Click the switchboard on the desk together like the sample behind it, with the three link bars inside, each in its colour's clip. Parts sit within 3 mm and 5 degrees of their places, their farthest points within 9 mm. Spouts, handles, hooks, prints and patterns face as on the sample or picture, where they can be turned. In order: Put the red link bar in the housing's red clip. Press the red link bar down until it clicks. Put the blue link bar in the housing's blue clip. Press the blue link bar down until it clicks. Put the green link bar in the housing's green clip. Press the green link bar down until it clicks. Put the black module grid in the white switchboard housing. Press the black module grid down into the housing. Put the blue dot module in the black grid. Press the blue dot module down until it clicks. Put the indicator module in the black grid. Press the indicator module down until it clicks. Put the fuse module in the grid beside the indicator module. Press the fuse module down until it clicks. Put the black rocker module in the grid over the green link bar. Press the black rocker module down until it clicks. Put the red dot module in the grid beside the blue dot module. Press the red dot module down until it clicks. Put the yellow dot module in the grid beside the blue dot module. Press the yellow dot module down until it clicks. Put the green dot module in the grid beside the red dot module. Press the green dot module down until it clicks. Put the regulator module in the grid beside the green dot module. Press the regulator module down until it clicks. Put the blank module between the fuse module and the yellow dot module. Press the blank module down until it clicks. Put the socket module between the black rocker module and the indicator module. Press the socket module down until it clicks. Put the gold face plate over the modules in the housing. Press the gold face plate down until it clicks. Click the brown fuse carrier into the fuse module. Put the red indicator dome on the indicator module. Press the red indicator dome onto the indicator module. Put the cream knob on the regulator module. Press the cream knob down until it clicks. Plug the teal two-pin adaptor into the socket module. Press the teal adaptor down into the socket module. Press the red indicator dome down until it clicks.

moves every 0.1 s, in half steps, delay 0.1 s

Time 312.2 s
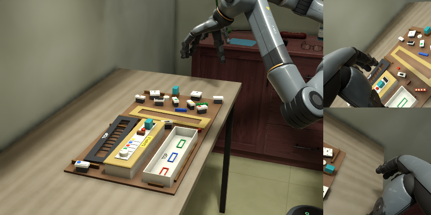C524 R559609669500600501418499557096t517487622i529606624m506607625r482607621e657579697 L537595555501600500582499443096t517513622i529394623m506393625r482393621e595609489

hold
R500506500
R500518500
R500536500
R500552500
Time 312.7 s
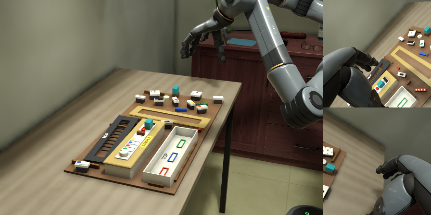C524 R559612669500600501418499557096t517487622i529606624m506607625r482607621e657579697 L537595555501600500582499443096t517513622i529394623m506393625r482393621e595609489

R502562499
R502566499
R502554499
R500538500
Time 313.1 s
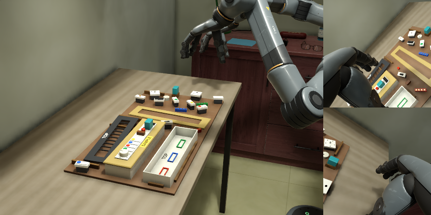C524 R559625669500600501418500557096t517487622i529606623m506607625r482607621e658584698 L537595555501600500582499443096t517513622i529394623m506393625r482393621e595609489

R500520500
hold
hold
hold
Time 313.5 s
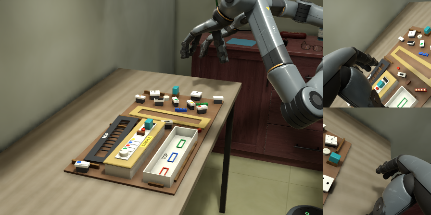C524 R559629669500600500418499557096t517487622i529606623m506607625r482607621e658587699 L537595555501600500582499443096t517513622i529394623m506393625r482393621e595609489

hold
L500498500
R500492500e500494500 L500490500e500492500
R500478500e500480500 L502478499e500478500
R500464500e500466500 L502464499e500466500
R502452499e500458500 L502454499e498456501
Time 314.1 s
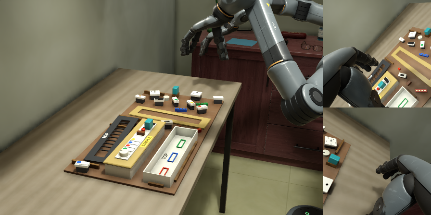C524 R559626669500600500418500557096t517487622i529606623m506607625r482607621e658585699 L537592555501600500582499443096t517513622i529394623m506393625r482393621e595606489

R502450499e500456500 L500450500e498452501
R500454500e500456500 L501452502e498454501
R500456500e500456500 L501454502e500454500
R500454500e500456500 L500456500e500454500
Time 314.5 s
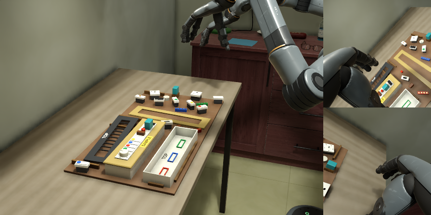C524 R559614669500600501418499557096t517487622i529606623m506607625r482607621e658573699 L537580555501600500582499443096t517513622i529394623m506393625r482393621e594594489

R500456500e500456500 L500458500e500458500
R500458500e500458500 L500458500e500458500
R501460502e500458500 L500458500e500458500
R501462502e500460500 L500460500e500460500
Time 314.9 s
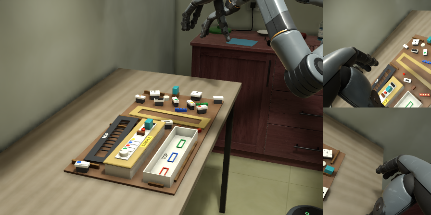C524 R559605669500600501418499557096t517487622i529606623m506607625r482607621e658565699 L537571555501600500582499443096t517513622i529394623m506393625r482393621e594587489

R500462500e500462500 L500462500e500462500
R500464500e500462500 L500464500e502464499
R500472500e501466502 L502474499e504470499
R502486499e500478500 L502488499
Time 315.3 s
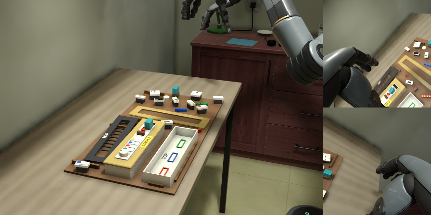C524 R559597670500600500418499557096t517487622i529606623m506607625r482607621e658555699 L537563555501600500582499443096t517513622i529394623m506393625r482393621e595576489

Re500494500
R500500500
hold
hold
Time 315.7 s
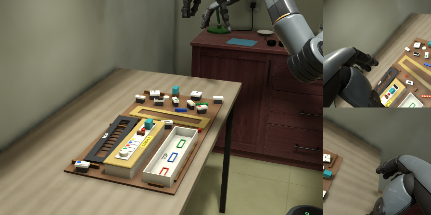C524 R559597669500600500418499557096t517487622i529606623m506607625r482607621e658554699 L537563555501600500582499443096t517513622i529394623m506393625r482393621e595576489

hold
B500500503
B500500510
B500500521
B500500531
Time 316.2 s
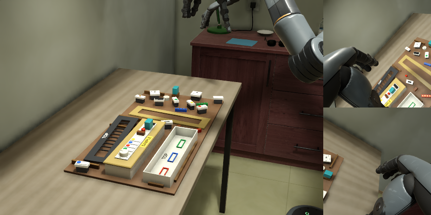C524 R558597668500600500417499556096t517487622i529606623m506607625r482607621e657554698 L537563554501600500582499443096t517513622i529394623m506393625r482393621e596576488

R499498496 L500500496 B500500539
B500500546
R499500496 B500500552
L501498497 B500500558
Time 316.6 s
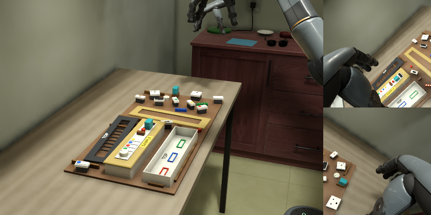C524 R549596653500600500411499546096t517487622i529606623m506607625r482607621e644554694 L541563537501600500588499453096t517513622i529394623m506393625r482393621e607576479

B500500564
B500500570
B500500575
B500500579
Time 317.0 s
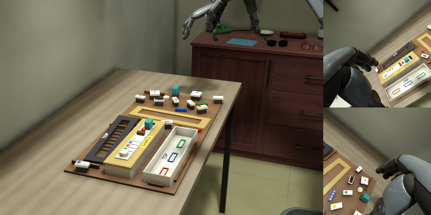C524 R537597626500600500404500529096t517487622i529606623m506607625r482607621e623554684 L552563510501600500596499471096t517513622i529394623m506393625r482393621e627576466

R502498499 L502500499 B500500581
R502498499 B500500582
B500500583
B500500583
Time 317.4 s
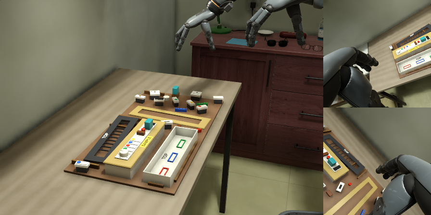C524 R531597589500600500400500505096t517487622i529606623m506607625r482607621e600554666 L573563480501600500600499494096t517513622i529394623m506393625r482393621e657577455

B500500581
B500500578
B500500574
B500500570
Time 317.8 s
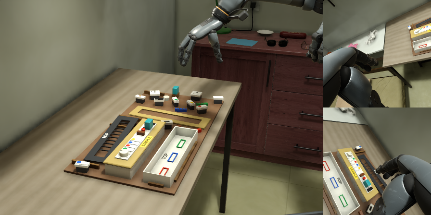C524 R534597551500600500402500481096t517487622i529606623m506607625r482607621e582554642 L601563456501600501598499519096t517513622i529394623m506393625r482393621e688577452

B500500564
B500500559
R499500503 B500500552
B500500544
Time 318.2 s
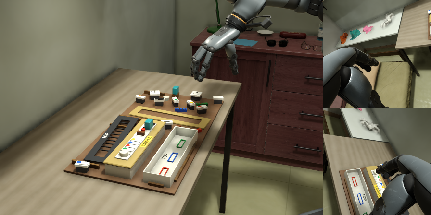C524 R543597521499600500408500461096t517487622i529606623m506607625r482607621e572554621 L628563441500600501593499538096t517513622i529394623m506393625r482393621e714577455

L497500503 B500500536
R499500503 B500500528
L496498501 B500500519
R499500503 B500500510
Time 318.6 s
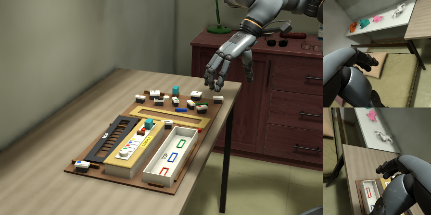C524 R551597505499600500413499451096t517487622i529606623m506607625r482607621e568554607 L644563436500600501587499548096t517513622i529394623m506393625r482393621e729576459

R497500503 B502500503
B509500500
R498500501 B520500499
B532500499
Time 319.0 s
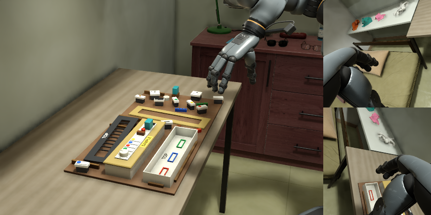C524 R551596503499600500414499449096t517487622i529606623m506607625r482607621e566554605 L646562435500600501587500550096t517513622i529394623m506393625r482393621e730576459

B542500499
B551500500
B557500500
B561500500
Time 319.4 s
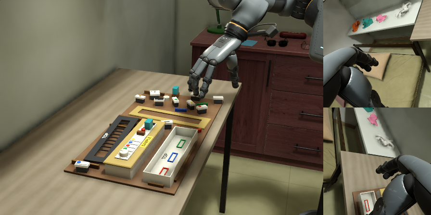C524 R536596494499600500414499449096t517487622i529606623m506607625r482607621e551554596 L630563426500600501587500550096t517513622i529394623m506393625r482393621e714576450

L498500501 B564500500
B565500500
B563500500
B558500500
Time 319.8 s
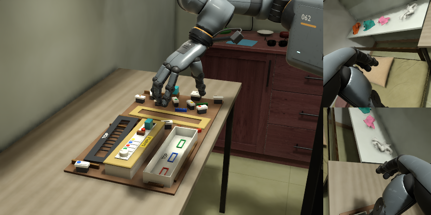C524 R512596480499600500414499449096t517487622i529606623m506607625r482607621e527554582 L606563412500600501587499550096t517513622i529394623m506393625r482393621e690576436

B552500500
B545500500
B536500500
B525500500
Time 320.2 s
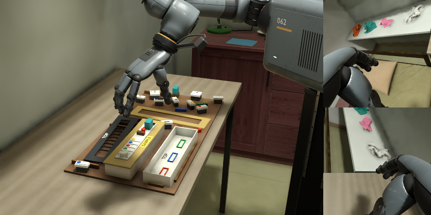C524 R491597468500600500414500449096t517487622i529606623m506607625r482607621e507554570 L585563400501600501587499550096t517513622i529394623m506393625r482393621e670576424

B514500500
B504500497
B500500488
B499500475
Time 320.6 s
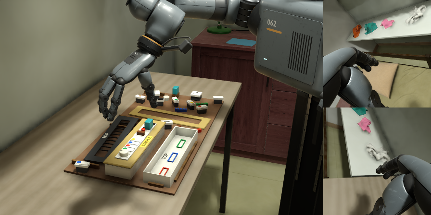C524 R485597465500600500413500450096t517487622i529606623m506607625r482607621e501554568 L578563396501600501587499550096t517513622i529394623m506393625r482393621e663576420

R497500503 B500500460
L490502502 B500500448
R493504505 B500500438
L497498503 B500500432
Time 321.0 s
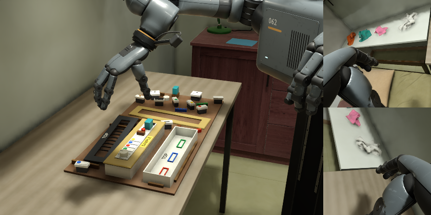C524 R478597479499600500409499459096t517487622i529606623m506607625r482607621e504554579 L564563401500600501591499540096t517513622i529394623m506393625r482393621e651576417

B500500427
R503496501 B500500425
B500500426
L498500501 B500500429
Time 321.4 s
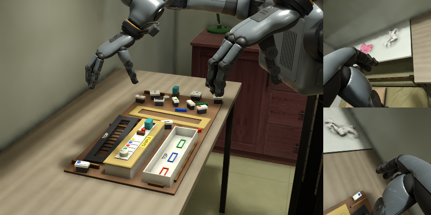C524 R468596512499600500402499480096t517487622i529606623m506607625r482607621e515554604 L535563417501600501598499520096t517513622i529394623m506393625r482393621e623576413

B500500435
B500500444
B500500455
R503500497 L503500497 B500500468
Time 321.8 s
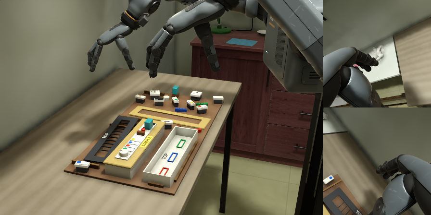C524 R464597543500600500400500499096t517487622i529606623m506607625r482607621e529554623 L511563436501600500600499500096t517513622i529394623m506393625r482393621e597576415

B500500481
R500500496 L503500497
R500498496 L505500496
L503500497
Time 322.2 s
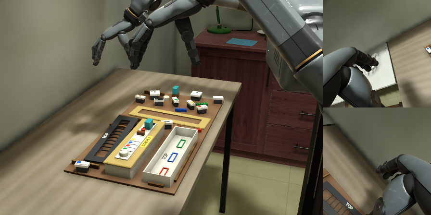C524 R465597553500600500400500506096t517487622i529606623m506607625r482607621e535554629 L505563444501600500600499493096t517513622i529394623m506393625r482393621e589576416

hold
hold
hold
hold
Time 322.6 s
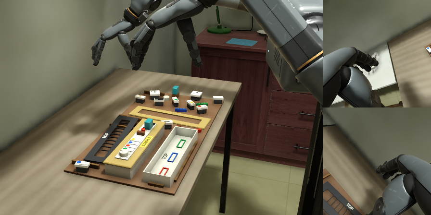C524 R465596552499600500400499506096t517487622i529606623m506607625r482607621e534554628 L505563443501600500600499494096t517513622i529394623m506393625r482393621e589576416

Lm500509501r500504501
Lm500534493r502523500
Li500501500m500555472r505557482
Lm500550457r504559456
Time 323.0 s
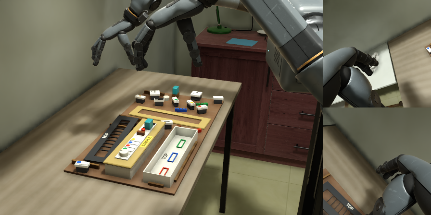C524 R465596552499600500400499506096t517487622i529606623m506607625r482607621e534554628 L505563443501600500600499494091t517513622i529394624m506417622r483409622e589576416

Lm500527462r502539451
hold
Lm500502493
Lm500501495r500500494
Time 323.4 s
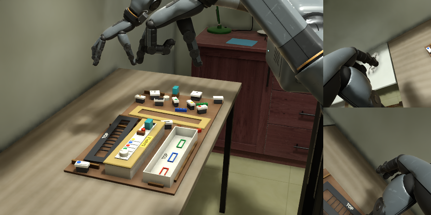C524 R465596552499600500400499506096t517487622i529606623m506607625r482607621e534554629 L505563443501600500600499493071t517513622i529395624m506456579r487460572e589576416

L500502504t500496501i499509501r500499495
L495512515502504499500t500491502i499514502
L490526530502508499500t500489501i499515501
L483542548504512499500t500488500i499513500
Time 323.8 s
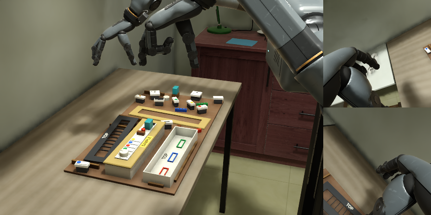C524 R465596552499600500400499506096t517487622i529606623m506607625r482607621e534554629 L505564445501600501600499491059t517507623i528406625m506457575r487460567e589576416

L478554565504514499500t500488500i499511500
L478560575503516497500t500488500i499512500
L480564579505518496500t500486500i499512500
L483566582506518498500t500488500i499512500
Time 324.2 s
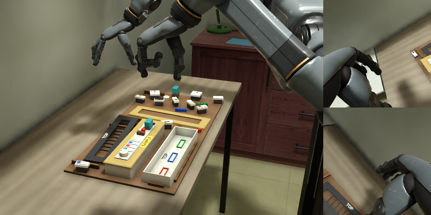C524 R465596552499600500400499506096t517487622i529606623m506607625r482607621e534554629 L500576460504600503598497480036t517492624i526421625m506457575r487460566e588578417

L485566581506518498500t500490500i499512500
L490566582506518498500t500492500i500506500
L492566583506516498500t500492500i500505500
L495566584506516498500t500498500
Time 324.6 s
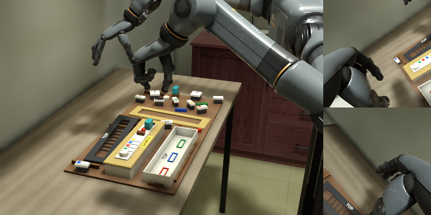C524 R465596552499600500400499506096t517487622i529606623m506607625r482607621e534554629 L498591478507600506594496467018t517479624i525433625m506457575r487460566e585577417

L499566584504516499500t500495499i499510498m500500499r500500499
L503566583504514499500t500498500i500501500m500499500r500500501
L505566582506514498500t500496500i500498500
L509566582503514497500t500499500i500499500r500500501
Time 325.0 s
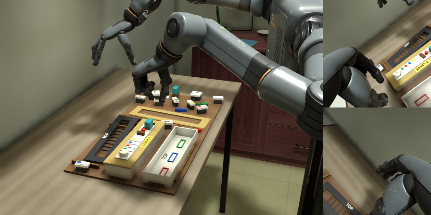C524 R465596552499600500400499506096t517487622i529606623m506607625r482607621e534554629 L498605496510599507590494456011t517475623i525439625m506456575r487460567e578578419

L512566584503512497500t500498500i500498500
L516566582504512499500
L519566581504512499500
L524566581504512499500
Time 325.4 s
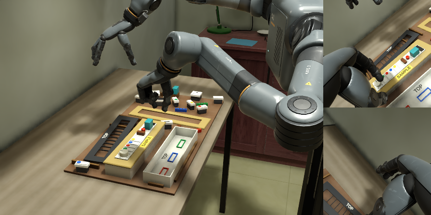C524 R465596552499600500400499506096t517487622i529606623m506607625r482607621e534554629 L501620514513599508585493448011t517473623i525436625m506456575r487460567e569587424

L527566579503510497500
L529566577501508497500
L530566576502508499500
L537566576502508499500
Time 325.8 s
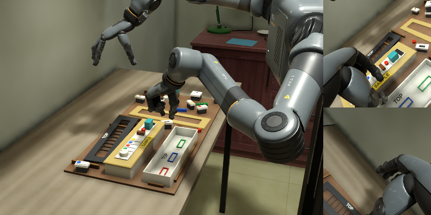C524 R465596552499600500400499506096t517487622i529606623m506607625r482607621e534554629 L508636534516598509580492441010t517473623i525435625m506456575r487460567e562602435

L539566575501508497500
L541562576501508497500
L546552578502506499500
L552534582502506499500
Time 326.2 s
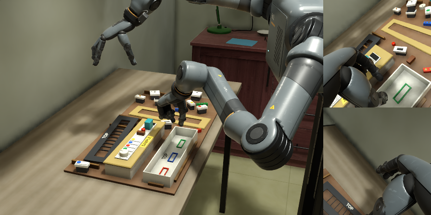C524 R465596552499600500400499506096t517487622i529606623m506607625r482607621e534554629 L516648549518598508577491437010t517473623i525435625m506456575r487460567e560610444

L558518585502506499500
L562508585502506499500
L561514577501504497500
L546538557501504497500
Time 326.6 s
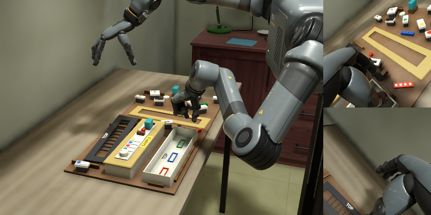C524 R465596552499600500400499506096t517487622i529606623m506607625r482607621e534554629 L529651567519598508574492433010t517473623i525435625m506456575r487460567e559619457

L529556536
L515554516
L505538502
L501518497
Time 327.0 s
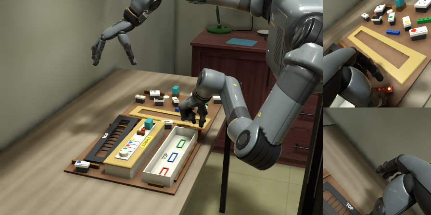C524 R465596552499600500400499506096t517487622i529606623m506607625r482607621e534554629 L535662574520598508573491432010t517473623i525435625m506456575r487460567e561624464

hold
L500500500
hold
L501502502
L501512504501502502500
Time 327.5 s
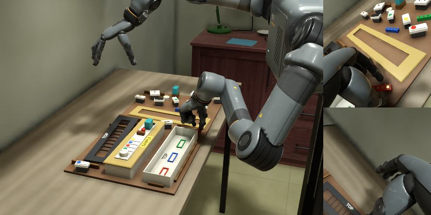C524 R465596552499600500400499506096t517487622i529606623m506607625r482607621e534554629 L535663574520598509573491432010t517473623i525435625m506456575r487460567e562625464

L504520505
L503522503503502501500e501500497
L501516502
L500508500500500500500
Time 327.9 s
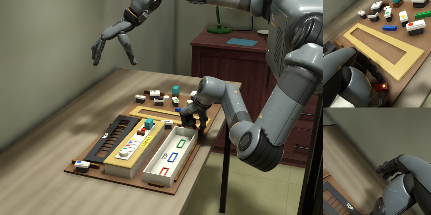C524 R465596552499600500400499506096t517487622i529606623m506607625r482607621e534554629 L535667575519598509572493431010t517473623i525435625m506456575r487460567e563625464

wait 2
Lt500497500i500503500
Lt500496500i500504500
Li500505500
Lt500496500i500506500
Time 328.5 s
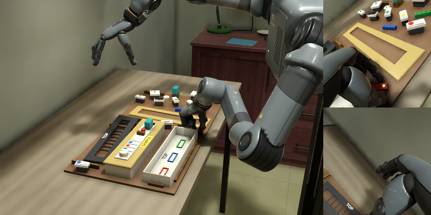C524 R465596552499600500400499506096t517487622i529606623m506607625r482607621e534554629 L535667575519598509572493431008t517470623i525436625m506456575r487460567e562625464

Li499506500
Lt499497500i499507499
Lt499496500i499508499
Lt500501500i500504499
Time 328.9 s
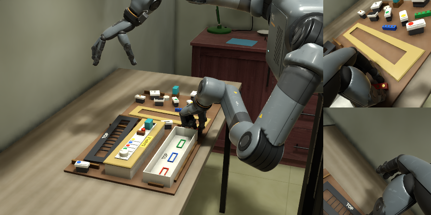C524 R465596552499600500400499506096t517487622i529606623m506607625r482607621e534554629 L535667575519598510572493431002t517467623i525442626m506456575r487460567e562625464

Lt501496499i500506498m500501499r500500499
Lt501492497i499509496m500500497r500500497
L499502498t501489497i499510496
Lm500500497r500500497
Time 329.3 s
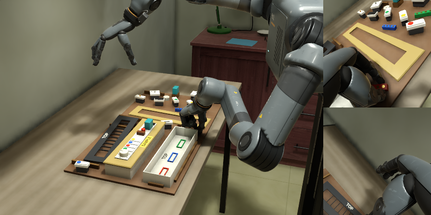C524 R465596552499600500400499506096t517487622i529606623m506607625r482607621e534554629 L535667575519598509572493431000t517466623i524444625m506456574r487460566e562625464

Lt502490497i499511496m500500497r500500497
Lm500500497r500500497
Lm500500497r500500497
L500496500
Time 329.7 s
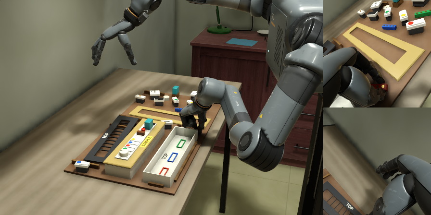C524 R465596552499600500400499506096t517487622i529606623m506607625r482607621e534554629 L535668575519598509572493431000t516465623i524444625m506456570r487460562e562625464

L500482500t503491497m500500497r500500497
L497460499t503493498i499508497m500500497
L491436493500496500500t503496499i500505498m500500497r500499498
L477428481500490500500t502496499m500500499r500498499
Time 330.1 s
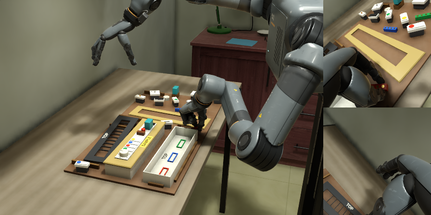C524 R465596552499600500400499506096t517487622i529606623m506607625r482607621e534554629 L535663574519598509572493431000t516466623i524444625m506456566r487460559e561624464

L454448456501482502500m500500501r500499501
L435474434501476502500
L429492421502472499500t501495499
L432498415502468499500m500500501
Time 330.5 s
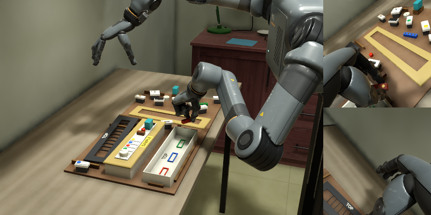C524 R465596552499600500400499506096t517487622i529606623m506607625r482607621e534554629 L525652566517598512580494441000t517466623i524444625m506456566r487458559e561622458

L439500412501466502500e527482450
L447500409501466502500
L454500406501464502500
L461500403501464502500r500500501
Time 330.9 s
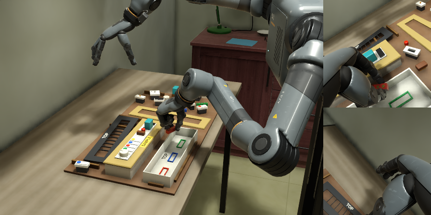C524 R465596552499600500400499506096t517487622i529606623m506607625r482607621e534554629 L511652547513598517592494462000t517466623i524444625m506456567r487458559e567618447

L472500403501464502500
L481500404501464502500
L491502402499464503500t501494498i499506498r500500499e555480459
L500512408499466503500t501493498i499507498m500500499e556480462
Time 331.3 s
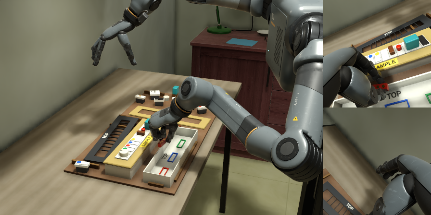C524 R465596552500600500400500506096t517487622i529606623m506607625r482607621e534554629 L504652526507597522599495489000t517466623i524444625m506456567r487458560e578615438

L506536429501474502500t501492498i499508497m500500498r500499498
L507554454501482502500t502492498r500499498
L504552479t502493498m500499498
L502540495t502496499i500504499m500500499
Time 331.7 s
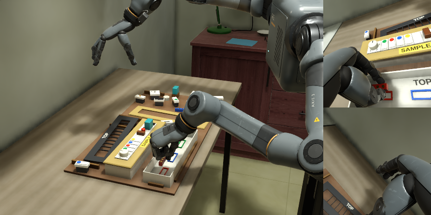C524 R465596552499600500400499506096t517487622i529606623m506607625r482607621e534554629 L505659510501597523599496510000t516466623i524444625m506456565r487457558e590613433

L500520500m500500501r500501501
Lm500501502r500501502
Li499506498m500500502
hold
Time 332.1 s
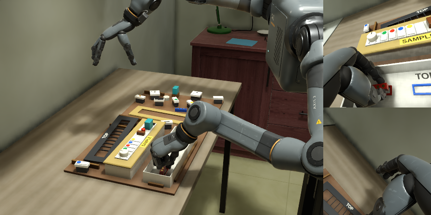C524 R465596552499600500400499506096t517487622i529606623m506607625r482607621e534554629 L505665509501597523599497511000t517466623i524443625m506456566r487458558e591614434

L500500500
L500502500497506499500
L500502500497510499500
L500502500499512498500
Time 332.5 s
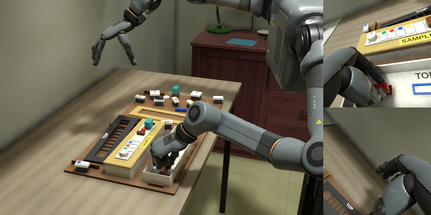C524 R465596552499600500400499506096t517487622i529606623m506607625r482607621e534554629 L505665509501598522600497509000t517466623i524443625m506456567r487458559e591614433

L500502500500512500500
L500504500
L500508500
L501508502
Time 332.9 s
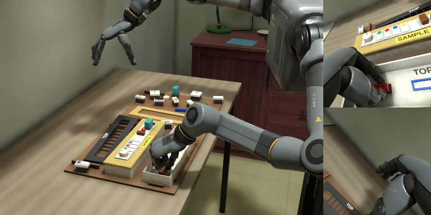C524 R465596552499600500400499506096t517487622i529606623m506607625r482607621e534554629 L505666509503598522600496501000t517466623i524443625m506456567r487458559e590612432

L501506502
hold
hold
Li500505498m500500501r500500501
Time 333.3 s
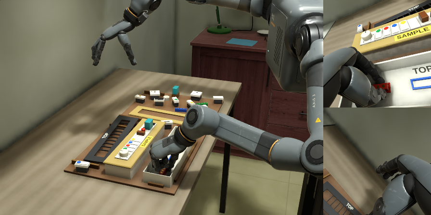C524 R465596552499600500400499506096t517487622i529606623m506607625r482607621e534554629 L505667509503598522600496502000t517466623i524443625m506456567r487458559e590612433

Lt501498499i500502499
Lt500501500i500499500m500500499r500500499
Lt500501500i500499500m500500499r500500499
Lt500502500i500498500
Lt500502500i500498500
Lt500503500i500498500
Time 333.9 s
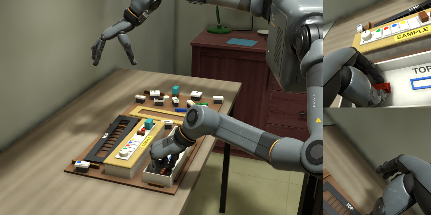C524 R465596552499600500400499506096t517487622i529606623m506607625r482607621e534554629 L505667509503598522600496502004t517468623i525441625m506456566r487458559e590612433

Lt500501500i500496500m500500503r500501502
Li500497500m500501505r500501505
L500490500m500500506r500501505
L500478500m500500505r500500505
L500474500497498499500r500500503
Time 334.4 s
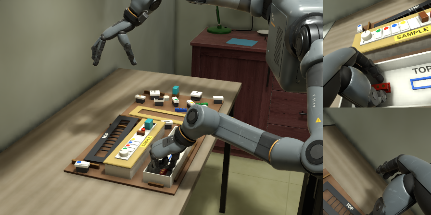C524 R465596552499600500400499506096t517487622i529606623m506607625r482607621e534554629 L505666509503598522600496502006t517470623i525438625m506456571r487459563e590612432

L502478499497494497500i500501500m500500502
L506486498493486494500e487502505
L507496495491480493500
L507498497490478491500
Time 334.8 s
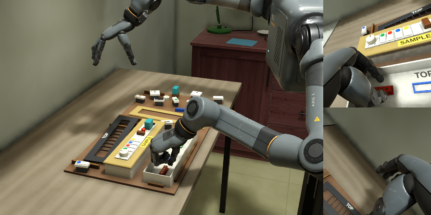C524 R465596552499600500400499506096t517487622i529606623m506607625r482607621e534554629 L505662509505598519600494507006t517470623i525438625m506456574r487459566e588612432

L507500497488476487500
L507500497488476487500
L505500496489478489500
L505500496492482490500
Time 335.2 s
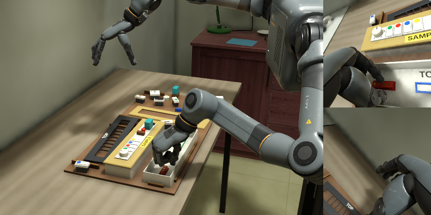C524 R465596552499600500400499506096t517487622i529606623m506607625r482607621e534554629 L507662508510599513596487525006t517470623i525438625m506456575r487459566e585616437

L503500497495488493500
L504504499497494497500
L502512499
L502516499
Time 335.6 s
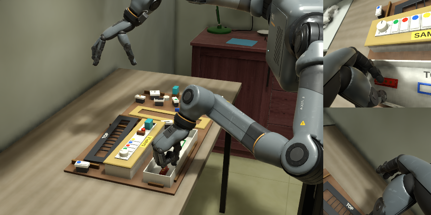C524 R465596552499600500400499506096t517487622i529606623m506607625r482607621e534554629 L508662507514599509592484535006t517469623i525438625m506456575r487459566e583619440

L503516501
L505518502i500499500
L507524501
L507528501i500497500
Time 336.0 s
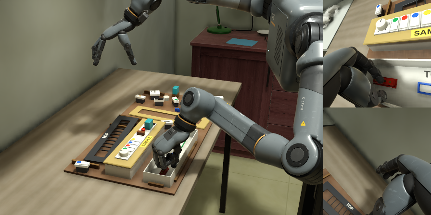C524 R465596552499600500400499506096t517487622i529606623m506607625r482607621e534554629 L508664507512599509592485535005t517469623i525440624m506456575r487459566e583619441

L508528503i500496501
L507528501
L504526499i501494502
L501526497i501493503
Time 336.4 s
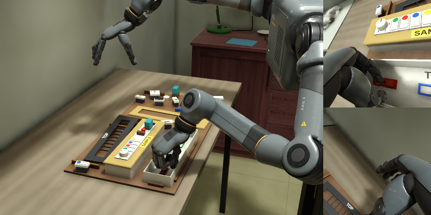C524 R465596552499600500400499506096t517487622i529606623m506607625r482607621e534554629 L507664507511599509593487535004t517469623i525442623m506456575r487459566e583619441

L499526498
Li501489504
L509524501i501486505
L514524503i501484505
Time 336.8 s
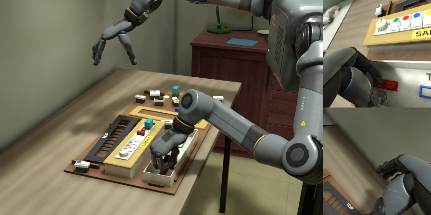C524 R465596552499600500400499506096t517487622i529606623m506607625r482607621e534554629 L506665506511599509593486535002t517469623i524446622m506456575r487459566e583619441

L517524504i502483505
L517526504i502483505
hold
Li501485504
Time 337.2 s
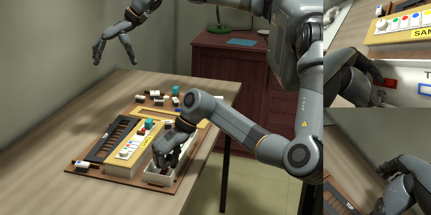C524 R465596552499600500400499506096t517487622i529606623m506607625r482607621e534554629 L508664507511599509593487535004t517469623i525441624m506456575r487459566e583619441

Li501485503
Li502484503
L507520501t500503500i502481502e497498499
L507504501i502480502e494496496
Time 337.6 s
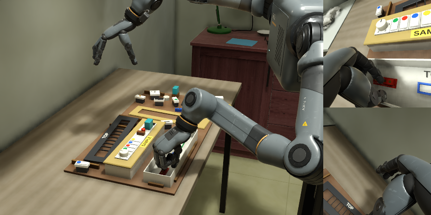C524 R466596552499600500400499506096t517487622i529606623m506607625r482607621e534554629 L508664507511599509593487535005t517469623i525439625m506456575r487459566e584619441

L504476509500504494500
L503446523501508497500t498506502
L506444547500520500500t498505501i499504499
L511468571498530501500t500501500i499513498
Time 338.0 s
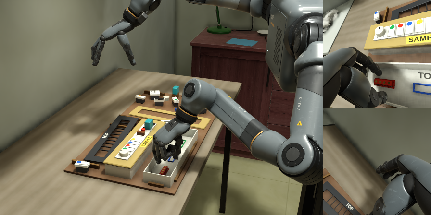C524 R465597552500600500400500506096t517487622i529606623m506607625r482607621e534554629 L509656511513599509594485531018t517472624i526420627m506456575r487459566e581619441

L512490584499534503500i499513498
L509500587499536503500t500499500e458506530
L509502587499536503500e457504532
L510500584501536504500e460504535
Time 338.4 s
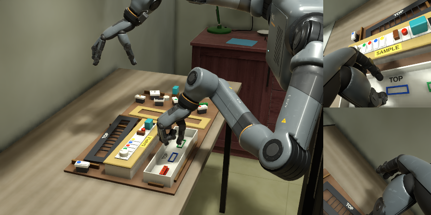C524 R465596552499600500400499506096t517487622i529606623m506607625r482607621e534554629 L512654528513599503599487505011t517472623i525434625m506456575r487459566e572620447

L512500584501536504500i500501500
L513500585501536502500
L511500586501536504500
L511500586501536504500
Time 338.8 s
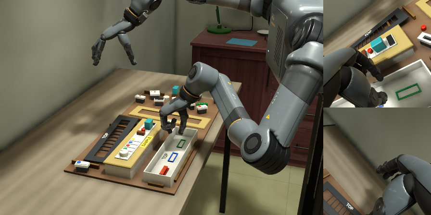C524 R465596552499600500400499506096t517487622i529606623m506607625r482607621e534554629 L514654547511599500597489478010t517472624i525435625m506456575r487459566e563622455

L510500584501536504500
L510500584501536504500e462494545
L510500584503536503500e463490547
L511500586503534501500e466490550
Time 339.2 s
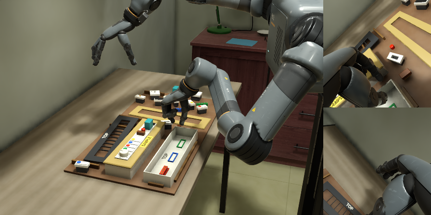C524 R465596552499600500400499506096t517487622i529606623m506607625r482607621e534554628 L516654566507600498588492452010t517472624i525435625m506456575r487459566e555621466

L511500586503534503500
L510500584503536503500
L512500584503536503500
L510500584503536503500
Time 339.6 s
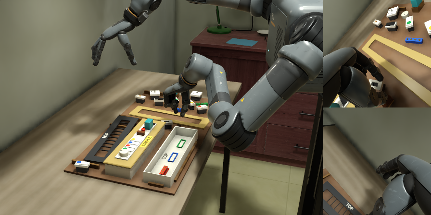C524 R465596552499600500400499506096t517487622i529606623m506607625r482607621e534554629 L519654584505600497572494431010t517472624i525435625m506456575r487459566e548619478

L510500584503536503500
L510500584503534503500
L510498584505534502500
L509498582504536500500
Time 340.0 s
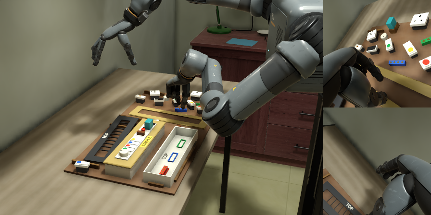C524 R465596552499600500400499506096t517487622i529606623m506607625r482607621e534554629 L521654603502600498551497414010t517472624i525435625m506456575r487459566e543615491

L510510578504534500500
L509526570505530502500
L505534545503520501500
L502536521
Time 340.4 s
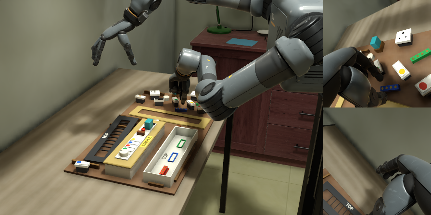C524 R465596552499600500400499506096t517487622i529606623m506607625r482607621e534554629 L524658619500600499528499404010t517472624i525435625m506456575r487459566e541611505

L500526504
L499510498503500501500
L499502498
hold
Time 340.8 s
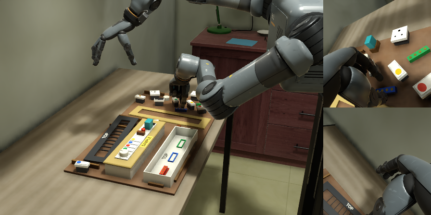C524 R465596552499600500400499506096t517487622i529606623m506607625r482607621e534554629 L524662621500600500527500404010t517472624i525435625m506456575r487459566e542611508

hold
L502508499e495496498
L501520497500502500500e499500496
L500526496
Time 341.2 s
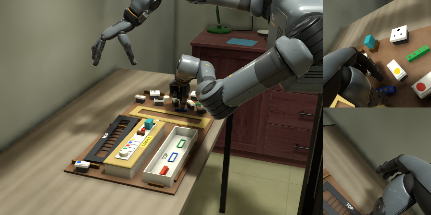C524 R465596552499600500400499506096t517487622i529606623m506607625r482607621e534554629 L524663621500600500527500404010t517472624i525435625m506456575r487459566e542611507

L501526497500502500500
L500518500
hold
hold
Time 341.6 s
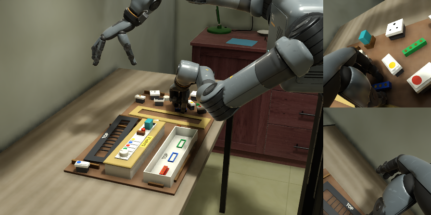C524 R465596552499600500400499506096t517487622i529606623m506607625r482607621e534554629 L524668620500600500525500403010t517472624i525436625m506456575r487459566e543612507

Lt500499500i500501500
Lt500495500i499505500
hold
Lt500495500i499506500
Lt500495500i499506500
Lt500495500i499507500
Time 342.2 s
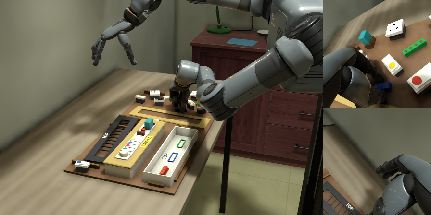C524 R465596552499600500400499506096t517487622i529606623m506607625r482607621e534554629 L524668620500600500525500403003t517468624i525439625m506456575r487459566e543612507

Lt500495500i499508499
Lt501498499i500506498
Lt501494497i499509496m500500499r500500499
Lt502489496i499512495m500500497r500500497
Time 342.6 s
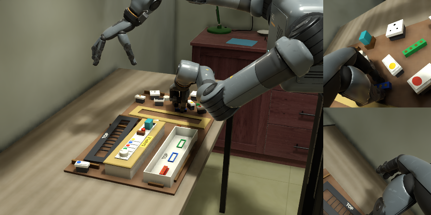C524 R465596552499600500400499506096t517487622i529606623m506607625r482607621e534554629 L524667620500600500525500403000t516465624i524443626m506456575r487459566e543612507

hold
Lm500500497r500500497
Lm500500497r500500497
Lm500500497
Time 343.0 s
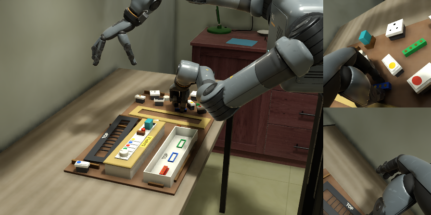C524 R465596552499600500400499506096t517487622i529606623m506607625r482607621e534554629 L524668620500600500525500403000t516465623i524443625m506456571r487459563e543612507

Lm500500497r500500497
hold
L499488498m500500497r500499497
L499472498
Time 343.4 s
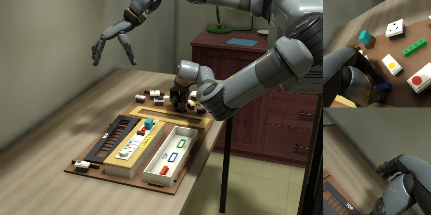C524 R465596552499600500400499506096t517487622i529606623m506607625r482607621e534554629 L524667620500600500525500403000t516465623i524444625m506456568r487459559e543612507

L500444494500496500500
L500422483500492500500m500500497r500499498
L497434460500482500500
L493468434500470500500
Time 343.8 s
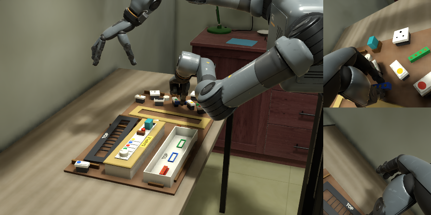C524 R465596552499600500400499506096t517487622i529606623m506607625r482607621e534554629 L523657618500600500528500404000t516465623i524444625m506456565r487458557e541610504

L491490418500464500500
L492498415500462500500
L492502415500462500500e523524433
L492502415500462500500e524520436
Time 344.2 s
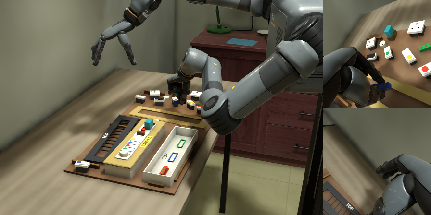C524 R465596552499600500400499506096t517487622i529606623m506607625r482607621e534554629 L521652602500600501551501414000t516465623i524444625m506456563r486458556e543616490

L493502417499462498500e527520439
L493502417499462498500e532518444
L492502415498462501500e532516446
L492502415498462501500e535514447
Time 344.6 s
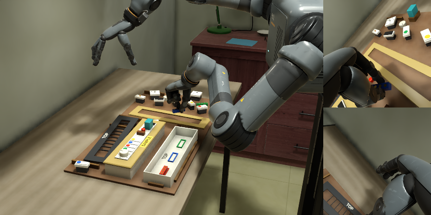C524 R465596552500600500400500506096t517487622i529606623m506607625r482607621e534554629 L519652584500600502574501432000t516465623i524444625m506456563r486458556e549620477

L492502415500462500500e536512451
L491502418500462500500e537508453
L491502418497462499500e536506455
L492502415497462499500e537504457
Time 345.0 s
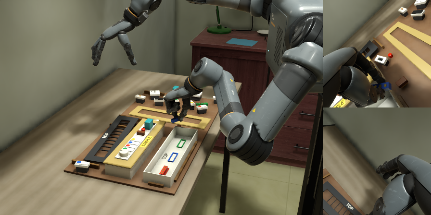C524 R465596552499600500400499506096t517487622i529606623m506607625r482607621e534554629 L517652565499600502590502456000t516465623i524444625m506456563r486458556e557622465

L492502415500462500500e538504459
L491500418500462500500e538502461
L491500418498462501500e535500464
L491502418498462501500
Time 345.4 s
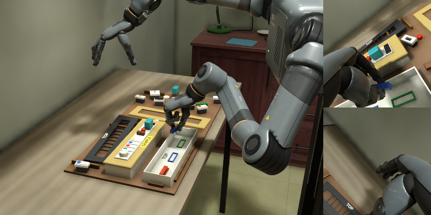C524 R465596552500600500400500506096t517487622i529606623m506607625r482607621e534554629 L515652547499600502599501484000t516465623i524444625m506456563r486458556e566623456

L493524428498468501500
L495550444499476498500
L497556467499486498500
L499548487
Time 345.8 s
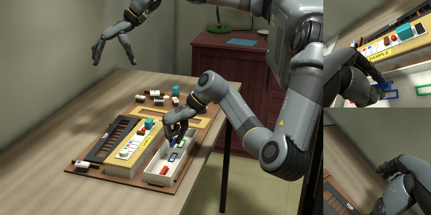C524 R465596552499600500400499506096t517487622i529606623m506607625r482607621e534554629 L513658532500600502600500508000t516465623i524444625m506456563r486458556e574623449

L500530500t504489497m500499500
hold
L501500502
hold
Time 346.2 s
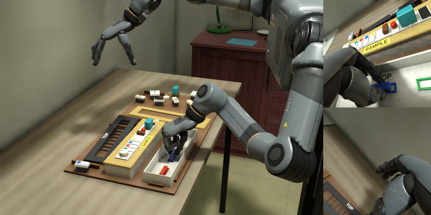C524 R465596552499600500400499506096t517487622i529606623m506607625r482607621e534554629 L513664530500600501599500510000t516465623i524443625m506455563r486458556e576624449

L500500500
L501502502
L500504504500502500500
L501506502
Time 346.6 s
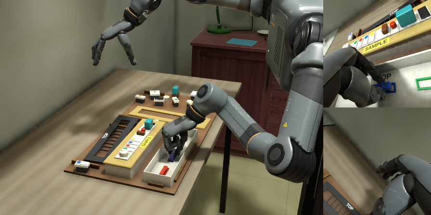C524 R465596552499600500400499506096t517487622i529606623m506607625r482607621e534554629 L513665530500600502600500510000t516465623i524443625m506455563r486458556e576624449

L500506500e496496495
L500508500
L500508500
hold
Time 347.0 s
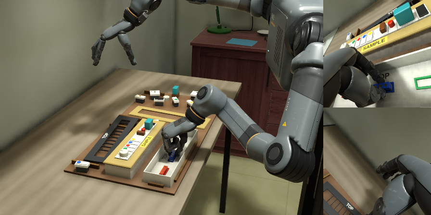C524 R465596552499600500400499506096t517487622i529606623m506607625r482607621e534554629 L513666531500600501600500509000t516465623i524443625m506455563r486458556e576623449

hold
Lt502491497i499511496
Lt501496499i499505498
Lt500501500i500499500
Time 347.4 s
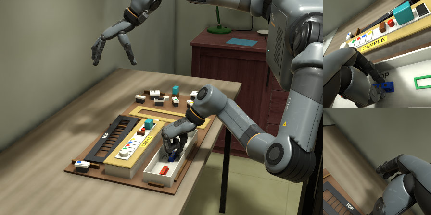C524 R465596552499600500400499506096t517487622i529606623m506607625r482607621e534554629 L513666531499600501600500509000t516465623i524443625m506455563r486458556e576623449

hold
Lt500502500i500498500
Lt500502500i500498500
Lt501504500i501496500
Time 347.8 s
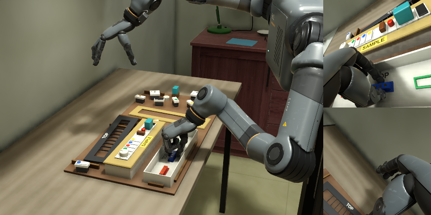C524 R465596552499600500400499506096t517487622i529606623m506607625r482607621e534554629 L513666531500600501600500509002t516467623i525441625m506455563r486458556e576623449

hold
Lt500501500i500496500
Lt500499500m500501503r500501503
Lt500499500i500500499m500501507r500501505
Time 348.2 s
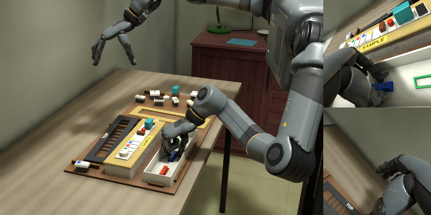C524 R465596552499600500400499506096t517487622i529606623m506607625r482607621e534554629 L513667531500600501600500509007t516470623i525437625m506455563r486458556e576623449

L500488500i500501500m500502507r500500506
L500472500i500501500m500500507r500501506
L502472499500496500500m500500505r500501505
L504482500500488496500r500501504
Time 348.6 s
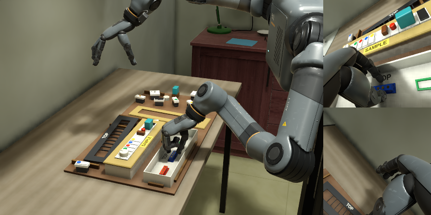C524 R465596552499600500400499506096t517487622i529606623m506607625r482607621e534554629 L513663531500600502600500509005t516469623i525438625m506457572r487459564e576623449

L506490498503480490500m500500502
L507496497506472487500
L509500496507468486500
L509500496506468487500
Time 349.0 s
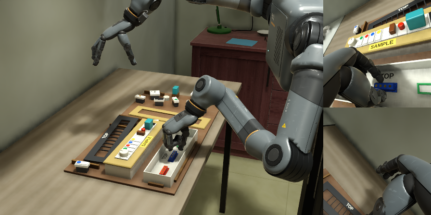C524 R465596552499600500400499506096t517487622i529606623m506607625r482607621e534554629 L514661530507600505596492526005t516469623i525438625m506457575r487460566e576626453

L507500497504476490500e502510521
L506500500503484492500
L502504499503490497500
L502512499
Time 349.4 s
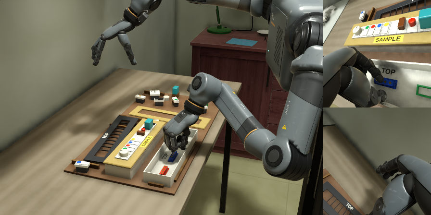C524 R465596552499600500400499506096t517487622i529606623m506607625r482607621e534554629 L516661530513599510590484541005t516469623i525438625m506457575r487460566e578629458

L502516499
L503516501
L503518503
L505524502
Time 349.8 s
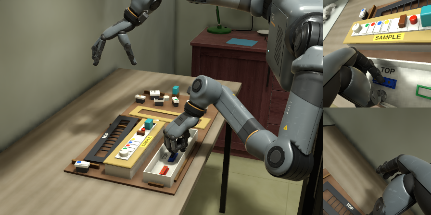C524 R465596552499600500400499506096t517487622i529606623m506607625r482607621e534554629 L516663530511599511590485542004t516469623i525439625m506457575r487460566e579629458

L508528503
L508528503i500497501
L507528501
L503528501i500495502
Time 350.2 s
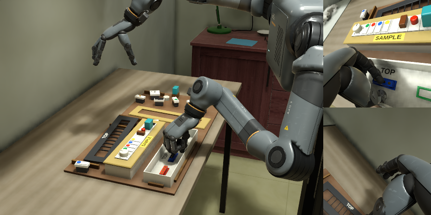C524 R465596552499600500400499506096t517487622i529606623m506607625r482607621e534554629 L515664530510599511590487542003t516469623i525441623m506457575r487460566e579629457

L500528500
L499526498i501492503
L504526500i501490504
L510524503i501487504
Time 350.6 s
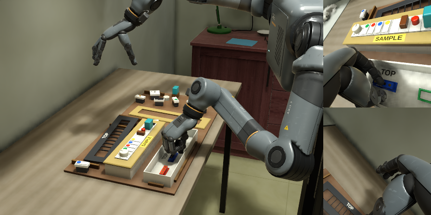C524 R465596552499600500400499506096t517487622i529606623m506607625r482607621e534554629 L514664529510599511590486542001t516469623i524445622m506457575r487460566e579629457

L515524505i501485504
L516526507i501485504
L515528505i501485504
Li501486504
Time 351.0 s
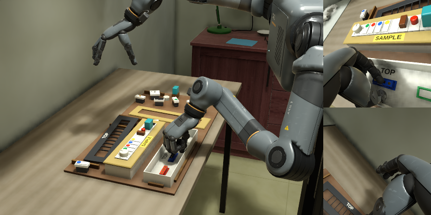C524 R465596552499600500400499506096t517487622i529606623m506607625r482607621e534554629 L515664530510599511590487542004t516469623i525441624m506457575r487460566e579629458

Li501486504
L508530503
Lt500501500i501485503
L506520504t500503500i501483502
L506504504i501482502
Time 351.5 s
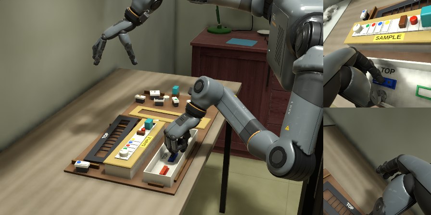C524 R466596552499600500400499506096t517487622i529606623m506607625r482607621e534554629 L516663530509599511590487542004t516469623i525439625m506457575r487460566e579629458

L503476507500502494500t500503500e485498506
L496442512500506496500t499505501i501486502e470496512
L489436537500516500500i500503500e455496529
L483456569499526503500t500501500i499511498e442494545
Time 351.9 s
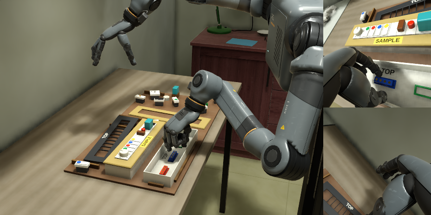C524 R465597552500600500400500506096t517487622i529606623m506607625r482607621e534554629 L516657531513599511590484540016t517472623i526422627m506457575r487460566e576629459

L480480590497532503500i499512498
L481494594497536503500i499508498
L487500591499536503500
L493500591500536504500
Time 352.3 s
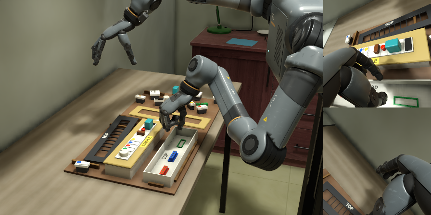C524 R465596552499600500400499506096t517487622i529606623m506607625r482607621e534554629 L513651549512599506597487519011t517472623i525434625m506457575r487460566e564628470

L500500591500536504500e460486544
L504500591501536504500e464484545
L509502591501536504500e471486546
L515502591501536504500e474486547
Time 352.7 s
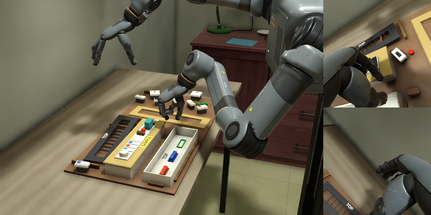C524 R465596552499600500400499506096t517487622i529606623m506607625r482607621e534554629 L512651568510599502599490492010t517472623i525435625m506457575r487460566e555625480

L521500591501536504500
L525500589502534506500
L529500590502534506500
L536500589501536504500
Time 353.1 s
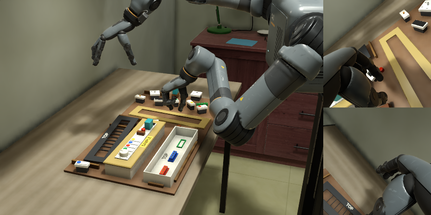C524 R465596552499600500400499506096t517487622i529606623m506607625r482607621e534554628 L516651588507600499594493466010t517472623i525435625m506457575r487460566e550622492

L542500589503536503500
L546500587503536503500e492480551
L550500588503536503500e486472551
L555498588503534503500e473456552
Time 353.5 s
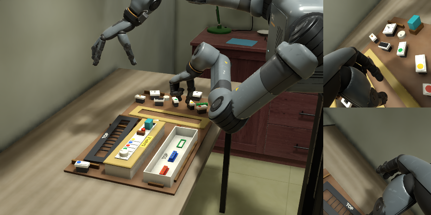C524 R465596552499600500400499506096t517487622i529606623m506607625r482607621e534554629 L525651608504600498581496442010t517472623i525435625m506457575r487460566e548618504

L560498586503534503500e463440553
L561498583505534502500e464430555
L556516570505528502500e476438553
L548536554503522501500e491452547
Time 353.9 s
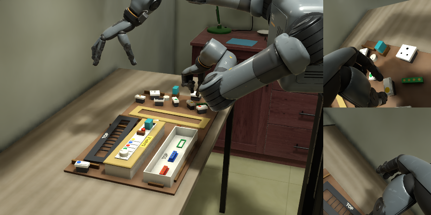C524 R465596552500600500400499506096t517487622i529606623m506607625r482607621e534554629 L538651626501600499563499423010t517472623i525435625m506457575r487460566e542606516

L530544533502514499500e498468533
L512540513e496478517
L503526501e495486504
L500510500502500499500
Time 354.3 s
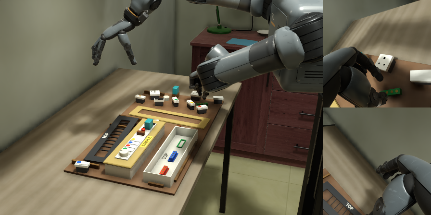C524 R465596552499600500400499506096t517487622i529606623m506607625r482607621e534554629 L545661634500600500554500416010t517472623i525435625m506457575r487460566e540597524

hold
hold
L501514497
L500528496500502500500
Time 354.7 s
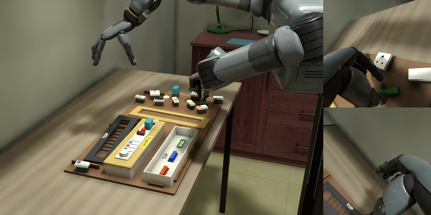C524 R465596552499600500400499506096t517487622i529606623m506607625r482607621e534554629 L545662634500600500554500416010t517472623i525435625m506457575r487460566e541598524

L499532496
L499528498
L500518500
hold
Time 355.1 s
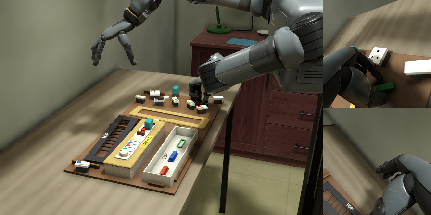C524 R465596552500600500400499506096t517487622i529606623m506607625r482607621e534554629 L545667634500600500553500415010t517472623i525435625m506457575r487460566e542600524

hold
Lt501496499i500504499m500500499r500500499
Lt501493498i499508498m500500497r500500497
Lt501491498i499509498
Lt501493498m500500497r500500497
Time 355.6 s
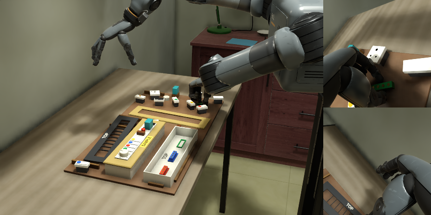C524 R465596552499600500400499506096t517487622i529606623m506607625r482607621e534554629 L545668634500600500553500415005t517470623i525439624m506457574r487460565e542600524

Lt500495499i499504499m500500497r500500497
Lt501495499i500505498m500500497
Lt500495499m500500497r500500497
Lm500500497
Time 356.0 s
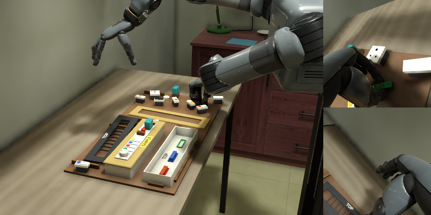C524 R465596552499600500400499506096t517487622i529606623m506607625r482607621e534554629 L545668634500600500553500415000t517466622i524443623m506456570r487459562e542600524

Lt501494499i500505499m500500497r500499497
Lm500500497
L500496500i500506498m500500497r500499498
L500484500t501494499i499507498m500499498r500499498
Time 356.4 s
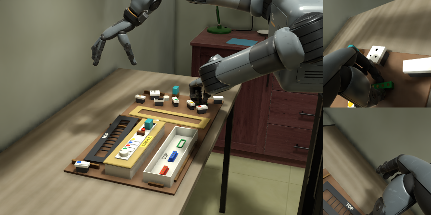C524 R465596552499600500400499506096t517487622i529606623m506607625r482607621e534554629 L545668634500600500553500415000t517465622i524443624m506456566r487459558e542600524

L499466498
L497440488500496500500t501493498m500499499r500499499e468462489
L492424475502490499500t502492498i499508498e451432485
L485444446500480500500e455452462
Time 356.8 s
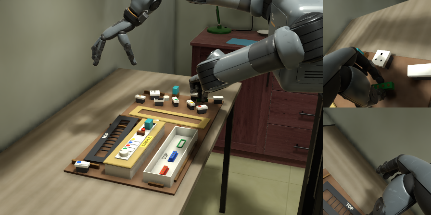C524 R465596552499600500400499506096t517487622i529606623m506607625r482607621e534554629 L545661633500600500554500416000t516465623i524443624m506455564r486458556e539596523

L475474417500468500500e465488439
L471492402499464498500t502491498i499509497e473508427
L473498399499462498500e479510426
L473502399500462500500e486512426
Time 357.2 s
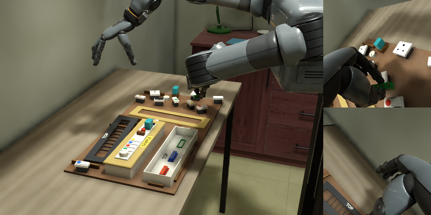C524 R465596552499600500400499506096t517487622i529606623m506607625r482607621e534554629 L540653617500600501570501429000t517465623i524443625m506455563r486457556e530591511

L473504399498462501500e490512426
L473504399497462499500e495510429
L471502402497462499500e497508428
L471502400498462501500e501508428
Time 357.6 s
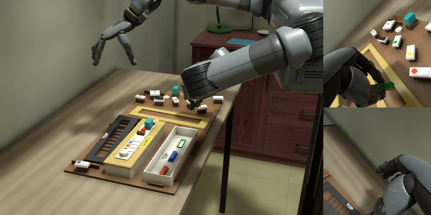C524 R465596552499600500400499506096t517487622i529606623m506607625r482607621e534554629 L534653595500600502587501451000t517465623i524443625m506455563r486457556e528593495

L473502399500462500500e505506427
L473502399500462500500e510504427
L471502400498462501500e514504428
L473504399497462499500e517500429
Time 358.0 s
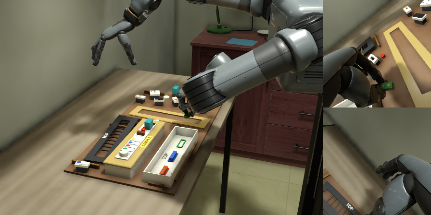C524 R465596552499600500400499506096t517487622i529606623m506607625r482607621e534554629 L527653574500600502597501478000t517465623i524443625m506455563r486457556e529594478

L474510403497464499500
L478532423498472501500
L486554448500480500500
L493556473
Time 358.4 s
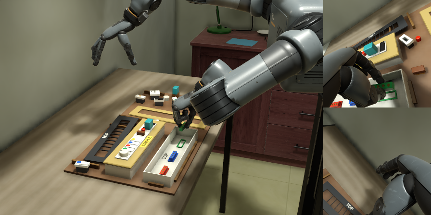C524 R465596552499600500400499506096t517487622i529606623m506607625r482607621e534554629 L521656554499600502600500503000t517465623i524443625m506455563r486457556e534595464

L497542493498496501500e505510502
L500524500
hold
hold
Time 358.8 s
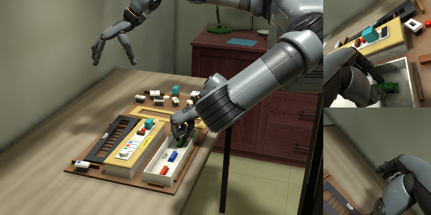C524 R465596552499600500400499506096t517487622i529606623m506607625r482607621e534554629 L520665551499600501600501508000t517465623i524443625m506455563r486457556e536598463

hold
L502500499500498500500
L503504501501496502500
L501506502
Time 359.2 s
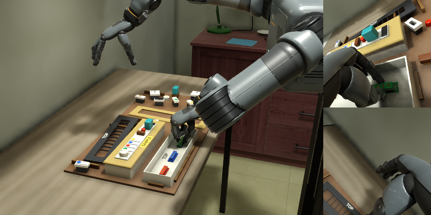C524 R465596552499600500400499506096t517487622i529606623m506607625r482607621e534554629 L521666551499600501600501509000t517465623i524443625m506455563r486457556e536598463

L500508500
L500508500
L502508499
Lt503491497i499510496
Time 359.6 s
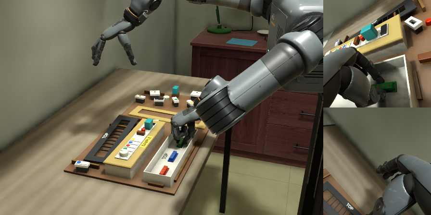C524 R465596552499600500400499506096t517487622i529606623m506607625r482607621e534554629 L520667551498600502600502510000t516465623i524443625m506455563r486457556e536599464

hold
hold
L502496499
L502488499
L500488500
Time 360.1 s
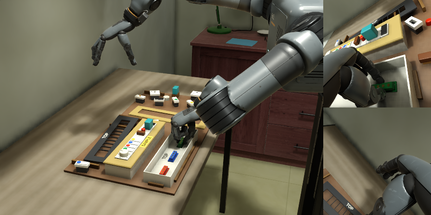C524 R465597552499600500400499506096t517487622i529606623m506607625r482607621e534554629 L521666551498600502600501510000t517465623i524444624m506455563r486457556e536599463

hold
hold
hold
L498500501499502498500
L498502501499504498500
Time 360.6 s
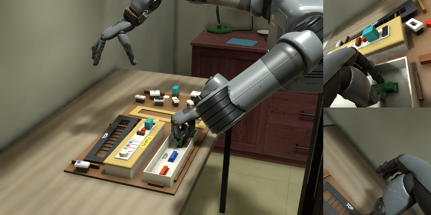C524 R465596552499600500400499506096t517487622i529606623m506607625r482607621e534554629 L521665551498600502600501510000t517465623i524444624m506455563r486457556e536599463

L497504499
L499506498
L502508499
L502508499
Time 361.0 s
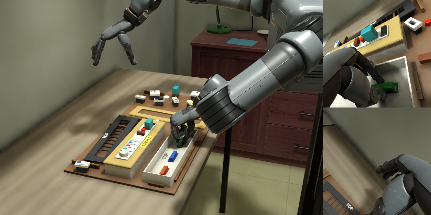C524 R465596552499600500400499506096t517487622i529606623m506607625r482607621e534554629 L520666551499600501600501508000t517465623i524444624m506455563r486457556e536599463

L500504500
hold
L500502500
hold
Lt502493498i499507497
Lt501498499i500502499
L500500500t500501500i500499500
Lt500501500i500499500
Lt500502500i500498500
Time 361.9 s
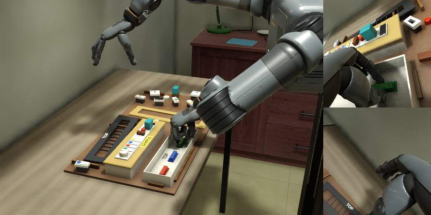C524 R465596552499600500400499506096t517487622i529606623m506607625r482607621e534554629 L520667551499600501600501508002t517467623i524442624m506455563r486457556e536599463

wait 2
Li500498500m500500501r500500501
Lm500501505r500501505
Li500498501m500500506
Lt500501501m500500506r500501505
Lm500500506r500501505
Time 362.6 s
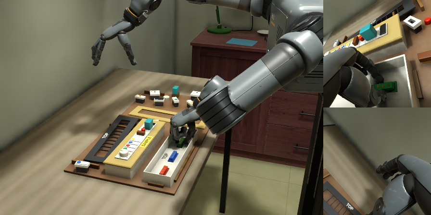C524 R465596552499600500400499506096t517487622i529606623m506607625r482607621e534554629 L520667551499600501600501508004t517468623i525439625m506456567r487458560e536599463

L500498500m500500505r500501505
L500484500m500500504
L500470500499498498500m500500502e490486497
L503474501500494496500
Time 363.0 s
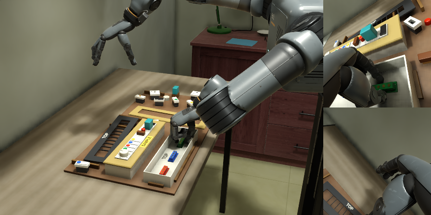C524 R465596552499600500400499506096t517487622i529606623m506607625r482607621e534554629 L520665551500600501600500508006t516469624i525439625m506456574r487459566e536598463

L505484502501486493500
L509492501503478490500
L512498502506470487500
L512502502506468487500
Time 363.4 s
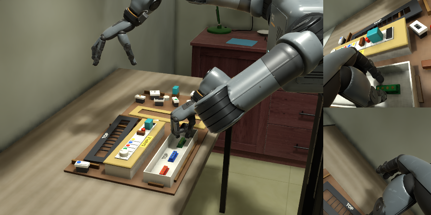C524 R465596552499600500400499506096t517487622i529606623m506607625r482607621e534554629 L521661551504600503598495518006t516469624i525439625m506456575r487459566e536599464

L511502500506470487500
L509500501504478490500e507512506
L507500501504486494500e504506505
L502506499501492497500
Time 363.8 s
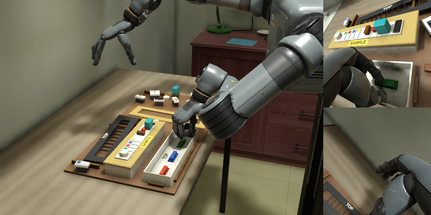C524 R465596552499600500400499506096t517487622i529606623m506607625r482607621e534554629 L524662552513599509591485538006t516469624i525439625m506456575r487459566e538604465

L502514499
L503516501
L503516501
L504520500i500498500
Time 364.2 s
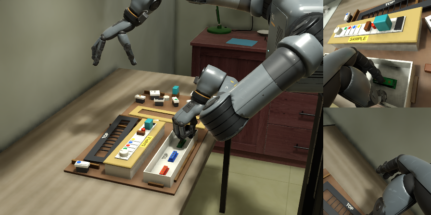C524 R465596552499600500400499506096t517487622i529606623m506607625r482607621e534554629 L524663552513599510590484541005t516469624i525440625m506456575r487459566e539605466

L507526501
L508528503i500496501
L510528503
L507528501i500493503
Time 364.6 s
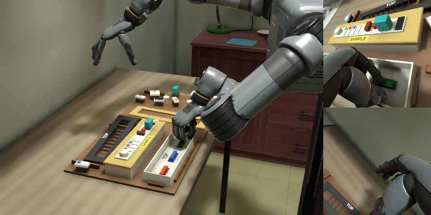C524 R465596552499600500400499506096t517487622i529606623m506607625r482607621e534554628 L524664551511599510590486542004t516469624i525442623m506456575r487459566e539605466

L502528499
L501528497i501491503
L501526497i501488504
L506524500i501485505
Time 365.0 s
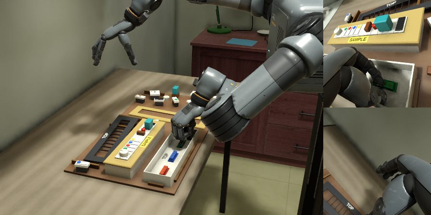C524 R465596552499600500400499506096t517487622i529606623m506607625r482607621e534554629 L523665551511599510590486541002t516470624i524446622m506456575r487459566e539605466

L512524502i501483505
L515524505i501481505
L517526506i501481505
Li501481505
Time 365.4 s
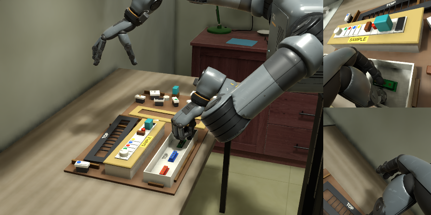C524 R465596552499600500400499506096t517487622i529606623m506607625r482607621e534554629 L523664551511599510590486541003t517469624i524443623m506456575r487459566e539605466

hold
Li501483504
Li501483504
L505530502
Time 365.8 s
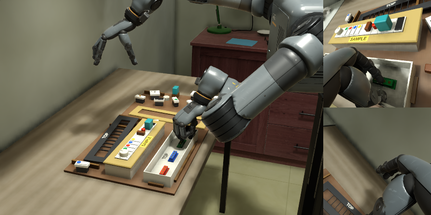C524 R466596552499600500400499506096t517487622i529606623m506607625r482607621e534554629 L524664552511599510590486541005t517469624i525440625m506456575r487459566e539606466

L505516502i501482503e498498501
L505496502e495492498
L501460502e492488497
L498422501i501490500e488480496
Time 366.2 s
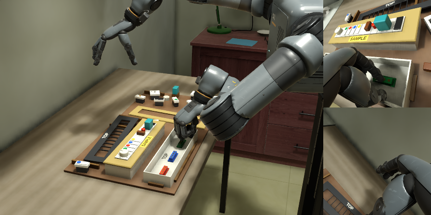C524 R465596552499600500400499506096t517487622i529606623m506607625r482607621e535554629 L525663552512599510590485541007t517468624i525432627m506456575r487459566e539605466

L498400494i499509498e480466493
R503498497 L493400481500504500500i499514498e472442483
L475430454499508503500i499513498e486434449
L457462425497512503500e512440418
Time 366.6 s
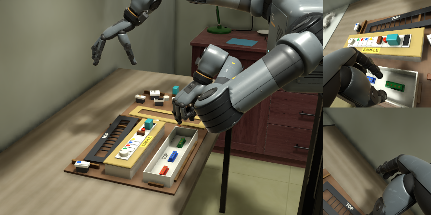C524 R465596552499600500400499506096t517487622i529606623m506607625r482607621e534554628 L524644550513599510590484540009t517469624i525431626m506456575r487459566e534597464

L450486408497516503500e533446400
R502500499 L451496403497516503500e549454401
L451500403497516503500e561462409
L449500406498516505500e565454416
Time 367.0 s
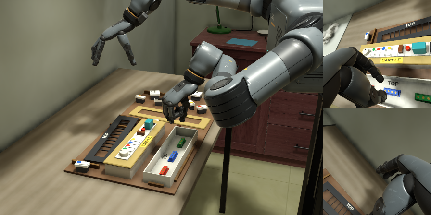C524 R465596552500600500400500506096t517487622i529606623m506607625r482607621e534554628 L514639532511599507594487531006t517469624i525438625m506456575r487459566e541585445

L449502406498516505500
L449500404498516505500
L450500402498516505500
L451500403498516505500
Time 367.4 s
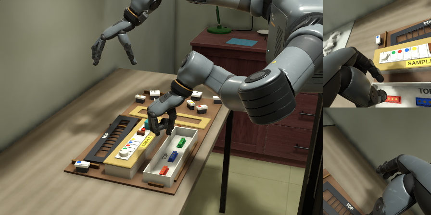C524 R465596552499600500400499506096t517487622i529606623m506607625r482607621e534554629 L503639511509600504598490519006t517469624i525438625m506456575r487459566e555574428

L451500405498514505500
L449500404498514505500
L449500404499516507500
L449500406500516506500
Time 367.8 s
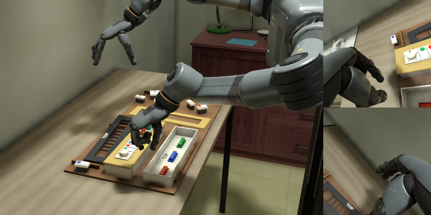C524 R465596552499600500400499506096t517487622i529606623m506607625r482607621e534554629 L491640490506600501600494507006t517469624i525438625m506456575r487459566e567564421

L453498409500514504500
L456498416500512504500
L466500436500510504500
L478500457499508503500
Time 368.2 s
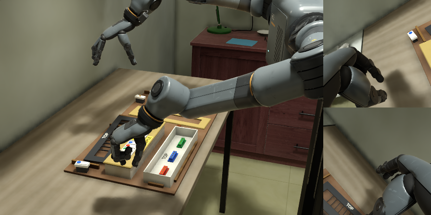C524 R465596552499600500400499506096t517487622i529606623m506607625r482607621e534554629 L480640470502600501600498496006t517469624i525438625m506456575r487459566e574558419

L490500480
hold
hold
hold
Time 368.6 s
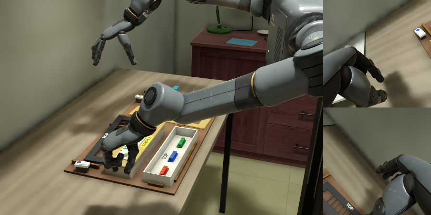C524 R465596552499600500400499506096t517487622i529606623m506607625r482607621e534554629 L477640464501600500600499493006t517469624i525438625m506456575r487459566e574557419

hold
hold
Rr501492501
Rr503463497
Rr505438472
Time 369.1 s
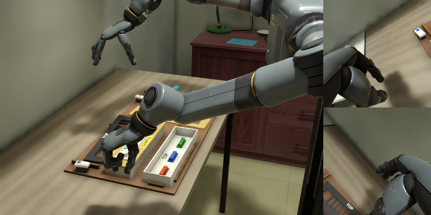C524 R465596552499600500400499506096t517487622i529606623m506607625r483601622e534554629 L477640465501600500600499493006t517469624i525438625m506456575r487459566e574557419

Rr504447451
Rr502473455
Rr500494476
hold
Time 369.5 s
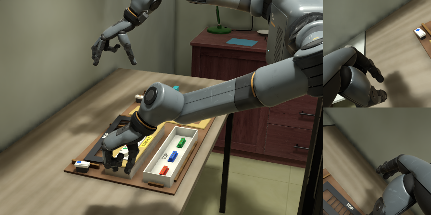C524 R465596552499600500400499506096t517487622i529606623m506607625r487541574e534554629 L477640465501600500600499493006t517469624i525438625m506456575r487459566e574557419

Rr500500494
R499510503t500505501i500496501m500495500
R498526505500502500500
R497548510500504500500t500505502i500496501m500495500
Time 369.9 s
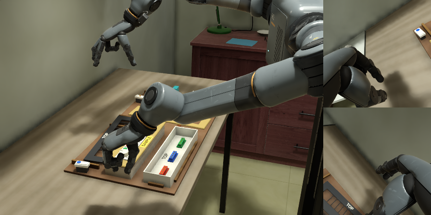C524 R465598552499600500400499506096t517489622i529603624m506604625r487540567e534554629 L477640465501600500600499493006t517469624i525438625m506456575r487459566e574557419

R496574512502508499500t500505502i500497501m500499500
R495592515503508501500t500508502i500496501m500498500r500500498
R494602517503508501500t500499500i500499500m500499500r500499500
R494606517500510500500t500502500i500498500m500496500r500500499
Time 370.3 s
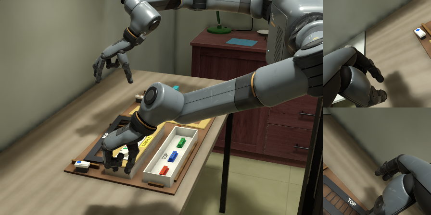C524 R464615555499600502401499511086t517497625i528599625m506601625r487540566e534560629 L477640465501600500600499493006t517469624i525438625m506456575r487459566e574557419

R494606517500510500500t500496499i500502499m500499500r500500501
R495604519503510501500m500501500
R494600517503510501500
R492584518503510501500m500501500
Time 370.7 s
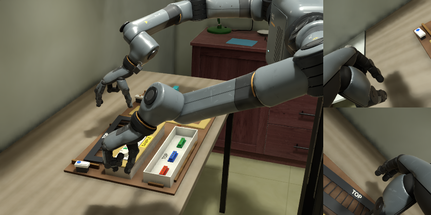C524 R462638559500600503402499519090t517494624i528600625m506600625r487540566e534569628 L477640465501600500600499493006t517469624i525438625m506456575r487459566e574557419

R493562520503510501500
R495550519503510501500
R496552512
R499552507500504500500
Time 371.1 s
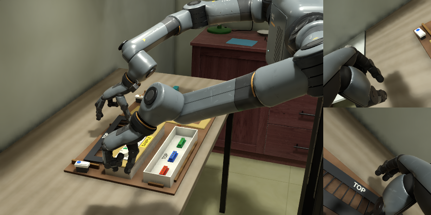C524 R460652563500600505403498526091t517493624i529601624m506601625r487540567e534576625 L477640465501600500600499493006t517469624i525438625m506456575r487459566e574557419

R499546503e505530491
R499530498
R500514500
hold
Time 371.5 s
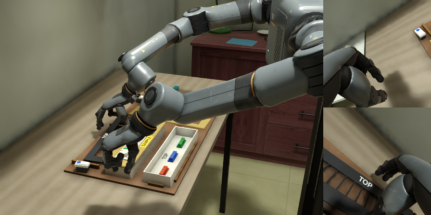C524 R460661564500600504404499527091t517493624i529601624m506601625r487540567e535581623 L477640465501600500600499493006t517469624i525438625m506456575r487459566e574557419

hold
R501512502500498500500
R501524504
R501528502
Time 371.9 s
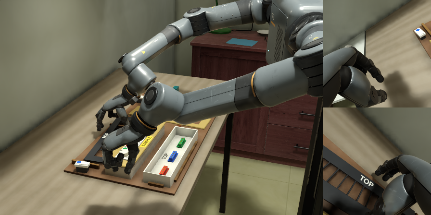C524 R460663564500600505403499526091t517493624i529601624m506601625r487540567e535583622 L477640465501600500600499493006t517469624i525438625m506456575r487459566e574557419

R500522500
R500512500
R500504500
hold
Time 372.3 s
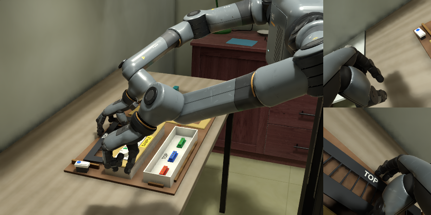C524 R460666564500600505404499526091t517493624i529601624m506601625r487540567e535584621 L477640465501600500600499493006t517469624i525438625m506456575r487459566e574557419

hold
Rt500503500i500496500m500497500
Rt500505500i499494500m500495500
Rt500505500i499494500m500495500
Rt500504500i499494500m500495500
Rt500499500i500499500m500495500
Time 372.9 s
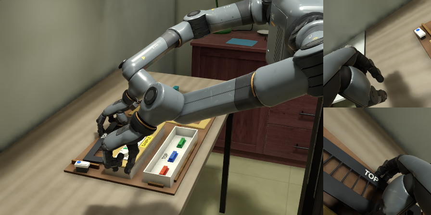C524 R460667564500600505404499526082t517497624i528595624m506596625r487540567e535584621 L477640465501600500600499493006t517469624i525438625m506456575r487459566e574557419

Rm500495500
Rt500505501i500497501m500499500
Rt500515501i499493501m500497500r500500498
Rt500522501i499490501m500494500r500500497
Rt501521501i499489501m500491500
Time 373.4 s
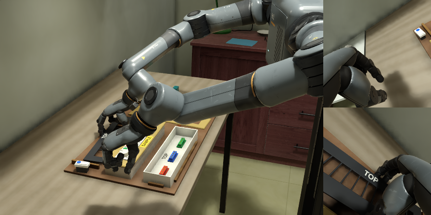C524 R460667564500600505404499526079t517498624i528593625m506594625r487540566e535584621 L477640465501600500600499493006t517469624i525438625m506456575r487459566e574557419

Rr500500497
Rr500500497
Ri499489500r500500497
Rr500500497
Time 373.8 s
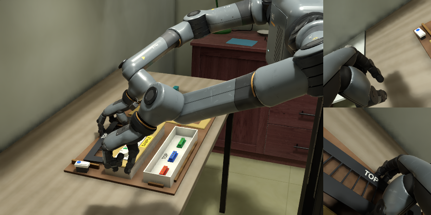C524 R460666564500600505404499526078t516499624i528593625m506594625r487540562e535584621 L477640465501600500600499493006t517469624i525438625m506456575r487459566e574557419

hold
R500496500r500501497
R500484500
R500466500
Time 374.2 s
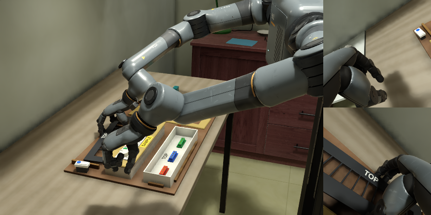C524 R460666564500600505404499526078t516499624i528593625m506593625r487541558e535584621 L477640465501600500600499493006t517469624i525438625m506456575r487459566e574557419

R500438500t502520501r500501499
R502416499
R511406496
R525410488
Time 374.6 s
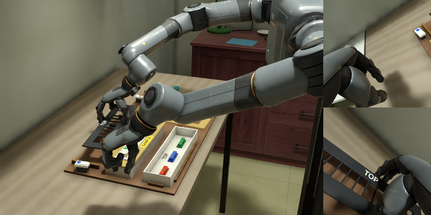C524 R461651564499600504404498526078t517499624i528593625m506593625r487542557e534578625 L477640465501600500600499493006t517469624i525438625m506456575r487459566e574557419

R551438471498502501500
R577472456497504499500
R590494449499504498500
R591498448500504500500e496508489
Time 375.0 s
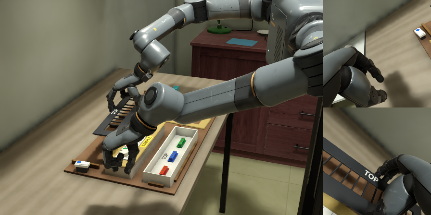C524 R473640557499600503404499528078t517499624i528593625m506593625r487542557e535571628 L477640465501600500600499493006t517469624i525438625m506456575r487459566e574557419

R593500448498504501500e495516483 Le500494500
R593500448497504499500
R591502448497504499500
R591504448497504499500
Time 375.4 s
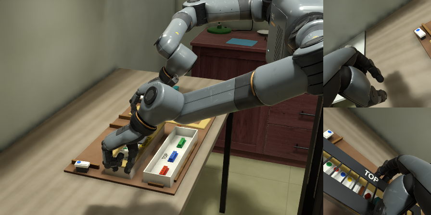C524 R494640545499600502405498531078t517499624i528593625m506593625r487542557e533574624 L477640465501600500600499493006t517469624i525438625m506456575r487459566e574556419

R588512450
R577526456500502500500e490516452
R551550471500502500500t503520501r500501499e492512458
R523566487e498520473
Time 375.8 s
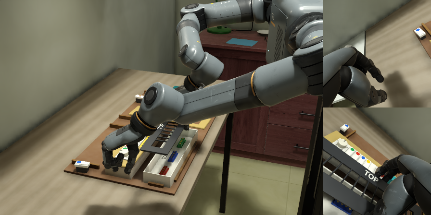C524 R511645535498600501406498533078t517499624i528593625m506593625r487542557e531577615 L477640465501600500600499493006t517469624i525438625m506456575r487459566e574556419

R507560497
R503544501
R501522502
hold
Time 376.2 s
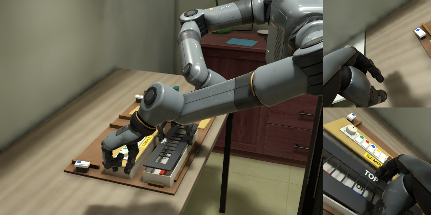C524 R513657535499600501406499533078t518499624i528593625m506593625r486543556e531581611 L477640465501600500600499493006t517469624i525438625m506456575r487459566e574556419

hold
hold
R497506499497500499500t500520501
R496512500
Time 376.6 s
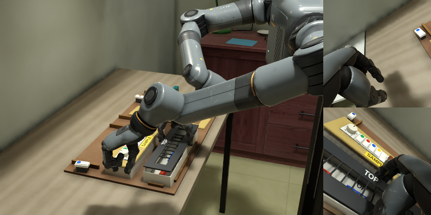C524 R513657534499600500406499533078t518499624i528593625m506593625r486543556e531582611 L477640465501600500600499493006t517469624i525438625m506456575r487459566e574556419

R496512501
R500510500500498500500
R500508500
R500508500
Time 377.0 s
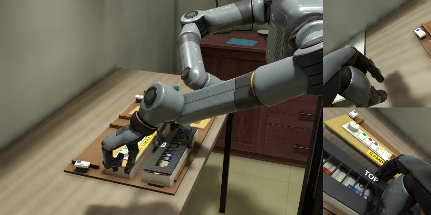C524 R512659534499600500405500532078t517499624i528593625m506593625r486543556e532583611 L477640465501600500600499493006t517469624i525438625m506456575r487459566e574556419

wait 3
Rt501510501i500495501m500496500
Rt500501500i500500501m500499500
Rt500499500i500501500m500501500
Rt500498500i500501500m500502500 L500500500
R500502500t500498500i500502499m500502500
Rt500498500i500503500m500503500
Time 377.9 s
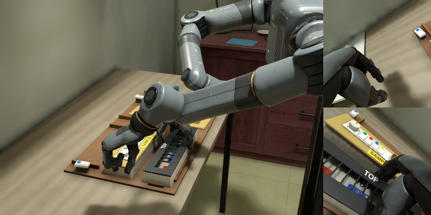C524 R512660534499600500405499532082t517496623i528594625m506595625r486543556e532583611 L477640465501600500600499493006t517469624i525438625m506456575r487459566e574556419

Rt500498500i500503500m500503500
Ri500504500m500503500r500499504
Rr500497506
Rm500502500r500498507
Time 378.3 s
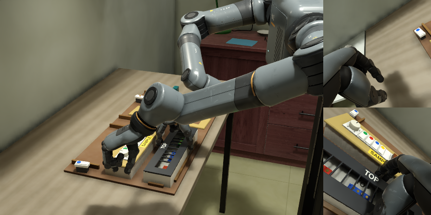C524 R512660534499600500405499532089t517493623i528599624m506598625r487542558e532583611 L477640465501600500600499493006t517469624i525438625m506456575r487459566e574556419

R500494500m500501500r500499506
R500486500r500500504
R501480502r500500503
R501480502
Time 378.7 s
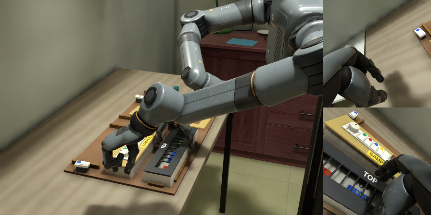C524 R512658534499600500405499532090t517493623i528600624m506600625r487540565e531583611 L477640465501600500600499493006t517469624i525438625m506456575r487459566e574556419

R500484500
hold
hold
hold
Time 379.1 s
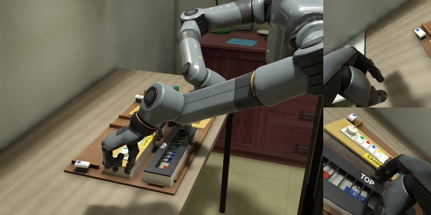C524 R512656534499600500405499532090t517493623i528600624m506600625r487540566e531581611 L477640465501600500600499493006t517469624i525438625m506456575r487459566e574556419

R499500496t500506500i499493500m500495500
R497500493t500512500i499488500m500489500
R496498491t500512500i499487500m500488500
R496498491t500511500i499489500m500488500
R497500493t500505500i499494500m500495500
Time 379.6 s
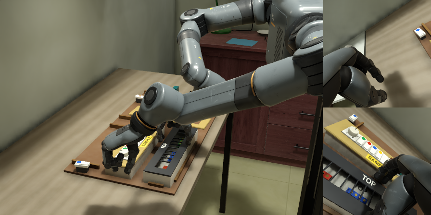C524 R512656533499600500405499532069t517504624i527589624m506590625r487540566e531581610 L477640465501600500600499493006t517469624i525438625m506456575r487459566e574556419

R497500493501500502500t500501500i500499500m500500499
R497500493t500506500i500497500m500498499r500500499
R499500492t500501500i500499500m500498500r500500501
R498500490t500502500i500498500r500500501
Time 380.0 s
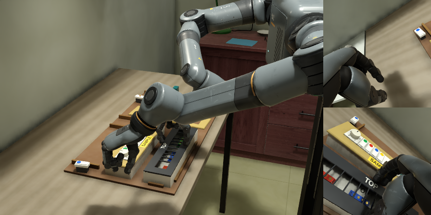C524 R511656531499600500405499532058t517509624i527583625m506585624r487540566e531581608 L477640465501600500600499493006t517469624i525438625m506456575r487459566e574556419

R496500491i500501500
R497500493503498501500
R497500493
R499506496500500500500
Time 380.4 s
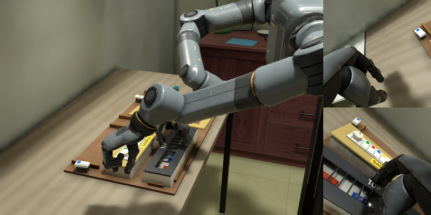C524 R510656529498600501405498532055t517511624i527582625m506583625r487540567e530581606 L477640465501600500600499493006t517469624i525438625m506456575r487459566e574556419

R499512498
R500514500
R501514502
R501520502
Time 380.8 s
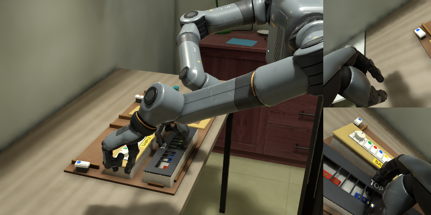C524 R510657529498600501405498532055t516511624i527583625m506583625r487540567e531582605 L478640465501600500600499493006t517469624i525438625m506456575r487459566e574556419

R501526502
R501530502t501500500
R501532502
R501532502
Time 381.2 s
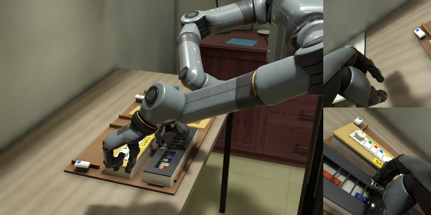C524 R510657529499600500405499532055t516511623i527583625m506583624r487540567e531582605 L478639465501600500600499493006t517469624i525438625m506456575r487459566e574556419

Rt502501501m500499501
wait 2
R503514501 L486506512t500505500i500495500
R503494501t503501501e501500502 L473512528t500510500i501490500
R501456502m500499501e497482508 L457518548500498500500t500515500i501485500
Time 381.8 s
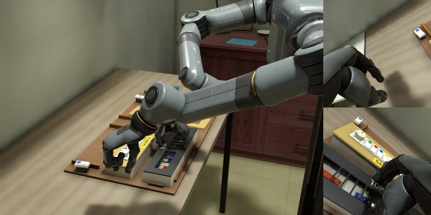C524 R510657529499600500405499532055t516511624i527583625m506583624r487540567e531582605 L477640466501600500600499493007t517470624i525437625m506456575r487459566e573557419

R498418505t501500500e493462514 L447520566t500514500i501486500
R497410531501496502500t499500500 L443524579
R496426560500494500500m500500499 L438526583500498500500
R493458585500492500500 L435526586e426548553
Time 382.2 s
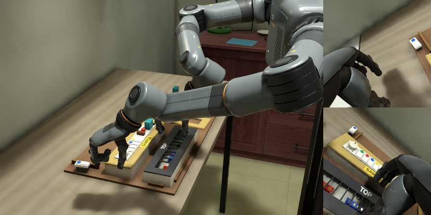C524 R510642533498600501405498530054t518511624i527583625m506582625r487540567e530573614 L465645481501600500600499494032t517486624i527420625m506456575r487459566e556571427

R491486603499490498500 L435526586501498502500e429544561
R491500611499488498500 L438524581e432542568
R493500611502488499500 L442520577e441536569
R494500608502488499500 L447520571499498503500e448530570
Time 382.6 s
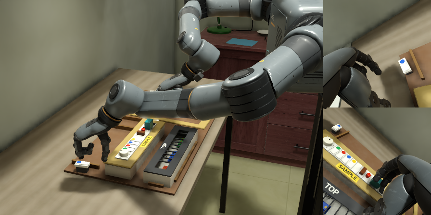C524 R508638555498600500403498522055t517511624i527583625m506582624r487540567e540565638 L451651500502600501600498495033t517487624i527420625m506456575r487459566e541580442

R492500609499488498500 L454524562
R490502610499488498500 L470530538
R492502609500490500500 L486534514
R492500604500490500500 L498524501
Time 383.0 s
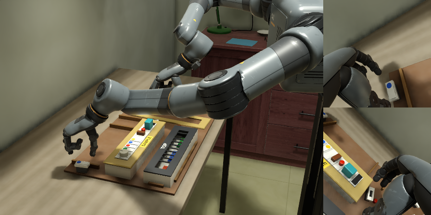C524 R506638576499600500401499514055t517511624i527583625m506582624r487540567e554559654 L443655511501600500600499495033t517487624i527420625m506456575r487459566e535584452

R495498595501490497500
R496498575502492499500
R497500551500496500500
R497502525500498500500
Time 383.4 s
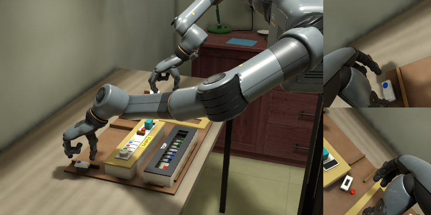C524 R505638596499600501400499507055t517511624i527583625m506582624r487540567e572553664 L443658511501600500600499495033t517487624i527420625m506456575r487459566e535586453

hold
hold
hold
L501514497500498500500
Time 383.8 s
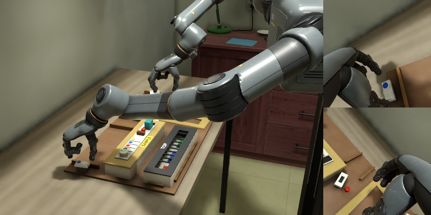C524 R504638599499600501400499506055t517511624i527583625m506582624r487540567e574552665 L442658511501600500600500495033t517487624i527420625m506456575r487459566e535586453

L501528497
L500532500
L500528500
L500516500
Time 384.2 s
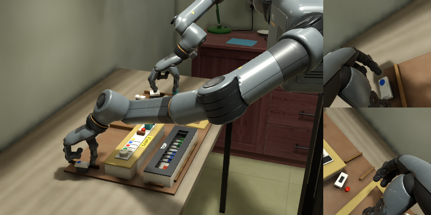C524 R504638599499600501400499506055t517511624i527583625m506582624r487540567e574552665 L442663510501600500600499496033t517487624i527420625m506456575r487459566e535588454

hold
L502500499
hold
L500500500t500496500i500503500
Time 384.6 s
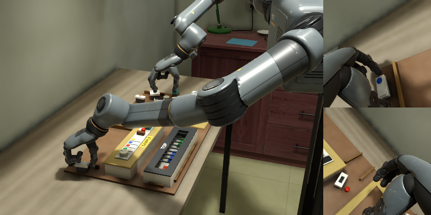C524 R505638599499600501400499506055t517511624i527583625m506582624r487540567e574552665 L443665510500600500600500496033t517487624i527420625m506456575r487459566e535590455

Lt500494500i499505500
hold
Lt500495500i499506500
Lt500496500i499506500
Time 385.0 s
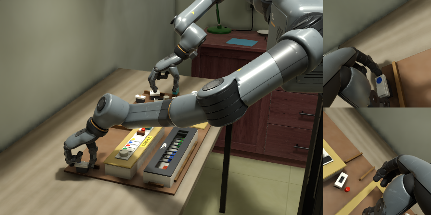C524 R504638599499600501400499506055t517511624i527583625m506582624r487540567e574552665 L442665510501600500600499496026t517483624i526424625m506456575r487459566e535590455

Lt500496500i499506500
Lt501495499i500506499
Lt502484496i499515496m500500497r500500498
Lt502475493i498523492r500500497
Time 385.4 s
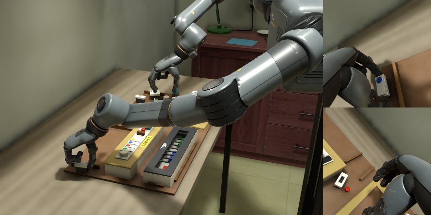C524 R504638599499600501400499506055t517511624i527583625m506582624r487540567e574552665 L442665510500600500600500496023t516481624i526427626m506456575r487459566e535590455

Lt503473493i498524492m500500497
Lt504473493i498526492m500500497r500500497
Lm500500497r500500497
Lt506473493m500500497
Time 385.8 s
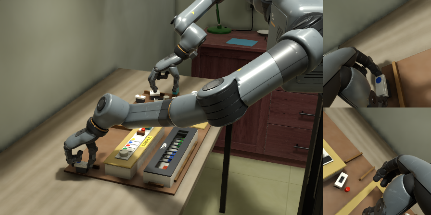C524 R504638599499600501400499506055t517511624i527583625m506582624r487540567e574552665 L442665510501600500600500496021t514479623i526429625m506456571r487459563e535590455

Lm500500497r500500497
hold
L500496500i498526491m500500497r500499497
L500482500
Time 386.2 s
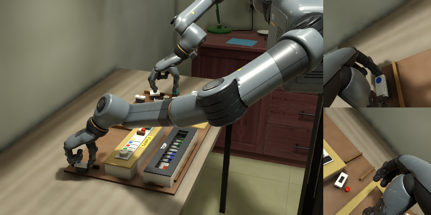C524 R504638599499600501400499506055t517511624i527583625m506582624r487540567e574552665 L442665510501600500600499496021t514479623i526429625m506456567r487459559e535590455

L500462500t507473492m500500497r500499498
L502436499e497464482
L512416502
L542424507
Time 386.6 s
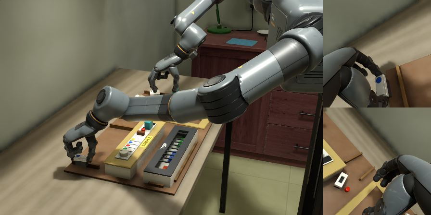C524 R504638599499600501400499506055t517511624i527583625m506582624r487540567e574552665 L443657510500600500600500496021t515479623i526429625m506456564r487458557e535586452

L574446513
L595472516501502497500
L604490519e534488456
L609502519499502498500e534492461
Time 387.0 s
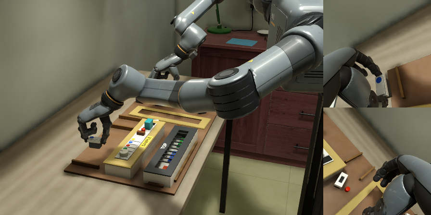C524 R505638599500600501400499506055t517511624i527583625m506582624r487540567e574552665 L456645513500600501600500496021t515479623i526429625m506456564r487458557e541580443

L609504519499502498500e533496465
L609502519499502498500e531498470
L609502519499504498500
L609504519
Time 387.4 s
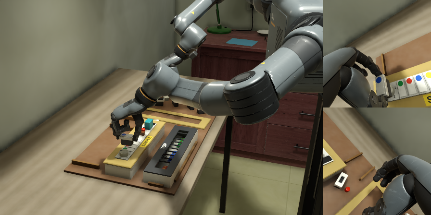C524 R504638599500600501400499506055t517511624i527583625m506582624r487540567e574552665 L480644516500600500600500495021t515479623i526429625m506456564r487458557e548579435

L607506520
L598516519502502499500
L584530516t507473493m500499500r500499500e517522495
L553538509499502498500
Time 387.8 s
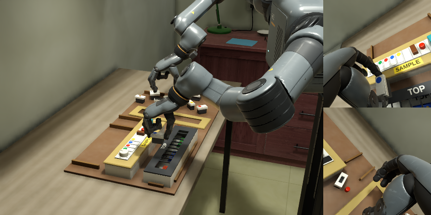C524 R505638599499600501400499506055t517511624i527583625m506582624r487540567e574552665 L503646520500600501600500493021t515479623i526429625m506456564r487458557e554582431

L521536504
L504524500
hold
hold
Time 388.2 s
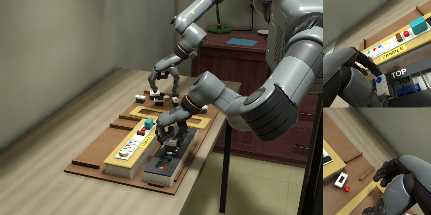C524 R504638599499600501400499506055t517511624i527583625m506582624r487540567e574552665 L510652521501600501600499492021t517480623i526429625m506455564r486457557e555586431

hold
L499502498500504500500
L499506496500508500500
L499508498500508500500
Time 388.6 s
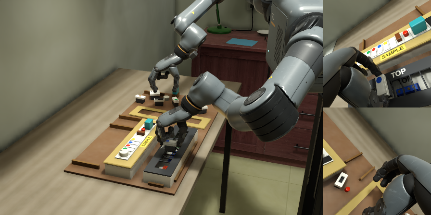C524 R505638599499600501400499506055t517511624i527583625m506582624r487540567e574552665 L510653521501600501600499491021t517480623i526429625m506455564r486457557e556585431

L500510500
L502514499
L502516499
L500518500
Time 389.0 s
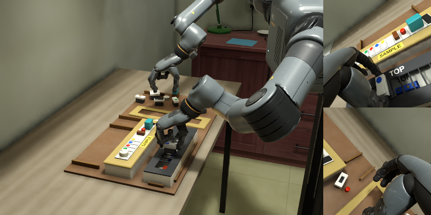C524 R505638599499600501400499506055t517511624i527583625m506582624r487540567e574552665 L510655521501600501599499487021t517480623i526429625m506455564r486457557e556586431

L502518499
L502516499
hold
hold
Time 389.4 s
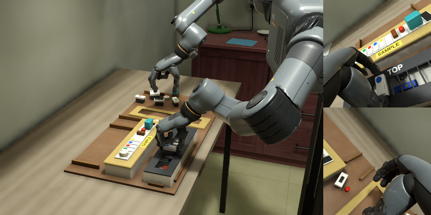C524 R505638599499600501400499506055t517511624i527583625m506582624r487540567e574552665 L510657521500600501599500487021t517479623i526428625m506455564r486457557e557587431

hold
L501502497t503479495i498520494
Lt501493499i499507499
L500502500t500501500i500499500
Lt500502500
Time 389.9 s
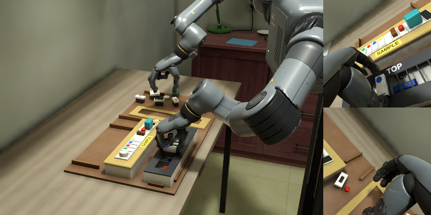C524 R505638600499600501400499506055t517511624i527583625m506582624r487540567e574552665 L510658521501600501599499487022t516480623i526428625m506455564r486457557e557587431

Lt500502500i500499500
Lt500502500i500499500
L500500500t500506500i500495500m500500502r500501501
L500498500t501505500i501494500m500501505r500501505
L500484500t501503500i501494500m500502507r500503507
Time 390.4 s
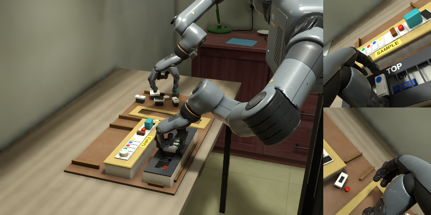C524 R505638599499600501400499506055t517511624i527583625m506582624r487540567e574552665 L510658521501600501599499487027t516484623i526425625m506455564r486457557e557587431

L502470499i500498500m500501507r500502507
L517472495t500499500i500501500m500500506r500501505
L534482493502500499500e514482486
L540492493
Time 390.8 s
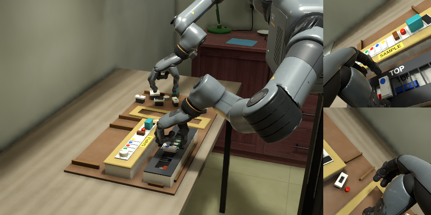C524 R504638599499600501400499506055t517511624i527583625m506582624r487540567e574552665 L511653521501600501599499487032t517487623i527420625m506456572r487460565e557585430

L536498492502500499500m500500501r500500501
R500500500 L521506494
L507514497
L502516499
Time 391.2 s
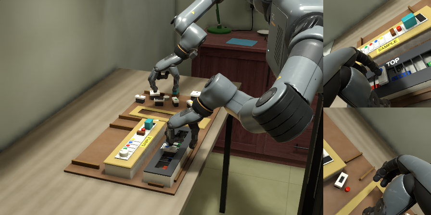C524 R505638599499600501400499506055t517511624i527583625m506582624r487540567e574552665 L518653519501600502599499487031t517486623i526421625m506456575r487460567e561584427

L504518500
L506524500
L504528499
L504532499
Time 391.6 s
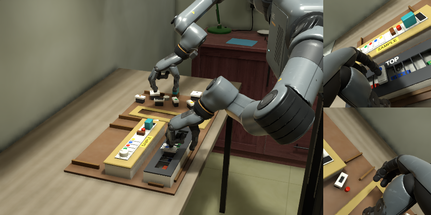C524 R505638599499600501400499506055t517511624i527583625m506582624r487540567e574552665 L518654519499600503599501488031t517486623i526421625m506456575r487460567e562585427

L504536499
L506538498
L504532500499500492500
L506532498
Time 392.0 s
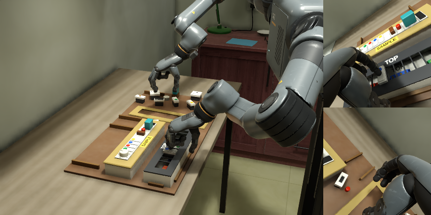C524 R505638599499600501400499506055t517511624i527583625m506582624r487540567e574552665 L518656519497600504599503488030t517486623i526422624m506456575r487460567e562586427

hold
hold
L503516497i500499502
L503502497
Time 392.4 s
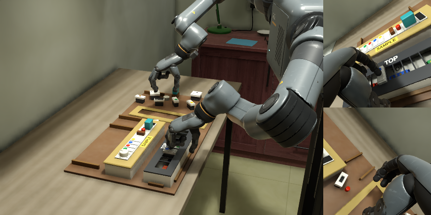C524 R505638599499600501400499506055t517511624i527583625m506582624r487540567e574552665 L518656519497600504599504488030t517486623i526422624m506456575r487460567e562587427

L501494497
L502490499
L500484500e491484499
L500480500i500501499
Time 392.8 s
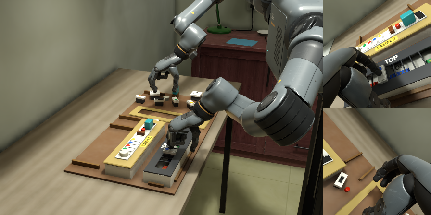C524 R504638600500600501400499506055t517511624i527583625m506582624r487540567e574552665 L519654519501600503599500488031t517486623i526421626m506456575r487460567e562585427

L502482506500502500500e504504499
L505482517500504500500e538566502
L502482506e582616512
L499484492500498500500e594614519
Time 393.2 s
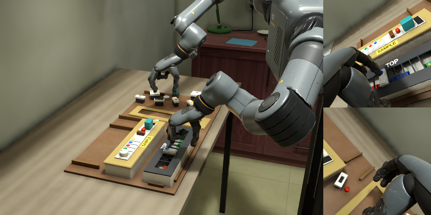C524 R504638600499600501400499506055t517511624i527583625m506582624r487540567e574552665 L519650521501600503599499486030t517486623i526422625m506456575r487460567e564589427

L500484489e576588528
L491476488498498501500e568582540
L473460474e568588557
L454456454498498501500e548566550
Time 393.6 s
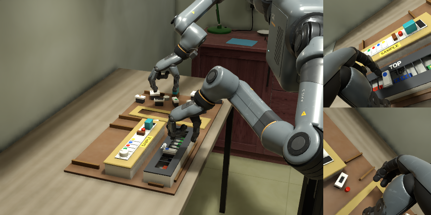C524 R505638599499600501400499506055t517511624i527583625m506582624r487540567e574552665 L518645519501600503599499487030t517486623i526422625m506456575r487460567e582611433

L439474438498496501500e516522517
L428492432498496501500e493490492
L424500429
L424500429498498501500
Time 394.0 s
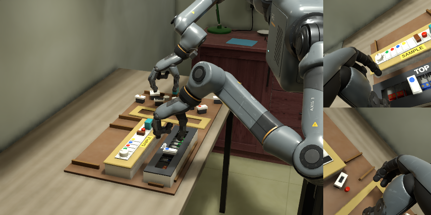C524 R505638600499600501400499506055t517511624i527583625m506582624r487540567e574552665 L506640507502600502599498490030t517486623i526422625m506456575r487460567e587618438

L426498428498496501500
L428498432499496503500
L431500435499496503500
L443500443
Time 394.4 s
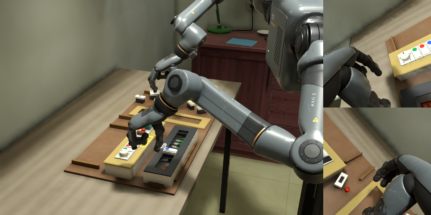C524 R505638600499600501400499506055t517511624i527583625m506582624r487540567e574552665 L489640491502600502600498492030t517486623i526422625m506456575r487460567e583614435

L458500459498498501500
L475500475
L490498491
hold
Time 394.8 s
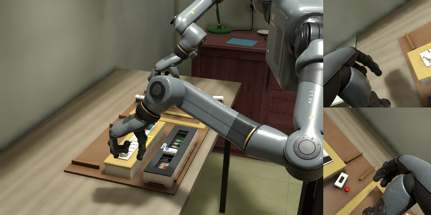C524 R504638599499600501400499506055t517511624i527583625m506582624r487540567e574552665 L479640482502600501600498493030t517486623i526422625m506456575r487460567e579612434

hold
hold
Rt499499499
Rt499495500i500505501m500492497
Rt499487500i501513501m500478486 L500500500
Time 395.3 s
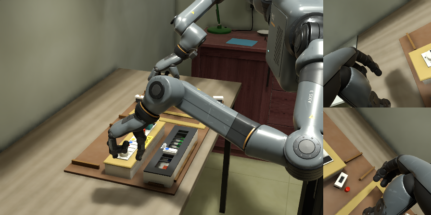C524 R504638599499600501400499506056t517510624i527584625m506580624r487540567e574552665 L479640482501600501600499493030t517486623i526422625m506456575r487460567e579612434

Rt500482500i501516501m500464464
Rt500483498i501514499m500472459
Rt501488498i501510498m500486471
hold
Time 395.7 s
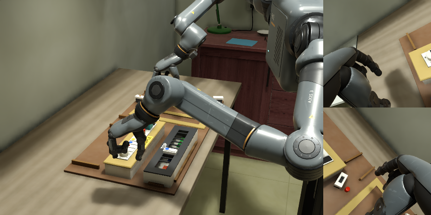C524 R504638599499600501400499506067t517490623i529603625m506545582r487540567e574552665 L479640482501600501600499493030t517486623i526422625m506456575r487460567e579612434

Rm500499494
Rm500500495
R498502505500502500500t500503501i500496501
R491506516500506500500t500509501i499490501
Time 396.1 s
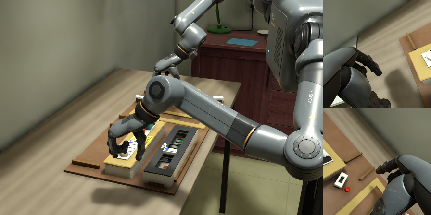C524 R504638600499600501400499506070t517487622i529605624m506544575r487540567e574552665 L479640482501600501600499493030t517486623i526422625m506456575r487460567e579612434

R480510532500512500500t500511502i499489501
R470516553500520500500t500511501i499488500
R460522568500526500500t499512500i499489500
R454526579500530500500t499511500i499489500
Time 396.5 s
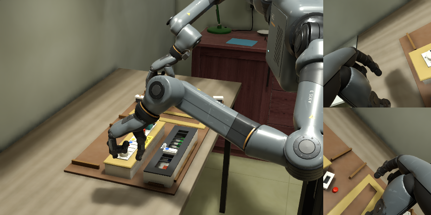C524 R499641608500600501402500517051t517500624i528590625m506544575r487540567e575553666 L479640482501600501600499493030t517486623i526422625m506456575r487460567e579612434

R451526582500532500500t500510500i500496500
R452526584500534500500t500503500i499496500
R453526581500532500500t500502500
R455520576501530502500t500501500
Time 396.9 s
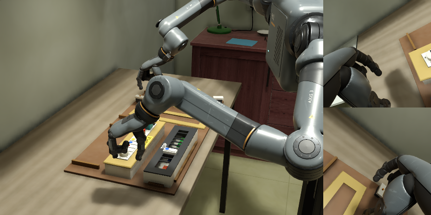C524 R489647626500600500409500541037t517510624i527582625m506544575r487540567e573556665 L479640482501600501600499493030t517486623i526422625m506456575r487460567e579612434

R459518570501528502500
R463522564501524502500t500499500i500498500r500500499e477510490
R472528548502518499500t500504499i499493499m500500499r500500498e477514490
R484530526502510499500t500502500i500500499m500499500r500500499e479518491
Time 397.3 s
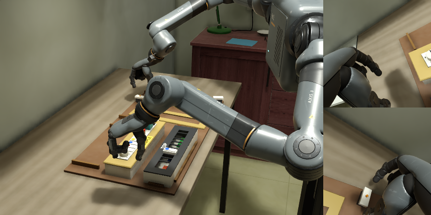C524 R480652641500600500418500558035t517510624i527580625m506544575r487540567e569559664 L479640482501600501600499493030t517486623i526422625m506456575r487460567e579612434

R497528508501504502500t500501500i500502500
R500514500m500500501r500500501
hold
hold
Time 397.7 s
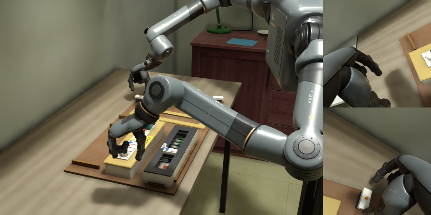C524 R479656643500600500420500560033t517512624i527581625m506544575r487540566e567561663 L479640482501600501600499493030t517486623i526422625m506456575r487460567e579612434

hold
R502514499
R502528499
R502534499
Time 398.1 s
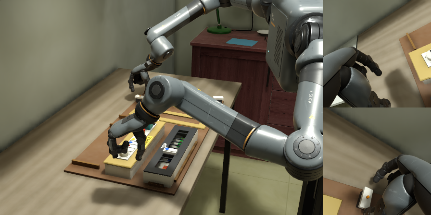C524 R479659643500600500420499560034t517512624i527581625m506544575r487540567e566563662 L479640482501600501600499493030t517486623i526422625m506456575r487460567e579612434

R501528497
R500516500
hold
hold
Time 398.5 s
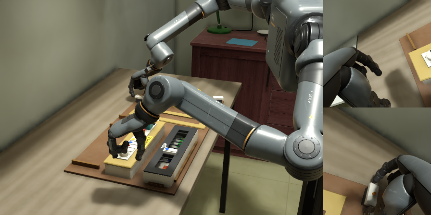C524 R479663643499600500420499560034t517512624i527581625m506544575r487540567e565565662 L479640482501600501600499493030t517486623i526422625m506456575r487460567e579612434

hold
Rt500505500i500495500
hold
Rt500505500i500495500
Rt500504500i500495500
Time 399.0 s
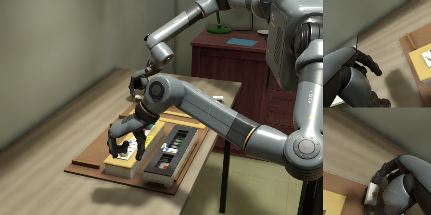C524 R479663643499600500420499560028t517516624i526577625m506544575r487540567e565565662 L479640482501600501600499493030t517486623i526422625m506456575r487460567e579612434

Rt500504500i500495500
Rt500504500i500495500
Rt500504499m500500499
Rt501514497i499486497m500500497r500500498
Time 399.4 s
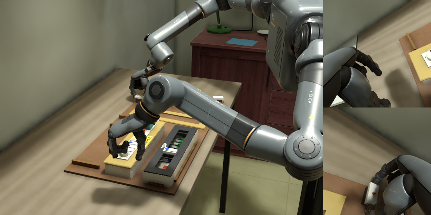C524 R479663643499600500420499560024t517518624i526573625m506544575r487540567e565565662 L479640482501600501600499493030t517486623i526422625m506456575r487460567e579612434

Rt502524494i498477493r500500497
Rt503525493i498475491m500500497
Rt504527493i498473491m500500497r500500497
Rm500500497r500500497
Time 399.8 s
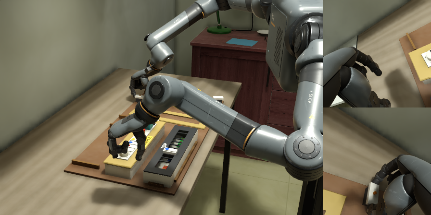C524 R479663643499600500420499560021t514520623i526571625m506544572r487540564e565565662 L479640482501600501600499493030t517486623i526422625m506456575r487460567e579612434

Rt506527493m500500497
Rm500500497r500500497
hold
R502492499t507527493m500500497r500501497
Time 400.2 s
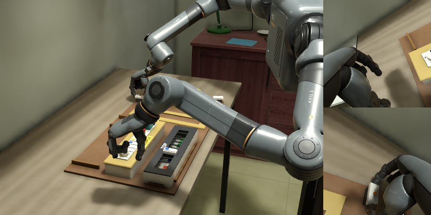C524 R479663643499600500420499560021t514520623i526571625m506544568r487540560e565565662 L479640482501600501600499493030t517486623i526422625m506456575r487460567e579612434

R500476500
R500452496m500500497r500501498
R504428488
R513430462
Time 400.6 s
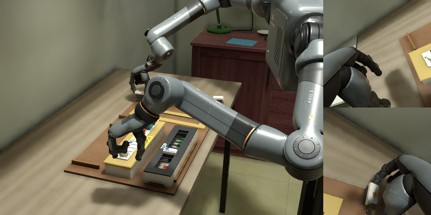C524 R479656642499600500420499560021t515520623i526571625m506544565r487542558e566562663 L479640482502600501600499493030t517486623i526422625m506456575r487460567e579612434

R526454429m500501499r500501499
R533480409499498498500
R533494400
R535500400500498500500
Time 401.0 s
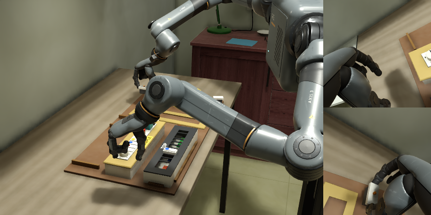C524 R485647627500600500420500560021t515520623i526571625m506545563r486543557e567558663 L479640482501600501600499493030t517486623i526422625m506456575r487460567e579612434

R535500400
R535500400500498500500
R537500399e450514466
R535500400500498500500
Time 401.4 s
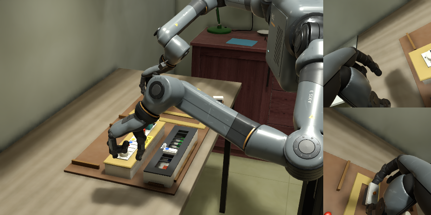C524 R494647602499600500419499559021t515520623i526571625m506545563r486543556e557562657 L479640482501600501600499493030t517486623i526422625m506456575r487460567e579612434

R535500400
R537500399499498498500
R538500401
R536500402500498500500
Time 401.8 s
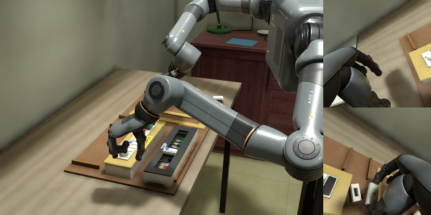C524 R501647583499600500418499558021t515520623i526571625m506545563r486543556e548566649 L479640482501600501600499493030t517486623i526422625m506456575r487460567e579612434

R535500400
R535500400500498500500
R535500400t507527493
R537500403500496500500e463514413
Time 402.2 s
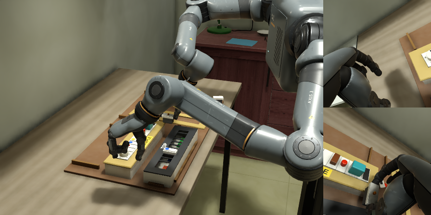C524 R509648561499600500418499557021t515520623i526571625m506545563r486543556e537572633 L479640482502600501600499493030t517486623i526422625m506456575r487460567e579612434

R535502409e468502409
R526510429e478500423
R514522460e486496449
R505522485e492490475
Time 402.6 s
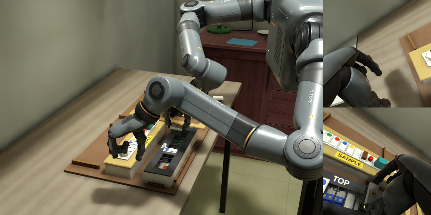C524 R515650542499600501417499555022t517520624i526571625m506545563r486543556e530574612 L479640481502600501600499493030t517486623i526422625m506456575r487460567e579612434

hold
hold
hold
R502500499
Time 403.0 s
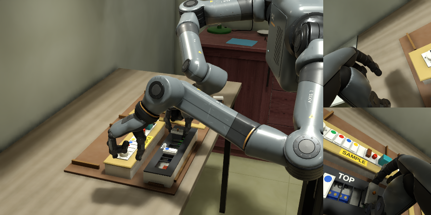C524 R515651542499600500417499555022t517520624i526571625m506545563r486543556e529573611 L479640482501600501600499493030t517486623i526422625m506456575r487460567e579612434

R502502499500498500500
R501506504500492500500
R502508506500492500500
R501508504
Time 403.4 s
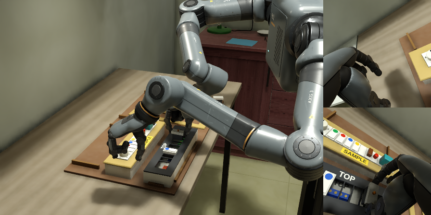C524 R516652543499600500415499553022t517520624i526571625m506545563r486543556e529573611 L479640482502600501600499493030t517486623i526422625m506456575r487460567e579612434

R501512502500498500500
R500516500
R500518500
R500518500
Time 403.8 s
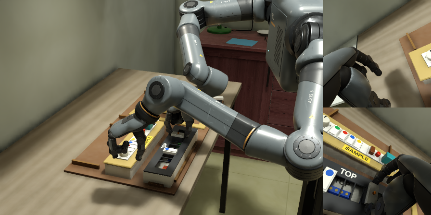C524 R516655543499600500414499551022t517520624i526571625m506545563r486543556e530574611 L479640482501600501600499493030t517486623i526422625m506456575r487460567e579612434

R500518500
hold
hold
hold
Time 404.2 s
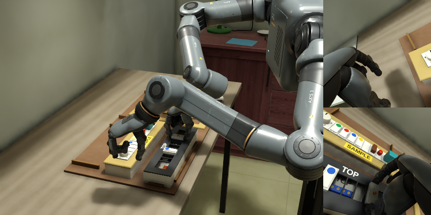C524 R516657543499600500414499551022t517520624i526571625m506545563r486543556e530575611 L479640482501600501600499493030t517486623i526422625m506456575r487460567e579612434

R501504502t503521495i498480494
R501502502t501507499i499493499
Rt500499500i500501500
Rt500499500i500501500
Rt500498500i500501500
Rt500498500i500502500
R500500500t500497500i500503500
R500496500i500503500
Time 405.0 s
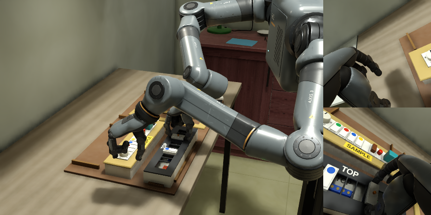C524 R516657543499600500414499551027t517517624i526574625m506545563r486543556e530575611 L479640482501600501600499493030t517486623i526422625m506456575r487460567e579612434

R500486500m500499503r500499503
R498476501t501500500m500500506r500498506
R498476501499502498500t500501500m500500506r500498507
R499484498498504494500m500500506r500499506
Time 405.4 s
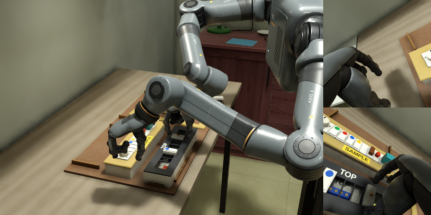C524 R515654543499600500414499552029t517515624i526577625m506544568r487541561e530573611 L479640482501600501600499493030t517486623i526422625m506456575r487460567e579612434

Rm500500505r500500504
R500500500501502497500m500499504r500500503
Rm500499503
hold
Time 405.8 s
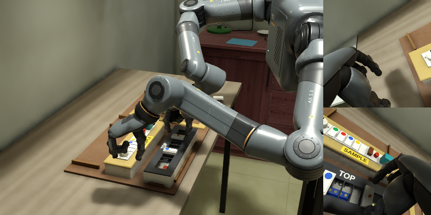C524 R516652543502600500415502553028t517516624i526577625m506544574r487540566e530573612 L479640482501600501600499493030t517486623i526422625m506456575r487460567e579612434

Rt500503500i500497500m500500501
Rt500508500i499492500
Rt500512500i499488500
Rt500502500i500497500
Rt500507498i499493498m500500499r500500499
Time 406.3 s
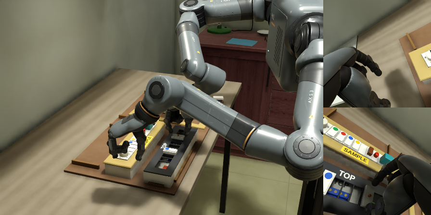C524 R516652543502600500415502553017t517523624i526569625m506544575r487540567e530573612 L479640482501600501600499493030t517486623i526422625m506456575r487460567e579612434

Rt500501500i500497500m500501500r500500501
Rt500503500i500496500r500500501
Rt500501501m500500501
Rt501503499i500496499m500499500r500500499
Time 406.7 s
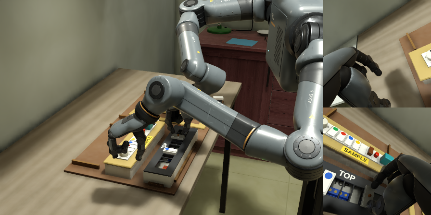C524 R516652543502600500415502553011t517527623i525564625m506544575r487540567e530573612 L479640482501600501600499493030t517486623i526422625m506456575r487460567e579612434

Rt501512497i499488496m500499497r500500497
Rt500501500i500499500m500500499r500500499
Rt500505499i500496499m500500499r500500499
Rt499495502i500507503m500500502r500500502
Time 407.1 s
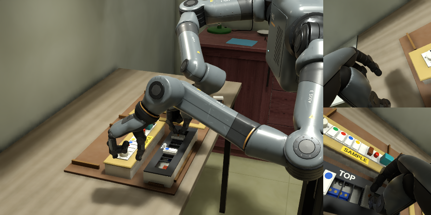C524 R516652543502600500415502553002t517533622i525558623m506544573r487540565e530573612 L479640482501600501600499493030t517486623i526422625m506456575r487460567e579612434

Rr500500501
hold
Ri500502500
hold
R500506500
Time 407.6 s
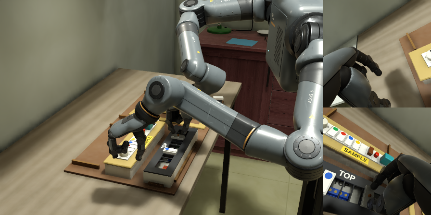C524 R516652543502600500415502553008t516529624i525563625m506543575r487540567e530573612 L479640482501600501600499493030t517486623i526422625m506456575r487460567e579612434

R500512500
R500514500
R501516502
R501522502500500500500
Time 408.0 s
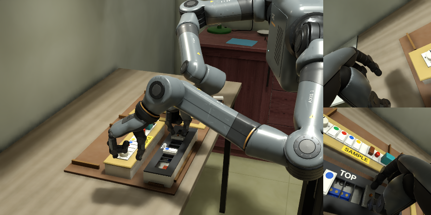C524 R515654542501600499415501553008t516528624i525563625m506543575r487540567e530573611 L479640482501600501600499493030t517486623i526422625m506456575r487460567e579611434

R501526502t501501500i500501500
R501530504
R501536504
R501536502
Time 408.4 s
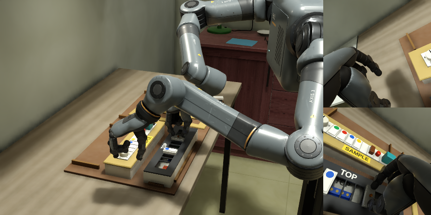C524 R515655543501600499415501553008t516528624i525563624m506543575r487540567e530574611 L480640482501600501600499493030t517486623i526422625m506456575r487460567e579611435

R501534502t502502500i500502501
hold
Rt501504499i500499500m500500499
Rt502507498i500496499m500500497r500500497
Rt501507498
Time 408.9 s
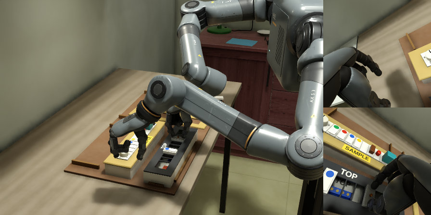C524 R515655543500600498416501554008t516528623i525563624m506543575r487540566e530574612 L480640482501600501600499493030t517486623i526422625m506456575r487460567e579612435

R501532502t502508499i500495499m500500497
R501518502t501503500i500501500m500500499
R499500503t501492501i501510501m500500502r500500502
R496470506t501484500i502516501m500500503r500500503e499482513
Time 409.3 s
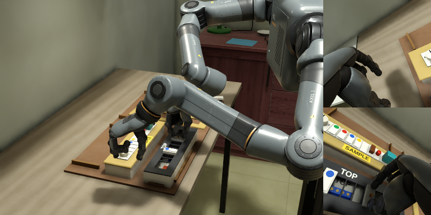C524 R516655543501600499415502553008t516529623i525564624m506544572r487540564e530574612 L479640482501600501600499493030t517486623i526422625m506456575r487460567e579612435

R491438516500496500500t500484500i501517501e503468533
R481440544494486502500i501509500e513450570
R466464572491476504500t500496500e530448602
R457484586489472504500e547456617
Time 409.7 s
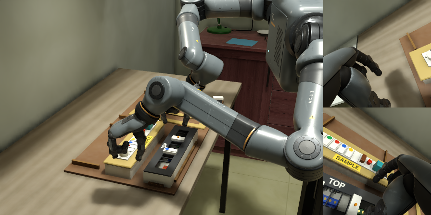C524 R511644551500600495410502544033t517512623i527581625m506544574r487540567e533565626 L479640481501600501600499493030t517486623i526422625m506456575r487460567e579611434

R452496590488472503500
R452500590488472503500
R454502590486472503500
R456508589486472503500
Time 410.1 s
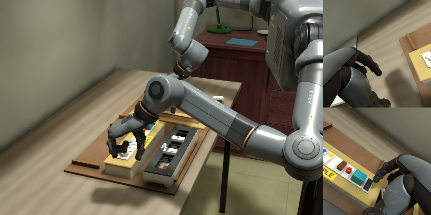C524 R502644568500599488404503527034t517512624i527581625m506544574r487540567e544559644 L479640482502600501600499493030t517486623i526422625m506456575r487460567e579612434

R458516584487474501500
R468538560491482499500
R481556533494490500500
R492556512
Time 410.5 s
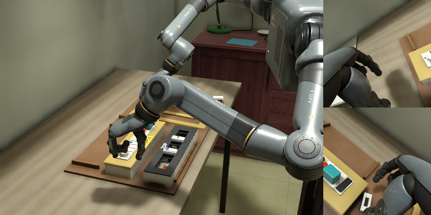C524 R494650584502598480401504510034t517512624i527581625m506544574r487540567e557557657 L479640482501600501600499493030t517486623i526422625m506456575r487460567e579612434

R498540501
R500520500
hold
hold
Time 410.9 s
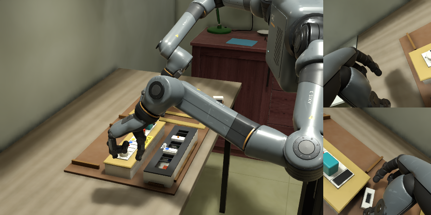C524 R493657584502598479401504509034t517512624i527581625m506544574r487540567e556561656 L479640482501600501600499493030t517486623i526422625m506456575r487460567e579612434

hold
R499514498501498502500
R499528496
R501532497
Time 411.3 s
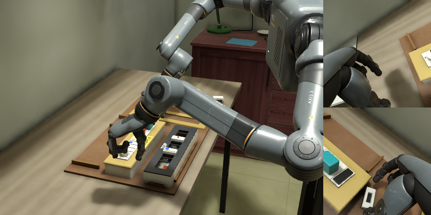C524 R493659584501598480400503508034t517512624i527581625m506544574r487540567e556562656 L479640482501600501600499493030t517486623i526422625m506456575r487460567e579612434

R500526500
R500516500
hold
hold
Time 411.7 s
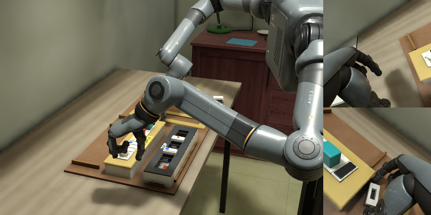C524 R493664584501598480400503508034t517512624i527581625m506544574r487540567e555566655 L479640482501600501600499493030t517486623i526422625m506456575r487460567e579612434

hold
Rt500506500i500495500
hold
Rt500506500i500495500
Rt500504500i500495500
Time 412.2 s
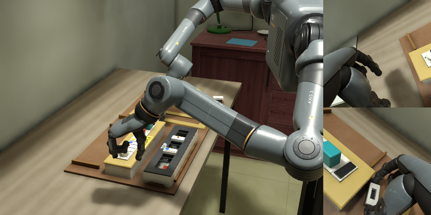C524 R493664584501598480400503508027t517516624i526577625m506544574r487540567e555566655 L479640482501600501600499493030t517486623i526422625m506456575r487460567e579612434

Rt500503500i500495500
Rt500499500i500495500
Rt501504499i500496499
Rt501515497i499487497m500500498r500500498
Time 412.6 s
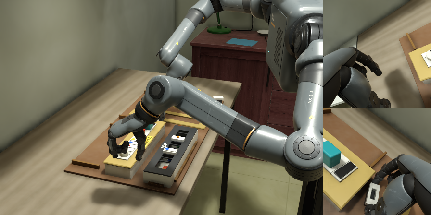C524 R493664584501598480400503508024t517517624i526572625m506544574r487540567e555566655 L479640482501600501600499493030t517486623i526422625m506456575r487460567e579612434

Rt502526494i498479494m500500497r500500497
Rt502526494i498477493m500500497
Rt504527493i498475492m500500497r500500497
Rm500500497r500500497
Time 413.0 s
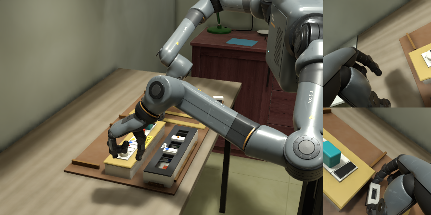C524 R493664584501598480400503508020t514521623i526572625m506544571r487540563e555566655 L479640482501600501600499493030t517486623i526422625m506456575r487460567e579612434

Rt506526493m500500497
Rm500500497r500500497
hold
R500492500t507526493m500500497r500501497
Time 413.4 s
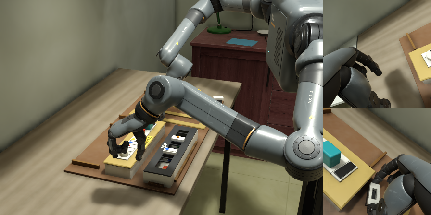C524 R493664584501598480400503508020t514521623i526572625m506544568r487540560e555566655 L479640482501600501600499493030t517486623i526422625m506456575r487460567e579612434

R500478500e501480504
R501456502e507468506
R501432502m500501498r500501499e515460511
R503418492500502500500e517456510
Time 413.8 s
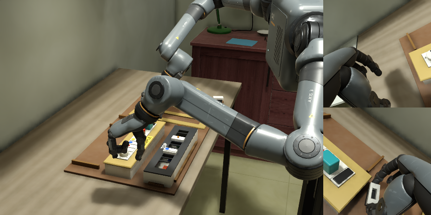C524 R493657584501598480400503508020t515521623i526572625m506544565r487541558e556562656 L479640482502600501600498493030t517486623i526422625m506456575r487460567e579611435

R509412479500504500500e513456506
R520430458500512500500e495474493
R530462430500520500500e462500470
R540488411500526500500e437518450
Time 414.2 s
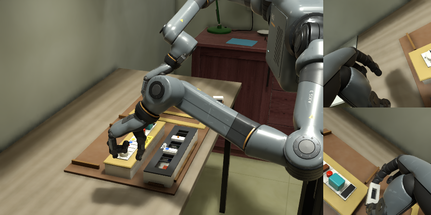C524 R496641578499598479401502515021t515521623i526572625m506545564r487542557e558554656 L479640482501600501600499493030t517486623i526422625m506456575r487460567e579612434

R540496406500528500500
R540500406500528500500
R542500406500528500500
R543502408500528500500
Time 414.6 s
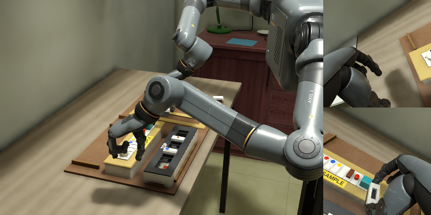C524 R505640557495598480407503535021t515521623i526572625m506545564r487542557e543559643 L479640482502600501600498493030t517486623i526422625m506456575r487460567e579611434

R542506410500526500500
R536522423500522500500
R526546447500516500500
R514554471500508500500
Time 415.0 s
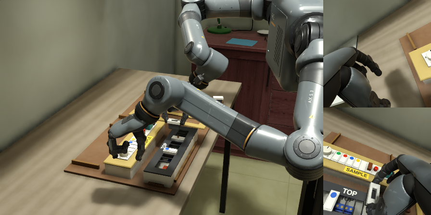C524 R513643539491598481415503552021t515521623i526572625m506545564r487542557e532568622 L479640481502600501600499493030t517486623i526422625m506456575r487460567e579611434

R504546490
R500530500
R501512502500500500500
Rt507526493i498474492r500501499
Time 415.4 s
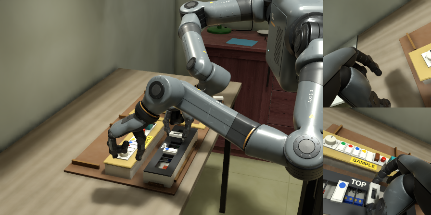C524 R514652537491598481416503554021t515521623i526572625m506545564r487542557e531575615 L479640482501600501600499493030t517486623i526422625m506456575r487460567e579611434

hold
hold
R499502503499498498500
R497504503499496498500
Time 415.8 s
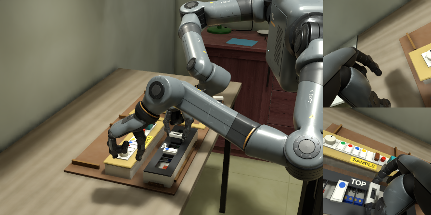C524 R514652537491598481416503554021t518520623i526572625m506545564r486543556e531575615 L479640482501600501600499493030t517486623i526422625m506456575r487460567e579611435

R499508503
R501510502
R500512500
R500516500
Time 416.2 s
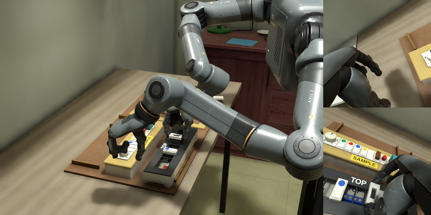C524 R514654537492598481415503553021t518520623i526572625m506545564r486543556e531575616 L479640482501600501600499493030t517486623i526422625m506456575r487460567e579611435

R502518499
R503522501
R501518502
hold
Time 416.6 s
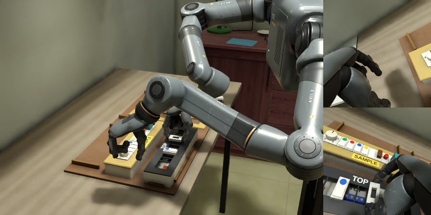C524 R514656537491598480415503552021t517521623i526572625m506545564r486543556e531577615 L479640482501600501600499493030t517486623i526422625m506456575r487460567e579611435

hold
R503516503
R504516505t505527493i498473491
R504516505
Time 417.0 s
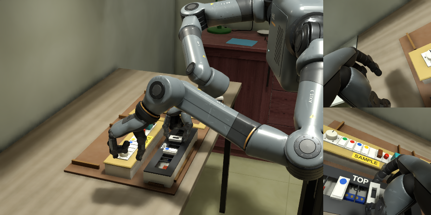C524 R514656537491598480415503552021t517521623i526572625m506545564r486543556e531577615 L479640482501600501600499493030t517486623i526422625m506456575r487460567e579611435

R503516503
R503510503502500499500
R503510503
hold
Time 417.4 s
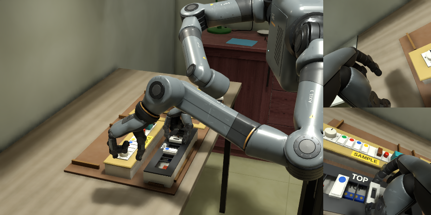C524 R514657538491598480415503552021t517521623i526572625m506545564r486543556e531577615 L479640482501600501600499493030t517486623i526422625m506456575r487460567e579611435

hold
R503506501t502514498i499486497
R503502501t500501500i500499500
R503502501t500499500i500501500
Rt500499500i500501500
Rt500498500i500501500
R503502501t500498500i500502500
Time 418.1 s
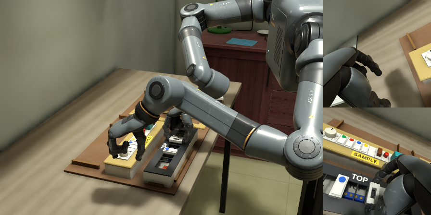C524 R514657538492598481415503552025t517518624i526574625m506545564r486543556e531577615 L479640482501600501600499493030t517486623i526422625m506456575r487460567e579611434

Rt500497500i500503500
R503498501i500503500
R501486502i500503500
R500474500
R499474498505500496500i500499500m500499505r500498504
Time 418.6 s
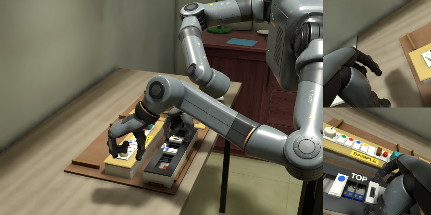C524 R514655538492598481415503552029t517516624i526578625m506545564r486543556e531576616 L479640482501600501600499493030t517486623i526422625m506456575r487460567e579611434

R497482497512500493500m500498507r500497506
R496492495518502491500m500499507r500498507
R498498494522502489500t500501500m500500506r500499506
R498498494520502490500m500501504r500500504
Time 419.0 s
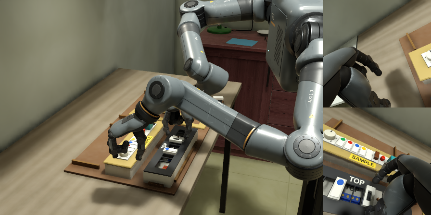C524 R514652538496599489415503553028t517515624i526577625m506543570r487540562e530574612 L479640482501600501600499493030t517486623i526422625m506456575r487460567e579611434

R499498496514500492500m500501503r500500503
R500500500507500497500
hold
hold
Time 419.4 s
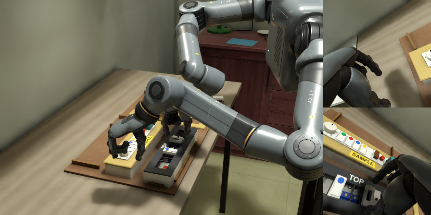C524 R514652537502600500416502554028t517516624i526577625m506544574r487540566e529574607 L479640482501600501600499493030t517486623i526422625m506456575r487460567e579611434

hold
Rt500503500i500497500
Rt500508500i499492500
Rt500512500i499488500
Rt500502500i500497500
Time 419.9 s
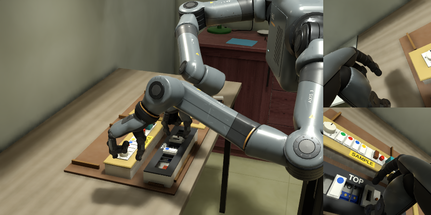C524 R514652537502600500416501554023t517519624i526573625m506544575r487540567e529574607 L479640482501600501600499493030t517486623i526422625m506456575r487460567e579611434

Rt501511498i499489497m500500498r500500498
Rt500502500i500497500m500500501r500500501
Rt500503500m500500501r500500501
Rt500502500i500498500m500500501r500500501
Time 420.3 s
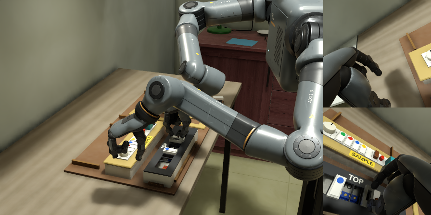C524 R514652537502600500416501554008t517529623i525562624m506544574r487540566e529574607 L479640482501600501600499493030t517486623i526422625m506456575r487460567e579611435

Rt501514497i499487496m500500497r500500497
Rt500501500i500498500m500499500r500500499
Rt499497501i500504501m500500501
Ri501508502r500500502
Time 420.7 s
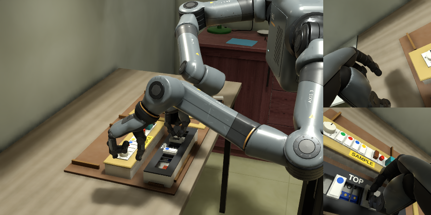C524 R514652537502600500416501554000t518536622i524556623m506544573r487540565e529574607 L479640482501600501600499493030t517486623i526422625m506456575r487460567e579611435

Rr500500501
hold
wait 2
R500502500
R500506500
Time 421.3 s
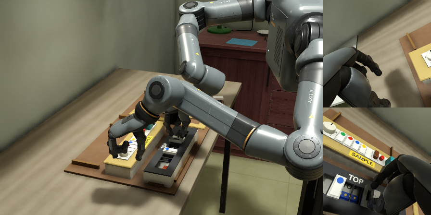C524 R514652537502600500416501554008t517529624i525564625m506544575r487540567e529574607 L479640482501600501600499493030t517486623i526422625m506456575r487460567e579611435

R500512500
R500514500
R500514500
R502518499
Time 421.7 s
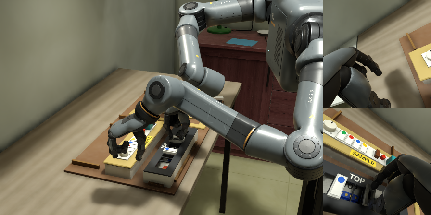C524 R514654537501600500416501554008t516529624i525564625m506544575r487540567e529575606 L479640482501600501600499493030t517486623i526422625m506456575r487460567e579611435

R503524501
R501528502t501499500
R501532502i500500501
R501534502
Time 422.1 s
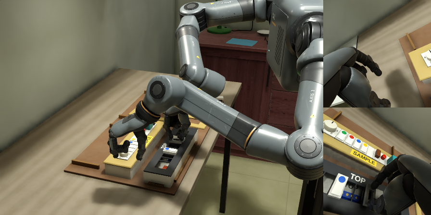C524 R514655537501600499416501554008t516529623i525564624m506544575r487540567e529575606 L480640482501600501600499493030t517486623i526422625m506456575r487460567e579611435

R502532499t501502500i500502501
Rt502507499i500499500m500500498r500500499
Rt502509498i500497499m500500497r500500497
Rt502509498
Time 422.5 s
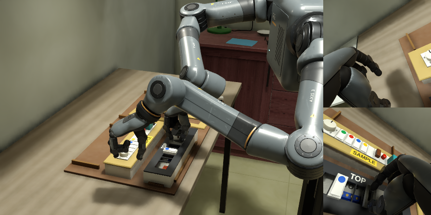C524 R514656537499600499416499555009t516527624i525561624m506544575r487540567e529575606 L480640482501600501600499493030t517486623i526422625m506456575r487460567e579611435

Rt502511498i500496500m500500497r500500497
R504526499i500495500m500500497r500500498
R504512499t501505499i500501501m500500499r500500499
R503496503t501493500i501511502m500500502r500500502
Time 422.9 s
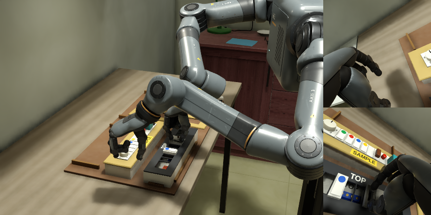C524 R514655537499600499416500555009t516528624i525562624m506544570r487540563e529576606 L480640482501600501600499493030t517486623i526422625m506456575r487460567e579611435

R497478520500498496500t501485500i502517501m500500504r500500504
R492464544499496498500t501483500i502517501m500500504e504474554
R490472573499492498500t500489500e512468579
R488490595500490500500e523470594
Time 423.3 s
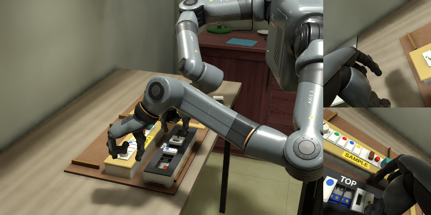C524 R512650546501600500414501551032t517513624i527580625m506544575r487540566e530570616 L479640481501600501600499493030t517486623i526422625m506456575r487460567e579612434

R484500605500490500500t500499500i500501500
R483502608502490499500
R485500607502490499500
R485500607500490500500
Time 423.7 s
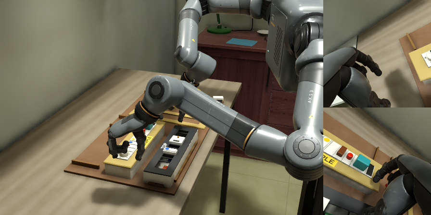C524 R509650567501600500411501545034t517512624i527581625m506544575r487540566e536565633 L479640482502600501600499493030t517486623i526422625m506456575r487460567e579612434

R485500607501490502500
R485500607500490500500
R482500606500490500500
R484500605500490500500
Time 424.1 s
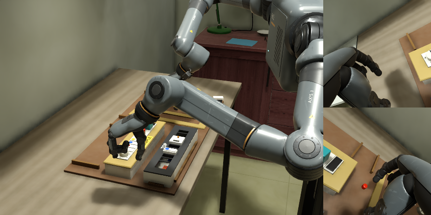C524 R506650590501600500408501538034t517512624i527581625m506544575r487540566e551557651 L479640482501600501600499493030t517486623i526422625m506456575r487460567e579612434

R485500607501490502500
R483500608501490502500
R485500607500492500500
R484502605500492500500
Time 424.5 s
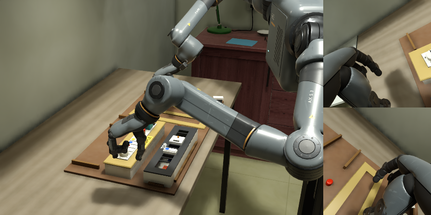C524 R502650614500600501405500531034t517512624i527581625m506544575r487540566e569551663 L479640482501600501600499493030t517486623i526422625m506456575r487460567e579612434

R484508599501490502500
R487516585501492502500
R494526554500496500500
R497532525500498500500e491506499
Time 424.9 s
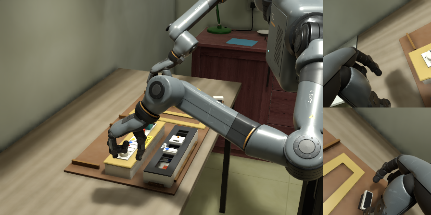C524 R499653634500600501403499525034t517512624i527581625m506544575r487540566e580549667 L479640482501600501600499493030t517486623i526422625m506456575r487460567e579612434

R499522507e488506498
Re492500497
hold
hold
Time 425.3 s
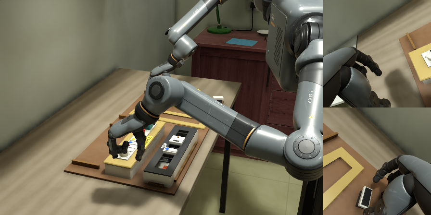C524 R499657635500600501403499524034t517512624i527581625m506544575r487540566e579550666 L479640482502600501600498493030t517486623i526422625m506456575r487460567e579612434

R499514498
R497530499
R497534499
R499528498
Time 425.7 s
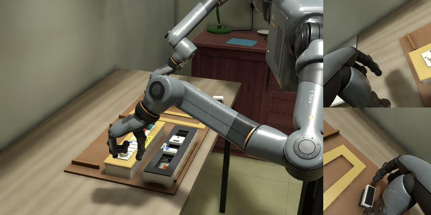C524 R499661635500600501403499524034t517512624i527581625m506544575r487540566e577551666 L479640482501600501600499493030t517486623i526422625m506456575r487460567e579612434

R502516499
hold
hold
hold
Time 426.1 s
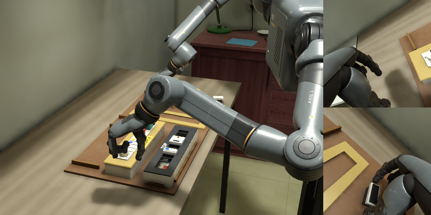C524 R499663635499600501403499524034t517512624i527581625m506544575r487540566e575553666 L479640482501600501600499493030t517486623i526422625m506456575r487460567e579612434

Rt500503500i500497500
Rt500505500i500495500
Rt500505500
Rt500504500i500494500
Rt500504500i500494500
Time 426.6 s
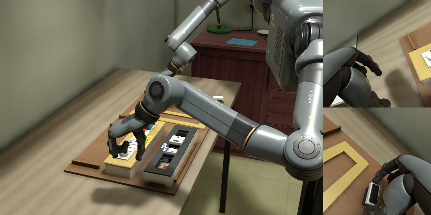C524 R499663635500600501403499524027t517517624i526576625m506544575r487540566e575553666 L479640482501600501600499493030t517486623i526422625m506456575r487460567e579612434

Rt500504500i500494500
Rt500500499i500498500
Rt501510498i499490497m500500498r500500499
Rt502520496i499480494m500500497r500500497
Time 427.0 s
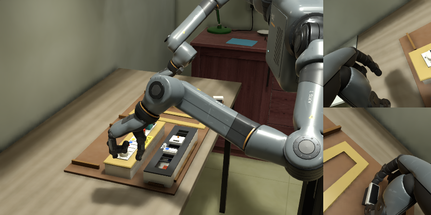C524 R499663635500600501403499524024t517517623i526573625m506544575r487540566e575553666 L479640482501600501600499493030t517486623i526422625m506456575r487460567e579612434

Rt502527494i498475492
Rt503526494m500500497r500500497
R500500500t504527493i498475492m500500497r500500497
Rt506526493m500500497r500500497
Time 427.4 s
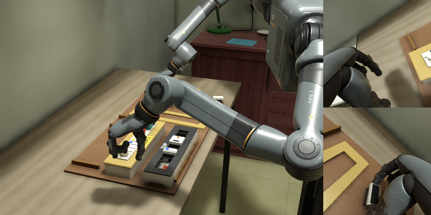C524 R499663635500600501403499524021t514520623i526571625m506544571r487540563e575553666 L479640482501600501600499493030t517486623i526422625m506456575r487460567e579612434

Rm500500497r500500497
hold
R500498500i498474491m500500497r500501497
R500484500
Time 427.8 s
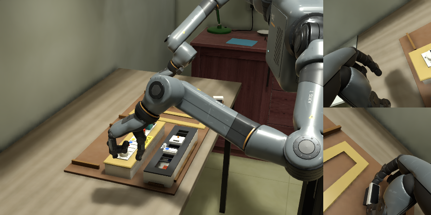C524 R499663635500600501403499524021t515520623i526571625m506544568r487540560e575553666 L479640482501600501600499493030t517486623i526422625m506456575r487460567e579612434

R500466500m500500497r500501498
R501442493
R506426478498502501500
R514440449500506500500t507526493m500501499r500501499
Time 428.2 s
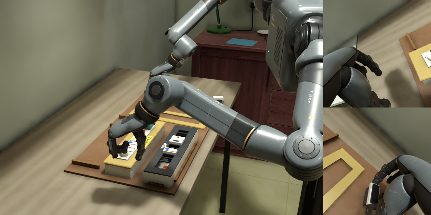C524 R499654634499600501403499525021t515520623i526571625m506544565r487542557e578550666 L479640482502600501600499493030t517486623i526422625m506456575r487460567e579612434

R522468420500510500500
R525488402499512498500
R526496399499512498500
R526500399500512500500e429514474
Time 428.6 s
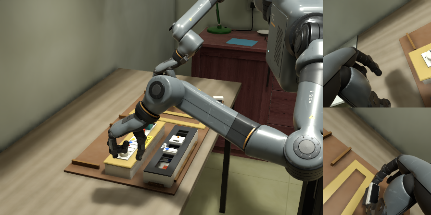C524 R504647616500600500405500532022t516520623i526571625m506545564r486542556e577548666 L479640482501600501600499493030t517486623i526422625m506456575r487460567e579612434

R529500400500514500500e418516462
R528498398502512499500
R528500398502512499500
R528500398500512500500
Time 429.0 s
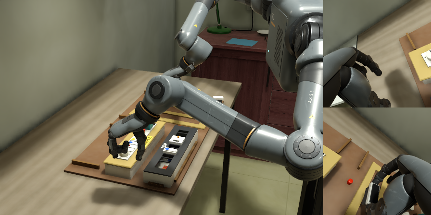C524 R510647594499600501409499541022t516520623i526571625m506545564r486542556e560552658 L479640482501600501600499493030t517486623i526422625m506456575r487460567e579612434

R527500401500512500500
R527500401500512500500
R527500401500512500500
R527502405500512500500
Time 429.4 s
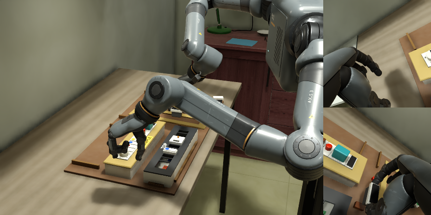C524 R516647573499600501413499549022t516520623i526571625m506545564r486542556e543561642 L479640482501600501600499493030t517486623i526422625m506456575r487460567e579612434

R525506417500510500500
R517516446
R507524474500502500500
R501518493
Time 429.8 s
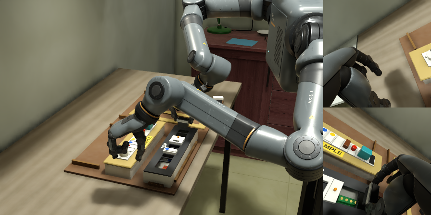C524 R520650557499600501416499555022t516520623i526571625m506545564r486542556e533569626 L479640481502600501600499493030t517486623i526422625m506456575r487460567e579612434

hold
hold
R502500499
hold
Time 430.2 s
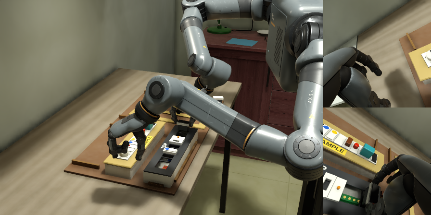C524 R520651557499600501416499555022t516520623i526571625m506545564r486542556e533571624 L479640482501600501600499493030t517486623i526422625m506456575r487460567e579612434

R501504502497498499500
R501506504497494499500
R501508504
R501510502
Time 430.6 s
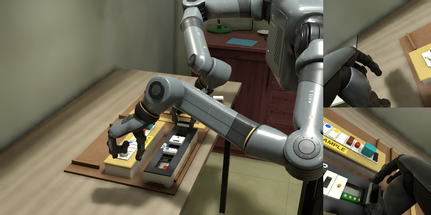C524 R521652557500600500415500553022t516520623i526571625m506545564r486542556e533571625 L479640482501600501600499493030t517486623i526422625m506456575r487460567e579612434

R500514500
R500516500
R500518500
R502518499
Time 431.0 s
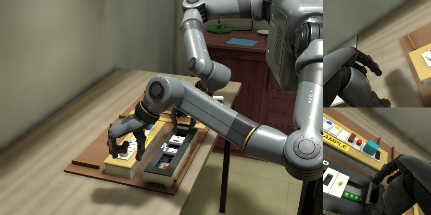C524 R521655557500600500415500553022t516520623i526571625m506545564r486542556e533572625 L479640482501600501600499493030t517486623i526422625m506456575r487460567e579612434

hold
R502506499
hold
hold
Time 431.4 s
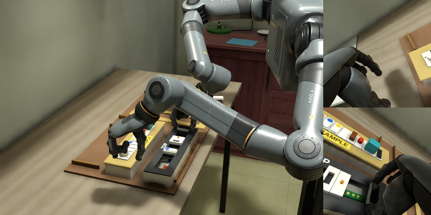C524 R521657557500600500415500553021t516520623i526571625m506545564r486542556e533573624 L479640482501600501600499493030t517486623i526422625m506456575r487460567e579612434

R501502502t503513498i499486497
R501500502t501500500i500499500
Rt500499500i500501500
Rt500499500i500501500
Rt500498500i500501500
Rt500498500i500502500
Rt500495500i500506500m500499504r500499504
R500498500t501496500m500500506r500498506
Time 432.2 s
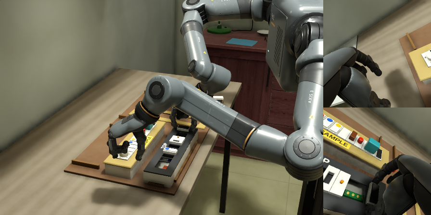C524 R521657557500600500415500553026t516517623i526574625m506545564r486542556e533573624 L479640482501600501600499493030t517486623i526422625m506456575r487460567e579612434

R499484498t500498500i500503500m500500506r500498507
R502472499m500500506r500499506
R517474493m500499505r500500504
R533482487498500501500m500499504
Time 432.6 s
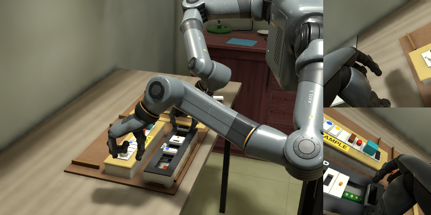C524 R521654557500600500415500553032t516514623i526579625m506545571r487540564e533571625 L479640482501600501600499493030t517486623i526422625m506456575r487460567e579612434

R538492483t501500500r500500501
R533498485498500501500r500500501
R520506492
R509512496
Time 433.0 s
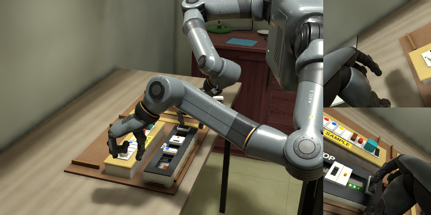C524 R529652554499600498415500552031t517514623i526579625m506544575r487540566e532573621 L479640482501600501600499493030t517486623i526422625m506456575r487460567e579612434

R504516499
R504516499
R504520499500500500500
R502522499i500499500
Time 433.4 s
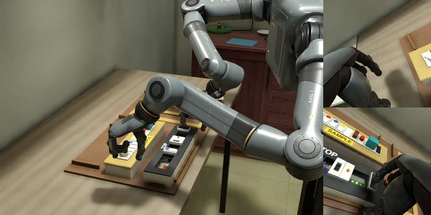C524 R529653553498600498415499553031t517514623i526579625m506544575r487540567e532574620 L479640482501600501600499493030t517486623i526422625m506456575r487460567e579612434

R500524500
R500526500
R502528499
R502530499i500498501
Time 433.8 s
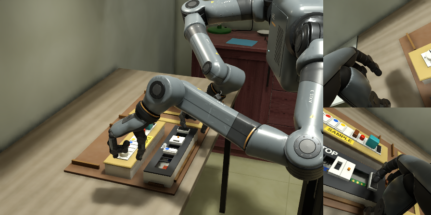C524 R529655553496600499415497553031t517514623i527579624m506544575r487540567e532575619 L479640482501600501600499493030t517486623i526422625m506456575r487460567e579612435

R502530499
hold
hold
R502514499i500497501 L500504511500506500500t500502500i500498500
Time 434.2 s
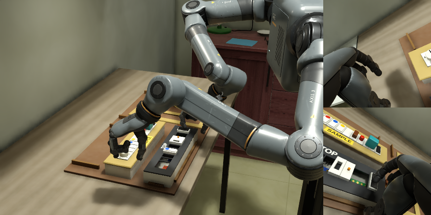C524 R529655553494600499416495553031t517514623i527580624m506544575r487540567e532575618 L480640482501600501600499493030t517486623i526422625m506456575r487460567e579612435

R502494499i500497502 L507508523500512500500
R498460501 L516512539498520501500i500498500
R499426507e498434516 L526514554498528501500
R494420533499496496500i500501499e508414542 L532514565498534501500
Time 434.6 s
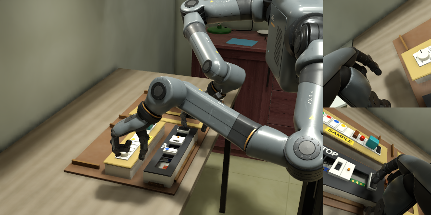C524 R529652553497600499415498553030t517514623i526577626m506544575r487540567e531573620 L481642486501600500599499484033t517487623i527420625m506456575r487460567e580612434

R488436561499490498500e530426574 L533516566498536501500
R482466585499488498500 L533518571498538501500
R479490599501486497500 L533518571498538501500
R479500603502486499500 L532518569499538503500
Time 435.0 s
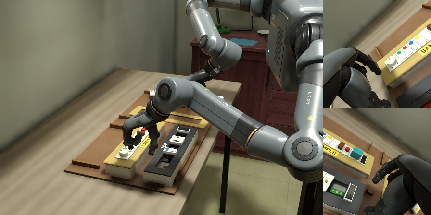C524 R527638565499600498412500548030t517514623i526578625m506544575r487540567e537557635 L488645501500600498591499459033t517488623i527420625m506456575r487460567e579613435

R478500601500486500500 L533518566499536503500
R480500601500486500500 L533518566499536503500
R479500603500486500500 L534516568499536503500
R479502603500486500500 L532514569499536503500
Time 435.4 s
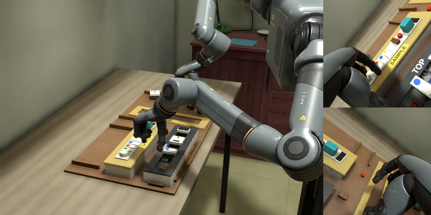C524 R522638587499600498407500538031t517514623i526578625m506544575r487540567e559548656 L495649516497600497576500435033t517488623i527420625m506456575r487460567e577614437

R479502603502486499500 L531510567499536503500
R477500604503486501500 L533506566501536502500
R476500602501486502500 L533502566501536502500
R478500601500484500500 L533500566501538502500
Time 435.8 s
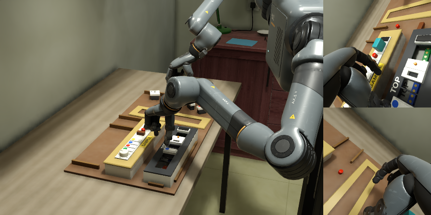C524 R518639610500600499404500527031t517514623i526578625m506544575r487540567e584544667 L503651531494600497555501417033t517488623i527420625m506456575r487460567e572615440

R479500603500484500500 L531500567501538502500
R479500603500486500500 L531500567501536502500
R478502601500486500500 L532500569501536502500
R480502594500486500500 L531500567501536502500
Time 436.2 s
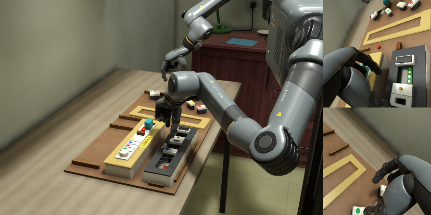C524 R513639632500600499401500516031t517514623i526578625m506544575r487540567e601543668 L510651546491600500529502404033t517488623i527420625m506456575r487460567e564615446

R481500587501486502500 L531500567501536502500
R486500568503490501500 L533498566501536504500
R492500544503494501500 L533498566501536504500
R496500521500496500500 L531498567501536502500
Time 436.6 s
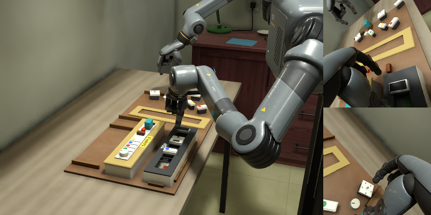C524 R509639652500600500400500507031t517514623i526578625m506544575r487540567e605543668 L518651562489599503498503400033t517488623i527420625m506456575r487460567e554615456

L530500565501536502500
L530500565503536503500
L531500567503536503500
L533498566503536501500
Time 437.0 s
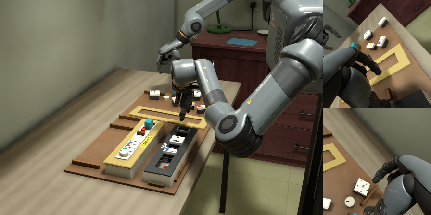C524 R508639653500600500400500505031t517514623i526578625m506544575r487540567e605543668 L525651577488599507471503404033t517488623i527420625m506456575r487460567e546614468

L533498566503536501500
L531500567503536503500
L531498567503536503500
L531498567503536501500
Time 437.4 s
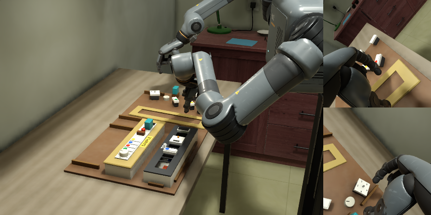C524 R508639653500600500400500505031t517514623i526578625m506544575r487540567e605543668 L531651590488599511448504414033t517488623i527420625m506456575r487460567e541612479

L531498567503536501500
L531498567505536502500
L530500565505536502500
L529508562503534501500
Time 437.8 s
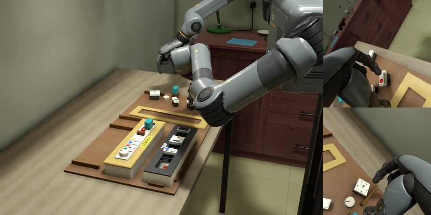C524 R508639653500600500400500505031t517514623i526578625m506544575r487540567e605543668 L538650605491598516427504432033t517488623i527420625m506456575r487460567e537609495

L527518556503530501500
L516528535503518501500e506486547
L506530515503508501500e497486519
L501520502e495490504
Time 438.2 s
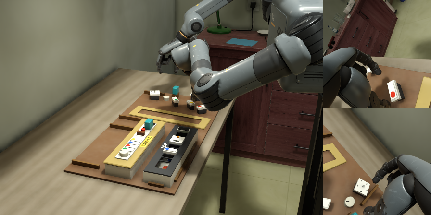C524 R508639654500600500400500505031t517514623i526578625m506544575r487540567e605543668 L544654617494598520414505450033t517488623i527420625m506456575r487460567e538605510

L499506498
hold
hold
L502514499
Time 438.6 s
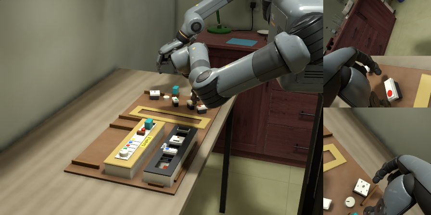C524 R508639653500600500400500505031t517514623i526578625m506544575r487540567e604543668 L544657617494598520413505451033t517488623i527420625m506456575r487460567e538604511

L501528497498500501500
L499532498
L499528498501500502500e498498501
L499516498
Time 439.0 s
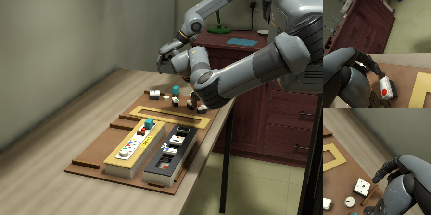C524 R508639653500600500400500505031t517514623i526578625m506544575r487540567e604543668 L544662617494598520413504451033t517488623i527420625m506456575r487460567e539605511

hold
L502500499
hold
hold
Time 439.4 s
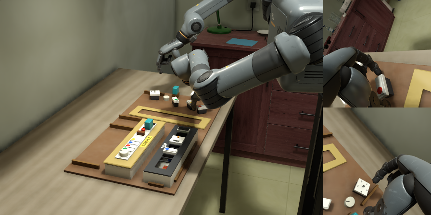C524 R508639653500600500400500505031t517514623i526578625m506544575r487540567e604543668 L544664617493598520413504451033t517488623i527420625m506456575r487460567e538604511

hold
Lt500495500i500505500
hold
Lt500495500i500505500
Lt500496500i500505500
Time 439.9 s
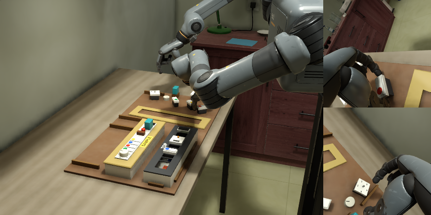C524 R508639653500600500400500505031t517514623i526578625m506544575r487540567e604543668 L544664617493598520413504451026t517483623i526424625m506456575r487460567e538605511

Lt500497500i500505500
Lt500497500i500506500
Lt500496500i499505499
Lt501485497i499514496m500500497r500500498
Lt502475494i498523492r500500497
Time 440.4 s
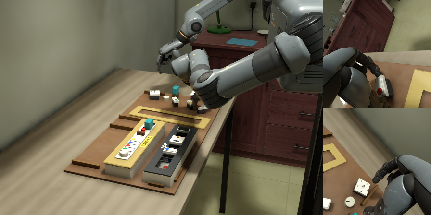C524 R508639653500600500400500505031t517514623i526578625m506544575r487540567e604543668 L544664617493598520413504451023t516482624i526428625m506456575r487460567e538605511

Lt503474493i498523492m500500497
Lt504473493i498525492m500500497r500500497
Lt506474493m500500497r500500497
Lm500500497r500500497
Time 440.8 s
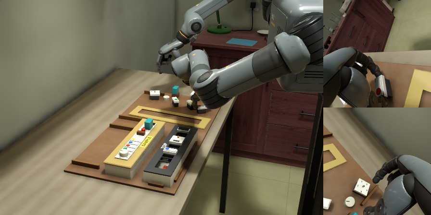C524 R508639653500600500400500505031t517514623i526578625m506544575r487540567e604543668 L544664617493598520413504451021t514480623i526429625m506456570r487460563e538605511

Lm500500497r500500497
hold
L500490500i498526491m500500497r500499497
L500474500
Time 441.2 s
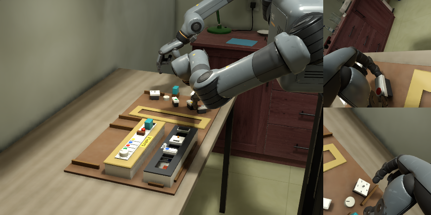C524 R508639653500600500400500505031t517514623i526578625m506544575r487540567e604543668 L544663617493598520413504451021t515480623i526429625m506456567r487460559e538605511

L497450499
L497426493m500499498r500499499
L488424470500506500500
L478446435499512498500
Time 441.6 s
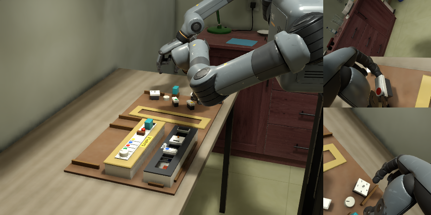C524 R508639653500600500400500505031t517514623i526578625m506544575r487540567e604543668 L544651615493598520413504451021t515480623i526429625m506456564r487458557e536602509

L469472411499516498500
L464492400500518500500
L463500396500518500500e490494420
L465502396497518499500t507474493r500499499
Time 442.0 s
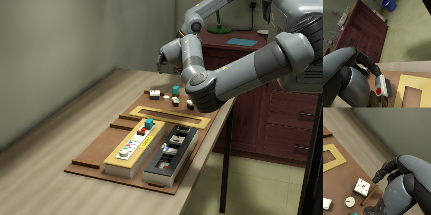C524 R508639653500600500400500505031t517514623i526578625m506544575r487540567e604543668 L537646596495598521408504462021t515480623i526429625m506455564r487458557e532600495

L465502396497518499500
L463504396499518498500
L463502396499518498500
L465502396497518499500
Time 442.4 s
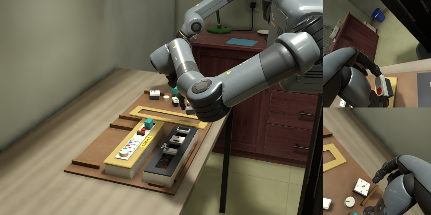C524 R508639653500600500400500505031t517514623i526578625m506544575r487540567e604543668 L528646571499598522403504476021t517480623i526429625m506455564r486457556e532598475

L465502396498518501500
L463502396499518498500e509480441
L463502396499518498500e510476444
L463502396498518501500
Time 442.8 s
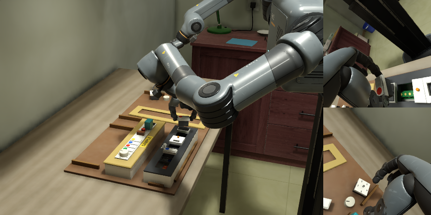C524 R508639653500600500400500505031t517514623i526578625m506544575r487540567e605543668 L521646552502598522401505487021t517480623i526429625m506455564r486457556e534596464

L465502396498518501500
L465502396499518498500
L464506400499518498500
L467512408498516501500
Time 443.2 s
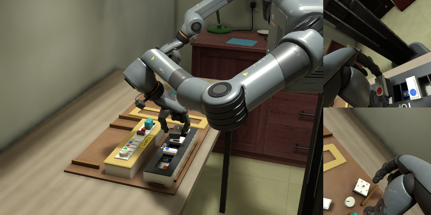C524 R508639653500600500400500505031t517514623i526578625m506544575r487540567e604543668 L513646530505598521400505500021t517480623i526429625m506455564r486457556e537591454

L476520430498512501500
L487530462
L495528487497504499500
L499516498
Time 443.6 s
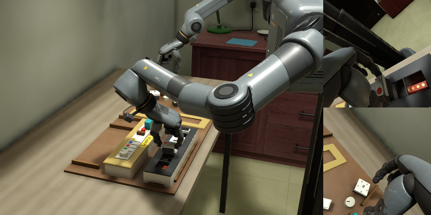C524 R508639653500600500400500505031t517514623i526578625m506544575r487540567e604543668 L509652517506598521400505508021t517480623i526429625m506455564r486457556e540590449

hold
hold
hold
L500500500501502502500
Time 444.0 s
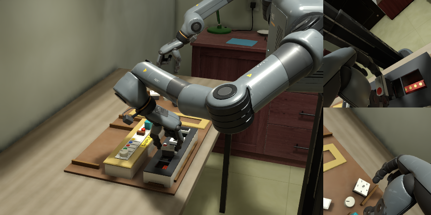C524 R508639653500600500400500505031t517514623i526578625m506544575r487540567e604543668 L508653517507598520400505509021t517480623i526429625m506455564r486457556e539591450

L499500503501506502500
L500500504500510500500
L500502504500510500500
L501506502
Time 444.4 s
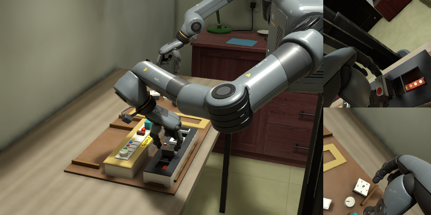C524 R508639653500600500400500505031t517514623i526578625m506544575r487540567e604543668 L508653518507598520401504514021t517480623i526429625m506455564r486457556e539591451

L500508500
L500512500e498498501
L500516500
L500518500
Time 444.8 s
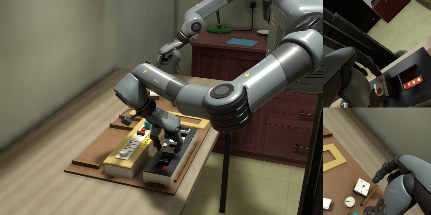C524 R508639653500600500400500505031t517514623i526578625m506544575r487540567e604543668 L508655518507598520401504515021t517480623i526429625m506455564r486457556e538591451

L500518500
L500516500
hold
hold
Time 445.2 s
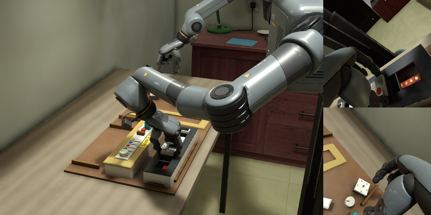C524 R509639653500600500400500505031t517514623i526578625m506544575r487540567e605543668 L508657518507598520401504515021t516480623i526429625m506455564r486457556e538592452

hold
L499502498t504480496i498520495
L499500498t501493499i499507499
Lt500501500i500499500
Lt500501500i500499500
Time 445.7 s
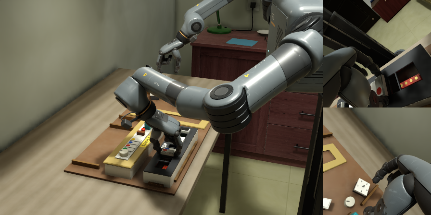C524 R508639653500600500400500505031t517514623i526578625m506544575r487540567e605543668 L508657518507598520401504515022t516480623i526428625m506455564r486457556e538592452

Lt500502500i500499500
Lt500502500i500499500
L500500500t501506500i501495500m500500502r500501502
L500498500t501505500i501494500m500501505r500501505
L500486500t501503500i500497500m500502507r500501505
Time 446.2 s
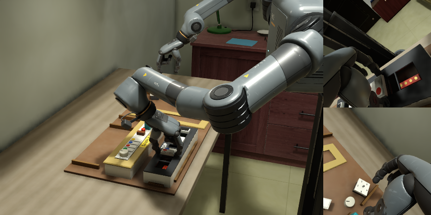C524 R508639653500600500400500505031t517514623i526578625m506544575r487540567e605543668 L508657518507598520401504515029t516485623i526423625m506455565r487458557e538592452

L500472500498500501500m500501507r500501505
L493474505493500503500t500499500m500500506r500501505e486482508
L482484509486502503500r500501505e478476520
L474492515481502506500e467472537
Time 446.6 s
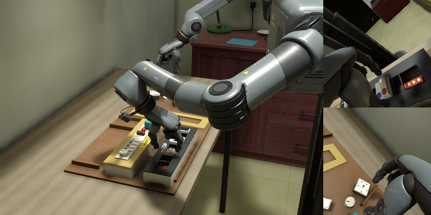C524 R508639653500600500400500505031t517514623i526578625m506544575r487540567e605543668 L507653518506599516401503515031t517486623i526421625m506457573r487459564e537590452

L468498517475500508500m500500501e464468545
R500500500 L473500513479500506500e471472540
L481500507485500506500e480480530
L490504502
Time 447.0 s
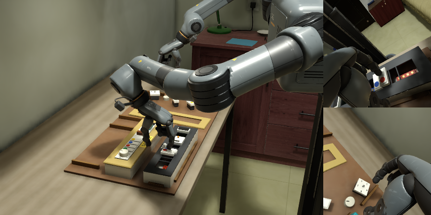C524 R508639654500600500400500505031t517514623i526578625m506544575r487540567e605543668 L501653521501600500401501515030t517486623i526421625m506457575r487460566e530584461

L496512500498500501500
L498516501
L498516501
L498522501
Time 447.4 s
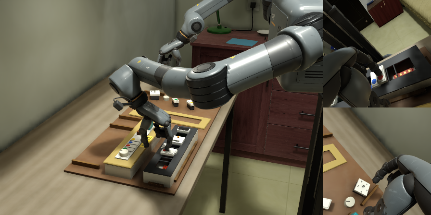C524 R509639653500600500400500505031t517514623i526578625m506544575r487540567e604543668 L500654521501600498401501515030t517486623i526421625m506457575r487460566e529583463

L498526501
L498530501
L498534501
L499534498
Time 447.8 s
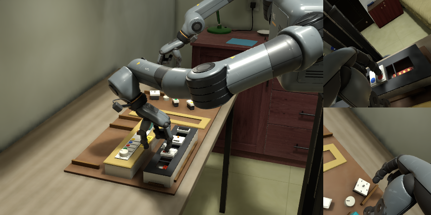C524 R509639653500600500400500505031t517514623i526578625m506544575r487540567e604543668 L500656521502600497401502515031t517486623i527421625m506457575r487460566e529584465

L499532498
Li500503501
hold
hold
R483500500 L499514498t500502500i500500501
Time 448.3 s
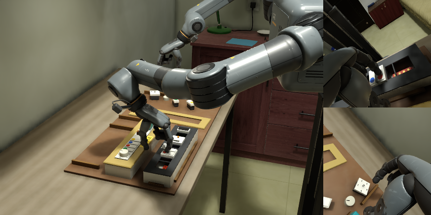C524 R509639653500600500400500505031t517514623i526578625m506544575r487540567e604543668 L500656521503600497401503516031t517486623i527420624m506457575r487460566e529585466

R470500501 L501496502
R453502501 L504478520502496506500
R441500504 L511464543501490504500
R438500506 L522472571501482504500i500499500e488492524
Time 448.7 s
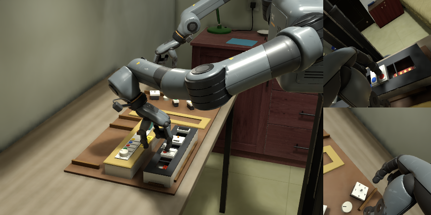C524 R503639654500600500400500505031t517514623i526578625m506544575r487540567e600544669 L500654522501600497401502514032t517487623i527420625m506457575r487460566e529584465

R440500507 L528490592499474503500
R452500504 L532498601498470501500
R468502502 L529500600498466501500
R485500500501500502500e483496496 L527500595498462501500
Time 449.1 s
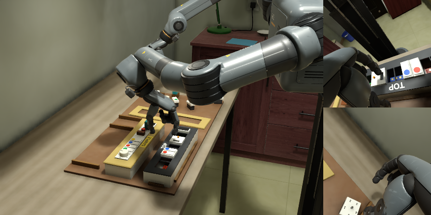C524 R490639655501600499400501505031t517514623i526578625m506544575r487540567e589546668 L506650541500600496400500497033t517488623i527420625m506457575r487460566e526585472

L526500587498462501500
L525500578498462501500e496506534
L522500575497462499500e499502529
L519500570497462499500
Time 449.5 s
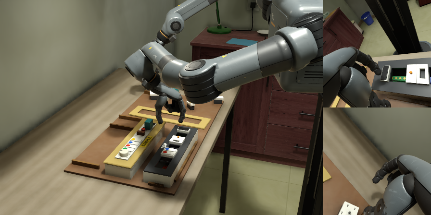C524 R489639655500600500400500505031t517514623i526578625m506544575r487540567e587546668 L512650560501600494405499469033t517488623i527420625m506457575r487460566e526587481

L520500565498462501500
R500500500 L518500562500462500500
L517500558499462498500
L516500556499462498500
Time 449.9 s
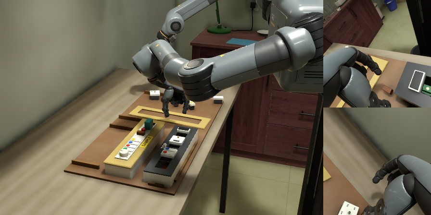C524 R488639655500600500400500505031t517514623i526578625m506544575r487540567e587546668 L516650575504600492418498443033t517488623i527420625m506457575r487460566e526589487

L515500554498462501500
L517500553497462499500
L516500552499464498500e501500513
L513500549499464498500
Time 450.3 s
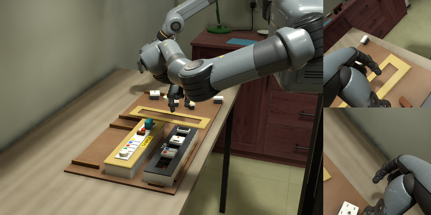C524 R488639655500600500400500505031t517514623i526578625m506544575r487540567e587546668 L520650587507599491438498422033t517488623i527420625m506457575r487460566e526590490

L513500549499462498500
L514502546499462498500
L515500543499462498500
L514498542499462498500
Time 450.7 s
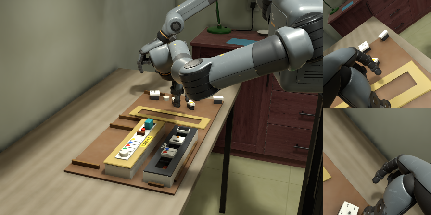C524 R488639655500600500400500505031t517514623i526578625m506544575r487540567e587546668 L523650598511599492462497408033t517488623i527420625m506457575r487460566e527590494

L513500542499462498500
L513500542499462498500
L512500540501462497500
L512500540501462497500
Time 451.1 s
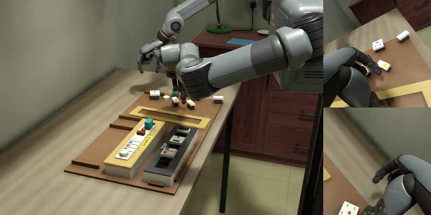C524 R488639655500600500400500505031t517514623i526578625m506544575r487540567e587546668 L526650607515599495490496401033t517488623i527420625m506457575r487460566e527591497

L513502538501462497500
L512500536501462497500
L512500536501462497500
L512500536499462498500e514514529
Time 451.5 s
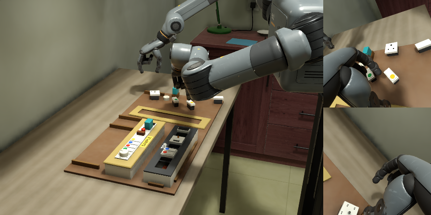C524 R488639655500600500400500505031t517514623i526578625m506544575r487540567e587546668 L529650616518598500518497402033t517488623i527420625m506457575r487460566e530595501

L512504536499462498500
L512512534501464497500
L509524529501468497500
L507532517502480499500
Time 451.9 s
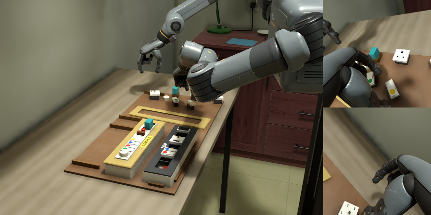C524 R488639655500600500400500505031t517514623i526578625m506544575r487540567e587546668 L532651624519598505545496411033t517488623i527420625m506457575r487460566e534599508

L505534507502492499500
L500524500
hold
hold
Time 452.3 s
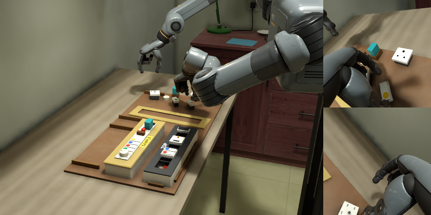C524 R488639655500600500400500505031t517514623i526578625m506544575r487540567e587546668 L532657627519598507553496415033t517488623i527420625m506457575r487460566e537603511

L502500499
L502502499
L500514500
L500526500500502500500
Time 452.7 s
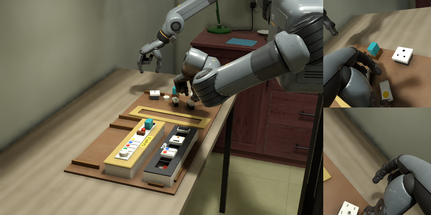C524 R488639655500600500400500505031t517514623i526578625m506544575r487540567e587546668 L533658627519598507553496415033t517488623i527420625m506457575r487460566e537603510

L502530499
L500528500
L500516500
hold
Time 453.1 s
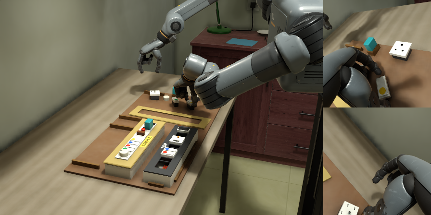C524 R488639655500600500400500505031t517514623i526578625m506544575r487540567e587546668 L532664627519598507552496415033t517488623i527420625m506457575r487460566e539605511

hold
Lt500497500i500503499
Lt500495500i499505499
Li499505500
Lt500496500i499505500
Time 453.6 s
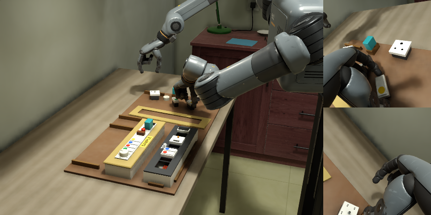C524 R488639655500600500400500505031t517514623i526578625m506544575r487540567e587546668 L532664627519598507552496415028t517485623i526423624m506457575r487460566e539606511

Lt500496500
Li499505500
Lt500501500i500501500
Lt501491499i499510498m500500499r500500499
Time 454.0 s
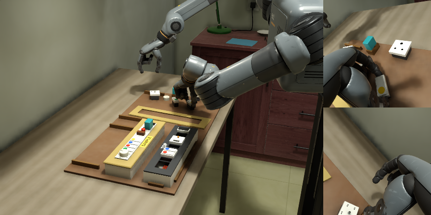C524 R488639655500600500400500505031t517514623i526578625m506544575r487540567e587546668 L532664627519598507552496415024t517482624i526427625m506457575r487460566e539606511

Lt502481496i499518495m500500497r500500497
Lt502474493i498524492
Lt503475494i498523493m500500497r500500497
L502500499t504474493i498525492m500500497r500500497
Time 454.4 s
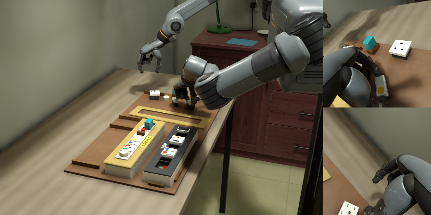C524 R488639655500600500400500505031t517514623i526578625m506544575r487540567e587546668 L532664627519598507552496415021t515480623i526429624m506457572r487460564e539606511

Lm500500497
Lt506475494m500500497r500500497
Lm500500497
L500498500m500500497r500499497
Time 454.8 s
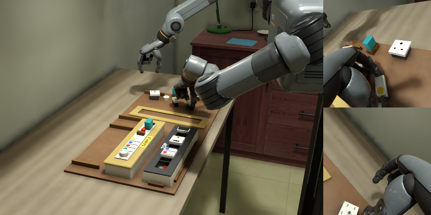C524 R488639655500600500400500505031t517514623i526578625m506544575r487540567e587546668 L533664627519598507552496415020t514479623i526429624m506456568r487459560e539606511

L500484500
L500464500m500500497r500499498
L499438498e478474494
L497420493500506500500
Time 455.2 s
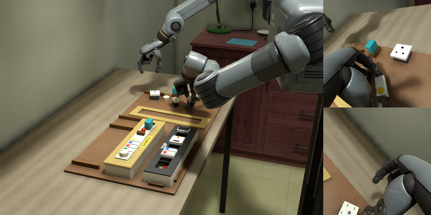C524 R488639655500600500400500505031t517514623i526578625m506544575r487540567e587546668 L533659627520598507552496415021t515480623i526429624m506456565r487458558e538605511

L494432474500518500500t506474493m500499499r500499499
L491456456500528500500
L487480447500534500500
L487494445500538500500
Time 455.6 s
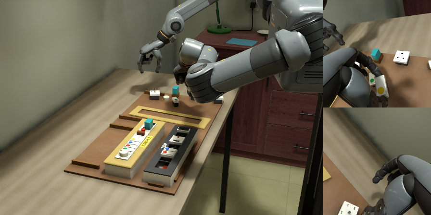C524 R488639655500600500400500505031t517514623i526578625m506544575r487540567e587546668 L531647620520598505539496408021t515480623i526429624m506456563r486457557e532598505

L488500444499538498500
L488500444499536498500
L488498444500536500500
L488498444500536500500
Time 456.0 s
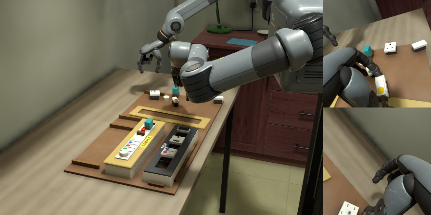C524 R488639655500600500400500505031t517514623i526578625m506544575r487540567e587546668 L528646606520598498509497400021t515480623i526429624m506455563r486457557e527592492

L488500444497536499500
L489500446497538499500
L489500446499538498500
L488500444500536500500
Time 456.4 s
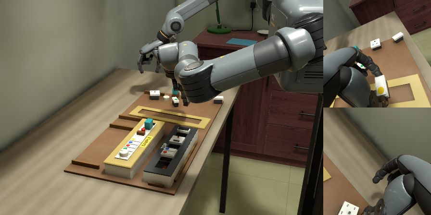C524 R488639655500600500400500505031t517514623i526578625m506544575r487540567e587546668 L526646595519598493484496401021t515480623i526429624m506455563r486457557e526590487

L488500444500536500500
L488500444497536499500t507474494
L488502444497536499500e497488488
L488502444498538501500
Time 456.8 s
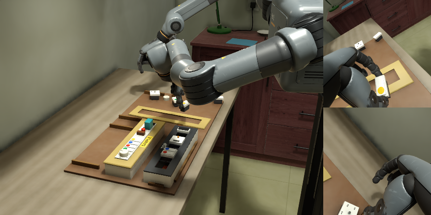C524 R488639655500600500400500505031t517514623i526578625m506544575r487540567e587546668 L523646583517598488458496409021t516480623i526429625m506455563r486457557e526589483

L491500445500538500500
L491500445500536500500
L490500444497536499500
L490500444497536499500
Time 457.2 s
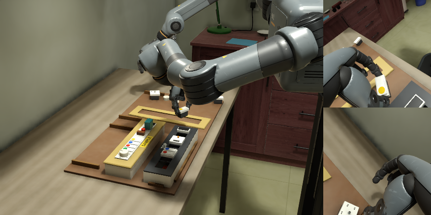C524 R488639655500600500400500505031t517514623i526578625m506544575r487540567e587546668 L521647570513598484434496425021t517480624i526429625m506455563r486457557e526587479

L488500444500536500500
L488500444500536500500
L491500445497536499500
L491500445498536501500e496486491
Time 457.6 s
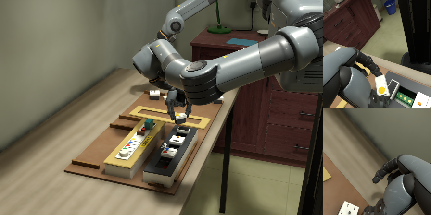C524 R488639655500600500400500505031t517514623i526578625m506544575r487540567e587546668 L518647558508598481416497445021t517480624i526429625m506455563r486457557e526586476

L491500445498536501500e497484488
L491498445498538501500t504474493e499488487
L490500444499538498500e500490485
L490500444499536498500
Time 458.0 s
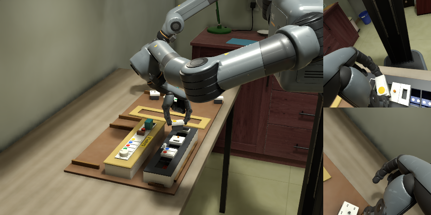C524 R488639655500600500400500505031t517514623i526578625m506544575r487540567e587546668 L516647546502598479404496471021t517480624i526429625m506455563r486457557e526584473

L490500444498536501500
L490500444498536501500
L492506447500534500500
L492516454500530500500e500482485
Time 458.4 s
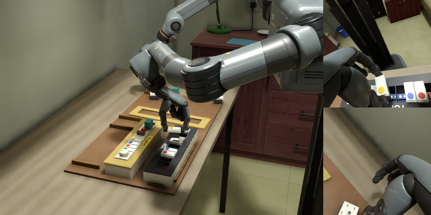C524 R488639655500600500400500505031t517514623i526578625m506544575r487540567e587546668 L513647534497598479400496498021t517480624i526429625m506455563r486457557e526582469

L494526470498520501500e497482497
L497530486e496492506
L499522496500502500500
hold
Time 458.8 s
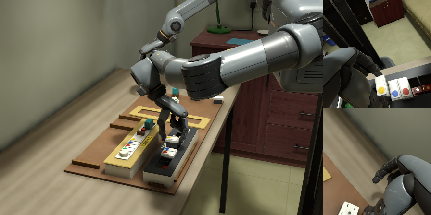C524 R488639655500600500400500505031t517514623i526578625m506544575r487540567e587546668 L512653528494598480401496510021t517480624i526429625m506455563r486457557e526579468

hold
L502500499
hold
L501502502499504498500
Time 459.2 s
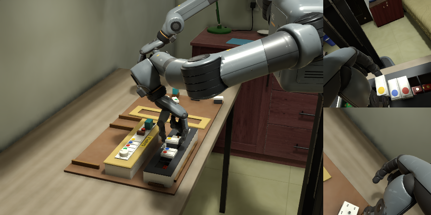C524 R488639655500600500400500505031t517514623i526578625m506544575r487540567e587546668 L512653528494598480401496511021t516480624i526429625m506455563r486457557e526580468

L501506504499510498500
L501508504
L501510502
L500514500
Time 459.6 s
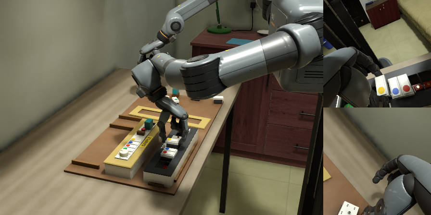C524 R488639655500600500400500505031t517514623i526578625m506544575r487540567e587546668 L512654529494598480401497515021t516480624i526429625m506455563r486457557e526580469

L502516499
L502518499
L502518499
L501516497
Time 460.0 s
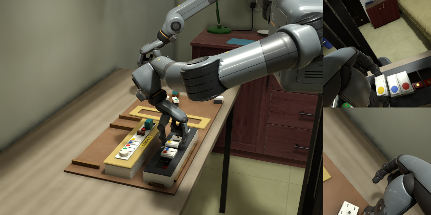C524 R489639655500600500400500505031t517514623i526578625m506544575r487540567e587546668 L512657529494598480401497515021t516480624i526429624m506455563r486457557e526582470

L499510498500500500500
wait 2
L499504498t503487497i499513497
L499502498t500499500i500500501
L499500498t500501500i500499500
Lt500501500i500499500
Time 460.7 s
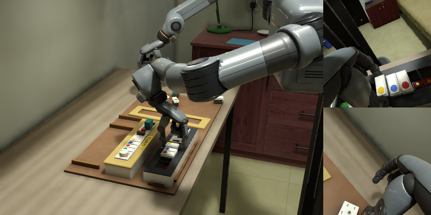C524 R489639655500600500400500505031t517514623i526578625m506544575r487540567e587546668 L512658529494598480401497515022t516481623i526428625m506455563r486457557e526582470

Lt500502500i500498499
Lt500502500i500498500
Lt501506500i501494500m500501504r500501504
L500498500t501504500i500496500m500501507r500501505
L500486500t501502500i500498500m500501509r500501505
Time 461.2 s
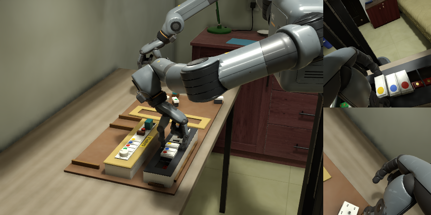C524 R488639655500600500400500505031t517514623i526578625m506544575r487540567e587546668 L512658529494598480401497515028t516484624i526424625m506456564r487458557e526582470

L500472500m500500506r500501505
L494472500506500498500m500499504r500501505
L484478502511500496500m500499503
L471488503517500493500
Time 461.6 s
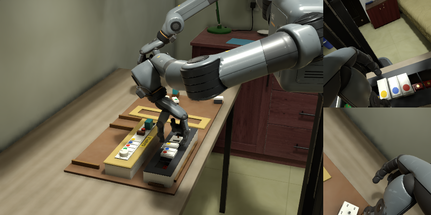C524 R488639655500600500400500505031t517514623i526578625m506544575r487540567e587546668 L512654529494598481401497515031t517486624i526422625m506456573r487459564e526581469

L461496505521500494500m500500501r500500501
L467502504519500494500
L477502503513502495500
L488506503
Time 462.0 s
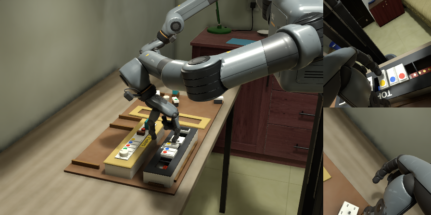C524 R488639655500600500400500505031t517514623i526578625m506544575r487540567e587546668 L505652530499600495401500515031t517486624i526422625m506456575r487459566e527581468

L496512501502500499500
L498516501
L497516499
L497520499
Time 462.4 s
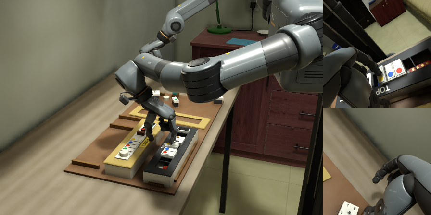C524 R489639655500600500400500505031t517514623i526578625m506544575r487540567e587546668 L503654531501600498401501515031t517486624i526422625m506456575r487459566e527582469

L498524501
L498530501i500500501
L498530501e501504502
L500528500i500502501
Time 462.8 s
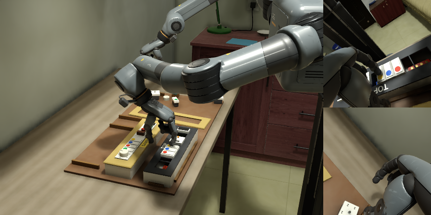C524 R489639655500600500400500505031t517514623i526578625m506544575r487540567e587546668 L503656531502600497401503515032t517486624i527419624m506456575r487459566e527584471

L500530500i500503501
L499532498i500503501
Li500503501
hold
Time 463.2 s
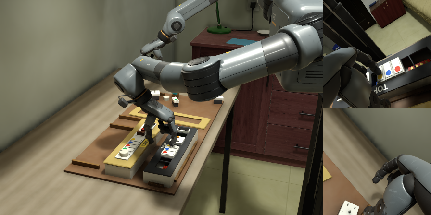C524 R489639655499600500400499505031t517514623i526578625m506544575r487540567e587546668 L503656531503600496401504516032t517486624i527420625m506456575r487459566e526583472

Li500504501
L497528499t500502500i500502501
L497514499
L498494501503498507500i500501501
L501464513503492507500i500501501
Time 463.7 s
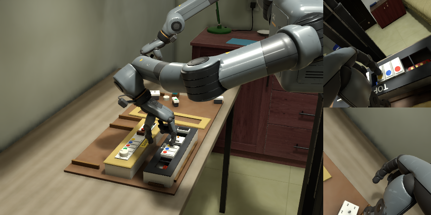C524 R489639655500600500400500505031t517514623i526578625m506544575r487540567e587546668 L503656531503600497401504515033t517488624i527420625m506456575r487459566e526583472

L504438526500484506500
L508450542499474503500i500499499
L510482556498468501500
L506498564496464501500e494502528
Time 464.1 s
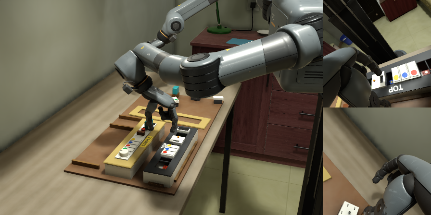C524 R489638655500600500400500505031t517514623i526578625m506544575r487540567e587546668 L504646538501600496400501501033t517488624i526421625m506456575r487459566e525580470

L504502565496462501500i500499500e494500528
L508502564497462499500
L510500563497464499500
L509500561498464501500
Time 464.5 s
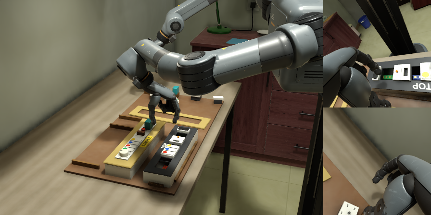C524 R488639655500600500400500505031t517514623i526578625m506544575r487540567e587546668 L506647552502600493404500473034t517488624i527420625m506456575r487459566e524581477

L507500562498464501500
L507502562497462499500
L506500562497462499500e498500522
L507500562498464501500e496498523
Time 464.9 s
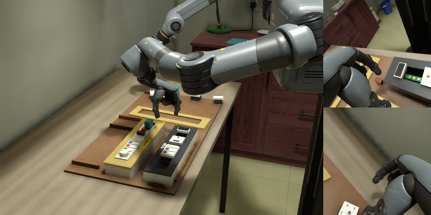C524 R488639655500600500400500505031t517514623i526578625m506544575r487540567e587546668 L508647565505600491415499447034t517488624i527419625m506456575r487459566e524582482

L508500564498464501500e498500522
L507500562497464499500
L507500562499464498500
L507502562499462498500
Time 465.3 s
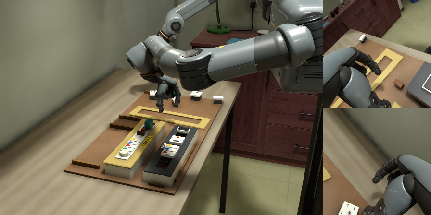C524 R488639655500600500400500505031t517514623i526578625m506544575r487540567e587546668 L510647579508599490433498426034t517488624i527420625m506456575r487459566e524582488

L507502562497462499500
L507500562497464499500
L507500562499464498500e501494525
L507500562500464500500e500492528
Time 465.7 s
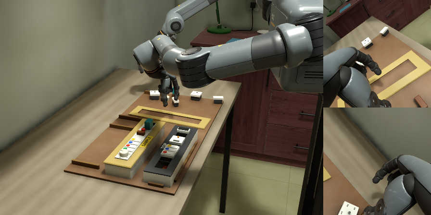C524 R488639655500600500400500505031t517514623i526578625m506544575r487540567e587546668 L512647595512599491459497409034t517488624i527420625m506456575r487459566e524582496

L507500562500462500500e500490528
L509500561499462498500
L507500562499464498500
L507500562501464497500
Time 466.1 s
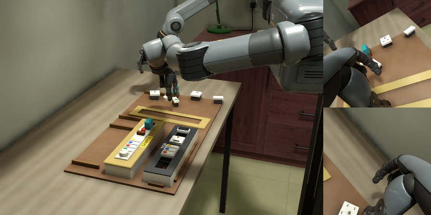C524 R488639655500600500400500505031t517514623i526578625m506544575r487540567e587546668 L513647607515599493483496402034t517488624i527420625m506456575r487459566e524581501

L507500562501462497500
L507500562499462498500
L507500562499464498500
L507500562501462497500
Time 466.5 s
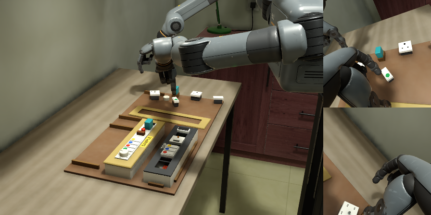C524 R488639655500600500400500505031t517514623i526578625m506544575r487540567e587546668 L515647620519598497511495401034t517488624i527420625m506456575r487459566e526580510

L509506559501464497500e518494545
L507528551502470499500e520492550
L505548539500476500500e525504546
L501552519500486500500e521518530
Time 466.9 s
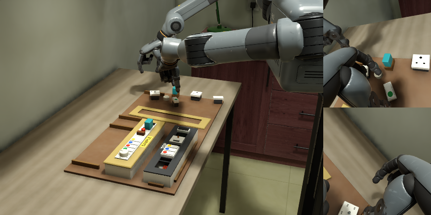C524 R488639655500600500400500505031t517514623i526578625m506544575r487540567e587546668 L517651633521598502535495406034t517488624i527420625m506456575r487459566e530579521

L500542504
L497522499501498502500
L501508497
hold
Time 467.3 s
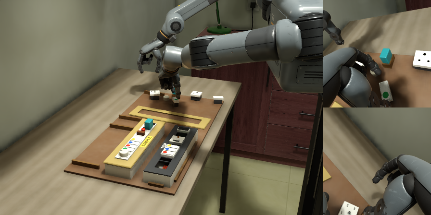C524 R488639655500600500400500505031t517514623i526578625m506544575r487540567e587546668 L517658634520598503539495408034t517488624i527420625m506456575r487459566e534583525

L500500500
L500502500
L500514500
L499526498
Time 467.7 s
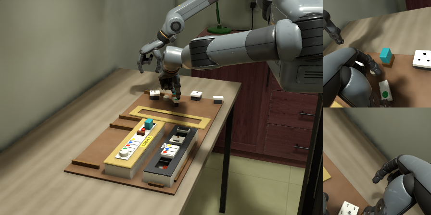C524 R488639655500600500400500505031t517514623i526578625m506544575r487540567e587546668 L517659634520598503539495408034t517488624i527420625m506456575r487459566e534583525

L499530498502500499500
L500528500
L502516499
hold
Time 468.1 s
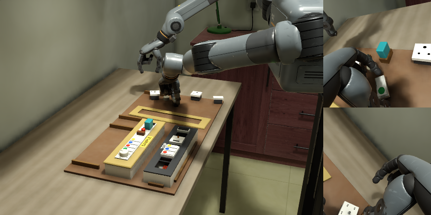C524 R488639655500600500400500505031t517514623i526578625m506544575r487540567e587546668 L517665634521598504539495408034t517488624i527420625m506456575r487459566e536586526

hold
L500500500
hold
Lt500497500i500503500
Lt500495500i500505500
hold
Lt500496500i500505500
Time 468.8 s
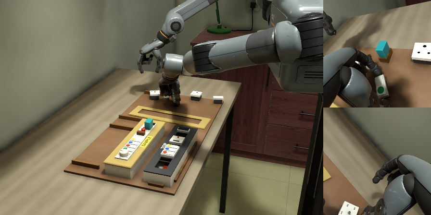C524 R488639655500600500400500505031t517514623i526578625m506544575r487540567e587546668 L517665634521598504539495408030t517486624i526422625m506456575r487459566e536587526

Lt500496500i500505500
Li500505500
Lt500501500i500501500
Lt500492499i499509498m500500499r500500499
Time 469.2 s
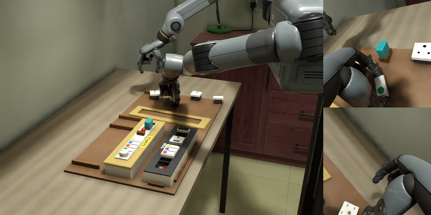C524 R488639655500600500400500505031t517514623i526578625m506544575r487540567e587546668 L517665634521598504539495408024t517482624i526427625m506456575r487459566e536587526

Lt502481496i499518495m500500497r500500497
Lt502473493i498524492
Lt503474494m500500497r500500497
Lt504474494i498525492m500500497r500500497
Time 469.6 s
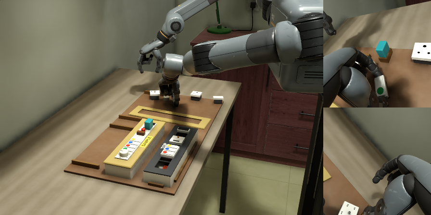C524 R488639655500600500400500505031t517514623i526578625m506544575r487540567e587546668 L517665634521598504539495408021t515480623i526429625m506456572r487459564e536587526

Lt506474494m500500497
Lm500500497r500500497
hold
L500498500m500500497r500499497
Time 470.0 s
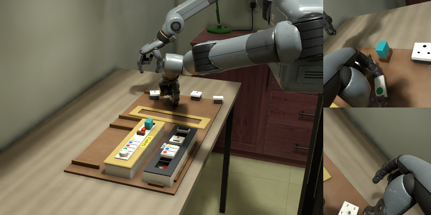C524 R488639655500600500400500505031t517514623i526578625m506544575r487540567e587546668 L517665634521598504539495408021t514480623i526429625m506456569r487459561e536587526

L500484500
L500464500
L499438496500502500500t507474493m500500497r500499498
L500422489500506500500e471452475
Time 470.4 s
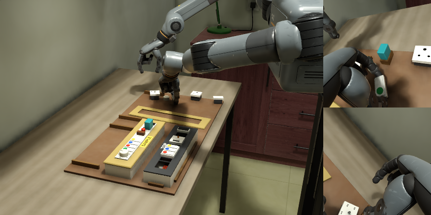C524 R488639655500600500400500505031t517514623i526578625m506544575r487540567e587546668 L517660634521598504539495408021t515480623i526429625m506456566r487458558e533583524

L497434467500518500500
L497456443500528500500
L493480429499534498500
L494496425499536498500
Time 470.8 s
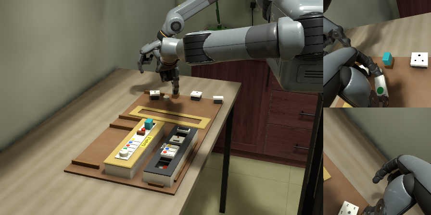C524 R489639655500600500400500505031t517514623i526578625m506544575r487540567e587546668 L517648627520598502528496404021t516480623i526429625m506456563r486458556e528577516

L494502425499538498500
L496502424499538498500
L496502426499538498500
L496502424499538498500e494506457
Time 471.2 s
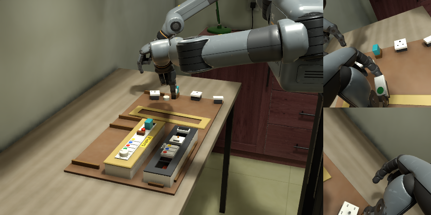C524 R488639655500600500400500505031t517514623i526578625m506544575r487540567e587546668 L515647611520598496501496400021t516480623i526429625m506456563r486458556e524578504

L494502425499538498500e495504461
L494502425499536498500e497504460
L496502426499536498500
L496502426497538499500
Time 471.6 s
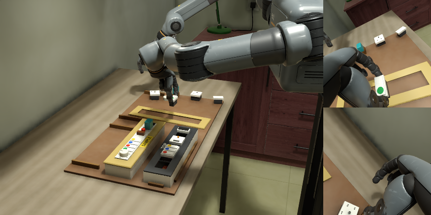C524 R488639655500600500400500505031t517514623i526578625m506544575r487540567e587546668 L514647595519598491473496404021t516480623i526429625m506456563r486458556e523579494

L496502426497538499500
L496502424499536498500
L496502424499536498500
L496502424499538498500e500494474
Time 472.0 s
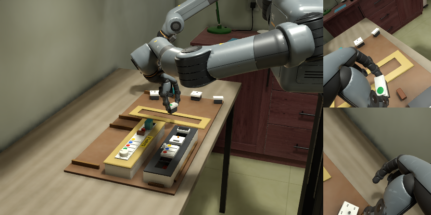C524 R488639655500600500400500505031t517514623i526578625m506544575r487540567e587546668 L512647579516598486448496414021t516480623i526429625m506456563r486458556e523580486

L496502426499538498500
L496502426497538499500
L496504426497536499500
L496502426499536498500
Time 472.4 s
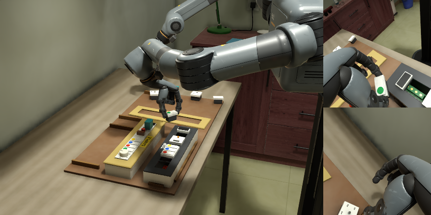C524 R488639655500600500400500505031t517514623i526578625m506544575r487540567e587546668 L511647562512598482427496432021t516480623i526429625m506456563r486458556e524579480

L496502424499538498500e502488473
L496500424500538500500
L496500426500536500500
L496502426499536498500
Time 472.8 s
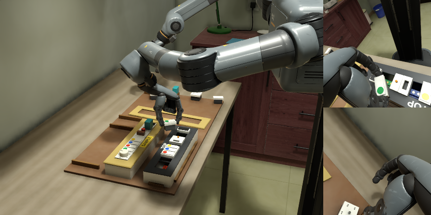C524 R488639655500600500400500505031t517514623i526578625m506544575r487540567e587546668 L509647546506598480411496455021t516480623i526429625m506456563r486458556e524577473

L496500426497536499500
L496500426498536501500
L496500426500536500500e507484469
L496502426499536498500
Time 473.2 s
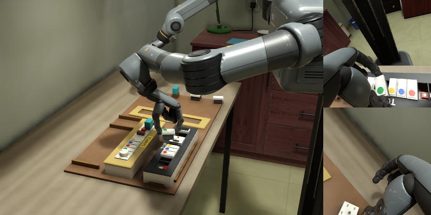C524 R488639655500600500400500505031t517514623i526578625m506544575r487540567e587546668 L508647530501598479402497481021t516480623i526429625m506456563r486458556e526576466

L496508431497534499500
L497516439498530501500
L497526460500520500500
L500530483
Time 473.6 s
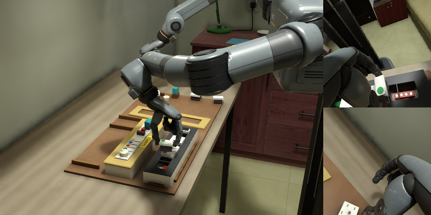C524 R488639655500600500400500505031t517514623i526578625m506544575r487540567e587546668 L507649515496598479400497506021t516480623i526429625m506456563r486458556e528574459

L499520498498502501500
hold
L500500500
hold
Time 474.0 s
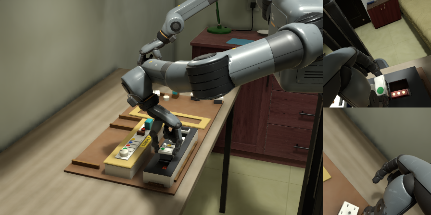C524 R488639655500600500400500505031t517514623i526578625m506544575r487540567e587546668 L507654513495598479401497510021t516480623i526429625m506456563r486458556e529576459

hold
hold
L501502502500504500500
L501504502502508499500
L501506502
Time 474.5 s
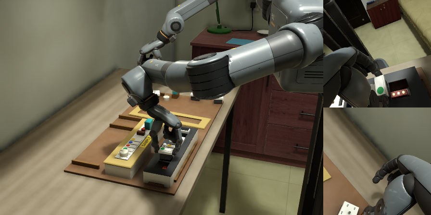C524 R488639655500600500400500505031t517514623i526578625m506544575r487540567e587546668 L507654513495598479401497511021t516480623i526429625m506456563r486458556e529576459

L500508500500502500500
L500512500
L500516500
L502518499
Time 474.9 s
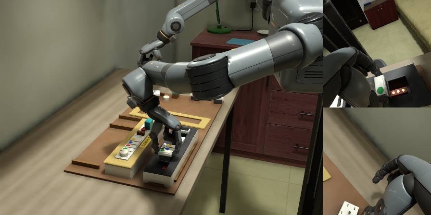C524 R488639655500600500400500505031t517514623i526578625m506544575r487540567e587546668 L507656513494598480401497514021t516480623i526429625m506456563r486458556e529578460

L502518499
L500518500
hold
hold
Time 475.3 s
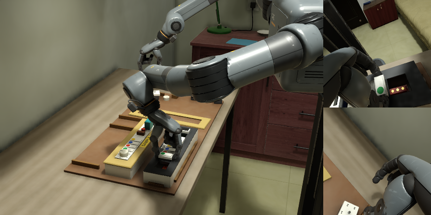C524 R489639655500600500400500505031t517514623i526578625m506544575r487540567e587546668 L507658513494598479401497514021t517480623i526428625m506456563r486458556e529579461

L499504498t504481496i498520495m500499500
L499502498t501493499i499507499m500499500
Lt500501500i500499500m500501500
L500502500t500501500i500499500m500501500
Lt500502500i500499500
Lt500502500i500498500
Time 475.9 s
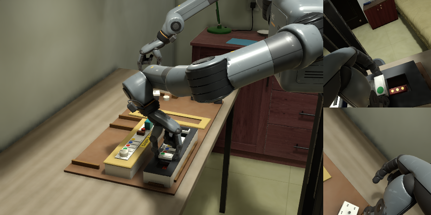C524 R489639655500600500400500505031t517514623i526578625m506544575r487540567e587546668 L507658513494598479401497514025t516482623i526426625m506456563r486458556e529579461

Lt501505500i501495500m500500502r500501502
L500498500i501493500m500500506r500501505
L500486500i501493500m500500508r500501505e499486496
L497472499t500501500i500497500m500501507r500501506
L492470501506500500500i500501500m500500505r500501505
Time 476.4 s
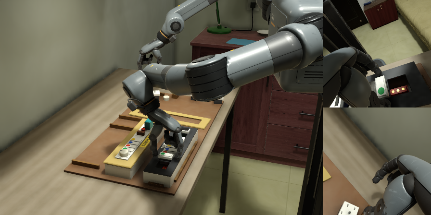C524 R488639655500600500400500505031t517514623i526578625m506544575r487540567e587546668 L507656513494598480401497514032t517487623i527420625m506456570r487459561e529578461

L486476503512500497500t500499500m500500503r500501504
L472486505517500493500m500499502
L463496504520500492500r500500501
L467500504519500494500r500500501
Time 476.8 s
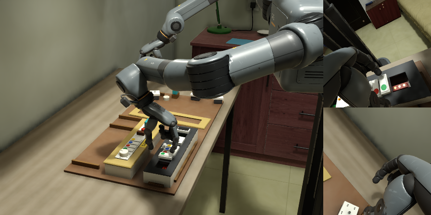C524 R489639655500600500400500505031t517514623i526578625m506544575r487540567e587546668 L502652514498599489401499513031t517486623i526421625m506456574r487460566e529576459

L478502504516500496500
L488508503
L496512500502502499500
L497514499
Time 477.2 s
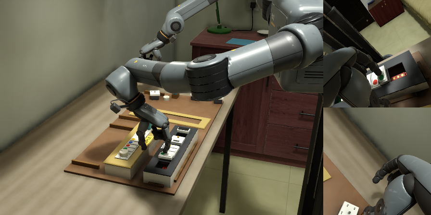C524 R488639655500600500400500505031t517514623i526578625m506544575r487540567e587546668 L498653516501600498401501513031t517486623i526421625m506456574r487460567e529577460

L497514499
L497520499
L497526499
L500530500
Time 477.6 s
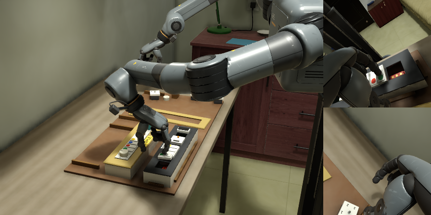C524 R489639655499600500400499505031t517514623i526578625m506544575r487540567e587546668 L498655516502600498401502514031t517486623i526422624m506456574r487460567e528579462

L499534498i500500501
L499536498
L497532499
hold
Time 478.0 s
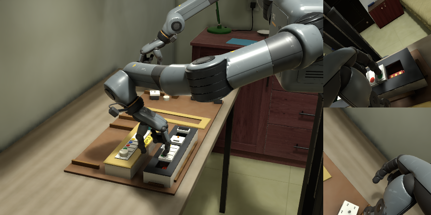C524 R489639655499600500400499505031t517514623i526578625m506544575r487540567e587546668 L498656516503600497401503514031t517486623i527420624m506456574r487460567e528580463

hold
Li500502502
hold
R496498500 L499528498
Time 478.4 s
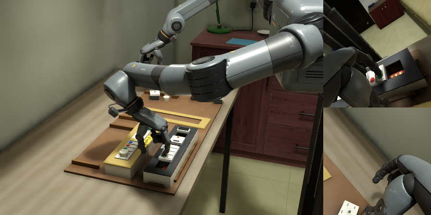C524 R489639655499600500400499505031t517514623i526578625m506544575r487540567e587546668 L498656516503600497401504514031t517486623i527420625m506456574r487460567e528580464

R496486500 L499516498i500502501
R495474498 L499496498i500502501e504488483
R495466498 L499460498e502470478
R499466498 L498424494502496506500i500501500e503456471
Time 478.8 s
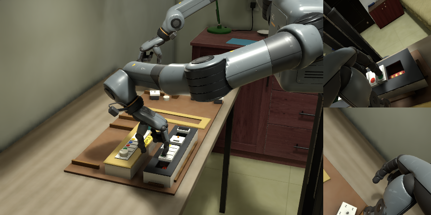C524 R488635655500600500400500505031t517514623i526578625m506544575r487540567e588545668 L498654516503600498401503514030t517486623i526422626m506456574r487460567e528579463

R503478501 L495422476501486504500i500499499
L488440453501474502500
L482470438502468499500
L477492432501464497500
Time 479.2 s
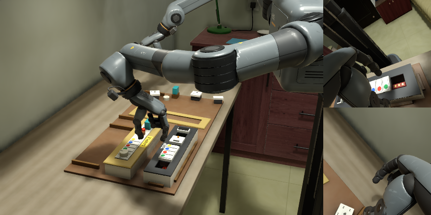C524 R489631655500600500400500505031t517514623i526578625m506544575r487540567e590544668 L496640509500600498400500501030t517486623i526422625m506456574r487460567e530571455

R499502498 L478502429499462498500
L481500430500464500500e523490465
L481500432500464500500e525490466
L480500433500464500500e526490468
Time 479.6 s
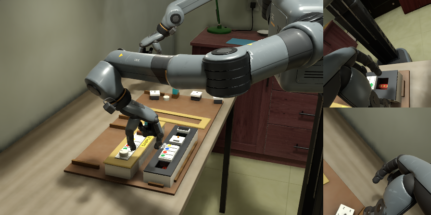C524 R488631655500600500400500505031t517514623i526578625m506544575r487540567e590544668 L491640494502600499404501473031t517486623i526421625m506456574r487460567e536569446

L479502431500462500500
L479500431500464500500
L481500430501464502500
L481500430501464502500
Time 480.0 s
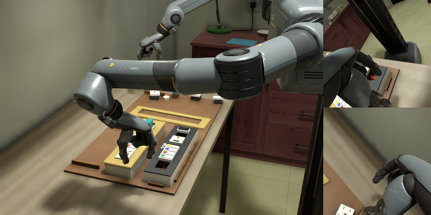C524 R488631655500600500400500505031t517514623i526578625m506544575r487540567e590545668 L486640479502600500415501447031t517486623i526421625m506456574r487460567e541568440

L481500432500464500500
L480500433500462500500e513492488
Re500496500 L481502430500462500500
L481502432500464500500
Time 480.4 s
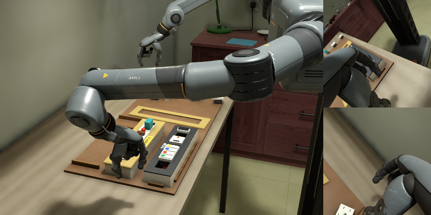C524 R488631655500600500400500505031t517514623i526578625m506544575r487540567e590544668 L482640464502600500433501425031t517486623i526421625m506456574r487460567e544567436

L483502436500466500500
L483498440499468503500
L488500453499476503500
L490500470500484500500e499492503
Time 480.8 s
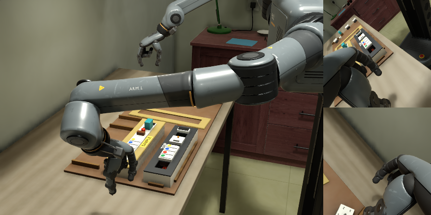C524 R488631655500600500400500505031t517514623i526578625m506544575r487540567e590544668 L478640450501600501454501411031t517486623i526421625m506456574r487460567e546568434

L495500487e495496504
hold
hold
hold
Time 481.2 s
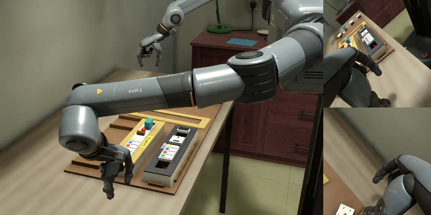C524 R488631655500600500400500505031t517514623i526578625m506544575r487540567e590544668 L477640448502600501458501409031t517486623i526421625m506456574r487460567e546568434

hold
R499500496498502501500
R496500489492504501500
R492500475486510501500
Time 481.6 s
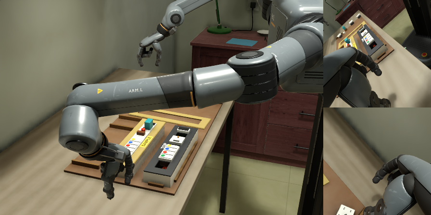C524 R488631654499600498400499506031t517514623i526578625m506544575r487540567e590544668 L477640448501600501458501409031t517486623i526421625m506456574r487460567e546568434

R488500464477516503500
R483500451467520504500
R479498442459526506500
R478496434450532505500e488518503
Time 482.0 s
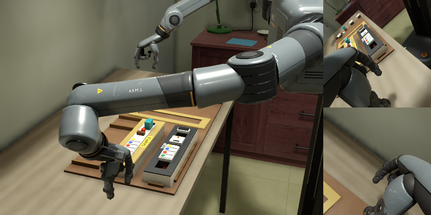C524 R485631645496598478402500519031t517514623i526578625m506544575r487540567e588545668 L477640448501600501458501409031t517486623i526421625m506456574r487460567e546568434

R475494426443538503500e486526503
R473492427435544500500
R468486426426550497500
R467484429418556494500
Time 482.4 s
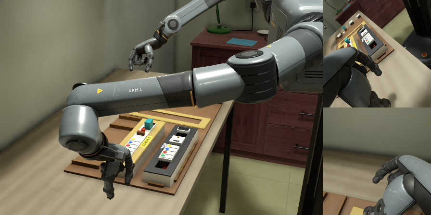C524 R479629627482579441412514545031t517514623i526578625m506544575r487540567e585549668 L477640448501600501458501409031t517486623i526421625m506456574r487460567e546567435

R467486440412562490500e488540503
R466486453408566485500e493546505
R468492470402572481500
R470496484397576479500
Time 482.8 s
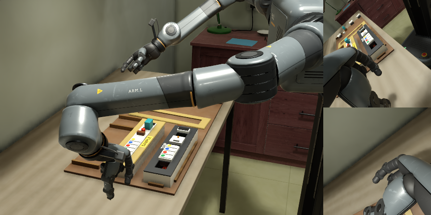C524 R470624614452531418441558556031t517514623i526578625m506544575r487540567e582557669 L477640448501600501458501409031t517486623i526421625m506456574r487460567e546568434

R470500501393580476500
R469494519389584475500
R465476531385588481500
R465462546380590486500
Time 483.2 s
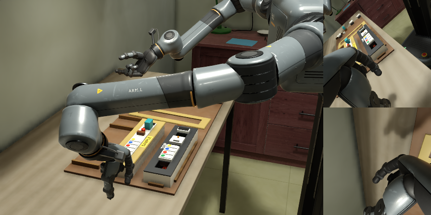C524 R461621617411487456480597512031t517514623i526578625m506544575r487540567e582568669 L477640448501600501458501409031t517486623i526421625m506456574r487460567e546567434

R472460559377590489500
R488472567378590491500
R506488569382588489500e519552494
R523504568383584487500e525554492
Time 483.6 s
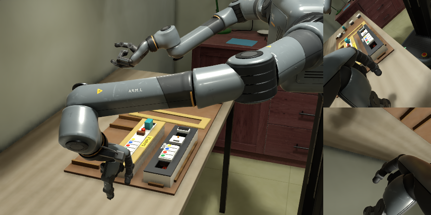C524 R457614633407492535471575441031t517514623i526578625m506544575r487540567e584579668 L477640447501600501458501409031t517486623i526421625m506456574r487460567e546567434

R536518563385582488500
R546524557392580487500
R553528546400578486500e531540492
R558528537408574485500e532542489
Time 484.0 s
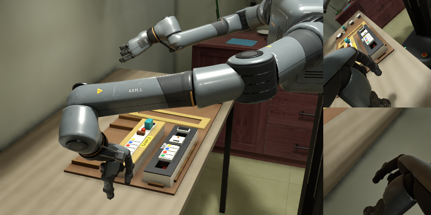C524 R466620648443549567433519429031t517514623i526578625m506544575r487540567e590589667 L477640448501600501458501409031t517486623i526421625m506456574r487460567e546567434

R561526529415570487500
R559522524424564487500
R557516518435558487500
R553512513443552486500
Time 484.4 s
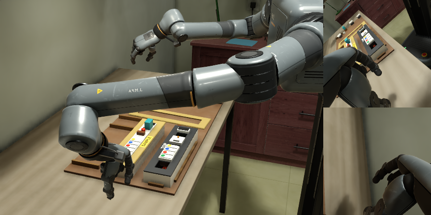C524 R481627654479589541406493467031t517514623i526578625m506544575r487540567e598596665 L477640448501600501458501409031t517486623i526421625m506456574r487460567e546567435

R547510509450546488500
R540506508460538490500
R535504506468532491500
R526502505475524493500
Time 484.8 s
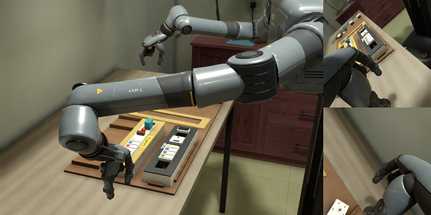C524 R491629655496599511400496502031t517514623i526578625m506544575r487540567e605601663 L477640448501600501458501409031t517486623i526421625m506456574r487460567e546567435

R519500503483516494500e509500501
R510498503492508497500
hold
R500500500500500500500
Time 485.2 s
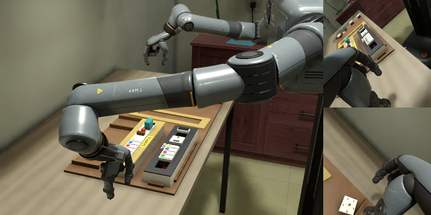C524 R495630655500600500401500512031t517514623i526578625m506544575r487540567e607602662 L477640448501600501458501409031t517486623i526421625m506456574r487460567e546568434

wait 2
R500516500t499498500i500502500
R499536498
R497560499
R497576499t500499500
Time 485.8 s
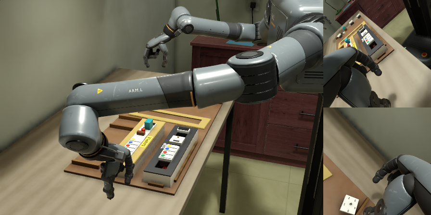C524 R495633655500600500401500512032t517513623i527580625m506544575r487540567e607603662 L477640448501600501458501409031t517486623i526421625m506456574r487460567e546568434

R499572496501500502500
R499556496
R499540498
R499530498
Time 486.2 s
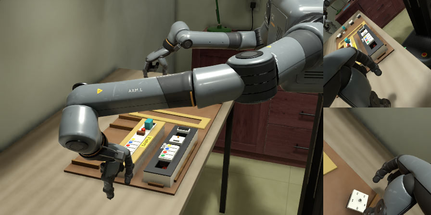C524 R494648654500600500401500512033t517512623i527580625m506544575r487540567e608608658 L477640448501600501458501409031t517486623i526421625m506456574r487460567e546568434

R499532498
R498532501
R500520500
hold
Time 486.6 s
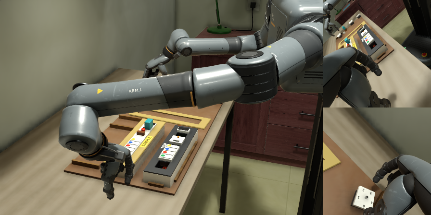C524 R494656654499600500401499512033t517512623i527580625m506544575r487540567e609611656 L477640448501600501458501409031t517486623i526421625m506456574r487460567e546568434

R500500500
hold
R500502500
R500514500500498500500
R500528500
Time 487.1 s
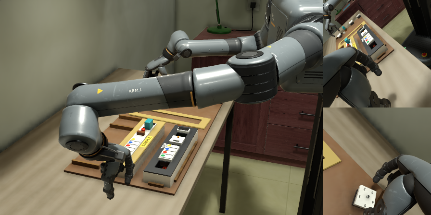C524 R494656654499600500401499512033t517512623i527580625m506544575r487540567e609611656 L477640448501600501458501409031t517486623i526421625m506456574r487460567e546568434

R500532500501498502500
R500528500
R500516500500500500500
R500504500
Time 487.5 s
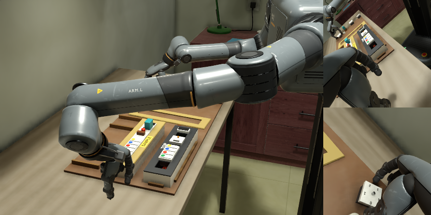C524 R494663654499600501401499511033t517512623i527580625m506544575r487540567e609613655 L477640448501600501458501409031t517486623i526421625m506456574r487460567e546568434

hold
hold
R500500500t500503500i500497500
Rt500505500i499495500
Rt500505500
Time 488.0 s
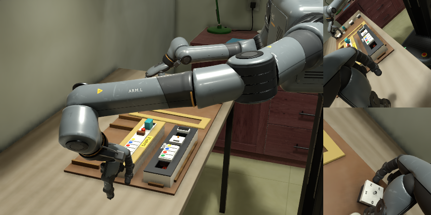C524 R494663654499600500401499511031t517513623i526579625m506544575r487540567e609613655 L477640448501600501458501409031t517486623i526421625m506456574r487460567e546568434

Rt500504500i499495500
Rt500504500i499495500
Ri499495500
Rt500499500i500499500
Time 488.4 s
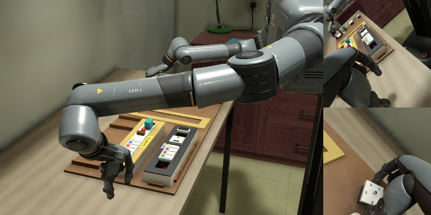C524 R494663654499600500401499511024t517518624i526573625m506544575r487540567e609613655 L477640448501600501458501409031t517486623i526421625m506456574r487460567e546568434

Rt501509499i499491498m500500499r500500499
Rt502520496i499482495m500500497r500500497
Rt503527493i498476492
Rt503525494m500500497r500500497
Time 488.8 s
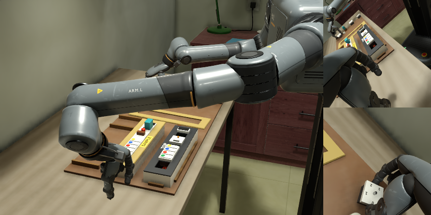C524 R494663654499600500401499511021t515520623i526571625m506544572r487540564e609613655 L477640448501600501458501409031t517486623i526421625m506456574r487460567e546568434

Rt504526494i498474492m500500497r500500497
Rm500500497r500500497
Rm500500497r500500497
Rt506526493i498475491m500500497r500500497
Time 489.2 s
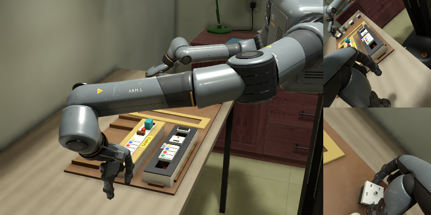C524 R494663654499600500401499511021t514520623i526571625m506544569r487540561e609613655 L477640448501600501458501409031t517486623i526421625m506456574r487460567e546568434

R500496500
R500484500m500500497r500501498
R500464500
R500438500
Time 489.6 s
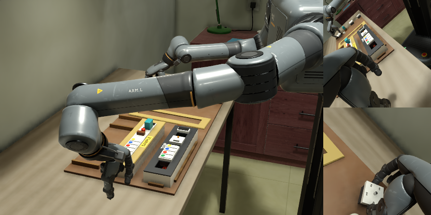C524 R494661654499600500401499511021t514520623i526571625m506544566r487541558e609612655 L477640448501600501458501409031t517486623i526421625m506456574r487460567e546568434

R501416497500498500500t507526493m500501498r500501499
R501410482500492500500
R501420465499482498500
R503452447499472498500
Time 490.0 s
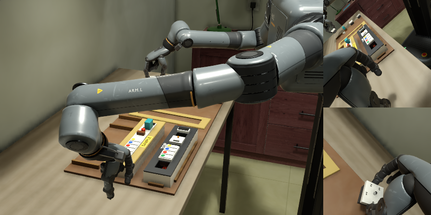C524 R494642650499600500400499504021t516520623i526571625m506545563r487542557e608606660 L477640448501600501458501409031t517486623i526421625m506456574r487460567e546568434

R504482434500466500500
R503498428500464500500
R503500428500464500500
R503500428498462501500
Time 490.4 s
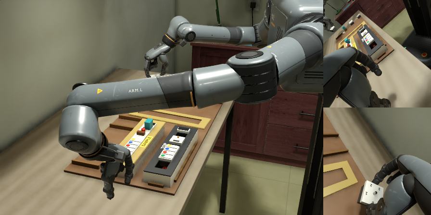C524 R495639635499600501402499478021t516520623i526571625m506545563r487542557e605604661 L477640448501600501458501409031t517486623i526421625m506456574r487460567e546568434

R503500428497462499500
R505500427499464498500
R504500429500464500500
R504500429498464501500
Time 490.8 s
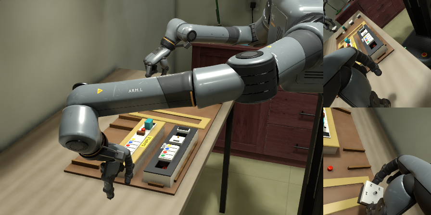C524 R496640621499600501411500455021t516520623i526571625m506545563r487542557e602603661 L477640448501600501458501409031t517486623i526421625m506456574r487460567e546568434

R505498427498462501500
R505498427500462500500
R503500428500464500500
R503500428497464499500
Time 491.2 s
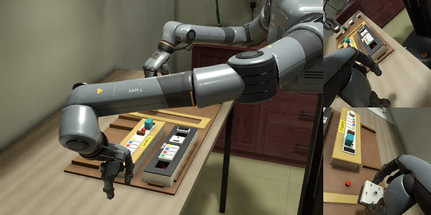C524 R497640603499600501429500429021t516520623i526571625m506545563r487542557e592604660 L477640448501600501458501409031t517486623i526421625m506456574r487460567e546568434

R503498428497464499500
R503498428500464500500
R504500429500464500500
R506500429500462500500
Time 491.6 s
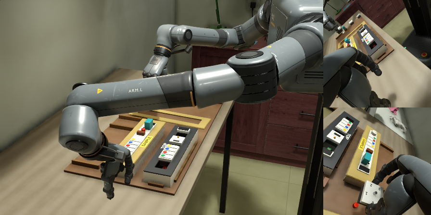C524 R497640589499600501449500414021t516520623i526571625m506545563r487542557e585605657 L477640448501600501458501409031t517486623i526421625m506456574r487460567e546568434

R506500429500462500500
R503498428498464501500
R503498428497464499500
R505500427500464500500
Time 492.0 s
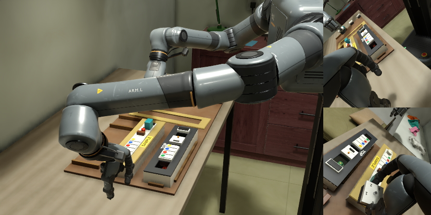C524 R498640573499600500475500403021t516520623i526571625m506545563r487542557e573607651 L477640448501600501458501409031t517486623i526421625m506456574r487460567e546568434

R505500427500464500500
R505500427500464500500
R504498429500464500500
R504498429498464501500
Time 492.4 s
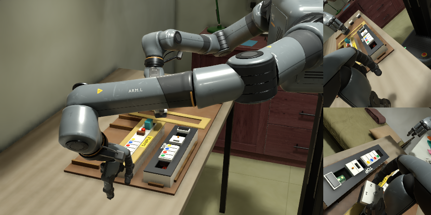C524 R499640555499600501506501400021t516520623i526571625m506545563r487542557e559607639 L477640448501600501458501409031t517486623i526421625m506456574r487460567e546568434

R504500429498464501500
R503500428500462500500
R505498427500462500500
R506498429500464500500
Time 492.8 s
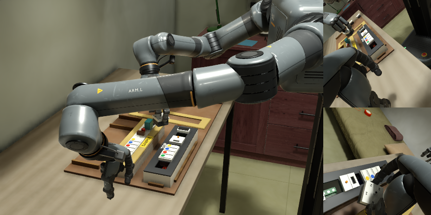C524 R500640542499600500531500405021t516520623i526571625m506545563r487542557e550606629 L477640448501600501458501409031t517486623i526421625m506456574r487460567e546568434

R504500429500464500500
R503500428500464500500
R503498428500464500500
R506498429498464501500
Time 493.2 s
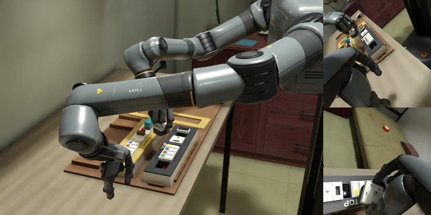C524 R501640526500600500556500417021t516520623i526571625m506545563r487542557e541603613 L477640448501600501458501409031t517486623i526421625m506456574r487460567e546568434

R506500429498464501500
R504502429500464500500
R504504429500466500500
R505528442501472502500
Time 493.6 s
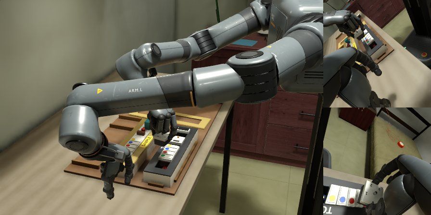C524 R502640510500600500576500435021t516520623i526571625m506545563r487542557e536596594 L477640448501600501458501409031t517486623i526421625m506456574r487460567e546568434

R503554460501480502500e506478433
R501554480498490501500e503482460
R499540496498496501500e502490484
R499522503e499496498
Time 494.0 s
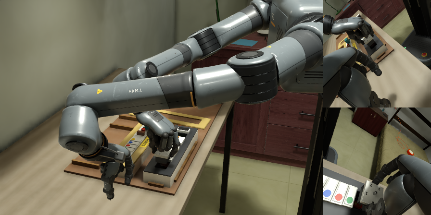C524 R502651502500600500584500446021t516520623i526571625m506545563r487542557e537591578 L477640447501600501458501409031t517486623i526421625m506456574r487460567e546567434

hold
hold
hold
R499502503501498502500
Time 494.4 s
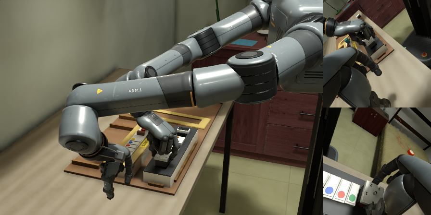C524 R502652502500600500584500446021t516520623i526571625m506545563r487542557e536590578 L477640448501600501458501409031t517486623i526421625m506456574r487460567e546568434

R499504503501496502500e499490496
R498506501e498488494
R500508500e499492496
R502512499t507526493r500501499e499496496
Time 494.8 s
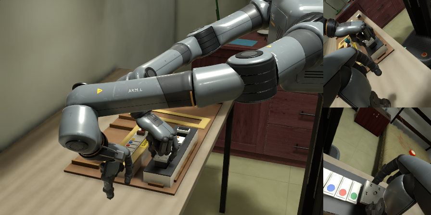C524 R502653503499600500585501448021t516520623i526571625m506545563r487542557e536589577 L477640448501600501458501409031t517486623i526421625m506456574r487460567e546567435

R500514500e500496496
R500518500e501496493
R501520502e501498493
R501510502e501500497
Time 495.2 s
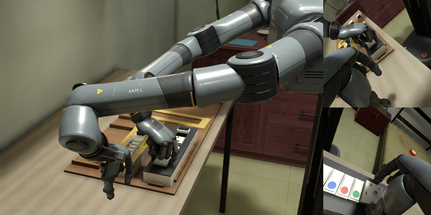C524 R502657502499600500585501448022t517520623i526571625m506545563r486543556e536588576 L477640447501600501458501409031t517486623i526421625m506456574r487460567e546568434

hold
R501502502
hold
Rt504520495i498481494
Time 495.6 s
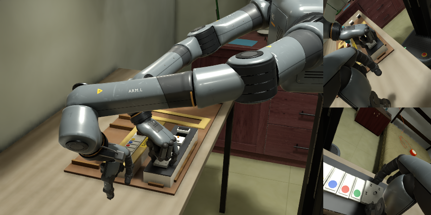C524 R502657502499600500585501448022t517519623i526571625m506545563r486543556e536588575 L477640447501600501458501409031t517486623i526421625m506456574r487460567e546567434

Rt501507499i499493499
Rt500499500i500501500
Ri500502500
Rt500499500i500502500
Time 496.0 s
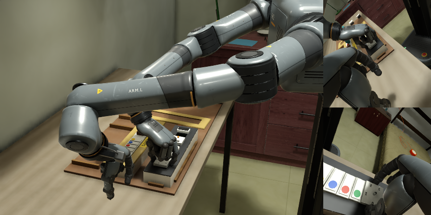C524 R502657502499600500585501448024t516517623i526571625m506545563r486543556e536588575 L477640448501600501458501409031t517486623i526421625m506456574r487460567e546567434

Rt501499500i500503500
Rt501497500i500504500
Rt501497500i500505500
R500498500
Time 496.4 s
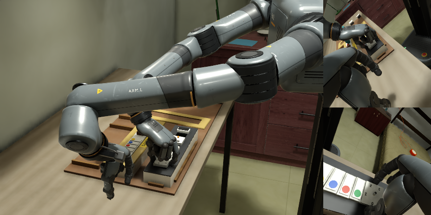C524 R502657502499600500585501448027t517515623i526573624m506545563r486543556e536588575 L477640448501600501458501409031t517486623i526421625m506456574r487460567e546568434

R500488500t500499500i500505501e494490507
R500476500i500502501m500500501r500499501e488476513
R500476500499502503500t500501500i500499500m500499505r500499505e486480519
R500484500500504504500t500502500m500500506r500497506
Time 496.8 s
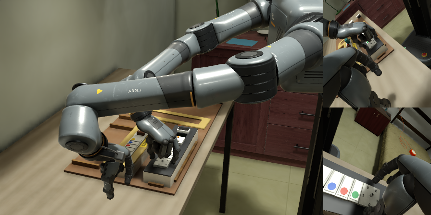C524 R502654502498600500585501447031t517514623i526578625m506545564r486543557e535586577 L477640447501600501458501409031t517486623i526421625m506456574r487460567e546567434

R501492502m500500506r500498507
Rm500500506r500499505
Rt500501500m500500505r500500504
Rm500500504
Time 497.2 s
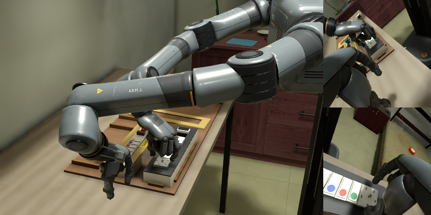C524 R502653503497600500584503446028t517515623i526576625m506544572r487540565e533584580 L477640448501600501458501409031t517486623i526421625m506456574r487460567e546567434

Rt500502500i500498500m500500502
Rt500508500i499492500
Rt500512500i499488500
Rt500511500
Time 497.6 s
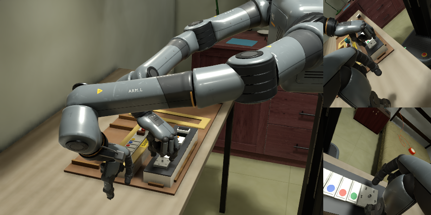C524 R502653503497600500584503446018t517522624i526569625m506544575r487540566e533584580 L477640448501600501458501409031t517486623i526421625m506456574r487460567e546567434

Rt500505499i499494499m500500499
Rt500499500i500499500m500499500
Rt500499500i500499500m500500501
Rt500509498i499491497m500500499r500500499
Rt500501500i500499500m500501500r500500501
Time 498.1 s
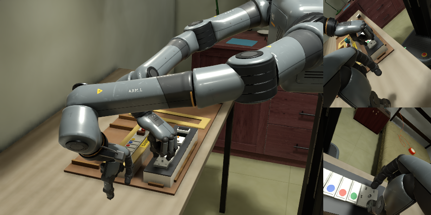C524 R502653503497600500584503446011t517526623i525564625m506543575r487540566e533584580 L477640447501600501458501409031t517486623i526421625m506456574r487460567e546567434

Rt500502500i500499500r500500501
Rt501506499i500495499m500500498r500500498
Rt500499500i500501500m500499500r500500499
Ri500504501r500500501
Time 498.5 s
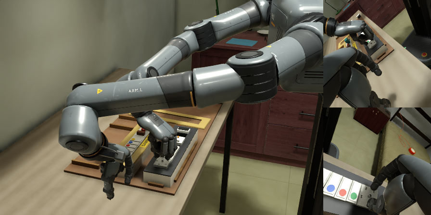C524 R502653503497600500584503446004t517531623i525560624m506544574r487540566e533584580 L477640447501600501458501409031t517486623i526421625m506456574r487460567e546567434

Rt499496501r500500502
Rm500500501r500500501
hold
hold
R500506500
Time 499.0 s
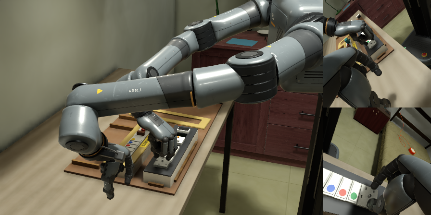C524 R502653503497600500584503446008t517529623i525563625m506543575r487540567e533584580 L477640448501600501458501409031t517486623i526421625m506456574r487460567e546567434

R500510500
R502512499
R500512500
R500514500
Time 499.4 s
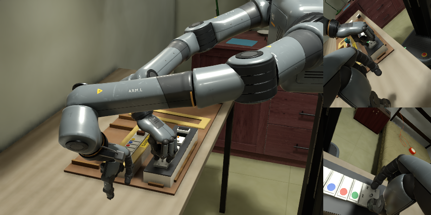C524 R502655502497600500584503446008t517529623i525563625m506543575r487540567e534585579 L477640448501600501458501409031t517486623i526421625m506456574r487460567e546567434

R499516503
R499522503
R499526503i500502501e502500495
R497528503e501498493
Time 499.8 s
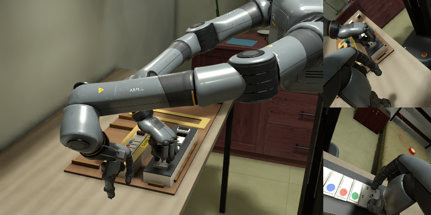C524 R502655502497600500584502446008t516528623i525562624m506543575r487540567e535586578 L477640448501600501458501409031t517486623i526421625m506456574r487460567e546567434

R495532504t501504500i500501501e503502492
Rt501508498i500497499m500500497r500500497
Rt501509498 L495504498
Rm500500497r500500497
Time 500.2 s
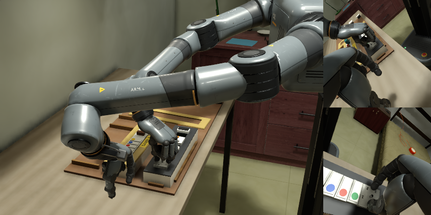C524 R502655502497600500584503446008t516528623i525562624m506543573r487540565e534583577 L478640448501600501458501409031t517486623i526421625m506456574r487460567e546568435

Rt501510498i499494499m500500497r500500497
R497530503t501512497i499493498m500500497
R497516503t501505499i500499500m500500499r500500499
R496496506t501493500i501510501m500500503r500500503
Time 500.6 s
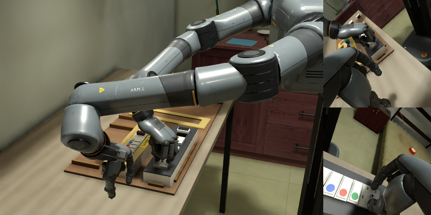C524 R502655502496600501584503446005t516530623i525560623m506544570r487540562e534583577 L478640448501600501458501409031t517486623i526421625m506456574r487460567e546568434

R497462510t501482501i502521502m500500505r500500505
R495432526t500481501i502519502
R493442559500496500500e480472568
R491470590500494500500t500495500e484482584
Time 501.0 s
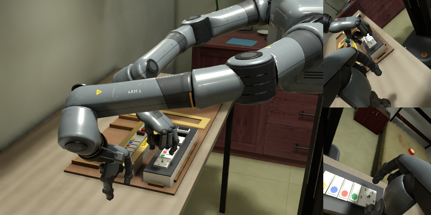C524 R501645509496600500585503447032t517513623i527580625m506543574r487540567e530579588 L477640447501600501458501409031t517486623i526421625m506456574r487460567e546568434

R490490603499492498500e493494591
R493498606499492498500e499498589
R501502605501492497500e508496590
R507500605501492497500e513496587
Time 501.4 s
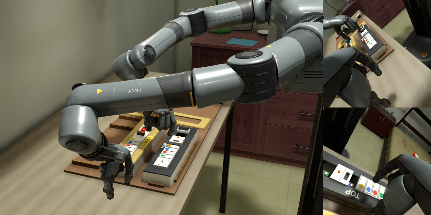C524 R499644529496600500587503451033t517512623i527581625m506543575r487540567e529578603 L477640448502600501458501409031t517486623i526421625m506456574r487460567e546567434

R512500605501492497500e516492582
R516500605501492497500
R522502603500492500500
R527502599500492500500
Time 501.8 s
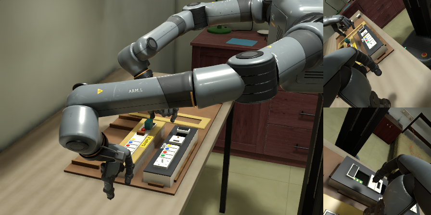C524 R502644552497600500590503457034t517512623i527581625m506543575r487540567e533577622 L477640447501600501458501409031t517486623i526421625m506456574r487460567e546568434

R533500599501492497500e536482574
R537500597501492497500
R540500596502494499500
R544500594501494497500
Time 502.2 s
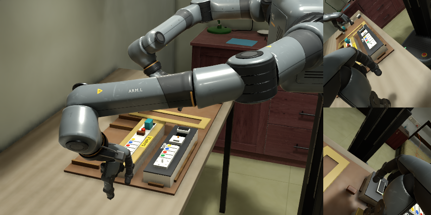C524 R510644573497600499592503462034t517512623i527581625m506543575r487540567e542574640 L477640447501600501458501409031t517486623i526421625m506456574r487460567e546568434

R548500593501492497500
R553500591500492500500
R557500589500494500500e565466556
R558500587501494497500
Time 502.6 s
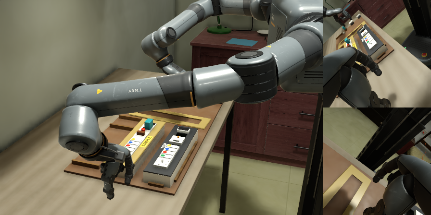C524 R521644593497600499594503467034t517512623i527581625m506543575r487540567e555570655 L477640448502600501458501409031t517486623i526421625m506456574r487460567e546568434

R561500583501494497500
R563500582501494497500
R567500581502494499500
R569500580500494500500
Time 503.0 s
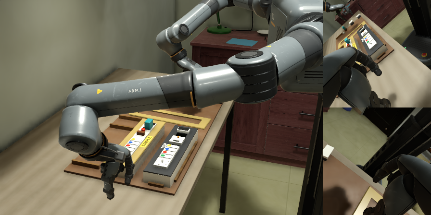C524 R536644614498600500596502472034t517512623i527581625m506543575r487540567e575560667 L477640447502600501458501409031t517486623i526421625m506456574r487460567e546567434

R572500577499494498500
R573500574501494497500
R574502572502494499500
R571510569502494499500
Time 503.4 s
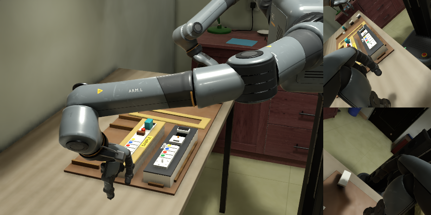C524 R550644629498600500597502476034t517512623i527581625m506543575r487540567e588553669 L477640448501600501458501409031t517486623i526421625m506456574r487460567e546567434

R556532553
R538554535499498498500
R517554517
R504542505502498499500
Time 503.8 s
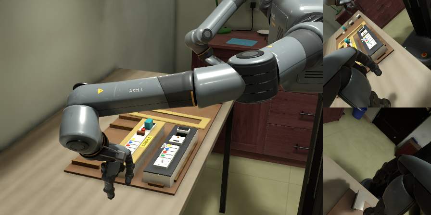C524 R561653639498600499598501478034t517512623i527581625m506543575r487540567e598548670 L477640447501600501458501409031t517486623i526421625m506456574r487460567e546567434

R500522500
hold
R501500497
hold
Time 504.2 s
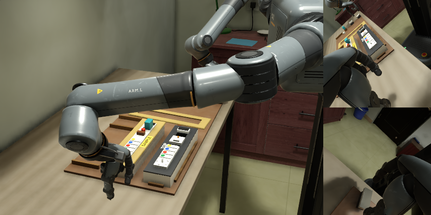C524 R561657639499600500598501479034t517512623i527581625m506543575r487540567e596551670 L477640447501600501458501409031t517486623i526421625m506456574r487460567e546567434

hold
hold
R500514500
R500530500
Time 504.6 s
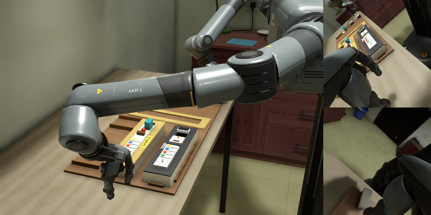C524 R561658639498600500598502479034t517512623i527581625m506543575r487540567e595552670 L477640447501600501458501409031t517486623i526421625m506456574r487460567e546567434

R500534500
R500528500
R500516500
hold
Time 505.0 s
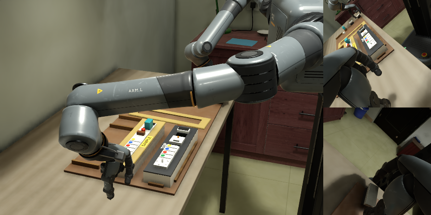C524 R561664639499600500598501479034t517512623i527581625m506543575r487540567e593556670 L477640448501600501458501409031t517486623i526421625m506456574r487460567e546567434

hold
hold
R500500500t500507500i499495500
hold
Ri499495500
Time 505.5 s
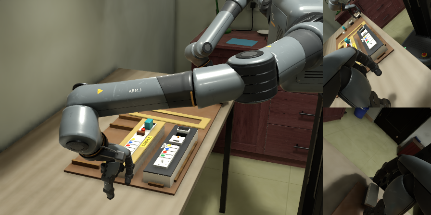C524 R561664639498600500598502479032t517513623i527580625m506543575r487540567e593556671 L477640447501600501458501409031t517486623i526421625m506456574r487460567e546567434

Rt500504500i499494500
Rt500503500i499494500
Rt500498500i500497500
Rt501508499i499491498m500500499r500500499
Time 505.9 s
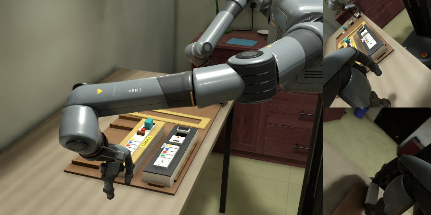C524 R561664639499600500598502479024t517518624i526573626m506543575r487540567e593556671 L477640447501600501458501409031t517486623i526421625m506456574r487460567e546567434

Rt502519496i499482495m500500497r500500497
Rt503528493i498475491
Rt503526493i498476492m500500497r500500497
Rt504527493i498475491m500500497r500500497
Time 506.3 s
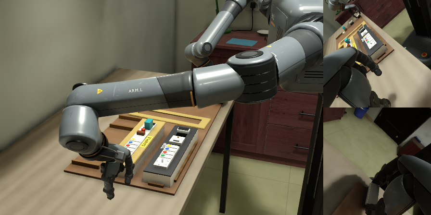C524 R561664639498600500598502479021t515519623i526571625m506544572r487540564e593556671 L477640448501600501458501409031t517486623i526421625m506456574r487460567e546567434

Rm500500497r500500497
Rm500500497r500500497
hold
Rt507527493i498475492m500500497r500501497
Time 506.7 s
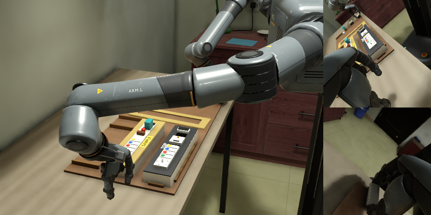C524 R561664639498600500598502479021t514520623i526571625m506544568r487540560e593556671 L477640447501600501458501409031t517486623i526421625m506456574r487460567e546567434

R500490500
R500474500m500500497r500501498
R499450498
R497424493500502500500m500501498r500501499
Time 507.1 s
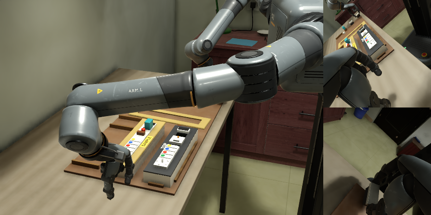C524 R561660639499600500598502479021t515520623i526571625m506544565r487542558e594554670 L477640448501600501458501409031t517486623i526421625m506456574r487460567e546567434

R486424471500504500500
R470448436499506498500
R459474413499508498500
R454492402500510500500e435534498
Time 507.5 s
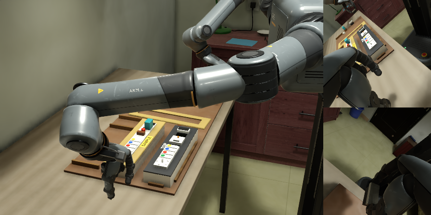C524 R557646630499600500597501476021t515520623i526571625m506545564r486542557e596549670 L477640447501600501458501409031t517486623i526421625m506456574r487460567e546567434

R454500400498510501500
R454500402498510501500
R456500401500510500500
R454498400500510500500
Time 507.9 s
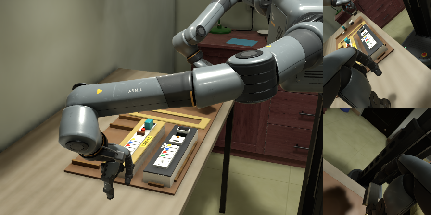C524 R547646608499600500595501468021t515520623i526571625m506545564r486542557e580558668 L477640447501600501458501409031t517486623i526421625m506456574r487460567e546567434

R454500402498510501500
R454500402498510501500e426534461
R456500401498510501500e423532449
R456500401498510501500e428530445
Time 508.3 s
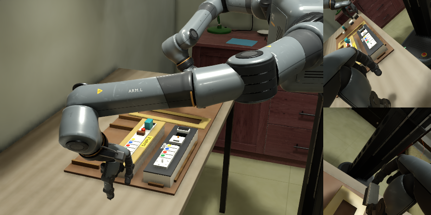C524 R536646583499600500592501461021t515520623i526571625m506545564r486542557e559570658 L477640448501600501458501409031t517486623i526421625m506456574r487460567e546567434

R454500402499510503500
R454500402499510503500t507527493
R454500402498510501500
R454498402498510501500
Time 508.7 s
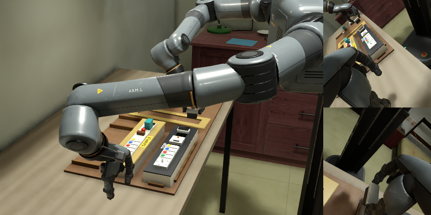C524 R527646564499600500589501455021t516520623i526571625m506545564r486542557e548575647 L477640447501600501458501409031t517486623i526421625m506456574r487460567e546567434

R456498401501510502500e452518422
R454500402501510502500e453508415
R456504406499508503500
R459510413499508503500
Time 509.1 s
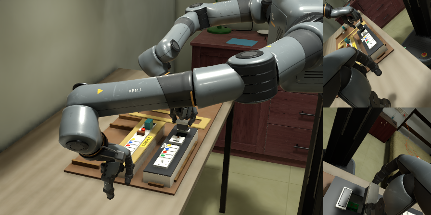C524 R517646543499600501585501448021t517520623i526571625m506545564r486542557e537579629 L477640447501600501458501409031t517486623i526421625m506456574r487460567e546567434

R470520435498508501500
R484530465
R494528490
R498514501499500503500
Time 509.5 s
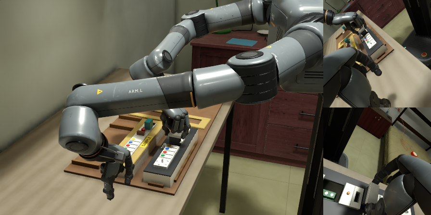C524 R512651530500600501583501445021t517520623i526571625m506545564r486542557e532583615 L477640447501600501458501409031t517486623i526421625m506456574r487460567e546567434

hold
hold
hold
R498502501498496501500
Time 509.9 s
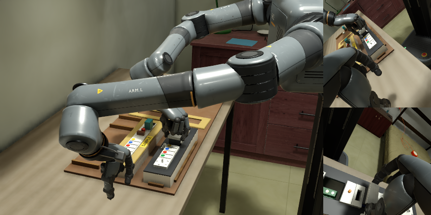C524 R512652530499600500583501445021t517520623i526571625m506545564r486542557e533584615 L477640447501600501458501409031t517486623i526421625m506456574r487460567e546567434

R497502499498494501500
R497502499500492500500
R497502499500492500500
R499506498
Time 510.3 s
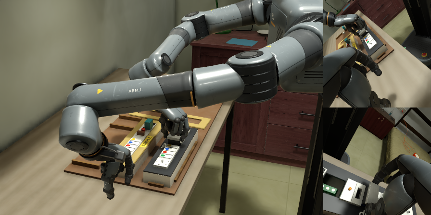C524 R511652530498600499586501449021t517520623i526571625m506545564r486542557e533584614 L477640448501600501458501409031t517486623i526421625m506456574r487460567e546568434

R500510500
R501514502
R500516500
R500518500
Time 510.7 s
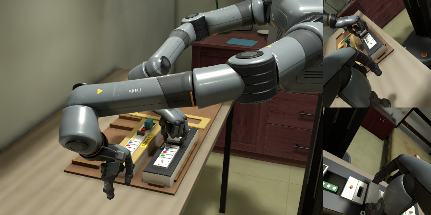C524 R511654530498600499586501450021t517520623i526571625m506545564r486542557e533585613 L477640448501600501458501409031t517486623i526421625m506456574r487460567e546568434

R499520503e501504497
R499514503e499498498
hold
hold
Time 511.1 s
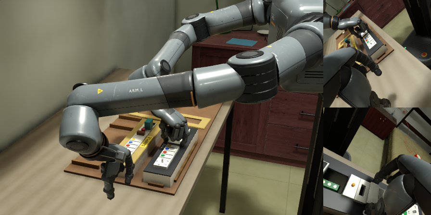C524 R511657530498600499586501450021t517520623i526571625m506545564r486542557e533585612 L477640447501600501458501409031t517486623i526421625m506456574r487460567e546567434

Rt503520495i498480494
R498502501t501507499i499493499
Rt500499500i500501500
Rt500499500i500501500
R501500502t500498500i500501500
R501500502t500498500i500501500
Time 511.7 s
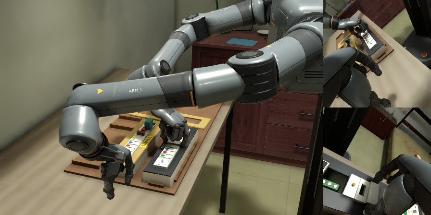C524 R511657530498600499586501450024t517519623i526574625m506545564r486542557e533585612 L477640447501600501458501409031t517486623i526421625m506456574r487460567e546567434

Rt500495500i500505500m500500502r500499501
R500498500i501505500m500499506r500499505
R500486500m500500506r500498506
R498474501t500499500i500501500m500500506r500499506
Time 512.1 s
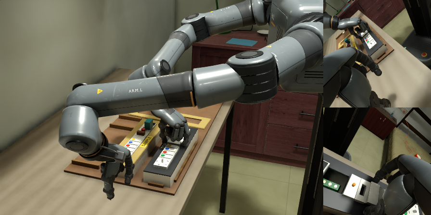C524 R511656530498600499586501450031t516514623i526579625m506544567r487541560e533585612 L477640447501600501458501409031t517486623i526421625m506456574r487460567e546567434

R483476507m500500506r500499505
R468484513502500499500
R463492515
R467500513501500497500r500500501
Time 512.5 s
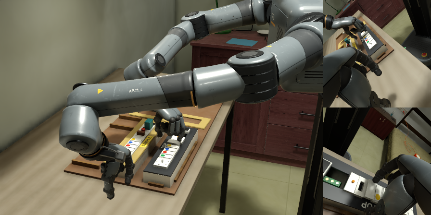C524 R505652532499600500586501449031t516513623i526579625m506544574r487540566e532583611 L477640447501600501458501409031t517486623i526421625m506456574r487460567e546567434

R480508508
R493512503
R499514503
R499514503
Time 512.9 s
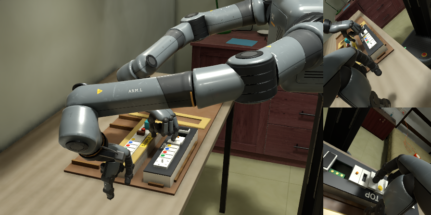C524 R503653533500600500586500450031t516513623i526579625m506544574r487540567e532584610 L477640447501600501458501409031t517486623i526421625m506456574r487460567e546567434

R499520503
R499526503
R499530503
R497532503
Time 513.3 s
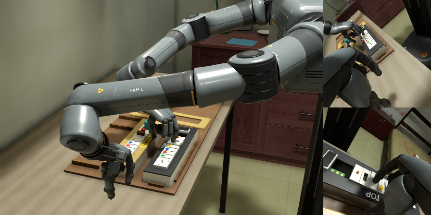C524 R503655533501600499586499449031t516513623i526579625m506544574r487540567e532585609 L477640448501600501458501409031t517486623i526421625m506456574r487460567e546567434

R497528503
R499532503i500499500
hold
Ri500500501
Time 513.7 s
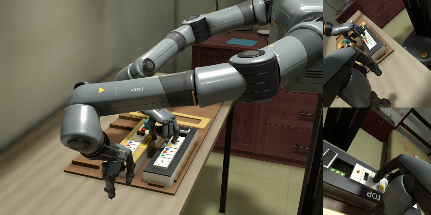C524 R503656533502600499586498450031t516513623i526578624m506544574r487540567e532586607 L477640448501600501458501409031t517486623i526421625m506456574r487460567e546567434

hold
Ri500500502
R496526506t500499500i500502502
R496514506i500503502e497490508
R497496508e499486518
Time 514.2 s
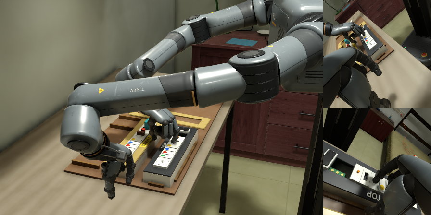C524 R503656533502600499586497450031t516513623i526578625m506544574r487540567e532586607 L477640448501600501458501409031t517486623i526421625m506456574r487460567e546568434

R504472522504506505500i500503501e501480540
R512452540503516503500
R520462565503526503500i500500499
R528486586504532500500i500499499
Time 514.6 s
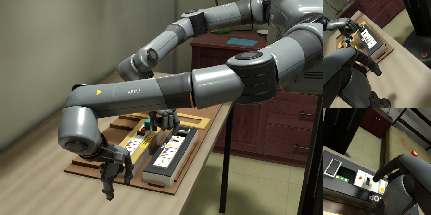C524 R504649540500600501582501443033t516513623i527582626m506544574r487540567e532582616 L477640447502600501458501409031t517486623i526421625m506456574r487460567e546568434

R529498594503536497500
R527502595503536497500e553480600
R527502595503536497500e558476591
R526500593503536497500e564474584
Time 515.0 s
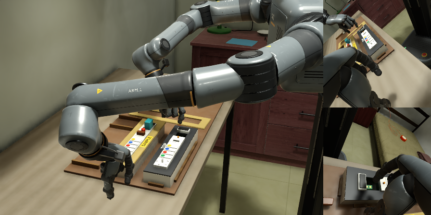C524 R510648560502600504564502423033t516513623i527581625m506544574r487540567e542578639 L477640448502600501458501409031t517486623i526421625m506456574r487460567e546567434

R529500594502536495500e569476576
R529502594502536495500e572470568
R527502595502536495500
R527502595504536494500
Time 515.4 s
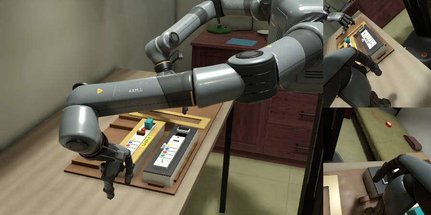C524 R516648581506600504540501408033t516513623i527581625m506544574r487540567e557572656 L477640448501600501458501409031t517486623i526421625m506456574r487460567e546567434

R527500595502538495500
R527500595502538495500
R527500595502536495500
R527502595500536496500
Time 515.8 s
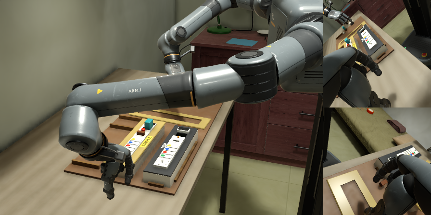C524 R523649604511599503509502400033t516513623i527581625m506544574r487540567e579562668 L477640448501600501458501409031t517486623i526421625m506456574r487460567e546567434

R527502595500536496500
R527500595502536495500
R527500595500536496500
R527500595500536496500
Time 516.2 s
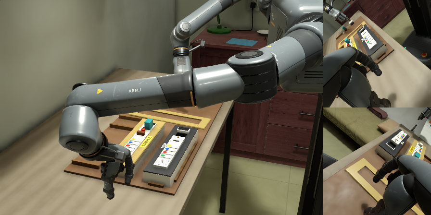C524 R528649623514599500485502401033t516513623i527581625m506544574r487540567e590554670 L477640448501600501458501409031t517486623i526421625m506456574r487460567e546567434

R527502595500536494500
R527504595500536494500
R526518587500532496500
R523530573499528496500
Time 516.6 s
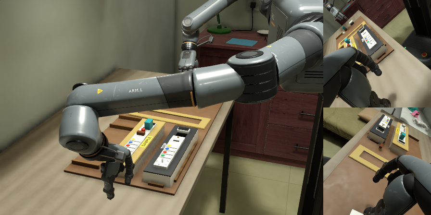C524 R534649643517598495459503409033t516513623i527581625m506544574r487540567e600547669 L477640447501600501458501409031t517486623i526421625m506456574r487460567e546567434

R513538544499518498500
R505538517
R501522504
R500506500
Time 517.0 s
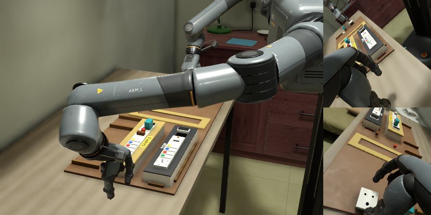C524 R537657651518598492449503414033t516513623i527581625m506544574r487540567e600548670 L477640448501600501458501409031t517486623i526421625m506456574r487460567e546567434

hold
hold
R499514498
R499528498
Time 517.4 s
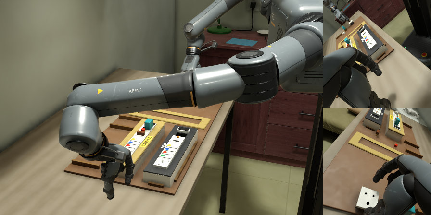C524 R537657651518598493449503414033t516513623i527581625m506544574r487540567e600549670 L477640447501600501458501409031t517486623i526421625m506456574r487460567e546567434

R501532497499498498500
R502528499
R502518499502500499500
hold
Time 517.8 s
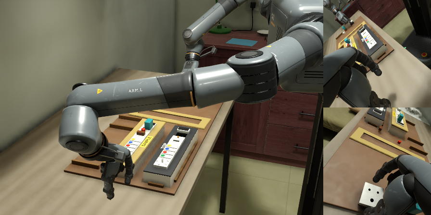C524 R537664651519598493450503413033t516513623i527581625m506544574r487540567e597553670 L477640448501600501458501409031t517486623i526421625m506456574r487460567e546567434

hold
hold
Rt501503500i500497500
Rt501505500i500495500
hold
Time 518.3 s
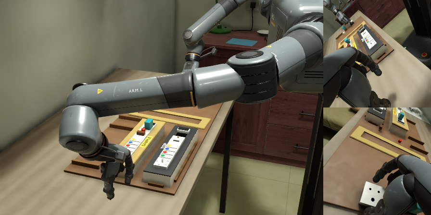C524 R537664651518598493450504414032t516513623i527580625m506544574r487540567e597553671 L477640447501600501458501409031t517486623i526421625m506456574r487460567e546567434

Rt500504500i500495500
Rt500503500i500495500
Rt500503500i500495500
Rt500499500i500499500
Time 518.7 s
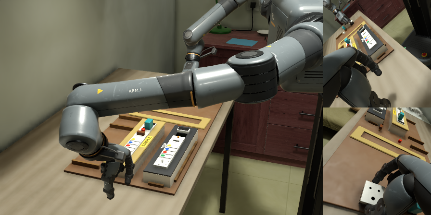C524 R537664651518598494450504414025t517518623i526574625m506544574r487540567e597553671 L477640447501600501458501409031t517486623i526421625m506456574r487460567e546567434

Rt500509499i499491498m500500499r500500499
Rt501519496i498482495m500500497r500500497
Rt502527493i498476492
Rm500500497r500500497
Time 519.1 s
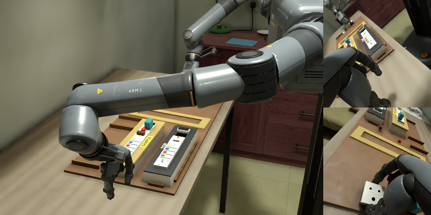C524 R537664651518598493450504414021t515520623i526571625m506544572r487540564e597553671 L477640448501600501458501409031t517486623i526421625m506456574r487460567e546567434

Rt505526494i498475492m500500497r500500497
Ri498474492m500500497r500500497
Rt507525494m500500497r500500497
hold
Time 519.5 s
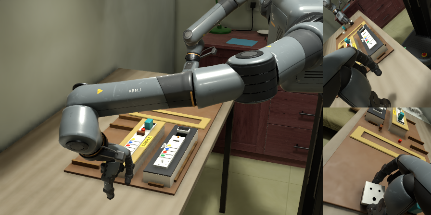C524 R537664651518598493450504414021t514520623i526571625m506544569r487540561e597553671 L477640447501600501458501409031t517486623i526421625m506456574r487460567e546567434

R500496500m500500497r500501497
R500484500
R500466500
R499440496500498500500m500501498r500501499
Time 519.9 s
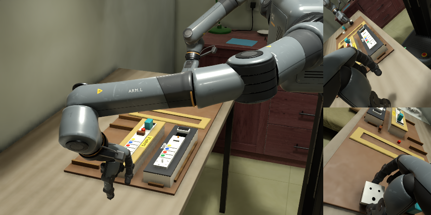C524 R537661651518598494450504414021t515520623i526571625m506544566r487541558e599551670 L477640448501600501458501409031t517486623i526421625m506456574r487460567e546567434

R497422488498494501500
R493434460498484501500
R488458432499472498500t506526493m500500499r500501499
R483480419499466498500
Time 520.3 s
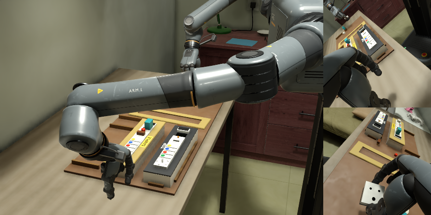C524 R536647643519598495461503408021t515520623i526571625m506545564r487542557e601545669 L477640447501600501458501409031t517486623i526421625m506456574r487460567e546567434

R481494415500464500500
R483500414500464500500e461530505
R483500414500464500500e451530502
R482498412500464500500
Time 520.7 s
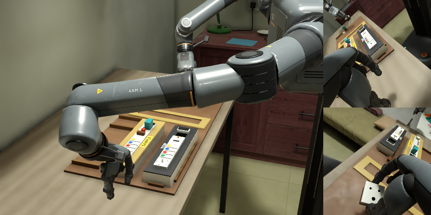C524 R532646626520598500483504401021t516520623i526571625m506545564r486543556e596550670 L477640448501600501458501409031t517486623i526421625m506456574r487460567e546567434

R484500412500464500500
R483500414500464500500
R485500413498464501500
R485500413498464501500
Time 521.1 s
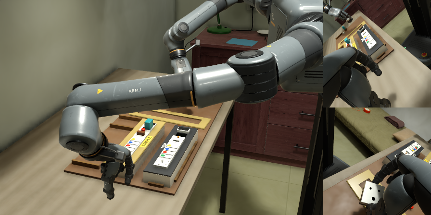C524 R528646607519598506511504401021t516520623i526571625m506545563r486543556e583559669 L477640447501600501458501409031t517486623i526421625m506456574r487460567e546567434

R485500413500466500500e426538471
R483498414501466502500e422534462
R483498414501464502500e421536454
R485500413500464500500e423536447
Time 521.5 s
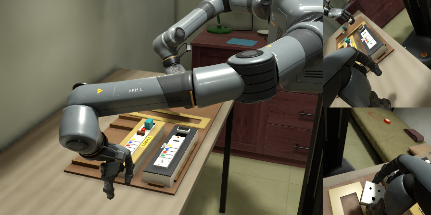C524 R525646589516598511537504407021t516520623i526571625m506545563r486543556e567568663 L477640448501600501458501409031t517486623i526421625m506456574r487460567e546567434

R485500413498464501500e423532438
R486498415498464501500
R486498415500464500500
R483498414501464502500
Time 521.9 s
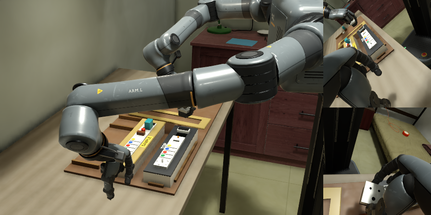C524 R521646570513598515561504421021t516520623i526571625m506545563r486543556e550575649 L477640448501600501458501409031t517486623i526421625m506456574r487460567e546568434

R485502413501466502500
R487508419500468500500e448512409
R488516432498470501500
R494524457498480501500
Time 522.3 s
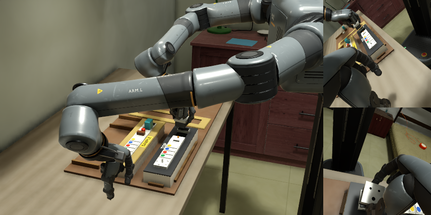C524 R518648552509598519580504440021t516520623i526571625m506545563r486543556e537579630 L477640447501600501458501409031t517486623i526421625m506456574r487460567e546567434

R497530482
R499520496
hold
R501500502
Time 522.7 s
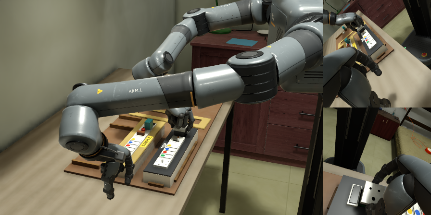C524 R517652548508598518583504444021t516520623i526571625m506545563r486543556e534582622 L477640448501600501458501409031t517486623i526421625m506456574r487460567e546568434

hold
R500500500501498502500
R500502500501494502500
R502504499500492500500
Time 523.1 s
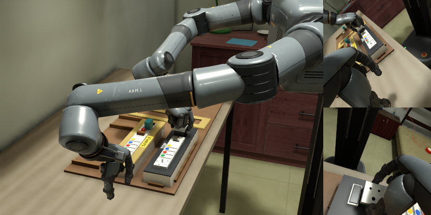C524 R517652548507598519584505445021t516520623i526571625m506545563r486543556e535582622 L477640447501600501458501409031t517486623i526421625m506456574r487460567e546568434

R502506499t507526493i498474491
R502508499
R500514500
R500516500
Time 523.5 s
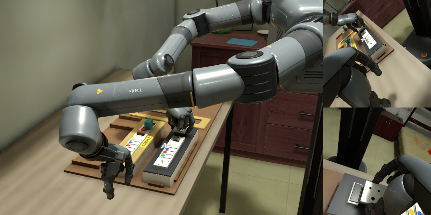C524 R517655547506598519585505448021t518520623i526571625m506545563r486543556e534583621 L477640447501600501458501409031t517486623i526421625m506456574r487460567e546568434

R501518502
R501522502
R501518502
R501506502
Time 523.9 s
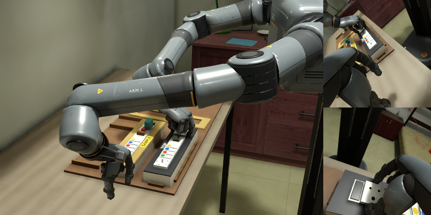C524 R517657547506598519585504448021t517520623i526571625m506545563r486543556e535585620 L477640447501600501458501409031t517486623i526421625m506456574r487460567e546568434

hold
hold
R501502502t504520495i498480494
R501500502t501507499i499493499
Rt500499500i500501500
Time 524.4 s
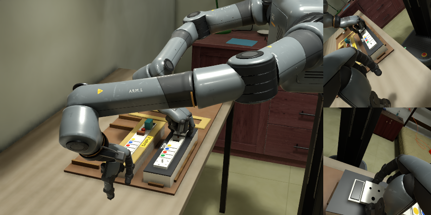C524 R517657547507598519585504448022t517520623i526571625m506545563r486543556e535585620 L477640447501600501458501409031t517486623i526421625m506456574r487460567e546568434

hold
Rt501499500i500502500
Rt501498500i500502500
Rt501495500i501506500m500500502r500499502
R500498500i501507500m500499506r500499505
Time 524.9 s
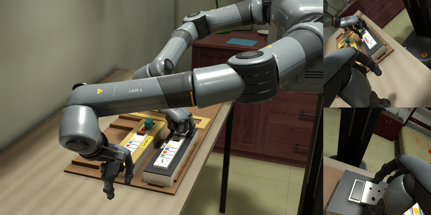C524 R517657548506598519585504448026t517517623i526573625m506545563r486543556e535585620 L477640447501600501458501409031t517486623i526421625m506456574r487460567e546568434

R500486500t500498500i501507500m500498507r500498506
R498474501i500503500m500499507r500498506
R491474506494498502500i500499500m500500505r500499505
R484482509489498504500m500501504r500500504
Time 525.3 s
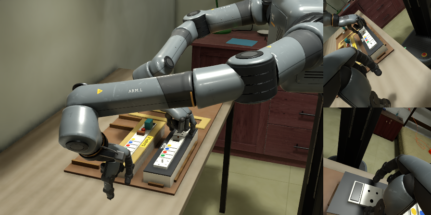C524 R517655548506598519585505448032t517513623i527581625m506543571r487540563e535584621 L477640447501600501458501409031t517486623i526421625m506456574r487460567e546568434

R475490514483500507500
R468496517479500506500
R472500516481500506500e509498522
R481502512487500505500
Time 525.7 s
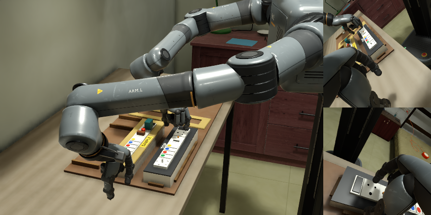C524 R511652550502600505585501448031t517514623i526579625m506544575r487540566e537583627 L477640448501600501458501409031t517486623i526421625m506456574r487460567e546567434

R490506506
R498512501498500501500
R497514499
R496514501
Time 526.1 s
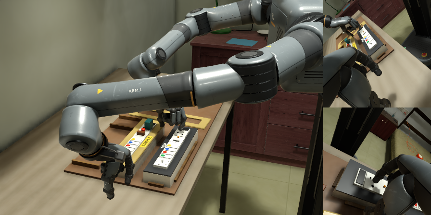C524 R509653551500600501585501448031t517514623i526579625m506544575r487540567e537584628 L477640447501600501458501409031t517486623i526421625m506456574r487460567e546567434

R499514503
R501516502
R499522503
R499526503
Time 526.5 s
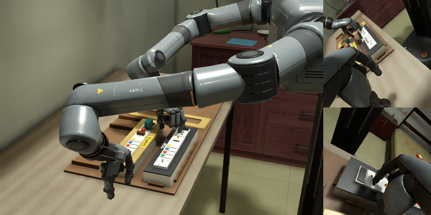C524 R509655551500600501585500448031t517514623i526578624m506544575r487540567e537585627 L477640447501600501458501409031t517486623i526421625m506456574r487460567e546567434

R499528503
R497530503
R497530503
R497530503i500501502
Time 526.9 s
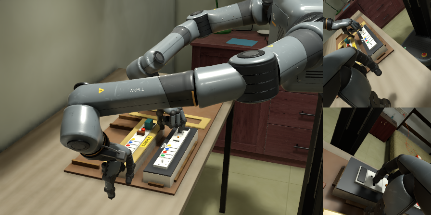C524 R509656551502600500585498448031t517514623i526578624m506544575r487540567e537586626 L477640448501600501458501409031t517486623i526421625m506456574r487460567e546567434

hold
hold
R497514503
R497494503
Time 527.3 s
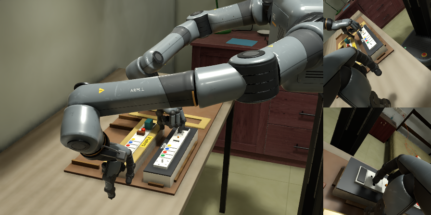C524 R509656551502600500585498448031t517514623i526578624m506544575r487540567e537586626 L477640448501600501458501409031t517486623i526421625m506456574r487460567e546568434

R499460503
R499424507e499458524
R496418534501506502500e507452540
R488434563501514502500i500500499
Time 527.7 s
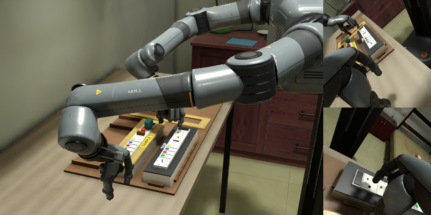C524 R508645553500600501585501448031t517514623i526579626m506544575r487540567e538579632 L477640447502600501458501409031t517486623i526421625m506456574r487460567e546568434

R483464587500518500500
R480490601499520498500
R478502606500520500500
R480500605500520500500e542482552
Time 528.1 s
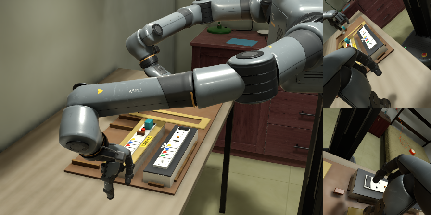C524 R505638569500600501578501438031t517514623i526579625m506544575r487540567e544575643 L477640447501600501458501409031t517486623i526421625m506456574r487460567e546568434

R481498603500522500500e543478548
R480500605500522500500e540482540
R480502605500520500500
R480502605500520500500
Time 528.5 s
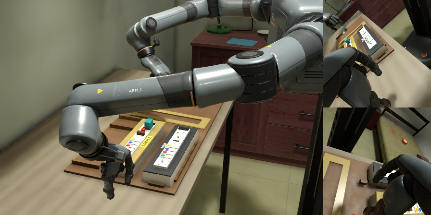C524 R500638592499600500567501426031t517514623i526579625m506544575r487540567e554571653 L477640447501600501458501409031t517486623i526421625m506456574r487460567e546567434

R480502605500522500500
R479500603500522500500
R479500603500520500500e520490513
R480500605501520502500e513488510
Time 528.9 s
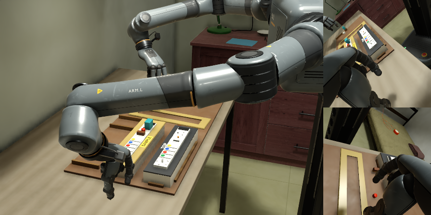C524 R496638615499600500554500416031t517514623i526579625m506544575r487540567e561570659 L477640448501600501458501409031t517486623i526421625m506456574r487460567e546567434

R480502605503522501500
R481500603500522500500
R481498598500520500500
R483500591503518501500
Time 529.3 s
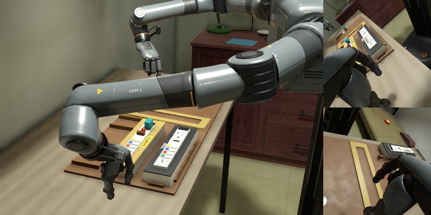C524 R491638638499600499540500408031t517514623i526579625m506544575r487540567e563569660 L477640447501600501458501409031t517486623i526421625m506456574r487460567e546567434

R486500568503514501500
R492500544500508500500
R496500521500504500500
hold
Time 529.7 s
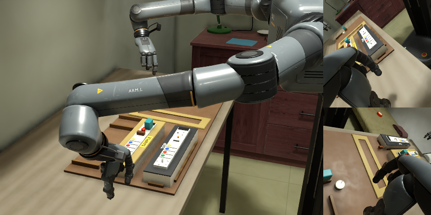C524 R488638654499600500530500405031t517514623i526579625m506544575r487540567e561570659 L477640448501600501458501409031t517486623i526421625m506456574r487460567e546567434

hold
hold
hold
Lt499503501i500496501
Lt499511501i501487501
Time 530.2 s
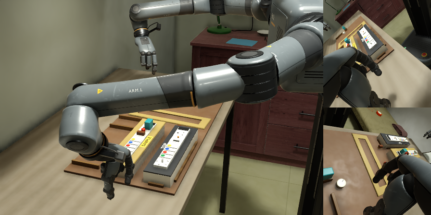C524 R488638655499600500529500404031t517514623i526579625m506544575r487540567e561571659 L477640447501600501458501409031t517486623i526421625m506456574r487460567e546567434

Lt500519500i502479500
Lt501522498i502480498
Lt500517497i501487497
Lt500509498
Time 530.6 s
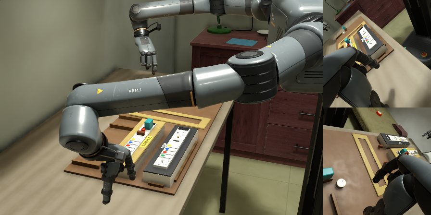C524 R488638655499600500529500404031t517514623i526579625m506544575r487540567e561571659 L477640447501600501458501409063t517507623i529398625m506456574r487460567e546567434

hold
hold
hold
L493502516500498500500t500498501i500501500
L486506536t500492502i499506500
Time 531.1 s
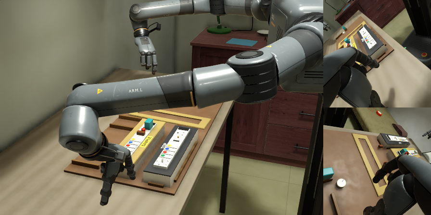C524 R488638655499600500529500404031t517514623i526579625m506544575r487540567e561571659 L477640447501600501458501409069t517513622i529399625m506456574r487460567e546567434

L478510563500498500500t500488502i499509500
L473514584500496500500t500487501i499508499
L470516598498496501500i499508494
L473518604499496503500i499509488e473510528
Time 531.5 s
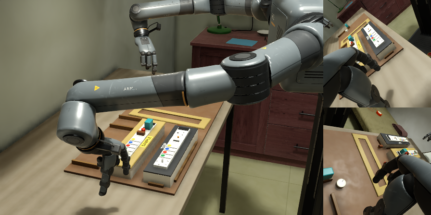C524 R488638655499600500529500404031t517514623i526579625m506544575r487540567e561571659 L473642460502600501460501408053t517502625i528409626m506456574r487460567e543570438

Re496494500 L478518606501494502500t500497496i499511485e473506530
L482516606t500493490i499510489
L484516605500496500500t500489485i499508495
L489518608500494500500t500490487i500503499
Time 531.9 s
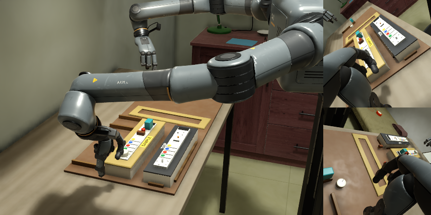C524 R488638655498600500529500404031t517514623i526579625m506544575r487540567e560570659 L468646483501600500463500407037t517493621i527423610m506456574r487460567e537572445

R500500500 L494512608501494502500t500490492i500503499e478506532
L498508608501494502500t500499502i499505499r500500499e482502531
L503502609501494502500t500501499i500501500r500499500e479504534
L509500608t500497499e480504536
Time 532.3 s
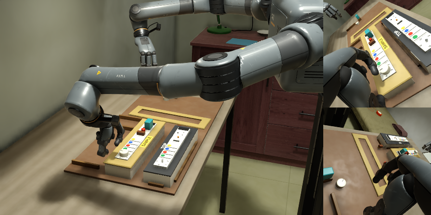C524 R488638655499600500529500404031t517514623i526579625m506544575r487540567e560570659 L466649507501600499467500405023t517482609i526429609m506456574r487460567e532574453

L513500609500496500500t501493497i500504499m500500499r500500499e486502534
L518500609502494499500t500502499i500499500m500500501r500501500e486500534
L522498608503494501500t500499500i500499500m500500501
L525498606501494502500r500500501
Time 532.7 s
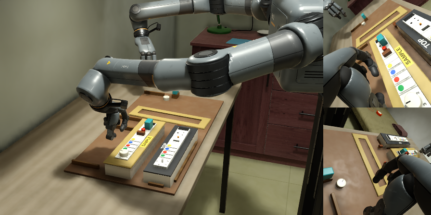C524 R488638655499600500529500404031t517514623i526579625m506544575r487540567e560570659 L469649531501600500471500404019t518479608i526431608m506456574r487460566e528575461

L532500606t500498500
L535500604500496500500e486496545
L539500603500494500500e484492547
L541498602501494502500e489492543
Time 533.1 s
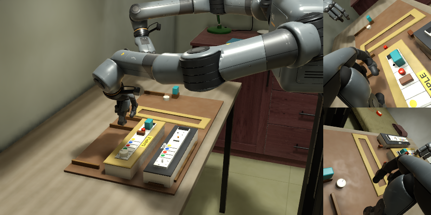C524 R488638655499600500529500404031t517514623i526579625m506544575r487540567e560570659 L476649554501600499474500403020t517479608i526428609m506456575r487460567e525575470

L546498600503496501500e489496548
L549498597503496501500
L553500595500496500500
L556498596500496500500
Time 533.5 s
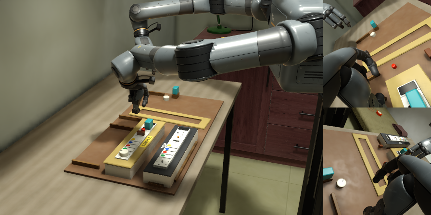C524 R488638655499600500529500404031t517514623i526579625m506544575r487540567e560570659 L486649576501600500478500402020t517479608i526428609m506456575r487460567e522574481

L559500595500496500500e498490559
L562498591501496502500e500486558
L566498590501494502500e502488564
L565502586e507492562
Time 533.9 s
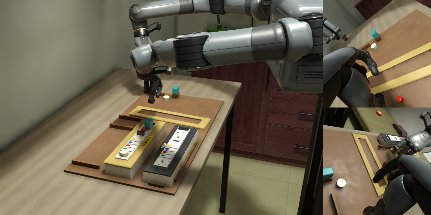C524 R488638655499600500529500404031t517514623i526579625m506544575r487540567e560570659 L499649596501600499481499402020t517479608i526428609m506456575r487460567e522572494

L558518576502496499500e511504560
L551540562
L532564537
L512578513
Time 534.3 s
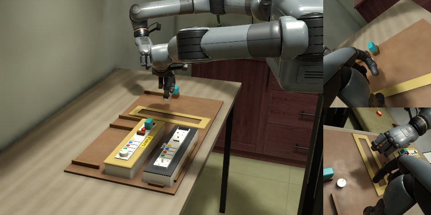C524 R488638655499600500529500404031t517514623i526579625m506544575r487540567e560570659 L512653613501600499484499401020t517479608i526428609m506456575r487460567e524573508

L502568499
L500548496501498502500
L499524498
hold
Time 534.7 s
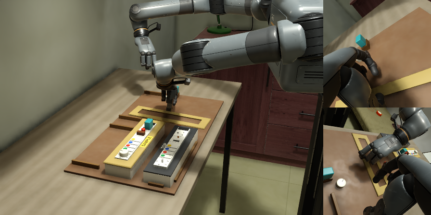C524 R488638655499600500529500404031t517514623i526579625m506544575r487540567e560570659 L514667614501600499485499401020t517479608i526428609m506456575r487460567e527582512

L500500500
hold
hold
hold
L498510501e503500507
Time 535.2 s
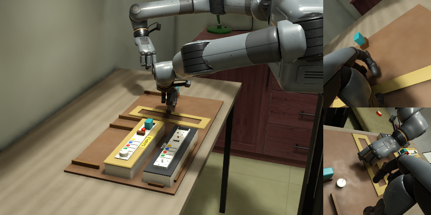C524 R488638655499600500529500404031t517514623i526579625m506544575r487540567e560570659 L514668614500600499485500401020t517479608i526428609m506456575r487460567e527583512

L498522501
L498526501
L499524498
hold
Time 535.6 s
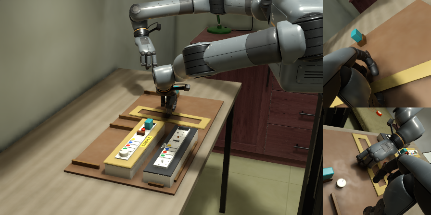C524 R488638655499600500529500404031t517514623i526579625m506544575r487540567e560570659 L513673615500600500485500401020t517479608i526429609m506456575r487460567e529585514

L500504500
L500504500
hold
Lt500498500i500502500
Lt500495500i500504500
hold
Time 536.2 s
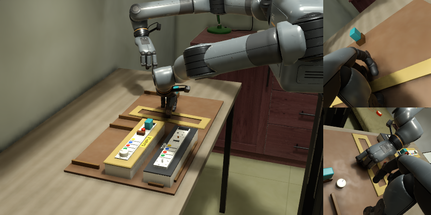C524 R488638655499600500529500404031t517514623i526579625m506544575r487540567e560570659 L513673615500600500485500401020t517479607i526429608m506456575r487460567e529586514

Li500504500
Li500504501
Li500504501
Lt500497500i500504500
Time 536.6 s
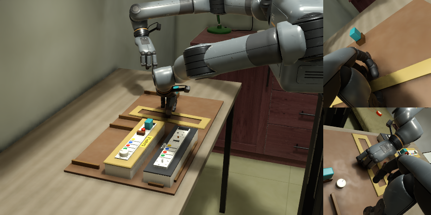C524 R488638655499600500529500404031t517514623i526579625m506544575r487540567e560570659 L513673615500600500485500401014t517475607i526434609m506456575r487460567e529586514

Lt500497500i500505500
Lt500497500
Lt500497500i500505500
Lt500499499i500502499m500500499
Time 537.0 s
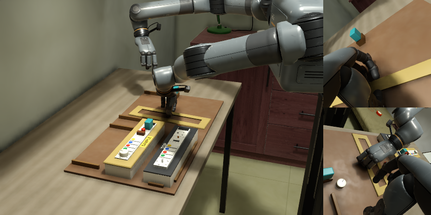C524 R488638655499600500529500404031t517514623i526579625m506544575r487540567e560570659 L513673615500600500485500401010t517473607i525437609m506456575r487460567e529586514

Lt501493497i500508496m500500497r500500498
Lt502487495i499513493r500500497
Lt502485494i499514492m500500497r500500497
Li499515492m500500497r500500497
Lt502485494m500500497r500500497
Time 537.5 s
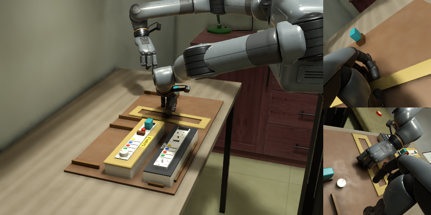C524 R488638655499600500529500404031t517514623i526579625m506544575r487540567e560570659 L513673615500600500485500401008t517471607i525438609m506456572r487460564e529586514

Li499516491m500500497r500500497
Lm500500497r500500497
hold
L499502498m500500497r500499497
L499496498
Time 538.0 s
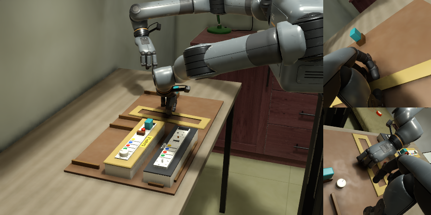C524 R488638655499600500529500404031t517514623i526579625m506544575r487540567e560570659 L513673615500600500485500401008t517471607i525437609m506456568r487460560e529586514

L499486498m500500497r500499498
L500478500
L500474500
L502464499m500499499r500499499
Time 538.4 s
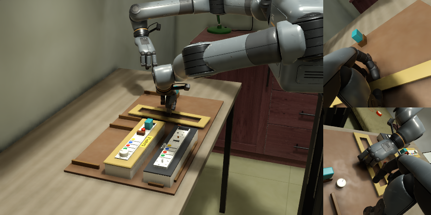C524 R488638655499600500529500404031t517514623i526579625m506544575r487540567e560570659 L513671615500600500485500401008t517471607i525438609m506456564r487459557e528584513

L500450500
L500428500500502500500e483452490
L499410498e483442479
L500406485502508499500e482448466
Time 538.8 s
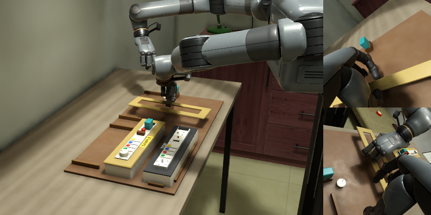C524 R488638655499600500529500404031t517514623i526579625m506544575r487540567e560570659 L513660614500600500485500401008t517471607i525438609m506455563r486458556e525577510

L504418468501516497500
L504450447503526497500
L506482433503534497500
L505500427503536497500
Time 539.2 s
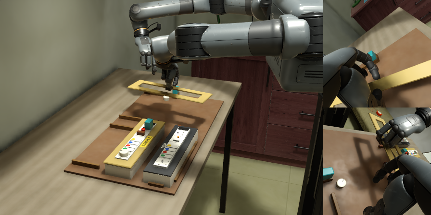C524 R488638655499600500529500404031t517514623i526579625m506544575r487540567e560570659 L514643608501600501473501404008t517471607i525438609m506455563r486458556e522569501

L505502427502536495500
L507502426502536495500e501516450
L507502426502536495500e503516458
L507504426502538495500e505516459
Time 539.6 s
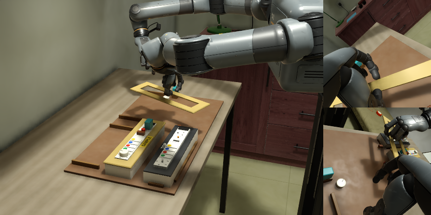C524 R488638655499600500529500404031t517514623i526579625m506544575r487540567e560570659 L515643592504600503449505414008t517471607i525438609m506455563r486458556e522573488

L508504428504538494500e506516465
L506502429501536493500e506512467
L505502427500536494500e505510474
L506502429501536493500e505506474
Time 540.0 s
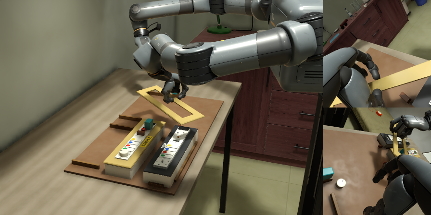C524 R488638655499600500529500404031t517514623i526579625m506544575r487540567e560570659 L516643577508600504428509431008t517471607i525438609m506455563r486458556e523576480

L508504428501536493500e505500474
L508502428500538494500
L508502428500538494500
L506502429500536494500
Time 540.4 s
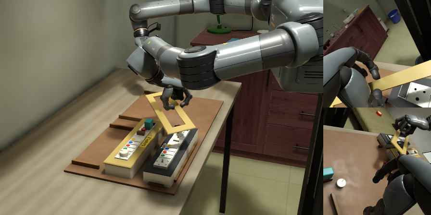C524 R488638655499600500529500404031t517514623i526579625m506544575r487540567e560570659 L517643561513599503413513453008t517471607i525438609m506455563r486458556e524577474

L506502429500536494500
L508502428500538494500e504496483
L509502430500538494500e504494483
L507504431498536494500e504494483
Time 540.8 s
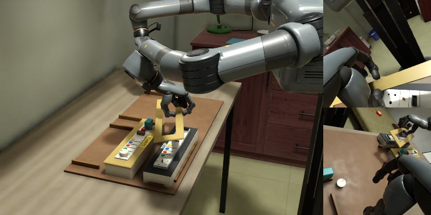C524 R488638655499600500529500404031t517514623i526579625m506544575r487540567e560570659 L519643546518598499404517479008t517471607i525438609m506455563r486458556e525577469

L507510431498536494500e503496486
L506532444498530494500
L504556462499520496500
L503556480
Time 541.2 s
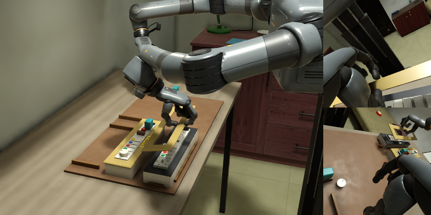C524 R488638655499600500529500404031t517514623i526579625m506544575r487540567e560570659 L520646532520598494402521503008t517471607i525438609m506455563r486458556e526576466

L501542493
L500522500
hold
Lt504485494i499516490
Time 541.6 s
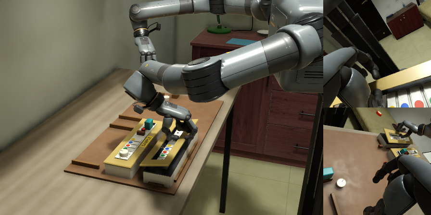C524 R488638655499600500529500404031t517514623i526579625m506544575r487540567e560570659 L520655529521597493403522507008t517471607i525438609m506455563r486458556e527581467

hold
L500500500
L502504499501500502500
L504506499502500506500
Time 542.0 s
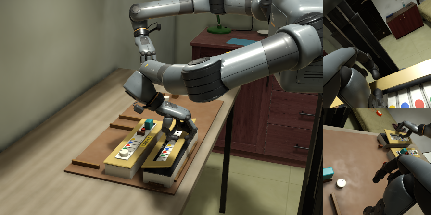C524 R488638655499600500529500404031t517514623i526579625m506544575r487540567e560570659 L520655529521597493403522507009t518472607i525438609m506455563r486458556e527581467

L504506499503498507500
L504506499502498506500
L502508499
L502510499
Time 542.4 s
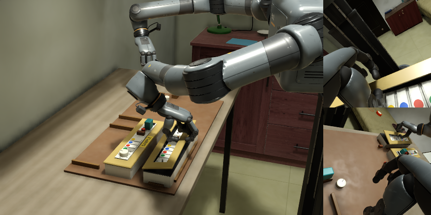C524 R488638655499600500529500404031t517514623i526579625m506544575r487540567e560570659 L520656529517598494402517506009t518472607i525438609m506455563r486458556e528581465

L502508499
L502506499
L504506499
L504504499
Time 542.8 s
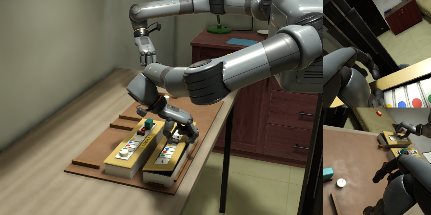C524 R488638655499600500529500404031t517514623i526579625m506544575r487540567e560570659 L521658529517598495402517506009t518471607i525438609m506455563r486458556e528582465

hold
L502500499
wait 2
Lt502489496i499513492
Lt501496499i500505498
Lt500501500i500499500
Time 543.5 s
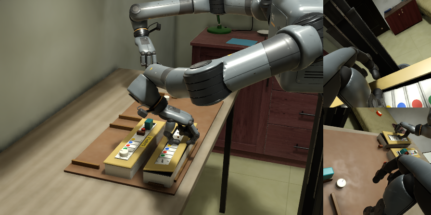C524 R488638655499600500529500404031t517514623i526579625m506544575r487540567e560570659 L521659529517598495402517506008t518471607i525438610m506455563r486458556e528582465

Lt500502500
L500500500t500503500i500498500
Lt500504500i500495500m500500501r500500501
Lt500508502i501490500m500501505r500501505
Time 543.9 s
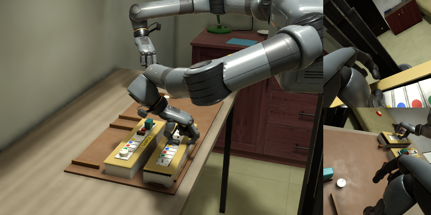C524 R488638655499600500529500404031t517514623i526579625m506544575r487540567e560570659 L521659529517598495402517506011t518473607i525436610m506455563r486458556e528582465

Lt499513503i501486500m500502507r500503506
Lt500514507i501487504m500501508r500502507
Lt500513507m500500506r500501505
Lt499515507m500500504r500500504
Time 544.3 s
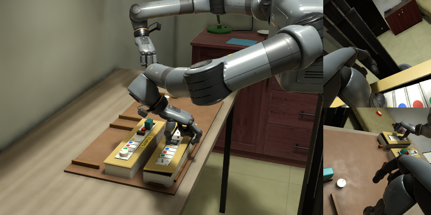C524 R488638655499600500529500404031t517514623i526579625m506544575r487540567e560570659 L521658529517598495402517507025t518481609i527422611m506457570r487460563e528582465

Lt499516505
L495508498t498518504m500500501
L495500498t498520503
L491492499502500499500t498521502
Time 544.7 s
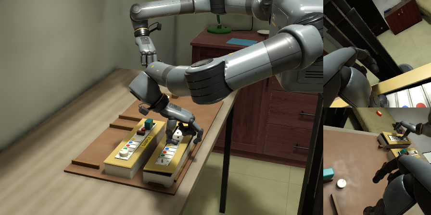C524 R489638655498600500529500404031t517514623i526579625m506544575r487540567e560570659 L522657529516599494402516507029t519483613i527419614m506457574r487460566e528582465

L483496500504506505500t498517501e495488504
L477502503504512509500
L476504505505514513500
L477502507506514515500t500493498
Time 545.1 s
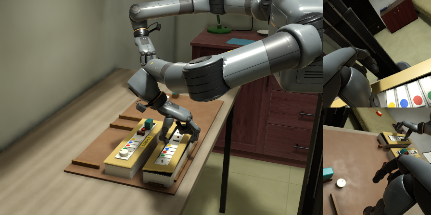C524 R488638655499600500529500404031t517514623i526579625m506544575r487540567e560570659 L518656529512599496401512511048t516502616i527419614m506456574r487460566e527580465

L479502506505512513500t501487497
L484502504504510509500t501487497
L490502502
L496500500501502502500
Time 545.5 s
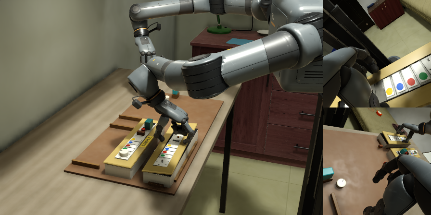C524 R488638655499600500529500404031t517514623i526579625m506544575r487540567e560570659 L514657531502600499402503520038t517492613i527419614m506456574r487460566e527579466

hold
hold
L502490499
L502480499
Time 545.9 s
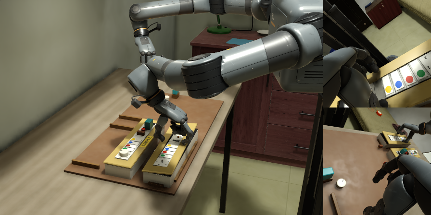C524 R488638655499600500529500404031t517514623i526579625m506544575r487540567e560570659 L513656531502600499402502521035t517489613i527419614m506456574r487460566e527579466

L500468500
L501460502
L500464500
L502474499
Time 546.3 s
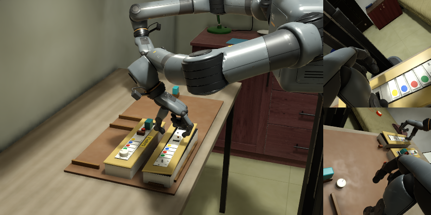C524 R488638655499600500529500404031t517514623i526579625m506544575r487540567e560570659 L513649531501600500402501521035t517489613i527419614m506456574r487460566e526576465

L500486500
hold
hold
hold
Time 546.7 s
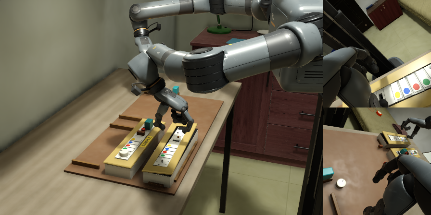C524 R488638655499600500529500404031t517514623i526579625m506544575r487540567e560570659 L513647531502600499402502521035t517489613i527419614m506456574r487460566e526574464

hold
Lt500502503i500497504m500500505
Lt499508508i501489509m500496521
Lt499517510i502481510m500474542
Lt500520506i502481505m500451542
Li501490501m500443526
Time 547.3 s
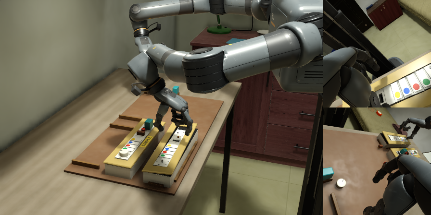C524 R488638655499600500529500404031t517514623i526579625m506544575r487540567e560570659 L513647531502600499402502521052t516498621i528406623m506452598r487460566e526575464

Lt501506499i500497499m500466508
Lt500503499i500498499m500481500
Lm500492500
Li500498500
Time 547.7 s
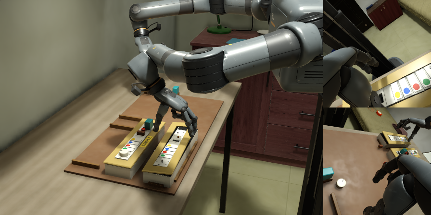C524 R488638655499600500529500404031t517514623i526579625m506544575r487540567e560570659 L513647531502600499402502521096t517511622i529396624m506398624r487460566e526575464

hold
L499502498499502498500t500499501i500501501m500501500
L499508496500506496500m500501500
L499514496501512493500
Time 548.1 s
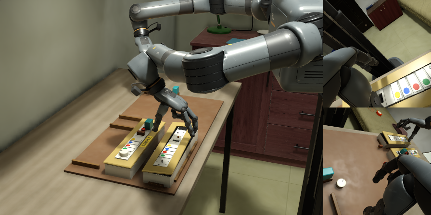C524 R488638655499600500529500404031t517514623i526579625m506544575r487540567e560570659 L513647530503600499403503522096t517513622i529394624m506393625r487460566e526575465

L496518495501514491500
L495520493501512493500
L498520494500510496500e495504515
L499516498499506498500e496502512
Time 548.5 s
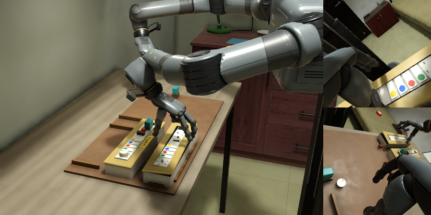C524 R488638655499600500529500404031t517514623i526579625m506544575r487540567e560570659 L512651530508600500405508530096t517512622i529396624m506394625r487460566e526577467

hold
hold
L500500500500500500500
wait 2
L499510498
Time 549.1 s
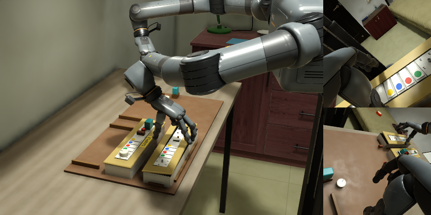C524 R488638655499600500529500404031t517514623i526579625m506544575r487540567e560570659 L512653529509600499406509533096t517512622i529396624m506394625r487460566e525578469

L499522496
L499528498
L500526500499498498500
L499514498
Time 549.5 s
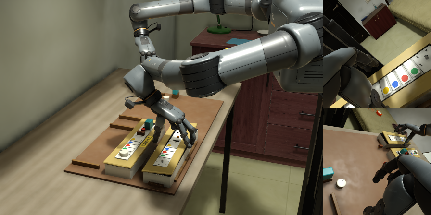C524 R488638655499600500529500404031t517514623i526579625m506544575r487540567e560570659 L512657529509600499406509533096t517512622i529396624m506394625r487460566e526580470

L501504497500500500500
L502500499
hold
Lt500495501i500502500m500503500
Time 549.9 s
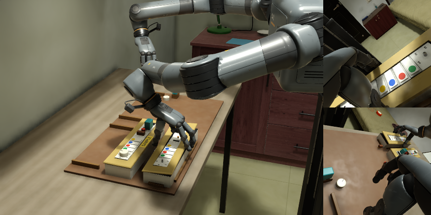C524 R488638655499600500529500404031t517514623i526579625m506544575r487540567e560570659 L512658529510600499406510532096t517512622i529396624m506394625r487460566e526581470

Lt500493501i500504500m500505500
Li500503500m500505500
Lt500500501m500505500
Li500496499m500505500
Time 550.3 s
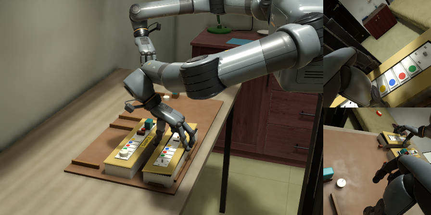C524 R488638655499600500529500404031t517514623i526579625m506544575r487540567e560570659 L512658529510600499406510532092t517508622i528401626m506398625r487460566e526581470

Lm500505500
Lm500505500
Lt500497501i500499500m500501500
Lt500490502i500505501m500505500r500499498
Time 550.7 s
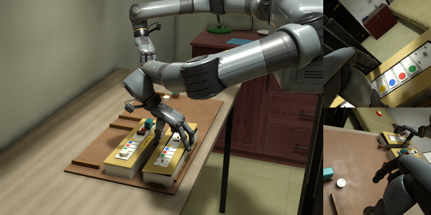C524 R488638655499600500529500404031t517514623i526579625m506544575r487540567e560570659 L512658529510600499406510532092t517509623i529398625m506403624r487460566e526581470

Lt500482503i499508502m500508500r500500497
Lt500482503i500508502m500510500
Lt500482503i500507501m500512500r500500497
Lt501482503i500508501m500513500r500500497
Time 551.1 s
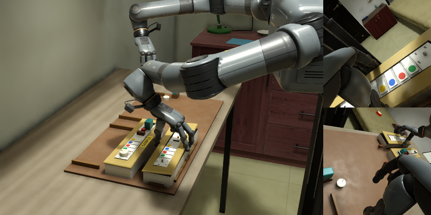C524 R488638655499600500529500404031t517514623i526579625m506544575r487540567e560570659 L512658529510600499406510532087t516505624i528402626m506403624r487460564e526581470

Lr500500497
Li500506501m500512500r500500497
L500498500
L500492500r500499497
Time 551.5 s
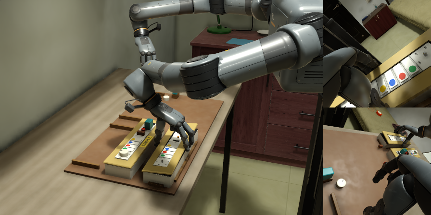C524 R488638655499600500529500404031t517514623i526579625m506544575r487540567e560570659 L512658529510600499406509532086t516506624i528403626m506403625r487460560e526581470

L500484500501500502500
L503482501500502506500
L506484500500502511500r500499499
L506490500500502511500
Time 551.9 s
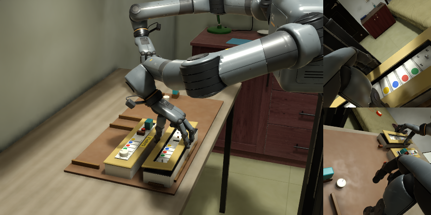C524 R488638655499600500529500404031t517514623i526579625m506544575r487540567e560570659 L513655529505600499406505533086t517506624i528403626m506403625r487459557e526579468

L503496501500502506500
hold
hold
hold
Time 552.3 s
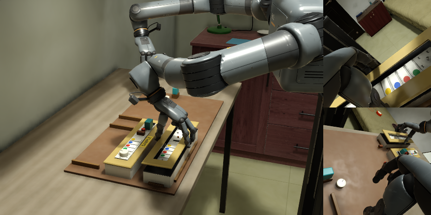C524 R488638655499600500529500404031t517514623i526579625m506544575r487540567e560570659 L513655529502600499406502534086t517506624i528403626m506403625r487458557e526578467

hold
L504508499503500503500
L504518499505502502500
L502518499
L500514500501500502500
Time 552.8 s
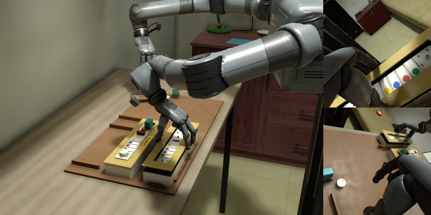C524 R488638655499600500529500404031t517514623i526579625m506544575r487540567e560570659 L513657529501600501406501535086t517506624i528403626m506403625r487458557e527579466

L501512502
L500512500
L500508500
hold
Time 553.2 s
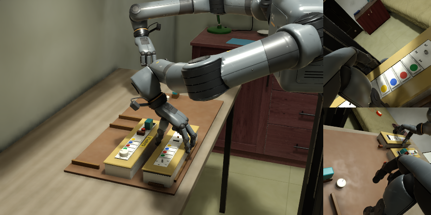C524 R488638655499600500529500404031t517514623i526579625m506544575r487540567e560570659 L513660529501600502406500535086t517506624i528403626m506403625r487458557e527581467

hold
L500502500t501487502i500505501m500509500r500499500
Lt500496501i500502500m500503500r500499500
Lt500501500i500499500m500499500r500501500
Lt500501500r500501500
Lt500501500i500501501m500498500
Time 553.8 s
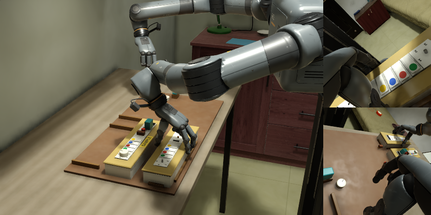C524 R488638655499600500529500404031t517514623i526579625m506544575r487540567e560570659 L513660529501600502406500535089t517508623i528402625m506402624r487458557e527581467

Li500499500
L500498500
L500490500
L500482500e497484497
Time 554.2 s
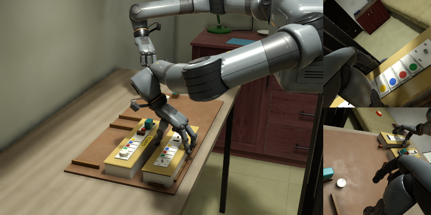C524 R488638655499600500529500404031t517514623i526579625m506544575r487540567e560570659 L513660529501600502406500535091t517509623i528401626m506401624r487458557e527581467

L500478500
L502480499t500499500m500498500r500500502
L500488500t500499500i500497499m500496500r500501505
L500496500t500501500i500496499r500501505
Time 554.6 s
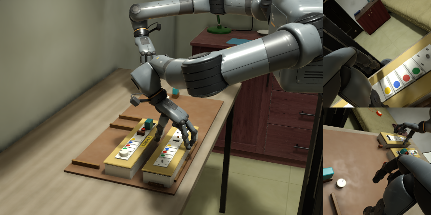C524 R488638655499600500529500404031t517514623i526579625m506544575r487540567e560570659 L513656529500600502406500535090t517508623i528402626m506400624r487458558e526578466

Lr500501506
Lr500501505
Lt500495500i500501499m500503500r500500504
Lt500489501i499507500m500509500
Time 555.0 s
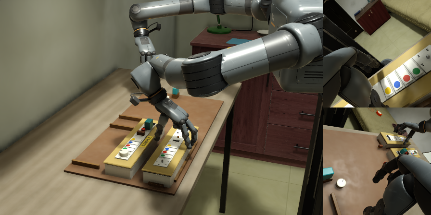C524 R488638655499600500529500404031t517514623i526579625m506544575r487540567e560570659 L513655529501600502406500535094t517509623i529398625m506397624r487460565e526578466

Lt500487500i499511499m500512500
L500500500499500498500t500489500i499511500m500512500
Lt500490500i499511500m500512500
Lt500495500i500503500m500503500
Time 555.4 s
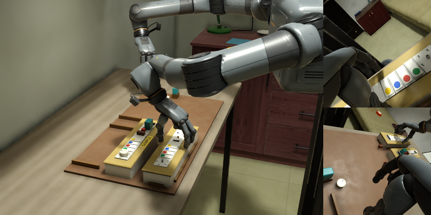C524 R488638655499600500529500404031t517514623i526579625m506544575r487540567e560570659 L513655529501600501406501535067t517494624i527411625m506411624r487459566e526578466

Lt500487499i500506500m500506499r500500498
L500500500498500501500t500498500i500503500m500503500r500500501
Lt500494500i500504500m500505500r500501500
Lt500504500i500501500m500501501r500500501
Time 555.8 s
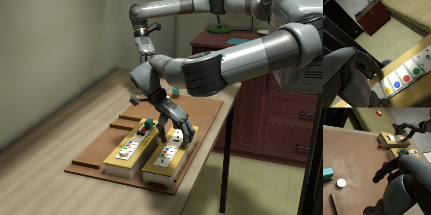C524 R488638655499600500529500404031t517514623i526579625m506544575r487540567e560570659 L513655529501600501406501535052t517486624i527417625m506417624r487460566e526578466

L501500502499500498500
Li500499500m500499500
hold
L500506500
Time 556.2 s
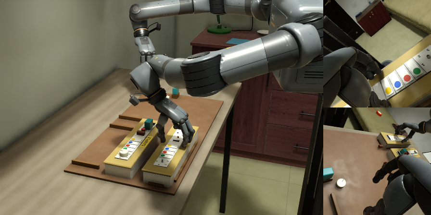C524 R488638655499600500529500404031t517514623i526579625m506544575r487540567e560570659 L513655530502600500406502535054t517489623i527418625m506418625r487460567e526578467

L500512500
L502516499
L501516497
L501522497
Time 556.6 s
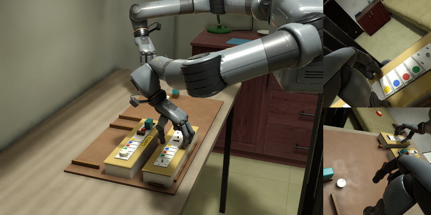C524 R488638655499600500529500404031t517514623i526579625m506544575r487540567e560570659 L513657530501600500406501535054t517489623i527418625m506418624r487460567e526579467

L499526498499500498500
L499530498
L499532498
L499534498
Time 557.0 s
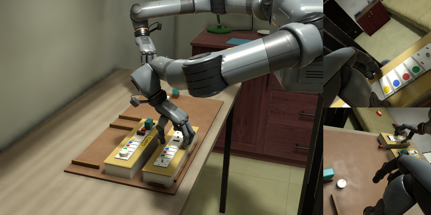C524 R489638655498600500529500404031t517514623i526579625m506544575r487540567e560570659 L513657530501600500406501535055t517489623i527417624m506417624r487460567e526579468

Lt499501501m500500501
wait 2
L499518498t500494500i499506500m500505500
L500498500t500489500i499511500m500511500
L502472516501502497500i499512500m500512500
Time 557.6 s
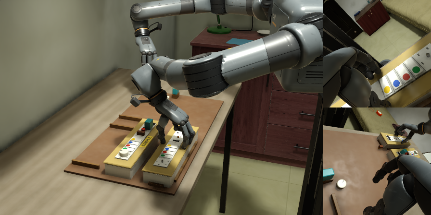C524 R489638655498600500529500404031t517514623i526579625m506544575r487540567e560570659 L513657530501600500406501535054t517489624i527418625m506418624r487460567e526579468

L506450541t500489500i499511500m500511500e488476524
L513460570500504500500t500497500i500505500m500504500
L514484594500506500500t500498500i500503500m500503500
L513498607500506500500t500497500
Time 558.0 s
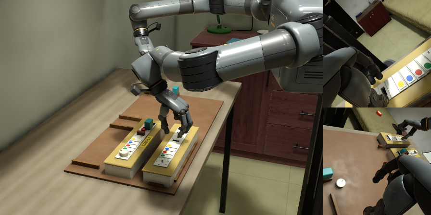C524 R488638654499600500529500404031t517514623i526579625m506544575r487540567e560570659 L514650538501600500407501537029t517477624i525432625m506431624r487460567e524576473

L511500608500506500500t500492498i500505499m500504499r500500499
L514502604501506502500t500498500i500501500m500501500r500500501e501504601
L515504602501506502500t500496499i500502500m500502500r500501500e510502601
L513524587501506502500t501491498i500504499m500504499r500500497e520514593
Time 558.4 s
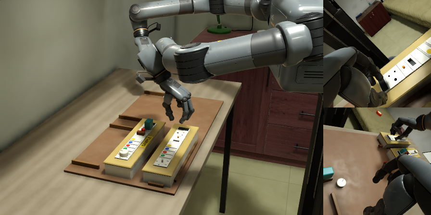C524 R488638655499600500529500404031t517514623i526579625m506544575r487540567e560570659 L517650561501600499409502541021t517472623i525435624m506434624r487460566e523579495

L510544567t500501500i500499500m500499500r500500499e525522578
L506548536503502501500r500500501
L500540511m500497501
L499524498
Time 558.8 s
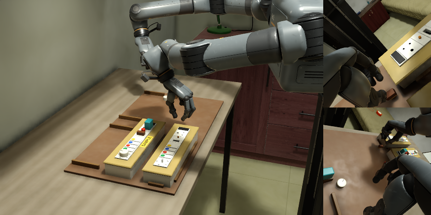C524 R488638655499600500529500404031t517514623i526579625m506544575r487540567e560570659 L520657576501600499410501544020t517471623i525435624m506434624r487460566e528583512

hold
hold
hold
L499514498
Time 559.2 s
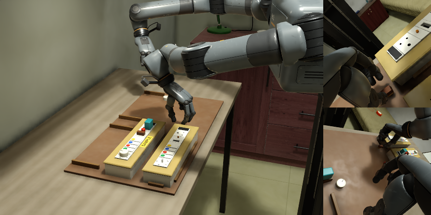C524 R488638655499600500529500404031t517514623i526579625m506544575r487540567e560570659 L520660576501600500410500544023t517473623i525434624m506433624r487460567e528584512

L499526498498498501500
L499528498
L500524500
L500514500
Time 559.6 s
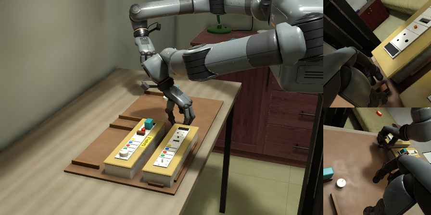C524 R488638655499600500529500404031t517514623i526579625m506544575r487540567e560570659 L519664576500600500410501543023t517473623i525434624m506433624r487460567e530586514

hold
hold
Lt500498500i500502500m500502500
Lt500496500i500504500m500505500
hold
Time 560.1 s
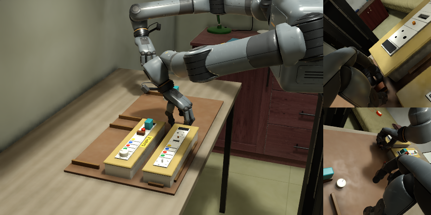C524 R488638655499600500529500404031t517514623i526579625m506544575r487540567e560570659 L519666576500600500410500543022t517472623i525434624m506434624r487460567e530587515

Li500504500m500505500
Lt500497500i500504500m500505500
Li500504500m500505500
Lt500497500i500504500m500505500
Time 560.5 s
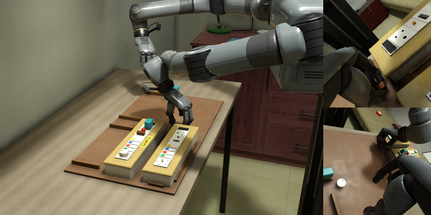C524 R488638655499600500529500404031t517514623i526579625m506544575r487540567e560570659 L519666576500600500410500543012t517469623i525439625m506440625r487460567e530587515

Lt500501500i500501500m500501500
Lt500494498i500502499m500502498r500500499
Lt501487496i500505498m500505497r500500497
Lt502482494i499508497m500508496
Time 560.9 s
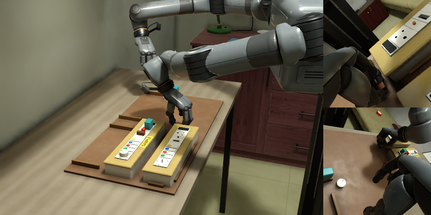C524 R488638655499600500529500404031t517514623i526579625m506544575r487540567e560570659 L519666576500600500410500543010t517468623i525441624m506442624r487460566e530587515

Lt502484495r500500497
Lr500500497
Lr500500497
Lr500500497
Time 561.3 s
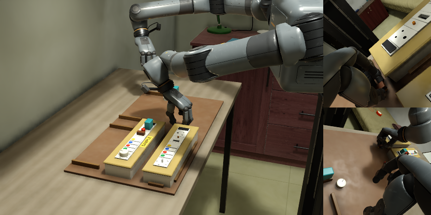C524 R488638655499600500529500404031t517514623i526579625m506544575r487540567e560570659 L519666576500600500410500543008t517466623i525441624m506442624r487460562e530587515

L500498500r500500497
L500484500
L500462500i499509497r500499498
L501436497502498499500e480466476
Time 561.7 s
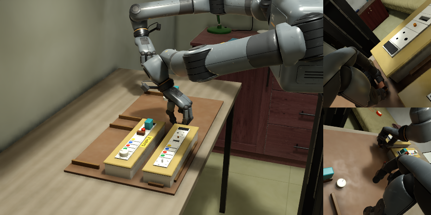C524 R488638655499600500529500404031t517514623i526579625m506544575r487540567e560570659 L519664576500600500410500543008t517466623i525441624m506442624r487460559e530587514

L500418496502494499500
L498434484500480500500i499508497r500499499
L498462473499468498500
L498484468499464498500
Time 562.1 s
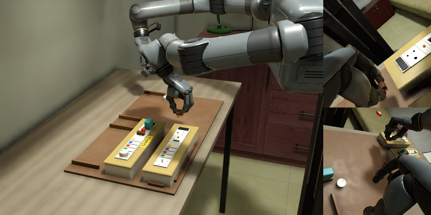C524 R488638655499600500529500404031t517514623i526579625m506544575r487540567e560570659 L519649574500600500406500534008t517466623i525441624m506442624r487458558e525580507

L497496467499462498500r500499499
L498500468499462498500
L498500468500462500500e497500439
L498500468500462500500e499496438
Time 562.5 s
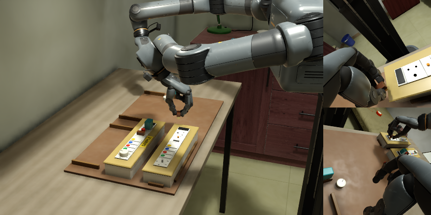C524 R488638655499600500529500404031t517514623i526579625m506544575r487540567e560570659 L519648567501600500400501506008t517466623i525441624m506442624r486457557e523580493

L497502467499464498500e503500438
L497500467501464497500e506502439
L496500469502462499500e508498439
L498500468500462500500
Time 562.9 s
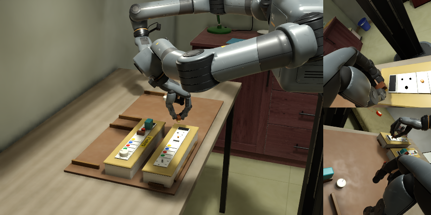C524 R488638655499600500529500404031t517514623i526579625m506544575r487540567e560570659 L518648560501600500403501478008t517466623i525441624m506442624r486457556e524580479

L497500467499464498500
L497500467499464498500
L496500469500462500500
L498500468502462499500
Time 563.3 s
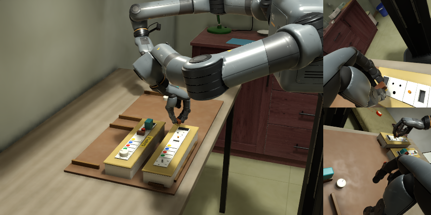C524 R488638655499600500529500404031t517514623i526579625m506544575r487540567e560570659 L517648553502600500413501451008t517466623i525441624m506442624r486457556e527580466

L497500467502464499500
L498500468500464500500e522482448
L498500468500462500500e525482449
L498500468500462500500
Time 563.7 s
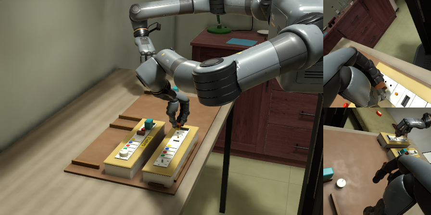C524 R488638655499600500529500404031t517514623i526579625m506544575r487540567e560570659 L517648546501600501430502428008t517466623i525441624m506442624r486457556e532578454

L498500468500464500500
L496500469502466499500
L499504470502468499500
L499516481500478500500
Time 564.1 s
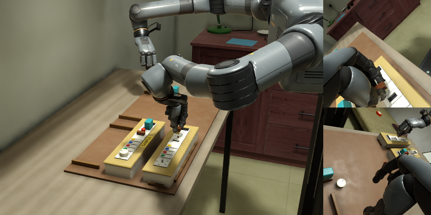C524 R488638655499600500529500404031t517514623i526579625m506544575r487540567e560570659 L516649539502600502452502412008t517467623i525441624m506443624r486457556e538575443

L500526489500488500500
L499520496
hold
hold
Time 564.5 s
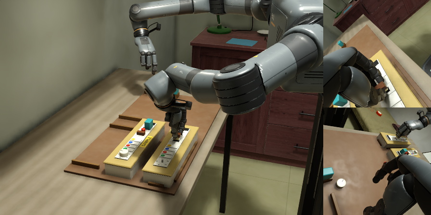C524 R488638655499600500529500404031t517514623i526579625m506544575r487540567e560570659 L516653537501600502460503408008t517466623i525441624m506443624r486457556e541576440

hold
L501502502
L499506503498502501500
L499508503
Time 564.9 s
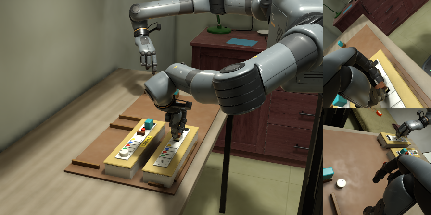C524 R488638655499600500529500404031t517514623i526579625m506544575r487540567e560570659 L516653537501600502459502409008t517467623i525441624m506443624r486457556e541576441

L499508503
L500512500
L501514497
L499520498
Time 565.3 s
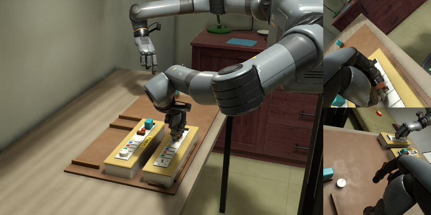C524 R488638655499600500529500404031t517514623i526579625m506544575r487540567e560570659 L516655538501600501459502409008t517467623i525442624m506443624r486457556e541577441

L498524501
L497522499
hold
hold
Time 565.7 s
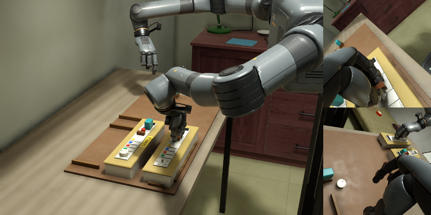C524 R488638655498600500529500404031t517514623i526579625m506544575r487540567e560570659 L516656538501600501459502409008t517467623i525442624m506443623r486457556e541578441

hold
Lt502478492i499511496m500510496
Lt502476491m500511495
L499522498
L499526496i499512496
L499530496
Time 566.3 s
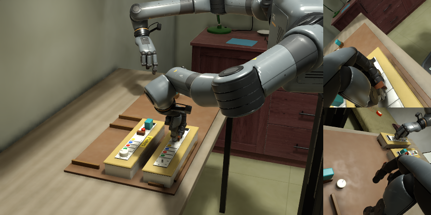C524 R488638655498600500529500404031t517514623i526579625m506544575r487540567e560570659 L516656538500600502459502409007t517466622i525442624m506443623r486457556e541578441

L498532494e498506505
hold
hold
hold
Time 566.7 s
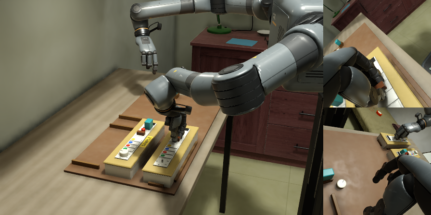C524 R489638655498600500529500404031t517514623i526579625m506544575r487540567e560570659 L516656538500600502459502409007t517466622i525442624m506443624r486457556e540577442

hold
L497530493507500495500
L496530491512500493500
L499532492506500504500
L505530496495498515500
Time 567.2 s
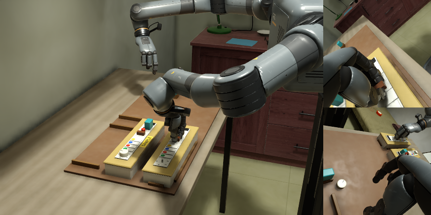C524 R489638655498600500529500404031t517514623i526579625m506544575r487540567e560570659 L516656537503600506459506409007t517465622i525441625m506442624r486457556e541578441

L503530501484498509500
L497530503479500496500
L492530497487500484500
L491530493500500478500
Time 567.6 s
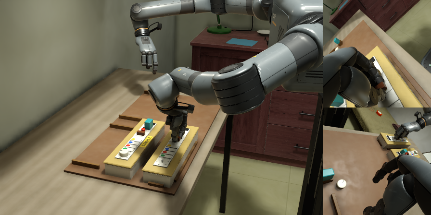C524 R489638655498600500529500404031t517514623i526579625m506544575r487540567e560570659 L516656538498600498459497409007t517467623i524443623m506444624r486457556e540577443

L494530491508500493500
L499528492507500508500
L501528493506500509500
hold
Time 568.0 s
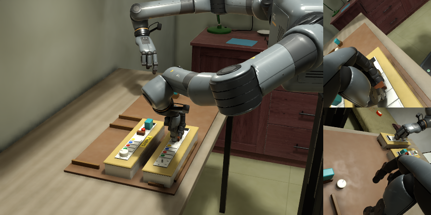C524 R489638655498600500529500404031t517514623i526579625m506544575r487540567e560570659 L516656538503600501459502409007t517466622i525442624m506443624r486457556e540578443

hold
hold
L497530493507500495500
L496530491513500495500
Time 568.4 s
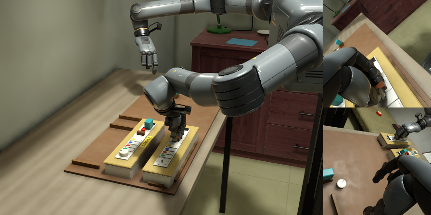C524 R489638655498600500529500404031t517514623i526579625m506544575r487540567e560570659 L516656538501600502459502409007t517466622i525442624m506443624r486457556e541578442

L501530491507500506500
L505530496496500517500e502492495
L503530501484500509500e486492512
L497530503478500494500
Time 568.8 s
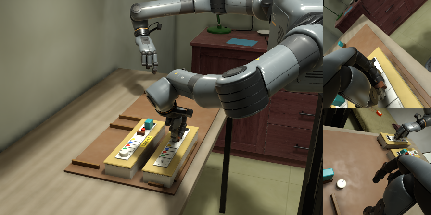C524 R489638655498600500529500404031t517514623i526579625m506544575r487540567e560570659 L516656538496600505459503409007t517466622i525442624m506442624r486457556e542577440

L493530499487500484500
L491530493501500480500
L494528491508500493500
L501528491507500508500
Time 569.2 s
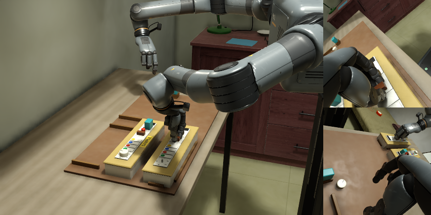C524 R489638655498600500529500404031t517514623i526579625m506544575r487540567e560570659 L516656538505600497459500409007t517467623i524442624m506443623r486457556e538577444

hold
hold
hold
L498516494t501488496i500506498m500506497
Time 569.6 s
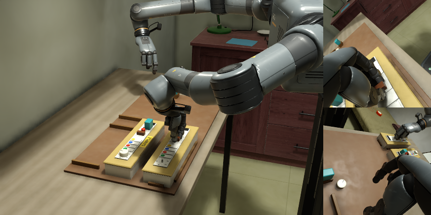C524 R489638655498600500529500404031t517514623i526579625m506544575r487540567e560570659 L516656538501600501459501409007t517466622i524442624m506443624r486457556e540577442

L498504494t500501500i500501500m500501500
L499502496i500499500m500499500
Lt500502500i500499500m500499500
L500502496t500502500i500498500m500498500
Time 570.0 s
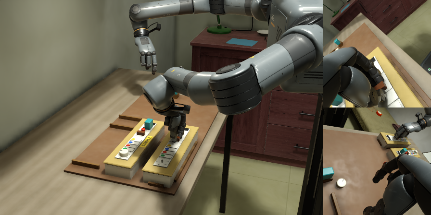C524 R488638655499600500529500404031t517514623i526579625m506544575r487540567e560570659 L516656538502600501459501409011t517468623i525440625m506441624r486457556e540577442

hold
Lt500501500m500499499
L500500500t500499500
L500488500
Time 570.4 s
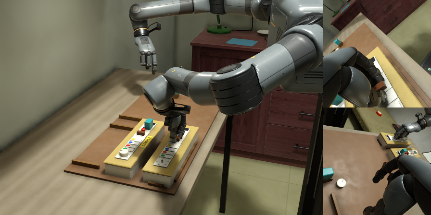C524 R488638655499600500529500404031t517514623i526579625m506544575r487540567e560570659 L516656537502600501459501409014t517469623i525439625m506439624r486457556e540577442

L499476498i500500499
L496472491501496502500
L495478483501492502500i500499500m500499500r500501502
L493486477498492501500t500501501i500498501m500498501r500501505
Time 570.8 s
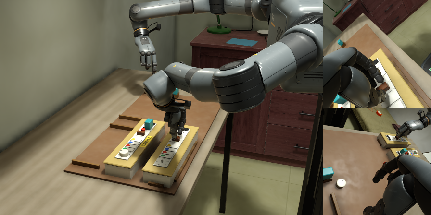C524 R488638655499600500529500404031t517514623i526579625m506544575r487540567e560570659 L515652536501600501461501408013t517468623i525439624m506439624r486457556e541575440

L491496478498492501500r500501505
L494500485498494501500r500501505
Lr500501505
Lr500501504
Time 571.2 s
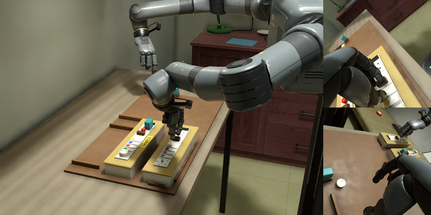C524 R488638655499600500529500404031t517514623i526579625m506544575r487540567e560570659 L514650532501600500466500406016t517469624i525437625m506437625r487459563e544572437

Lr500500503
Lt500503500i500498500m500497500
Lt500506500i501494500m500494500r500500501
hold
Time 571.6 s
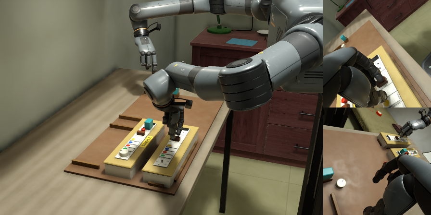C524 R488638655499600500529500404031t517514623i526579625m506544575r487540567e560570659 L514650532501600500466500406018t517471624i525436625m506436625r487459566e544572437

hold
L500502500
L500506500
L501512497
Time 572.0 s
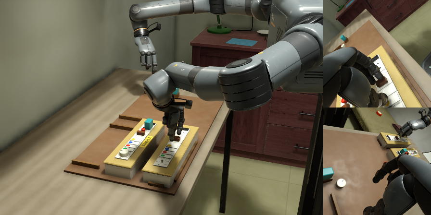C524 R488638655499600500529500404031t517514623i526579625m506544575r487540567e560570659 L514651532501600500466500406027t517475624i526431625m506431625r487460567e544573437

L501514497e497500503
L500514500
L499512498
L499516496
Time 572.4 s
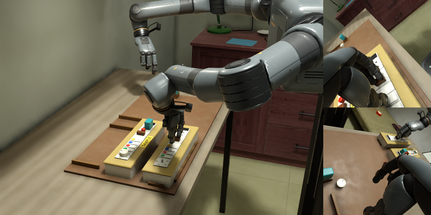C524 R488638655499600500529500404031t517514623i526579625m506544575r487540567e560570659 L514653532501600500465500406027t517475624i525432624m506432624r487460567e543573438

L499522496
L498526494m500498501
L497528493i500497501m500497501
L497532493
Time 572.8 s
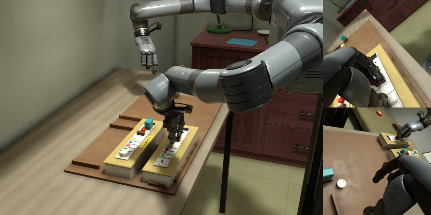C524 R489638655498600500529500404031t517514623i526579625m506544575r487540567e560570659 L514653532501600501465502406026t517475624i525433624m506433623r487460567e543574438

Lm500496502
Li500496502
Li500495502m500495502
Lm500495503
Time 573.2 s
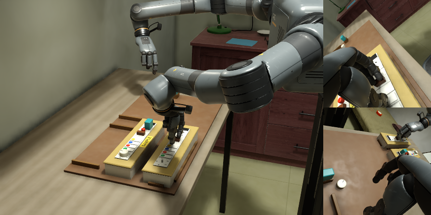C524 R489638655498600500529500404031t517514623i526579625m506544575r487540567e560570659 L514654532501600502465502406026t517475624i525433623m506433623r487460567e543574438

R495502498t500503500i500497500 L497528493i500495503m500494503
R496506484500496500500t499508500i499492500 L497514493i500494503
R499510464500488500500t500512500i499488500 L497494493m500494503
R503514436500480500500t500503500i500497500 L497458493
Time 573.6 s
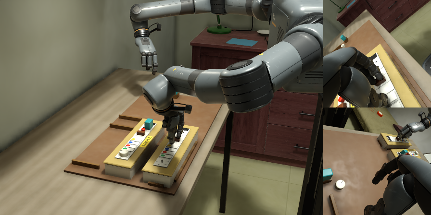C524 R489639652498600500532501405024t517518623i526574625m506544575r487540567e561570659 L514653531501600501466501406028t517475624i526431625m506430625r487460567e544574437

R507518415500474500500t501511498i499490498m500500498r500500498 L492424486i500499500m500498500
R513520402500472500500t500501500i500497500m500500501r500500501 L478432457i500503499m500503498
R514520395500470500500t500502500m500500501r500500501e481508486 L463460424500502500500e526466473
R511522392500468500500t500502500i500498500m500500501r500500501e475508480 L451484405500504500500i500502499m500503499e525476475
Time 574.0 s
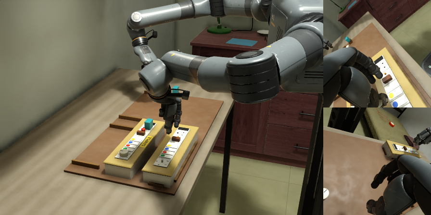C524 R490643634498600500549501413012t517526623i525566624m506544574r487540566e560572658 L510641525500600500465500406030t517475624i526429626m506429625r487460567e546568434

R508522391500468500500t501513497i499488496m500500497r500500497e471514475 L448496402500504500500i500501499e520486481
R511524392500468500500t500501500i500499500m500499500r500500499e469520471 L450502402
R510520397500468500500i500504501m500500501r500500501e464520465 L451500403500504500500
R511516399500468500500e462520459 L451498403
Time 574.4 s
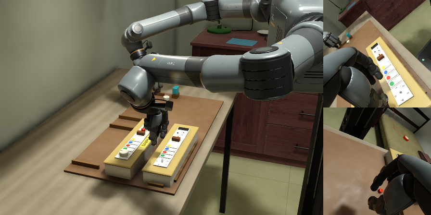C524 R493648607499600500571501430007t517529623i525563624m506543574r487540566e552576651 L497640501500600501462501407028t517476624i526431625m506431625r487460567e552564429

R511514403500470500500r500500501e467518460 L450500402498504501500
R508534423500478500500e471522460 L450502402
R506554450500486500500 L449502406499502498500
R504556477 L451500410499504498500
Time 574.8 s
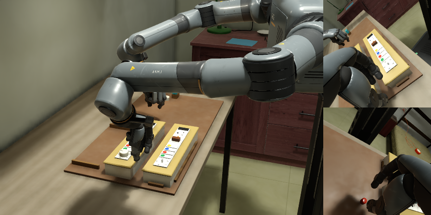C524 R494654591499600500582501443011t517527623i525566625m506544575r487540567e546579644 L488640482500600501461501408028t517476624i526431625m506431625r487460567e552564429

R501544493497498499500 L457500418
R500524500 L468500437498502501500
L480500456
L491498478
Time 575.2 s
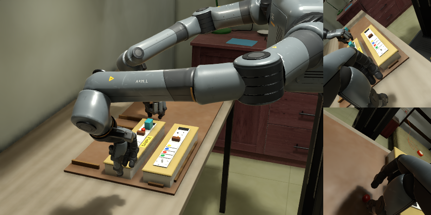C524 R495662589499600499583500444011t517527623i525566625m506544575r487540567e545584640 L479640466501600501459501409028t517476624i526431625m506431625r487460567e549567432

hold
L498500501
hold
hold
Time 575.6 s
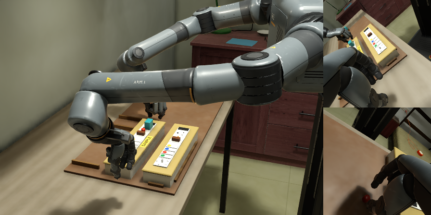C524 R495661589499600499583500444011t517527623i525566625m506544575r487540567e545584640 L478640465501600501459501409028t517476624i526431625m506431625r487460567e548568433

R500512500
R500526500501500502500 L502500499
R500530500
R499524503
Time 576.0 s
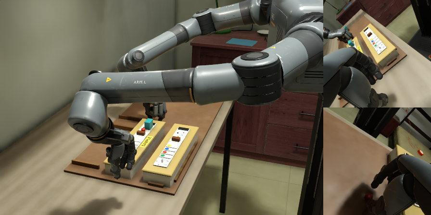C524 R495665589499600500583501444011t517527623i525566625m506544575r487540567e545586639 L478640465501600500459501409028t517476624i526431624m506431625r487460567e548568433

R500514500
R500506500
hold
hold
Rt500502500i500499500
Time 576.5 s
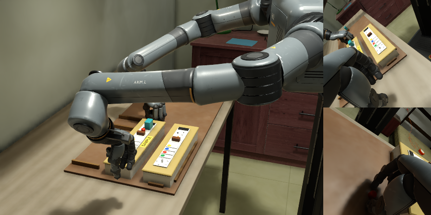C524 R494668590498600500583501444012t517527623i525566625m506544575r487540567e544587638 L478640465501600500459501409028t517476624i526431625m506431625r487460567e548568433

Rt500504500i500497500
hold
Rt500503500i500496500
Rt500503500i500496500
Ri500496500
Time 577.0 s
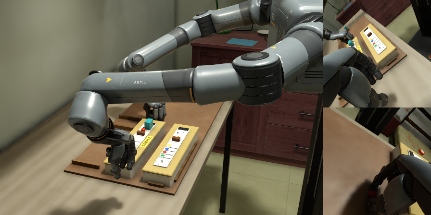C524 R495668590498600500583501444006t517531623i525564625m506544575r487540567e545587638 L478640465501600500459501409028t517476624i526431625m506431625r487460567e548568433

Rt500503501i500495500
Ri500495500
Rt500504500i500494499
Rt500501500
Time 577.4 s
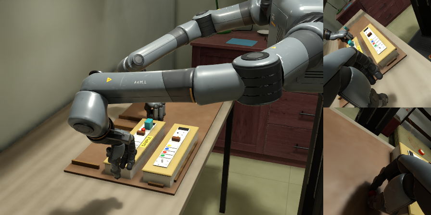C524 R495667589498600500583501444002t517533624i525561626m506544575r487540567e545587638 L478640465501600500459501409028t517476624i526431625m506431625r487460567e548568433

Rt500505498i499495498m500500499r500500499
Rt501506498i500493498m500500497r500500497
Rt501507498
Rm500500497r500500497
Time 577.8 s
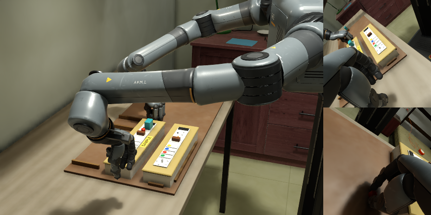C524 R494667590498600500583501444001t516534623i525559625m506544573r487540565e545587638 L478640465501600500459501409028t517476624i526431625m506431625r487460567e548568433

Rm500500497r500500497
Rm500500497r500500497
hold
R500500500m500500497r500501498
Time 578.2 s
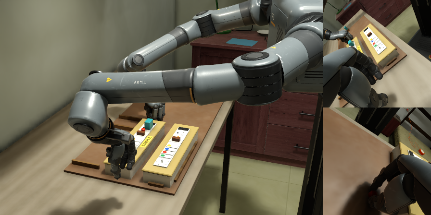C524 R494667590498600500583501444001t516534623i525559625m506544570r487540561e545587638 L478640465501600500459501409028t517476624i526431625m506431625r487460567e548568433

R500488500
R500470500
R501444497e500470517
R505428491e499460520
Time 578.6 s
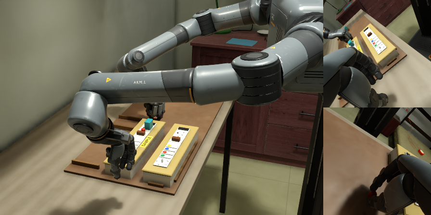C524 R495663589498600500583501444001t516534623i525559625m506544567r487541560e545586639 L478640465501600500459501409028t517476624i526431625m506431625r487460567e548568433

R514434466500498500500
R525450438
R533472420499496498500
R535492410
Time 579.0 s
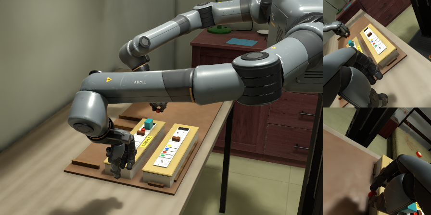C524 R498650580498600500584502445001t516534623i525559625m506544567r487541560e544580642 L478640465501600500459501409028t517476624i526431625m506431625r487460567e548568433

R536502408500496500500
R537500410500496500500e480506465
R537500410500496500500
R537500410500496500500
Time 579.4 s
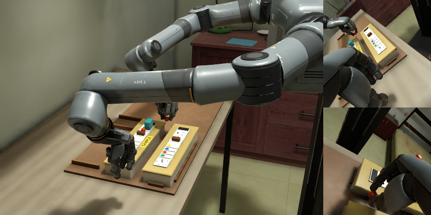C524 R506650560498600500585501448001t516534623i525559625m506544567r487541560e541582635 L478640465501600500459501409028t517476624i526431625m506431625r487460567e548568433

R535500415500496500500
R531500427
R522508448498498501500
R512514471
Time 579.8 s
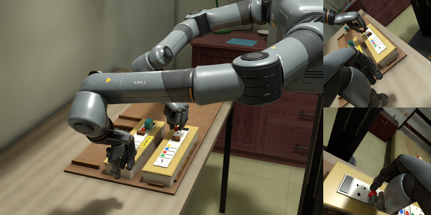C524 R514650543499600500587501450001t516534623i525559625m506544567r487541560e537584626 L478640464501600500459501409028t517476624i526431625m506431625r487460567e548568433

R504510490
hold
hold
hold
R501502502t503506499
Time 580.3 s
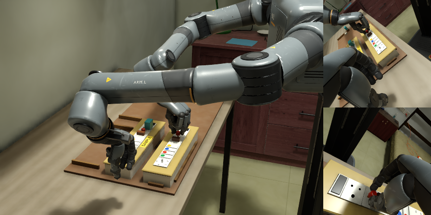C524 R514652540498600500587501451001t516534623i525559625m506544567r487541560e536586623 L478640465501600500459501409028t517476624i526431625m506431625r487460567e548568433

R501506502e497496499
R501508502
R498506501
R500508500
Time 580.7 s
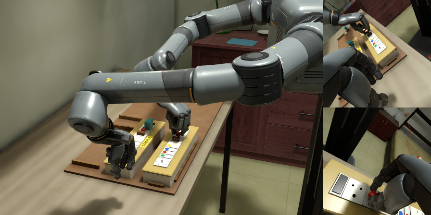C524 R515653541498600500587501451001t517534624i525559625m506544567r487541560e536586623 L478640465501600500459501409028t517476624i526431625m506431625r487460567e548568433

R502508499
R500506500
hold
hold
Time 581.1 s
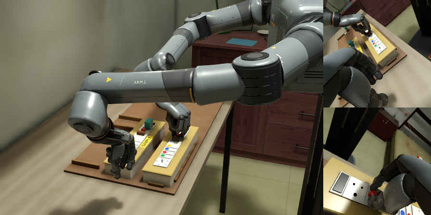C524 R514655540498600500587501451001t518534624i525559625m506544567r487541560e536586623 L478640465501600500459501409028t517476624i526431625m506431625r487460567e548568433

Rt501504499i500495499
Rt500501500i500498500
Rt500499500i500501500
Rt500499500
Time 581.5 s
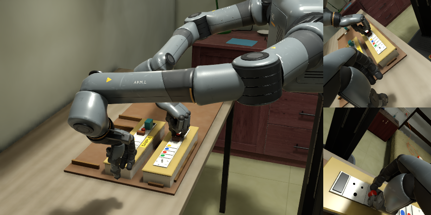C524 R514655540498600500587501451001t517534624i525560626m506544567r487541560e536586623 L478640465501600500459501409028t517476624i526431625m506431625r487460567e548568433

Rt500498500i500502500
Rt500497500i500502500
Rt500495500i500505500m500500501r500500501
Ri500503499m500500504r500499504
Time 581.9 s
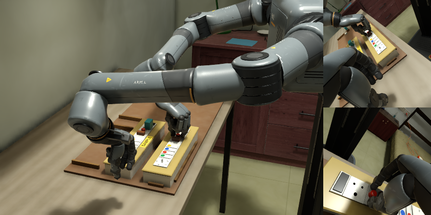C524 R514655541498600500587501451005t517531624i525562626m506544567r487541560e536586623 L478640465501600500459501409028t517476624i526431625m506431625r487460567e548568433

Rm500500506r500499505
Rm500500505r500499505
Rm500500504
R502490499
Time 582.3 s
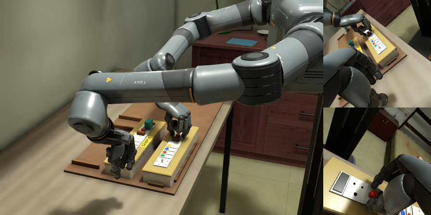C524 R514655541498600500587501451010t517528624i525565625m506544574r487540566e536586623 L478640465501600500459501409028t517476624i526431624m506431625r487460567e548568433

R500480500r500500501
R493476503501500497500
R484478504503500497500
R477486503504500499500
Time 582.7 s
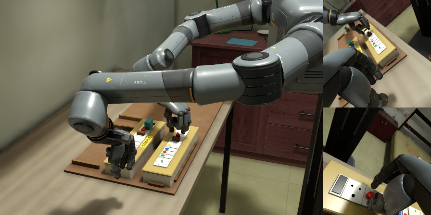C524 R514651541499600500587501450010t517528624i525565625m506544575r487540567e536585623 L478640465501600500459501409028t517476624i526431625m506431625r487460567e548568433

R477496503504500499500
R487500501
hold
R500498500500500500500
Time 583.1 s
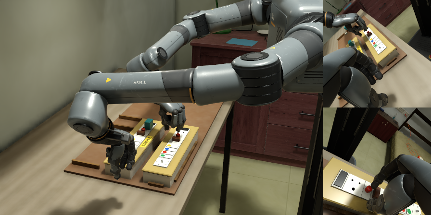C524 R510650541500600502587501451010t517528624i525565625m506544575r487540567e534584620 L478640465501600500459501409028t517476624i526431625m506431625r487460567e548568433

hold
R500502500
R501508502
R501512502
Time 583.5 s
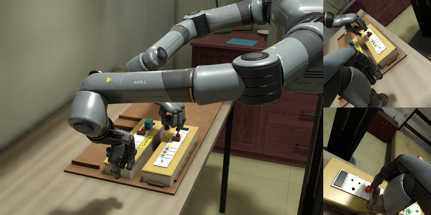C524 R510650541500600502587501451010t517528624i525565625m506544575r487540567e534584620 L478640465501600500459501409028t517476624i526431624m506431625r487460567e548568433

R498512501
R498514501
R500514500
R499518503
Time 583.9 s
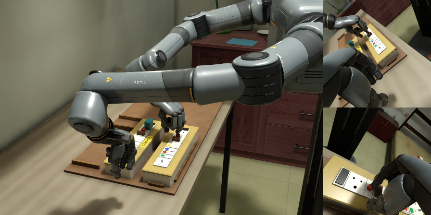C524 R510652541501600502587500451009t517528624i525564624m506544575r487540567e535585620 L478640465501600500459501409028t517476624i526431625m506431625r487460567e548568433

R497522503502500499500
R495528504
R493530505i500502502
R494532507501500502500i500503502
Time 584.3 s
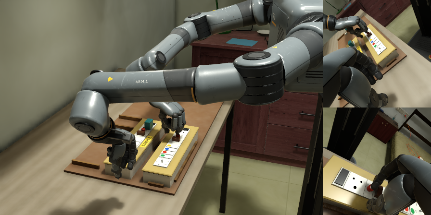C524 R510653541502600502587499451008t517528624i525562623m506544575r487540567e535586618 L479640465501600500459501409028t517476624i526431625m506431625r487460567e548568433

R497532503i500504503
R501534502i501505503
R503532501i501507503
R501532502i501510503
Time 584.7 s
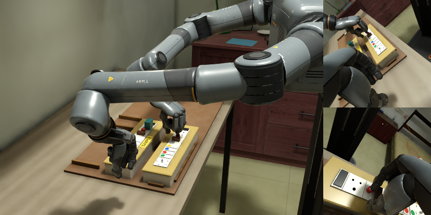C524 R511653541502600502587499451006t517528624i525558623m506544575r487540567e535586618 L479639465500600500459501409028t517476624i526431624m506431625r487460567e548568433

R495532504i501513504
R492532507i501515504
R488532509i502516504e500502500
R487530510i502517504
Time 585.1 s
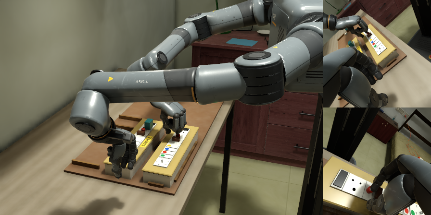C524 R511653541502600502587499451007t517528624i525559623m506544575r487540567e535586618 L479639465500600500459501409028t517476624i526431625m506431625r487460567e548568433

R490520508i502516504
R497506503i502515504
R501494502
R504486500
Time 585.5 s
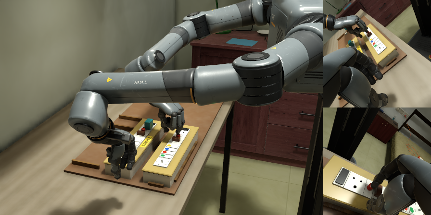C524 R509652541502600503587499451011t517528624i525568626m506544575r487540567e534585619 L478640465501600500459501409028t517476624i526431625m506431625r487460567e548568433

R504486499i500502500
Ri499491498
Ri499490498
Ri500492498
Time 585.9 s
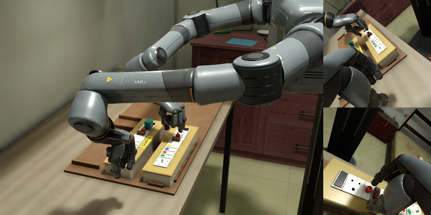C524 R510650541501600503587500451013t517528624i526570626m506544575r487540567e534584620 L478640465501600500459501409028t517476624i526431625m506431625r487460567e548568433

hold
hold
R499506503
R497514503
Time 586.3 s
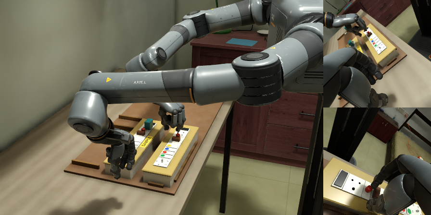C524 R510650541501600503587500451010t517528624i525565625m506544575r487540567e534584620 L478640465501600500459501409028t517476624i526431624m506431625r487460567e548568433

R498516501
R498514501
R498514501
R499520503
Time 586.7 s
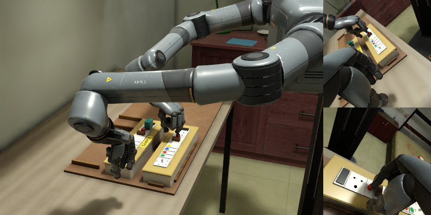C524 R509652542501600502587500451010t517528624i525564625m506544575r487540567e534585619 L478640465501600500459501409028t517476624i526431625m506431625r487460567e548568433

R497526503
R493530505
R493532505
R493534505i500503502
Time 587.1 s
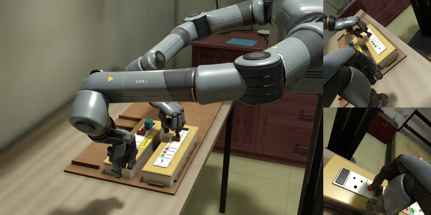C524 R510652541502600502587499451009t517528624i525562624m506544575r487540567e534586618 L479639465500600500459501409028t517476624i526431625m506431625r487460567e548568433

R495536504
R499534503i501505503
R500534500
R500534500i501509503
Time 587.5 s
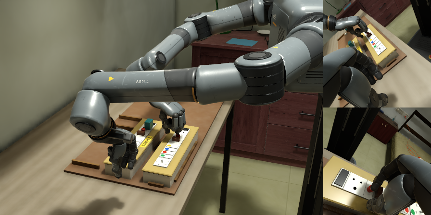C524 R511653541502600502587499451007t517528624i525559623m506544575r487540567e534586618 L479639465500600500459501409028t517476624i526431625m506431625r487460567e548568433

R497534503i501511504
R490534506i501513504
R486534508i501515505
R487532510i502515504
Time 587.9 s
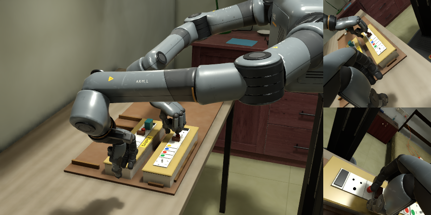C524 R510653541502600502587499451007t517528624i525559623m506544575r487540567e534586618 L479639465500600500459501409028t517476624i526431625m506431625r487460567e548568433

R490522506i501515504
R497510503i501514503e501494508
R503496501
R504488499
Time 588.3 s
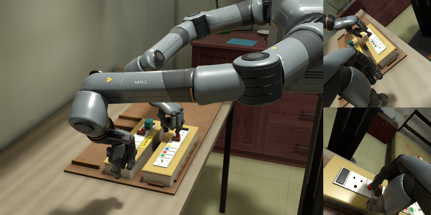C524 R509652542502600503587500451012t517528624i525569627m506544575r487540567e534585619 L478640465501600500459501409028t517476624i526431625m506431625r487460567e548568433

R506486498500500504500
Ri500494498
Ri499490498
Ri499491498
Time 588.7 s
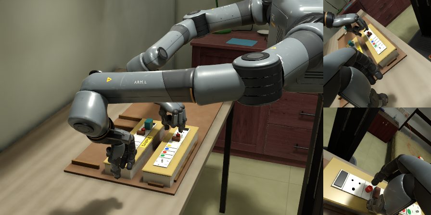C524 R510650541500600503587501451013t517528624i526571626m506544575r487540567e534584620 L478640464501600500459501409028t517476624i526431625m506431625r487460567e548568433

hold
hold
R500508500
R500516500499500498500
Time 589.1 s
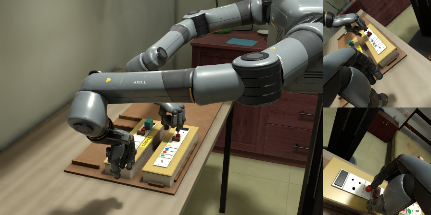C524 R510650541500600503587501451010t517528624i525565625m506544575r487540567e534584620 L478640464501600500459501409028t517476624i526431624m506431625r487460567e548568433

R500516500
R500512500
R498514501
R498516501
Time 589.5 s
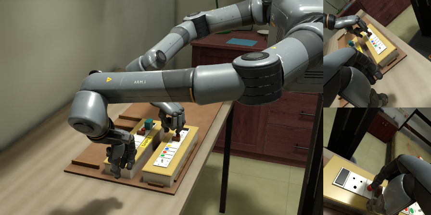C524 R510652541501600502587500451010t517528624i525564625m506544575r487540567e534585619 L478640465501600500459501409028t517476624i526431624m506431625r487460567e548568433

hold
hold
R496508501i500502501
R498500501
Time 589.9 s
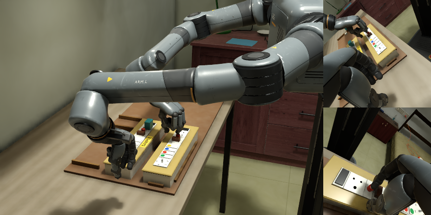C524 R510652541502600502587499451009t517528624i525563624m506544575r487540567e534585619 L478640465501600500459501409028t517476624i526431625m506431625r487460567e548568433

R500492500i500502501
R500486500
R501488502501500502500
R503494501i500499499
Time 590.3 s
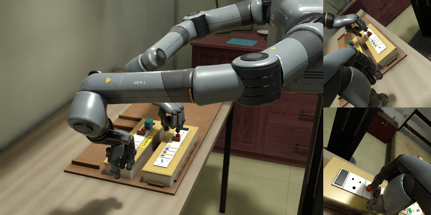C524 R510650541501600502587500451010t517528624i525565625m506544575r487540567e534585620 L478640465501600500459501409028t517476624i526431625m506431625r487460567e548568433

hold
hold
R512500497498502501500t500498499i500502500
R526502494494502502500
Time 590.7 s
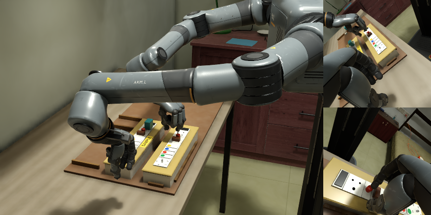C524 R510650541500600502587501451010t517528624i525564624m506544575r487540567e534584620 L478640465501600500459501409028t517476624i526431625m506431625r487460567e548568433

R526508494t500499500
R517516495496500501500
R509522496e503504501
R504524499
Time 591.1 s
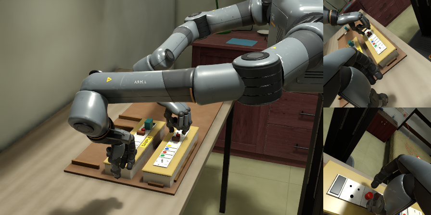C524 R515653540499600499587501450012t517526624i525566625m506544575r487540567e536586623 L478640465501600500459501409028t517476624i526431625m506431625r487460567e548568433

R500514500
hold
hold
Rt500504500i500498500
Rt500506500i500496500
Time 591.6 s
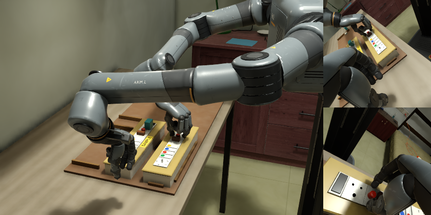C524 R515655540499600499587500450012t517527624i525566625m506544575r487540567e536586622 L478640465501600500459501409028t517476624i526431625m506431625r487460567e548568433

Rt500506500
Rt500505500i500496500
Rt500505500i500496500
Rt500500499i500496500
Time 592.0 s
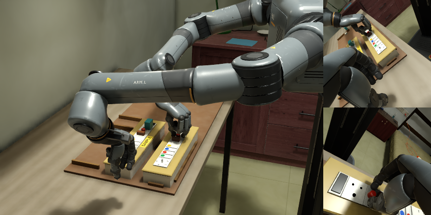C524 R515655540499600499587500450003t517533624i525562625m506544575r487540567e536586622 L478640465501600500459501409028t517476624i526431625m506431625r487460567e548568433

Rt500500499i500495500
Rt500504499i500499499
Rt501508499i500497499m500500498r500500498
Ri500498499m500500497r500500497
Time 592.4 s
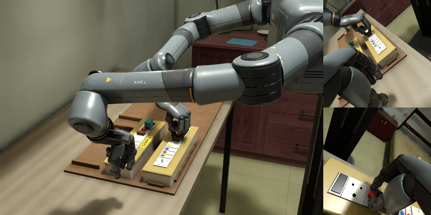C524 R515655540499600499587500450002t516533624i525559625m506544575r487540567e536586622 L478640465501600500459501409028t517476624i526431625m506431625r487460567e548568433

Rt501506499
Rt501505499m500500497r500500497
Ri500496499m500500497r500501498
Rr500501498
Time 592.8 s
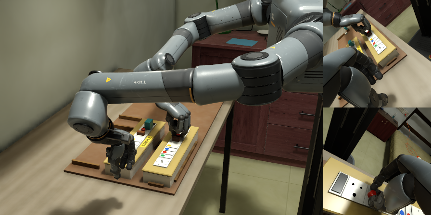C524 R515655540499600499587500450001t516534624i525560625m506544571r487540563e536586622 L478640465501600500459501409028t517476624i526431624m506431625r487460567e548568433

hold
hold
R502502499
R500504500
R500504500
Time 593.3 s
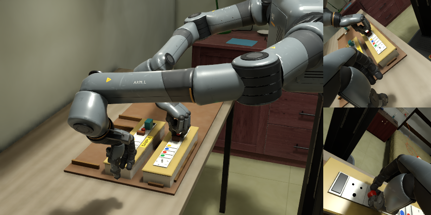C524 R515655540499600499587500450001t516534624i525559625m506544569r487541562e536586622 L478640465501600500459501409028t517476624i526431624m506431625r487460567e548568433

R502504499
hold
R500504500
Rt501506498m500500499r500500499
Ri499496498
Rt501508498i499494498m500500498r500500498
R500504500t502510497i500492497m500500497r500501498
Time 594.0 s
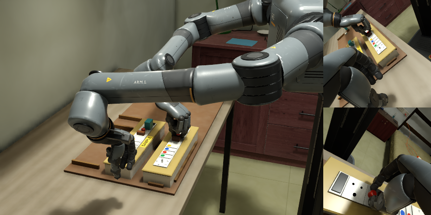C524 R515655540499600499587500450001t516534624i525559624m506544568r487541561e536587622 L478640465501600500459501409028t517476624i526431625m506431625r487460567e548568433

R500506500r500501498
R499506503m500500497r500501498
R499508503m500501498r500501498
Rm500501498
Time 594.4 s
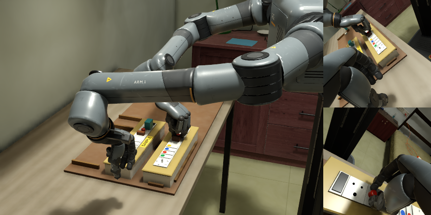C524 R514655540499600499587500450000t516535623i525559624m506544565r487542558e536587622 L478640465501600500459501409028t517476624i526431625m506431625r487460567e548568433

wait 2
R500504500t502508498i499493498r500500499
R502502499t502507498
R502496499t502506498i499494498
R502492499m500500501r500500501
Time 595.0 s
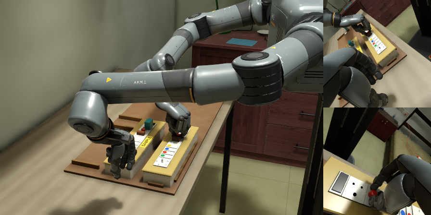C524 R515655540499600499587500450001t516535623i525559625m506545563r486543556e536587622 L478640465501600500459501409028t517476624i526431625m506431625r487460567e548568433

R500488500t502506499i499496499r500499502
R500488500t502505499i500497499m500499503r500499503
R500492500m500499503
Rt502504499m500499503r500499502
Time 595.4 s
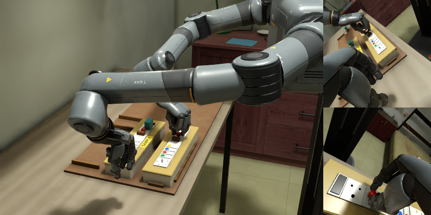C524 R515653540499600499587500450001t517535624i525560625m506544566r487542559e536586623 L478640465501600500459501409028t517476624i526431625m506431625r487460567e548568433

Rm500500502
hold
hold
R500502500
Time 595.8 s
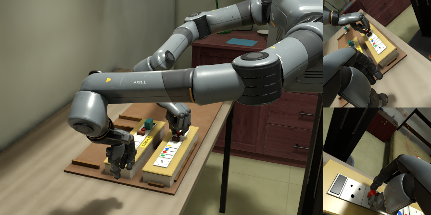C524 R515653540499600499587500450001t517535624i525560625m506544568r487541560e536586623 L478640465501600500459501409028t517476624i526431624m506431625r487460567e548568433

R497504499500498500500
R497506499
R500508500
R500510500
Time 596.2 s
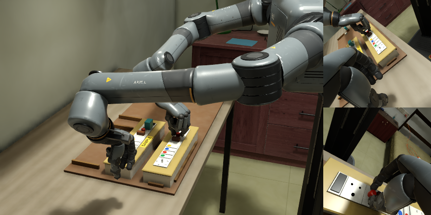C524 R514654540499600499587500451001t517535624i525560625m506544568r487541560e536586622 L478640465501600500459501409028t517476624i526431625m506431625r487460567e548568433

R500510500
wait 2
R500504500
R500506500
hold
Rt500505499i500495499r500500501
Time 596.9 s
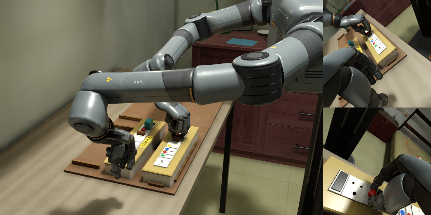C524 R514655540499600499587501451001t518535624i525560625m506544568r487541560e536587622 L478640465501600500459501409028t517476624i526431625m506431625r487460567e548568433

hold
Rm500500499r500501500
Rt500504499i500496499r500500499
R500504500t500501500i500499500m500500499
R500502500t500499500i500501500m500500501r500499500
Ri500502500m500500501
Rt500498500i500502500
Rt500497500i500503500
Rt500495500i500504500
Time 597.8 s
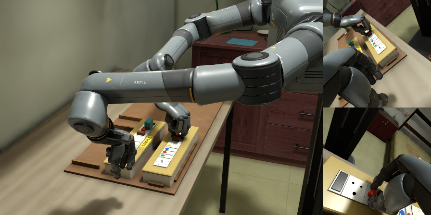C524 R514655540499600499587500451003t517533624i525562625m506544568r487541560e536587622 L478640465501600500459501409028t517476624i526431625m506431625r487460567e548568433

Rt500495500i500504500
R499498503t500495500i500504500
R499490503t500496500
R498478501i500501500m500500501r500500502
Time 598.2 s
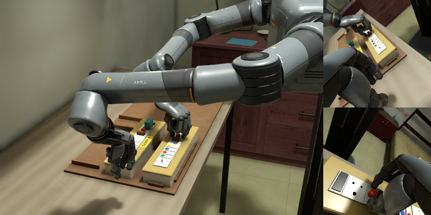C524 R514655540499600499587500451010t517528623i525566625m506544568r487541560e536587622 L478640464501600500459501409028t517476624i526431625m506431625r487460567e548568433

R494472500t499500500i500498500m500500504r500500504
R488474503502500499500m500500505r500500505
R483484507506500498500m500500505
R479494506506500498500r500500502
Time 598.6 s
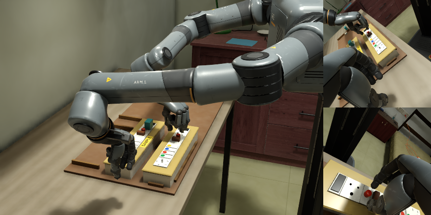C524 R512650541500600500587501451010t517528623i525565625m506544572r487540565e535585622 L478640465501600500459501409028t517476624i526431625m506431625r487460567e548568433

R486500503504500499500r500500501
R494500502m500500501r500500501
hold
hold
R500506500
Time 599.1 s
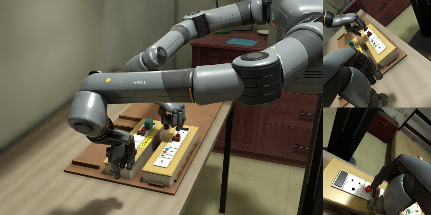C524 R510649541501600503587501451010t517528623i525564625m506544575r487540566e534584620 L478640465501600500459501409028t517476624i526431625m506431625r487460567e548568433

R500512500
R500516500e499500496
R501516502
R501514502
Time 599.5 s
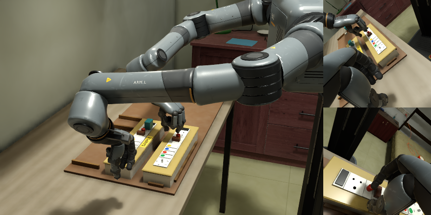C524 R510651542501600503587501451010t517528623i525564625m506544575r487541566e534584620 L478640465501600500459501409028t517476624i526431625m506431625r487460567e548568433

R499516503
R497522503
R495526504i500503501
R493530505i500504502
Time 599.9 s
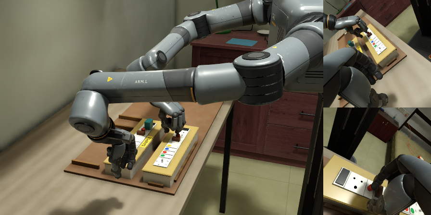C524 R510652541501600502587500451008t517528623i525561623m506544575r487541566e534585619 L479640465501600500459501409028t517476624i526431625m506431625r487460567e548568433

R493532505i500505502
R497532503i500506503
R501532502
R502532499i500508504
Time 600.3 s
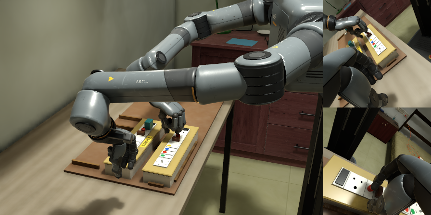C524 R510653541502600502587500451008t517528623i525560623m506544575r487541566e534585618 L479639465500600500459501409028t517476624i526431625m506431625r487460567e548568433

R502532499i501511504
R497530503i501514504
R491530506i501517505
R488530507i501518505
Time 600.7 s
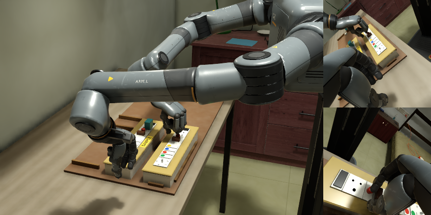C524 R511653541501600502587500451006t517528623i524556622m506544575r487541566e535586619 L479639465500600500459501409028t517476624i526431625m506431625r487460567e548568433

R487530510i501519505
R492520507i501518504
R499506503i501517503
R502494499i501516502
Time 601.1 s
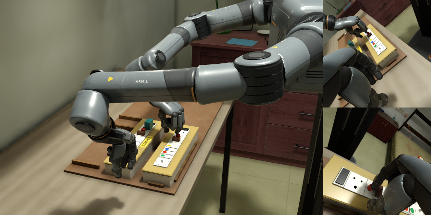C524 R510652542501600502587500451009t517528623i525563625m506544575r487541566e534585619 L479640465501600500459501409028t517476624i526431625m506431625r487460567e548568433

R504484499
R504484499i500501500
Ri499490498
Ri499488498
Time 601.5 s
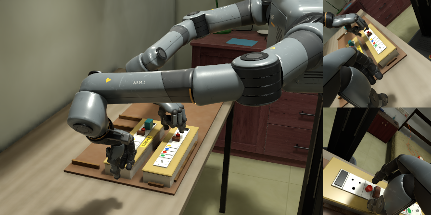C524 R510650541501600503587501451016t517528623i526578627m506544575r487541566e534584620 L478640465501600500459501409028t517476624i526431625m506431625r487460567e548568433

R498500501i499491498
hold
hold
R501502514t500494500i500506500
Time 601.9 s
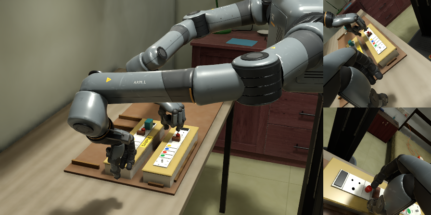C524 R510649541501600503587501451010t517528623i525565625m506544575r487541566e534584620 L478640464501600500459501409028t517476624i526431625m506431625r487460567e548568433

R501502534t500491500i501509500e506492526
R499502556500502500500e513490542
R497502574e522492554
R497502590e530492564
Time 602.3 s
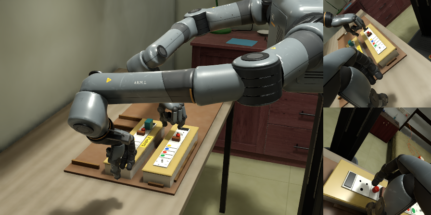C524 R510650548500600503587501450021t516520624i526573625m506544575r487541566e536583625 L478640464501600500459501409028t517476624i526431625m506431625r487460567e548568433

R496500598498502501500e533486566
R496500603
R496500603500502500500
R498500602499502498500
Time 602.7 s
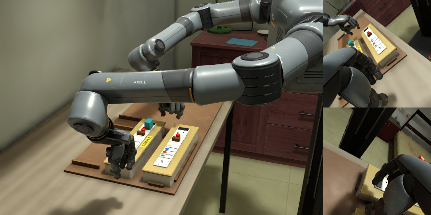C524 R509650569500600502586501449023t516519623i526574625m506544575r487541566e543580640 L478640465501600500459501409028t517476624i526431624m506431625r487460567e548568433

R496500603499502498500
R496500603500504500500e537478543
R498500602e535478538
R497500600500502500500e535482533
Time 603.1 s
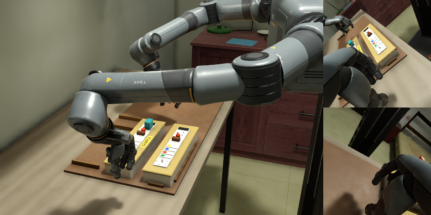C524 R508650592500600501585501447023t516519623i526574625m506544575r487541566e552577651 L478640465501600500459501409028t517476624i526431625m506431625r487460567e548568433

R495502601500502500500e533482530
R496500603500502500500
R496500603500502500500
R498500602500502500500
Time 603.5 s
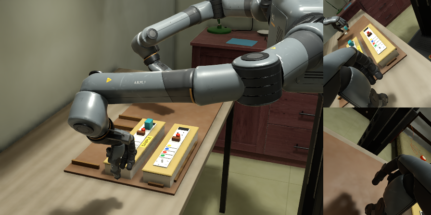C524 R507650617499600500584501446023t516519623i526574625m506544575r487541566e561572659 L478640465501600500459501409028t517476624i526431625m506431625r487460567e548568433

R497500600500502500500
R497504600500502500500
R496510598e506496504
R496530577501502502500
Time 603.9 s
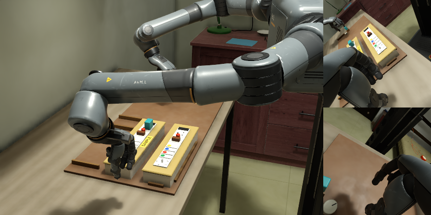C524 R506650637499600500583500445023t516519623i526574625m506544575r487541566e564572661 L478640465501600500459501409028t517476624i526431624m506431625r487460567e548568433

R499550550
R501554523
R499540507
R499520498
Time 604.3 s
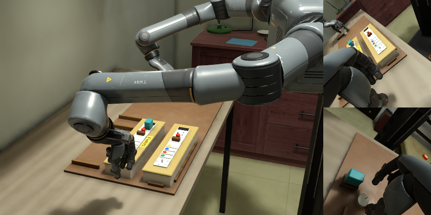C524 R506659649499600499583501444023t516519623i526574625m506544575r487541566e563575660 L478640465501600500459501409028t517476624i526431625m506431625r487460567e548568433

R501506497
hold
hold
R500512500500504500500
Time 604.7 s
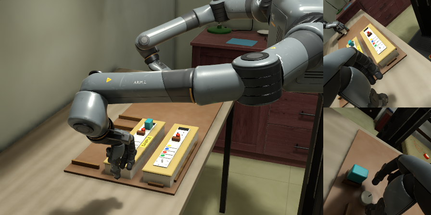C524 R506661649499600500583501444023t516519623i526574625m506544575r487541566e563577659 L478640465501600500459501409028t517476624i526431625m506431625r487460567e548568433

R501524502500506500500
R503528501500504500500
R500524500
R500516500
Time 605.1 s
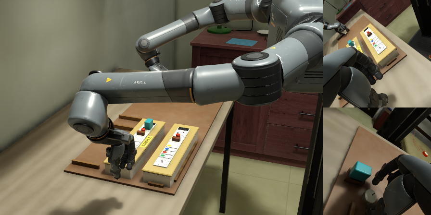C524 R506665649499600500581501441023t516519623i526574625m506544575r487541566e562579658 L478640465501600500459501409028t517476624i526431625m506431625r487460567e548568433

hold
hold
hold
Rt500506500i499495500
hold
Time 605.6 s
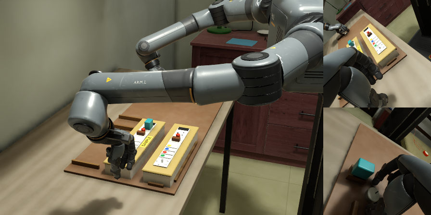C524 R506667649499600500581501441023t516519623i526574625m506544575r487541566e562580658 L478640465501600500459501409028t517476624i526431625m506431625r487460567e548568433

Rt500506500i499495500
Rt500504500i499495500
Rt500504500i499495500
Rt500504500i499495500
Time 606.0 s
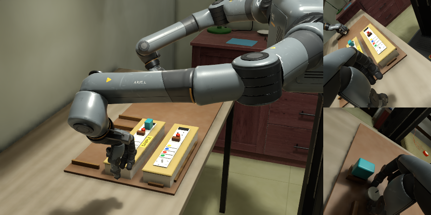C524 R506667649499600500581501441013t517526624i525567625m506544575r487541566e562580658 L478640465501600500459501409028t517476624i526431625m506431625r487460567e548568433

Rt501501499i500497499
Rt501504499i500495498m500500497r500500498
Rr500500497
Rt501506499i500495499m500500497
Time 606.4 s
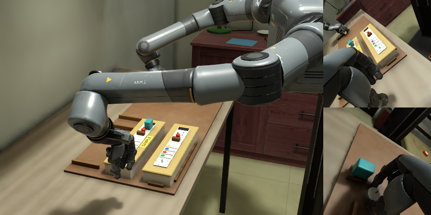C524 R506667649499600500581501441012t517526623i525565625m506544573r487541565e562580658 L478640465501600500459501409028t517476624i526431625m506431625r487460567e548568433

Rm500500497r500500497
Rm500500497r500500497
Rm500500497
R502490499
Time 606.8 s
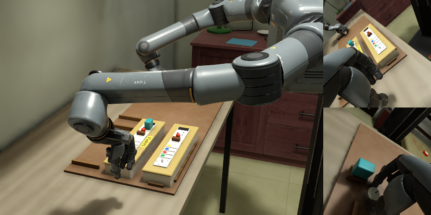C524 R506667649499600500581501441012t517527623i525565625m506544569r487541561e562580658 L478640465501600500459501409028t517476624i526431625m506431625r487460567e548568433

R500474500m500500498r500501498
R499448498500502500500
R500422494e516456517
R499418475500504500500e510454515
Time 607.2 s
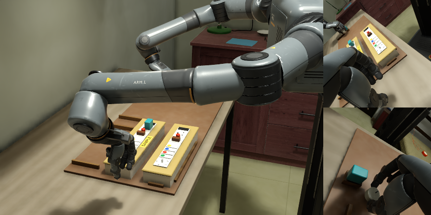C524 R506659649498600500581501441012t517527623i525565625m506544567r487541560e564577660 L478640465501600500459501409028t517476624i526431625m506431625r487460567e548568433

R498436441500510500500
R497464411499516498500
R497486396499520498500
R497498389499524498500
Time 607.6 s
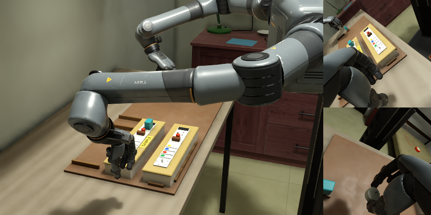C524 R506648634499600500575501434012t517527623i525565625m506544567r487542559e566570662 L478640465501600500459501409028t517476624i526431625m506431625r487460567e548568433

R497500389500528500500e489500494
R497500389498530501500
R497500389498532501500
R497502391498536501500
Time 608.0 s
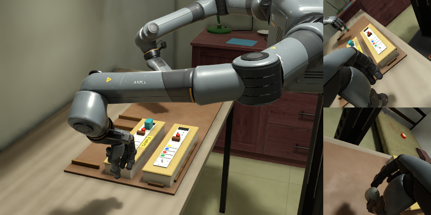C524 R505647610499600501560501420012t517527623i525565625m506544567r487542559e563571661 L478640465501600500459501409028t517476624i526431625m506431625r487460567e548568433

R497500396498538501500
R497500400498538501500e485506489
R496500405500538500500e485504489
R498502408501538502500e485504489
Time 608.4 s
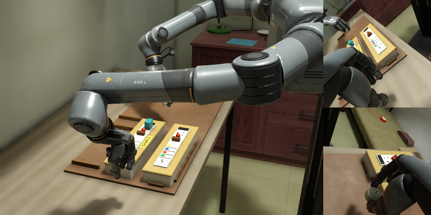C524 R504647587500600501535501406012t517527623i525565625m506544567r487542559e561573658 L478640465501600500459501409028t517476624i526431625m506431625r487460567e548568433

R496502415499538503500e485504489
R496502420499540503500
R497500422501540502500
R496500426499538503500
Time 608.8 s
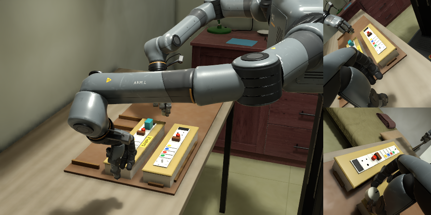C524 R504648569500600501506501400012t517527623i525565625m506544567r487542559e557574656 L478640465501600500459501409028t517476624i526431625m506431625r487460567e548568433

R497502428499538503500
R498502430499538503500
R496500431501538502500
R497500434501538502500
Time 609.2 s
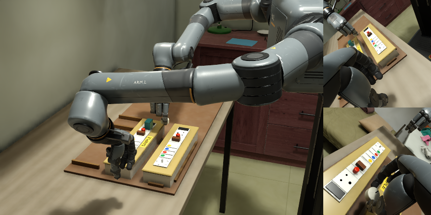C524 R503648551500600501474501403012t517527623i525565625m506544567r487542559e551578650 L478640465501600500459501409028t517476624i526431625m506431625r487460567e548568433

R498502436499538503500
R496502437499540503500
R497500439499540503500
R498500441498538501500
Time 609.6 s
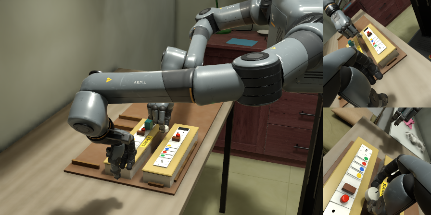C524 R503648539500600501451500413012t517527623i525565625m506544567r487542559e549586644 L478640465501600500459501409028t517476624i526431625m506431625r487460567e548568433

R498500441500538500500
R497500443501540502500
R497500445501540502500e486536437
R499500444501538502500e485530435
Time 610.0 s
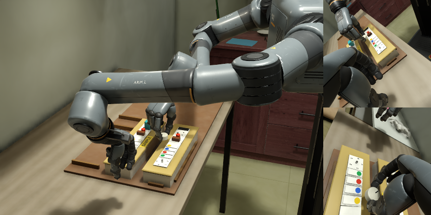C524 R502648526500600500428500431012t517527623i525565625m506544567r487542559e546597632 L478640465501600500459501409028t517476624i526431625m506431625r487460567e548568433

R499500444501538502500e487528430
R500500446500538500500
R499500449500536500500
R500500451501536502500
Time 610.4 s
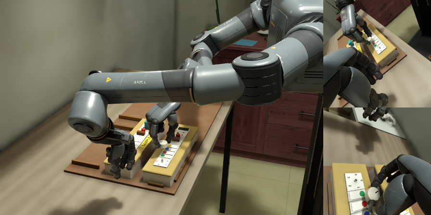C524 R502648513500600500409500458012t517527623i525565625m506544567r487542559e542604613 L478640465501600500459501409028t517476624i526431625m506431625r487460567e548568433

R499500453501536502500
R500508463498528501500t500505499
R500522478498516501500
R501526491500508500500
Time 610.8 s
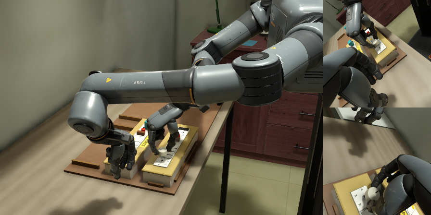C524 R502649505500600500403500476011t516527623i525565625m506544567r487542559e543607602 L478640464501600500459501409028t517476624i526431625m506431625r487460567e548568433

hold
hold
hold
R500504500
R499508498498502501500
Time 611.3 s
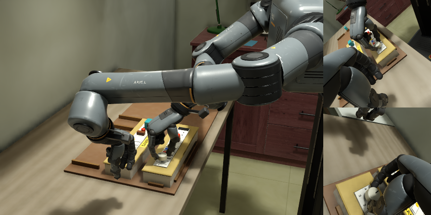C524 R502652504500600500402500479011t516527623i525565625m506544567r487542559e543608599 L478640465501600500459501409028t517476624i526431625m506431625r487460567e548568433

R499510498
R500508500500502500500
R501510502
R501512502
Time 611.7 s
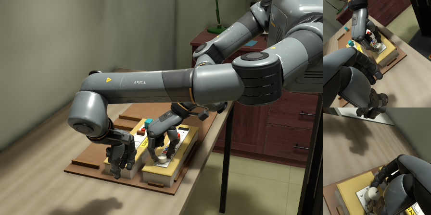C524 R501653504500600499402500480011t516527623i525565625m506544567r487542559e544609599 L478640465501600500459501409028t517476624i526431625m506431625r487460567e548568433

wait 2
Rt501504499i500496499
Rt500501500i500499500
Rt500499500i500501500
Rt500499500
Rt500498500i500502500
Rt500497500i500503500
Rt500495500i500506500m500500501r500500501
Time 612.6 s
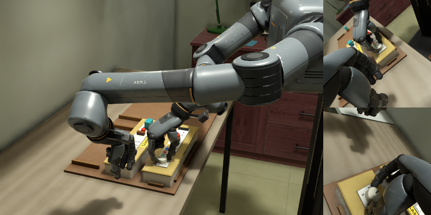C524 R502655504500600500402500480014t515525623i525567625m506544567r487542559e544609599 L478640465501600500459501409028t517476624i526431625m506431625r487460567e548568433

Rt501497500m500500504r500499504
Rt501498500m500500506r500499505
Rt501499500m500500505r500499505
R500496500m500500504
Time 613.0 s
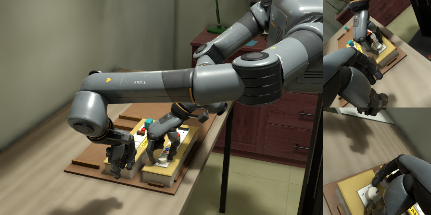C524 R502655504500600500402500480020t516521623i526572625m506544571r487541563e544609599 L478640465501600500459501409028t517476624i526431624m506431625r487460567e548568433

R500484500r500500502e492490501
R502472499
R510474504496500500500r500500501
R518484508493500499500
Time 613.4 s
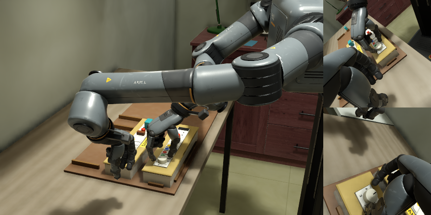C524 R502651504500600499402499480021t517521623i526573625m506544575r487540566e543608600 L478640465501600500459501409028t517476624i526431625m506431625r487460567e548568433

R514492507
hold
hold
hold
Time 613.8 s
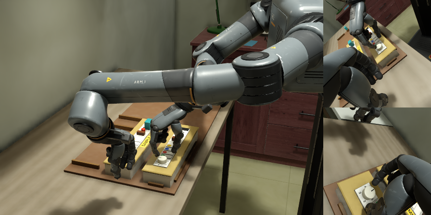C524 R504649506500600496402499480021t517521623i526573625m506544575r487540567e544609602 L478640465501600500459501409028t517476624i526431625m506431625r487460567e548568433

hold
R509500505
R516500509
R518500508
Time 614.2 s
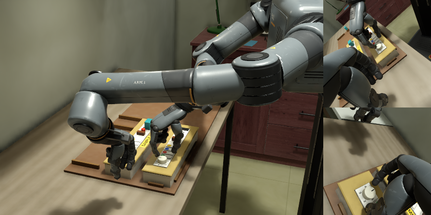C524 R505650506500600497402500480021t517521623i526573625m506544575r487540567e544609602 L478640464501600500459501409028t517476624i526431625m506431625r487460567e548568433

R517500506
R510506504
R503512503
R501514502
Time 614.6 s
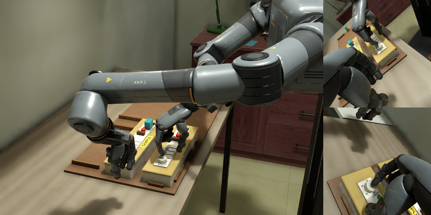C524 R508650507500600496402499480021t517521623i526573625m506544575r487540567e545610604 L478640465501600500459501409028t517476624i526431625m506431625r487460567e548568433

R503512501
R503512501
R503518501500498500500
R504524500i500499500
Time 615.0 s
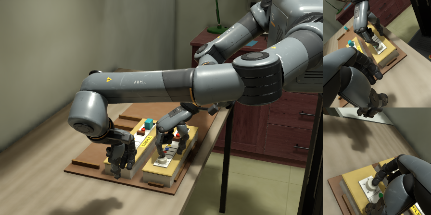C524 R508652507499600496402499480021t517521623i526573625m506544575r487540567e546611604 L478640465501600500459501409028t517476624i526431625m506431625r487460567e548568433

R504528500
R504530500
R504534500
R500532500i500500501
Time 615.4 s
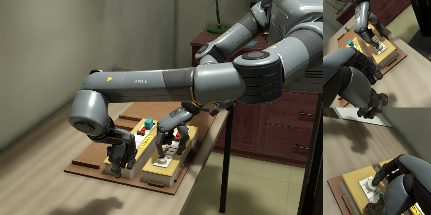C524 R508652507497600495402496480020t517521623i526572624m506544575r487540567e546611605 L478640465501600500459500409028t517476624i526431625m506431625r487460567e548568433

R497532499
R496532500
R496532500i500502502
R500530500i500504502
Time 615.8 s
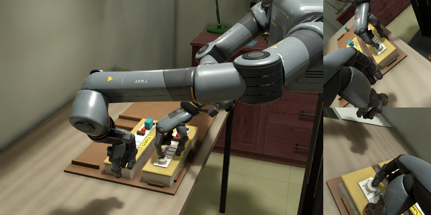C524 R507652507496600494402495480019t517521623i526569624m506544575r487540567e546611604 L479640465501600500459500409028t517476624i526431625m506431625r487460567e548568433

R508530503i500506502e500500500
R512532504i500508502
R514532503i500507502
Ri500506502
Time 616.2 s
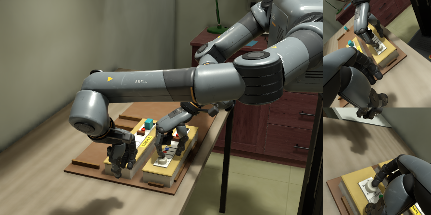C524 R508652507496600494402495480020t517521623i526570624m506544575r487540567e546611605 L478640465501600500459501409028t517476624i526431625m506431625r487460567e548568433

Ri500505502
hold
Ri500503502
R503530501t500497500i500506501
R503516501t500496500i500507501
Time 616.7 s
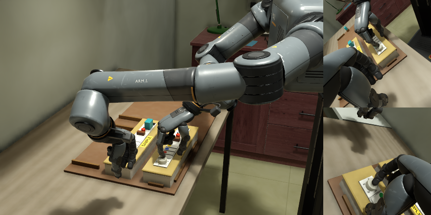C524 R509652507496600494402495480021t517521623i526573625m506544575r487540567e546611605 L479639465501600500459500409028t517476624i526431625m506431625r487460567e548568433

R499500503
R486480512503498492500i500506500
R468464528502496495500
R450472548501492497500i500498499
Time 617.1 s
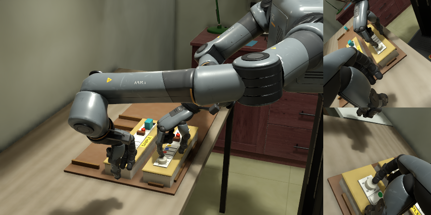C524 R508650508499600496402498479028t516517623i526579626m506544575r487540567e546610606 L478640464501600500459501409028t517476624i526431625m506431625r487460567e548568433

R436490566500490500500i499495499e494472561
R428500578500490500500e497470568
R429500580500488500500
R432500583500488500500
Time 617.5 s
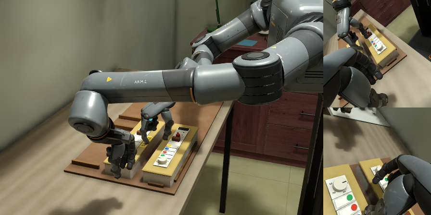C524 R495647522500600497404499472027t516517623i526576625m506544575r487540567e544605618 L478640465501600500459501409028t517476624i526431625m506431625r487460567e548568433

R435500586502488499500
R441500588502486499500
R444500591501486502500e515466559
R450502595501486502500e517464558
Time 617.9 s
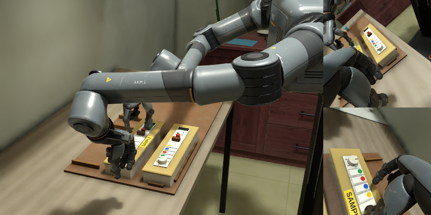C524 R481647540501600498407500463026t516517623i526576625m506544575r487540567e546599631 L478640465501600500459501409028t517476624i526431625m506431625r487460567e548568433

R453500598500486500500e520464555
R460500600500486500500e523466551
R468500603500484500500e524464549
R480500605500484500500e528462549
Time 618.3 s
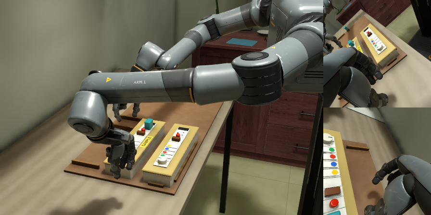C524 R470647562500600498412499453026t516517623i526576625m506544575r487540567e551591643 L478640465501600500459501409028t517476624i526431625m506431625r487460567e548568433

R487500607500484500500e529460546
R497502607500484500500e533460545
R506500605503484501500
R518500605503484501500
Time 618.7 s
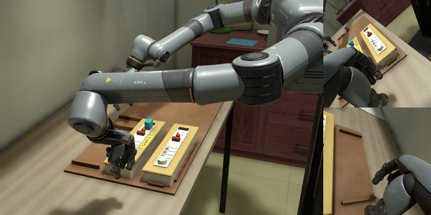C524 R467647585500600498418499442026t516517623i526576625m506544575r487540567e557583654 L478640465501600500459501409028t517476624i526431625m506431625r487460567e548568433

R526500604500482500500
R534500601500482500500
R542502600502484499500
R551500594502486499500
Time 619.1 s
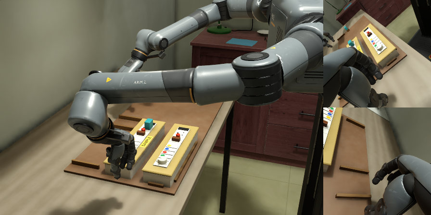C524 R472647608499600499426498432026t516517623i526576625m506544575r487540567e567575662 L478640465501600500459501409028t517476624i526431625m506431625r487460567e548568433

R557500589500486500500
R563500587500484500500
R566500584501484497500
R571500579501486497500
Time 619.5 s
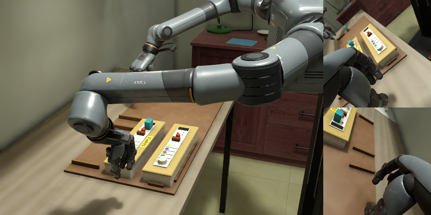C524 R484647628498600499434498425026t516517623i526576625m506544575r487540567e580568668 L478640465501600500459501409028t517476624i526431625m506431625r487460567e548568433

R574500578500488500500
R579500574500488500500
R580502571500488500500
R575508565499488498500
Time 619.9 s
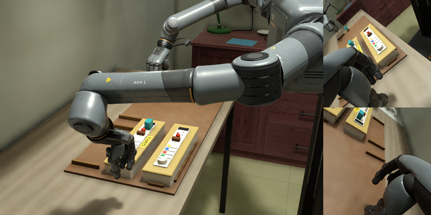C524 R500647645498600500442499419026t516517623i526576625m506544575r487540567e592560671 L478640465501600500459501409028t517476624i526431625m506431625r487460567e548568433

R567516555499490498500
R544526534500494500500
R519532514
R505522502501498497500e492510501
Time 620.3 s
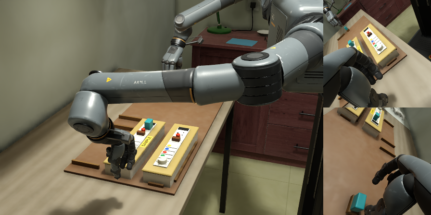C524 R514650657498600500447499415026t516517623i526576625m506544575r487540567e598554671 L478640465501600500459501409028t517476624i526431625m506431625r487460567e548568433

R500508500e496500500
R500500500e496498500
hold
hold
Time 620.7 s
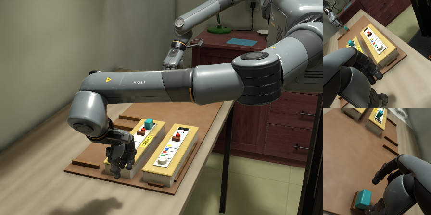C524 R515653657499600500448500415026t516517623i526576625m506544575r487540567e597555671 L478640465501600500459501409028t517476624i526431625m506431625r487460567e548568433

R503508501500504500500
R504516500500506500500
R504524499500506500500
R502526499
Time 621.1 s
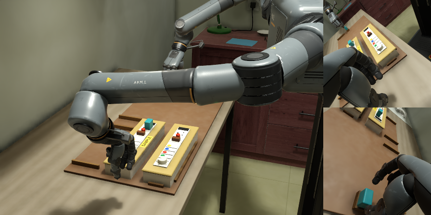C524 R515655657499600500446500416026t516517623i526576625m506544575r487540567e597556671 L478640465501600500459501409028t517476624i526431625m506431625r487460567e548568433

R501524502
R500518500
R500510500
hold
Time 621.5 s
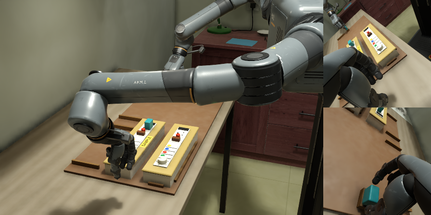C524 R515660657499600500445500417026t516517623i526576625m506544575r487540567e596559671 L478640465501600500459501409028t517476624i526431625m506431625r487460567e548568433

hold
Rt501502500i500497500
Rt500504500i499495500
Rt500504500
R500500500t500504500i500495500
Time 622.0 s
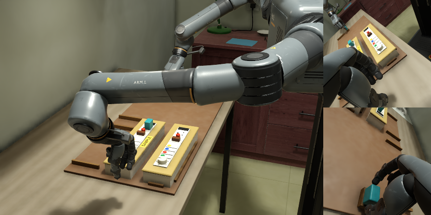C524 R515660657499600500445500417024t517518623i526573625m506544575r487540567e596559671 L478640465501600500459501409028t517476624i526431625m506431625r487460567e548568433

Rt500504500i499495500
Ri499495500
Rt500504500i500495500
Ri500495499
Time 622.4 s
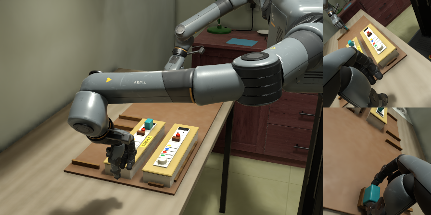C524 R515660657499600500445500417017t517522623i525568625m506544575r487540567e596559671 L478640465501600500459501409028t517476624i526431625m506431625r487460567e548568433

Rt502515497i499486495m500500497r500500498
Rt503525493i498477491r500500497
Rt503527492i498476490m500500497
Rt504528491i498475490m500500497r500500497
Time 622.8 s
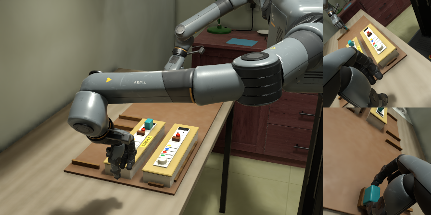C524 R515660657499600500445500417015t516523623i525565624m506544573r487540565e596559671 L478640465501600500459501409028t517476624i526431625m506431625r487460567e548568433

Rm500500497r500500497
Rm500500497
Rt506527492m500500497r500500497
R500498500
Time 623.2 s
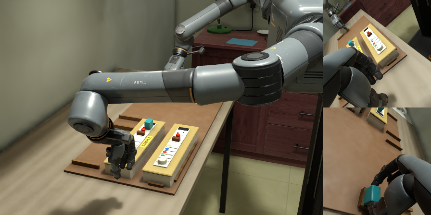C524 R515660657499600500445500417013t514525623i525565625m506544569r487540561e596559671 L478640465501600500459501409028t517476624i526431625m506431625r487460567e548568433

R500486500t507526492m500500497r500501497
R500474500
R500460500i498474489m500500497r500501498
R499450496
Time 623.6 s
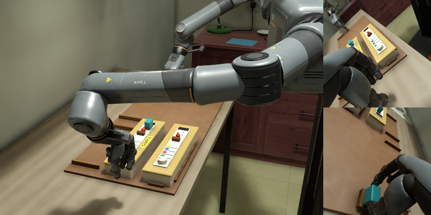C524 R515657657499600501445500417014t515524623i525565625m506544566r487541558e597557671 L478640465501600500459501409028t517476624i526431625m506431625r487460567e548568433

R487438479
R476436456t506527491m500501499r500501499
R465456430500502500500
R459484409
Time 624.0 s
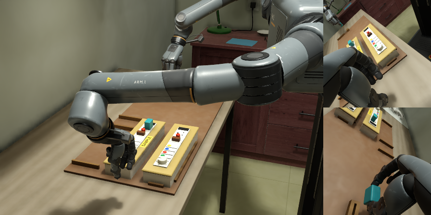C524 R513645652499600500445500417014t515524623i525565625m506544564r487542557e599551670 L478640465501600500459501409028t517476624i526431625m506431625r487460567e548568433

R457498399
R463500396500502500500
R472500393
R478500392
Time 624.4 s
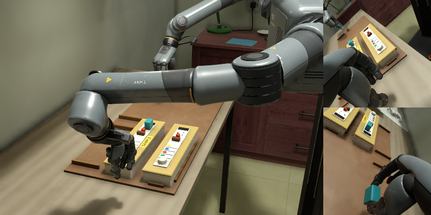C524 R504643631499600501444500417014t515525623i525566625m506545563r486542556e594556671 L478640465501600500459501409028t517476624i526431625m506431625r487460567e548568433

R487500391e462530496
R493500391499502503500
R499500390499504503500
R508502391t508527491
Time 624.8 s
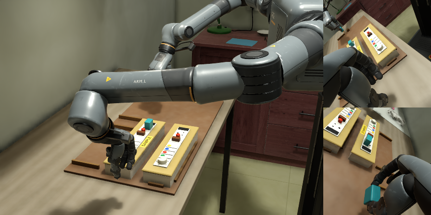C524 R501643607499600500443500418014t515525623i525566625m506545563r486542556e586564670 L478640465501600500459501409028t517476624i526431625m506431625r487460567e548567433

R513498393500502500500
R520500393
R527500395
R534500396498502501500
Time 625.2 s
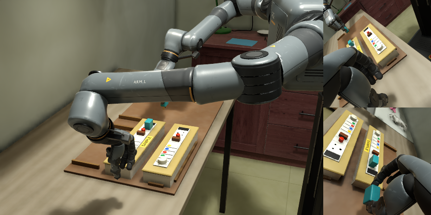C524 R504643584499600500442500419014t517524623i525566625m506545563r486542556e578575666 L478640465501600500459501409028t517476624i526431625m506431625r487460567e548567433

R539498398e461558468
R542498401501502502500
R545500407
R542504416
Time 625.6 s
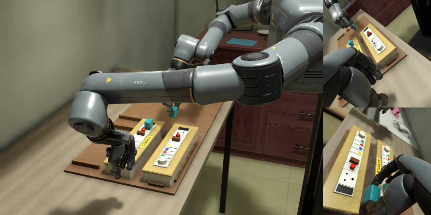C524 R513643559499600500441500420014t517524623i525566625m506545563r486542556e568592657 L478640465501600500459501409028t517476624i526431625m506431625r487460567e548568433

R530516445
R517524474498500501500
R508520493
Rt505527491
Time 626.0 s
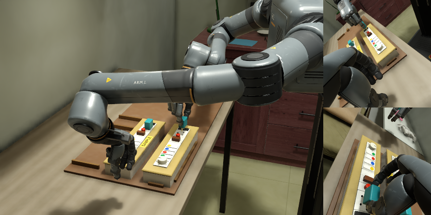C524 R519646548499600500440499420014t517524623i525566625m506545563r486542556e566598652 L478640464501600500459501409028t517476624i526431625m506431625r487460567e548568433

hold
R500500500
hold
R498502501499500498500
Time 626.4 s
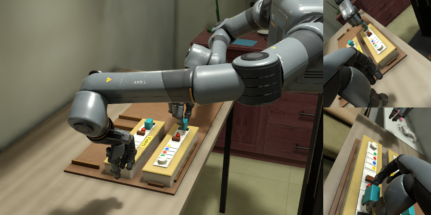C524 R519647548499600500440499420014t517524623i525566625m506545563r486542556e566599652 L478640465501600500459501409028t517476624i526431625m506431625r487460567e548568433

R498504501
R498506501
R500510500
R500512500
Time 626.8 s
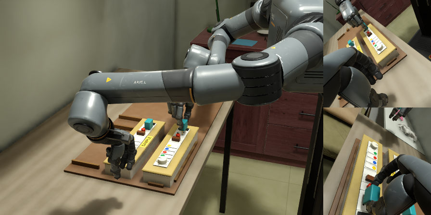C524 R518648548499600499440499420014t517524623i525566625m506545563r486542556e566599652 L478640465501600500459501409028t517476624i526431625m506431625r487460567e548568433

R500512500
R500510500
hold
hold
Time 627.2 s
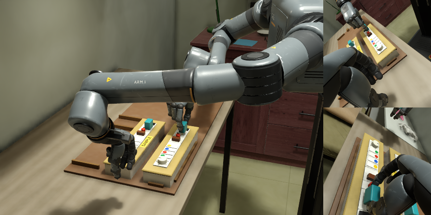C524 R518650548499600499441499420014t516524623i525565625m506545563r486542556e567600652 L478640465501600500459501409028t517476624i526431625m506431625r487460567e548568433

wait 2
R501512502
R501520502
R501524502
R501524504
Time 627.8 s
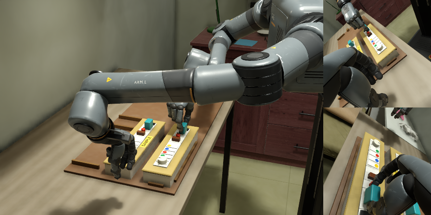C524 R518651548499600499441499419014t516524623i525565624m506545563r486542556e567601652 L478640465501600500459501409028t517476624i526431624m506431625r487460567e548568433

R501528504
R501530504501500497500
R501524504t504526492
hold
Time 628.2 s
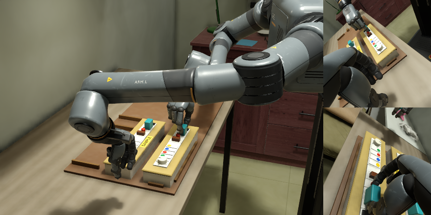C524 R519653548499600499441498419014t515524623i525565624m506545563r486542556e568601652 L478640465501600500459501409028t517476624i526431625m506431625r487460567e548568433

hold
R501512504t503514497i499487496
R501502504t501500500i500500501
Rt501499500i500501500
Rt500498500
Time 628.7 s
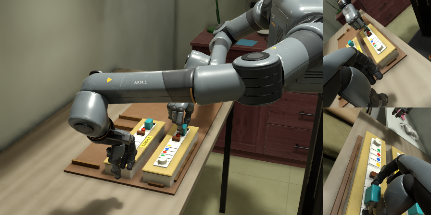C524 R519652548499600499441499419015t515524623i525567625m506545563r486542556e568601652 L478640464501600500459501409028t517476624i526431625m506431625r487460567e548568433

R501502504t500498500i500501499
R501502502t500497500i500501500
Rt501496500i500504500m500499504r500499504
R500500500t501498500i500504500m500498507r500498506
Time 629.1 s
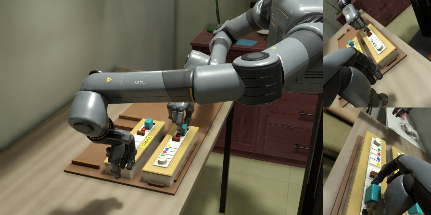C524 R519653548500600499441499419020t515521623i526569625m506545563r486542556e568601652 L478640464501600500459501409028t517476624i526431625m506431625r487460567e548568433

R500488500i500505500m500498508r500498507
R498476501t501500501i500505501m500500506r500499506
R499468503i500502501m500501505r500500504
R502464506i500499500
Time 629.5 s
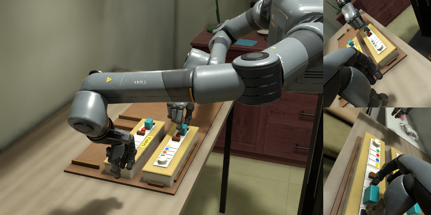C524 R519650549500600499441499419022t516519623i526574625m506543571r487540564e567600652 L478640465501600500459501409028t517476624i526431625m506431625r487460567e548568433

R510476520499500498500r500500501
R518490534499500496500r500500501
R517498536499500496500
R513500527
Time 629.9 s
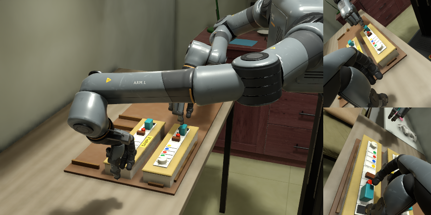C524 R521645553501600499441499419023t516519624i526573625m506544574r487540566e569595656 L478640464501600500459501409028t517476624i526431625m506431625r487460567e548568433

R507500512497500499500
R501502504
hold
hold
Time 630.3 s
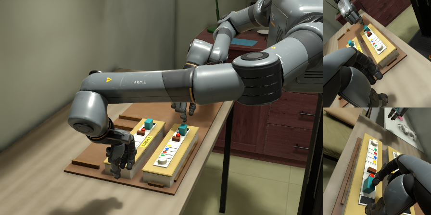C524 R522645556502600497441499419022t516519624i526573625m506544574r487540567e573593659 L478640465501600500459501409028t517476624i526431625m506431625r487460567e548568433

Rt500497500i500503500
Rt501494500i501506500
hold
R498502501502500499500
R498506501t500499500
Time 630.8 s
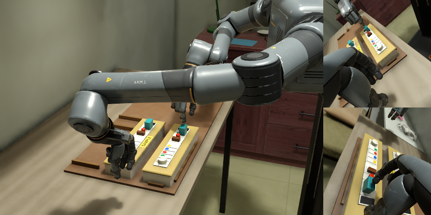C524 R522645556502600498441499419030t517514624i526578625m506544574r487540567e573593659 L478640465501600500459501409028t517476624i526431625m506431625r487460567e548568433

R500512500
R503514501
R503512501
R501512502
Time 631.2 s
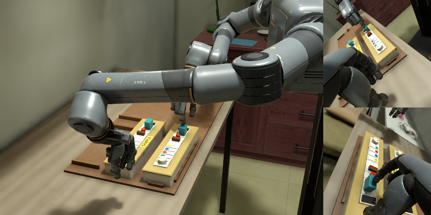C524 R522647556502600498441500419031t517514624i526579625m506544574r487540567e573594659 L478640465501600500459501409028t517476624i526431625m506431625r487460567e548568433

R501516502
R503520503
R504526505
R504528505503500497500i500502501
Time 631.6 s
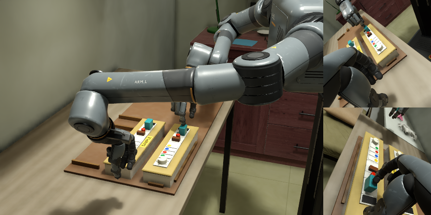C524 R522648556501600497441498419030t517514624i526578624m506544574r487540567e574595659 L478640465501600500459501409028t517476624i526431625m506431625r487460567e548568433

R504532505
Ri500503502
hold
Ri500504502
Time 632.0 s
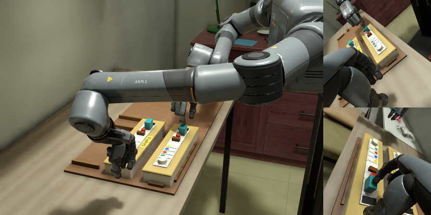C524 R522648556499600495441495419030t517514624i526577624m506544574r487540567e575595659 L478640465501600500459501409028t517476624i526431625m506431625r487460567e548568433

Ri501505502
R505530507t500498500i501508502 Lt500503500i500497500m500497500
R505516507t500492500i502515501e488494498 Lt500509500i501492500m500492500
R503498507t500487500i502522499 Lt500514500i501487500m500486500
R493468514507494495500t500484500i503529497 Lt500517500i502484500m500483500
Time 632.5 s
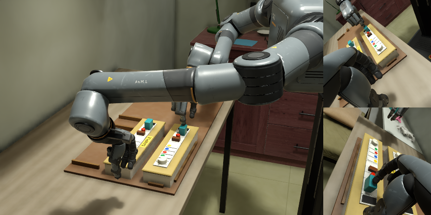C524 R523648557500600495441496419033t517511624i526579626m506544574r487540567e575594660 L478640465501600500459501409034t517479624i526428625m506428625r487460567e548568433

R481440527506486498500t500486500i502523495 Lt500518500i502483500m500483500
R468450556504476500500t500486498i501509498 Lt501515500i501486500m500483499
R456478578503468501500t500491498i500499501 Lt501515499i502483499m500483499
R449494589500464500500i500498501 Lt500514498i501487499m500486500
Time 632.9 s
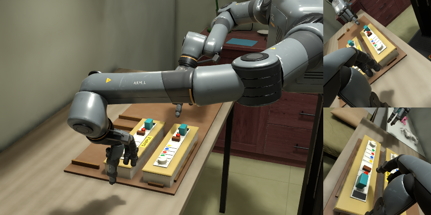C524 R519639563502600499449500414067t517492624i529608623m506544574r487540567e573581664 L478640464501600500459501409076t517499624i528407625m506407625r487460567e548568433

R447498588500464500500 Lm500492500
R446500586500462500500 Li500498499
R450500585500462500500
R452500586500462500500
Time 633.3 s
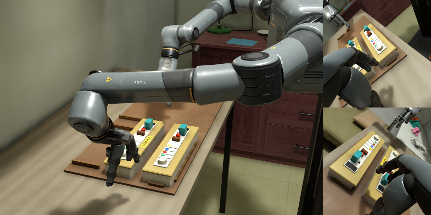C524 R507639583501600500474500403070t517488622i529606624m506544574r487540567e574570666 L478640465501600500459501409096t517513622i529395624m506393625r487460567e548568433

R452500586501462502500
R451500587501462502500
R450500585500462500500
R451500582500464500500
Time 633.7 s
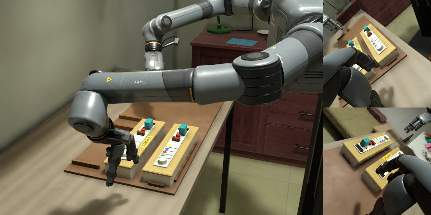C524 R496638602500600500502500400070t517488622i529606624m506544574r487540567e570572664 L478640465501600500459501409096t517513622i529398625m506393625r487460567e548568433

R454500574501468502500
R467502556503476501500
R479502539503484501500
R490500519
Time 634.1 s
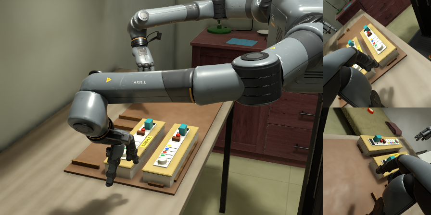C524 R487638617499600499526499403070t517488622i529606624m506544574r487540567e562576659 L478640465501600500459501409096t517513622i529398625m506393625r487460567e548568433

R498500505
hold
hold
R505502485500496500500t500502501i500497501
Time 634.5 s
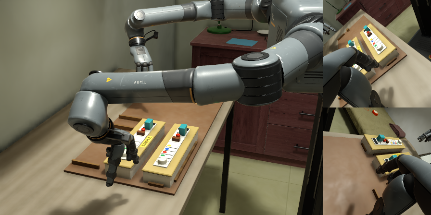C524 R486638620499600500529500404070t517488622i529606624m506544574r487540567e560576658 L478640465501600500459501409096t517513622i529398625m506393625r487460567e548568433

R511506468500490500500t500508501i499492501e494498496
R517510441502484499500t500511501i499489501e490504491
R524512419502478499500t500511501i499488500e483512485
R529516406499474498500t500512500i499488500e477516479
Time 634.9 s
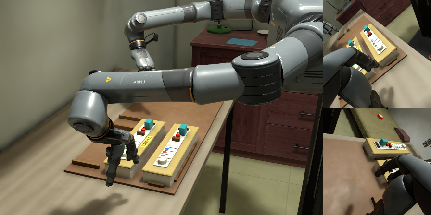C524 R488640611499600501537501407056t517497623i528595625m506544574r487540567e559576657 L478640465501600500459501409096t517513622i529398625m506393625r487460567e548568433

R530516402499472498500t500513500i499488500e473516474
R531512399500472500500t500512500i499488500e471518471
R532508401502472499500t500513500i499488500e467514466
R532504401502472499500t500511500i499488500e462512459
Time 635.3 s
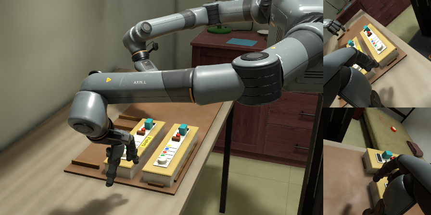C524 R495643589500600501556501417034t517511624i527580625m506544574r487540567e554580651 L478640465501600500459501409096t517513622i529398625m506393625r487460567e548568433

R533502399499472498500t500508500i499488500
R531500399499472498500t500507500i500493500
R531500399500472500500t500508500i500494500
R531498399500472500500t500501499i500496499
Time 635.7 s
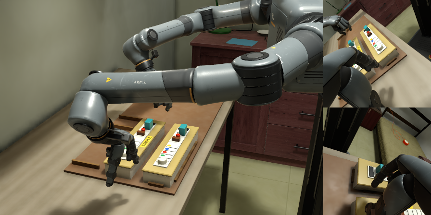C524 R502643567501600502572501431017t517522624i525568625m506544574r487540567e545583641 L478640465501600500459501409096t517513622i529398625m506393625r487460567e548568433

R532500401502472499500t501509498i499487497m500500498r500500498e462506431
R529508406500476500500t500503500i500499500m500500501r500499500e465506430
R526516419500478500500t500505499i500497499m500499500r500500499
R517526450500486500500t500512497i499491496m500500498r500500498
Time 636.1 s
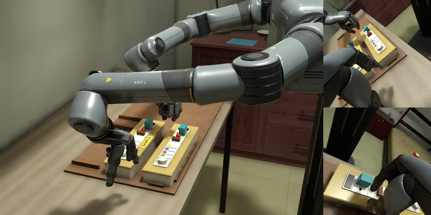C524 R509645546501600503585501447007t517529623i525560624m506544574r487540566e537585626 L478640464501600500459501409096t517513622i529398625m506393625r487460567e548568433

R507530480500494500500t499498501i500502501m500500501r500500501
R503522497t500502500i500499500m500500499r500501500
Rt500494502i501509503m500500502r500500502
Rt500497501
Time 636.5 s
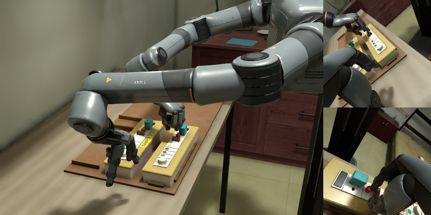C524 R510650541501600503587501451003t517532623i525559623m506543574r487541566e536588619 L478640465501600500459501409096t517513622i529398625m506393625r487460567e548568433

hold
hold
hold
hold
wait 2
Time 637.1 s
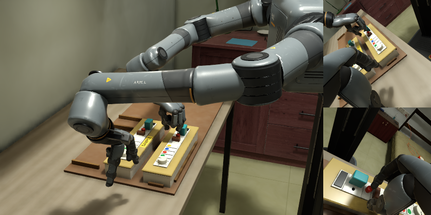C524 R510650541501600503587501451009t517528624i525564625m506544575r487540567e536588620 L478640465501600500459501409096t517513622i529398625m506393625r487460567e548568433

hold
R500502500498500501500
R501506502
R501510502
R500514500
R500514500
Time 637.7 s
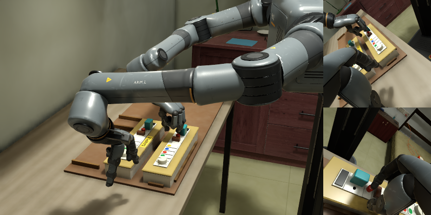C524 R510651541500600502587501451009t517528624i525564625m506544575r487540567e536589620 L478640465501600500459501409096t517513622i529398625m506393625r487460567e548568433

R498514501
R497518503
R497522503
R495528504i500502501
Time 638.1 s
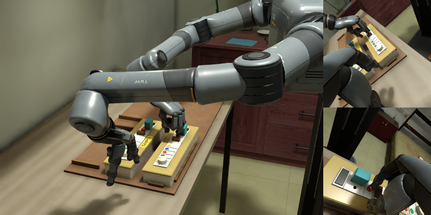C524 R510652541501600502587500451008t517528624i525563624m506544575r487540567e536590619 L479639465501600500459501409096t517513622i529398625m506393625r487460567e548568433

R493532505
R493532505i500504502
R493534505
Ri500505502
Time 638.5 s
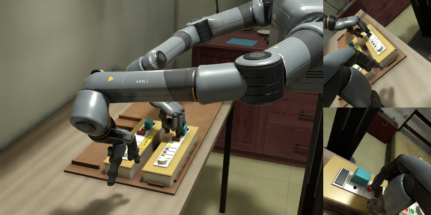C524 R510652541502600502587499451008t517528624i525562624m506544575r487540567e536590619 L479639465500600500459501409096t517513622i529398625m506393625r487460567e548568433

hold
Ri500506503
Ri501507503
R495534504
R499534503i501508503
R501534502i501509503
R501534502
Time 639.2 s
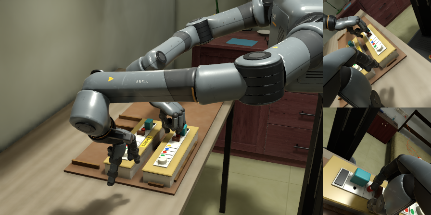C524 R510652541502600502587499451007t517528624i525561624m506544575r487540567e536590618 L479639465500600500459501409096t517513622i529398625m506393625r487460567e548568433

Ri501512504
Ri501514504
R497532503i501515504
Ri501517504
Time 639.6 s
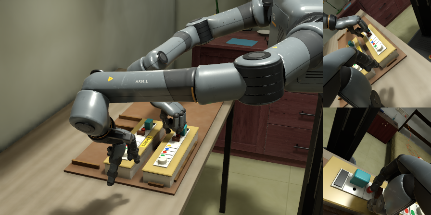C524 R511653541502600502587500451006t517528624i525559624m506544575r487540567e536590619 L479639465500600500459501409096t517513622i529398625m506393625r487460567e548568433

Ri502518504
R501534502i502519503
R503534501i502519503
R504534500i502520503
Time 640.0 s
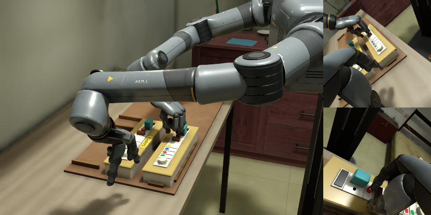C524 R511653541501600502587500451007t517528624i525560624m506544575r487540567e536590619 L479639465501600500459501409096t517513622i529398625m506393625r487460567e548568433

R504534500i502521504
Ri502523504
R504532500i502524504
Ri502525504
Ri502526504
Ri502527504
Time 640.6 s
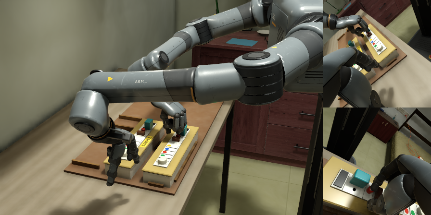C524 R511653541501600502587500451007t517528624i525559623m506544575r487540567e536590619 L478640465501600500459501409096t517513622i529398625m506393625r487460567e548568433

R503524501i503528504
R501516502i503530504
R499508503i503530503
R500500500
R500490500i501508500
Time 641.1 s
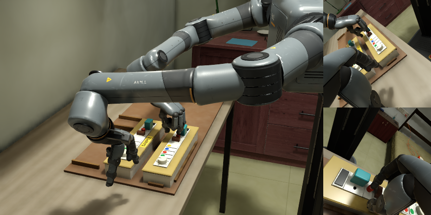C524 R510652541501600502587500451014t517528624i526574627m506544575r487540567e536590619 L478640465501600500459501409096t517513622i529398625m506393625r487460567e548568433

R496476500501500502500i498483499e494482502
R496484501i498478498
Ri498484498
hold
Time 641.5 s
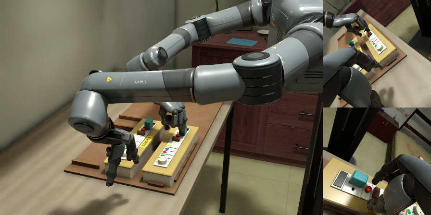C524 R510649541501600503587501451013t517528624i526572626m506544575r487540567e536588620 L478640464501600500459501409096t517513622i529398625m506393625r487460567e548568433

Ri500497499
R500498500t500496500i500502500
R500486500t500490500i501509500
R500472500t500485500i501514500
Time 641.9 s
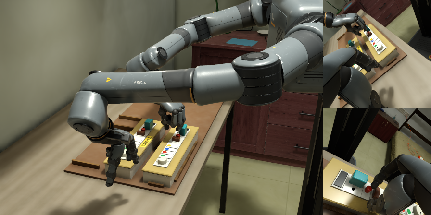C524 R510649541501600503587501451010t517528624i525565625m506544575r487540567e536588620 L478640465501600500459501409096t517513622i529398625m506393625r487460567e548568433

R501456502t500483500i502517500
R503448507500502500500t500482500i502517500
R507464527500510500500t500482500i502517500
R510486552500520500500t500483500i501517500
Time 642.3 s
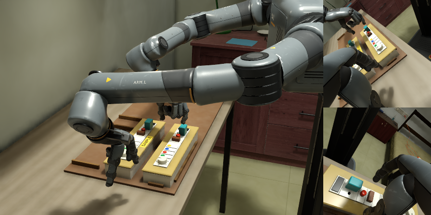C524 R510640542500600503587501450038t517509624i527584625m506544575r487540567e535585622 L478640464501600500459501409096t517513622i529398625m506393625r487460567e548568433

R514498572500528500500t500485498i501513499e540492583
R516500584498532501500t500490498i501509498e552488591
R520500587497534499500e563486593
R520500587497534499500
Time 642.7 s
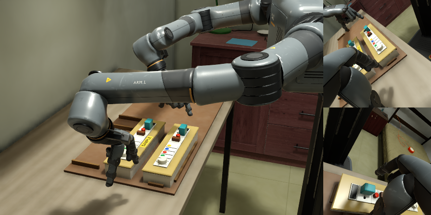C524 R513638556500600502576501435066t517490623i529601625m506544575r487540567e543583639 L478640465501600500459501409096t517513622i529398625m506393625r487460567e548568433

R517502586500534500500
R517502586500534500500
R517500586498532501500
R519500585498532501500
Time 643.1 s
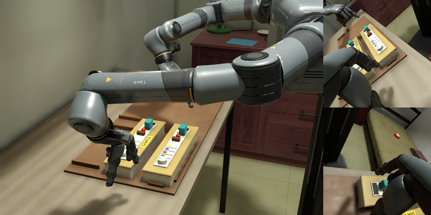C524 R517639575500600501556501417069t516487622i529602625m506544575r487540567e560579656 L478640465501600500459501409096t517513622i529398625m506393625r487460567e548568433

R517500581501532502500
R514500574501528502500e565452532
R511500554500520500500
R507502534500514500500
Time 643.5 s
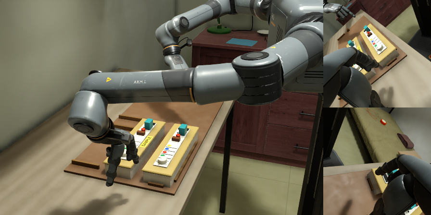C524 R520638593498600500535501406069t516487622i529602625m506544575r487540567e576569667 L478640465501600500459501409096t517513622i529398625m506393625r487460567e548568433

R502502516
hold
R500500500
hold
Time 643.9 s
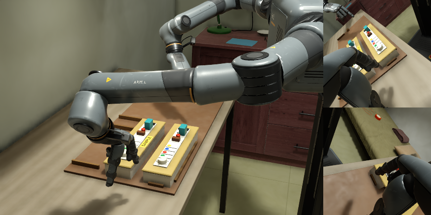C524 R521639598498600500529501404069t516487622i529602625m506544575r487540567e581566668 L478640465501600500459501409096t517513622i529398625m506393625r487460567e548568433

hold
hold
hold
hold
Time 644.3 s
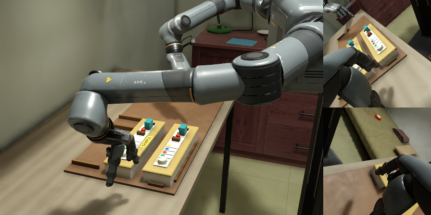C524 R521639598498600500529501404069t516487622i529602625m506544575r487540567e581566668 L478640465501600500459501409096t517513622i529398625m506393625r487460567e548568433

hold
hold
hold
hold
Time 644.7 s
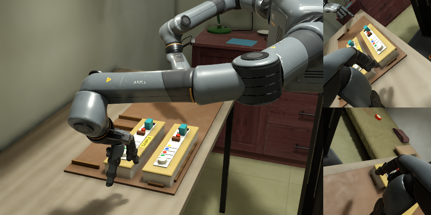C524 R521639598498600500529501404069t516487622i529602625m506544575r487540567e580566668 L478640465501600500459501409096t517513622i529398625m506393625r487460567e548568433

done
